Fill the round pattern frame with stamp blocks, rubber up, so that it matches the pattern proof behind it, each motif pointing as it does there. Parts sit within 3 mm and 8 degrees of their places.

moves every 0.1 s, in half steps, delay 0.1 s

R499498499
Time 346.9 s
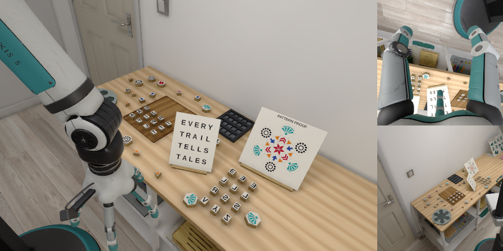C541 R467628322500600500485500599158t500410647i585472647m553573647r447573647l415472647e409481330

Ri502499499l498499499
Ri510497495l490497495
Ri519494489l481494489
Ri518494489l482494489
Ri516495489l484495489
Ri512496491l488496491
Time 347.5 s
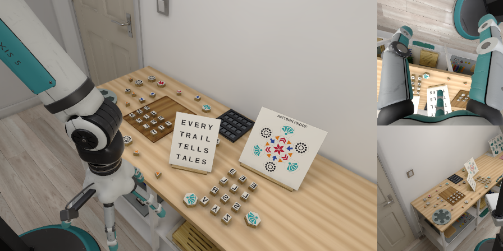C541 R467627322500600500485500599158t500410647i603466637m553573647r447573647l397466637e409481330

hold
hold
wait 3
Re493504501
Re487508501
R497496500e483510502
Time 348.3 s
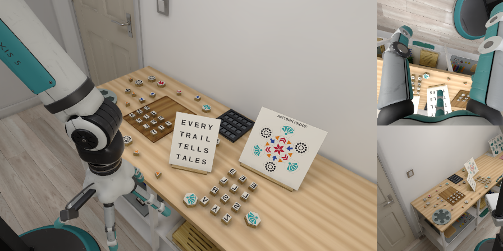C541 R467628322500600500485500599158t500410647i613463629m553573647r447573647l387463629e408482330

Re483510502
Re481514504
Re479518504
Re476520503
Re474522502
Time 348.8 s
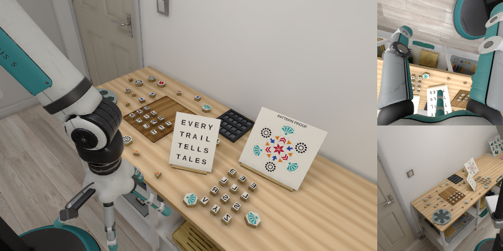C541 R467627322500600500485500599158t500410647i613463629m553573647r447573647l387463629e403485330

Re473524503
Re473526503
Re473526503
Re473528503
Re473530503
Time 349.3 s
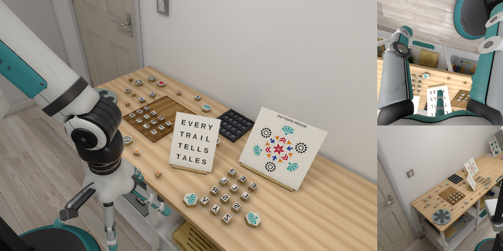C541 R467627322500600500485500599158t500410647i613463629m553573647r447573647l387463629e396492331

Re473530503
Re473530503
Re474532502
Re476532503
Re476532503
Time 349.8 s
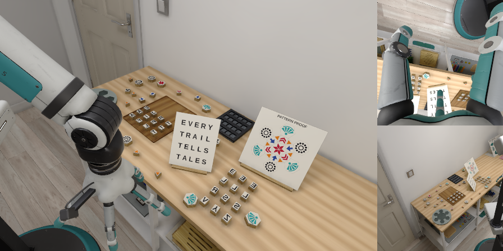C541 R467627322500600500485500599158t500410647i613463629m553573647r447573647l387463629e389500332

Re476532503
Re477534502
Re480532502
R499500499e483526502
Re487520501
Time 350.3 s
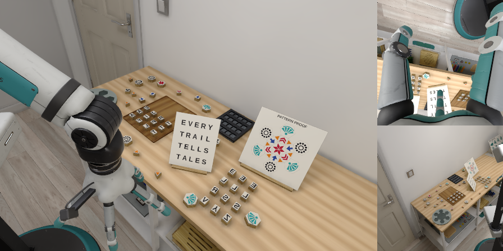C541 R467627322500600500485500599158t500410647i613463629m553573647r447573647l387463629e383508333

Re490516501
hold
Re496508501
hold
hold
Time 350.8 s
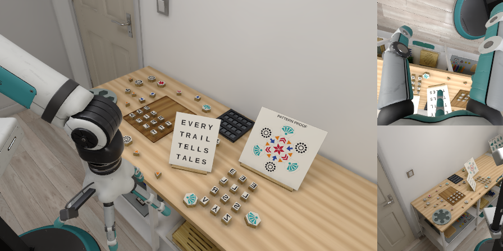C541 R467627322500600500485500599158t500410647i613463629m553573647r447573647l387463629e380512333

hold
hold
hold
B502503506
B505509517
B508517531
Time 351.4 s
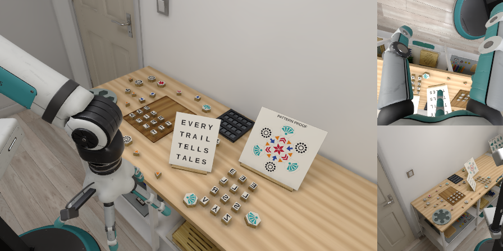C541 R467627323500600500484500599158t500410647i613463629m553573647r447573647l387463629e380512334

R498500504 B511524542
B514530553
B516534561
B517538569
B518541574
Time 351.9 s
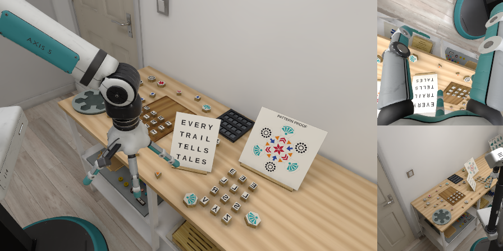C541 R471627358500600500468500595158t500410647i613463629m553573647r447573647l387463629e384512354

B519543578
B519543578
B519543577
B518541574
B517538569
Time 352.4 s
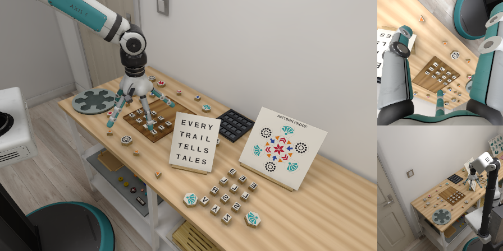C541 R464628418500600500443500582158t500410647i613463629m553573647r447573647l387463629e381512390

B515533561
B513528552
B511522542
B508516530
B505509517
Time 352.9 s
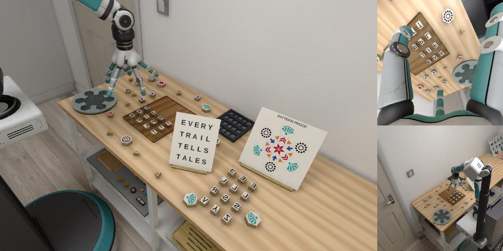C541 R447627460500600500427500568158t500410647i613463629m553573647r447573647l387463629e372512415

hold
hold
hold
hold
hold
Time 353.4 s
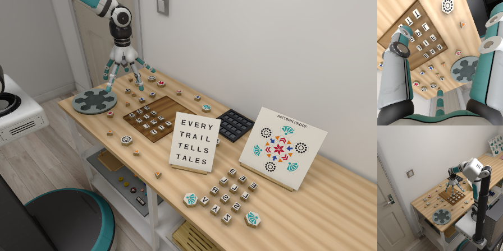C541 R444627465500600500425500566158t500410647i613463629m553573647r447573647l387463629e371512418

R503504509500508500500t500503500m498498500r502498500
R508510523500518500500t500506500m496495500r504495500
R515520549500534500500t500509500m495493500r505493500
R523530571501548499500t500510500m494492500r506492500
R530538596501562499500t500509500m494492500r506492500
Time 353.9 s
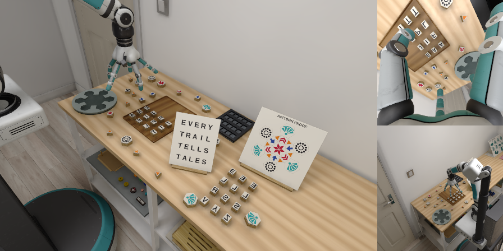C541 R446630471500600500435500576151t500416647i613463629m549568647r451568647l387463629e375514422

R533544609501572499500t500507500m494491500r506491500
R536548614501578499500t500506500m494491500r506491500
R536548614503578500500t500505500m494491500r506491500
R536546614503578500500t500506500m494491500r506491500
R536546614501580499500t500507500m494491500r506491500
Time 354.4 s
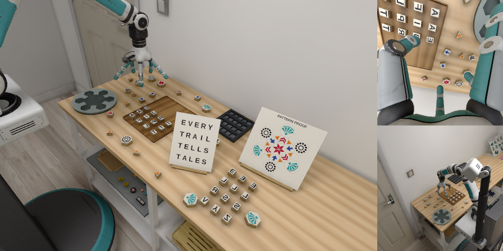C541 R455642500500600499494501600121t500429647i613463629m540554647r460554647l387463629e390527441

R537548616503580497500t500508500m493491500r507491500
R536548614504578499500t500508500m493491500r507491500
R535544607504572499500t500508500m493491500r507491500
R532540599503568500500t500508500m493491500r507491500
R528534586501560499500t500508500m493490500r507490500
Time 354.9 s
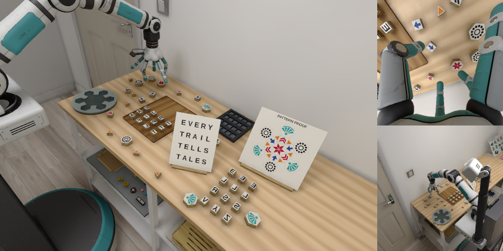C541 R464655531500600500560500580092t500440647i613463629m530541647r470541647l387463629e401552461

R523528571501550499500t500509500m496494500r504494500
R518520557504538499500t500510500m497495500r503495500
R513514537504526499500t500511500m497496500r503496500
R508508520501516499500t500511500
Rt500504499m497496499r503496499
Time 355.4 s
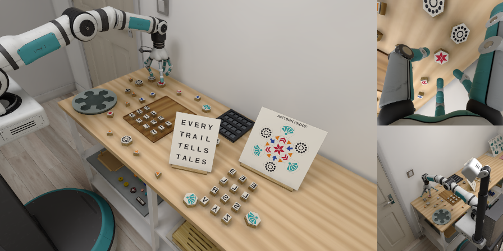C541 R470662549501600501588499548066t500455647i613463629m523531647r477531647l387463629e405578471

Rt500501500m500500499r500500499
R500496497t500503500
Rm501501500r499501500
hold
hold
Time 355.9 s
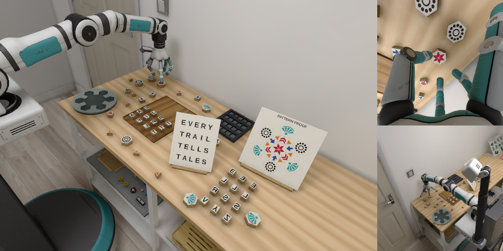C541 R470663550501600501589499545059t500462647i613463629m522530646r478530646l387463629e406582472

hold
R499496493
hold
hold
R499498496
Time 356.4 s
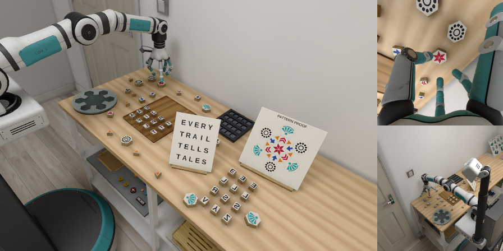C541 R470663550501600501589499545058t500463647i613463629m522530646r478530646l387463629e406581472

hold
Rt500502500i503499497m502503500r498503500l497499497
Rt500506500
Ri503499497l497499497
Ri503499497l497499497
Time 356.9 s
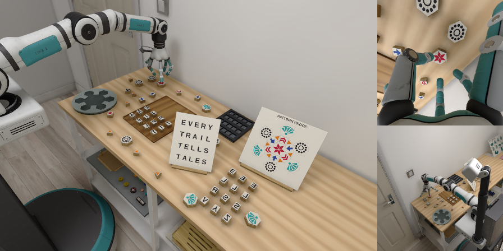C541 R470663550501600501589499545059t500467647i615463627m523532646r477532646l385463627e405580472

Ri503499497l497499497
Ri503499497l497499497
hold
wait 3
R499518493i501500498l499500498
R498542489499500501500
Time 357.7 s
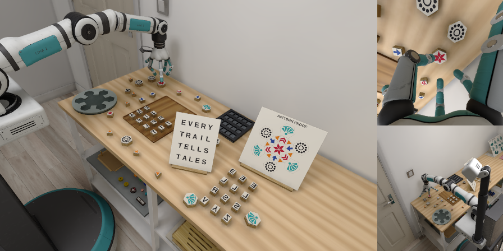C541 R470663550501600501589499545059t500469647i618462624m524533646r476533646l382462624e405580472

R499564490i502499498l498499498
R500570494
R499556496
R499532496
R500510497
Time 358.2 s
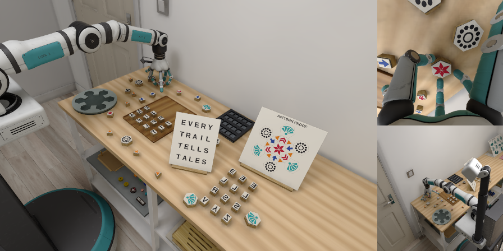C541 R470678549500600500589500545059t500469647i618461624m524533646r476533646l382461624e407589473

R500502497
hold
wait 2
Rt500507501m497496501r503496501
hold
R499498496t500508500m496495500r504495500
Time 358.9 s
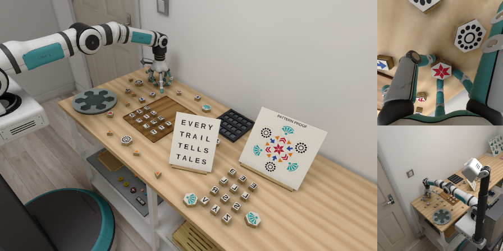C541 R470679549500600500589500545054t500472647i618461623m523531647r477531647l382461623e407590473

Rt500506499m497496499r503496499
Rr503496499
Rt500507498m496495499r504494499
Rt500509496m495494498r505494498
Rt500511495r505493498
Rt500512494m494493498r506492497
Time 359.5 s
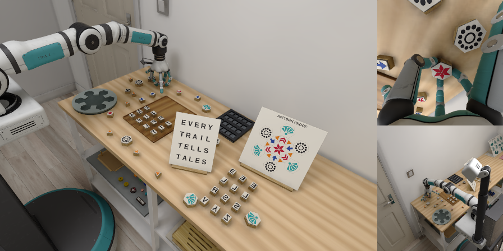C541 R470679548500600500589500545046t500478647i618461623m521528647r479528647l382461623e407590473

Rt500513493m494493497
Rt500514493
hold
R499494496
R499476496
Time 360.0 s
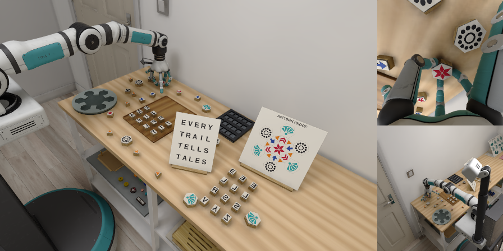C541 R470679548500600500589500545045t500480646i618461623m520529647r479529648l382461623e407590473

R500458497
R499450499
R497456497
R499472496
hold
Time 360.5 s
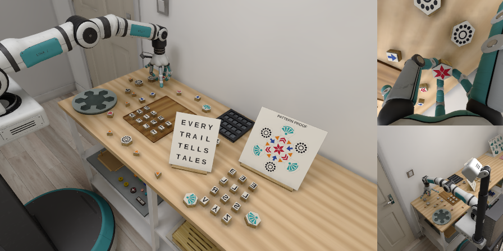C541 R470670549501600500589499545045t500480646i618461623m520530647r479530648l382461623e406584472

hold
hold
R490494493501502501500
R478492485
R460486475500504500500
R446484466499506499500
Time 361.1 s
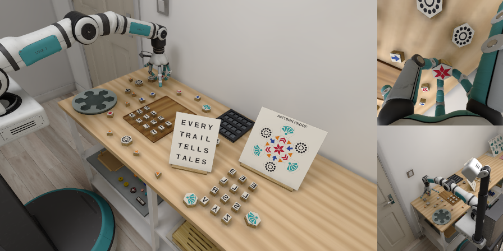C541 R468669547500600500590500545045t500480646i618461623m520530648r479530648l382461623e405578471

R435484460499506499500
R425486455501506499500
R417488449500508500500
R404490442500510500500
R396494436500510500500
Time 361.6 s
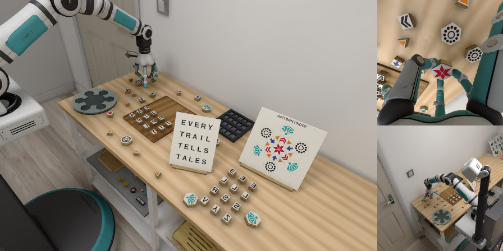C541 R450666537501600500592499539045t500480646i618461623m520530648r479530648l382461623e396552466

R390494433500510500500
R390496433499510499500
R392498434499512499500
R392500434500512500500
R392498434500510500500
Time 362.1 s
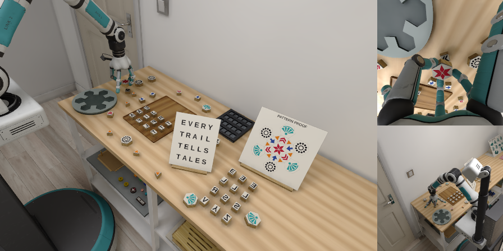C541 R422665520504600501595496530045t500480646i618461623m520530648r479530648l382461623e381532456

R392498434500510500500
R399504439500510500500
R410512445500510500500
R431522458
R454528472499504501500
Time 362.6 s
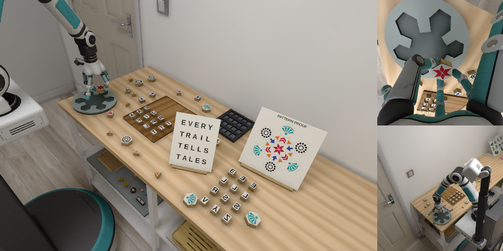C541 R394666505505600501598495520045t500480646i618461623m520530648r479530648l382461623e368522448

R476528484
R490522493
hold
R500502497
hold
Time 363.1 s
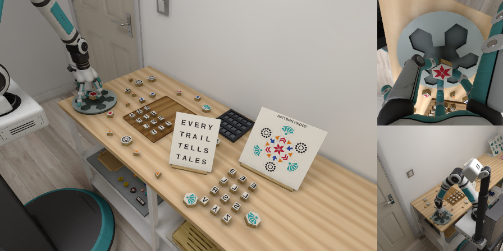C541 R388672501504600500598496519045t500480646i618461623m520530648r479530648l382461623e367523450

hold
hold
hold
R501498499
R503498500
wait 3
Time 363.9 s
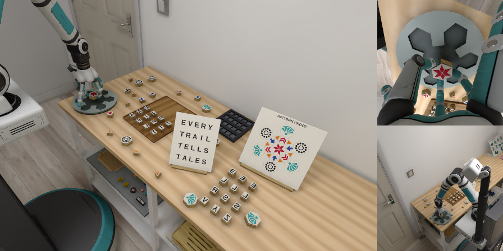C541 R388673501504600500598496519045t500480646i618461623m520530648r479530648l382461623e367523450

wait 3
R499508496
R499520493501500499500
R499524493
R499520496
R500510497
hold
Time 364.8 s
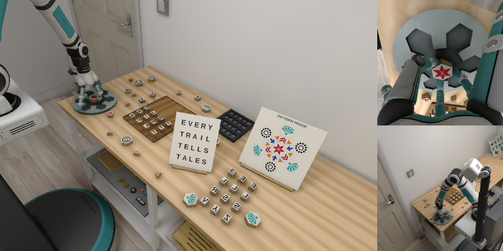C541 R388677500505600500598495519045t500480646i618461623m520530648r479530648l382461623e368525453

hold
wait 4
R500500497
R500502497
hold
hold
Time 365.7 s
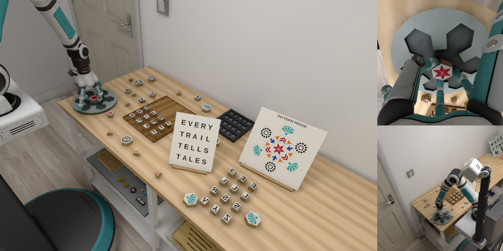C541 R388678500505600501598495519045t500480646i618461623m520530648r479530648l382461623e368526454

hold
Rt500494499m504505500r498503500
Rr497504500
Rt500494498r496505500
Rt500492500r498503500l499500499
Rt500496501m500500499r500500499
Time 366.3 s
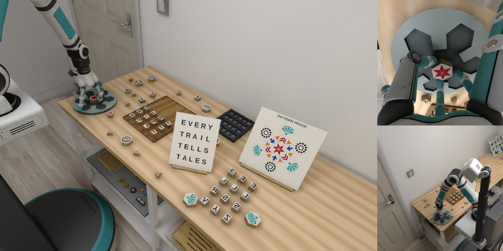C541 R388678500505600501598495519057t500474645i618461623m524534648r476534648l382461623e368526454

Rm500499499
Rt500501501r500499499
Rt500501501
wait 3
R501488499
R500478497
R500474497
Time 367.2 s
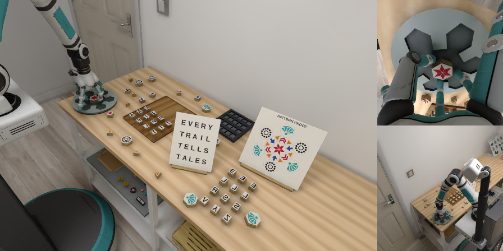C541 R388677500505600501598495519058t500472647i618461623m524533647r476533647l381461623e368526453

R500478497
R500486497
hold
hold
hold
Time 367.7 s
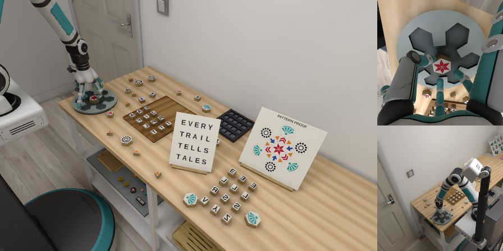C541 R388673500505600501598495519058t500472647i618461623m524533647r476533647l381461622e367523450

R509494497t500504500i495502506m498497500r502497500l506502507
R519488496t500505500m496494500r504494500
R541482494500500503500t500505500m494492500r506492500
R565480491t500504500m494491500r507491500
R591484489500502503500m493491500r507490500
R607490485500502503500m498498500r501498500
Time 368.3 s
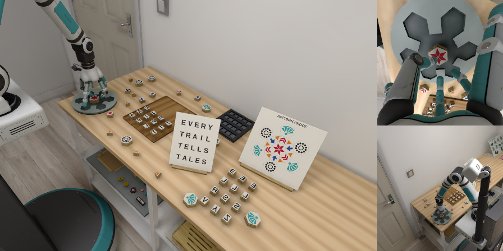C541 R396670500504600501598496519042t500477647i612464630m519526647r481526647l387463629e370523448

R615496485500502503500t500506498i500500499m498497498r502497498l502501502
R612502485500502503500t500501500i501500498m499498500r501498500l500501500
R599508486t500499500m498496500r503496500l500500499
R580512488500502500500l499500499
R553510492500502500500t500501499m499499499r501499499
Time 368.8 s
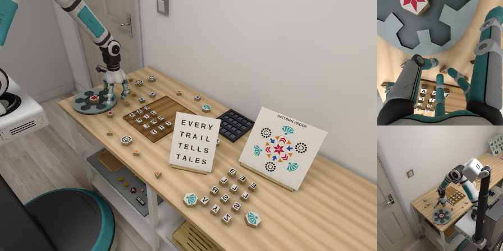C541 R425670496500600500599500517030t500480646i609465633m515520647r485520647l388464630e384528447

R528506495t500506497i502499498m497497498r503497498l502500502
R511502498t500499500i504499496m499499500r501499500l500500501
hold
R500498497500500500500i504499496
hold
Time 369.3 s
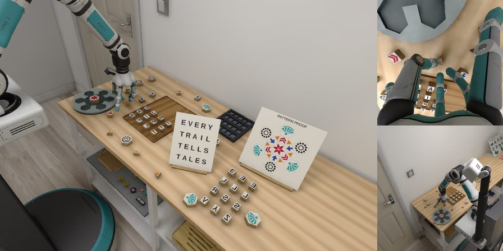C541 R433672496500600500599500516026t500480646i608465633m513518646r488517646l387463629e389530448

Rl499499499
Ri506498494l498499498
hold
Ri504498496l499500499
Ri504498496
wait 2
R500518497
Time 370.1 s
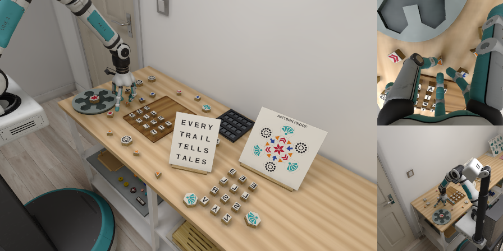C541 R433672496500600500599500516027t500478646i611464631m513518646r488517646l387463629e389530448

R500534497
R500534497i501500499
R499522499
R499512499
R500502497
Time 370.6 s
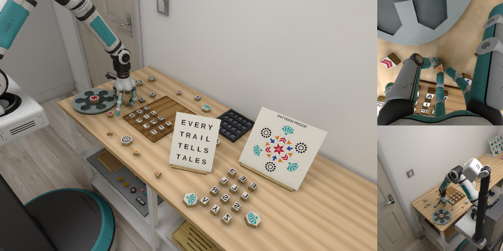C541 R432679495500600500599500516027t500478646i612464630m513518646r488517646l387463629e392534450

hold
R500498497
Rt500505501i503499497m498497500r502497500l497499497
hold
Rt500506500m498497500r502497500
Ri503499497m498497500r502497500l497499497
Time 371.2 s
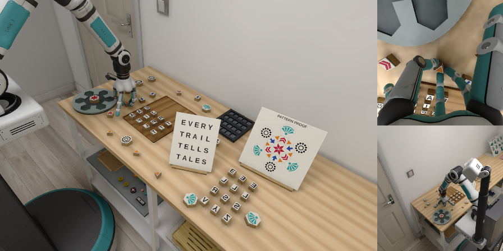C541 R432679495500600500599500516021t500483647i612463630m511516646r489515646l385463627e392534451

Rm498497500r502497500
Rt500501500i503499497m498497500l497499497
Ri503499497
Rt500501500m498497500r502498500
Rt500502500i503499497m497497500r502497500
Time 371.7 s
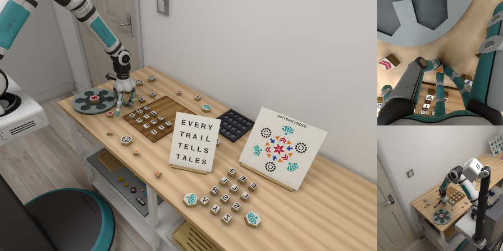C541 R432679495500600500599500516015t500485647i615462627m509513647r491512647l382462623e392534451

Rt500503499i503499497r503497499l501500501
Rt500504498m497497498r504496498
Rt500505497m496496497r504497497
Rm497498498r504498498
R500496497t500505496r503500498
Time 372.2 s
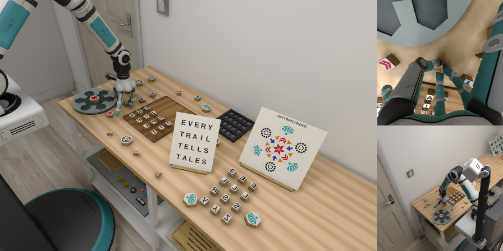C541 R432679495500600500599500516013t500485647i618461623m509511647r491511647l382462624e392534451

R500478497
R500458497
R499450499
R499458499
R501476499
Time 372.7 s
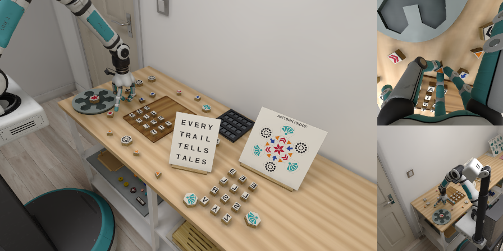C541 R432671495500600500599500516014t500487645i618461623m509513648r491513647l382462624e389530448

R500490497
R500498497
hold
R499498499
R490496498500496500500
R477492499500490500500
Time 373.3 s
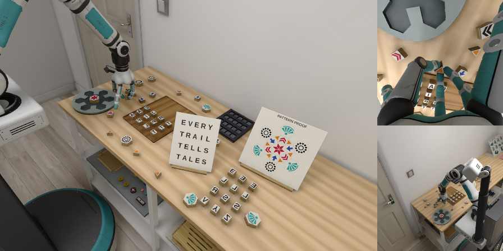C541 R432669495500600500599500517014t500487645i618461623m509513648r491513647l382462624e388529446

R455490501501482499500
R433488502501472499500
R414490502501464499500
R405492504501460499500
R409494503501462499500
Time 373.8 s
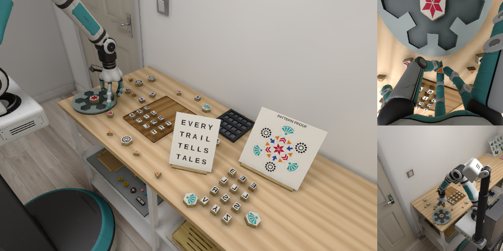C541 R416667496501600501592499539014t500487645i618461623m509513648r491513647l382462624e380524445

R423498503501466499500
R446510501501476501500
R466518499501486501500
R484520498
R494516497500498500500
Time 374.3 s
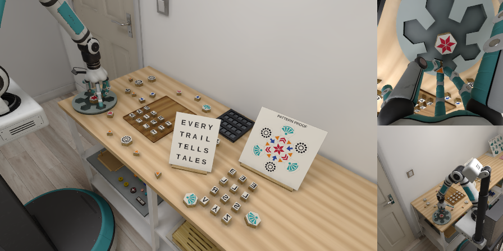C541 R400670497502600502581497559014t500487645i618461623m509513648r491513647l382462624e372522446

R499510496
hold
hold
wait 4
R501502499503498500500
R501506499504498499500
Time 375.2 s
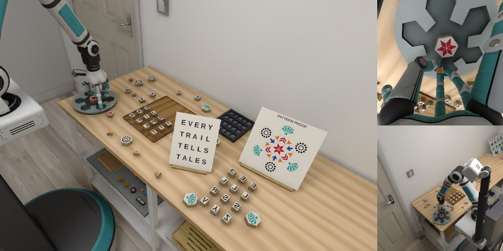C541 R400671497502600502580498559014t500487645i618461623m509513648r491513647l382462624e373523447

R499512499
R497514500
R497514500
R499510499
R500508497
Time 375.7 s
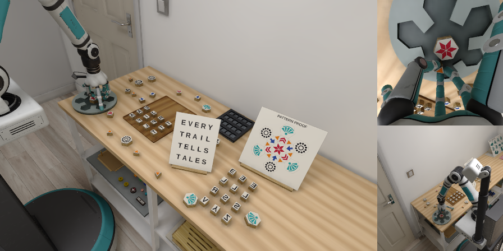C541 R400675498502600504580496560014t500487645i618461623m509513648r491513647l382462624e374525449

R500506497
R500506497
R500506497
hold
hold
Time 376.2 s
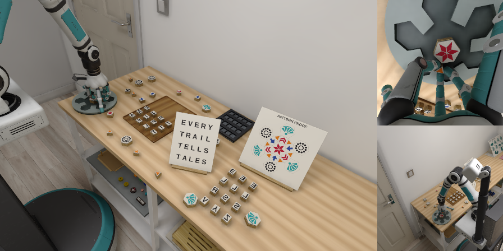C541 R400677498502600504580496560014t500487645i618461623m509513648r491513647l382462624e375526451

hold
Rt500495499i499500501m502503500r498503500
hold
Rt500494499m502503500r498503500
Rt500496501m502503500r498503500
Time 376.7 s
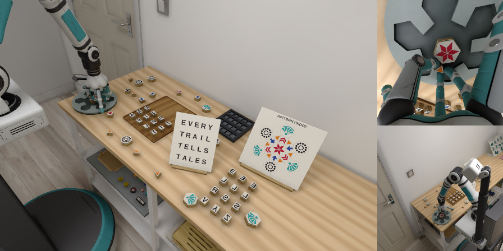C541 R400677498502600504580496560020t500483644i618461624m510515647r490515647l382462624e375526451

Rt500498502m502503500r497503500
Ri499501501m502502500
Rm501501499
Rt500500501m501501499
Ri498501502
Ri498501502
Ri498501502
Ri498500502
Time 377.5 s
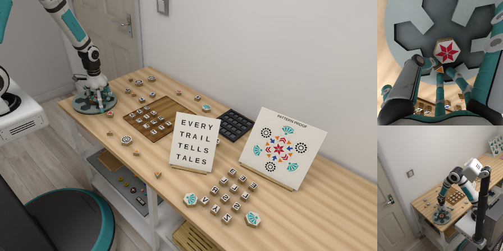C541 R400677498502600504580496560028t500480647i615463627m513518646r487518647l382462624e375526451

Ri498500502
R501494499
R501488499i499500500
R500478497i500500499
R503470497500502500500i500500499
R510466502500506500500i499500501
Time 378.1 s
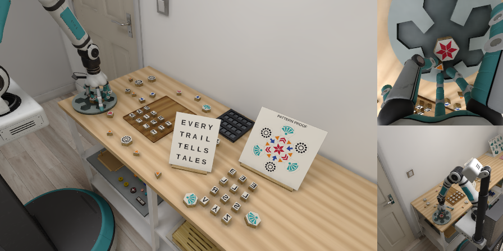C541 R400674498502600504580496560028t500480647i612464629m513518646r487518647l382462624e374525449

R520468509500510500500
R539474521499520501500
R560484532500532503500
R579494541500542503500
R590500547499550501500
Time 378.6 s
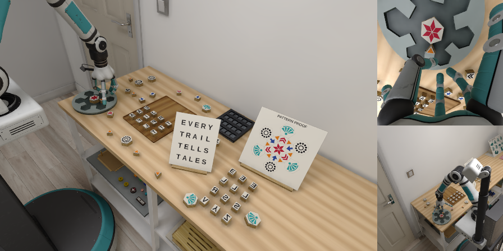C541 R410668503501600503590498544028t500480647i611463629m513518646r487518647l382462624e376524448

R593504550497552503500
R592508548499550501500
R579510541499542501500
R561512530500534500500
R539510521500522500500
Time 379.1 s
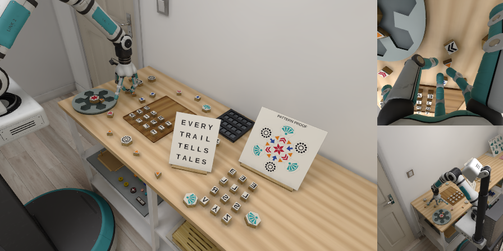C541 R433670516499600500600501502028t500480647i611463630m513518646r487518647l382462624e388536456

R522506509501512499500
R510502502
R503500500501502499500
R500498500500500500500
hold
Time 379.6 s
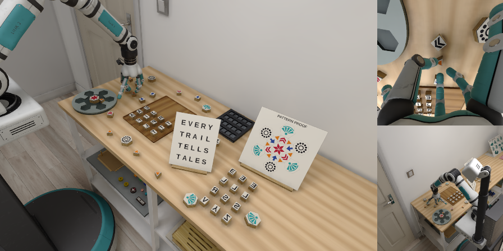C541 R437672518500600500600500493028t500480647i611463630m513518646r487518647l382462624e391540458

R500498497
hold
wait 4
R500516497
R500534497
R500536497
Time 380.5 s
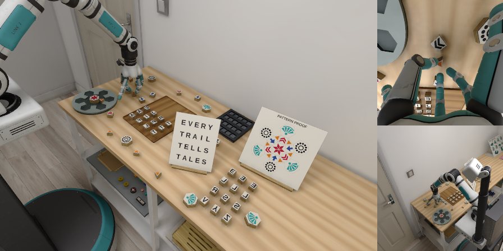C541 R437675518500600500600500493028t500480647i611463630m513518646r487518647l382462624e392541459

R500522497
R499510496
hold
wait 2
Rt500506500m498497500r502497500
hold
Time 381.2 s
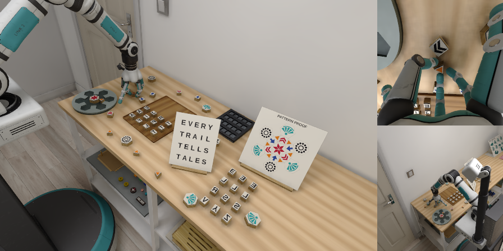C541 R437679518500600500600500493028t500480647i611463630m513518646r487518647l382462624e393544461

Rm498497500r502497500
Rm498497500r502497500
Rm498497500r502497500
Rm498497500r502497500
Rm498497500r502497500
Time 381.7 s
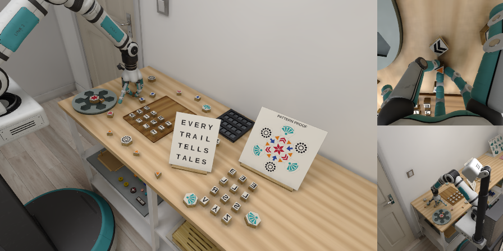C541 R437679518500600500600500493017t500486647i611463630m510514647r489514647l382462624e393544461

hold
Rm498497500r503497499
Rm497496499r504496498
Rt500502499m496496498r505496497
Rm496496497
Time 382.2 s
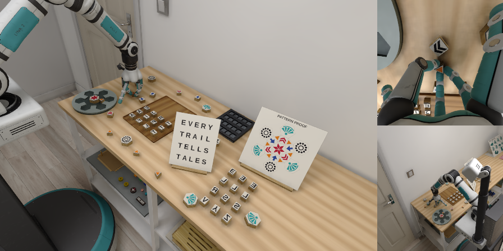C541 R437679518500600500600500493014t500485647i611463630m509512648r491512647l382462624e393544461

R499496499t500504498m496498498r504498498
R499478499t500505497m497500498r504499498
R501458499
R501450499
R500456497
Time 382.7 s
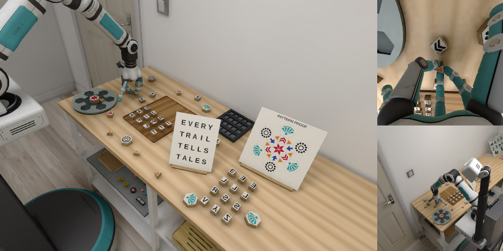C541 R437675518500600500600500493013t500486646i611463630m509512647r492512647l382462624e392542460

R500474497
hold
hold
hold
hold
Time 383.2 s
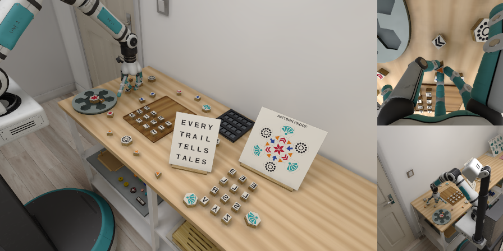C541 R437669518500600500600500493014t500486646i611463630m509512647r492513647l382462624e391539458

R489496494500502500500
R473492489500504500500
R448488483499508499500
R424486478500514497500
R403488473500518497500
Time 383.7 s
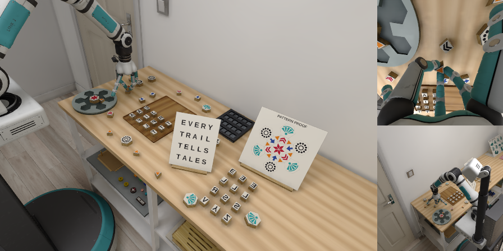C541 R429668516501600499599499489014t500486646i611463630m509512647r492513647l382462624e387536456

R391492468499520499500
R393496468500520500500
R405498472500518500500
R430508478500512500500
R455518484500508500500
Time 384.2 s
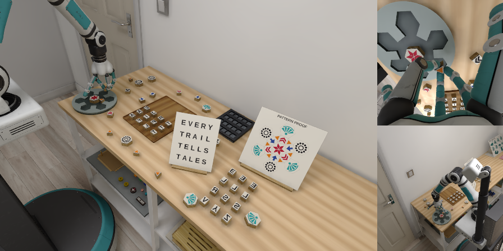C541 R403667509502600499596497472014t500486646i611463630m509512647r492513647l382462624e374526451

R478522491
R490518495499502501500
R497510497
R500502497
hold
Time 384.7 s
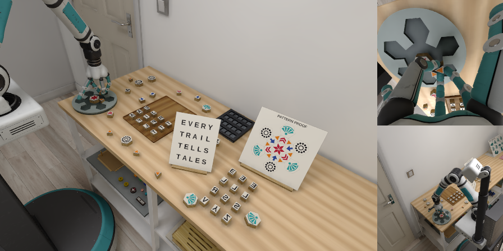C541 R398672507502600498595497469014t500486646i611463630m509512647r492513647l382462624e372527453

hold
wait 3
R500502497500500497500
R501506499
R499512499499500499500
R499514496
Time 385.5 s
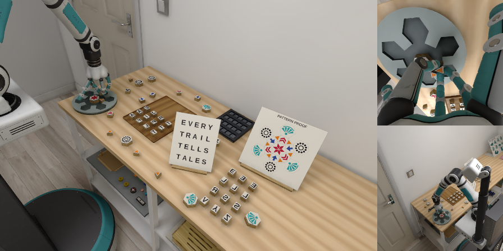C541 R398673508503600498595496469014t500486646i611463630m509512647r492513647l382462624e372527454

R497514494
R499510496
R499508499
R499508499
R500506497
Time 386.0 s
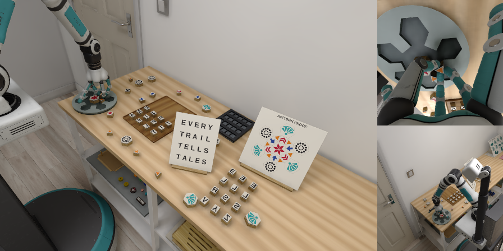C541 R398676507504600498595496469014t500486646i611463630m509512647r492513647l382462624e373529456

R501504499
R501502499
R500502497
hold
hold
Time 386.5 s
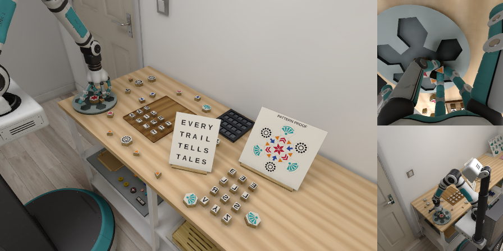C541 R398677507504600498595496469013t500486646i611463630m509512647r492512647l382462624e373530457

Rt500495500m502503500r498503500
Rt500495499
Rt500495499m502503500r498503500
Rt500497500m502503500r498503500
Rt500500501m502503500r498503500
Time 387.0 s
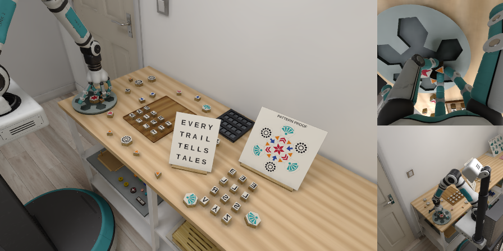C541 R398678507504600498595496469021t500481645i611463630m511514646r490515647l382462624e373530457

Rm503504500
Rm502502501
hold
Rt500499500r499500500
Rm500501501
hold
Rm500502501
hold
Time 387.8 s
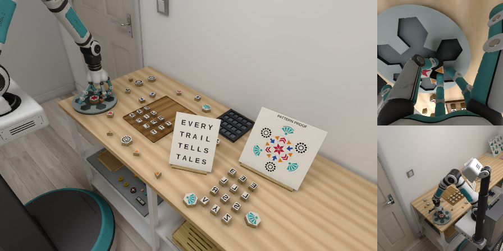C541 R398677507504600498595496469026t500481646i611463630m513517647r487517647l382462624e373530457

Rm501503500
hold
R500496497
R501490499m501502501
R500484497m500500501
R502476493500502500500m500498500
R506470486500506500500t500499501
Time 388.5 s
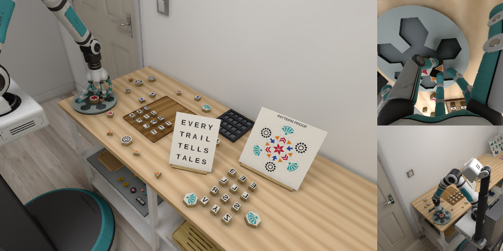C541 R398675507504600498595496469028t500481646i611463630m514520647r487517647l382462624e373529456

R515464472501512499500
R526464448501522499500
R542466425501532501500
R555472407501538501500
R564478396501542499500
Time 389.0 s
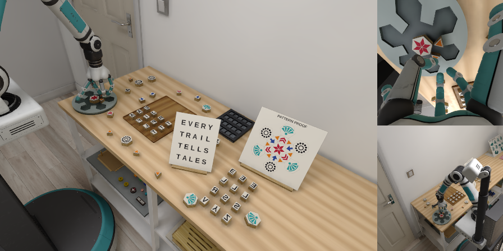C541 R405667495503600498587497451027t500480647i611463630m514518647r487517647l382462624e373522446

R567484390501542499500
R567488388500542500500
R566490386500542500500
R562494385500542500500
R559496382500542500500
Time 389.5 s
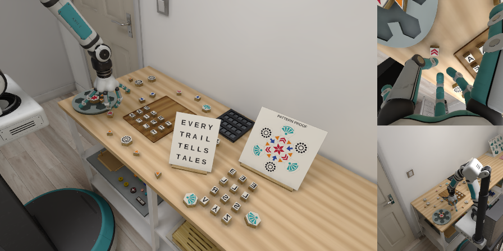C541 R423663466502600499562498422027t500480647i611463630m514518647r487517647l382462624e377517430

R558496380501540499500
R556496379501538499500
R555496380500538500500
R556498382497536500500
R559498382497536500500
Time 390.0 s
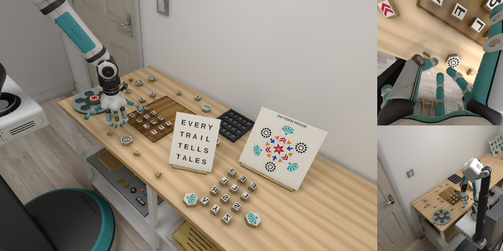C541 R438663435501600500530500405027t500480647i611463630m514518647r487517647l382462624e382516417

R560500383500534500500
R563504383500534500500
R569510389500532500500
R578516396497528500500
R586520408497524500500
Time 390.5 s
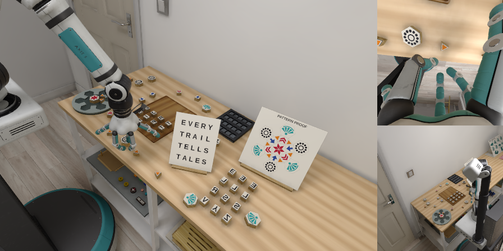C541 R454664405500600501500501400027t500480647i611463630m514518647r487517647l382462624e391519406

R594526422500518500500
R597528439500512500500
R588526456499508499500
R569520471
R544514486499500499500
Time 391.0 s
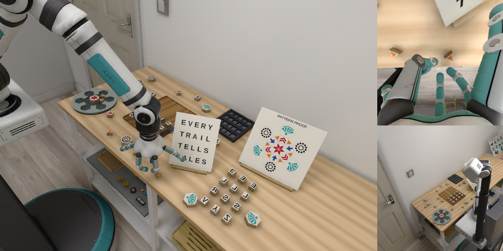C541 R478671388499600501486501401027t500480647i611463630m514518647r487517647l382462624e409532397

R523506495
R507500499
hold
R497498500
hold
hold
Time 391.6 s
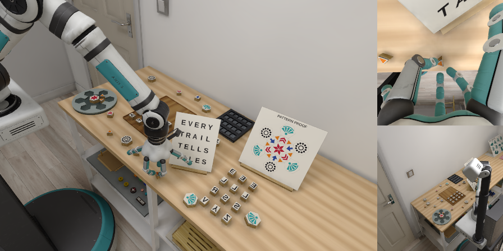C541 R483672387500600500487500401027t500480647i611463630m514518647r487517647l382462624e413536396

hold
hold
R496498501
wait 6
R499514499
R499530496
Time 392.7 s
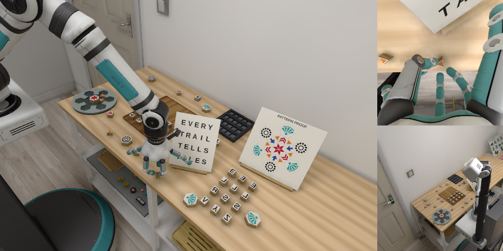C541 R483673387500600500487500401027t500480647i611463630m514518647r487517647l382462624e413536396

R499534496
R499524499
hold
R497502500
R497498500
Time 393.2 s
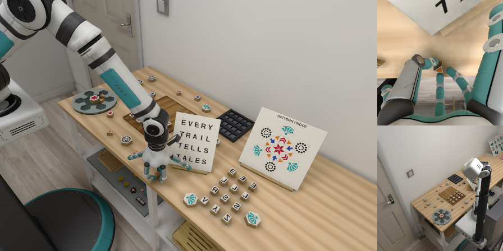C541 R483679386500600500487500401027t500480647i611463630m514518647r487517647l382462624e417540395

hold
Rt500506500m497497500r502497500
hold
Rr502497500
Rm498497500r502497500
Rm498497500r502497500
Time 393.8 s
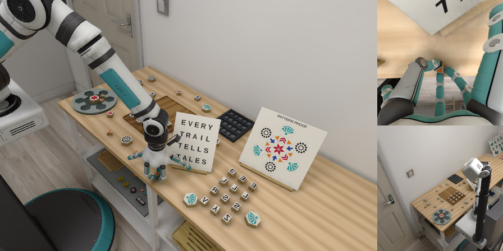C541 R483679386500600500487500401019t500485647i611463630m511515647r489515647l382462624e417540395

Rm497496500r502497500
hold
Rm498497499r502497499
Rt500501499m497497498r503497498
Rt500502498m497496497r504496497
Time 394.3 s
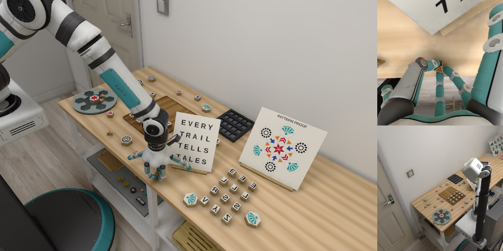C541 R483679386500600500487500401014t500485647i611463630m509512647r491512647l382462624e416540395

Rt500503498r504497497
Rt500504498m497497497r505497497
Rt500505498m496498498
R497494500
R497476500
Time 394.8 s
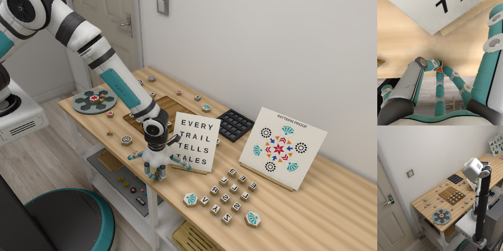C541 R483679386500600500487500401013t500485647i611463630m509511646r492511646l382462624e417540395

R497458500
R497452500
R497458500
R500474500500498500500
hold
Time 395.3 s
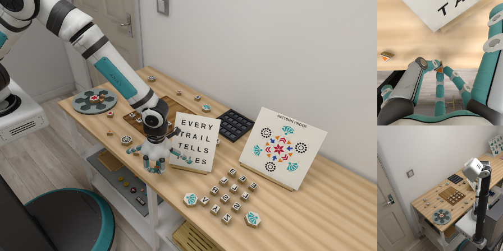C541 R483670386500600500487500401013t500486647i611463630m509512647r492511646l382462624e412535396

hold
R497498500
R496498501
R489496505500504500500
R477494513500508500500
R455488528500512500500
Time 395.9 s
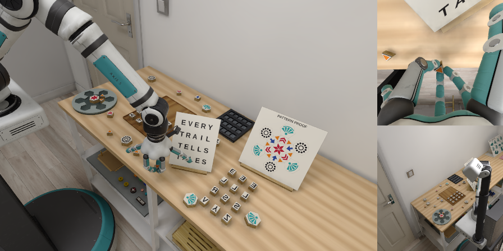C541 R482669387500600500487500401013t500486647i611463630m509512647r492511646l382462624e411534396

R435484542500516500500
R419484557500518500500
R410484568500516500500
R408486578500512500500
R411488583
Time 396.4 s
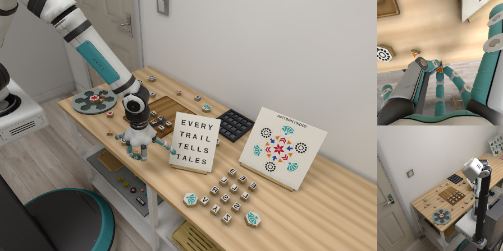C541 R465666399500600500473500404013t500486647i611463630m509512647r492511646l382462624e400525402

R417492589500500500500
R421494594501494499500
R423498597503492500500
R425498598501490501500
R426500600501488501500
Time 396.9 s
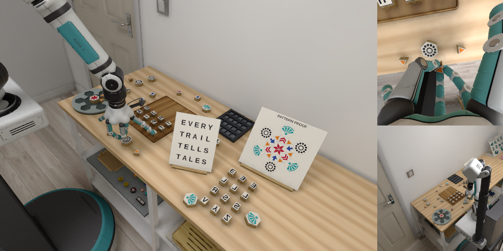C541 R443664423501600500474500404013t500486647i611463630m509512647r492511646l382462624e387517412

R429500600503488500500
R428500598501488501500
R428500598501488501500
R425500598503488500500
R422500595503488500500
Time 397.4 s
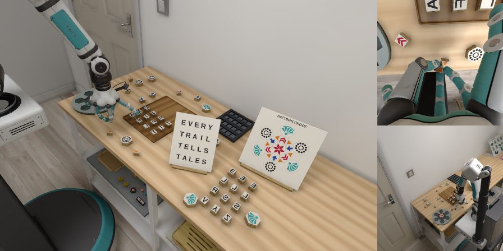C541 R424664449501600499484500401013t500486647i611463630m509512647r492511646l382462624e378515422

R419500592501486501500
R419500592501486501500
R418500591503484500500
R417500589503484500500
R418506585501484501500
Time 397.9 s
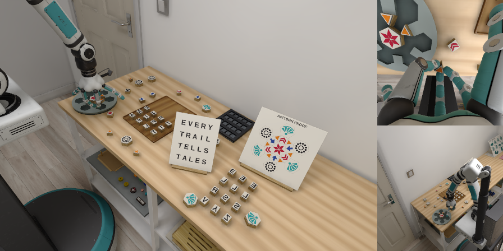C541 R402665474502600500496500400013t500486647i611463630m509512647r492511646l382462624e369515431

R424514577501484501500
R437522562501486501500
R453524544501490501500
R471522525501494501500
R486516511
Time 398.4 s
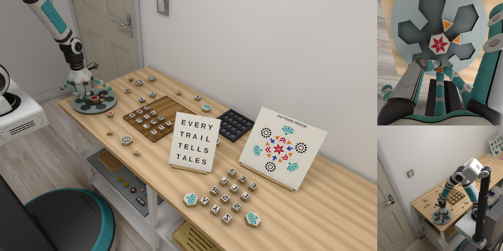C541 R384669492502600500509500400013t500486647i611463630m509512647r492511646l382462624e364519443

hold
hold
hold
hold
hold
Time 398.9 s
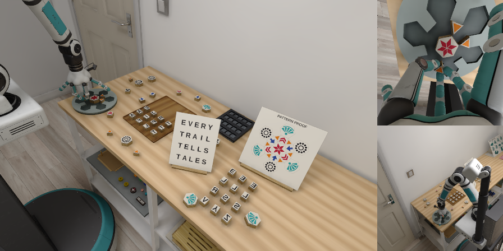C541 R382671494502600501510500401013t500486647i611463630m509512647r492511646l382462624e364520446

R502500496
hold
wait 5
R502502496
R502506496
R503510497
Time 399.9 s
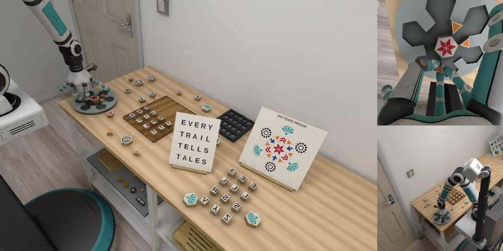C541 R382672493502600501510500401013t500486647i611463630m509512647r492511646l382462624e364520446

R503514500
R503514500
R501510499
R501508499
R500506497
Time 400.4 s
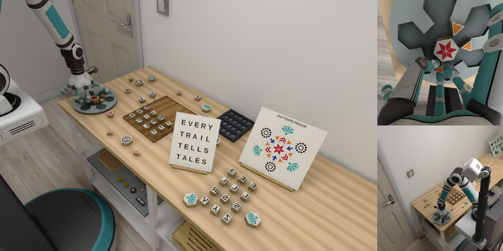C541 R383676494502600501510500401013t500486647i611463630m509512647r492511646l382462624e366522449

R500506497
R499506499
R499504499
R500502497
Rt500501500m499500500r500500501
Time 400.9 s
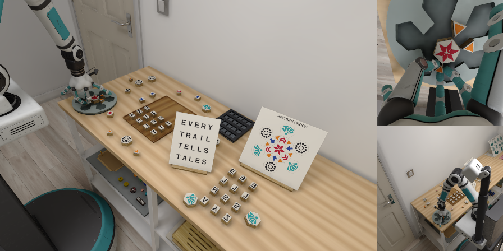C541 R382677494502600501510500401013t500486647i611463630m509512647r492511646l382462624e366523451

hold
Rm498499500
Rm497499499
Rt500503498m495498498
Rt500495499m501504500r498503500
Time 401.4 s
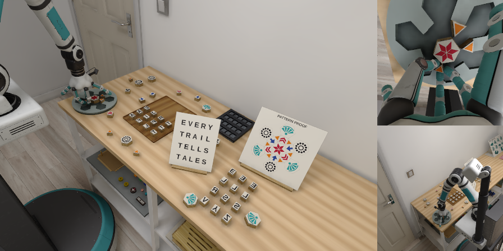C541 R382677494502600501510500401014t500485647i611463630m509512647r492511647l382462624e366523451

hold
Rt500495499
Rt500496501m503503500r498504500
Rt500498501m503503500
Rm503502500
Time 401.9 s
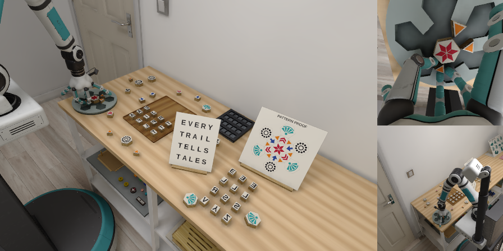C541 R382678494502600501510500401022t500479647i611463630m511516647r490513645l382462624e366523451

Rm501501500r498504500
Rr497504500
Rr496504501
Rr497503502
Rr499501502
Rr500500501
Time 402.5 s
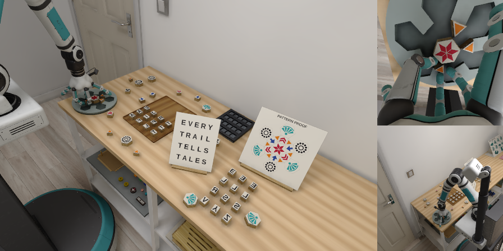C541 R382678494502600501510500401028t500478647i611463630m513517647r487517646l382462624e366523451

Rr500499501
hold
Rr499500501
Rr498502502
Rr497503502
Rr496505502
Rr496506502
Rr495507503
hold
Rr496506503
hold
Rr497505502
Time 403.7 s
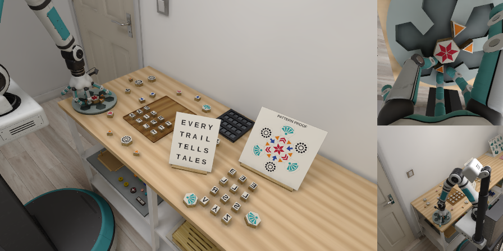C541 R383677494502600501510500401028t500478647i611463630m513517647r486518647l382462624e366523451

hold
R500498497r498504502
R500492497r499502502
R499480496r500501501
R502470496500498500500t500501500r501498499
R509464486500494500500
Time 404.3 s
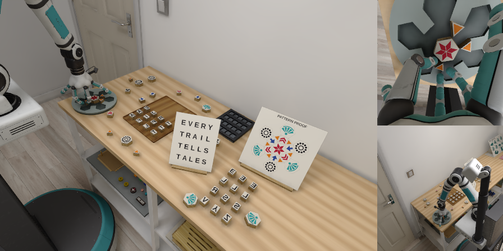C541 R382675493502600501510500401030t500478647i611463630m513517647r485520648l382462624e366522449

R521464472500488500500r501498499
R540470449500476500500t500501499r501499499
R556478428499464501500
R569488410499456501500m500501500
R578496402499452501500
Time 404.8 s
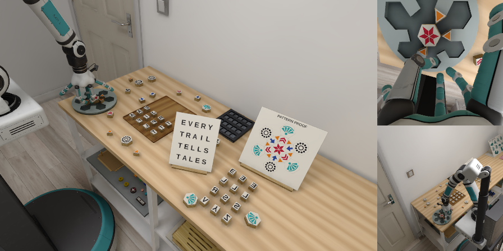C541 R392667482501600501531500405027t500480646i611463630m513517647r487518647l382462624e367517438

R581500396499448499500
R581502396499448499500
R580504398497448500500
R580510401497450500500
R571514412499456499500
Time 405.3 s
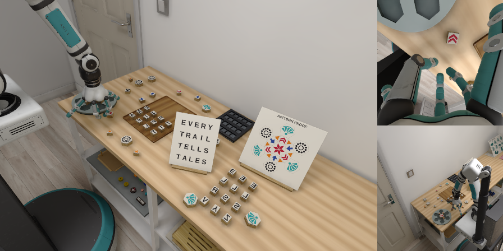C541 R413668455500600501571501429027t500480646i611463630m513518647r487518647l382462624e375515426

R559518425499462499500
R541516448499472499500
R525512468499484499500
R510506485499492499500
hold
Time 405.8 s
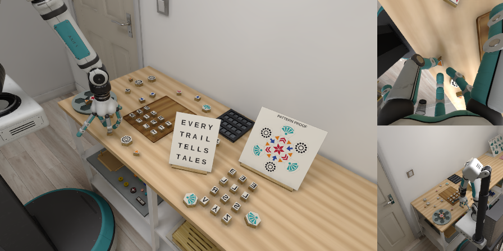C541 R425672440500600501586500449027t500480646i611463630m513518647r487518647l382462624e384518421

hold
hold
R501498499
hold
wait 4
R497518497
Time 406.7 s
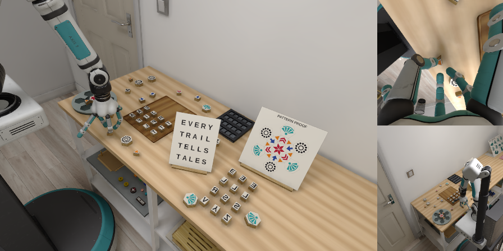C541 R425672440500600500587500450027t500480646i611463630m513518647r487518647l382462624e385518421

R496534498
R497536497
R499524499
R499512499
hold
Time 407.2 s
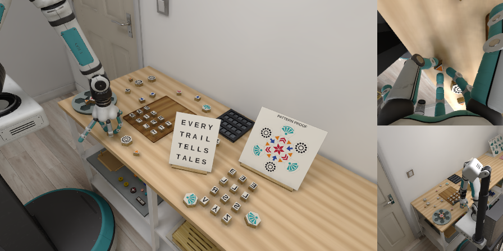C541 R425679440500600500587500450027t500480646i611463630m513518647r487518647l382462624e391521424

hold
hold
Rt500505500m498497500r502497500
hold
Rt500505500m498497500r502497500
Rm498497500r502497500
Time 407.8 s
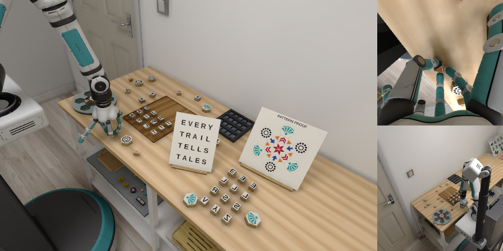C541 R425679440500600500587500450022t500483646i611463630m512517647r488516647l382462624e391522424

Rm498496500r502497500
Rm498496499r502497500
Rr502497500
Rm498498499
Rt500501500m497498499r502498499
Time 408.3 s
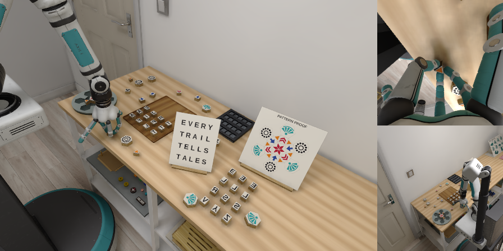C541 R425679440500600500587500450015t500485647i611463630m510512647r491513647l382462624e391522424

Rt500502500m496497498r503497498
Rt500503500m495496498r504497498
Rr504496498
R501496499t500504499r505496498
R500478497t500504498m495497497
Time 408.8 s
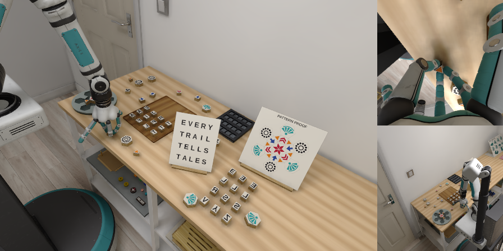C541 R425679440500600500587500450013t500485648i611463630m509511647r491511647l382462624e391522424

R499460499
R499452499
R499458499
R499474499
hold
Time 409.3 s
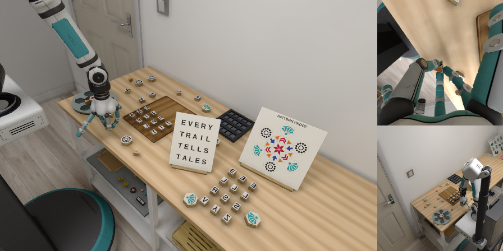C541 R425670440500600500587500450013t500486648i611463630m508511647r491511647l382462624e383517420

hold
hold
hold
R494496508
R485492522500498500500
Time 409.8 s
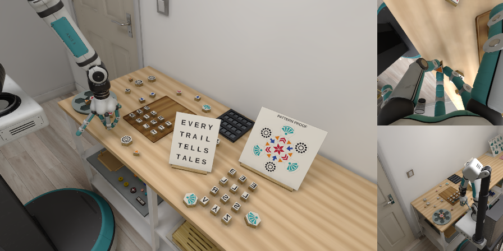C541 R425669440500600500587500450013t500486648i611463630m508511647r491511647l382462624e382516420

R469488546499496501500
R455484567500494503500
R442486587501492501500
R435490600501490501500
R429494605500490503500
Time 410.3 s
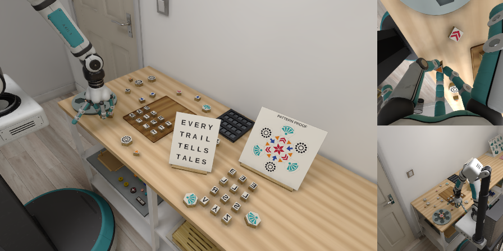C541 R414666457500600499589500455013t500486648i611463630m508511647r491511647l382462624e376515425

R429496608500490503500
R432500605501490501500
R436504596501492501500
R451512573500494503500
R466520551503496503500
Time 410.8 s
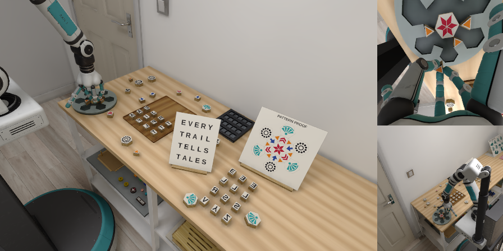C541 R396667484499600498593500462013t500486648i611463630m508511647r491511647l382462624e370517437

R482522528503498503500
R491520511501498501500
hold
R499502499
hold
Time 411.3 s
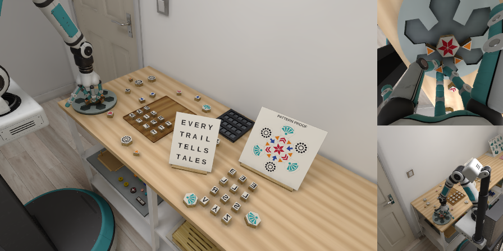C541 R392671490498600498593501464013t500486648i611463630m508511647r491511647l382462624e370521445

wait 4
R501502499499500501500
R501508499
R501514499499500501500
R501514499
R500512500
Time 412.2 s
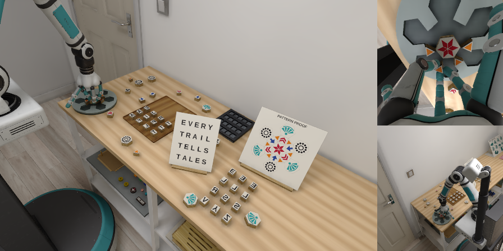C541 R392673490497600497593502464013t500486648i611463630m508511647r491511647l382462624e371522446

R499510499
R499510499
R501508499
R500506497
R500504497
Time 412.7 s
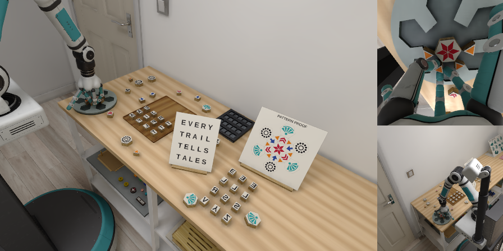C541 R392676490497600497593502464013t500486648i611463630m508511647r491511647l382462624e373524449

R499502496
R500502497
Rt500501498m500500499r500501499
R500500497t500501497
Rt500501497
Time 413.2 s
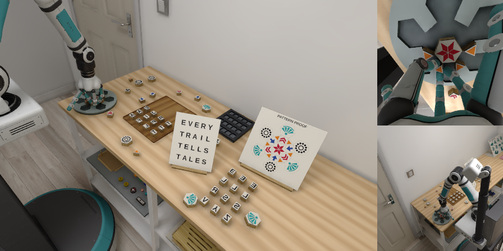C541 R392677490497600497593502464013t500485647i611463630m509511647r491511647l382462624e373524450

Rt500502497m498500499
Rt500496499m502504500r498503500
Rt500495499
Rt500494500r498503500
Rt500497501m503503500r498503500
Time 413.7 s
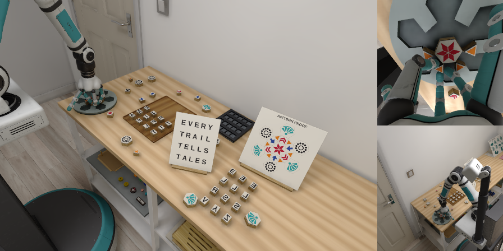C541 R392677490497600497593502464019t500482644i611463630m510514646r490514646l382462624e373525450

Rt500500501r498503500
Rt500501501
Rt500501501
Rt500500501m500501500
Rr500501500
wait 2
R500494497
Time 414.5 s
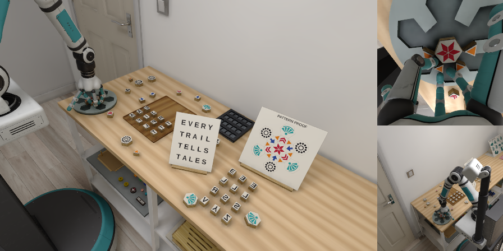C541 R392677490497600497593502464027t500480646i611463630m513518646r487518646l382462624e373525450

R500486497
R500476497
R503470494
R513466482
R525466468500502500500
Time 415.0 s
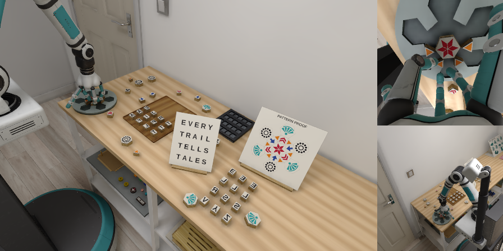C541 R393672489497600497593502464027t500480646i611463630m513518646r487518646l382462624e371522446

R544472448500504500500
R559480431501506499500
R571488415501506499500
R575494408501506499500
R579498406500508497500
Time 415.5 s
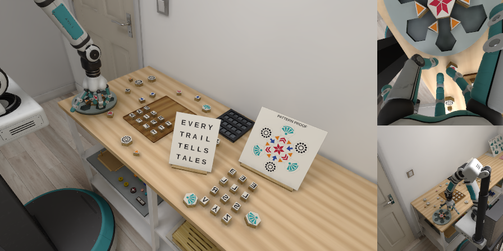C541 R407667473497600499592502460027t500480646i611463630m513518646r487518646l382462624e374518435

R579500406499508499500
R579500406499506499500
R581500405500506497500
R579500403500506497500
R578502405499508499500
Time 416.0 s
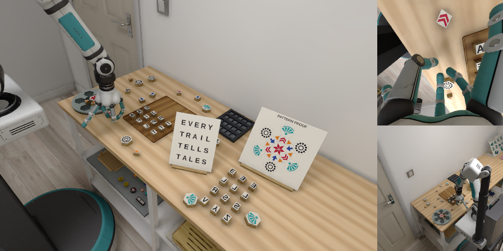C541 R428667448498600500589502454027t500480646i611463630m513518646r487518646l382462624e382517424

R579504406497508497500
R579506406499506496500
R578510408500506497500
R573512415500506497500
R563514427499506499500
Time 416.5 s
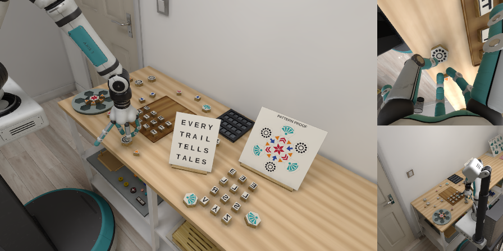C541 R449669424499600501586501449027t500480646i611463630m513518646r487518646l382462624e393521414

R550514439499504499500
R532512459
R519506477
R507502490
R501500499499502499500
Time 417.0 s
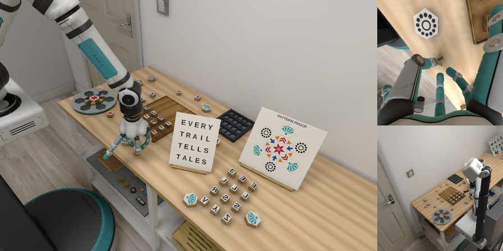C541 R459672412499600500585501447027t500480646i611463630m513518646r487518646l382462624e401526408

hold
hold
R499498499
hold
hold
R497498500
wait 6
R499516499
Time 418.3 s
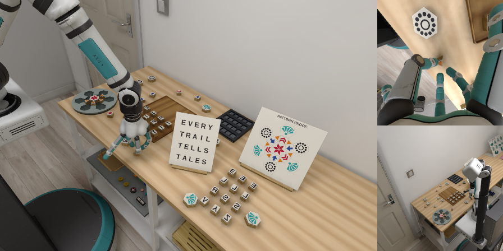C541 R459672412500600500584500446027t500480646i611463630m513518646r487518646l382462624e401526409

R497534497
R497536497500498500500
R499524499
R499510499
hold
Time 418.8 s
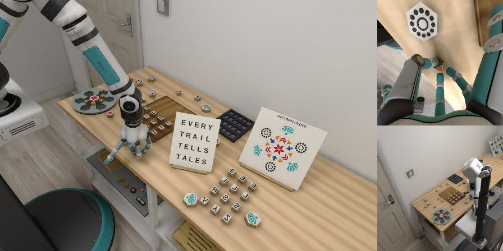C541 R459679412500600500585500447027t500480646i611463630m513518646r487518646l382462624e406529409

hold
hold
Rt500505500m498497500r502497500
hold
Rt500505500m498497500r502497500
Rm498497500r502497500
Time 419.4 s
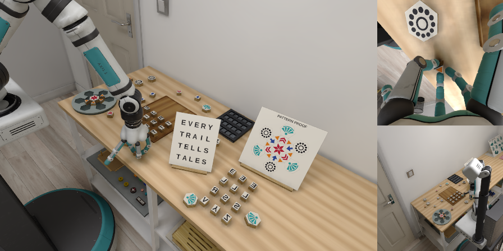C541 R459679412500600500585500447020t500484646i611463630m511516646r489516646l382462624e406529409

Rm498497500r502497500
Rm498497500r502497500
hold
Rm498497500r502497500
R499500501m497497500
Rr503497499
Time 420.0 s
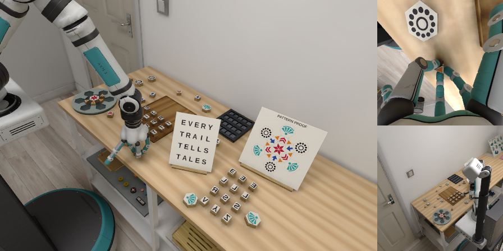C541 R459679412500600500585500447014t500485647i611463630m510512647r491512647l382462624e406529409

Rt500502500m496497499r503497499
Rm495497497r504497498
R499496499t500503499m496500498
R499478499t500504498m497502499r504499498
R499460499
R499452499
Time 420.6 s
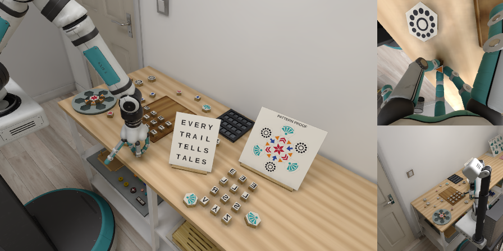C541 R459678412500600500585500447013t500485647i611463630m509512647r491511647l382462624e405528409

R499458499t500499500m499498499r500499499
R499474499m499496498
Rr501498498
R497498500t500500499m498496498r502497498
Rt500502498m497497497r503498498
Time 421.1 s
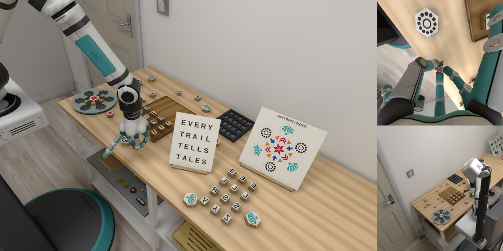C541 R459669412500600500585500447014t500485647i611463630m509511647r491512647l382462624e399524408

Rt500503497m496498497r504498498
hold
R496498504500498500500
R488496511500492500500
R475492526500480500500
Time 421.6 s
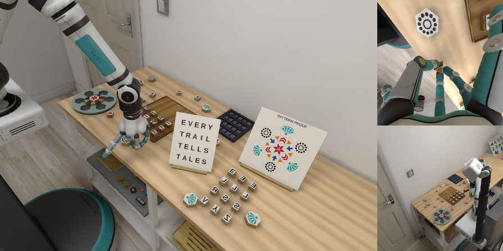C541 R459669412500600500585500447013t500485645i611463630m509511646r491511646l382462624e399524408

R459488544501466499500
R444486563501452499500
R431486578500442500500
R425486587500436500500
R422490589500434500500
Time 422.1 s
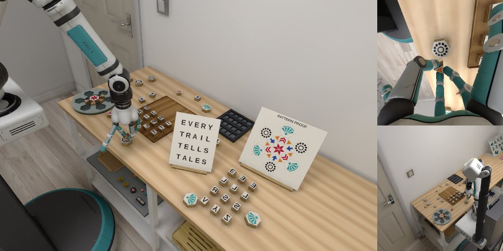C541 R447667426500600500598500480013t500485645i611463630m509511646r492511646l382462624e391520414

R421492591500434500500
R421494591500432500500
R421496591500432500500
R421498591500432503500
R421500591500432503500
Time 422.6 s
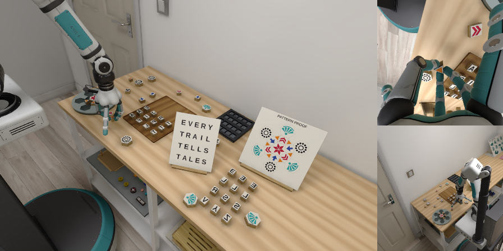C541 R426665450502600499591499540013t500485645i611463630m509511646r492511646l382462624e379516423

R421500591501432501500
R421500591500432500500
R422500592500432500500
R422504592500432503500
R421508591500434503500
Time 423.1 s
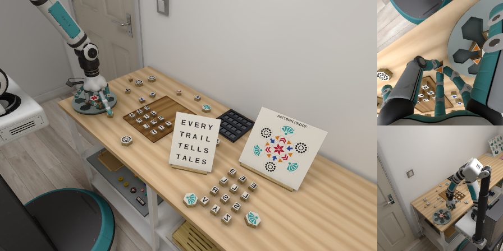C541 R405665475503600498550500587013t500485645i611463630m509511646r492511646l382462624e371516433

R422510589500434503500
R428512587500436503500
R437516576500444503500
R447518561501454501500
R463514543501468501500
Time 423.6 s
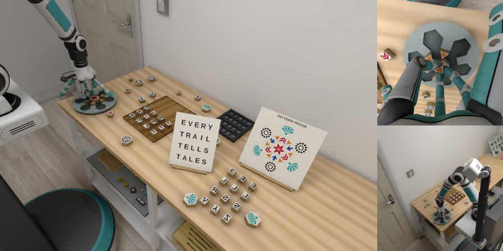C541 R385669498502600498494503600013t500485645i611463630m509511646r492511646l382462624e365521446

R479510525501482501500
R491504511501492501500
R496502501
hold
R500498497500500500500
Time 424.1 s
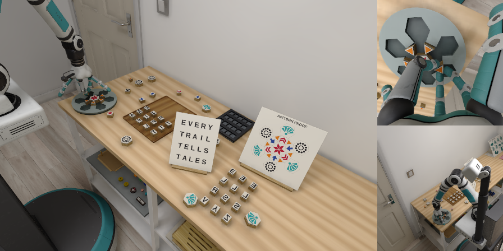C541 R380671505502600498477502597013t500485645i611463630m509511646r492511646l382462624e363523452

hold
hold
hold
hold
R503498497
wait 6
R499502496504502499500
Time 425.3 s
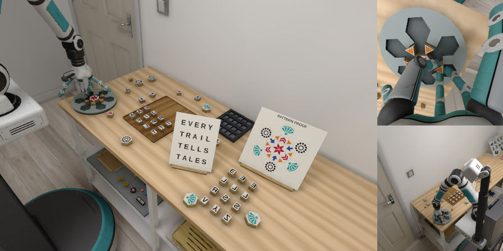C541 R380671504502600498477502597013t500485645i611463630m509511646r492511646l382462624e363523452

R497508494507502499500
R500512494
R503514494
R503514497
R502512496
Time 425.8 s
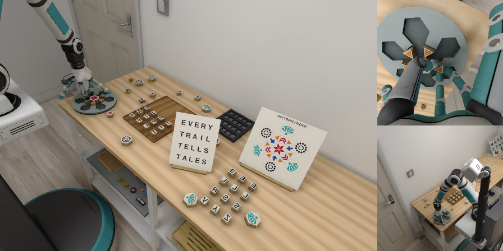C541 R380674504502600501478500598013t500485645i611463630m509511646r492511646l382462624e364524452

R500508497
R500506497
R500506497
R500506497
hold
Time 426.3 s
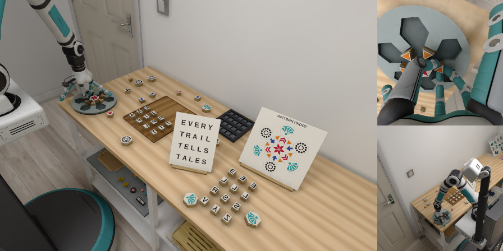C541 R380677504502600501478500598013t500485645i611463630m509511646r492511646l382462624e364525455

R499502499
hold
hold
Rt500503501m498501501r500501501
Rt500505501m497500500r501501501
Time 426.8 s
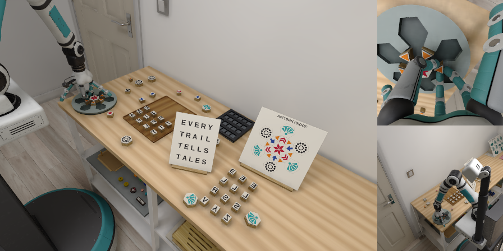C541 R380678504502600501478500598013t500485646i611463630m509511646r491511646l382462624e365526455

Rt500501501m501504500r498504500
Rt500498498r498504500
Rt500495499m502503500
Rt500495499m503503500r498503500
Rt500498500m504502500r498503500
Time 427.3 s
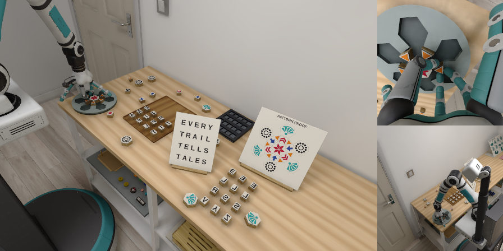C541 R380678504502600501478500598020t500482646i611463630m510513645r489515647l382462624e365526455

Rm505502500r497503500
Rt500502500m503502500r499501500
Rt500501500m501503500
Rm500502501
Rt500499500
hold
Rm499502501
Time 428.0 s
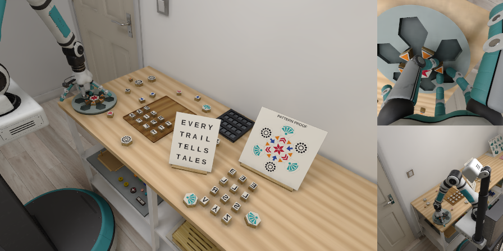C541 R380677504502600501478499598026t500482646i611463630m513517646r487517647l382462624e365526455

Rm499503501
R500498497
R501492499m500504501
R501486499
R501476499m501500500
R504468502t500499501m500498500
R517462515500494500500r500501500
R529464531500486500500t500499500
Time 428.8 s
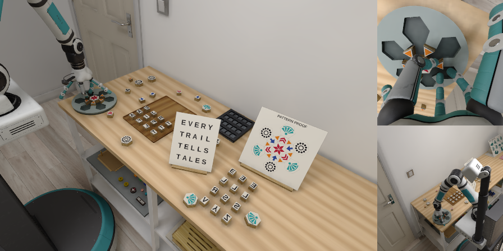C541 R380673504502600501478499598027t500481646i611463630m513520647r487517647l382462624e364524452

R548474554500478500500t500499500
R566484573499472501500
R579492587499466501500
R585496593499462501500
R586500595500462500500
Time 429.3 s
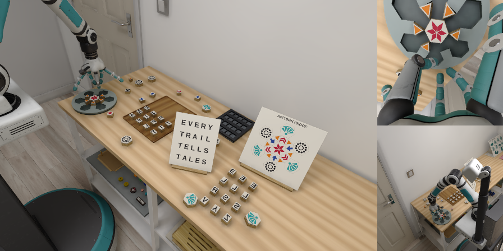C541 R394667520501600500457500590028t500480647i611463630m513518647r487518647l382462624e370528457

R585502593500462500500
R583504592500462500500
R578508589501464499500
R570514577503470500500
R556516563503476500500
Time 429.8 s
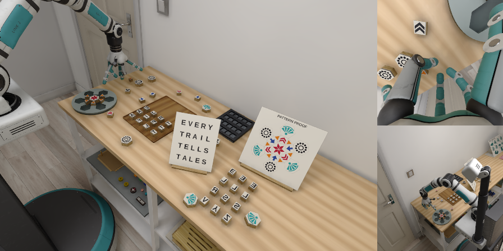C541 R416669546500600499429501570028t500480647i611463630m513518647r487518647l382462624e381547471

R538512541501484499500
R521506522501490499500
R508502509
hold
R500498497
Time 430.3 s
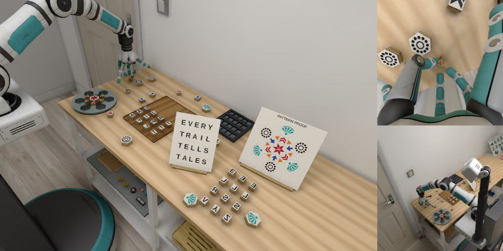C541 R425672556500600500420500560028t500480647i611463630m513518647r487518647l382462624e386559476

hold
hold
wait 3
R499516499
R499532499
R499534499
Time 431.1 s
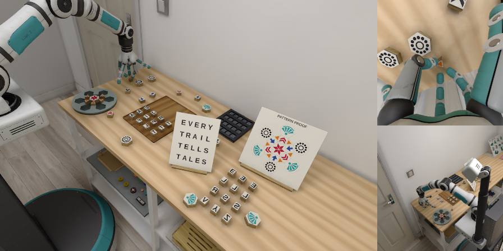C541 R425675556500600500420500560028t500480647i611463630m513518647r487518647l382462624e386560477

R501522499
R500510497
hold
hold
hold
hold
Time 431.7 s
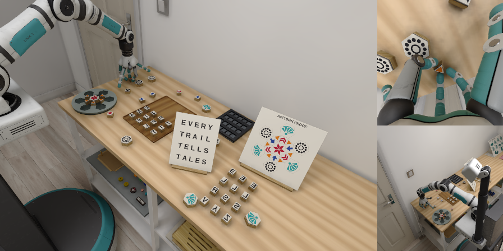C541 R425679556500600500420500560028t500480647i611463630m513518647r487518647l382462624e386563478

Rt500506500m498497500r502497500
hold
Rm498497500r502497500
Rm498497500r502497500
Rm498497500r502497500
Rm498497500r502497500
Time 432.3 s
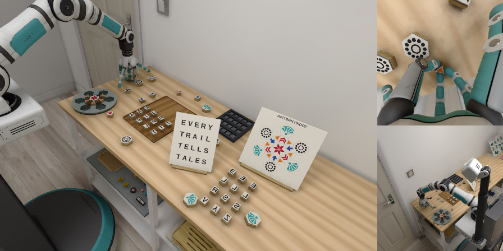C541 R425679556500600500420500560018t500486647i611463630m510515647r489515647l382462624e386563478

Rm498497500r502497500
hold
Rm498497499r503497499
Rm497496498r503496498
Rt500502499m496495497r504495497
hold
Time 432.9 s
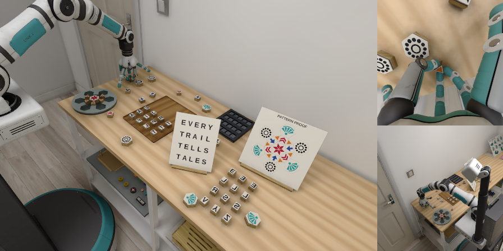C541 R425679556500600500420500560014t500485647i611463630m509511647r491511647l382462624e386563478

R500494497t500504498m495496497r505496497
R500478497t500505497m495497497r505497497
R500458497
R500450497
R500456497
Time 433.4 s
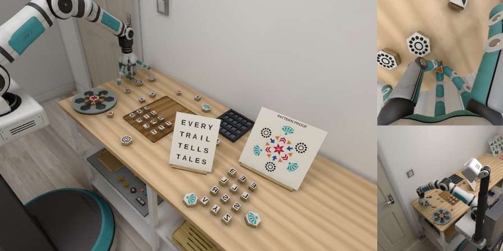C541 R425674556500600500420500560012t500485647i611463630m508511647r491511647l382462624e386561477

R500476497
R500490497
hold
hold
R492494488500498500500
R484492477500496500500
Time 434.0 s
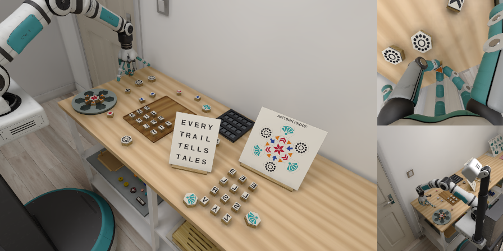C541 R425669556500600500420500560012t500485646i611463630m508511647r491511647l382462624e385558476

R467486459500494500500
R454484442500490500500
R439484423500486500500
R428488411500484500500
R422494406500484500500
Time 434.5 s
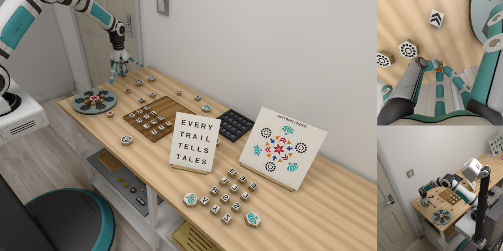C541 R415667544500600500416500554012t500485646i611463630m508511646r491511647l382462624e380544469

R424500404500484500500
R425506406500484500500
R429510410499486501500
R440514425499488501500
R452518440499490501500
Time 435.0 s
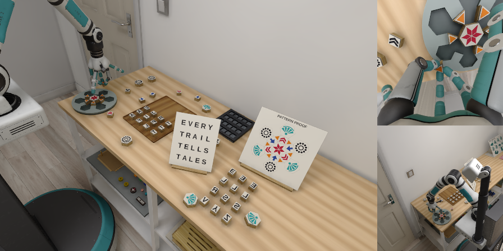C541 R395668520501600501409501541012t500485646i611463630m508511646r491511647l382462624e370528457

R469516461
R484510477500496500500
R493504490
hold
hold
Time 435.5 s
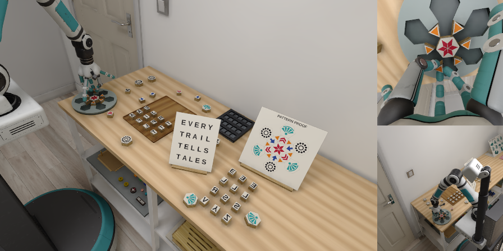C541 R388671511501600501407501536012t500486646i611463630m508511646r491511647l382462624e367526454

hold
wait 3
R500502497501498499500
R497506497504496496500
R497512497
R500514494
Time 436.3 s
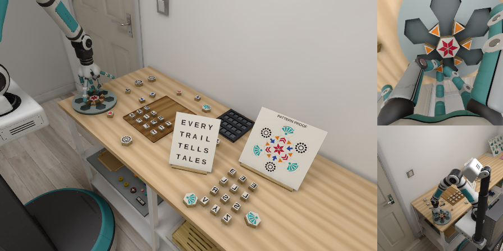C541 R388672511502600502406501534012t500485646i611463630m508511646r491511647l382462624e367526454

R503514494
R502510496
R500508497
R500508497
R500506497
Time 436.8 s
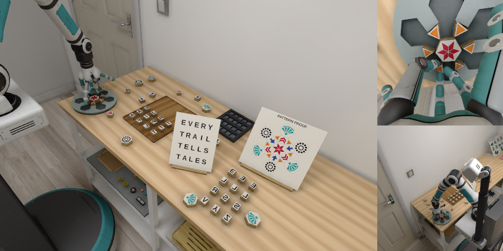C541 R388676511503600502406502534012t500485646i611463630m508511646r491511647l382462624e368528456

R500506497
R499504499
hold
R500500497
hold
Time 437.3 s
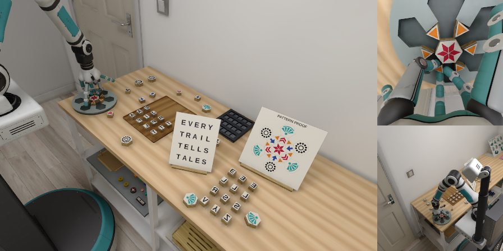C541 R388677511503600502406502534012t500486646i611463630m508511646r492511646l382462624e368529458

hold
Rt500495499m502503500r498503500
hold
Rt500494499m502503500r498503500
Rt500497501m502503500r498503500
Rt500500501m502503500r498503500
Rm502503500r498503500
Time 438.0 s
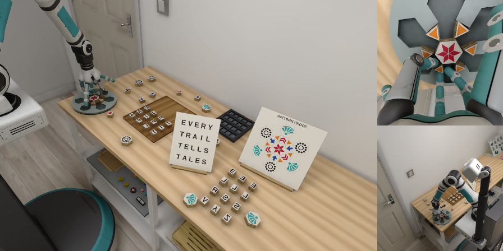C541 R388678511503600502406502534020t500480645i611463630m511514646r490513646l382462624e368529458

Rt500502500m502503500r497504500
Rr498503501
hold
hold
Rr499502501
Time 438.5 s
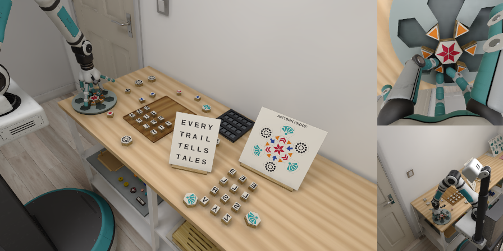C541 R388678511503600502406502534025t500481646i611463630m513517646r487517646l382462624e368529458

R500496497t500494501m501502501r498504501l505502505
R500490497
R501482499m501502500
R501472499r500501500
R509468497500502500500
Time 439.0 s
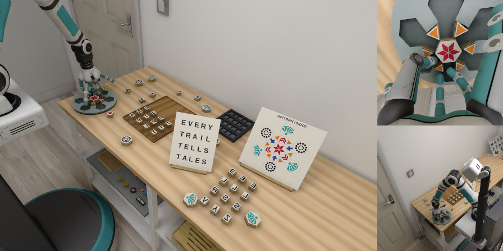C541 R388676511503600502406502534032t500476647i611463630m514519647r486520647l387463628e368528456

R520466495500506500500
R543468496500512500500
R569476495499520501500
R594486494500526503500r500499500
R611494492500530503500
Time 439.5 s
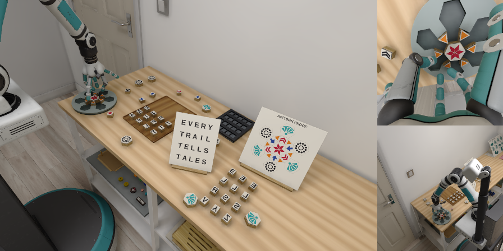C541 R397668510502600502409501542033t500476647i611463630m514520646r486520647l387463629e370525452

R619498490500532500500
R621500491500534500500
R618504491499534501500
R615508491499532501500
R604512491500528500500
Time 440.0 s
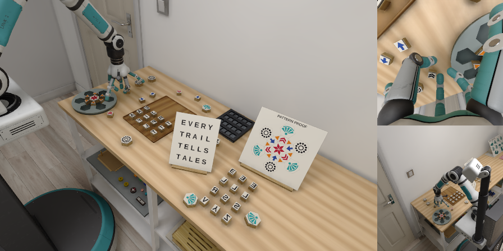C541 R427668509500600501426500567033t500476647i611463630m514520646r486520647l387463629e385531452

R587514493500524500500
R564514495499518499500
R538510497499510499500
R517504498
R506500497501502499500
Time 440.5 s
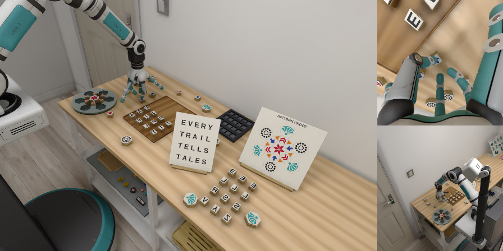C541 R448672508500600500440500580033t500476647i611463630m514520646r486520647l387463629e396540454

hold
hold
hold
Rt500494499m498497500r502497500l500500499
hold
Rt500493500m498497500r502497500l501500500
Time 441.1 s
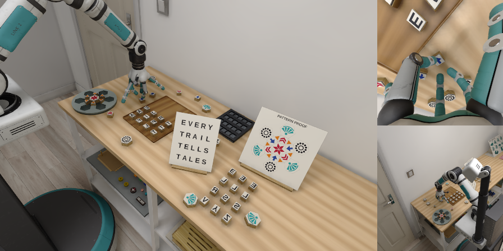C541 R449672508500600500441500581033t500474647i611463630m514519646r486519647l387464629e397540453

Rm498497500r502497500
Rm498497500r502497500
Rm498497500r502497500
Rm498497500r502497500
Rm498497500r502497500
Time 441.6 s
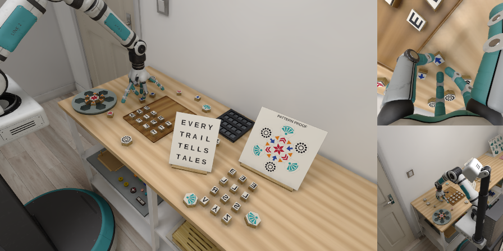C541 R449672508500600500441500581030t500468647i611463630m511515647r489515647l390464630e397540453

Rm498497500
hold
Rm499499500
hold
R500502497
R500516497
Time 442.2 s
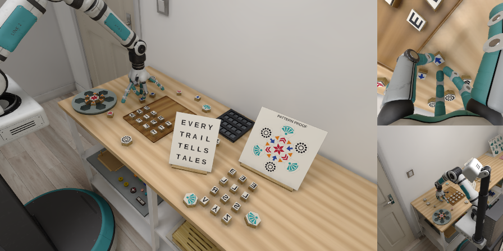C541 R449672508500600500441500581025t500468647i611463630m508511647r491512647l390464630e397540453

R500532497
R499532499
R499524499
hold
R500502497
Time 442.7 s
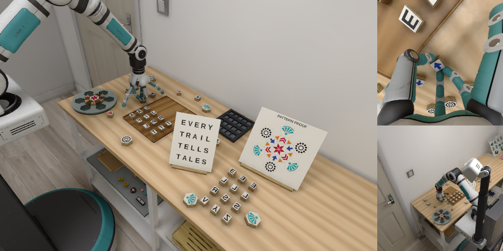C541 R449679508500600500441500581025t500468647i611463630m508511647r491512647l390464630e399543456

R500498497
hold
Rt500507500
hold
Rt500507500
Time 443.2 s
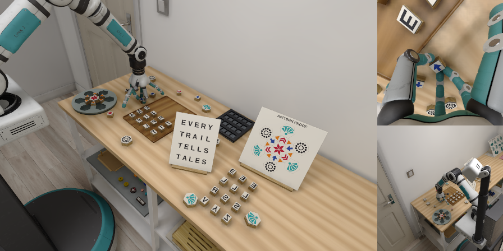C541 R448679507500600500441500581024t500469647i611463630m508511647r491512647l390464630e399544456

Rt500507499
Rt500509498r501498499
Rt500510497m500498499
Rt500511495m500496498r502495497
Rm500494498r502493497
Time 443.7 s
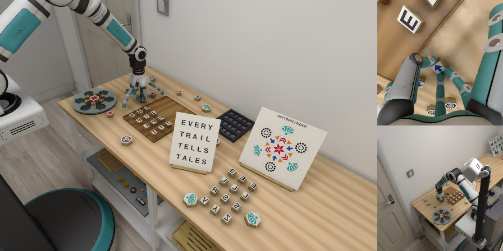C541 R449679507500600500441500581022t500475648i611463630m508513647r491514647l390464630e399544456

Rt500508496m500492497r502491496
hold
hold
R500478497
R500458497
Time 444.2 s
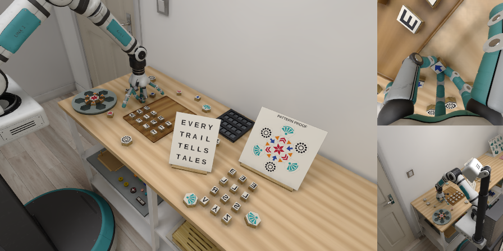C541 R448679507500600500441500581021t500475647i611463630m509512647r492513647l390464630e399544456

R500450497
R499458499
R499474499
hold
hold
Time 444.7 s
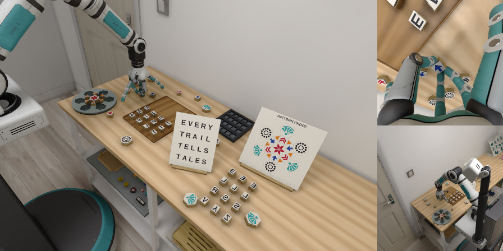C541 R448669507500600500441500581021t500475647i611463630m509512647r492513647l390464630e396538453

hold
R489494500500498500500
R473490501500496500500
R445484502500494500500
R419482507501492501500
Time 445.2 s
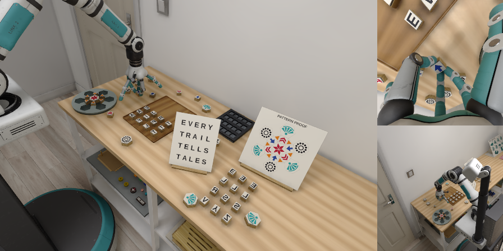C541 R445668508500600500439500579021t500475647i611463630m509512647r492513647l390464630e394537452

R395482511500490503500
R381486510499490501500
R372492510500488500500
R370496510500488503500
R370498510501488504500
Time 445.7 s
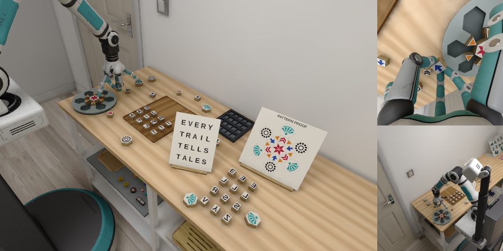C541 R414665511500600500432500573021t500475647i611463630m509512647r492513647l390464630e380528452

R371498511500488503500
R379502512500488503500
R392510508500490503500
R421522506501492501500
R446530504501494501500
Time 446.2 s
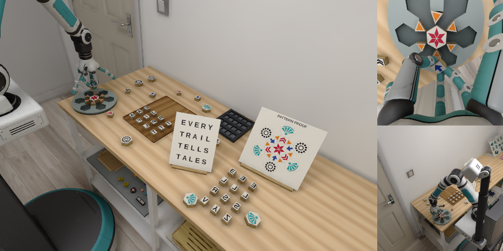C541 R383667514499600499425499566021t500475647i611463630m509512647r492513647l390464630e366525453

R472528502
R490522498
R499512496
R500502497
hold
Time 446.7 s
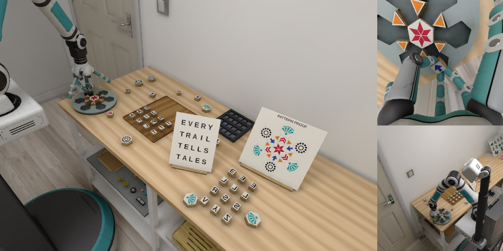C541 R378673515498600500424499565021t500475647i611463630m509512647r492513647l390464630e364527457

hold
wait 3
R501504499500538497500
R506510500500574497500
R503514500500562497500
R501514499500526497500
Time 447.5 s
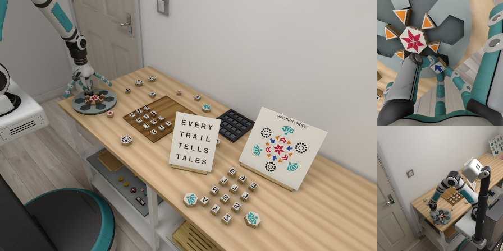C541 R378675515499600500448500586021t500475647i611463630m509512647r492513647l390464630e364528458

R500512497
R500510497
R501506499
R501504499
hold
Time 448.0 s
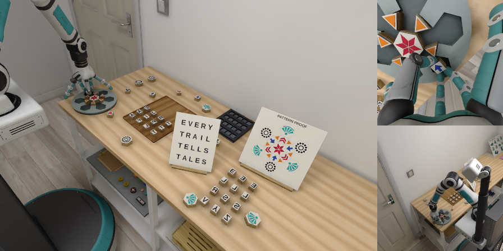C541 R378678515500600500453500588021t500475647i611463630m509512647r492513647l390464630e364530460

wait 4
R503498494501502501500
R504498493503502503500
R506498492
R504498493
R503498494500498500500
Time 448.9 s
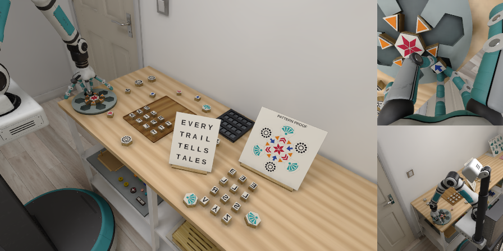C541 R379678514499600501454499589021t500475647i611463630m509512647r492513647l390464630e365530460

R503498497500494500500
R504498496500488500500
R503498494500482500500
R499498493500478500500
R499498493500480500500
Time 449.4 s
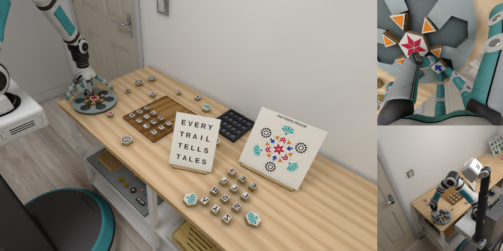C541 R380678514499600501447499584021t500475647i611463630m509512647r492513647l390464630e365529460

R500498494500486500500
R500498494
R502498496500498500500
R500498497
hold
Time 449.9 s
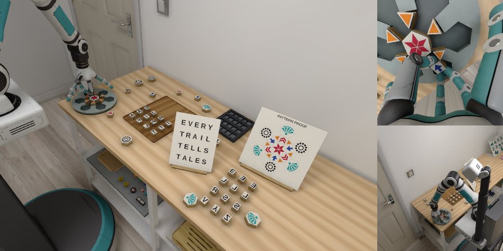C541 R380678513499600500438499578021t500475647i611463630m509512647r492513647l390464630e365529459

hold
Rt500494500m502503500r498503500l499500499
Rt500494499
hold
Rm502503500r497503500
Rt500502500
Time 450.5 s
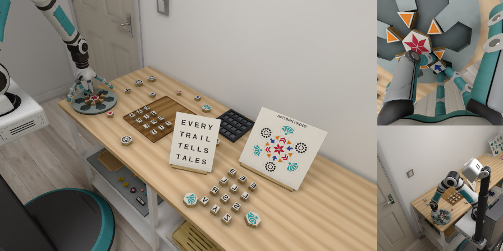C541 R380678513499600500438499578028t500470647i611463630m511514647r491515647l390464630e365529459

Rt500503500r498501500
Rt500503500
Rt500502500
hold
Rt500501500
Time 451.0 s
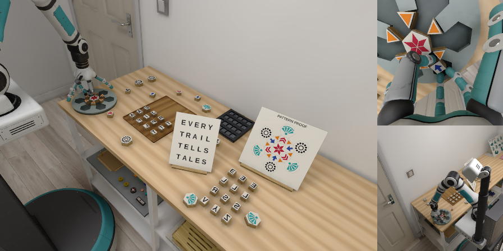C541 R380678513499600500438499578030t500472646i611463630m512516647r488516647l390464630e365529459

hold
hold
R500494497
R500486497
R502474496
R504466496501502501500
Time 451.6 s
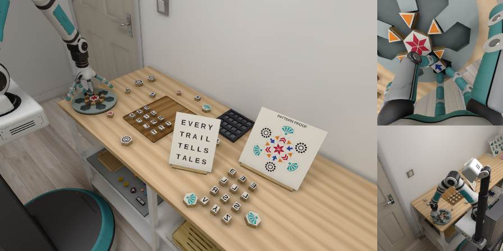C541 R380676513499600500438499578029t500473646i611463630m512516647r488516647l390464630e365529459

R513464485501506501500
R526468470500514500500
R548476449499524499500
R566486433499534499500
R579494418500542500500
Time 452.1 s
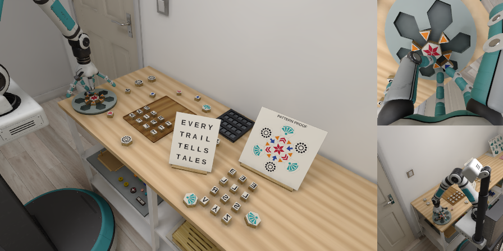C541 R387668505499600501449499586029t500473646i611463630m512516647r488516647l390464630e366523450

R586500411500546500500
R589504408499546499500
R585508412499544499500
R572510424499538499500
R559514437499530499500
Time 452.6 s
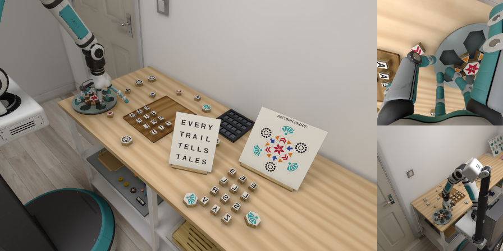C541 R410670483499600501487499599029t500473646i611463630m512516647r488516647l390464630e376521440

R540514457499520499500
R523510475499512499500
R509504489
hold
hold
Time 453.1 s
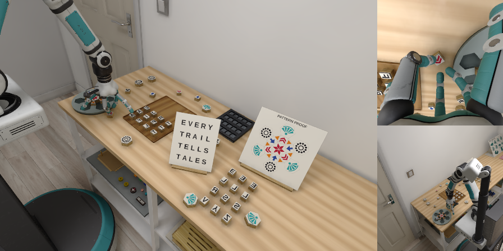C541 R417672475499600500501500600029t500473646i611463630m512516647r488516647l390464630e382522438

hold
Rt500494500m497497500r502497500
hold
Rr502497500
Rm498497500r502497500
hold
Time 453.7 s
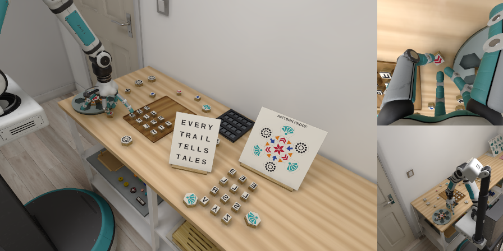C541 R417672475500600500500500600028t500468646i611463630m510514647r490514647l390464630e382522438

R500498497
hold
hold
hold
R500516497499500496500
R500534497497500494500
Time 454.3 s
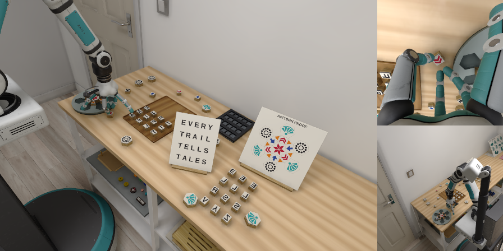C541 R417673475500600500500500600025t500467646i611463630m508512647r492512647l390464630e382522438

R499534499
R499522499
R499510496
R500504497
hold
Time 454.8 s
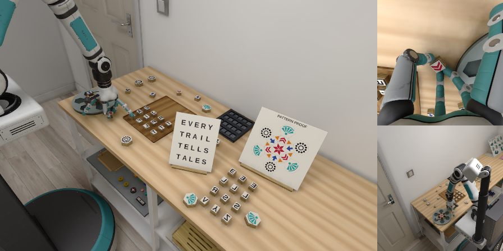C541 R417679475502600499500501600025t500467646i611463630m508512647r492512647l390464630e385525442

hold
hold
Rt500506501
hold
Rt500507500
Rt500506499
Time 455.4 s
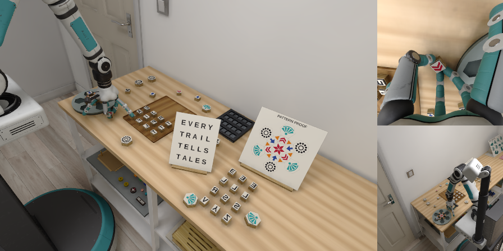C541 R417679475502600499500501600023t500471647i611463630m508512647r492512647l390464630e385525442

Rt500509497m500499499r500499499
Rt500511497m500498499r500498499
Rt500511496m499496498r500496499
Rt500511495m499494497r501494498
Rt500509495m499492496r501492497
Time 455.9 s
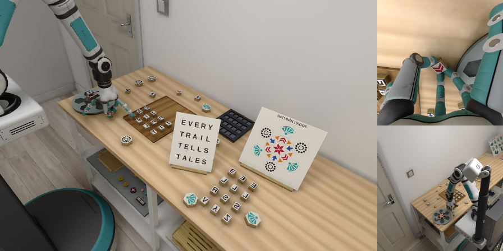C541 R417679475502600499500501600022t500476647i611463630m508514647r491514647l390464630e385525442

Rt500507496m499490496r500490496
hold
hold
R500476497
R500454497
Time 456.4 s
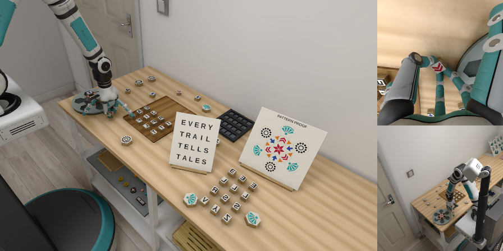C541 R417679475502600499500501600021t500474647i611463630m508512647r491511647l390464630e385525442

R499448499
R499458499
R500474497
R500490497
hold
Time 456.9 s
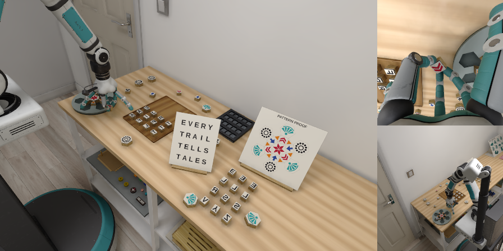C541 R417669475502600499500501600021t500474647i611463630m508511646r491511647l390464630e379520436

hold
hold
R496496507
R489492521
R480490543501504499500
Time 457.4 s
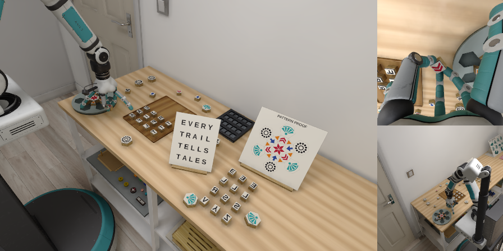C541 R417669475502600499500501600021t500474647i611463630m508511646r491511647l390464630e379520436

R468488563500506500500
R458490584500508500500
R454492598500508500500
R450494602501508501500
R450494602501510501500
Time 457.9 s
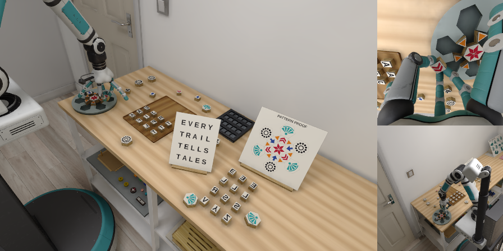C541 R408667494503600498506502600021t500474647i611463630m508511646r491511647l390464630e374522444

R455498592501508501500
R462506577501506501500
R474518552501504501500
R485526531
R493526512501502501500
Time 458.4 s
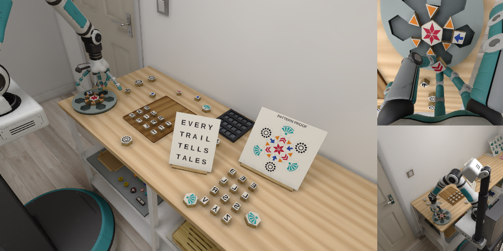C541 R397668517502600498512502599021t500474647i611463630m508511646r491511647l390464630e371528456

R497520503
R501510499
R500502497501500499500
R500498497
R500498497
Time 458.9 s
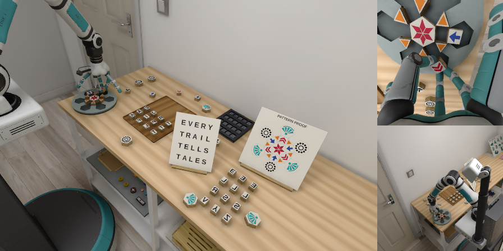C541 R396673519502600498513501599021t500474647i611463630m508511646r491511647l390464630e372531460

hold
hold
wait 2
R502504496503500503500
R502510493504500504500
R500516494
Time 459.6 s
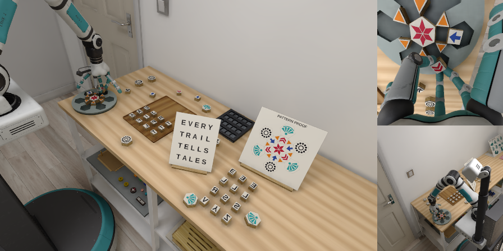C541 R396674518501600499513500599021t500474647i611463630m508511646r491511647l390464630e372531460

R500516497
R500512497
R500508497
R500506497
hold
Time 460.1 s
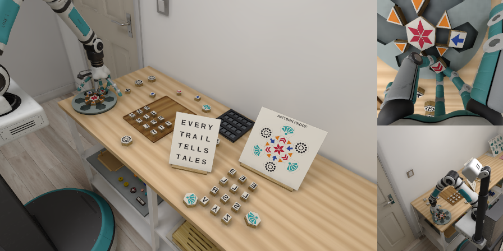C541 R396678518500600500513500599021t500474647i611463630m508511646r491511647l390464630e373533461

R501500499
hold
R500500497
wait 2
R499498496501498499500
R496496493
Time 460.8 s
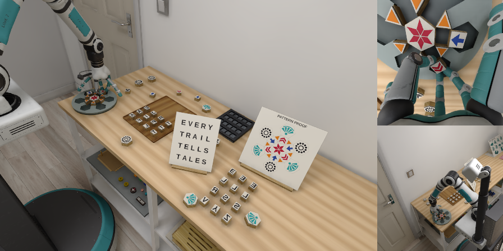C541 R396678518500600500513500599020t500474647i611463630m508512647r491511647l390464630e373534462

R495496491
R497498491
R497498494499502499500
R497498497499504499500
R497498497500512500500
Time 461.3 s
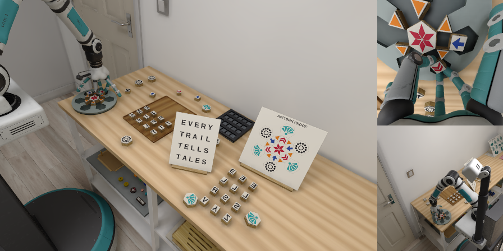C541 R396678517501600500513500599020t500474647i611463630m508511647r491511647l390464630e372533461

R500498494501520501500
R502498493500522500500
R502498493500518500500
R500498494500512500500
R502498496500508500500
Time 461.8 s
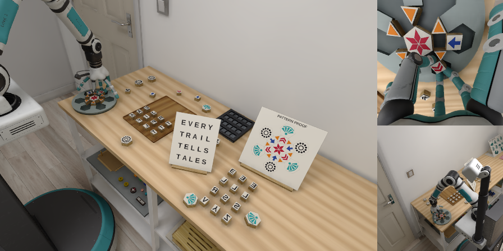C541 R395678516501600500528500596020t500474647i611463630m508511647r491511647l390464630e372532461

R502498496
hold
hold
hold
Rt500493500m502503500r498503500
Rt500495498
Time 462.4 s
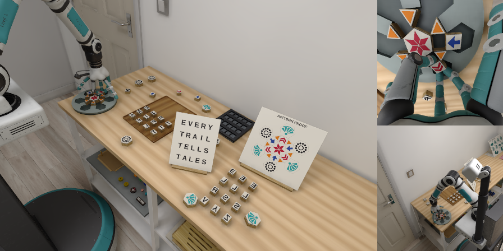C541 R396678516501600499531500595021t500474647i611463630m508511647r491511647l390464630e373532461

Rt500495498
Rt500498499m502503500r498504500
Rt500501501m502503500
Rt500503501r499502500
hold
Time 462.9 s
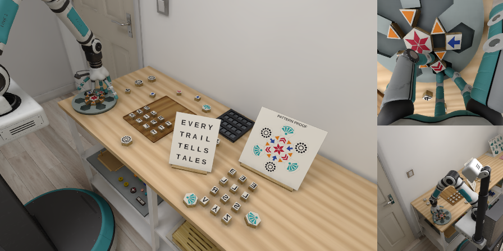C541 R396678516501600499531500595031t500469646i611463630m511515646r488516646l390464630e373532461

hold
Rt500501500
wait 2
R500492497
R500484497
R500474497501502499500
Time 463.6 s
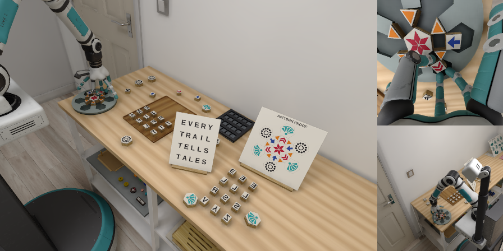C541 R396677516501600499531500595030t500471646i611463630m512516646r488516646l390464630e372532460

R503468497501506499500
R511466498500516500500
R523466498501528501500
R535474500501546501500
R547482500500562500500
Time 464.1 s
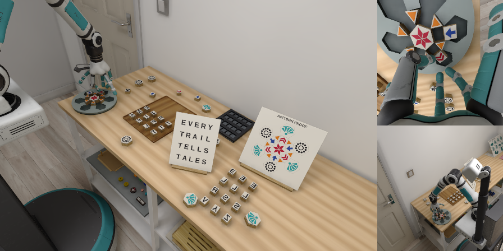C541 R399669516501600500546499589030t500471646i611463630m512516646r488516646l390464630e372528456

R555490498500576500500
R559494499503582500500
R561496498503584500500
R561498498500586500500
R562498499500586500500
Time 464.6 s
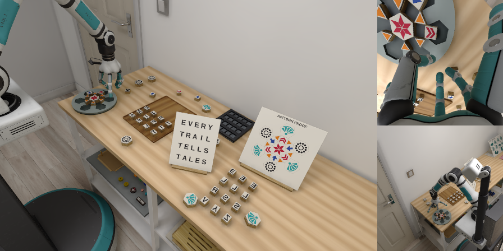C541 R414667516501600500593499536030t500471646i611463630m512516646r488516646l390464630e378530455

R562500499501584499500
R561498498501584499500
R561498498500586500500
R561498498501586501500
R561498498501586499500
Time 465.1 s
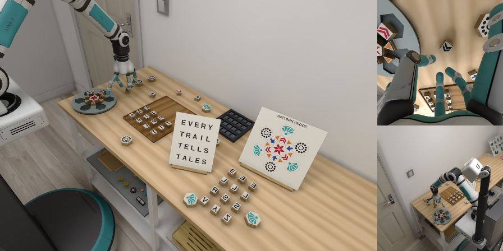C541 R430668517500600499591500459030t500471646i611463630m512516646r488516646l390464630e386535456

R561500498501586499500
R562500499501584499500
R561504501500584500500
R559506499500586500500
R558508498500584500500
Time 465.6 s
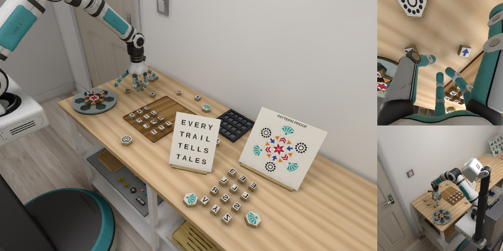C541 R447668517500600499535500406030t500471646i611463630m512516646r488516646l390464630e394541457

R558510498501580499500
R551512499501570499500
R541512500501558499500
R527508499500540500500
R516504496500522500500
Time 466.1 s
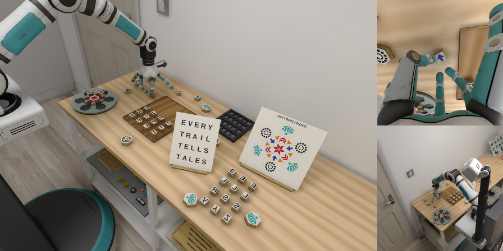C541 R460672517500600500472500404030t500471646i611463630m512516646r488516646l390464630e402549458

R506500497501510499500
R500498497
hold
hold
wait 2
Rt500496500m498497500r503497500
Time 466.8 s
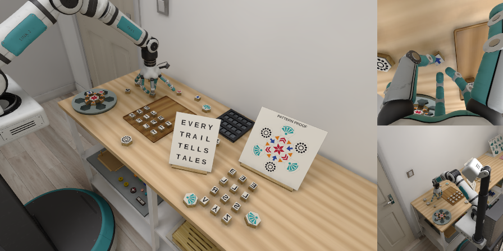C541 R461672517500600500466500406030t500471646i611463630m512516646r488516646l390464630e403550458

hold
Rm498497500
Rm498497500r502497500
hold
hold
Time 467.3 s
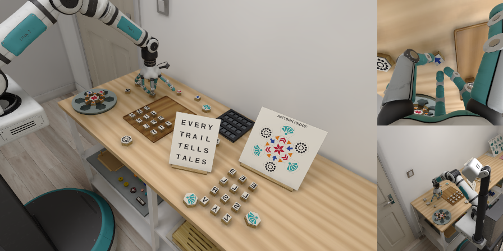C541 R461672517500600500466500406027t500467647i611463630m509513647r491512647l390464630e403550458

hold
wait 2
R501516499
R501534499
R500536497
R499522499
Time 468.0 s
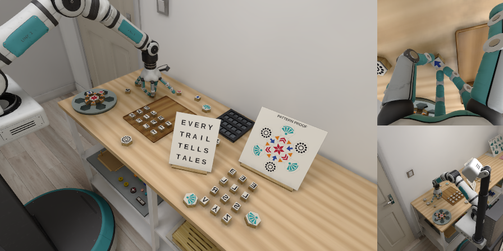C541 R462677517500600500466500406025t500468646i611463630m509512647r492511647l390464630e404552459

R499510499
hold
hold
hold
Rt500507500
hold
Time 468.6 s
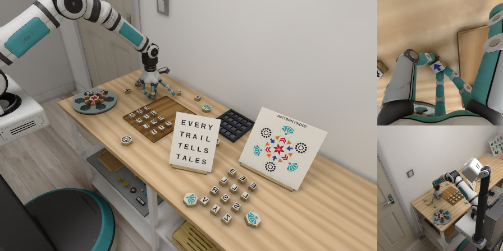C541 R462679517500600500466500406025t500468646i611463630m509512647r492511647l390464630e404554460

Rt500507500
Rt500507500
Rt500508499m499498500
Rt500510497m499497499
Rt500510496m499495499r500497499
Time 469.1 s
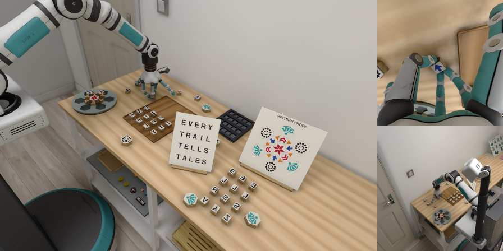C541 R462679517500600500466500406022t500475648i611463630m509513648r492513647l390464630e404554460

Rt500510495m499493498r501495498
Rt500507496m499491497r501493497
hold
hold
hold
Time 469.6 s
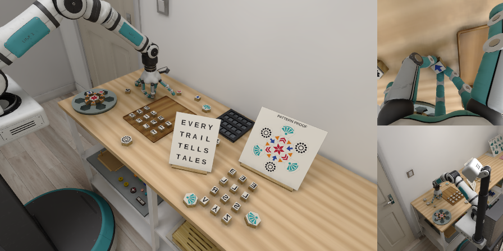C541 R461679517500600500466500406021t500475647i611463630m508512648r492512647l390464630e404554460

R501478499
R501458499
R500450497
R497458497
R499474499
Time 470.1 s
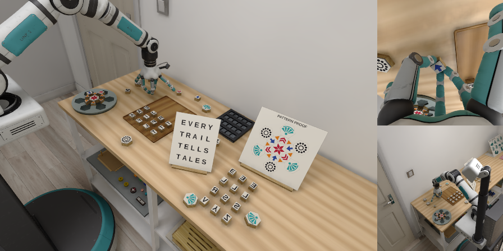C541 R462672517500600500466500406021t500474647i611463630m509512648r492512647l390464630e403550458

hold
hold
R500498497
R500496497500498500500
R493494496500490500500
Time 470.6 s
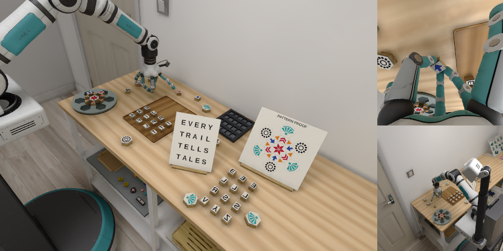C541 R461670517500600500466500406021t500474647i611463630m509512648r492512647l390464630e402549457

R483490494500482500500
R465486489500464500500
R447484484500446500500
R433482481500432500500
R426484479501422499500
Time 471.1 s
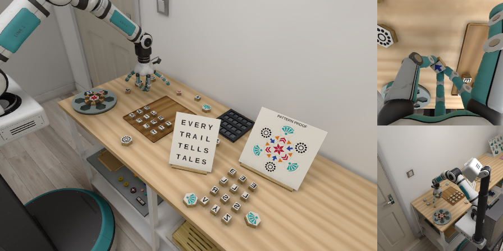C541 R453667515500600500498500400021t500474647i611463630m509512648r492512647l390464630e398543456

R421490478503416500500
R420494476501414501500
R420498476500414500500
R420498476500416500500
R420498476500416500500
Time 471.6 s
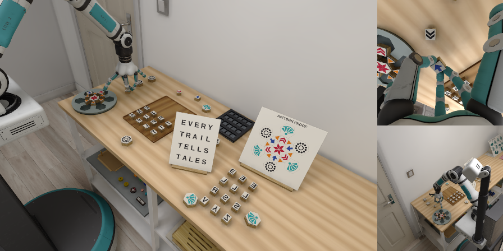C541 R432665509501600502568501427021t500474647i611463630m509512648r492512647l390464630e387532451

R420498476501416499500
R427504478501422499500
R436510481500430500500
R452522484500446500500
R468530489500464500500
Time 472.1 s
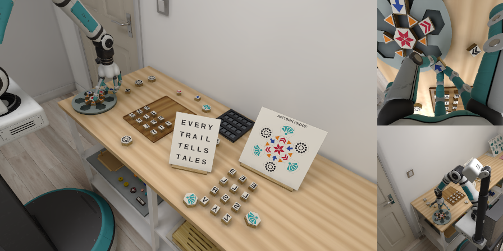C541 R413667504501600502599500489021t500474647i611463630m509512648r492512647l390464630e378525448

R482530492500482500500
R493522496500494500500
R499512496
hold
hold
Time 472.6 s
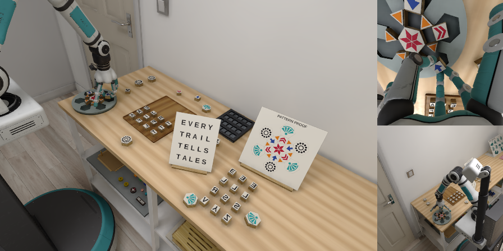C541 R409673503501600502600499501021t500474647i611463630m509512648r492512647l390464630e378527451

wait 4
R499504499497500500500
R497510500496500501500
R497514500
R500514500
R500512497500500500500
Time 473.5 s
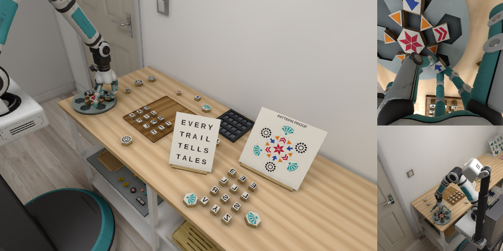C541 R409675504500600500600500501021t500474647i611463630m509512648r492512647l390464630e379529453

R500510497
R500506497
hold
R500500497
hold
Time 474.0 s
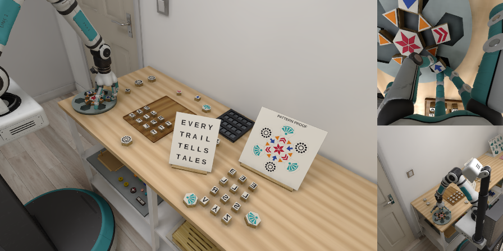C541 R409678503500600500600500501021t500474647i611463630m508512648r492512647l390464630e380530454

hold
hold
hold
R499498499501488499500
R496498498501478499500
R496498498503474500500
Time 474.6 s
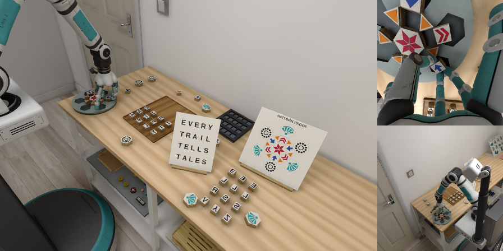C541 R409678504500600501600500506021t500474647i611463630m508512648r492512647l390464630e380530454

R499498499501474501500
R500498500500474500500
R500498500500474500500
R500498500500474500500
R500498497500476500500
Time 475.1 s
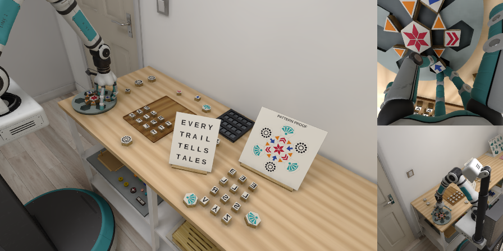C541 R408678504500600501595500530021t500474647i611463630m508512648r492512647l390464630e379530454

hold
R500498494500496500500
hold
hold
R501498499500510500500
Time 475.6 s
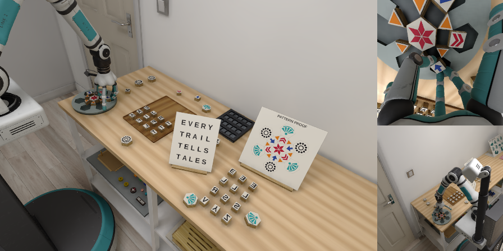C541 R408678504500600501592500538021t500474647i611463630m508512648r492512647l390464630e379530454

R500498500501522499500
R499498499501526499500
R500498497500526500500
R502498496500526500500
R503498497500526500500
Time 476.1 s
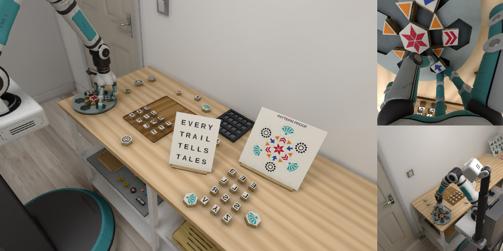C541 R408678504500600501598499519021t500474647i611463630m508512648r492512647l390464630e379530454

R500498497501526501500
R499498499501524501500
R499498499500514500500
hold
R499498496
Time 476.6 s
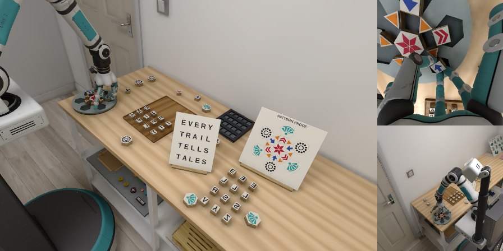C541 R408678504500600501600500501021t500474647i611463630m508512648r492512647l390464630e379530454

R497498494
R497498494
R496498496
R497498494
R499498493500496500500
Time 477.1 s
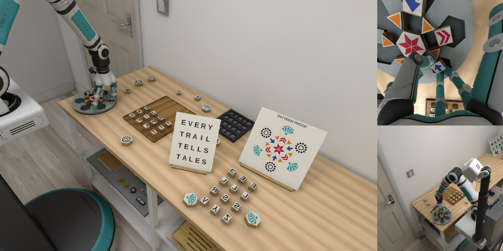C541 R407677503500600501600500501021t500474647i611463630m508512648r492512647l390464630e379530454

R499500496500488500500
R496500498500480500500
R494498500500478500500
R496498498500480500500
R497498500500488500500
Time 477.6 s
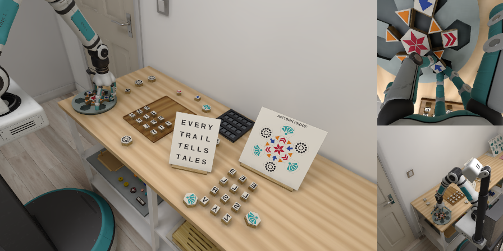C541 R407678503500600501599500515021t500474647i611463630m508512648r492512647l390464630e379529454

R497498500500494500500
R499498499
hold
hold
Rt500493500m502503500r498503500
Rt500495499
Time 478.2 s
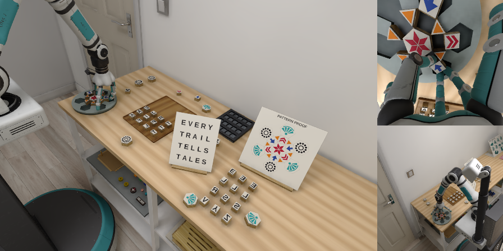C541 R406678503500600501598500520021t500474647i611463630m509512648r492512647l390464630e378530454

Rt500495498
Rt500498499m502503500r497503500
Rt500501500m502502500r498502500
Rt500502501
Rt500503500m501501499
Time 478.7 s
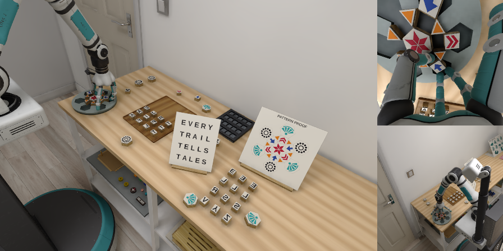C541 R406678503500600501598500520031t500469646i611463630m511516647r488516647l390464630e378530454

Rt500502500
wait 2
R500492497
R500486497
R501476499
R506468500500502500500
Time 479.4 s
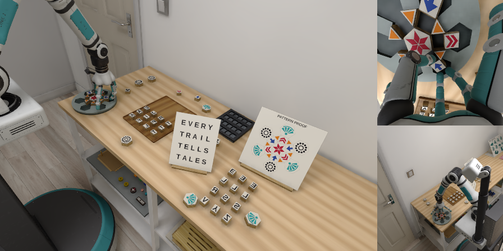C541 R406676503500600501598500520030t500472646i611463630m512516646r488516647l390464630e378529453

R521464508500512500500
R539466518501526501500
R564472533501544501500
R586482545500560500500
R602492556500570500500
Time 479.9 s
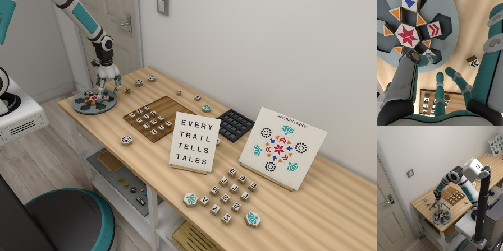C541 R414668508500600501600500501030t500472646i611463630m512516646r488516647l390464630e379528451

R610496559500576500500
R613498559501578499500
R613498559501578499500
R611500557501578499500
R610502559501576499500
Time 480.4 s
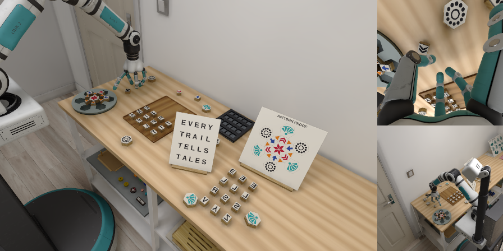C541 R443667524500600501578500437030t500472646i611463630m512516646r488516647l390464630e393542460

R603504554504570499500
R593506550504564499500
R581508542501556499500
R568510538501548499500
R556508530503538497500
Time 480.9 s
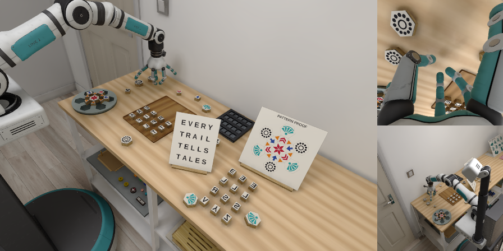C541 R469669538500600501526501403030t500472646i611463630m512516646r488516647l390464630e406567467

R539506521503526497500
R521502511501516499500
R508500503
hold
hold
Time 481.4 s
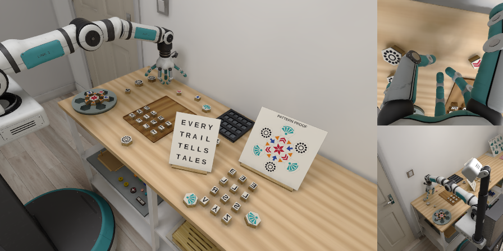C541 R478671543501600501504501400030t500472646i611463630m512516646r488516647l390464630e410585469

hold
hold
hold
R497498497
hold
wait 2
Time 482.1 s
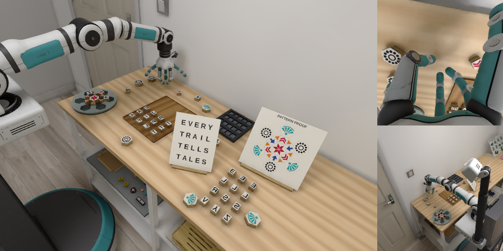C541 R478672543502600502504501400030t500472646i611463630m512516646r488516647l390464630e410585469

B500494500
B500480500
B500464499
B500453499
B500451499
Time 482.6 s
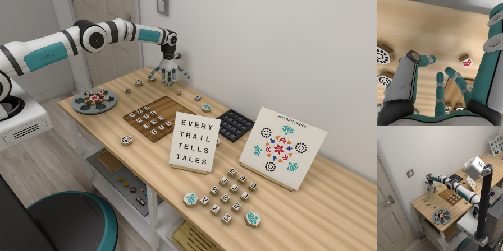C541 R486672536502600501504501400030t500472646i611463630m512516646r488516647l390464630e415585464

B500458499
B500473499
hold
hold
hold
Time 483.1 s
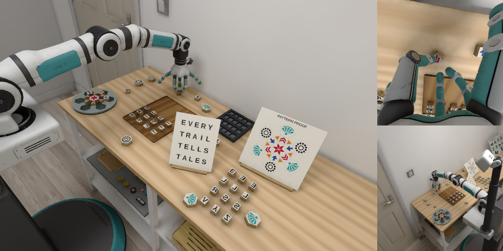C541 R498672526501600502504502400030t500472646i611463630m512516646r488516647l390464630e429585452

hold
hold
hold
hold
hold
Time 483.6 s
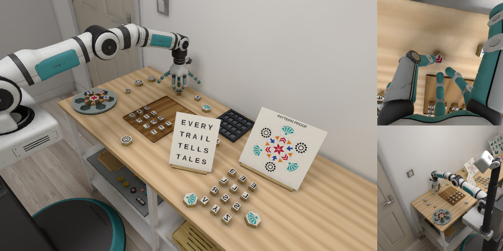C541 R498672526502600502504502400030t500472646i611463630m512516646r488516647l390464630e429585453

Rt500496500m498497500r502497500l499500499
Rl498499499
Rm498497500r502497500
Rm498497500r502497500
hold
hold
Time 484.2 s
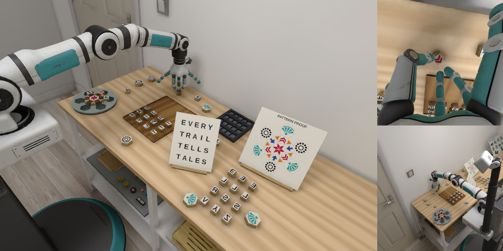C541 R498672526502600502504501400028t500468646i611463630m510513647r490513647l388463629e429585453

Rm499499500
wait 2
R500518497499500501500
R503536497
R503540497499500501500
R501524499
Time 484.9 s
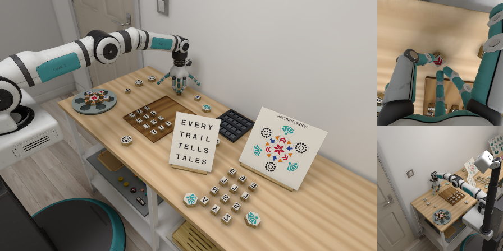C541 R498676526501600501504501400025t500468646i611463630m508512647r491512647l388463629e429590453

R497512497
hold
hold
hold
Rt500506501
hold
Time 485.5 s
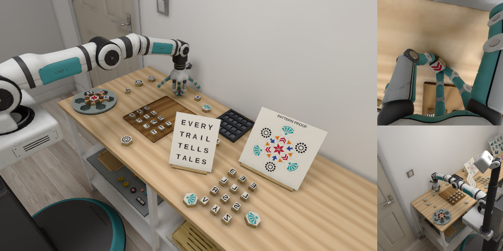C541 R498679527501600500504500400025t500468646i611463630m508512647r491512647l388463629e429595453

Rt500507500
Rt500507499
R499498496t500510497r501499499
Rt500511496m500498499r501498498
Rt500511495m500496498r501496497
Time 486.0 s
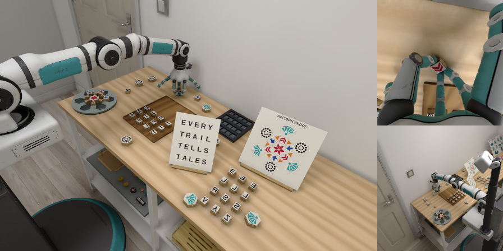C541 R498679527501600501504501400022t500475647i611463630m508514647r491514647l388463629e429595453

Rt500510495m500493498r501493497
Rt500509495m499491497r501491497
Rt500507496m500490497r499491498
hold
hold
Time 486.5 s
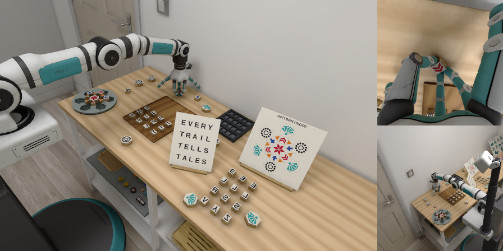C541 R498679526501600500504500400021t500475647i611463630m509512647r491513647l388463629e429595453

R499476496
R499456496
R500448497
R497458497
R497472497
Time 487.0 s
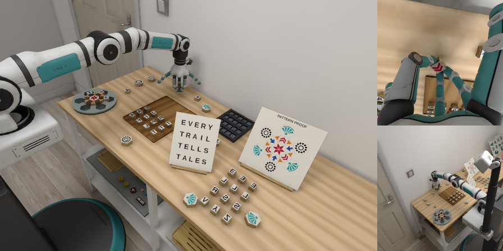C541 R498672526501600501504501400021t500474647i611463630m509512647r491512647l388463629e429589453

hold
R499498496
hold
hold
hold
R490494493501498499500
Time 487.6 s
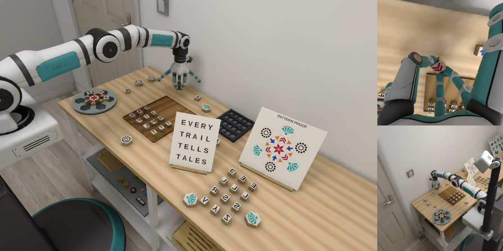C541 R498669526501600500504500400021t500474647i611463630m509512647r491512647l388463629e429587453

R478492488501494499500
R460486480500490500500
R446488474500486500500
R433486470500482500500
R418486462500480500500
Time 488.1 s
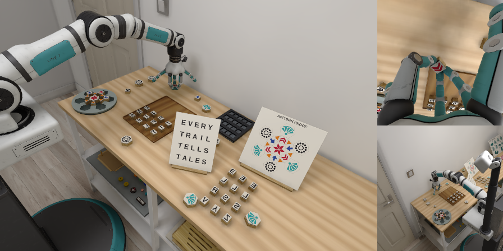C541 R491668523501600501511501401021t500474647i611463630m509512647r491512647l388463629e425570451

R405486457500476500500
R395490453500474500500
R391494451499472501500
R388496448499472501500
R388498448499472501500
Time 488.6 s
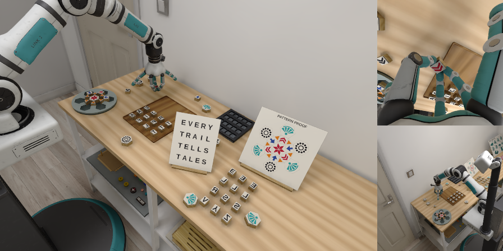C541 R465665512502600502533501405021t500474647i611463630m509512647r491512647l388463629e413545445

R388498448499472501500
R387498450499470501500
R388498451500470500500
R390498450500472500500
R390498450497472500500
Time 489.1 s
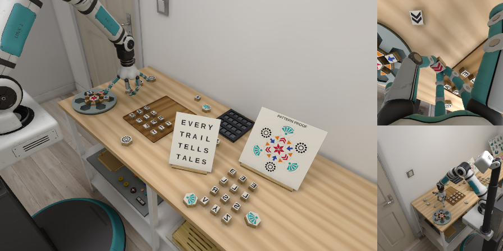C541 R435665500502600502557500418021t500474647i611463630m509512647r491512647l388463629e398529437

R393502450497472500500
R400508454499474501500
R414514460501478501500
R437524471500484500500
R461530482499490501500
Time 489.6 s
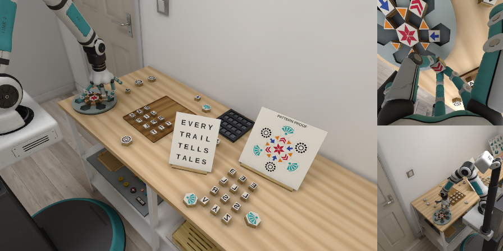C541 R408667488503600502575499434021t500474647i611463630m509512647r491512647l388463629e385522431

R482528490
R496518496
R500508497
hold
hold
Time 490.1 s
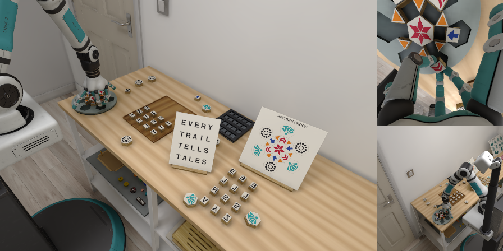C541 R403673485502600501578499437021t500474647i611463630m509511647r491512647l388463629e384523434

hold
hold
R501498499
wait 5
R500504500500500503500
R499510501498500504500
R499514501
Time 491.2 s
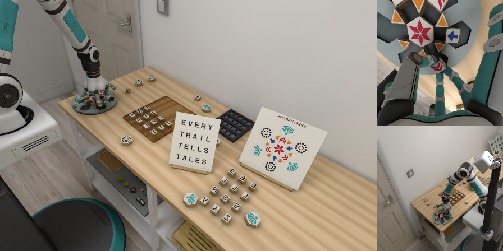C541 R403674486501600501578500437021t500474647i611463630m509511647r491512647l388463629e385524435

R499516499
R500514497
R500510497
R500506497
hold
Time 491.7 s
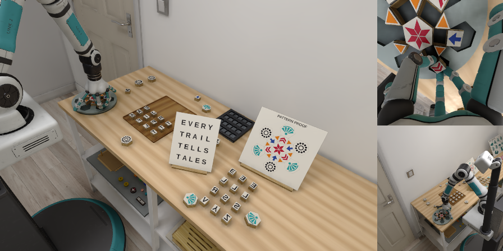C541 R403678486500600500578500437021t500474647i611463630m509511647r491512647l388463629e386526438

R500500497
hold
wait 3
R499498499501510499500
R496498498501520499500
R496498498501524499500
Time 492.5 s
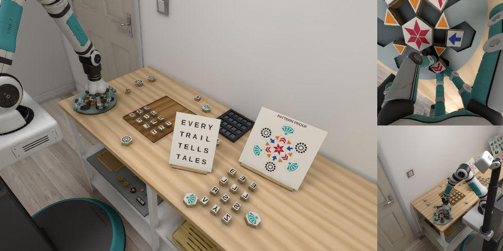C541 R403678486501600501576500435021t500474647i611463630m509511647r491512647l388463629e386526438

R497498497501526499500
R499498496501526501500
R499498496501526501500
R499498496500526500500
R497498497500524500500
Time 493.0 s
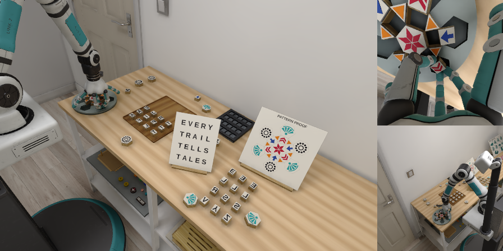C541 R402678486501600501559501419021t500474647i611463630m509511647r491512647l388463629e386526438

R500498500500514500500
R503498500
hold
hold
R500498497500490500500
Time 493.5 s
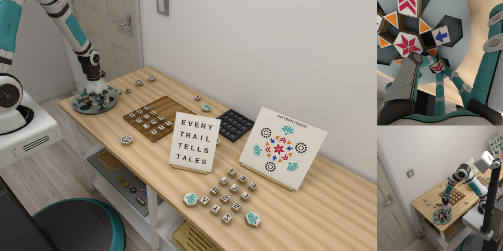C541 R402678486501600501549500413021t500474647i611463630m509511647r491512647l388463629e385526438

R499498496500480500500
R499498496500474500500
R500498497500474500500
R501498499500474500500
R504498499500474500500
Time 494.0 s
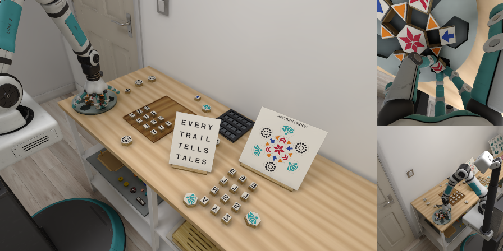C541 R402678486501600501563500422021t500474647i611463630m509511647r491512647l388463629e385526438

R503498500500474500500
R499498501500476500500
R497498503500486500500
R497498503
R500498503
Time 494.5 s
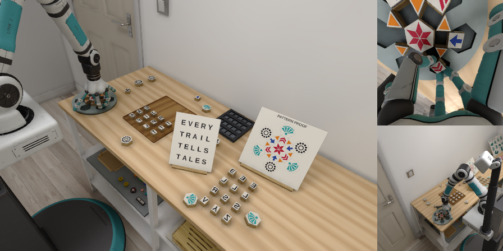C541 R402678487501600501578500437021t500474647i611463630m509511647r491512647l388463629e386526438

R501498501501504501500
R500498500503512500500
R497498500501520499500
R496498498500522500500
R496498498500520500500
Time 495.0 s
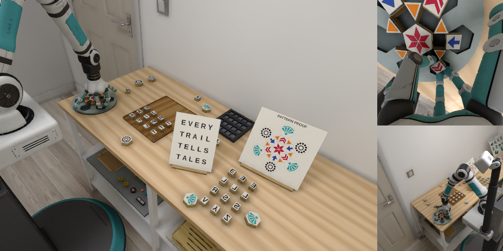C541 R402678488501600501573500431021t500474647i611463630m509511647r491512647l388463629e385526439

R496498498500514500500
hold
R499498499500502500500
R500498497
hold
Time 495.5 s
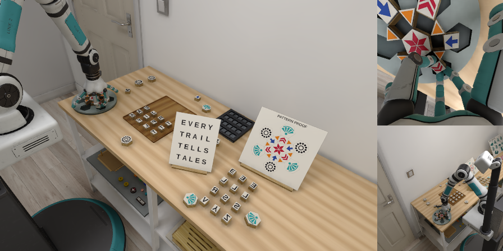C541 R401678488501600501565500424021t500474647i611463630m509511647r491512647l388463629e385526439

hold
Rt500493500m502503500r498503500
Rt500495498
Rt500495498
Rt500498499m502503500r498503500l500500499
Rt500501501
Rt500503502m501502500l501500500
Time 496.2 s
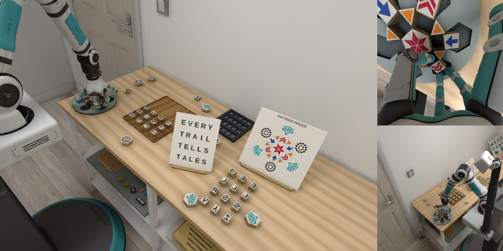C541 R401678488501600501565500424030t500468645i611463630m511514647r489515647l388464629e385526439

Rt500503501l499500500
Rr500501500l499500499
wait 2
R500492497
R500486497
R502476496
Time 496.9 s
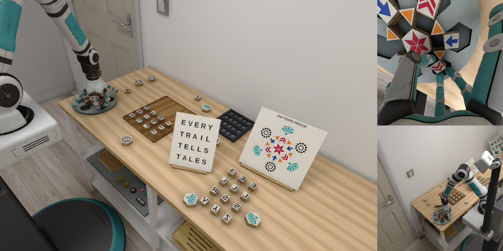C541 R401677488501600501565500424030t500471647i611463630m512516647r488516647l390464630e385526438

R507468496500502500500
R524464494500508500500
R546466490500514500500
R577474488501522501500
R601482485501528501500
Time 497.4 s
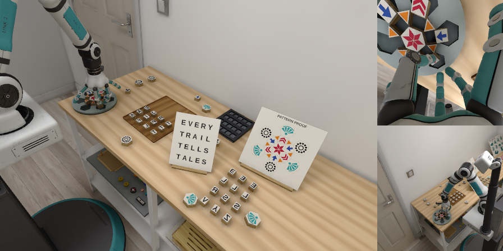C541 R406670487501600501561500420030t500471647i611463630m512516647r488516647l390464630e385522433

R617490481500532500500
R624496480500536500500
R628500479500538500500
R628500479499536499500
R628498479499536499500
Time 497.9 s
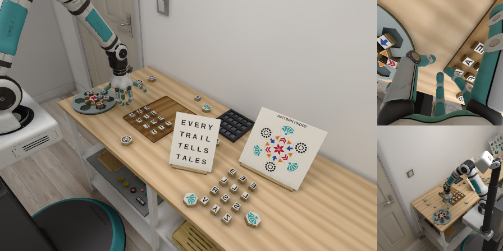C541 R436668483500600501534501406030t500471647i611463630m512516647r488516647l390464630e399525430

R628498479500536500500
R628500479500536500500
R627504480499536499500
R624508480499536499500
R619510481499534499500
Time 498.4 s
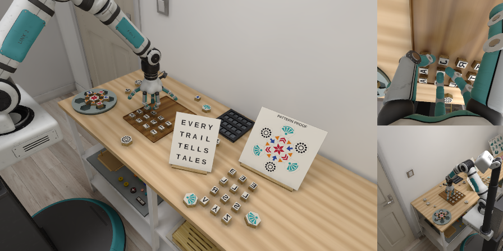C541 R471668478500600500501500400030t500471647i611463630m512516647r488516647l390464630e416534429

R602512483501528499500
R583512486501524499500
R554508490500516497500
R531504495499508499500
R511502498500504500500
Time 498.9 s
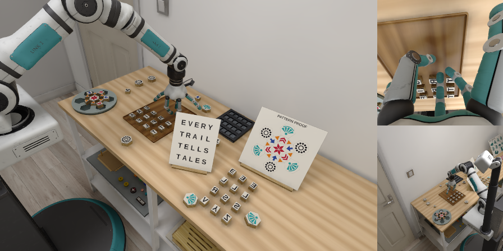C541 R496671474500600500477500403030t500471647i611463630m512516647r488516647l390464630e429546429

hold
R499498499
hold
hold
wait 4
B500496500
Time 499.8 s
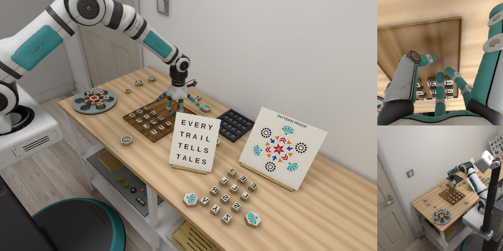C541 R497672474500600500475500403030t500471647i611463630m512516647r488516647l390464630e430547429

B500485500
R500500497 B500470500
R503500494 B500455500
B500445500
B500442500
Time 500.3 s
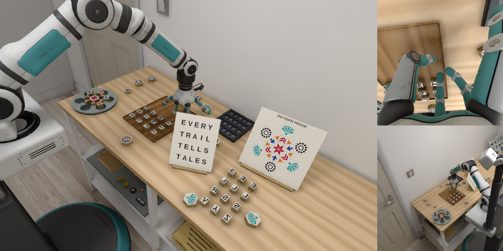C541 R508672465500600500475500403030t500471647i611463630m512516647r488516647l390464630e438548421

B501445500
B501453500
B500466500
B500481500
hold
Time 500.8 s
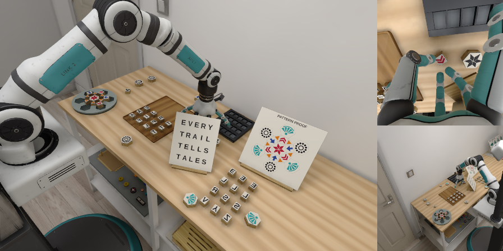C541 R527672448499600501475500403030t500471647i611463630m512516647r488516647l390464630e458547404

hold
hold
hold
hold
hold
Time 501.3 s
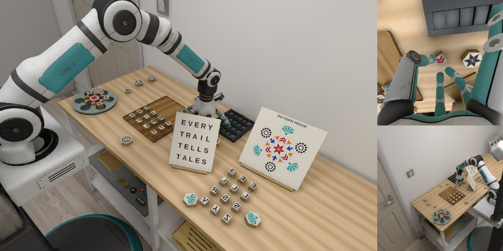C541 R527672448500600500475500403030t500471647i611463630m512516647r488516647l390464630e459547403

hold
hold
Rt500496500m498497500r502497500
hold
Rm498497500r502497500
Rm498497500r502497500
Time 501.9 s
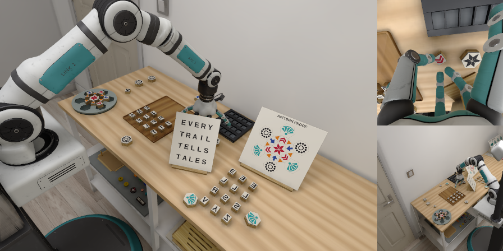C541 R527672448500600500475500403029t500468647i611463630m510514647r489515647l390464630e459547403

hold
hold
Rm499499499
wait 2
R502516496500500497500
R504532493500500494500
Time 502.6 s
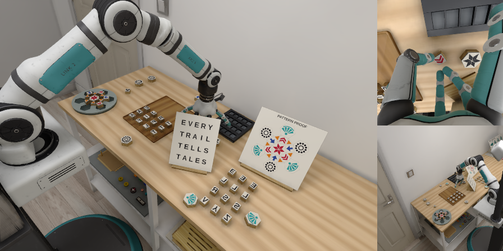C541 R527672448500600500475500403025t500467647i611463630m508511646r491512647l390464630e459547403

R503536494
R503526497
R500512497
hold
R499498499
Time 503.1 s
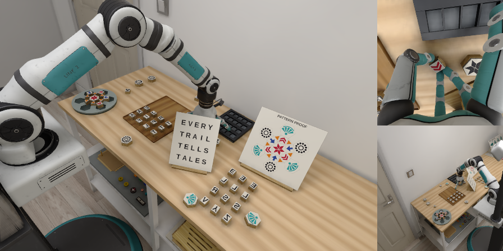C541 R528679448502600500475501403025t500467647i611463630m508511646r491512647l390464630e461551404

hold
Rt500507500
hold
Rt500507500
Rt500507499m501500500r500499499
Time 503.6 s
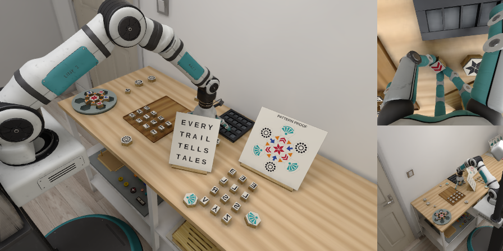C541 R528679448502600500475501403022t500472647i611463630m508512647r491512647l390464630e461551404

Rt500509498
Rt500510497r501497498
Rt500511496m501497499r501495497
Rm501495499r501493497
Rt500509495m500492498r501491496
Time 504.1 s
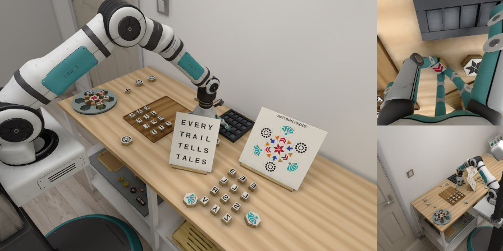C541 R528679448502600500475501403022t500476647i611463630m509514647r492514647l390464630e461551404

hold
hold
R499476499
R499456499
R500448500
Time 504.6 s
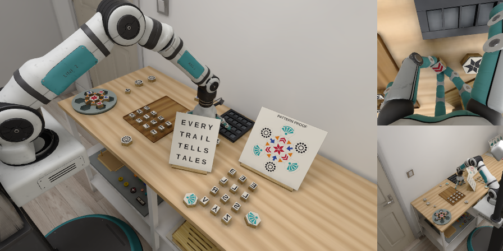C541 R528676448502600500475501403021t500475647i611463630m509513648r492513647l390464630e461550404

R500458497
R500474497
hold
hold
hold
R490498501500492500500
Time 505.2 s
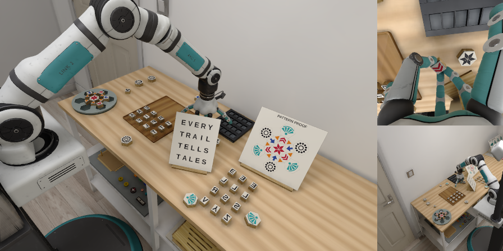C541 R528669447502600500475501403021t500475647i611463630m509513648r492513647l390464630e458545402

R477496505500482500500
R459492511500466500500
R443490518499450499500
R427488522499434499500
R417488526499424501500
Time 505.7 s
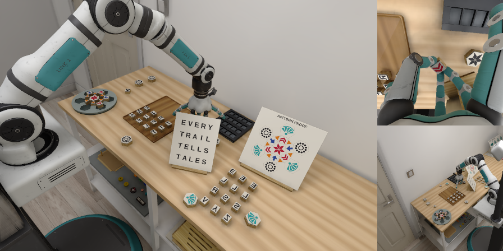C541 R520668450502600500499500400021t500475647i611463630m509513648r492513647l390464630e454542403

R411490525499420501500
R410492527499418501500
R409492528499418501500
R409492528499418501500
R410494527499418501500
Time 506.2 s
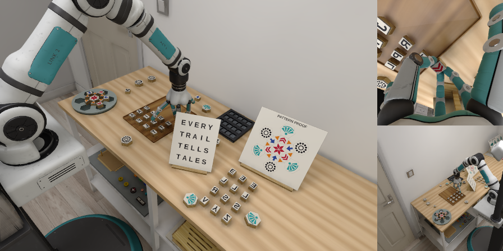C541 R497666457502600500566499425021t500475647i611463630m509513648r492513647l390464630e442533405

R409496525499418501500
R409496525499418501500
R410496527499418501500
R410496527497418503500
R410498527497418503500
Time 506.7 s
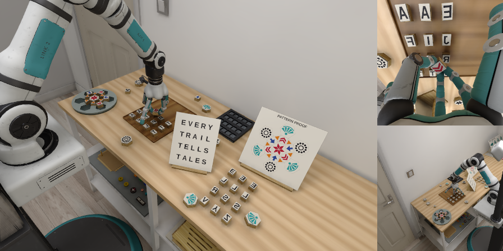C541 R472665465502600500600498492021t500475647i611463630m509513648r492513647l390464630e431528408

R410498527500418503500
R410498527500418503500
R409498525500418503500
R410496527499418501500
R410496527499418501500
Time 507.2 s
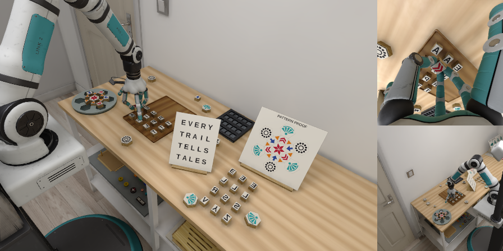C541 R448665473501600499578500563021t500475647i611463630m509513648r492513647l390464630e420526411

R410498527500418503500
R411500525500418503500
R411498525500418503500
R410498527500418503500
R410496527500418503500
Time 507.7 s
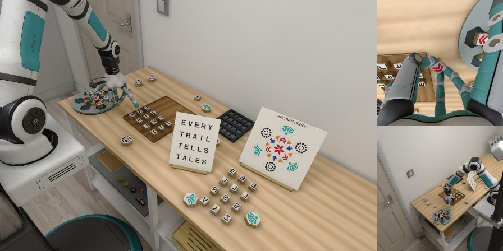C541 R424665480501600499513501599021t500475647i611463630m509513648r492513647l390464630e409526414

R410496527500418503500
R409498525500418503500
R409498525500418503500
R410498527500418503500
R410498527500418503500
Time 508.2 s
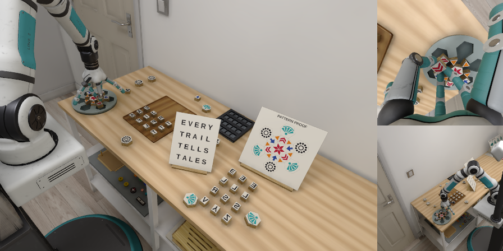C541 R399665488500600498440502580021t500475647i611463630m509513648r492513647l390464630e399529418

R411502525500420503500
R416506524500424503500
R426514520500430503500
R443522515500446503500
R460528510500464503500
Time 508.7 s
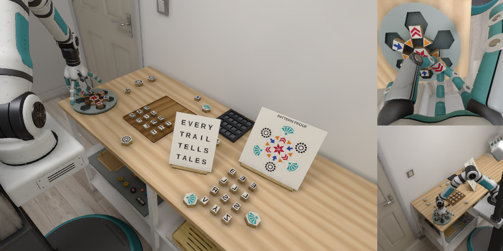C541 R377667495500600497402501521021t500475647i611463630m509513648r492513647l390464630e389534423

R480524505501482501500
R493518501
R500508497
R500502497
hold
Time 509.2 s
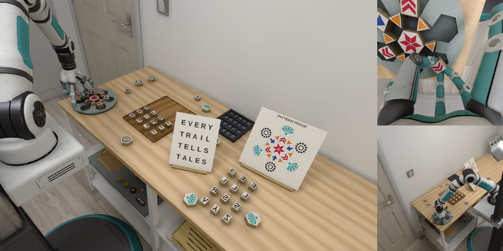C541 R371673497500600497400500504021t500476647i611463630m509513648r492513647l390464630e386538427

hold
hold
hold
R503496497
R503496497500498500500
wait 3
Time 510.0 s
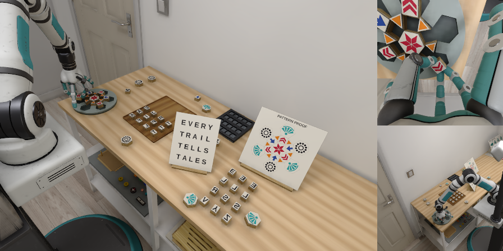C541 R371673497500600497400500504021t500476647i611463630m509513648r492513647l390464630e386538427

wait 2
R500504497503498500500
R502512496506496500500
R502516496504498499500
R500516497
R500512500
R500508497
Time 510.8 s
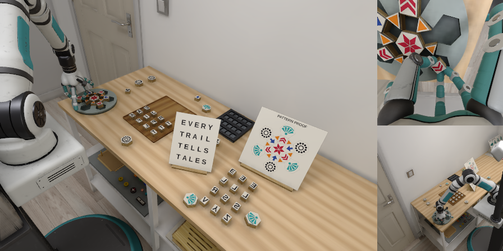C541 R371676497500600500400500502021t500476647i611463630m509513648r492513647l390464630e385539428

R500504497
R500504497
hold
hold
Rt500499500m499498498r500497500
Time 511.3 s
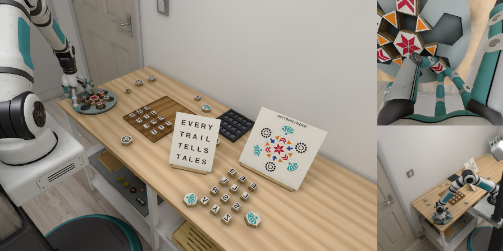C541 R371677497500600500400500502021t500476647i611463630m509513648r492513647l390464630e385540429

Rm500499498r500496499
Rr500495499
Rt500502499m500496498r501494498
Rt500505499m500495499
Rt500508498m499494499r501494498
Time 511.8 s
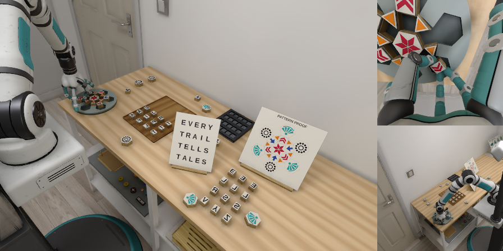C541 R371678497500600500400500502022t500473647i611463630m509513646r491512647l390464630e385540429

R502498496500498500500
R503498497500486500500
R503498497499474499500t500503498m499499499r501500499
R503498497499472499500t500504497m500499499r500501499
R502498496499474499500t500506496m500500499r500501499
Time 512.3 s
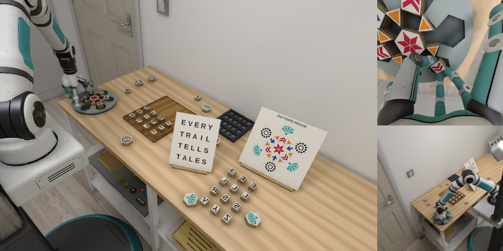C541 R372678497501600499400501493021t500474648i611463630m508512647r491512647l390464630e385540429

R502498496500474500500t500508496m501499499
R500498497500474500500t500508496m500497498r500497498
R500498497500474500500m500494498r501494498
R500498497500476500500
R500498497500484500500
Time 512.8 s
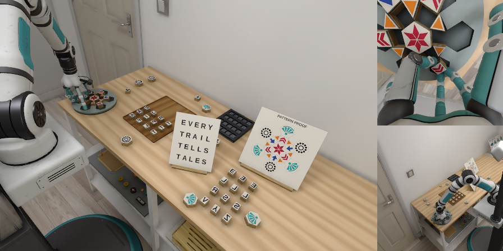C541 R372678497501600499405501469023t500476645i611463630m509514647r491515647l390464630e385540429

R500498500
Rt500499502m499495499r500495499
R501498499500502500500t500499503m498494498r501493498
R500498497500512500500t500501502m498493497r500493498
R500498497501522501500t500504500m498493497r500493498
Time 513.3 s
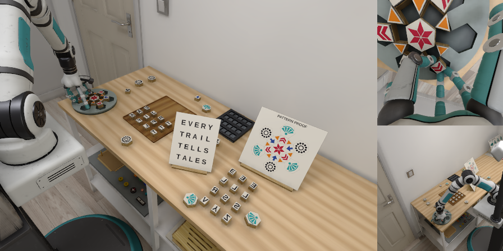C541 R372678497501600499407501462022t500473648i611463630m509512647r491512647l390464630e385540429

R500498497501526501500t500508497
R500498497500526500500t500510495m499496498r501497498
R499498499500526500500
R499498499500526500500t500504497m501502500r501502500
R500498497500526500500t500505496m501502500r502502500
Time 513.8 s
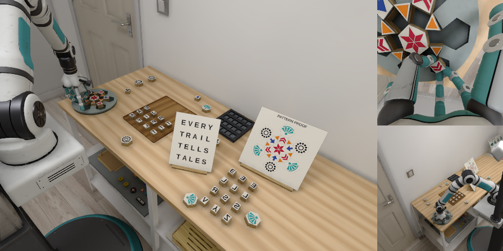C541 R372678497501600499401501484021t500473648i611463630m508511647r491511647l390464630e385540429

R502498496500522500500t500506496r502502499
R502498496500514500500t500508495m500499499r502499498
R501498499t500507497m499496498r501496498
R501498501m498493498r499493498
R503498503
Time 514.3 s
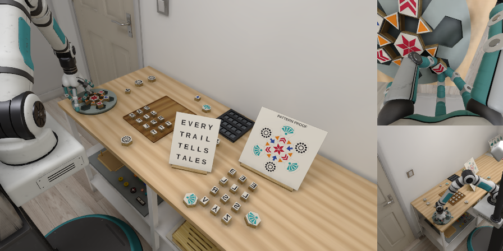C541 R372678497501600498400501500023t500477645i611463630m509515647r493515647l390464630e385540429

R503498500
R504498499
R503498500500498500500
R501498501500496500500
R503498500501488499500
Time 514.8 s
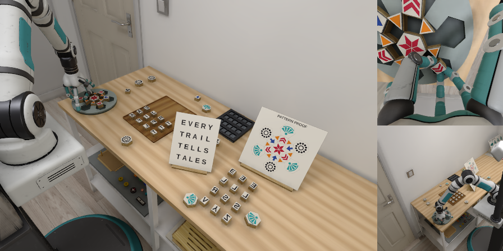C541 R373678498501600498400501499022t500475646i611463630m508513648r491513647l390464630e386541429

R504498496501480499500
R503498494500478500500
R504498496500482500500
R504498496500488500500
R504498496500492500500
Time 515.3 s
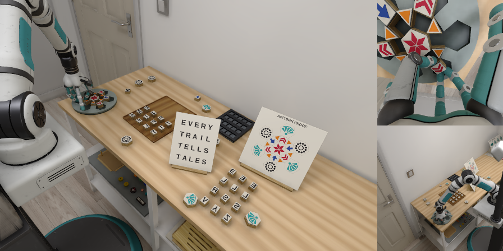C541 R374678498501600498401501484022t500475646i611463630m508513648r491513647l390464630e386541429

R502498496
hold
hold
hold
Rt500493501m502503500r498503500
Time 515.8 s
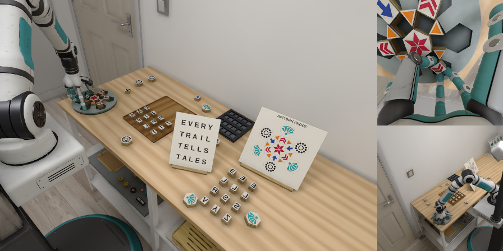C541 R374678497501600498402501481022t500475646i611463630m508513648r491513647l390464630e386540429

Rt500490501
Rt500490501
Rt500497500m502502500r498502500
Rt500503500r499501500
Rt500508500m501500500
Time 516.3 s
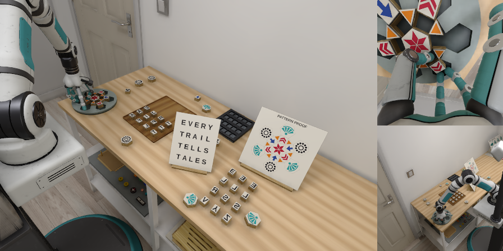C541 R374678497501600498402501481033t500466647i611463630m510516647r489516647l390464630e386540429

Rt500505500
hold
hold
R500490497m501500499
R500484497
R500472497
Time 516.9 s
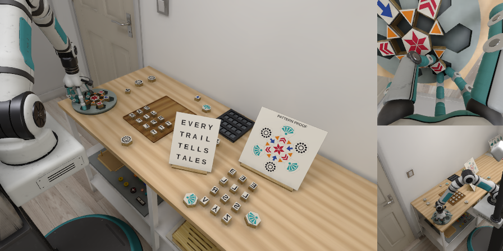C541 R374677497501600498402501481029t500472647i611463630m511516647r489516647l390464630e386540429

R500466497
R503470497501500501500
R504482499
R504496499501502501500
R504506499
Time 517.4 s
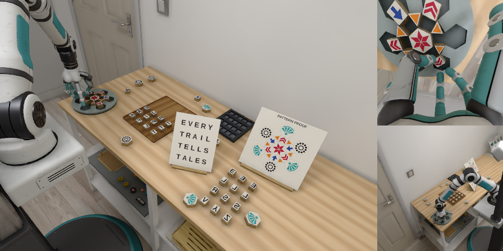C541 R374671497501600499402500481029t500472647i611463630m512516646r489516647l390464630e387537426

hold
R501500499501500501500
hold
hold
Rt500497500
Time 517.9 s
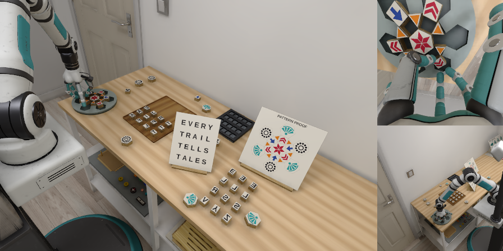C541 R375672498500600500402500482029t500472647i611463630m512516646r489516647l390464630e387537426

hold
Rt500498500
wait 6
R496506496
R493514496
R494518497
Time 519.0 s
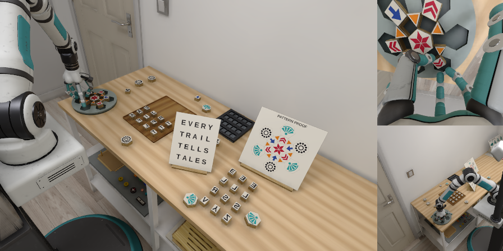C541 R374673497500600500402500482031t500469647i611463630m512516646r489516647l390464630e387537427

R497516497501500499500
R499514499
R497512497
R494506497
R490500495
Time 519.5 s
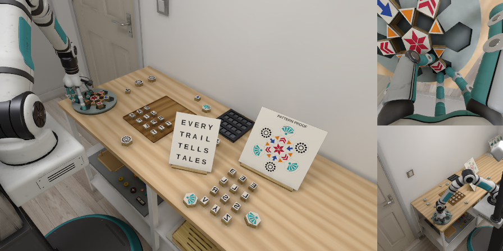C541 R374678497500600500402500482031t500469647i611463630m512516646r489516647l390464630e386540429

hold
hold
R504498493
R510498490
hold
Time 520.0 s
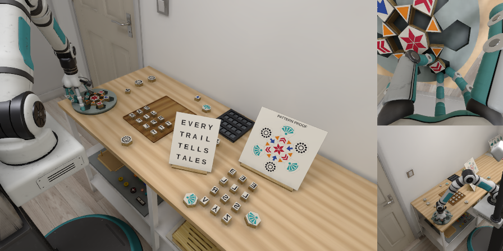C541 R373678496500600500402500482031t500469647i611463630m512516646r489516647l390464630e386540429

R503498494
R496498493
R492498494
R493498496
R497498497m500501501
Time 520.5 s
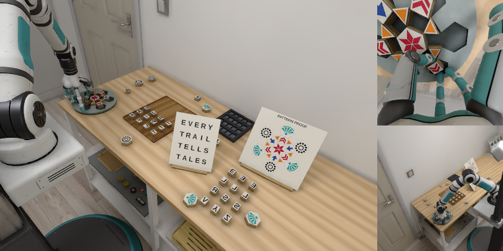C541 R373678496500600500402500482031t500469647i611463630m512516646r489516647l390464630e386539428

R500498503
R500498508m501503502
R505498509m501502501
R510498505m500501500
R511498500m500499499
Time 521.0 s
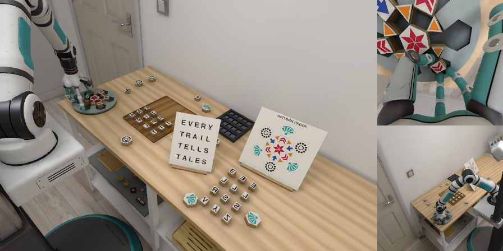C541 R373678497500600500402500482032t500469647i611463630m512518648r489516647l390464630e386540429

R509498497
hold
hold
R499496499
R496496498
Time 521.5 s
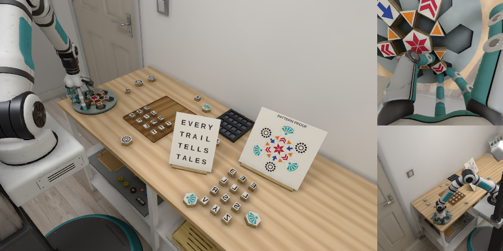C541 R374678497500600500402500482032t500469647i611463630m512516647r489516647l390464630e387540429

R494490497
R497484497
R500480497
R502478496
R500480497
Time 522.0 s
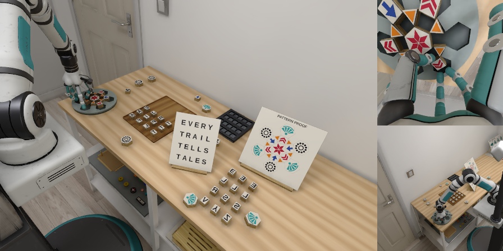C541 R374675497500600500402500482031t500469647i611463630m512516647r489516647l390464630e386538428

R500482497
hold
hold
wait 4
R499498499
hold
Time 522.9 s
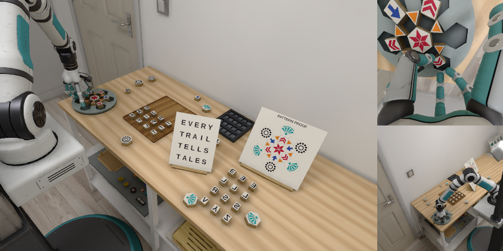C541 R374672497500600500402500482031t500469647i611463630m512516647r489516647l390464630e387537426

hold
hold
R500498497
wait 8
R500504497
R500512497
R500516497
R501516499
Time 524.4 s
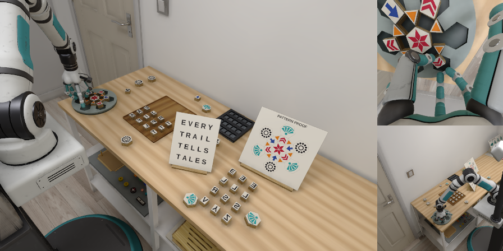C541 R374674497500600500402500482031t500469647i611463630m512516647r489516647l390464630e387538427

R501514499
R500512497
R493506496
R490500495
R492498497
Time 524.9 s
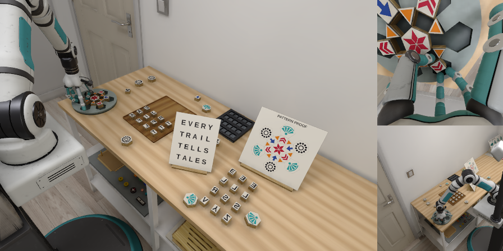C541 R373678497500600500402500482031t500469647i611463630m512516647r489516647l390464630e386540429

R497498497
R504498493
R510496488
R509496489
hold
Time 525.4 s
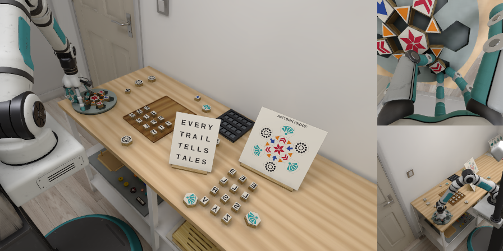C541 R373678496500600500402500482031t500469647i611463630m512516647r489516647l390464630e386539428

R496500496
R493498496
R493498496
hold
R498498504
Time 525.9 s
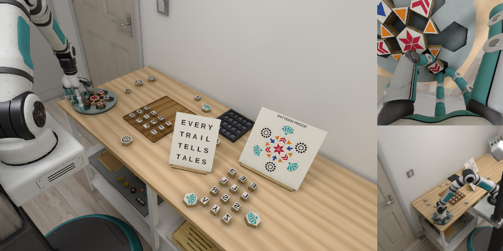C541 R372677495500600500402500482031t500469647i611463630m512516646r489516647l390464630e386539428

R501498510m500501501
R505498509
R510498505
R510498499
R509498497
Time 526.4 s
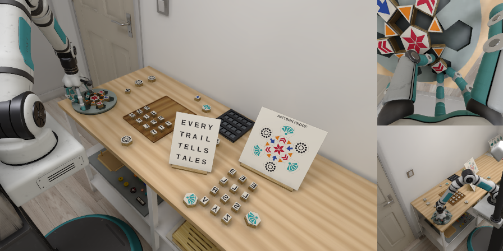C541 R373678497500600500402500482032t500469647i611463630m512517647r489516647l390464630e386540429

hold
hold
R497496497
R494496497
R497490497
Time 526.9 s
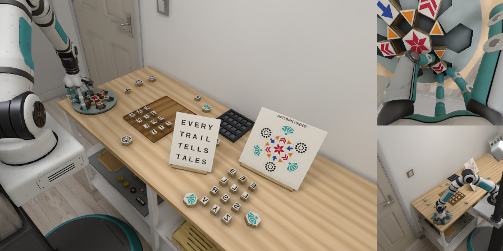C541 R374677497500600500402500482032t500469647i611463630m512517647r489516647l390464630e386540429

R500484497
R500480497
R500480497
R500480497
R500482497
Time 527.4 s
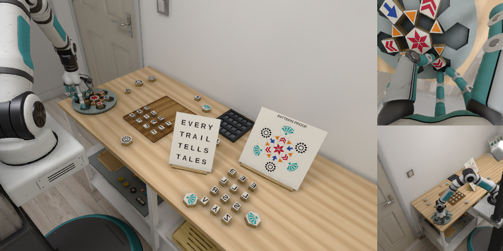C541 R374674497500600500402500482032t500469647i611463630m512517647r489516647l390464630e387538427

hold
hold
R499498499
hold
hold
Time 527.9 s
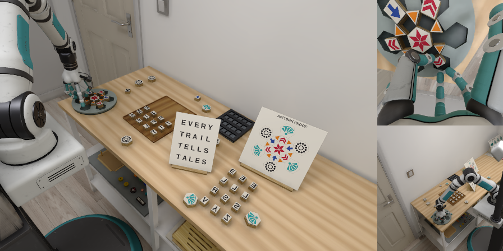C541 R374672497500600500402500482032t500469647i611463630m512517647r489516647l390464630e387537426

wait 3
R499496499
hold
R497498497
hold
R500498497
hold
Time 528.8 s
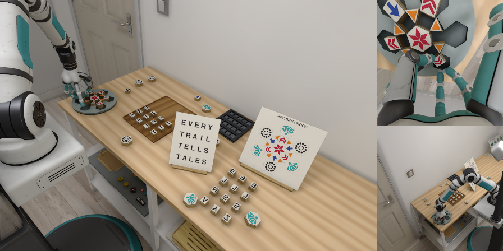C541 R373672497500600500402500482032t500469647i611463630m512517647r489516647l390464630e386537426

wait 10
R500506497
R503514497
R503518497
R501516499
R500514497
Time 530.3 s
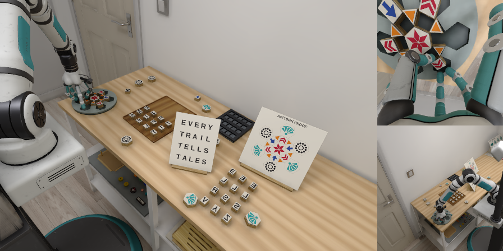C541 R374675497500600500402500482032t500469647i611463630m512517647r489516647l390464630e386538427

R499512496
R496506496
R492500497
R492496497
hold
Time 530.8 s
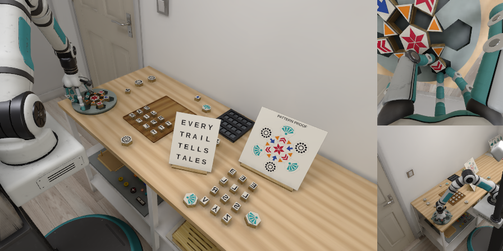C541 R372678497500600500402500482032t500469647i611463630m512517647r489516647l390464630e386540429

R506498497
R513498499
R514498500
R508498500
hold
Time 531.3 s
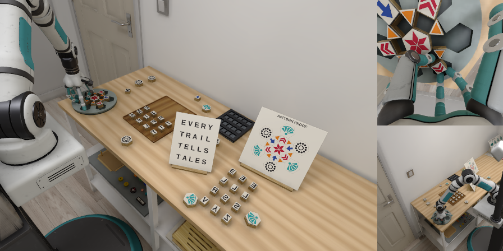C541 R374678497500600500402500482032t500469647i611463630m512517647r489516647l390464630e386540429

hold
R497498497
R496496496
R497490497
R499484499
R500480497
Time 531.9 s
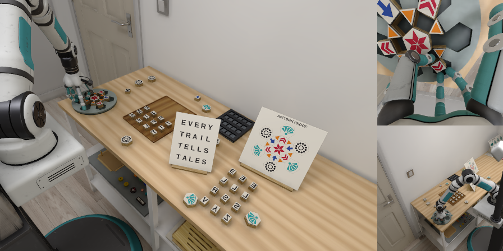C541 R374677497500600500402500482032t500469647i611463630m512517647r489516647l390464630e386539429

R500478497
R500480497
R500482497
hold
hold
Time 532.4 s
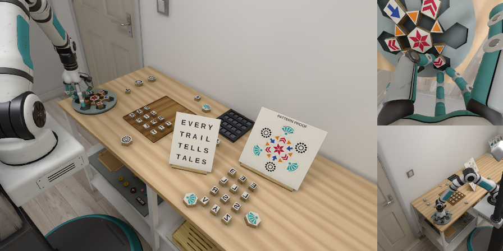C541 R374672497500600500402500482032t500469647i611463630m512517647r489516647l390464630e387537426

hold
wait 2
R501484499
R501474499
R500478497
hold
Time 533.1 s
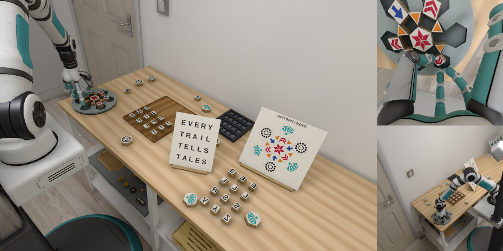C541 R374670497500600500402500482032t500469647i611463630m512517647r489516647l390464630e387536425

hold
hold
Rt500498500i495502504l509503507
Ri488504509l512504509
Ri488504509l512504509
Ri488504508l513504508
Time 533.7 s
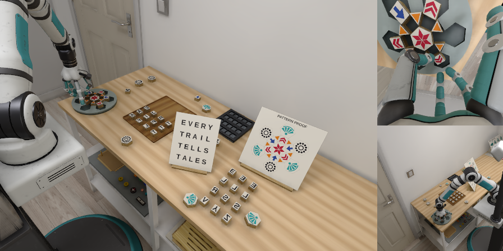C541 R374669497500600500402500482033t500468647i607465633m512517647r489516647l396466635e387535425

Ri487505507l513504507
Ri487505507l513504506
Ri487505506l514504506
Ri486504505l514504505
Ri486504505l514505504
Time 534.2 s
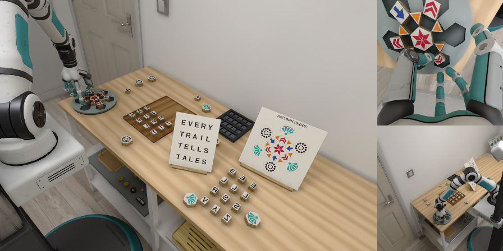C541 R374669497500600500402500482033t500467647i588472645m512517647r489516647l415472646e387535425

Ri486504504l514505504
Ri486505503l514505503
Ri486505503l514505502
R501496499i486505502l514505501
R508494500500502500500i486504501l514505501
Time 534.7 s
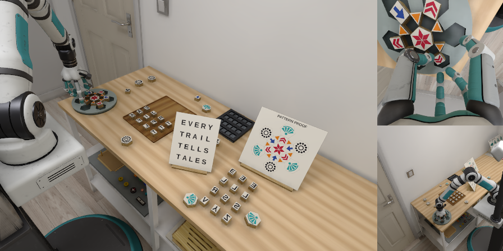C541 R374669497500600500402500482033t500467647i567479651m512517647r489516647l436479651e387535425

R521490502500504500500i486504500l514504500
R547486503501508499500i486504500l513504499
R573482508501510499500i488504499
R597480513504514499500i491503498l507502498
R614480516504516499500i494502498l505502498
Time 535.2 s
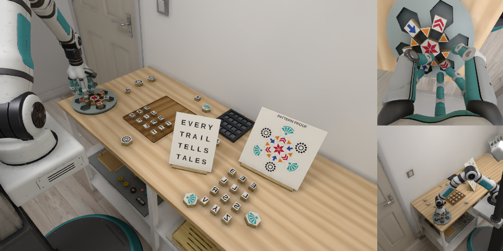C541 R383666499501600501401501487033t500467647i546485652m512517647r489516647l456486651e391534424

R623484517504518496500i495502498l505501498
R627488518504520496500i495502498l504501498
R628492517504520496500i495502498l504501498
R628494517504518496500i496501498l504501498
R628494517504518496500
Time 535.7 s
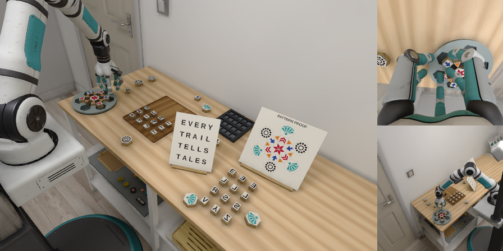C541 R416663504503600504400503504033t500467647i537488648m512517647r489516647l463488648e405534424

R628496517506518497500
R628498517506520497500
R627498518506520497500
R628498520504518496500
R628498517504518496500
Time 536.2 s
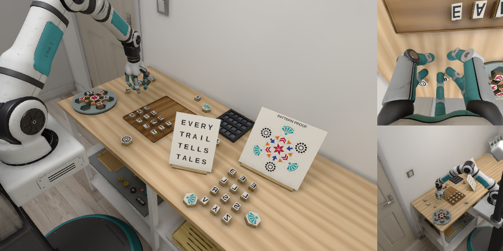C541 R450663510506600507402504521033t500467647i535488647m512517647r489516647l465488647e420540427

R628500517506520497500
R628500517507520499500
R627502518506518497500
R627504518506518497500
R624508518506518497500
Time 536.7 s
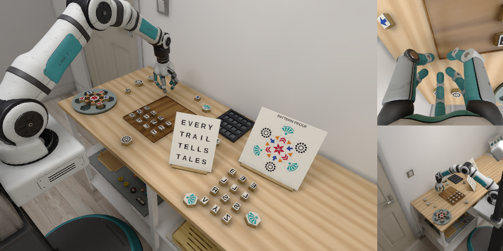C541 R484663516509599510407504538033t500467647i535488647m512517647r489516647l465488647e435553430

R620510517507518499500
R604510515507516499500
R586508510506514497500
R558504506503508497500
R532500502501504499500
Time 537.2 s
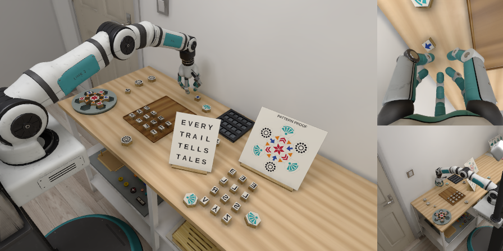C541 R514666520511599513414503552033t500467647i535488647m512517647r489516647l465488647e449576432

R513498502501502499500
R504498499
hold
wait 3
R499498496
hold
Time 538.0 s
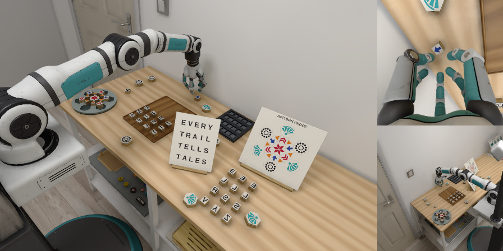C541 R518667521512598513415503553033t500467647i535488647m512517647r489516647l465488647e451583433

R499496496
hold
hold
hold
B500494500
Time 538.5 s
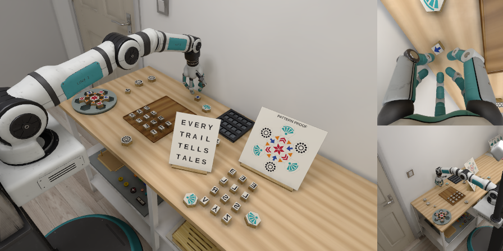C541 R518667521512598513415503553033t500467647i535488647m512517647r489516647l465488647e451582433

R499498496 B500487500
B500485500
hold
hold
hold
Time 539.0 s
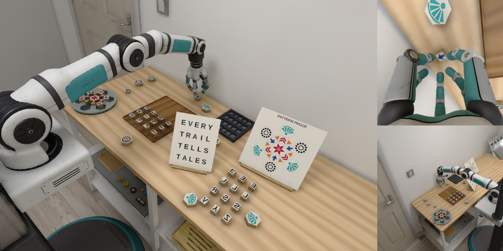C541 R522667517512598514416503553033t500467647i535488647m512517647r489516647l465488647e455582429

hold
hold
hold
hold
hold
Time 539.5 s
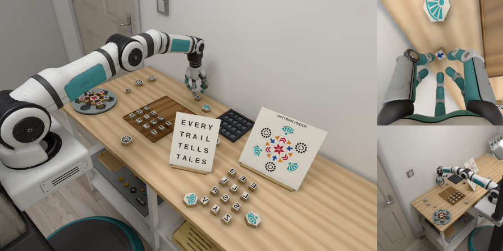C541 R521667518512598513415503553033t500467647i535488647m512517647r489516647l465488647e454582430

hold
R502514496501500499500
R504532493503500497500
R504548493503500497500
R503548494
R500540497
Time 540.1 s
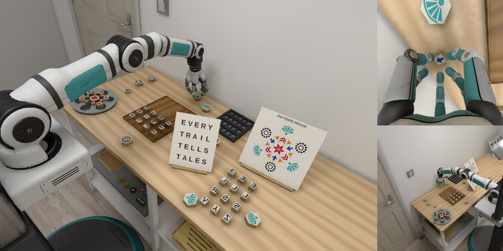C541 R522673518514598515415504553033t500467647i535488647m512517647r489516647l465488647e454584430

R500522497
R500508497
hold
hold
Rt500506501m498497500r502497500
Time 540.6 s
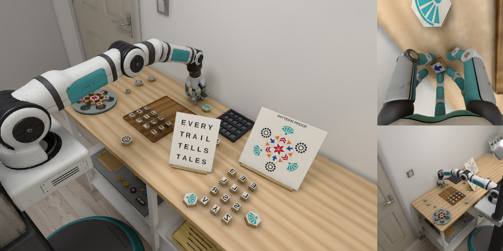C541 R522679518514598515415504553033t500467647i535489647m512517647r489516647l465488647e455588430

Ri500500499
Rt500507500m498497500r502497500
Rt500506499m498496499r502497500
Rt500505499
Rt500508498i500500501m497496499r502496499
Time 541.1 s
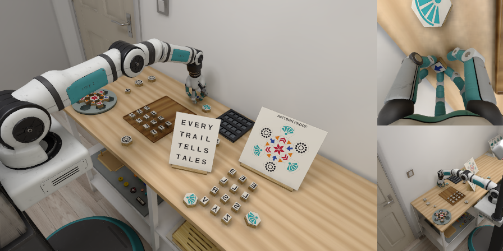C541 R522679518514598515416504553024t500474648i535489646m510514647r491514647l465488647e455588430

Rt500510497m497495499r503494498
Rt500512495m497495498r503493497
Rt500513494m497492496r503492496
Rt500513493
Rt500513493m498491496r502491496
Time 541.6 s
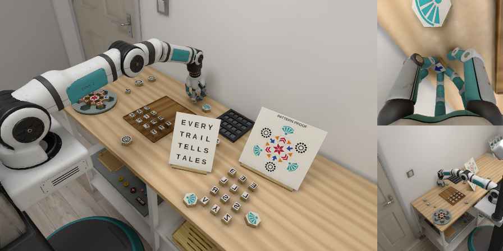C541 R523679518514598515416504553022t500477647i535489647m509514648r491514648l465488647e455588430

hold
R497496497
R499474496
R500452497
R500442497
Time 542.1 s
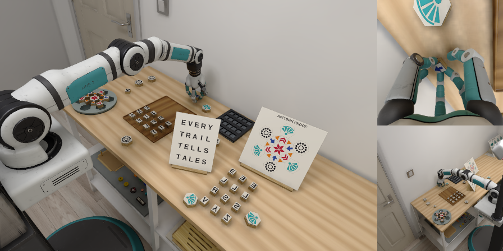C541 R522676518514598515415504553022t500477647i535489647m509514648r491514648l465488647e455586430

R499450496
R499468496
hold
R500498497
hold
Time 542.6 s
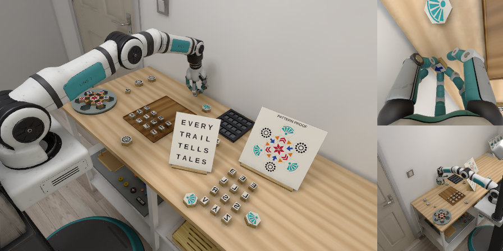C541 R522668517514598515415504553022t500477647i535489647m509514648r491514648l465488647e454580429

hold
R476492501500504500500
R449484504501510501500
R415480511504516502500
R392484514506522503500
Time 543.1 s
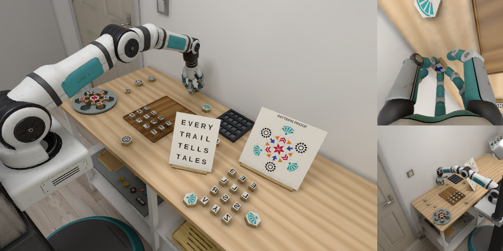C541 R515666519514598515418503557022t500477647i535489647m509514648r491514648l465488647e452575429

R376490517504524504500
R375496519504524504500
R376496517504524504500
R383494516504522504500
R408508513503518503500
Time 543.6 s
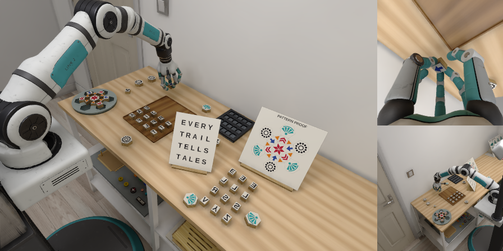C541 R483664524515598516433498574022t500477647i535489647m509514648r491514648l465488647e437558431

R436528508501512504500
R469552502501506504500
R490566498501502501500
R499556496
R500532497
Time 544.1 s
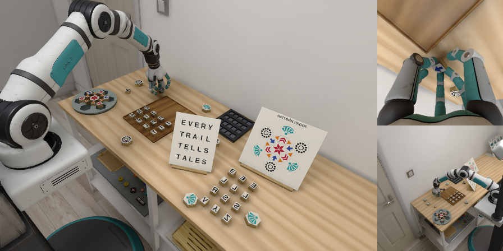C541 R471676526514598516439496579022t500477647i535489647m509514648r491514648l465488647e431560434

R500510497
hold
Rt500501500i501500500m499497498r501497498
hold
Ri502500500
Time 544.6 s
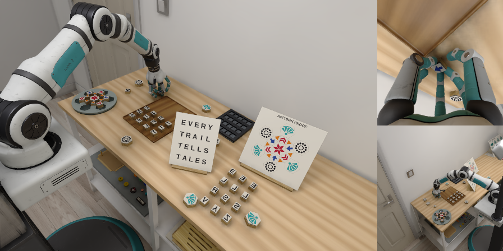C541 R471679526514598516439496579023t500476647i534489647m509514648r491514648l465488647e431562435

Rt500505498
Rt500495499i503499500m502502500r498502500
Rt500496498m502503500r498503500
Rt500496498i502499500m502503500r498503500
Rt500495500i501499501m501502500r499502500
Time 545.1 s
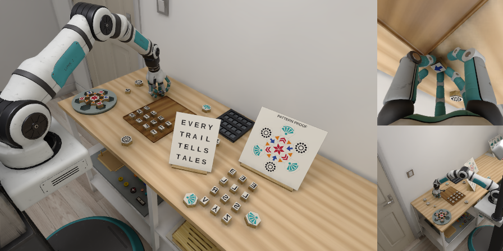C541 R471679526514598516439496579028t500472646i536489646m511516648r490516647l465488647e431562435

Rt500497501i500499501m500500501r500500501
Ri498500501m499499500r501499500
Rt500500501i498500501
Rt500501501i497500501
hold
Ri499499500
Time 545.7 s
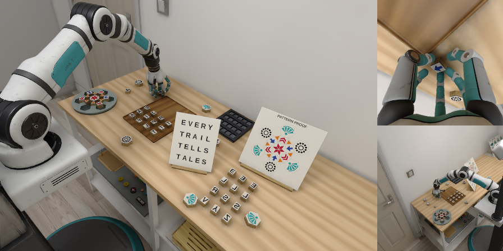C541 R471679526514598516439496579031t500469647i534489647m511516648r490516648l465488647e431562435

Ri502499499
Ri504499499
hold
R500494497i505499500
R500478497i505500500
R500460497i501500500
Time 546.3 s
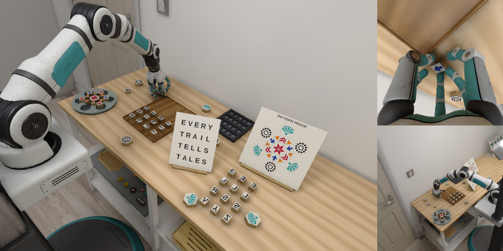C541 R471679526514598516439496579030t500469648i536488646m511516648r490516648l465488647e431562435

R500448497t500501499i498501500m501500499r499500499
R500446497
R500450500t500501499i498500500
R499458499t500501500r499501500
R500472497t500501500
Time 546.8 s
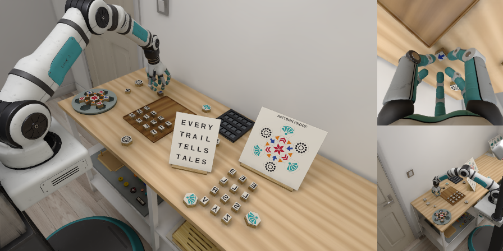C541 R471667526514598516439496579030t500471647i536489646m511516647r489516647l465488647e430556432

hold
hold
hold
R500498497499492499500t500503500i531490504m504504500r497504500l468490504
R500498497496482498500i570477489m504505500r496505500l430477488
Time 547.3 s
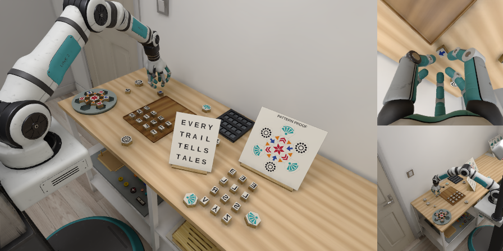C541 R471664526514598516438496579030t500472647i537488647m511516647r488517647l464488647e430554432

R499500496493466498500t500502500
R499502496489450497500l460487484
R499504496486436497500i513496492l483495490
R499502496484426498500i511497491l491498494
R500500494483420499500l493498494
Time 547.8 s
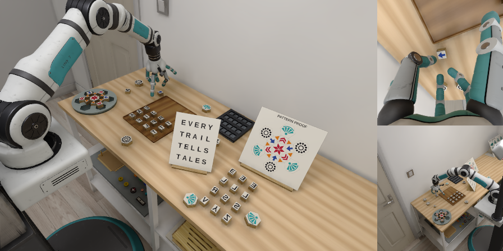C541 R471665525510599512411504546036t500474647i605466636m515521647r485521647l394465635e431556433

R499498493484418501500l495498495
R499496493487416501500
R499492496489418502500
R499492496490424504500
R500496494491434503500l499500500
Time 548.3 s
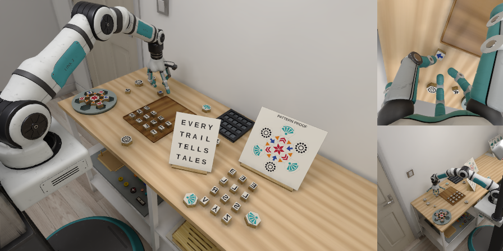C541 R470665524503600504404504472036t500474647i612464629m515521647r485521647l388463629e433561434

R500506494494450503500
R499516496496466504500
R500518497497482503500
R500516497500492500500
R500508497
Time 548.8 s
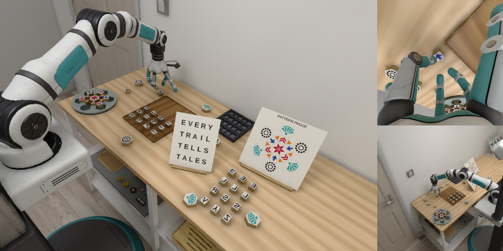C541 R470668524500600500419500441036t500474647i612464629m515521647r485521647l387463629e434566436

hold
hold
Rt500493500i502499497m498497500r502497500l497499497
hold
Ri501499499m498497500r502497500
Ri498500501m498497500r502497500l497499497
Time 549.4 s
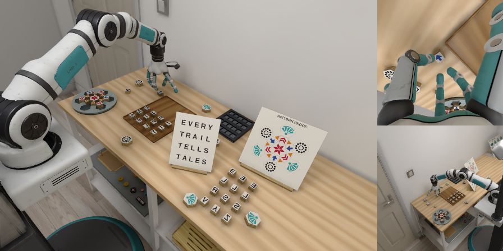C541 R470669524500600500420500440037t500468647i613463628m514519647r486519647l385463627e434567436

Rm498497500r502497500
Ri499501501m498497500r502497500l497499497
Ri500501500m498497500r502497500
Ri501500500m498497500r502497500
Rm498497500r502497500
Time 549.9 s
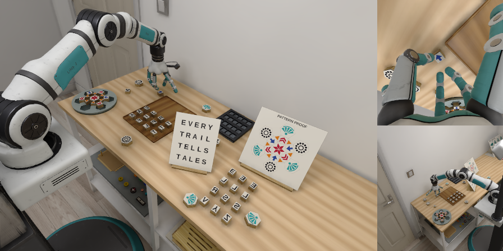C541 R470669524500600500420500440031t500467647i612464629m511515647r489515647l382462624e434567436

Rm497497500r503496500l501500501
hold
Ri501500499
R500500497
R500512494500498500500
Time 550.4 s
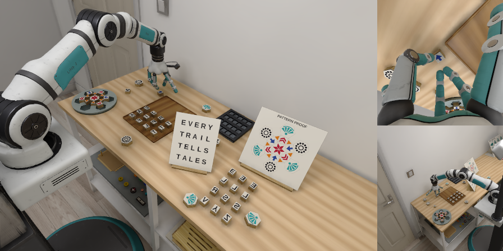C541 R470669524500600500420500440025t500467647i613464629m508512647r492511647l382462624e434567436

R502528493i500500499
R500540494i499500500
R500540497i499500501
R500530497
R500518497
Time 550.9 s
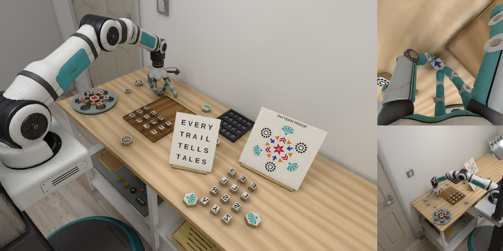C541 R470677523500600500420500440025t500467647i612464629m508512647r492511647l382462624e434571438

R500506497
hold
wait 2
Rt500507500
hold
Rt500507500
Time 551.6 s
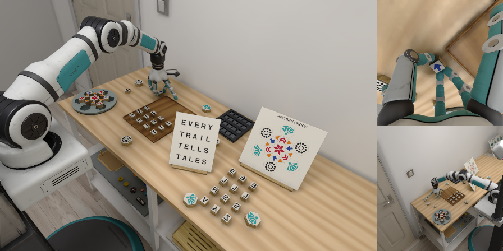C541 R470679523500600500420500440024t500469647i612464629m508512647r492511647l382462624e435572438

Rt500507499m500499499r500500499
Rt500509498m501499498r499501499
Rt500510498m502498499r498501500
Rt500510496m502496498r498498499
Rm501493498r498495499
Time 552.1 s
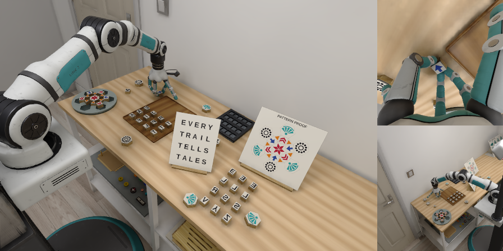C541 R470679523500600500420500440023t500476647i612464629m509514647r492514647l382462624e435572438

Rt500506496m501491498r498492498
hold
hold
R500476497
R500456497
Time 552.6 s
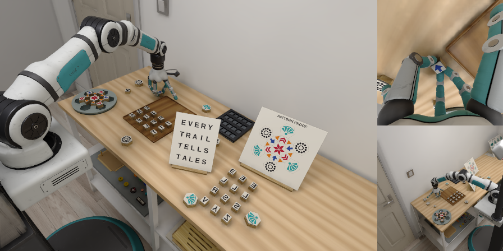C541 R470679523500600500420500440021t500475647i612464629m509512647r491513647l382462624e435572438

R500448497
R499458496
R500474497
R500490497
hold
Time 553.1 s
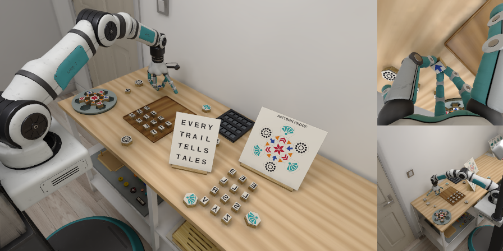C541 R470670523500600500420500440021t500475647i612464629m509512647r491512647l382462624e434567436

hold
R490494493500498500500
R475490485500496500500
R451486474500494500500
R428484464500490500500
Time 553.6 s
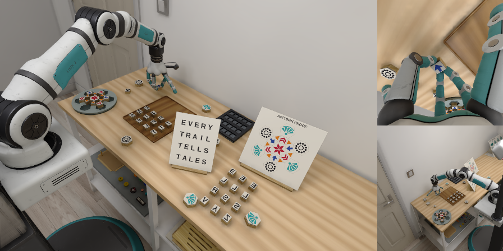C541 R468669522500600500421500439021t500475647i612464629m509512647r491512647l382462624e433564436

R407482456500488500500
R394484449500486500500
R387488444500486500500
R386492443499484499500
R384494444499484499500
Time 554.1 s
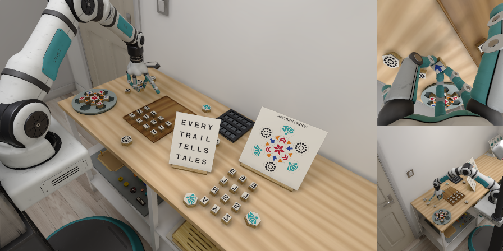C541 R443666511501600500428501430021t500475647i612464629m509512647r491512647l382462624e421545429

R384496444499484501500
R384498444499486501500
R386498443497486500500
R384498444499484499500
R386498445500484500500
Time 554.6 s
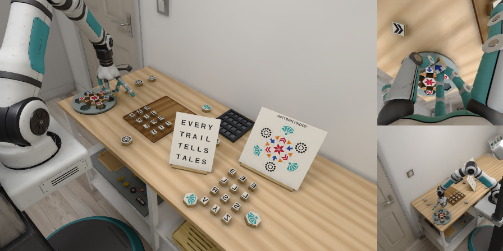C541 R413665496502600499439501421021t500475647i612464629m509512647r491512647l382462624e406534421

R393504447499486501500
R407512453499488501500
R430524464499490501500
R454532474
R476530487
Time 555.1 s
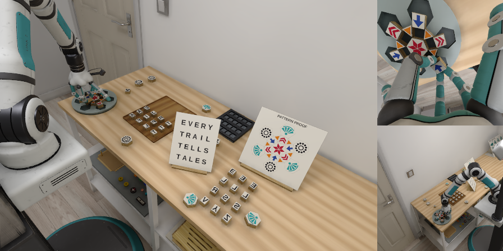C541 R387668484503600499449501414021t500475647i612464629m509512647r491512647l382462624e394530416

R492522494500498500500
hold
R501502499501500501500
hold
hold
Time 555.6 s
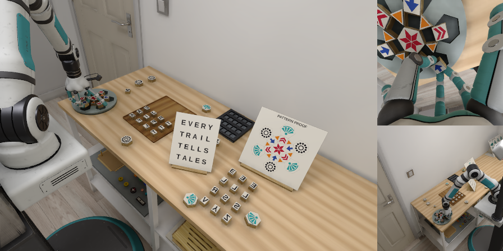C541 R383673482503600499450500413021t500475647i612464629m509512647r491512647l382462624e392532418

hold
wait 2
R499502499501500501500
R500508500501500504500
R500512500501500504500
R500514500
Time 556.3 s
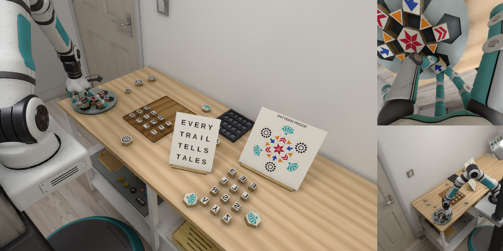C541 R383675483500600500450500413021t500475647i612464629m509512647r491512647l382462624e393532419

R500514497
R500510497
R500504497
R500502497
hold
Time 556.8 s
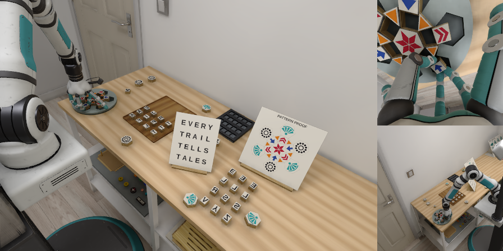C541 R383678483500600500450500413021t500475647i612464629m509512647r491512647l382462624e393534421

hold
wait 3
R501498499499490499500
R503496500499478499500
R501496499499474499500
R501498499500474500500
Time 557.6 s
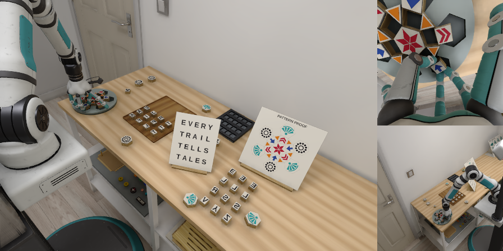C541 R383678483501600499457500410021t500475647i612464629m509512647r491512647l382462624e392534421

R501498499501474499500
R503498497501474499500
R502496496500474500500
R502498496501476501500
R499498499501486501500
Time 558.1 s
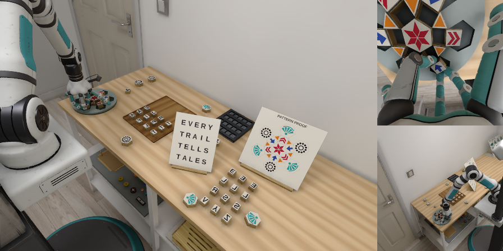C541 R384678483501600500480500402021t500475647i612464629m509512647r491512647l382462624e392534421

hold
hold
hold
R500498497500510500500
R500498497500520500500
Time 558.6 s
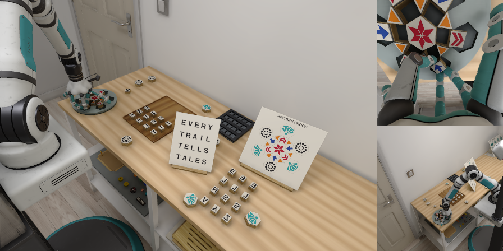C541 R384678483501600500486500401021t500475647i612464629m509512647r491512647l382462624e393534421

R500498497500526500500
R500498497500526500500
R500498497500526500500
R500498497500526500500
R500498497500526500500
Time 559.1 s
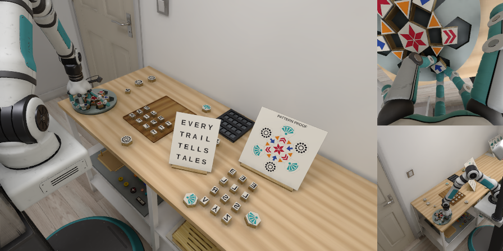C541 R384678483501600500465500406021t500475647i612464629m509512647r491512647l382462624e393534421

R501498499500524500500
R501498499500514500500
hold
R500498500
R497496503
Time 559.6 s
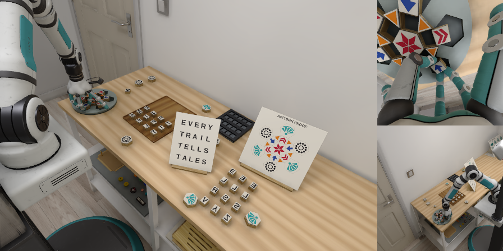C541 R384678483501600499450500413021t500475647i612464629m509512647r491512647l382462624e393534421

R497498503
R500498503
hold
R499498501500496500500
R500498500500488500500
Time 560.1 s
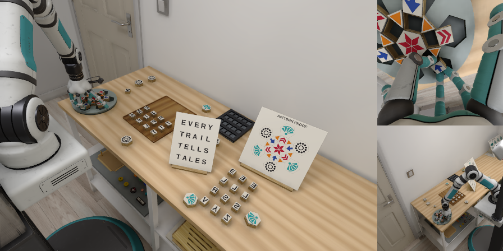C541 R384678484501600499450500413021t500475647i612464629m509512647r491512647l382462624e392535422

R501498499500480500500
R504498499500478500500
R504498499501480499500
R503498500501486499500
hold
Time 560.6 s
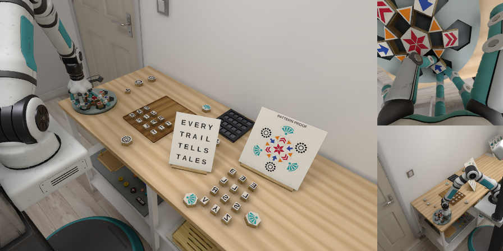C541 R384678485501600499464500407021t500475647i612464629m509512647r491512647l382462624e393535422

R501498499501498501500
hold
hold
hold
Rt500496500m502503500r498503500
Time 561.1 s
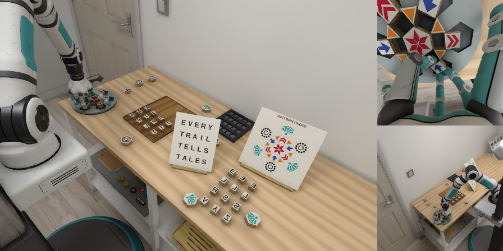C541 R384678485501600500467500405021t500475647i612464629m509512647r491512647l382462624e393535422

Rt500494500
Rt500494500
Rt500498500m503503500r498503500
Rt500503500m502502500
Rt500504500m501501500
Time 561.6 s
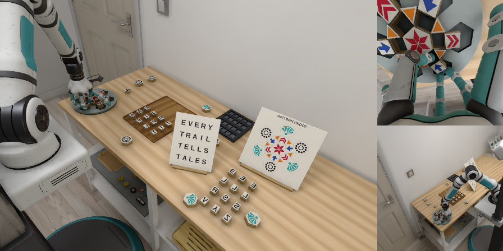C541 R384678485501600500467500405031t500469647i612464629m511515647r489515647l382462624e393535422

Rt500504500
hold
hold
hold
R500492497l502501501
R500488497
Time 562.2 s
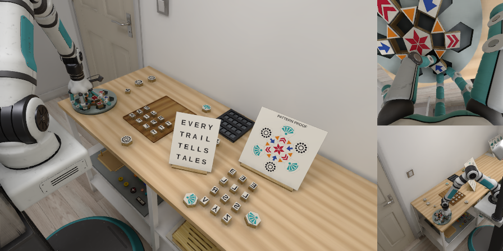C541 R384678485501600500467500405029t500473647i612464629m512516647r488517647l382462624e393535422

R500482497l503501502
R501476499l502501501
R501472499
R500472497
R501480499
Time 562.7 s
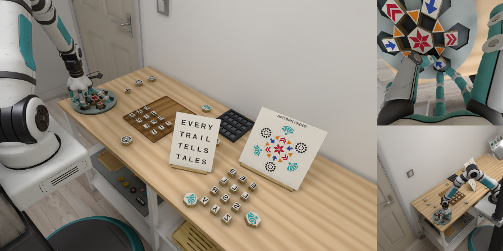C541 R384673485501600500467500405029t500473647i612464629m512516647r488517647l390464631e393532419

R501490501
R501502501499502501500
R503508500500502503500
hold
hold
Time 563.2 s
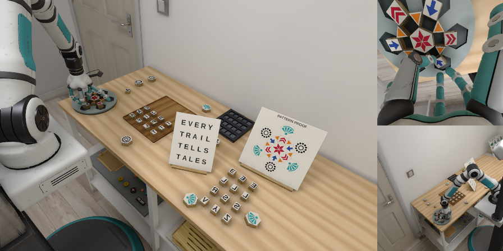C541 R385672485500600500467500406029t500473647i612464629m512516647r488517647l391465631e394532419

hold
Rt500496500
hold
hold
hold
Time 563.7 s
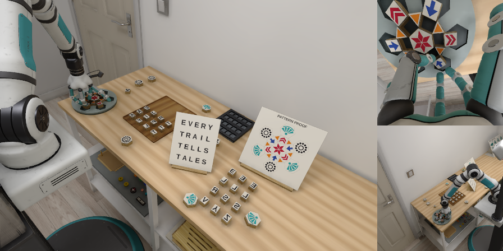C541 R385672485500600500467500406031t500470647i612464629m512516647r488517647l391465631e394532419

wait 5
R497506494
R495514491
R495518491
R499516496
R500514497
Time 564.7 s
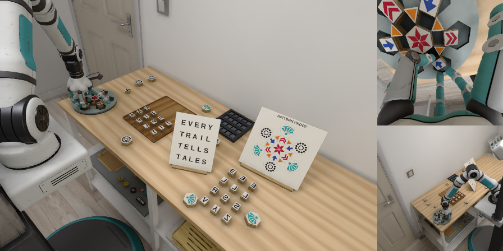C541 R384675484500600500467500406032t500470647i612464629m512516647r488517647l391465631e393533420

R500512497
R499506496
R499500493
R499498493
hold
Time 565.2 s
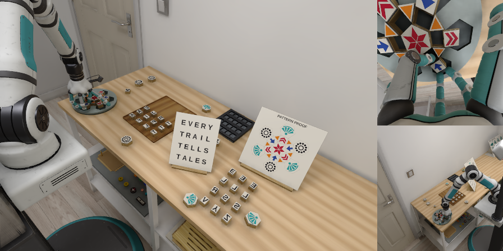C541 R384678484500600500467500406032t500470647i612464629m512516647r488517647l391465631e393534421

R506498497
R511498500
R510498499
R506498497
R503498494
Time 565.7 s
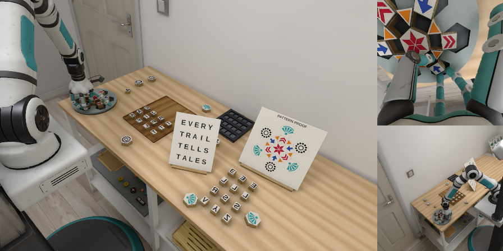C541 R385678484500600500467500406031t500470647i612464629m512516647r488517647l391465631e394534421

R502498493m500501499
R500498492m501502499
R497498494m502503499
R493498498m502503500
R490498504m501501501
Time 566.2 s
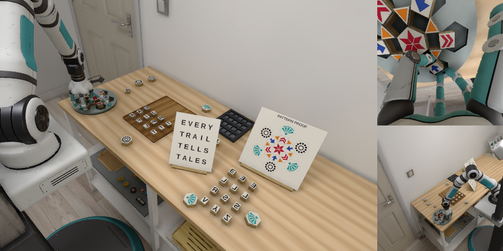C541 R385678483500600500467500406032t500470647i612464629m512517646r488517647l391465631e394534421

R494498505m500499501
R500498506
R503498506m499499500
R504498504m499499500
hold
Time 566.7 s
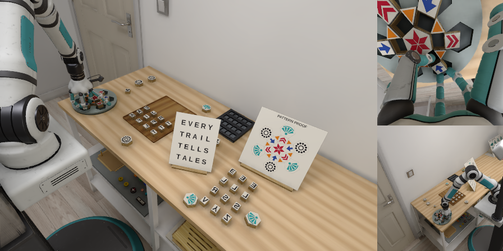C541 R384678485500600500467500406032t500470647i612464629m512517647r488517647l391465631e393535422

hold
R499498496
R499496496
R499490496
R499484496
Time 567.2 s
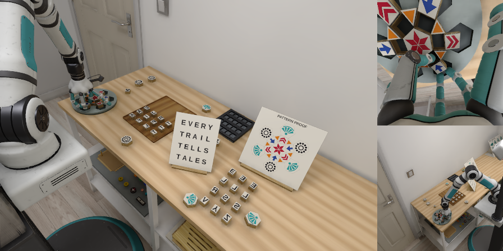C541 R384677485500600500467500406032t500470647i612464629m512516647r488517647l391465631e393535422

R500480497
R500478497
R501480499
R500484497
R500488497
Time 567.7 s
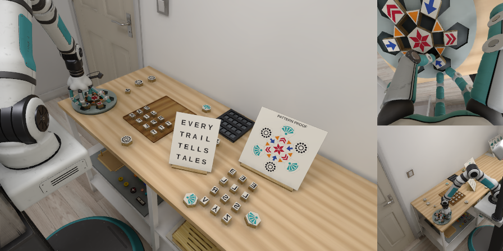C541 R384673485500600500467500406032t500470647i612464629m512516647r488517647l391465631e394532419

R500494497
hold
hold
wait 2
R499496501500508500500
R494494505500516500500
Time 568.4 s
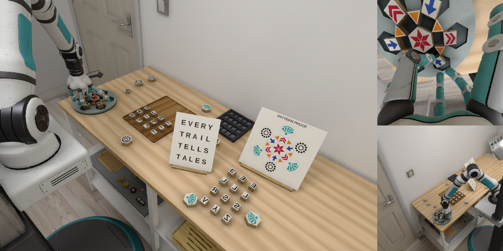C541 R384672485500600500467500406032t500470647i612464629m512516647r488517647l391465631e394532419

R488490511500532500500
R482490516500548500500
R478492523500562500500
R474494527500570500500
R474498527500574500500
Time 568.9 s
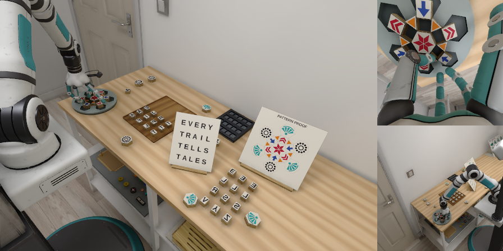C541 R381671489500600500436500423032t500470647i612464629m512516647r488517647l391465631e392533420

R474500527500572500500
R478504523500564500500
R482506519501552499500
R488506511500534500500
R494502505501520501500
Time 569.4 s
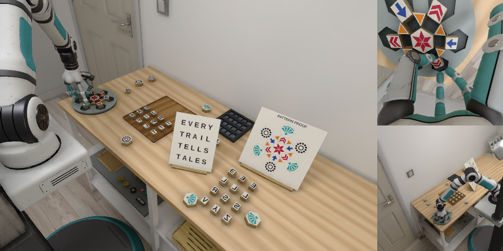C541 R375672496500600500404500473032t500470647i612464629m512516647r488517647l391465631e389538424

R499500501
hold
R500498497500500500500
hold
Rl498499498
Rl497499498
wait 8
R499504499
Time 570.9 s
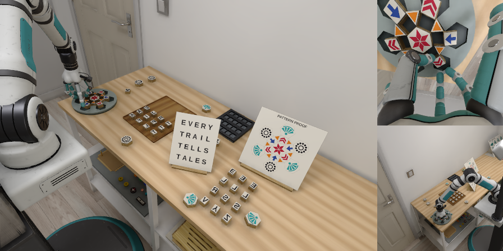C541 R374672497500600500402500482032t500470647i612464629m512516647r488517647l388464629e389539425

R500512500
R500516500
R501514499
R500514497
R499512496
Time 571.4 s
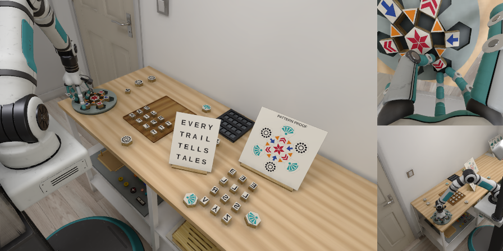C541 R374676498500600500402500482032t500470647i612464629m512516647r488517647l388464629e388541426

R496506496
R493500496
R494498497
hold
R503498494
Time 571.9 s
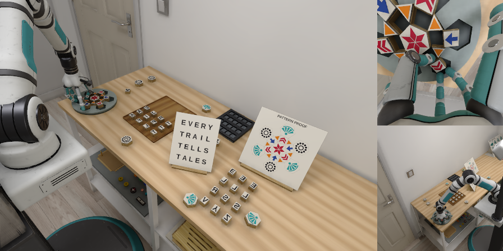C541 R373677497500600500402500482032t500470647i612464629m512516647r488517647l388464629e388542427

R506498489
R505496490
R502496493
R499498493
R496498493
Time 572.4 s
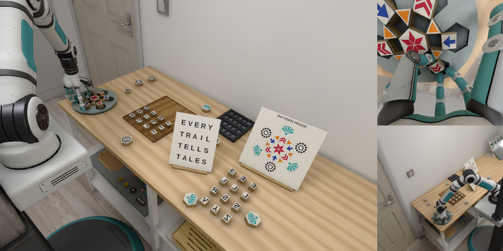C541 R373677496500600500402500482032t500470647i612464629m512516647r488517647l388464629e388541427

hold
hold
R498498504
R500498508
R504498507
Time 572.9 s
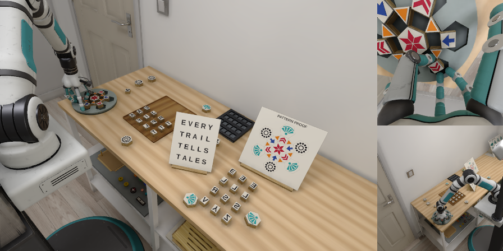C541 R373677496500600500402500482032t500470647i612464629m512516647r488517647l388464629e388541427

R508498503
R508498500
R507498499
hold
hold
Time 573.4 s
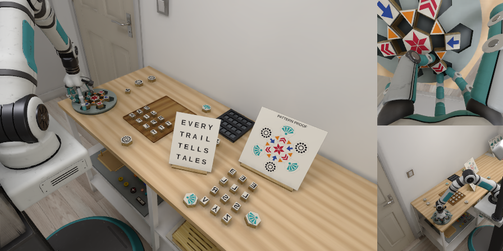C541 R374677498500600500402500482032t500470647i612464629m512516647r488517647l388464629e388542427

hold
R497496497
R497490497
R497484497
R500480497
R500478497
R500480497
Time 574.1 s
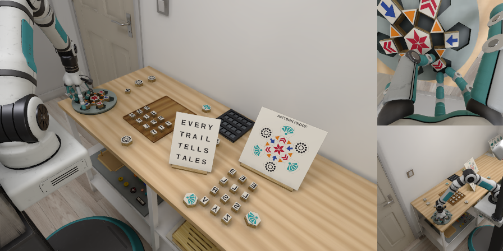C541 R374675497500600500402500482032t500470647i612464629m512516647r488517647l388464629e388540426

R500482497
hold
hold
hold
hold
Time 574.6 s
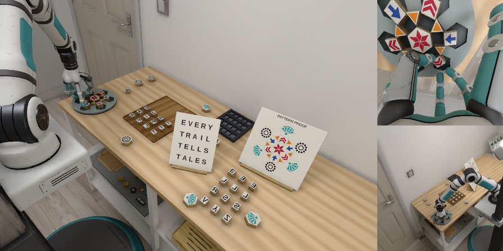C541 R374672497500600500402500482032t500470647i612464629m512516647r488517647l388464629e389539425

hold
R512494492500502500500t500502500i501500500m505506500r496506500l499500500
R525490482500504500500t500499500m507509500r493509500
R545484469500506500500t500495500m508511500r492511500l500500501
R564478454501508499500t500493499m506509500r493509500
R581474437500512500500m504506500
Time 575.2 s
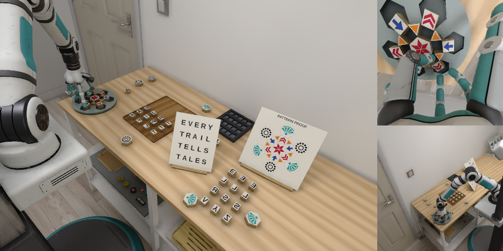C541 R379670494500600500401500484045t500468647i613464629m518524647r483524647l387463629e391536422

R590472424500514500500
R593472415500514500500t500499500
R592472411500512500500
R589474408499512499500
R588474407499510499500
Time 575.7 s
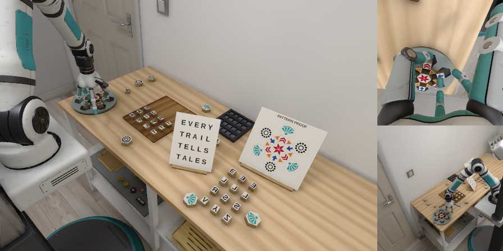C541 R402664475499600501400499496057t500463646i613464629m522530647r478530647l387464630e402523408

R585472406499510499500
R584470405499512499500
R581468402499512499500
R581466402499512499500
R581464402499514499500
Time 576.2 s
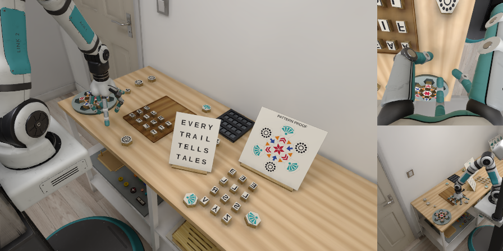C541 R425657450499600501400499506058t500463646i613464629m522530647r478530647l387464630e409514388

R580464401499514499500
R580464401499514499500
R580466401499516499500
R581470402499518499500
R582474401499518499500
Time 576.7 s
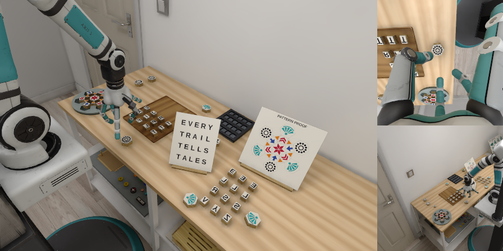C541 R446648424499600501402499520058t500463646i613464629m522530647r478530647l387464630e407509368

R585482401497520500500
R588488401497522500500
R591494404497524497500
R591498404497526497500
R592504405497526500500
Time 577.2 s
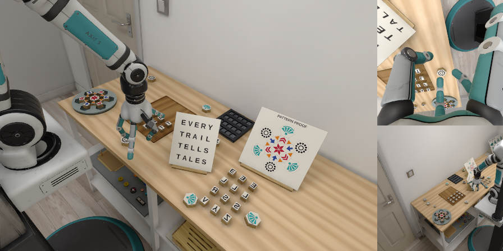C541 R468644398499600501408499538058t500463646i613464629m522530647r478530647l387464630e406509362

R595510408497524500500
R600516414499524499500
R604520418499522499500
R608526426499520499500
R611530434497516497500
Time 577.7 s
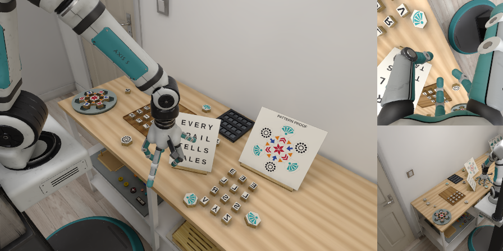C541 R493647375499600501419499558058t500463646i613464629m522530647r478530647l387464630e423512363

R614534443497512497500
R615538450499510499500
R617542456499508499500
R619542457499508499500
R617542458499508499500
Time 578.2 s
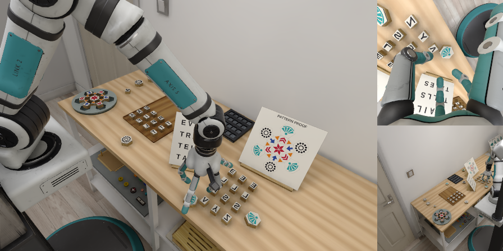C541 R523656360499600501426499567058t500463646i613464629m522530647r478530647l387464630e450523360

R617544458499508499500
R613542457499508499500
R607540460500508497500
R593534465500508497500
R576528470
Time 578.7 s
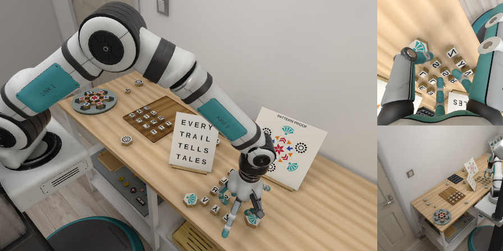C541 R553667349499600500431499572058t500463646i613464629m522530647r478530647l387464630e472544355

R552518479499504499500
R529510490
R511502498
hold
hold
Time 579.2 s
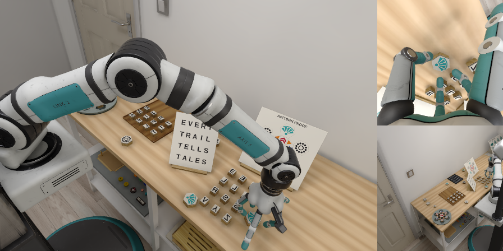C541 R565672344499600500433499574058t500463646i613464629m522530647r478530647l387464630e480556352

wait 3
R497498503
hold
R497498503
hold
hold
Rt500506500i503499497m502503500r498503500l497499497
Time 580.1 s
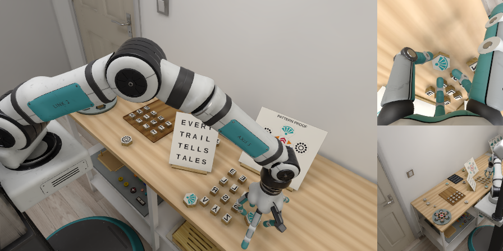C541 R565673345499600500433500574058t500463646i613464629m522530647r478530647l387464630e479556353

hold
Ri503499497m502503500r498503500l497499497
Ri503499497l497499497
Ri503499497l497499497
Ri503499497l497499497
Rl498499497
hold
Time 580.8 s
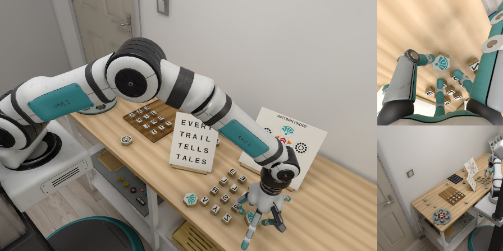C541 R565673345499600500433500574059t500469646i618462624m524533647r476533647l383462625e479556353

Rl501500501
Ri501499498l503501502
hold
Ri502499498
R497500500l501500501
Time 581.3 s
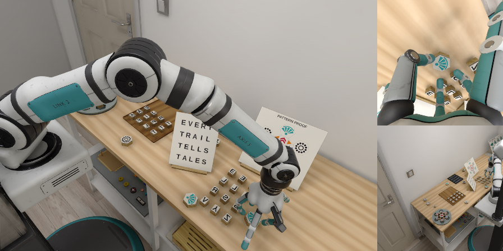C541 R565673345499600500433500574059t500469646i616462626m524533647r476533647l388464629e479556353

R500514497
R500528494
R499532496
R496524498
R497510500
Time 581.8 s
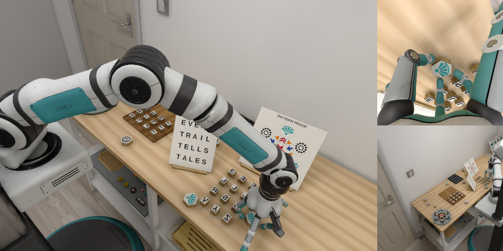C541 R566678344499600500433499574059t500469646i618461623m524533647r476533647l388463629e481559352

hold
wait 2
Rt500506501m497495500r504495500
hold
Rt500507500m497495500r504495500
Rt500506500m497496500r503497500
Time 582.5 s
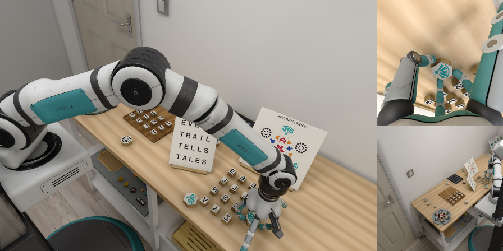C541 R566679344499600500433500574051t500473647i618461623m522530647r478530647l388463629e482560352

Rt500505500m497497500r502497500
Rt500508498m495495499r504495499
Rt500511497m494495499r505494498
Rt500513495m494494498r506492497
Rt500514494m493493497
Rt500513492m494492497
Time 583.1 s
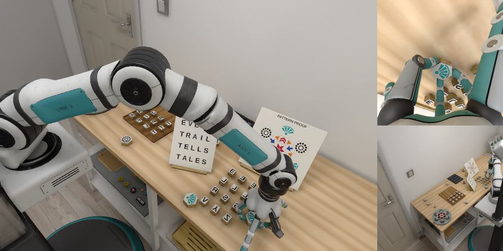C541 R566679344499600500433500574045t500479648i618461623m520529648r479528648l388463629e482560352

Rt500511493
hold
R497496500
R497478500
R497458500
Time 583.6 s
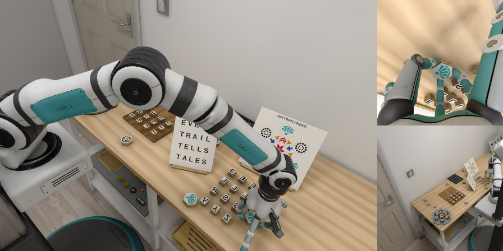C541 R566679344499600500433499574045t500479646i618461623m520529648r479529648l388463629e482560352

R497448500
R497454500
R500472500
hold
R497498500
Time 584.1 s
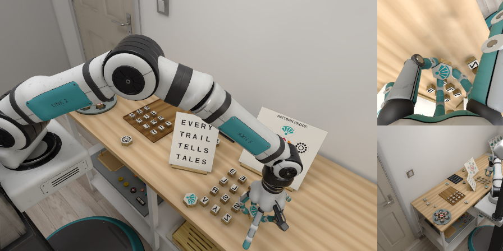C541 R566669344500600500433500574045t500479646i618461623m520529648r479529648l388463629e479554352

hold
R494496500
R486494505
R473494512500504500500
R451490524500510500500
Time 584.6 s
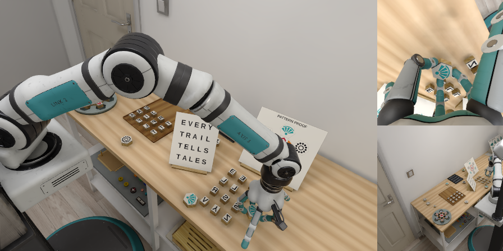C541 R564669345499600500434500575045t500479646i618461623m520529648r479529648l388463629e478553352

R428488535500514500500
R408482545500516500500
R394482553500518500500
R388482559500518500500
R386484560501518501500
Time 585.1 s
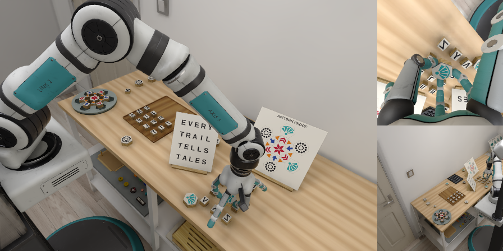C541 R542666356500600500445500583045t500479646i618461623m520529648r479529648l388463629e467538357

R386484560501518501500
R388484562501518501500
R389486566501518501500
R390488567501518501500
R392488569500516503500
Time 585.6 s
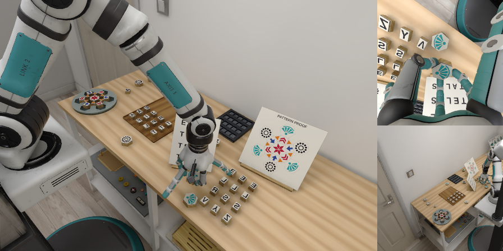C541 R513662373500600500460500592045t500479646i618461623m520529648r479529648l388463629e449523364

R393490570500516503500
R394492572501516501500
R396492573501516501500
R397492575501516501500
R399494576501516501500
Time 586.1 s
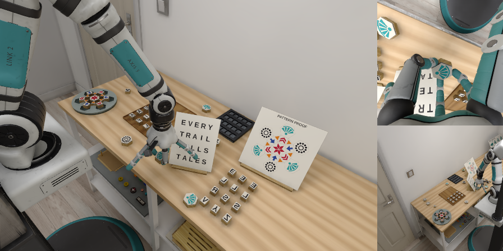C541 R484660392500600500474500597045t500479646i618461623m520529648r479529648l388463629e432515370

R401498579501512501500
R403498580503508503500
R404500585
R405502586
R408504589501494501500
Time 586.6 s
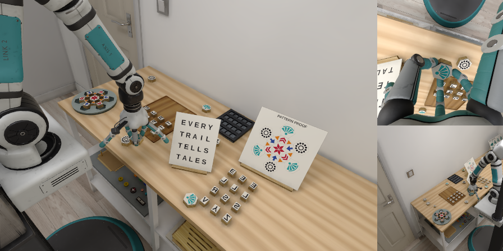C541 R458660413500600500482500598045t500479646i618461623m520529648r479529648l388463629e419512375

R409506591501490501500
R411508592503486503500
R411508592503482503500
R414508592503480503500
R411506592503480503500
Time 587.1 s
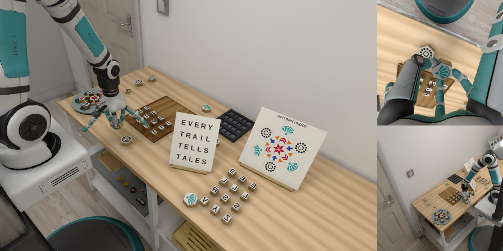C541 R434662437500600500472500596045t500479646i618461623m520529648r479529648l388463629e413513385

R409506591501480501500
R408504589501480501500
R407502588503480503500
R402502586503480503500
R401500585501480501500
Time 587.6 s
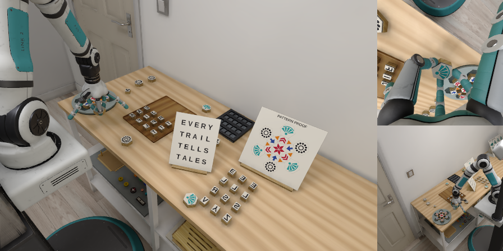C541 R409664460499600501455499589045t500479646i618461623m520529648r479529648l388463629e406518399

R400500583501482501500
R401502582503484503500
R401504579503484503500
R404508576501484501500
R411514572501484501500
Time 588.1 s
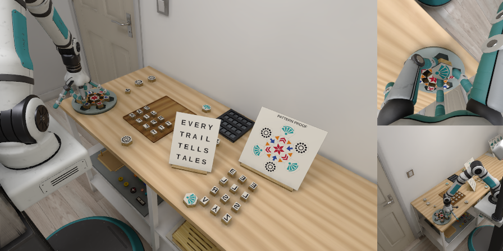C541 R382665482498600501442498582045t500479646i618461623m520529648r479529648l388463629e395526411

R427522560501486501500
R446524545501490501500
R467520526
R484514512503498500500
R496506504
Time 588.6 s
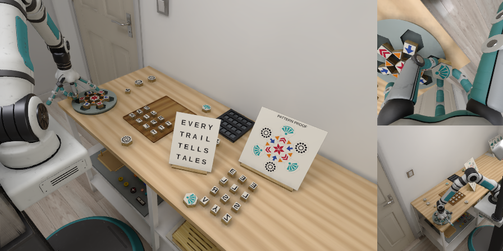C541 R367671494498600501435498576045t500479646i618461623m520529648r479529648l388463629e386536422

hold
hold
R500498497
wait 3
R500498494
hold
hold
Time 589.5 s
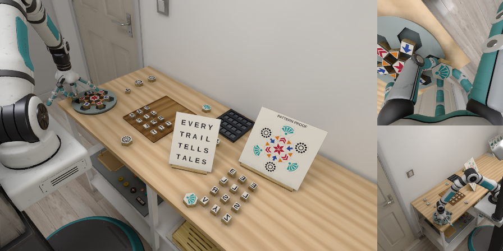C541 R367672495498600502435498576045t500479646i618461623m520529648r479529648l388463629e386537423

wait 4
R503504497501500501500
R506510497501500504500
R506514497501500504500
R506512497
R507508499
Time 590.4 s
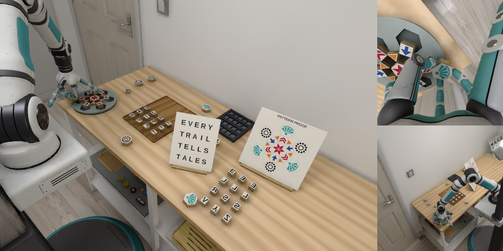C541 R367674494496600502435496576045t500479646i618461623m520529648r479529648l388463629e387538423

R510504502
R513500502501500501500
R514498500501500504500
R514498498498500507500
R514498500498500507500
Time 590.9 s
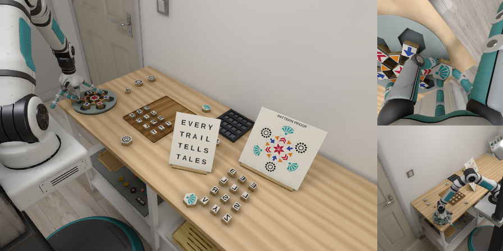C541 R370675495495600503435494576045t500479646i618461623m520529648r479529648l388463629e388539424

R514500500500500506500
R510500499
R506500497
R504498499499500501500
hold
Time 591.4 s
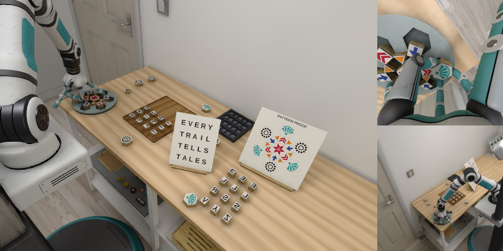C541 R373676495491600502435492576045t500479646i618461623m520529648r479529648l388463629e391539425

hold
hold
hold
R500498497
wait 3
R503500497
hold
R503498497501500499500
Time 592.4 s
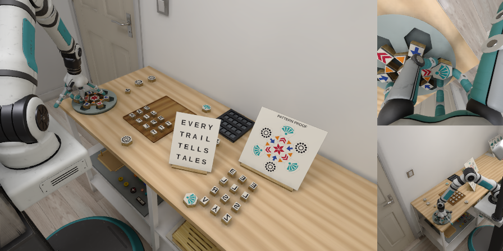C541 R373676496490599501435493576045t500479646i618461623m520529648r479529648l388463629e391539426

R501498499502500496500
R500500497502500493500
R497502497502500493500
R497502497502500493500
R497502497
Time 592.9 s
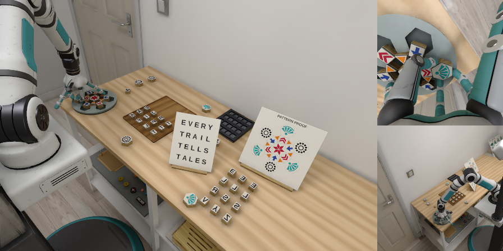C541 R373677496495600502435495576045t500479646i618461623m520529648r479529648l388463629e390539425

R500502497
R500502497
hold
Rt500500501m498496498r502497499
Rm498494498r503495498
Rm498493497r504493497
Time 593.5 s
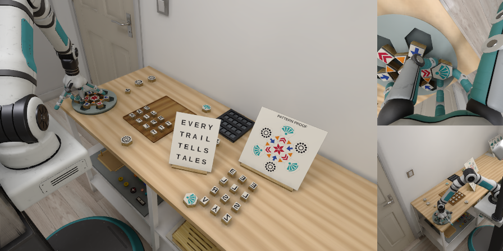C541 R373677496496600503435496576046t500480646i618461623m521530648r479529648l388463629e389540426

Rt500501501m497491497r505492497
Rm496491497r505492497
Rt500503500m496491497r506492497
Rt500493499m500498498r501499498
Rt500495498m503502499r498502499
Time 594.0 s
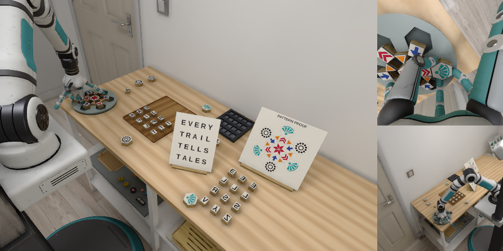C541 R373677496496600503435496576045t500478648i618461623m521527647r479528647l388463629e389540426

Rt500495498m503504499r497504499
Rt500494498m503506500r496506500
Rt500491500m501504501r498504501
Rt500487503m500501501r500501501
Rt500486505r501499501
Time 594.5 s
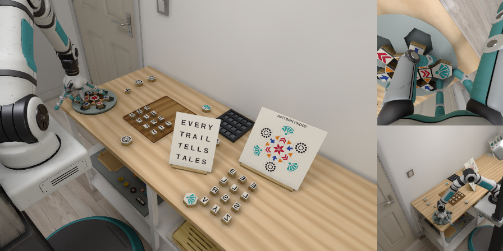C541 R373678495496600502435496576058t500471644i618461623m525532646r476533646l388463629e389540426

Rt500493504
Rt500498503m499499500
Rt500503502
Rt500505502
Rt500506501
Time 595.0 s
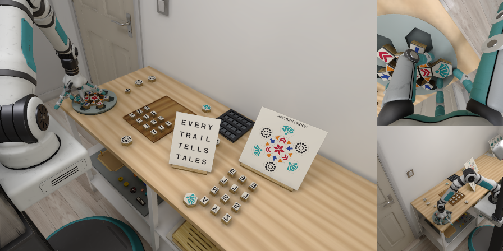C541 R373677496496600502435496576059t500467648i618461623m524531647r477532647l388463629e389540426

Rt500506500
Rt500504499
R499500499t500499498
R499492499t500494498
R501478499t500494498
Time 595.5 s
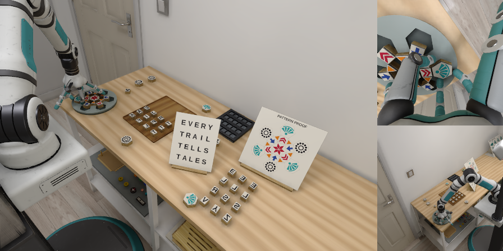C541 R373677495497600502435496576055t500473648i618461623m524531647r477532647l388463629e389540426

R509466497t500496500m500501500
R527462497500506500500t500500501r500501500
R550464497500512500500t500502501m500502500
R581472498500520500500r499501499
R605480498500526500500
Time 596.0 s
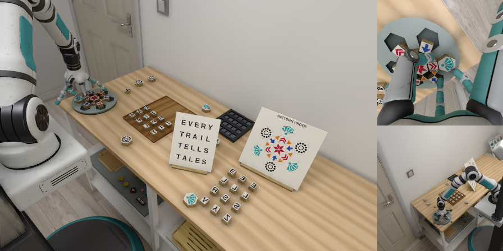C541 R379670495496600503438496578059t500468647i618461623m524532647r477532647l388463629e392535422

R622488498499530499500
R629494500499532499500
R632498500499532499500
R632500497499532499500
R632498497499532499500
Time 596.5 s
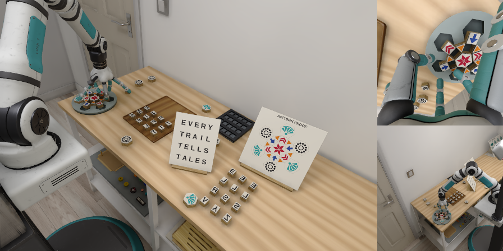C541 R410667496497600502461496592059t500469647i618461623m524533647r476533646l388463629e407534421

R632498497499534499500
R630498498499534499500
R632498497499532499500
R633498499499532499500
R632498497499532499500
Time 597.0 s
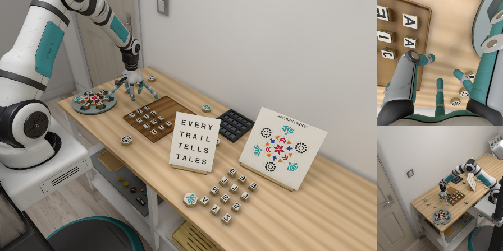C541 R446667496498600502491498600059t500469647i618461623m524533647r476533646l388463629e423538422

R630498498500532497500
R630498498500532497500
R630500498500532497500
R632502497499532499500
R632504497499532499500
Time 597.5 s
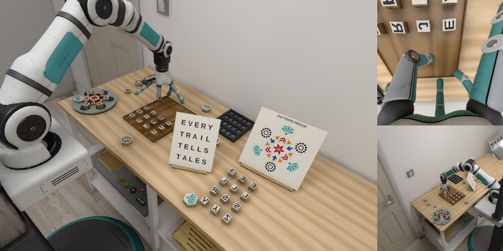C541 R481667496499600501521499598059t500469647i618461623m524533647r476533646l388463629e439547422

R630506498500532497500
R627508498500532497500
R622510498501532499500
R608510498501526499500
R589508499500522497500
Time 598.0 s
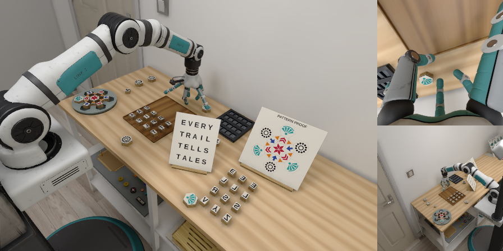C541 R515670496499600500549500587059t500469647i618461623m524533647r476533646l388463629e455568424

R559506499500514497500
R534504498501508499500
R514498498
hold
hold
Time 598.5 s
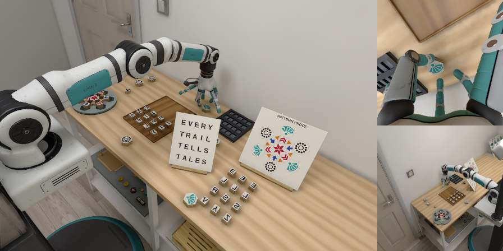C541 R530672496500600500559500581059t500469647i618461623m524533647r476533646l388463629e462585424

hold
hold
hold
B500497500
B500490500
B499485500
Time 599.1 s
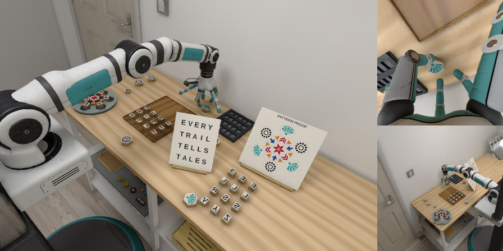C541 R530671496500600500559499581059t500469647i618461623m524533647r476533646l388463629e462585423

B499487500
hold
hold
hold
hold
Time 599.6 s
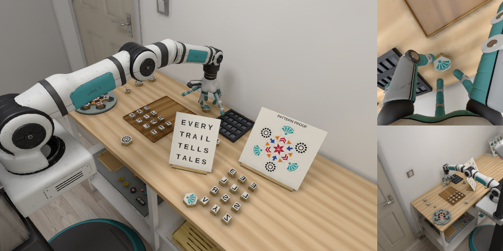C541 R533672493500600501559499581059t500469647i618461623m524533647r476533646l388463629e465585420

hold
hold
hold
hold
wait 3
R501518499
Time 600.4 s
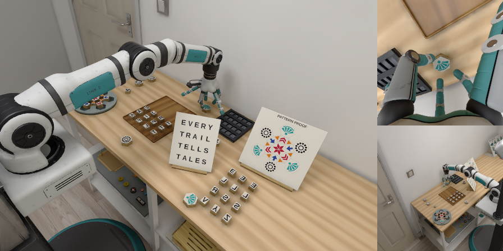C541 R533672493500600501559499581059t500469647i618461623m524533647r476533646l388463629e465584420

R504536499499500501500
R503540497
R500528497
R497512497
hold
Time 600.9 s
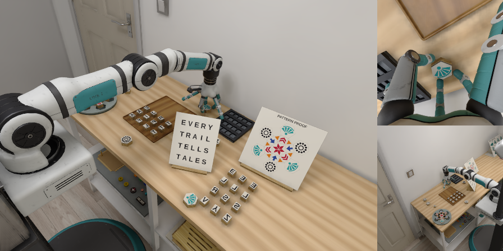C541 R534679493499600500559501581059t500469647i618461623m524533647r476533646l388463629e466594421

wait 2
Rt500507501m496495500r503496501
hold
Rt500509499m496494499r504496500
Rr503496500
Rt500506498m498497499r503496499
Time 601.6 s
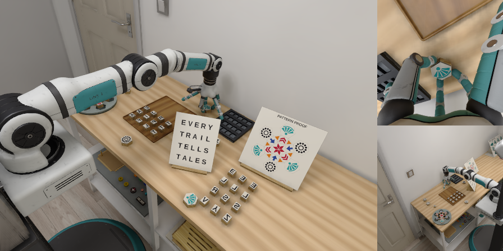C541 R534679493500600500559500581048t500476648i618461623m520529647r478530647l388463629e466594421

Rt500508497m497495499r505494498
Rt500510497m497494499r505493498
Rt500512496r505492497
Rt500513495m496493498
Rt500513494m495492498r505491497
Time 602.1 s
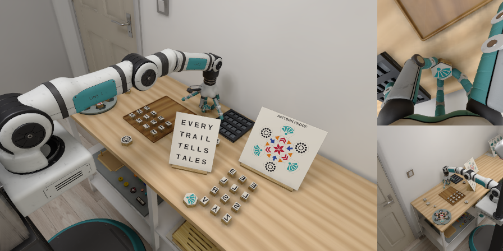C541 R534679493500600500559500581046t500479648i618461623m521528647r479529647l388463629e466594421

hold
hold
R499476496
R499456496
R500448497
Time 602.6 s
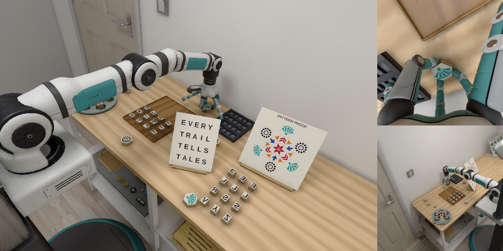C541 R534678493500600500559501581045t500480647i618461623m521529648r479529648l388463629e466593421

R499458496
R499474496
hold
hold
hold
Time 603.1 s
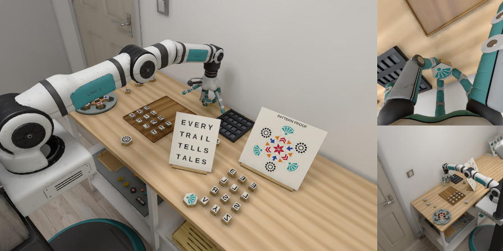C541 R534670493500600500559500581046t500480647i618461623m521529648r479530648l388463629e466587420

R474492508
R448488518503500500500
R426486526506498500500
R421488527504500502500
R434494523504500502500
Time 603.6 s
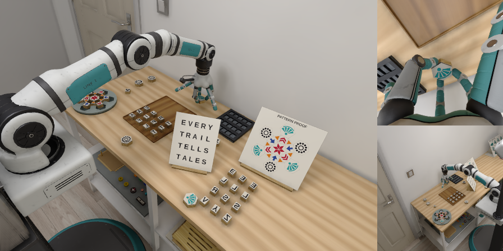C541 R523668498499600502558499581046t500480647i618461623m521529648r479530648l388463629e461576422

R456504514
R477532505
R491558503
R499558499
R500536497
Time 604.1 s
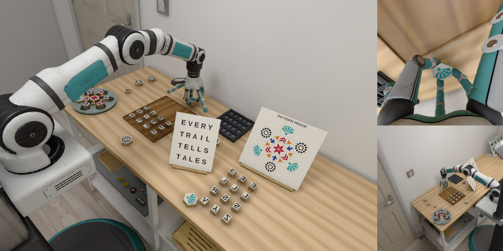C541 R514676501499600503558498581046t500480647i618461623m521529648r479530648l388463629e457574424

R499514496
hold
hold
hold
Rt500494499m504505500r496505500
Rm503505500r497504500
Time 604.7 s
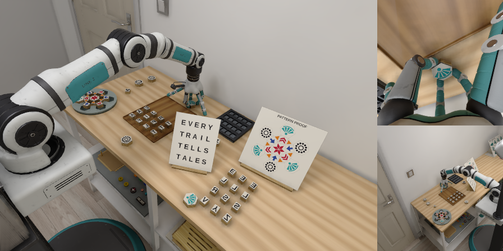C541 R514679501499600503558498581046t500479647i618461623m521529648r479530648l388463629e458576424

Rt500494498r497504499
Rt500493499m502503500
Rt500493500m501500499
Rt500496501r500499500
Rt500494503m500499499r500499500
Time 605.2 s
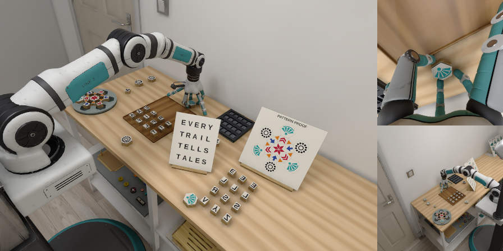C541 R514679501499600503558498581059t500470645i618461623m524533648r476534647l388463629e458576424

Rt500494504
hold
Rt500494503
hold
Rt500494501
R499502496t500494500
R499498496t500495499
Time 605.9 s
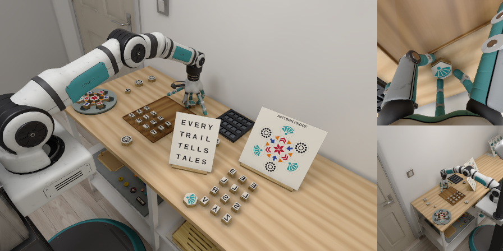C541 R514679501499600503558498581059t500469648i618461623m524533647r476533647l388463629e458576424

R499490496t500495499
R499480496t500498499
R500474497t500502500
R500468497t500504501
R501464499500496500500
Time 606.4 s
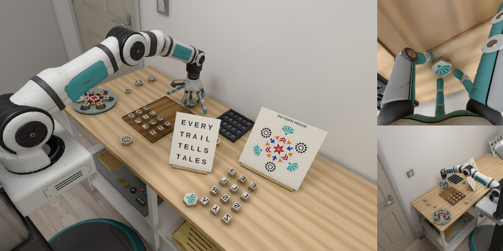C541 R514676501499600503558498581062t500465646i618461623m524533647r476533647l388463629e457574424

R501468499500488500500t500503500
R500476497500480500500
R503486497499466499500
R503498497500452497500
R503506497499438499500
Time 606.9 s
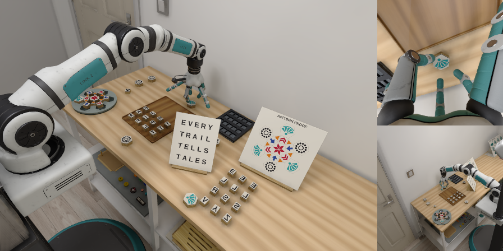C541 R515669501499600503545498589059t500469647i618461623m524533647r476533647l388463629e457571423

R503506497499430499500
R504504499499428499500
R504502499499430499500
R503502497499440499500
R503502497499452499500
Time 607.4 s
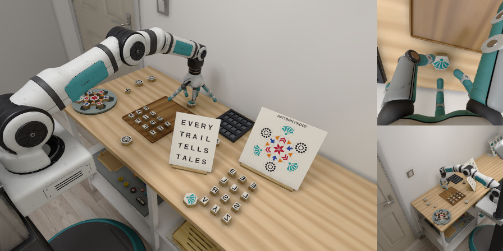C541 R516671501499600501485499599059t500469647i618461623m524533647r476533647l388463629e457575424

R502504496499466499500
R500502497500480500500
hold
hold
hold
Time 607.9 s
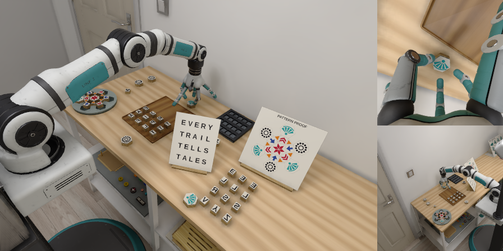C541 R516672501499600500458500591059t500469647i618461623m524533647r476533647l388463629e458576425

hold
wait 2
R500516497500498500500
R500534497
R500536497
R500524497501500499500
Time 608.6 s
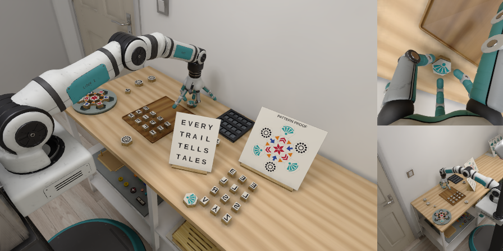C541 R516677501499600500458500591059t500469647i618461623m524533647r476533647l388463629e458579425

R500510497
hold
hold
Rt500507501m496495500r503495500
hold
Rt500508500m496495500r504495500
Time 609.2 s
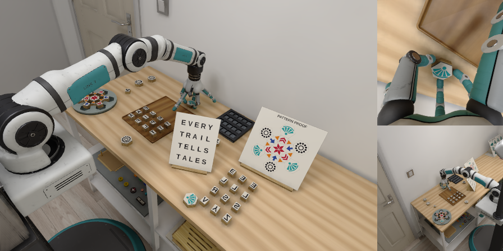C541 R516679502500600500458500591053t500473647i618461623m522531647r477531647l388463629e458580425

Rt500505499r503496500
Rt500507498m497496499r503497500
Rt500509497m496494498r504495499
Rt500511496m494492497r505494498
Rt500512495r506493497
Rt500513494r506492497
Rt500514493
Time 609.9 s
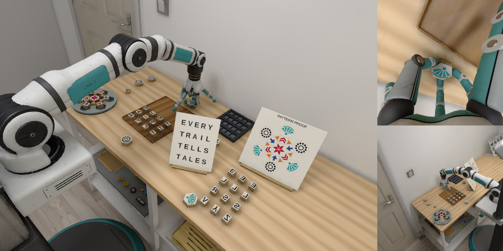C541 R516679501500600500458500591045t500479647i618461623m521529647r480529648l388463629e458580425

hold
hold
R500478497
R500456497
R500446497
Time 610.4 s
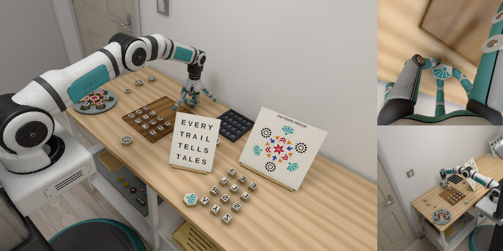C541 R516677502500600500458500591045t500480647i618461623m521529648r480529648l388463629e458580425

R499456496
R500474497
R500490497
hold
hold
R487494495500504500500
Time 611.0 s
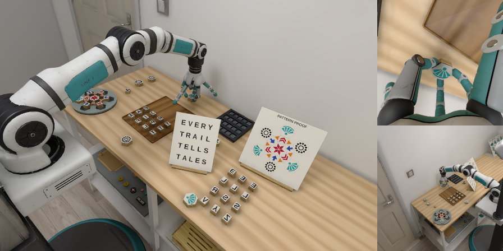C541 R516670502500600500458500591045t500480647i618461623m521529648r480529648l388463629e457574424

R473492492500512500500
R448488488500524500500
R424486483500534500500
R402482480500544500500
R389484475500552500500
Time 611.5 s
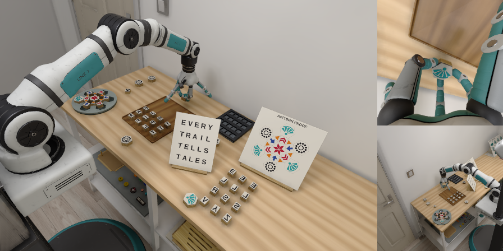C541 R506668500500600500473500596045t500480647i618461623m521529648r480529648l388463629e452563423

R381488475500556500500
R378490475500558500500
R378494475500558500500
R378496475500558500500
R379496476500558500500
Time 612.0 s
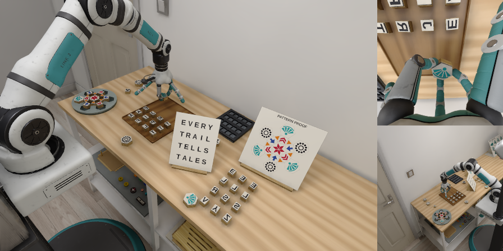C541 R475665494501600500523499597045t500480647i618461623m521529648r480529648l388463629e437543419

R379496476501558501500
R378498475501558501500
R378500475501558501500
R378502475500556500500
R379506476500556500500
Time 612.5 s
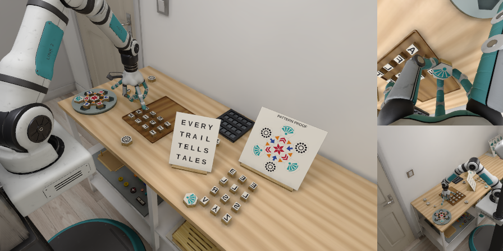C541 R442665488502600500570498572045t500480647i618461623m521529648r480529648l388463629e421533415

R382510476501556501500
R388514477501554501500
R404516480501546501500
R424516483501536501500
R451512489501524501500
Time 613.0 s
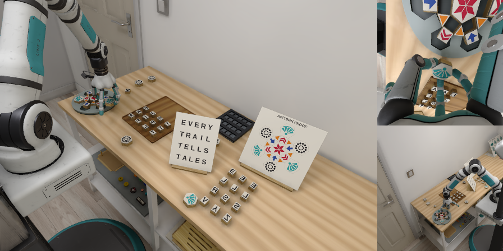C541 R412669482503600500595498531045t500480647i618461623m521529648r480529648l388463629e407530414

R473506492500514500500
R490502495
hold
hold
hold
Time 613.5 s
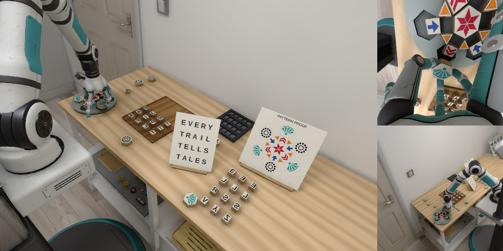C541 R404671481503600500598497519045t500480647i618461623m521529648r480529648l388463629e404531414

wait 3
R499506499501502499500
R496514501
R496518501501500499500
R496514501
R494508503
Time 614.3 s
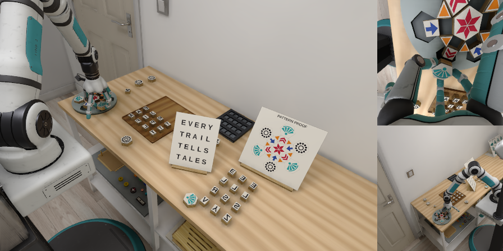C541 R404674481503600500598497518045t500480647i618461623m521529648r480529648l388463629e404532416

R493502504
R493500507499500499500
R491498508497500497500
R491498508496500496500
R491498508495500494500
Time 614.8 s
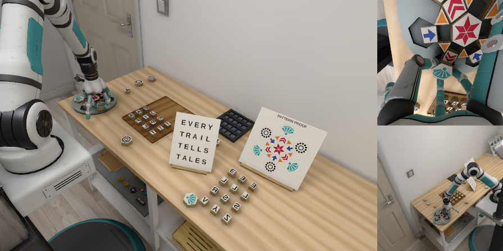C541 R402675483505600499598496518045t500480647i618461623m521529648r480529648l388463629e402534418

R491500508
R493500507497500497500
R497500503
hold
R499498499
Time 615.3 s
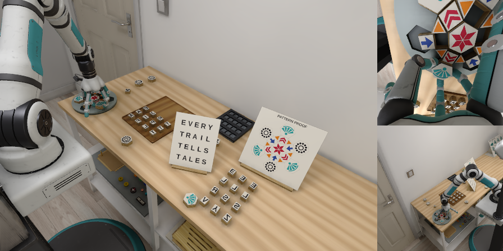C541 R400676485508600496598493519045t500480647i618461623m521529648r480529648l388463629e400537421

hold
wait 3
R500498500
R497500503499500501500
hold
R497498500
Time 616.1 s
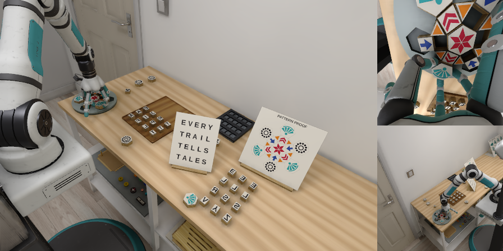C541 R400676486507600495598494519045t500480647i618461623m521529648r480529648l388463629e400537421

R500498497504500502500
R502500496507500504500
R502500496507500504500
R502502496504500504500
R502504496503500503500
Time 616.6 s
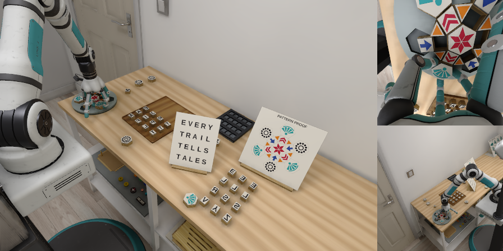C541 R400676486505600499598495518045t500480647i618461623m521529648r480529648l388463629e401536420

R500504497
hold
Rt500499500m497494498r502494498
R500500497t500498500m496492497r503492497
Rm496491497r503491497
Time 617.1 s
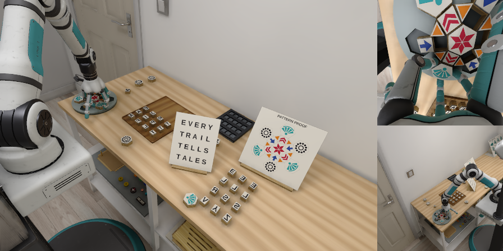C541 R400677486504600500598496518046t500479647i618461623m521529648r479529648l388463629e401537421

Rm496491497r504491497
Rt500503500m496491497r505491497
Rt500505499m495491497r506492497
hold
Rt500494499m503505500r496505500
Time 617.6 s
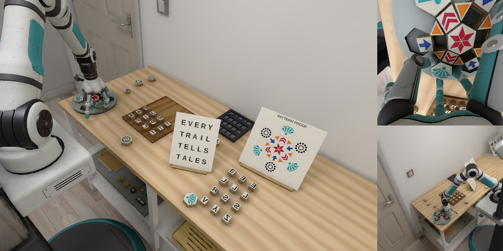C541 R400677486504600500598496518045t500478648i618461623m521527647r479527647l388463629e402536420

Rm503504499r497504499
Rt500494499r497503499
Rt500494498m503504500r497504500
Rt500493499m502502501r498502501
Rt500491500m501501501r499501501
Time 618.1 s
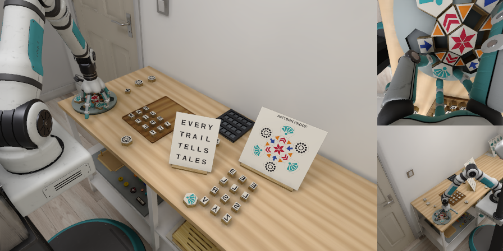C541 R400677486504600500598496518057t500471645i618461623m524532646r475532646l388463629e401537421

Rt500497502r501500500
Rt500501502m499500500
Rt500505503
Rt500505502
Rt500506502
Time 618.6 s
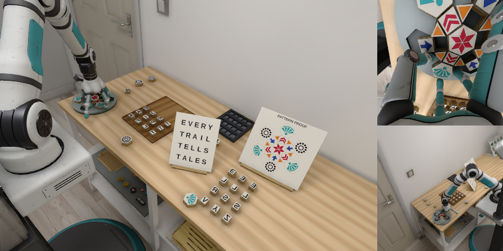C541 R399677486503600500598497518059t500468647i618461623m524533647r476533647l388463629e401536420

Rt500504500
Rt500501499
Rt500496498
R503496497t500494498
R503488497t500494498
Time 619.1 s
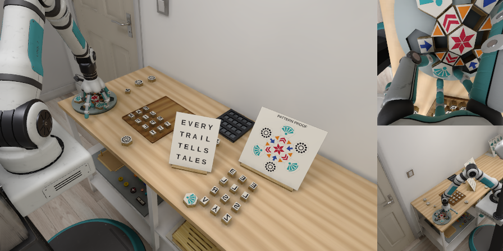C541 R400677486503600500598497518058t500471646i618461623m524533647r476533647l388463629e401536420

R502474496t500496499
R503464492t500501501
R516460476500498500500t500503501
R531464457t500503501
R550474434501496501500
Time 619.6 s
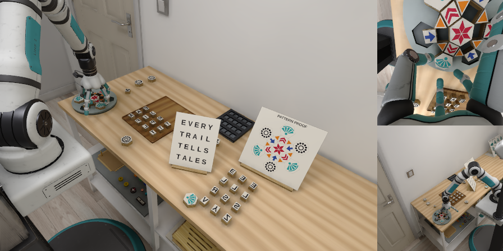C541 R402670483504600500598496519060t500468646i618461623m524533647r476533647l388463629e402532416

R564484416500492503500t500501500
R575494402499492501500
R580498395499492501500
R580500392499492501500
R580500392499492501500
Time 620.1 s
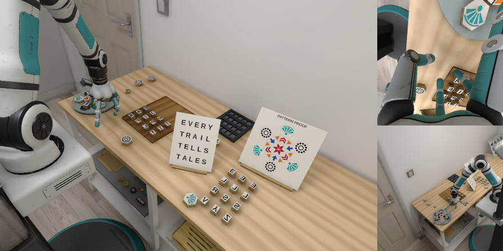C541 R420667459502600500597499526059t500469646i618461623m524533647r476533647l388463629e410522403

R580506395500492500500
R575512399500492500500
R565516412499492501500
R552516429499494501500
R535514453
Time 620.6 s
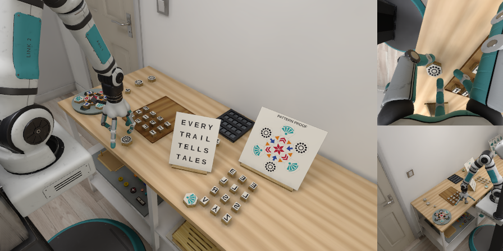C541 R440670434499600500595500533059t500469646i618461623m524533647r476533647l388463629e420517391

R521510472499498499500
R509504486
R503500494
hold
hold
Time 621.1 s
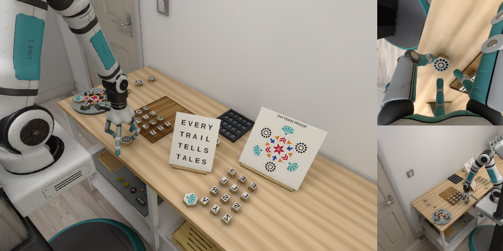C541 R443672429500600500594500534059t500469646i618461623m524533647r476533647l388463629e423518390

hold
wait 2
R502516496
R503534494
R503536494
R502526496
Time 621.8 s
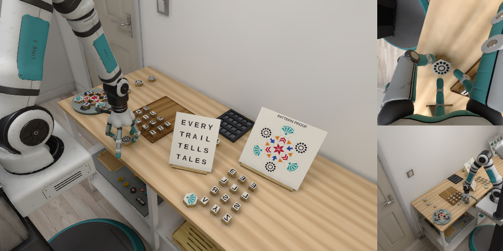C541 R444677429500600499594500534059t500469646i618461623m524533647r476533647l388463629e425520394

R500512497
hold
hold
Rt500506501m496495500r504495500
hold
Rt500507500m496495500r504495500
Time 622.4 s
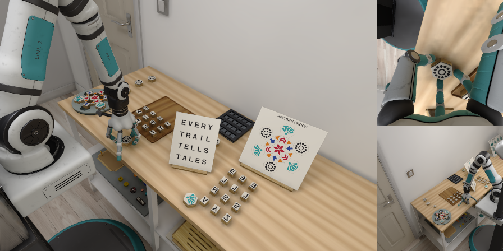C541 R444679429500600500594500534056t500471647i618461623m523532647r477532647l388463629e427522397

Rt500506500
Rt500507499m497496499r503497499
Rt500510498m496495499r504495499
Rt500512496m495493498r505494499
Rt500513494m494492497r505494498
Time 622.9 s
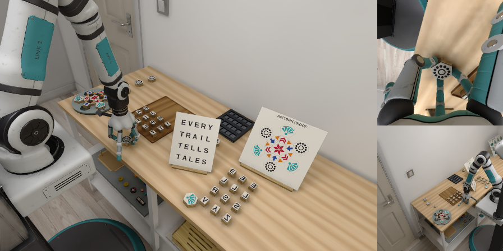C541 R444679429500600500594500534046t500478648i618461623m521529648r479529647l388463629e427522397

Rt500513492r506492497
hold
hold
hold
R500478497
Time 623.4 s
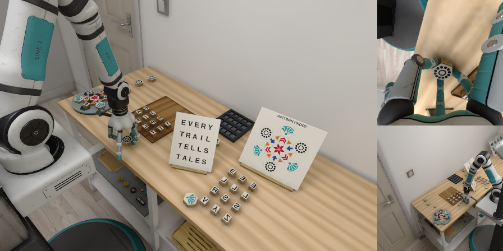C541 R444679429500600500594500534045t500480646i618461623m521529648r480529648l388463629e427522397

R500458497
R500450497
R500456497
R500474497
hold
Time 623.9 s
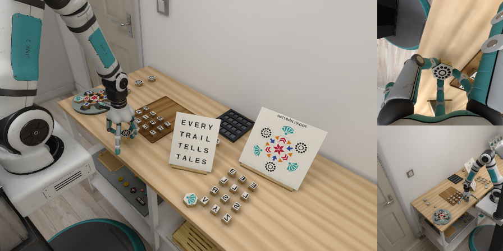C541 R444670429500600500594500534045t500480646i618461623m521529648r480529648l388463629e422517388

hold
R501498499
hold
R493496504500504500500
R481492512500510500500
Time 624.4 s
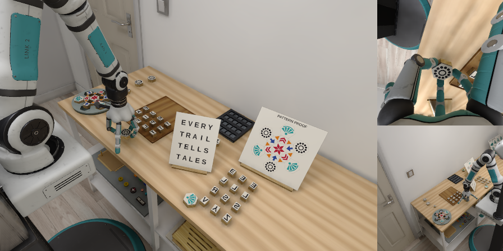C541 R444669429500600500594500534045t500480646i618461623m521529648r480529648l388463629e422516387

R462488527501520499500
R445484541501530499500
R428484554500538500500
R417484564500546500500
R411490569500550500500
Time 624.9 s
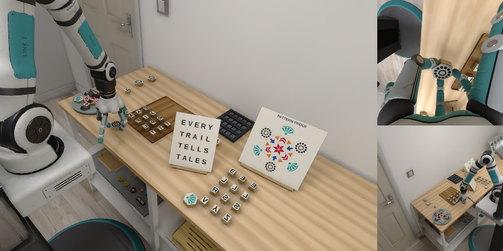C541 R430666439501600499600499509045t500480646i618461623m521529648r480529648l388463629e416516389

R409494572501552501500
R406496572501552501500
R406498572501552501500
R407502571500552500500
R409504572500552500500
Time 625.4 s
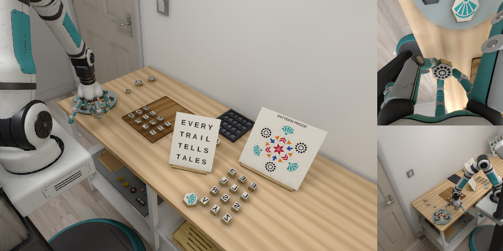C541 R405665459501600499593498462045t500480646i618461623m521529648r480529648l388463629e406520398

R411510569500550500500
R417514564501546501500
R432518550503538500500
R448518538503530500500
R468514524501520501500
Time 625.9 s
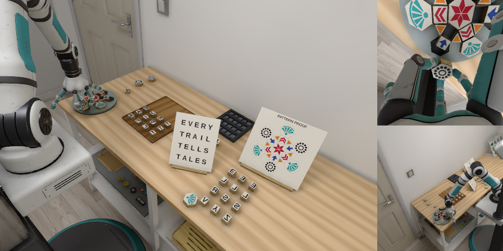C541 R384669476502600498570497429045t500480646i618461623m521529648r480529648l388463629e396528411

R484510512501510501500
hold
R499500499
hold
hold
R501498499500500500500
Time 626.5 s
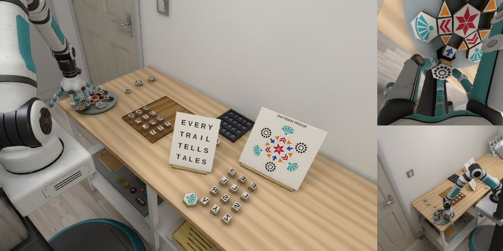C541 R380671478501600498565498424045t500480646i618461623m521529648r480529648l388463629e393531414

hold
hold
hold
R500506497497500497500
R501514499494500497500
R501516501
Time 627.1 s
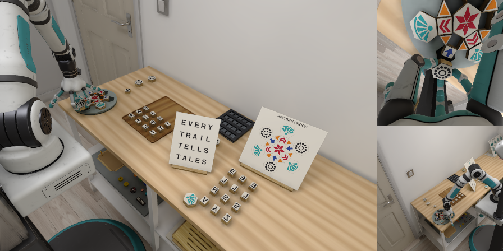C541 R381673478502600497565496424045t500480646i618461623m521529648r480529648l388463629e393532415

R501514501499500499500
R503508503
R503504506
R505500509499500501500
R504498510496500501500
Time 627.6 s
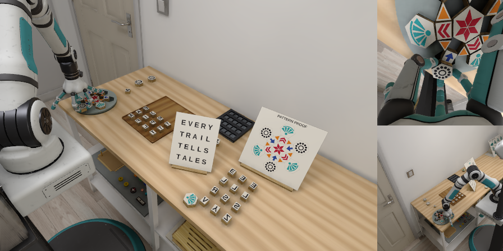C541 R381676480503600495565494424045t500480646i618461623m521529648r480529648l388463629e392535418

R505498511494500503500
R505498511494500503500
R505500511496500501500
R504500507496500501500
R501500504
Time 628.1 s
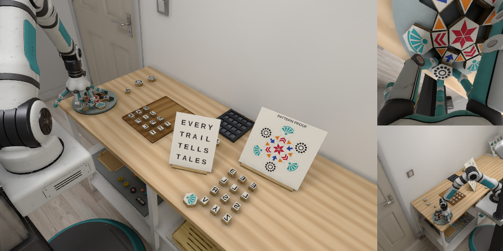C541 R382676484501600490565492424045t500480646i618461623m521529648r480529648l388463629e394538421

hold
R501498499
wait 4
R500498500
R500500503
R501500504
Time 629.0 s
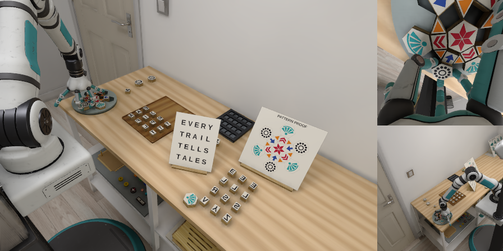C541 R383676484501599490565491424045t500480646i618461623m521529648r480529648l388463629e394539422

R501498501501500499500
R501498499504500499500
R499498496507500499500
R499500496507500499500
R499502496506500497500
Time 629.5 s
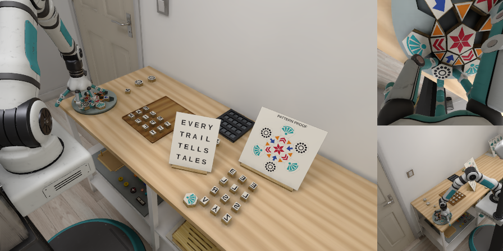C541 R383676485502600492565493424045t500480646i618461623m521529648r480529648l388463629e394539422

R500504494504500499500
R500504497
hold
hold
Rm497494498r502494498
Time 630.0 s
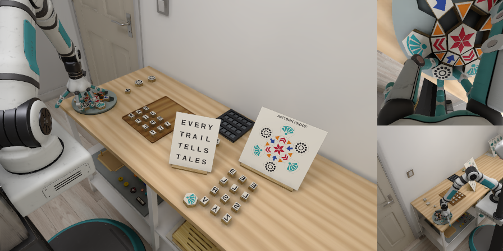C541 R383677485503600495565495424045t500480646i618461623m521530648r480530648l388463629e393538421

Rm497492497r502492497
Rt500510495m496490497r503490497
Rt500507497m497490497r503490497
Rt500505498m498489497
Rt500504499r504491497
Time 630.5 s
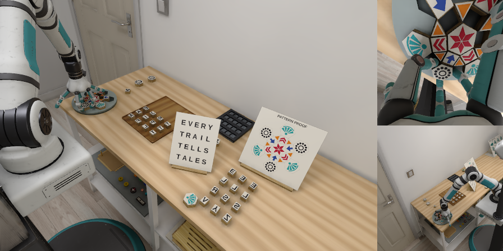C541 R383677485503600495565495424045t500481646i618461623m522529648r478529648l388463629e393538421

Rt500493499m503505500r499502500
Rt500494498m501507500r498504500
Rt500494498m499509500r497506500
Rt500492500m500509501
Rt500496501m502508501
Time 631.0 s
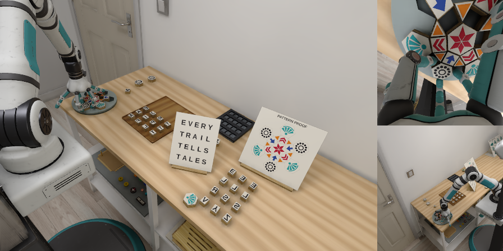C541 R383678485503600495565495424055t500474644i618461623m523533647r475532648l388463629e393538421

Rt500499502m504505502r501499501
Rt500503502m505500501r502497500
Rt500505502m504494501
Rt500505502m502490500
Rm498495499
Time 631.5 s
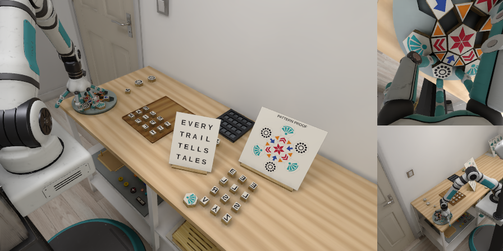C541 R382677485502600496565495424057t500475646i618461623m528534649r476531648l388463629e393538421

R500502494499500499500t500499500m497499499r500499500
R502504493t500496499m497502499
Rt500494499
R502502496t500494498
R500496497t500494498
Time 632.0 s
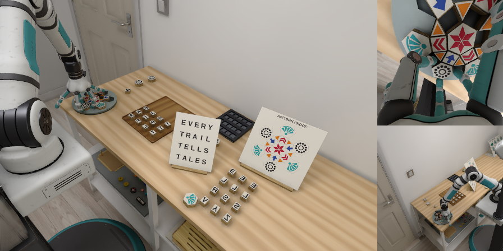C541 R383677485503600495565495424054t500474645i618461623m524532647r476530648l388463629e393538421

R499488499t500493500
R500476500t500498502
R503468497500502500500t500501503m500501500r500501500
R510460490501508499500t500502502r500502499
R522454482501514499500
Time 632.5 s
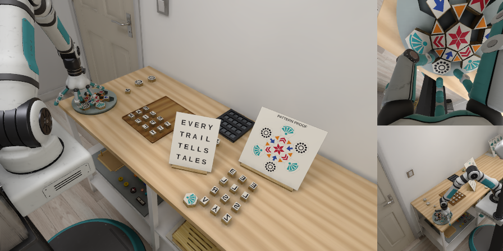C541 R383673485503600495564494423058t500469646i618461623m524532647r476531648l388463629e394536419

R542450463501522499500m500501499
R560452444501526501500r500501500
R574460427501524501500
R583468416501522499500
R588476409501522499500
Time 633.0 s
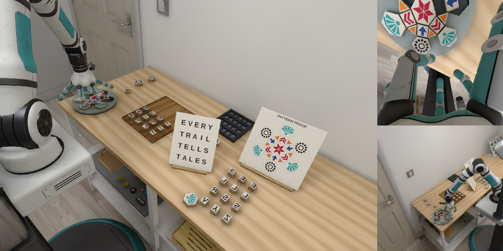C541 R397661472502600496547496412058t500470647i618461623m524533646r476532647l388463629e400525407

R588480409501524499500
R589480411500526500500
R592480414500526500500
R593480412500528497500
R593480412500530497500
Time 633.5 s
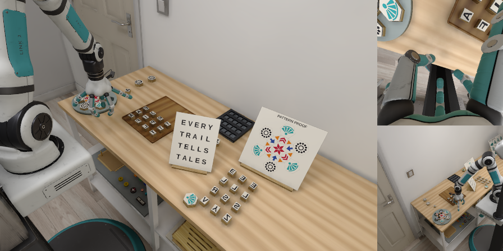C541 R421656449501600498526497403058t500470647i618461623m524533646r476532647l388463629e410515388

R591480412501530499500
R589482411500528500500
R586482408499526499500
R588482407500524497500
R586484405500522497500
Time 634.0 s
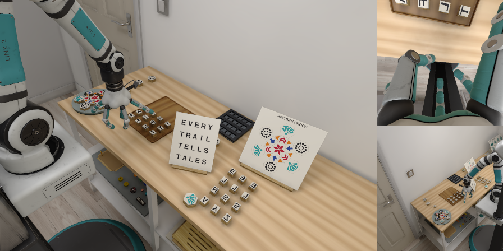C541 R445651425500600498499498400058t500470647i618461623m524533646r476532647l388463629e413511371

R586488405499520499500
R588494407499514499500
R591500409
R593510412499498499500
R597520417500492500500
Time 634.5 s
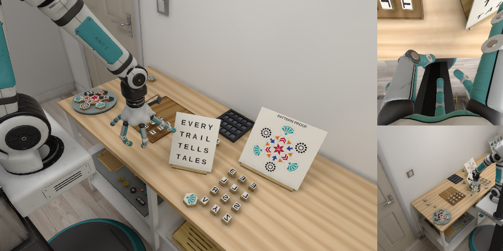C541 R468650401500600499487499401058t500470647i618461623m524533646r476532647l388463629e413510363

R599530421500484500500
R599536424499478499500
R597542425499476499500
R596546427499476499500
R590550426499480499500
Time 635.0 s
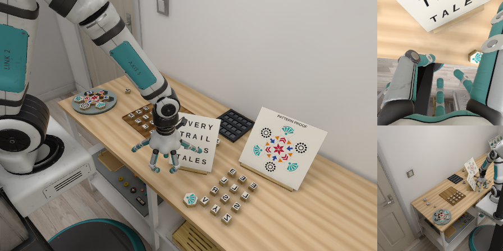C541 R493659381499600500503500400058t500470647i618461623m524533646r476532647l388463629e432514365

R584550429499484499500
R570546437499488499500
R557540447500492497500
R538526464500494497500
R522514479
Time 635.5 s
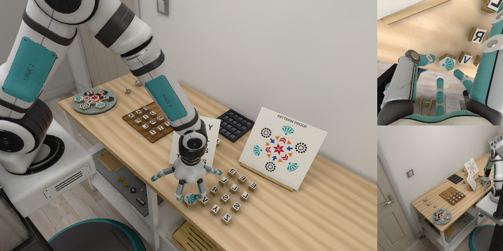C541 R511671364500600501514501401058t500470647i618461623m524533646r476532647l388463629e453523360

R509506492
hold
hold
hold
hold
hold
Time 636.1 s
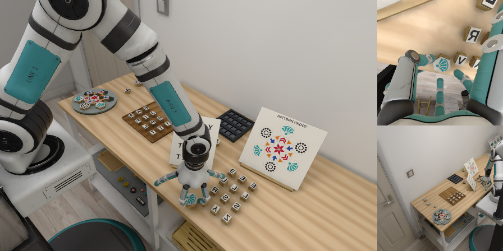C541 R513672363500600500515500401058t500470647i618461623m524533646r476532647l388463629e456525359

hold
R499498501
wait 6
R499518496
R496534493
R497536494
R500524497
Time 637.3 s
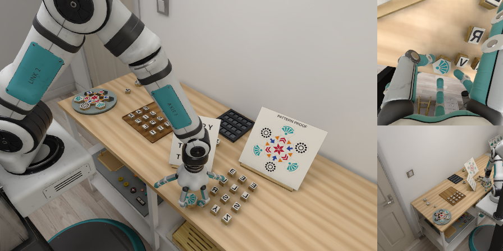C541 R513676362500600500515500401058t500470647i618461623m524533646r476532647l388463629e459527359

R499512499500500500500
hold
hold
hold
Rt500507501m497496501r504495500
hold
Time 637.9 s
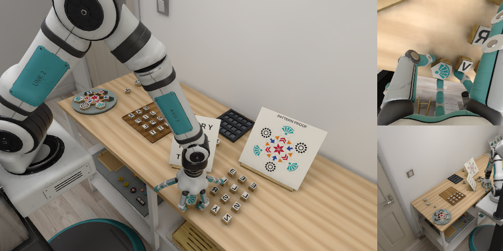C541 R513679362500600500515500401058t500470647i618461623m524533646r477532647l388463629e461529359

Rt500508500m497495500r504495500
Rt500505499m497495499
Rt500506498m496495499r502497499
Rt500508497m495494498r503495498
Rt500510496m495494498r504494497
Rt500512495m494493498r505492497
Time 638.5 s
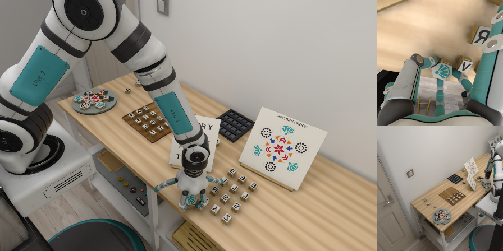C541 R513679362500600500515500401046t500478647i618461623m521529647r480528647l388463629e461529359

Rt500513494
Rt500513494m494492497
hold
hold
R500478500
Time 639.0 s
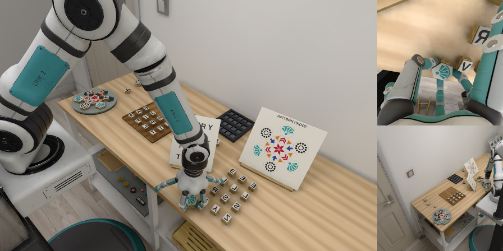C541 R513679362500600500515500401045t500480647i618461623m521530648r479528647l388463629e461529359

R500456500
R499448499
R496458498
R497474500
hold
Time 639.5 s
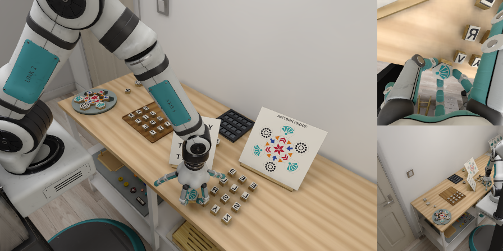C541 R513671362500600500515500401045t500480647i618461623m521530648r479528647l388463629e455524359

hold
hold
R489494502500494500500
R474486508500486500500
R454472518500472500500
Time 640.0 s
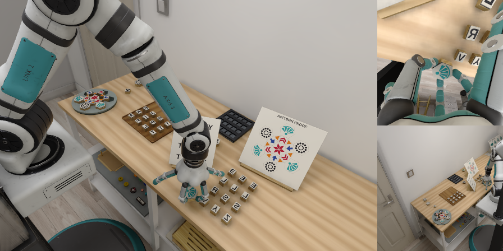C541 R512669363500600500518500402045t500480647i618461623m521530648r479528647l388463629e454523359

R434462529500462500500
R417452543500454500500
R406448555500450500500
R405448565500450500500
R407450573501452501500
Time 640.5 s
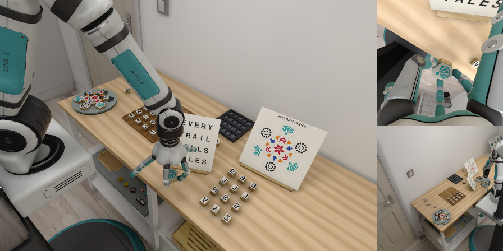C541 R492658374501600500554499416045t500480647i618461623m521530648r479528647l388463629e435514362

R411458583501456501500
R415468591501458501500
R422482598501462501500
R427494604501468501500
R434508608501472501500
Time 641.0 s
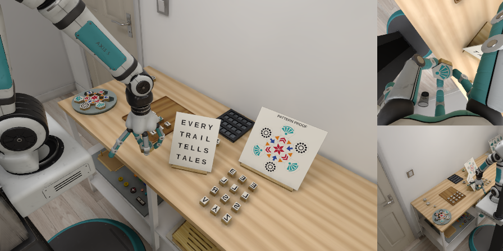C541 R469650397501600500581499442045t500480647i618461623m521530648r479528647l388463629e414509361

R440516611503474503500
R443524614503478503500
R445528614503480500500
R447530616503482500500
R447530616501484501500
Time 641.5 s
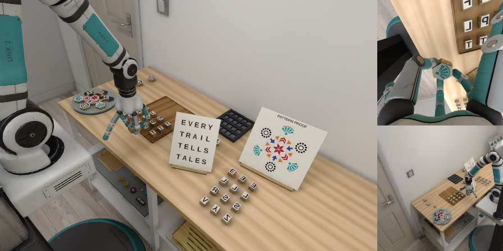C541 R454655427502600500592499461045t500480647i618461623m521530648r479528647l388463629e417511373

R444526616501484501500
R444524616503484500500
R443520614504486502500
R443516614504486502500
R440512614503486500500
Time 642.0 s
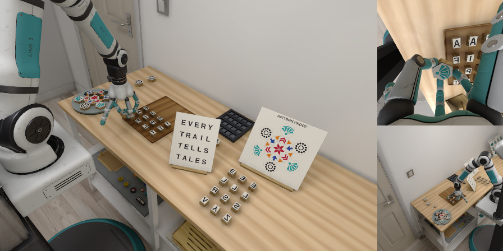C541 R438662457501600500597499475045t500480647i618461623m521530648r479528647l388463629e418518394

R440512614501486501500
R437508614501484501500
R437506611503484500500
R436504610503482500500
R434502608501480499500
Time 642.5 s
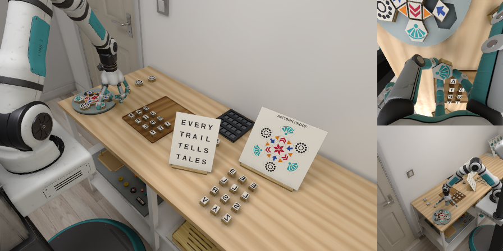C541 R422664488502600501599499489045t500480647i618461623m521530648r479528647l388463629e413529412

R433500610501476499500
R432502605501476501500
R433506596501476501500
R436512584503478500500
R447520563503482500500
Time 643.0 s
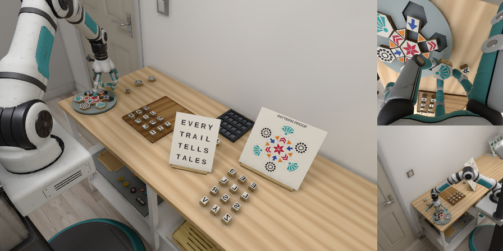C541 R404666516502600501599498511045t500480647i618461623m521530648r479528647l388463629e405545428

R462524538503486500500
R478522515503492500500
R489516502
R497508497500498500500
R500500497
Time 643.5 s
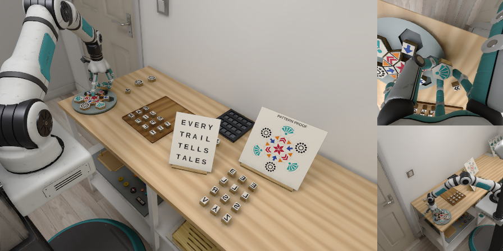C541 R396672523502600502598498520045t500480647i618461623m521530648r479528647l388463629e400556434

hold
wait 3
R502496496
hold
R502496496
hold
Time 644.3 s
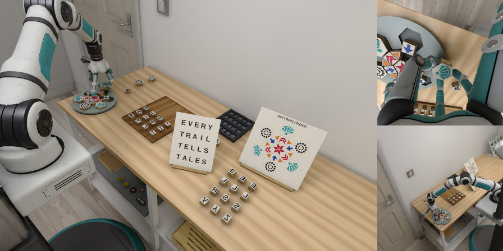C541 R396672523502600502598498520045t500480647i618461623m521530648r479528647l388463629e401556434

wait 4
R500506497
R500512497
R499514496
R499512493
R498508489
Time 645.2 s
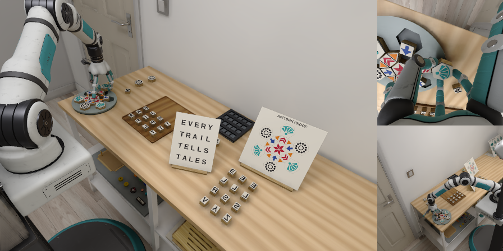C541 R396674523502600502598498520045t500480647i618461623m521530648r479528647l388463629e400557435

R498504489501500499500
R496500487
R495498483504500499500
R495496483507500499500
R495498483509500497500
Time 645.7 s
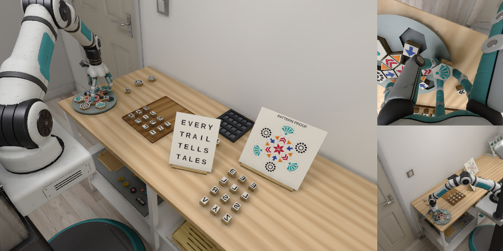C541 R395676520503600504598496520045t500480647i618461623m521530648r479528647l388463629e400555434

R496500487
R498500489503500497500
R497500491
R499498493
hold
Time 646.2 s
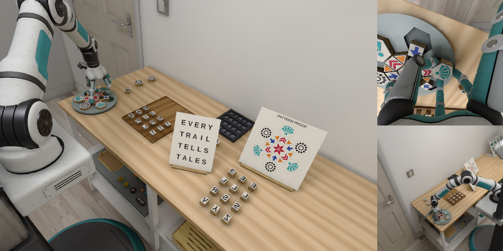C541 R394676517505600507598494520045t500480647i618461623m521530648r479528647l388463629e399552432

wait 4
R499498496
R497498494
hold
R499498496499500501500
R499498496497500503500
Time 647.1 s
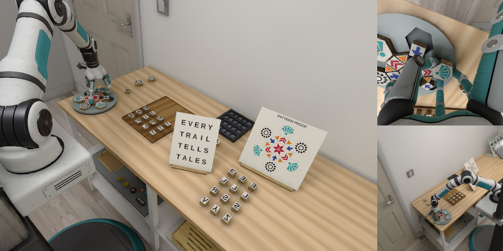C541 R394676517505600507598494520045t500480647i618461623m521530648r479528647l388463629e398551432

R500500497494500503500
R501500499494500503500
R501502499494500503500
R501502499496500501500
R501502499
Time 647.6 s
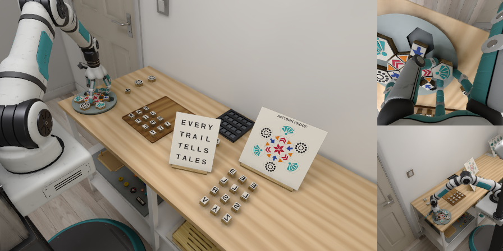C541 R394677517502600503598497520045t500480647i618461623m521530648r479528647l388463629e399553433

hold
hold
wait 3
Rt500494499m502503500r496505500
Rm503505500r497505500
Rt500494498m504505500r497504499
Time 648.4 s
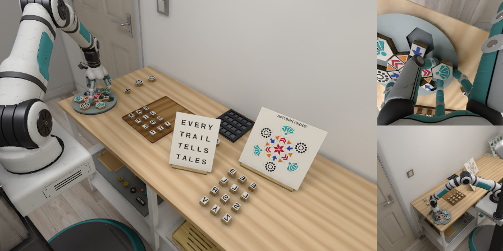C541 R394677517502600502598498520047t500479646i618461623m521531648r479529647l388463629e399554433

Rt500492500r497505500
Rt500494501m502502501
Rt500497502m500499501r500500501
Rm498497501r501498500
Rt500500502m497496501r502497500
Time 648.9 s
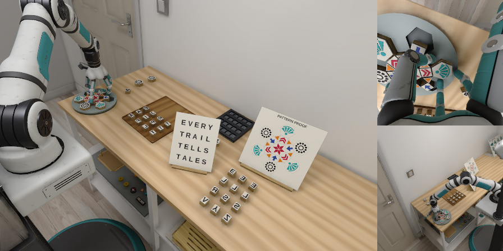C541 R394677517502600502598497520061t500470646i618461623m524535648r475535647l388463629e399554433

Rm496495500
Rm496495499
Rt500499500m498498499
Rt500498499m500500498
Rm502503499
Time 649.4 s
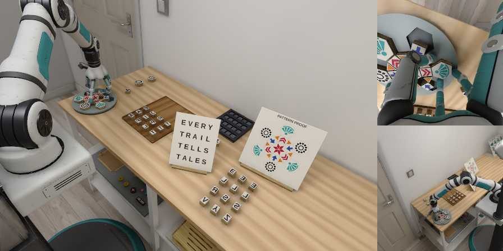C541 R394677517502600502598498520054t500470647i618461623m520530648r477532647l388463629e399554433

R500494497t500498499m503503499
R500486497m502503500
R501476499t500499500m501501500
R506468497t500500501r500501500
R523464495500494500500t500501501m501500500r499501500
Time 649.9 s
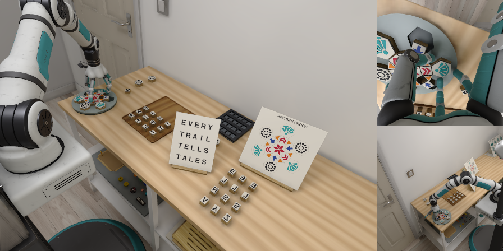C541 R394675517502600502598497520058t500468646i618461623m523533647r477532647l388463629e399553433

R546466493500488500500
R572472492500482500500t500501500
R596480492499476501500
R615488488499470501500
R623494488499468499500
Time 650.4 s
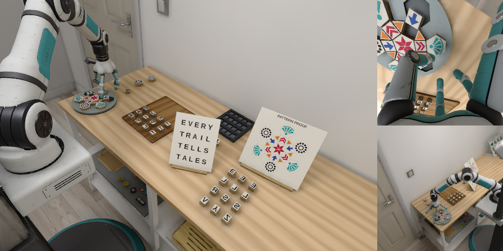C541 R409668516502600502595498533059t500469647i618461623m524533647r476533647l388463629e407548430

R625498487499468499500
R625498487499468499500
R625498487500468500500
R626498488500466500500
R625498487499466499500
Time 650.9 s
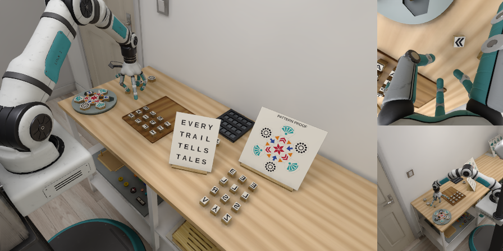C541 R442667513501600501581499559059t500469647i618461623m524533647r476533647l388463629e422549429

R625498487499468499500
R623498488500468500500
R625500487500468500500
R626502488500468500500
R623504488500468500500
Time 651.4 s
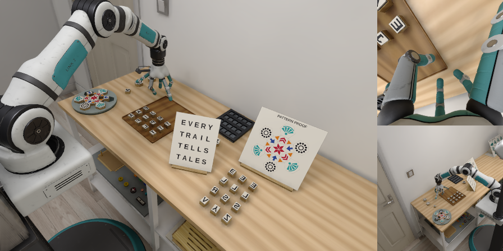C541 R476668511500600501559500581059t500469647i618461623m524533647r476533647l388463629e438557428

R621508488500468500500
R615510488500470497500
R599512489500474497500
R581510493500480500500
R554506493500486500500
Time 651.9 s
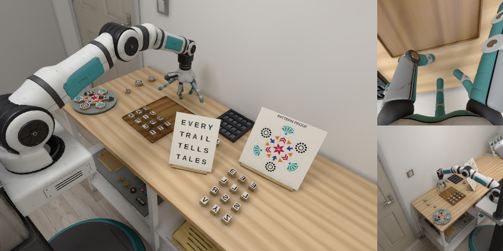C541 R507670508500600500535500594059t500469647i618461623m524533647r476533647l388463629e453575428

R530504494501492499500
R513498496501496499500
hold
hold
R500498497
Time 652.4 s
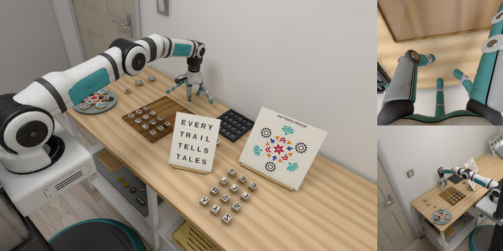C541 R515672508500600500527500596059t500469647i618461623m524533647r476533647l388463629e457585427

B500501500
B500506500
B500515500
B500527500
B500539500
B500548500
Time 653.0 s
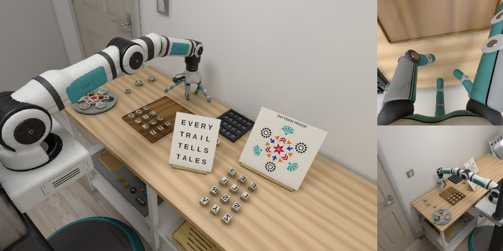C541 R511672511500600500528500596059t500469647i618461623m524533647r476533647l388463629e452585431

B500555499
B500560499
B500564499
B500566500
B500566500
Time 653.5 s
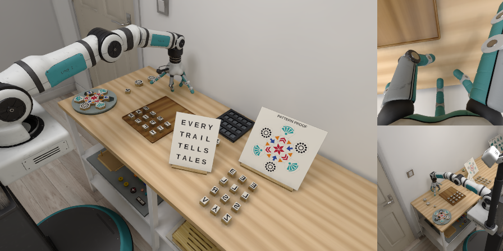C541 R489672531500600500528500596059t500469647i618461623m524533647r476533647l388463629e430585451

B500564500
B500559500
B500553500
B500544499
B500535499
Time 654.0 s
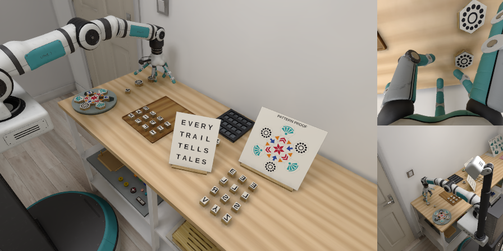C541 R464672553500600500528500596059t500469647i618461623m524533647r476533647l388463629e406585472

B500524500
B500513500
hold
hold
hold
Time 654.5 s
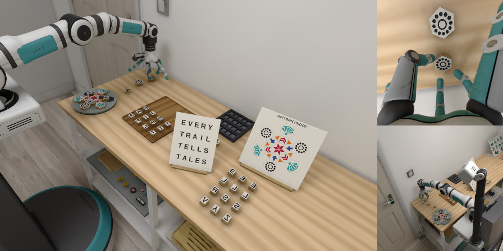C541 R456672560500600500528500596059t500469647i618461623m524533647r476533647l388463629e398585480

hold
hold
R496498501
R493500504
R491500505500498500500
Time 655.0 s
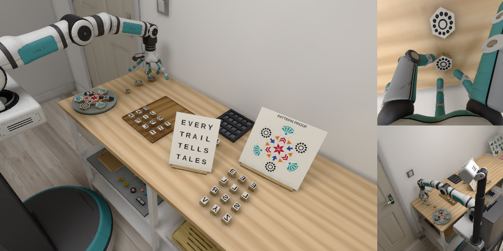C541 R456672560500600500528500596059t500469647i618461623m524533647r476533647l388463629e398585480

R491500505
hold
hold
R500498497
hold
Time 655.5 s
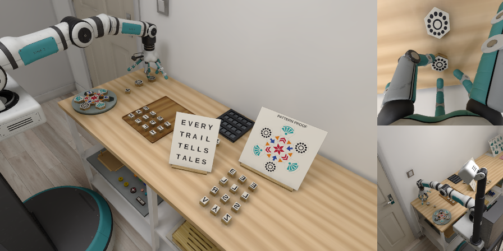C541 R455672562500600500527500596059t500469647i618461623m524533647r476533647l388463629e397587481

hold
hold
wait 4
R500498494
hold
hold
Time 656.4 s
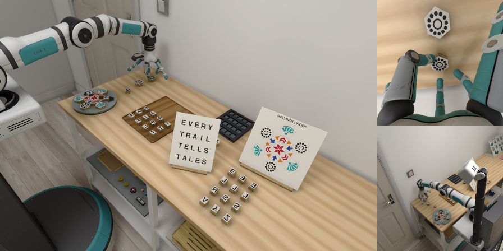C541 R455672562500600500527500596059t500469647i618461623m524533647r476533647l388463629e397588481

hold
R500514492
R505530487
R503534489
R503524494
R499514496
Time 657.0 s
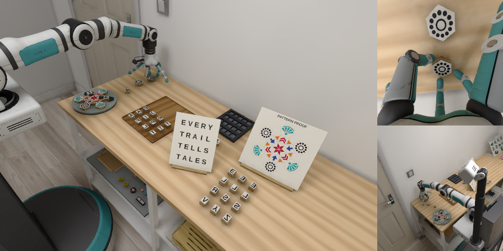C541 R456677561500600500527500596059t500469647i618461623m524533647r476533647l388463629e398589480

hold
hold
Rt500507501m496494500r504495500
hold
Rt500509500r504495500
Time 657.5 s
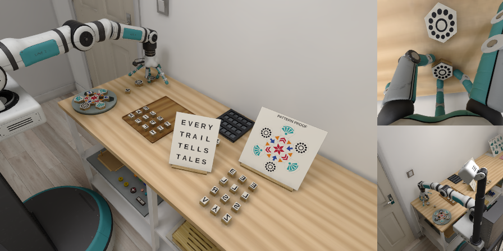C541 R455679561500600500527500596056t500471647i618461623m523532647r477532647l388463629e398591481

hold
Rt500506498m497496499r504495499
Rt500508496m495494497r505493497
Rt500510495m494493497r506492497
Rt500512494m494492497
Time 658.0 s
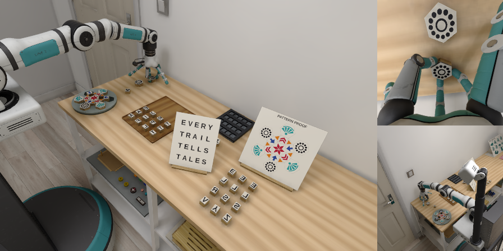C541 R455679561500600500527500596046t500478648i618461623m521528647r479528647l388463629e398591481

Rt500513493r506492497
Rt500514493
hold
hold
R500476497
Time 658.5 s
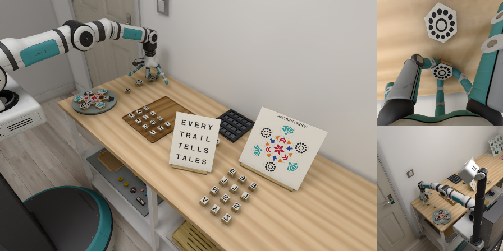C541 R455679561500600500527500596045t500479646i618461623m521529648r479529648l388463629e398591481

R500456497
R500446497
R499456496
R499472496
hold
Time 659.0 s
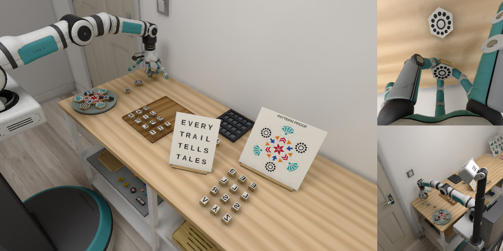C541 R456670561500600500527500596045t500480646i618461623m521529648r479529648l388463629e397585480

hold
hold
R493494487
R484490477
R476486462
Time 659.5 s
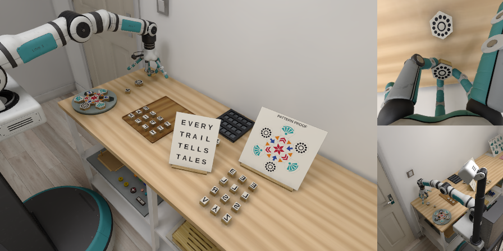C541 R455669560500600500527500596045t500480646i618461623m521529648r479529648l388463629e397582480

R466486452
R459484442500502500500
R451486431
R445488420501504501500
R438492410
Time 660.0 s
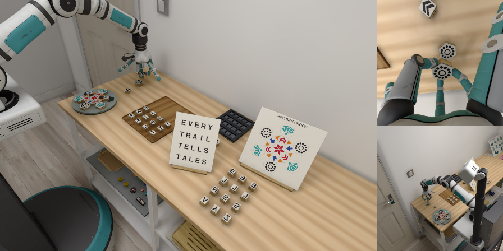C541 R444666545500600501528499596045t500480646i618461623m521529648r479529648l388463629e392557473

R431494400500504500500
R427498393500504500500
R423498391
R426502394500502500500
R431504403500504500500
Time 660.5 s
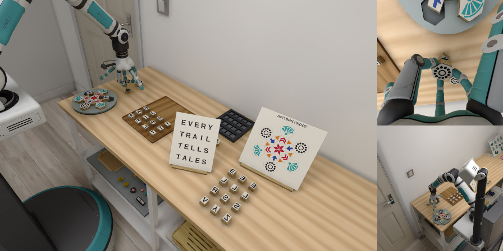C541 R426665519501600502531498595045t500480646i618461623m521529648r479529648l388463629e382534459

R443514419
R459522439
R476526462
R488522481
R495514491
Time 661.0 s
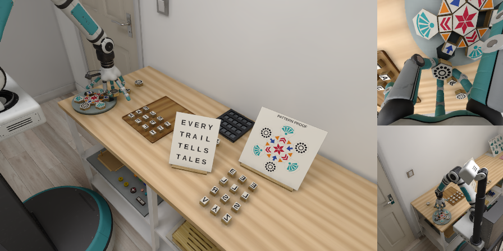C541 R414670503501600502533497594045t500480646i618461623m521529648r479529648l388463629e377526451

hold
hold
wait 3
R501498499
hold
R501500499
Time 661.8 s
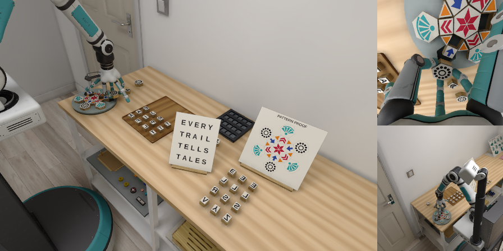C541 R414672503501600502533498594045t500480646i618461623m521529648r479529648l388463629e377527452

hold
hold
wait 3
R497504497503502500500
R494510497
R494514497503502500500
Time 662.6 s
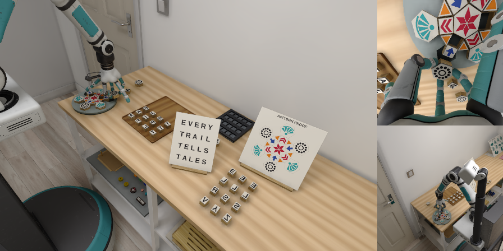C541 R414672503501600503533497594045t500480646i618461623m521529648r479529648l388463629e378527452

R494514497
R494508497
R492502497
R487500495500500497500
R486500494502500496500
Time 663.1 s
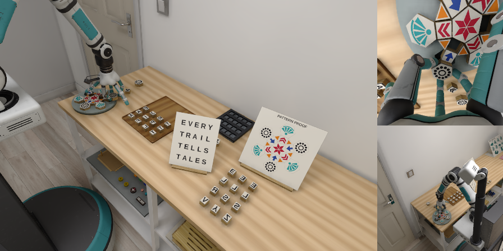C541 R412675503501600504534496594045t500480646i618461623m521529648r479529648l388463629e378528454

R485498495502500493500
R485498495502500493500
R487500495503500494500
R490500495502500496500
R493500496
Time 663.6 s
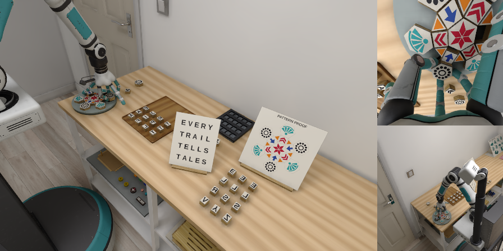C541 R408676502506600505534493594045t500480646i618461623m521529648r479529648l388463629e375527453

R497500497
hold
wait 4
R497498497
R496500498
R494500497
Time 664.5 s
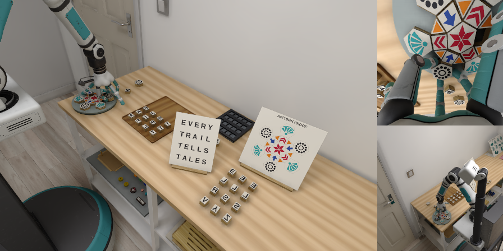C541 R407676502507600505534493594045t500480646i618461623m521529648r479529648l388463629e374527454

hold
R500500497498500504500
R501500499500500508500
R501502499500500508500
R500502497498500507500
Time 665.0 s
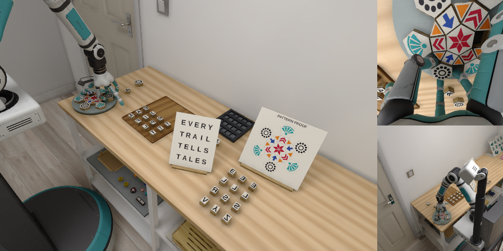C541 R407676502504600504534494594045t500480646i618461623m521529648r479529648l388463629e375527454

R502504496
hold
R501502499
Rt500511495m498496499r502496499
Rt500509496m497494498r503494498
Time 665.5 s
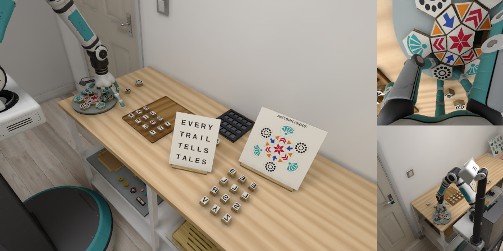C541 R407677502501600503534496594045t500480646i618461623m520529648r479529648l388463629e376528455

Rt500506497m497493497r504492497
Rt500505498m496491497r504491497
Rt500503499m496490497
Rt500503499r504491497
hold
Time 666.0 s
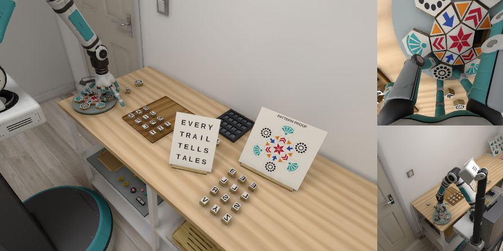C541 R407677502501600503534496594045t500479647i618461623m521528647r479529647l388463629e376528455

Rt500494499m503504500r497505500
Rm503505500
Rt500494499
Rt500494498m502504500r498504500
Rt500493498m502504500r498503500
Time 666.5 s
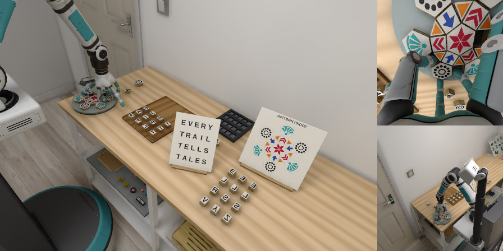C541 R407677502501600503534496594055t500473645i618461623m523532647r476533647l388463629e377528455

Rt500494501m501502501r498502501
Rt500498502m500500501r499500501
Rm499498501r500498501
Rt500503502m498496500r502496501
Rt500504502m497494500r503495500
Rt500505502m498496499r504495499
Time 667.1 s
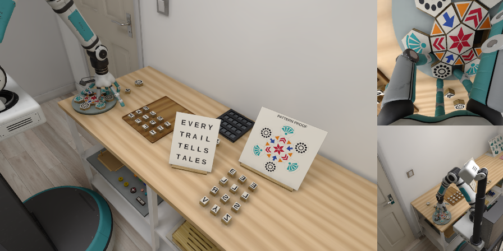C541 R407677502501600504534496594060t500468646i618461623m524532648r475533648l388463629e376528455

Rt500504501m500500499r501498499
Rt500502500m501502500r499501500
Rt500498499r498504500
Rt500494498m501502500r499503500
R500498497t500494498
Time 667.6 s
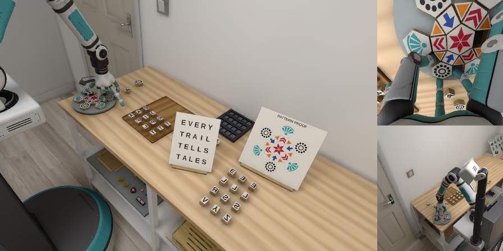C541 R407677502501600503534497594053t500472647i618461623m523530648r477531648l388463629e376528455

R499490496t500494498
R500478497t500498500
R501468501t500501501m500501499r500500499
R511464512500498500500t500503502
R520464528
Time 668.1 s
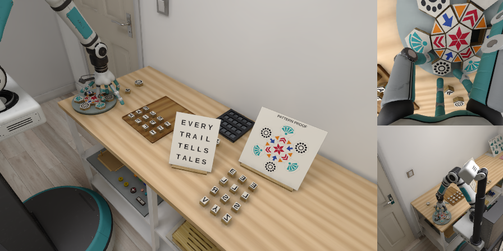C541 R407674502501600503534496594059t500466645i618461623m523531647r477532647l388463629e375526453

R537474548499496501500m501501500r499501500
R550486571499494501500t500501500
R564496588499492501500
R570500598497492500500m500501500
R573504601499490499500
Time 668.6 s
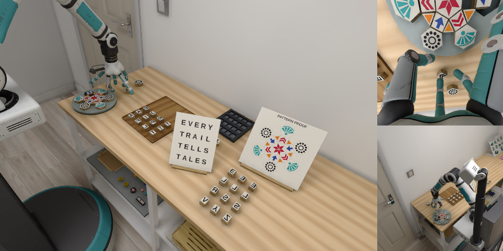C541 R418668517500600502530498595059t500469647i618461623m524532647r476533647l388463629e379531458

R572506600500490500500
R564508588500492500500
R553512574500494500500
R537512551
R523508530501498499500
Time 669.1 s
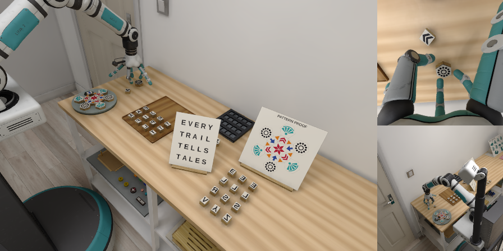C541 R435671542499600500522500597059t500469647i618461623m524533647r476533647l388463629e388551472

R512502513
hold
hold
hold
hold
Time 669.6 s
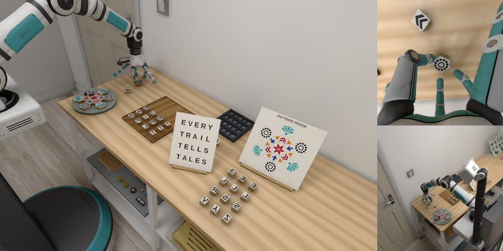C541 R438672547500600500521500598059t500469647i618461623m524533647r476533647l388463629e390557474

hold
R500516497
R500534497
R500536497500498500500
R501524499
R500510497500500500500
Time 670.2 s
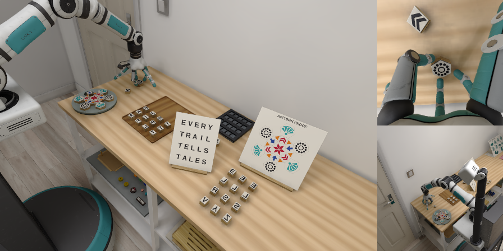C541 R438678547500600500521500598059t500469647i618461623m524533647r476533647l388463629e391560475

hold
hold
hold
Rt500507501m497496500r504495500
hold
Rt500508500m497495500r504495500
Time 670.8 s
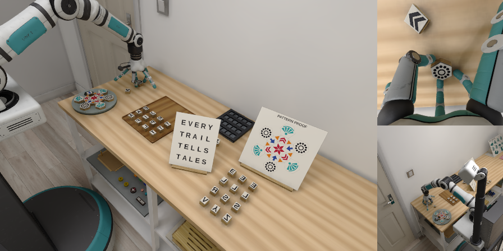C541 R438679547500600500521500598054t500473647i618461623m523531647r477531647l388463629e391561476

Rt500506499m497496500r503497500
Rt500506498m497496500r502497499
Rt500508498m496495500r504495499
Rt500510496r505492497
Rt500512495m495494498
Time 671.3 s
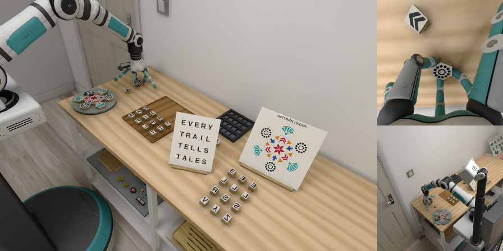C541 R438679547500600500521500598046t500478648i618461623m521529648r480528647l388463629e391561476

Rt500513494m494492497r505491497
Rt500514493
hold
hold
R500478497
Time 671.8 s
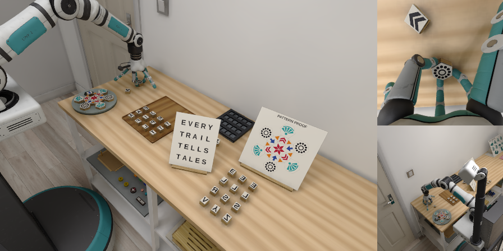C541 R438679547500600500521500598045t500479647i618461623m520529648r479528648l388463629e391561476

R501456499
R500448497
R499456496
R500474497
hold
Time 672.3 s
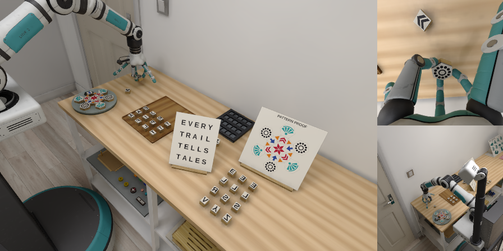C541 R438670547500600500521500598045t500479647i618461623m520529648r479529648l388463629e389556474

hold
R500498497
R499496496500498500500
R490494493500492500500
R479492489500482500500
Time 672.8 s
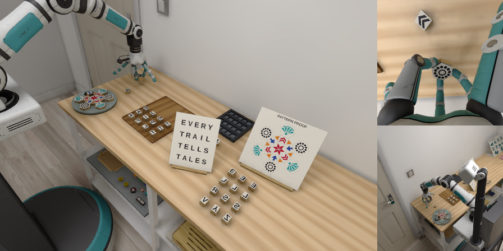C541 R438669547500600500520500598045t500479647i618461623m520529648r479529648l388463629e389555473

R461486482500464500500
R441482473501448501500
R423482465501434501500
R415484459499424501500
R411488458499418501500
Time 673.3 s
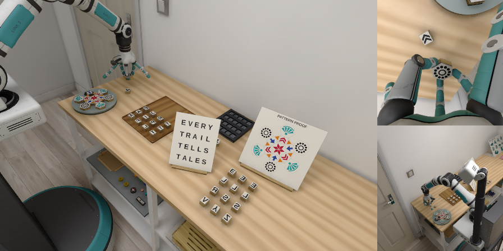C541 R424666540500600500476500597045t500479647i618461623m520529648r479529648l388463629e383545470

R408494457500416503500
R405496457500414503500
R407496456500416503500
R408496457500416503500
R409498459500416503500
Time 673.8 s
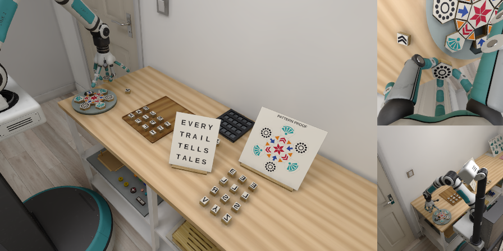C541 R399665529499600499415499552045t500479647i618461623m520529648r479529648l388463629e371532463

R412502459501420501500
R418506462501426501500
R435514468500440503500
R454522477500456503500
R474526486500474503500
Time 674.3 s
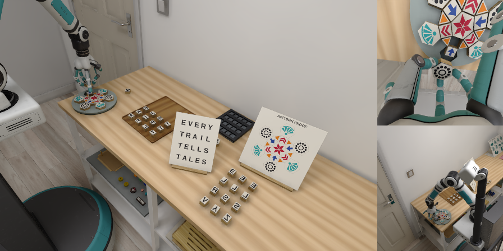C541 R378667520498600498401498489045t500479647i618461623m520529648r479529648l388463629e361526459

R488520493501488501500
R496510496
hold
R500498497
hold
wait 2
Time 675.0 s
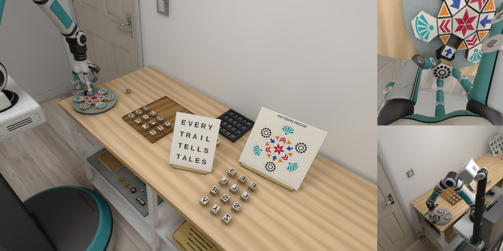C541 R376671519497600499402497481045t500479647i618461623m520529648r479529648l388463629e361527461

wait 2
R501506499
R501512499499500501500
R503514497
R504512496
R506508492
R506504489
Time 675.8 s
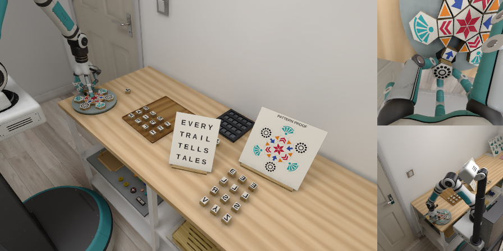C541 R376674519497600498402497481045t500479647i618461623m520529648r479529648l388463629e362529463

R507500488503500500500
R509498489504500502500
R509498486504500504500
R510498488505500506500
R510500488
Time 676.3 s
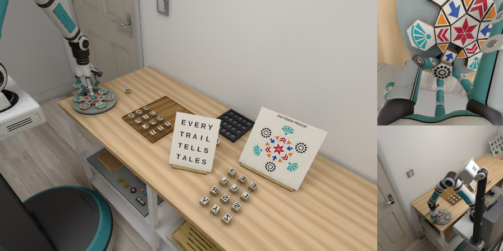C541 R378675517495600500402495481045t500479647i618461623m520529648r479529648l388463629e363529462

R506500489504500502500
R503500492
R503500494
hold
hold
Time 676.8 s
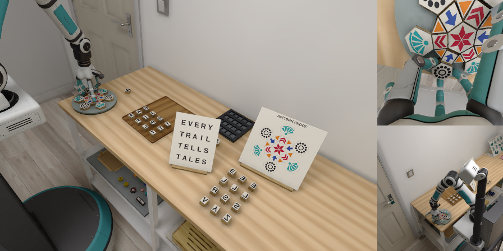C541 R380676515494600503402494481045t500479647i618461623m520529648r479529648l388463629e365528460

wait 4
R502498496
R503498494
R503498494
R502498496496500498500
R500500497493500496500
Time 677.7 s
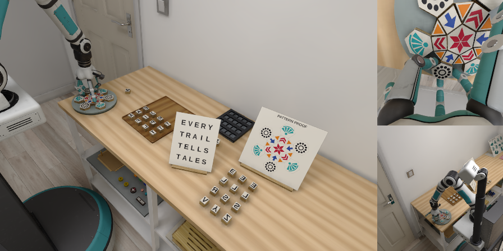C541 R380676514494600502402494481045t500479647i618461623m520529648r479529648l388463629e365528460

R499502499495500494500
R499502501496500496500
R500502500
R500504497
hold
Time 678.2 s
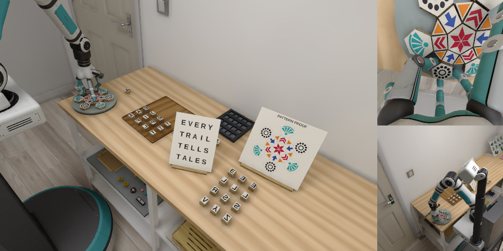C541 R380677515497600498402497481045t500480647i618461623m520529648r479529648l388463629e364529462

hold
Rt500500499m498495498r503496498
Rm498494498r504495498
Rm498492497r505494497
Rt500503499m497491497r506492497
Rt500505499m496490497
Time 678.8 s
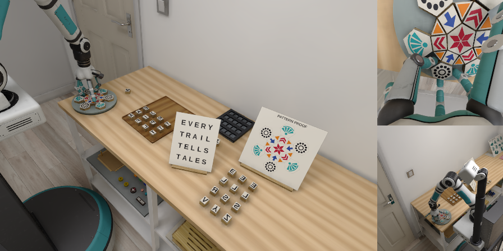C541 R380677514497600498402497481046t500477647i618461623m521528648r479528647l388463629e364529462

R501500499t500507499
Rt500493499m503504500r497505500
Rt500494499m503505500r497504500
Rr497503499
Rt500494498m502503500r497504500
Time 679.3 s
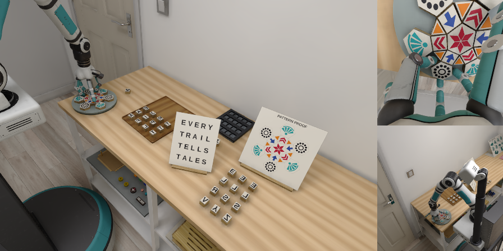C541 R380677515497600498402497481051t500474646i618461623m523530647r478530647l388463629e364529463

Rt500493499m500501500r499502500
Rt500493500
Rt500499502
Rt500502503
Rt500505502
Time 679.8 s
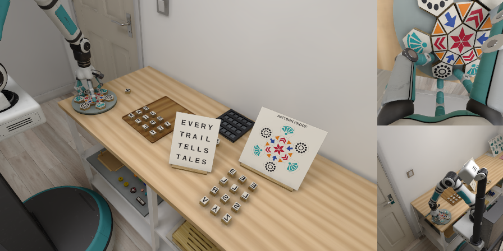C541 R380677515497600498402497481060t500467645i618461623m524532647r476533647l388463629e364529463

Rt500505502
Rt500505501
Rt500503500
Rt500499498
R499500496t500494498
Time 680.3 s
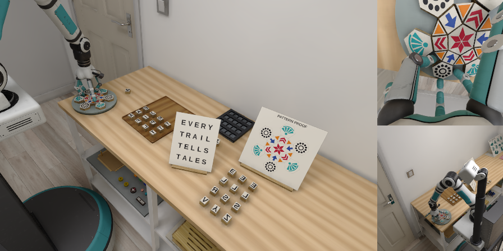C541 R380677515497600498402497481056t500474648i618461623m524532647r476533647l388463629e364529462

R499490496t500494498
R500478497t500495499
R500474497t500499500
R500476497t500501501m500500499
R500484497t500502501
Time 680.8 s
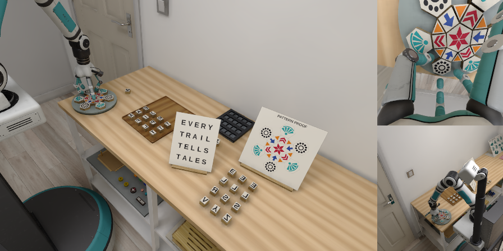C541 R380673514497600498402497481060t500467646i618461623m524532647r476533647l388463629e363527460

hold
Rm500501500
hold
Rt500493500i495502505m498498500r502498500
R500488494t500490500m500501500r499500500
R502474487t500488500m503504500r497503500
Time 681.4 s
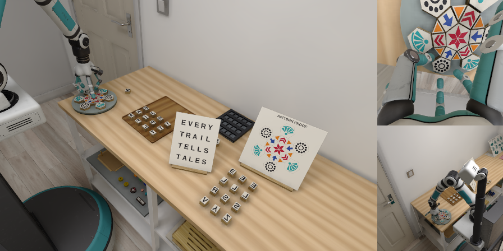C541 R380672514497600498402497481060t500465647i615463627m523532646r477532647l388463629e363527459

R502450476501500499500t500489500i502499499m505507500r495507500
R501428466t500489500m506509500r494509500
R501408458500500497500t500489500i502499498m507509500r493510500
R503400453500500497500t500489500m507509500r493510500
R501408458500500497500t500489500m507509500r493510500
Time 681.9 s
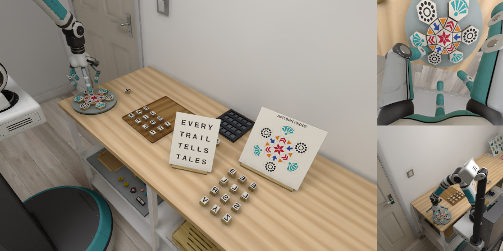C541 R381655507499600499402498481089t500448647i614463628m531542647r469542647l388463629e359518445

R501424466501500499500t500491500m505508500
R501448477
R502470484
R502486493m501501500
hold
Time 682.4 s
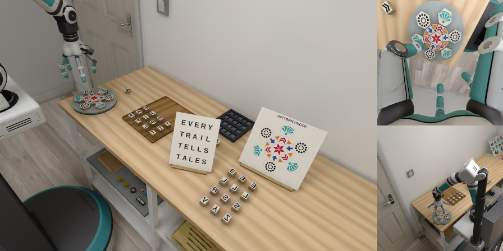C541 R381640500500600500402500481109t500437647i613463629m536551647r464550647l388463629e353511428

hold
hold
hold
hold
hold
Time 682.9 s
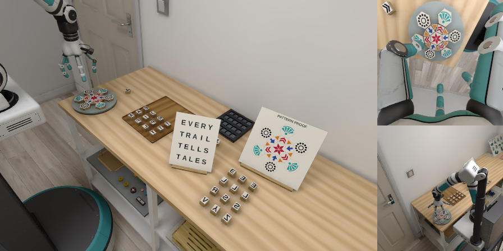C541 R381640501499600500402499481109t500437647i613463629m537551647r464550647l388463629e353511428

hold
hold
hold
hold
hold
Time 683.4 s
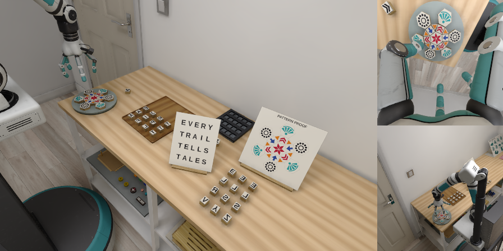C541 R381640501499600500402499481109t500437647i613463629m537551647r464550647l388463629e353511428

done
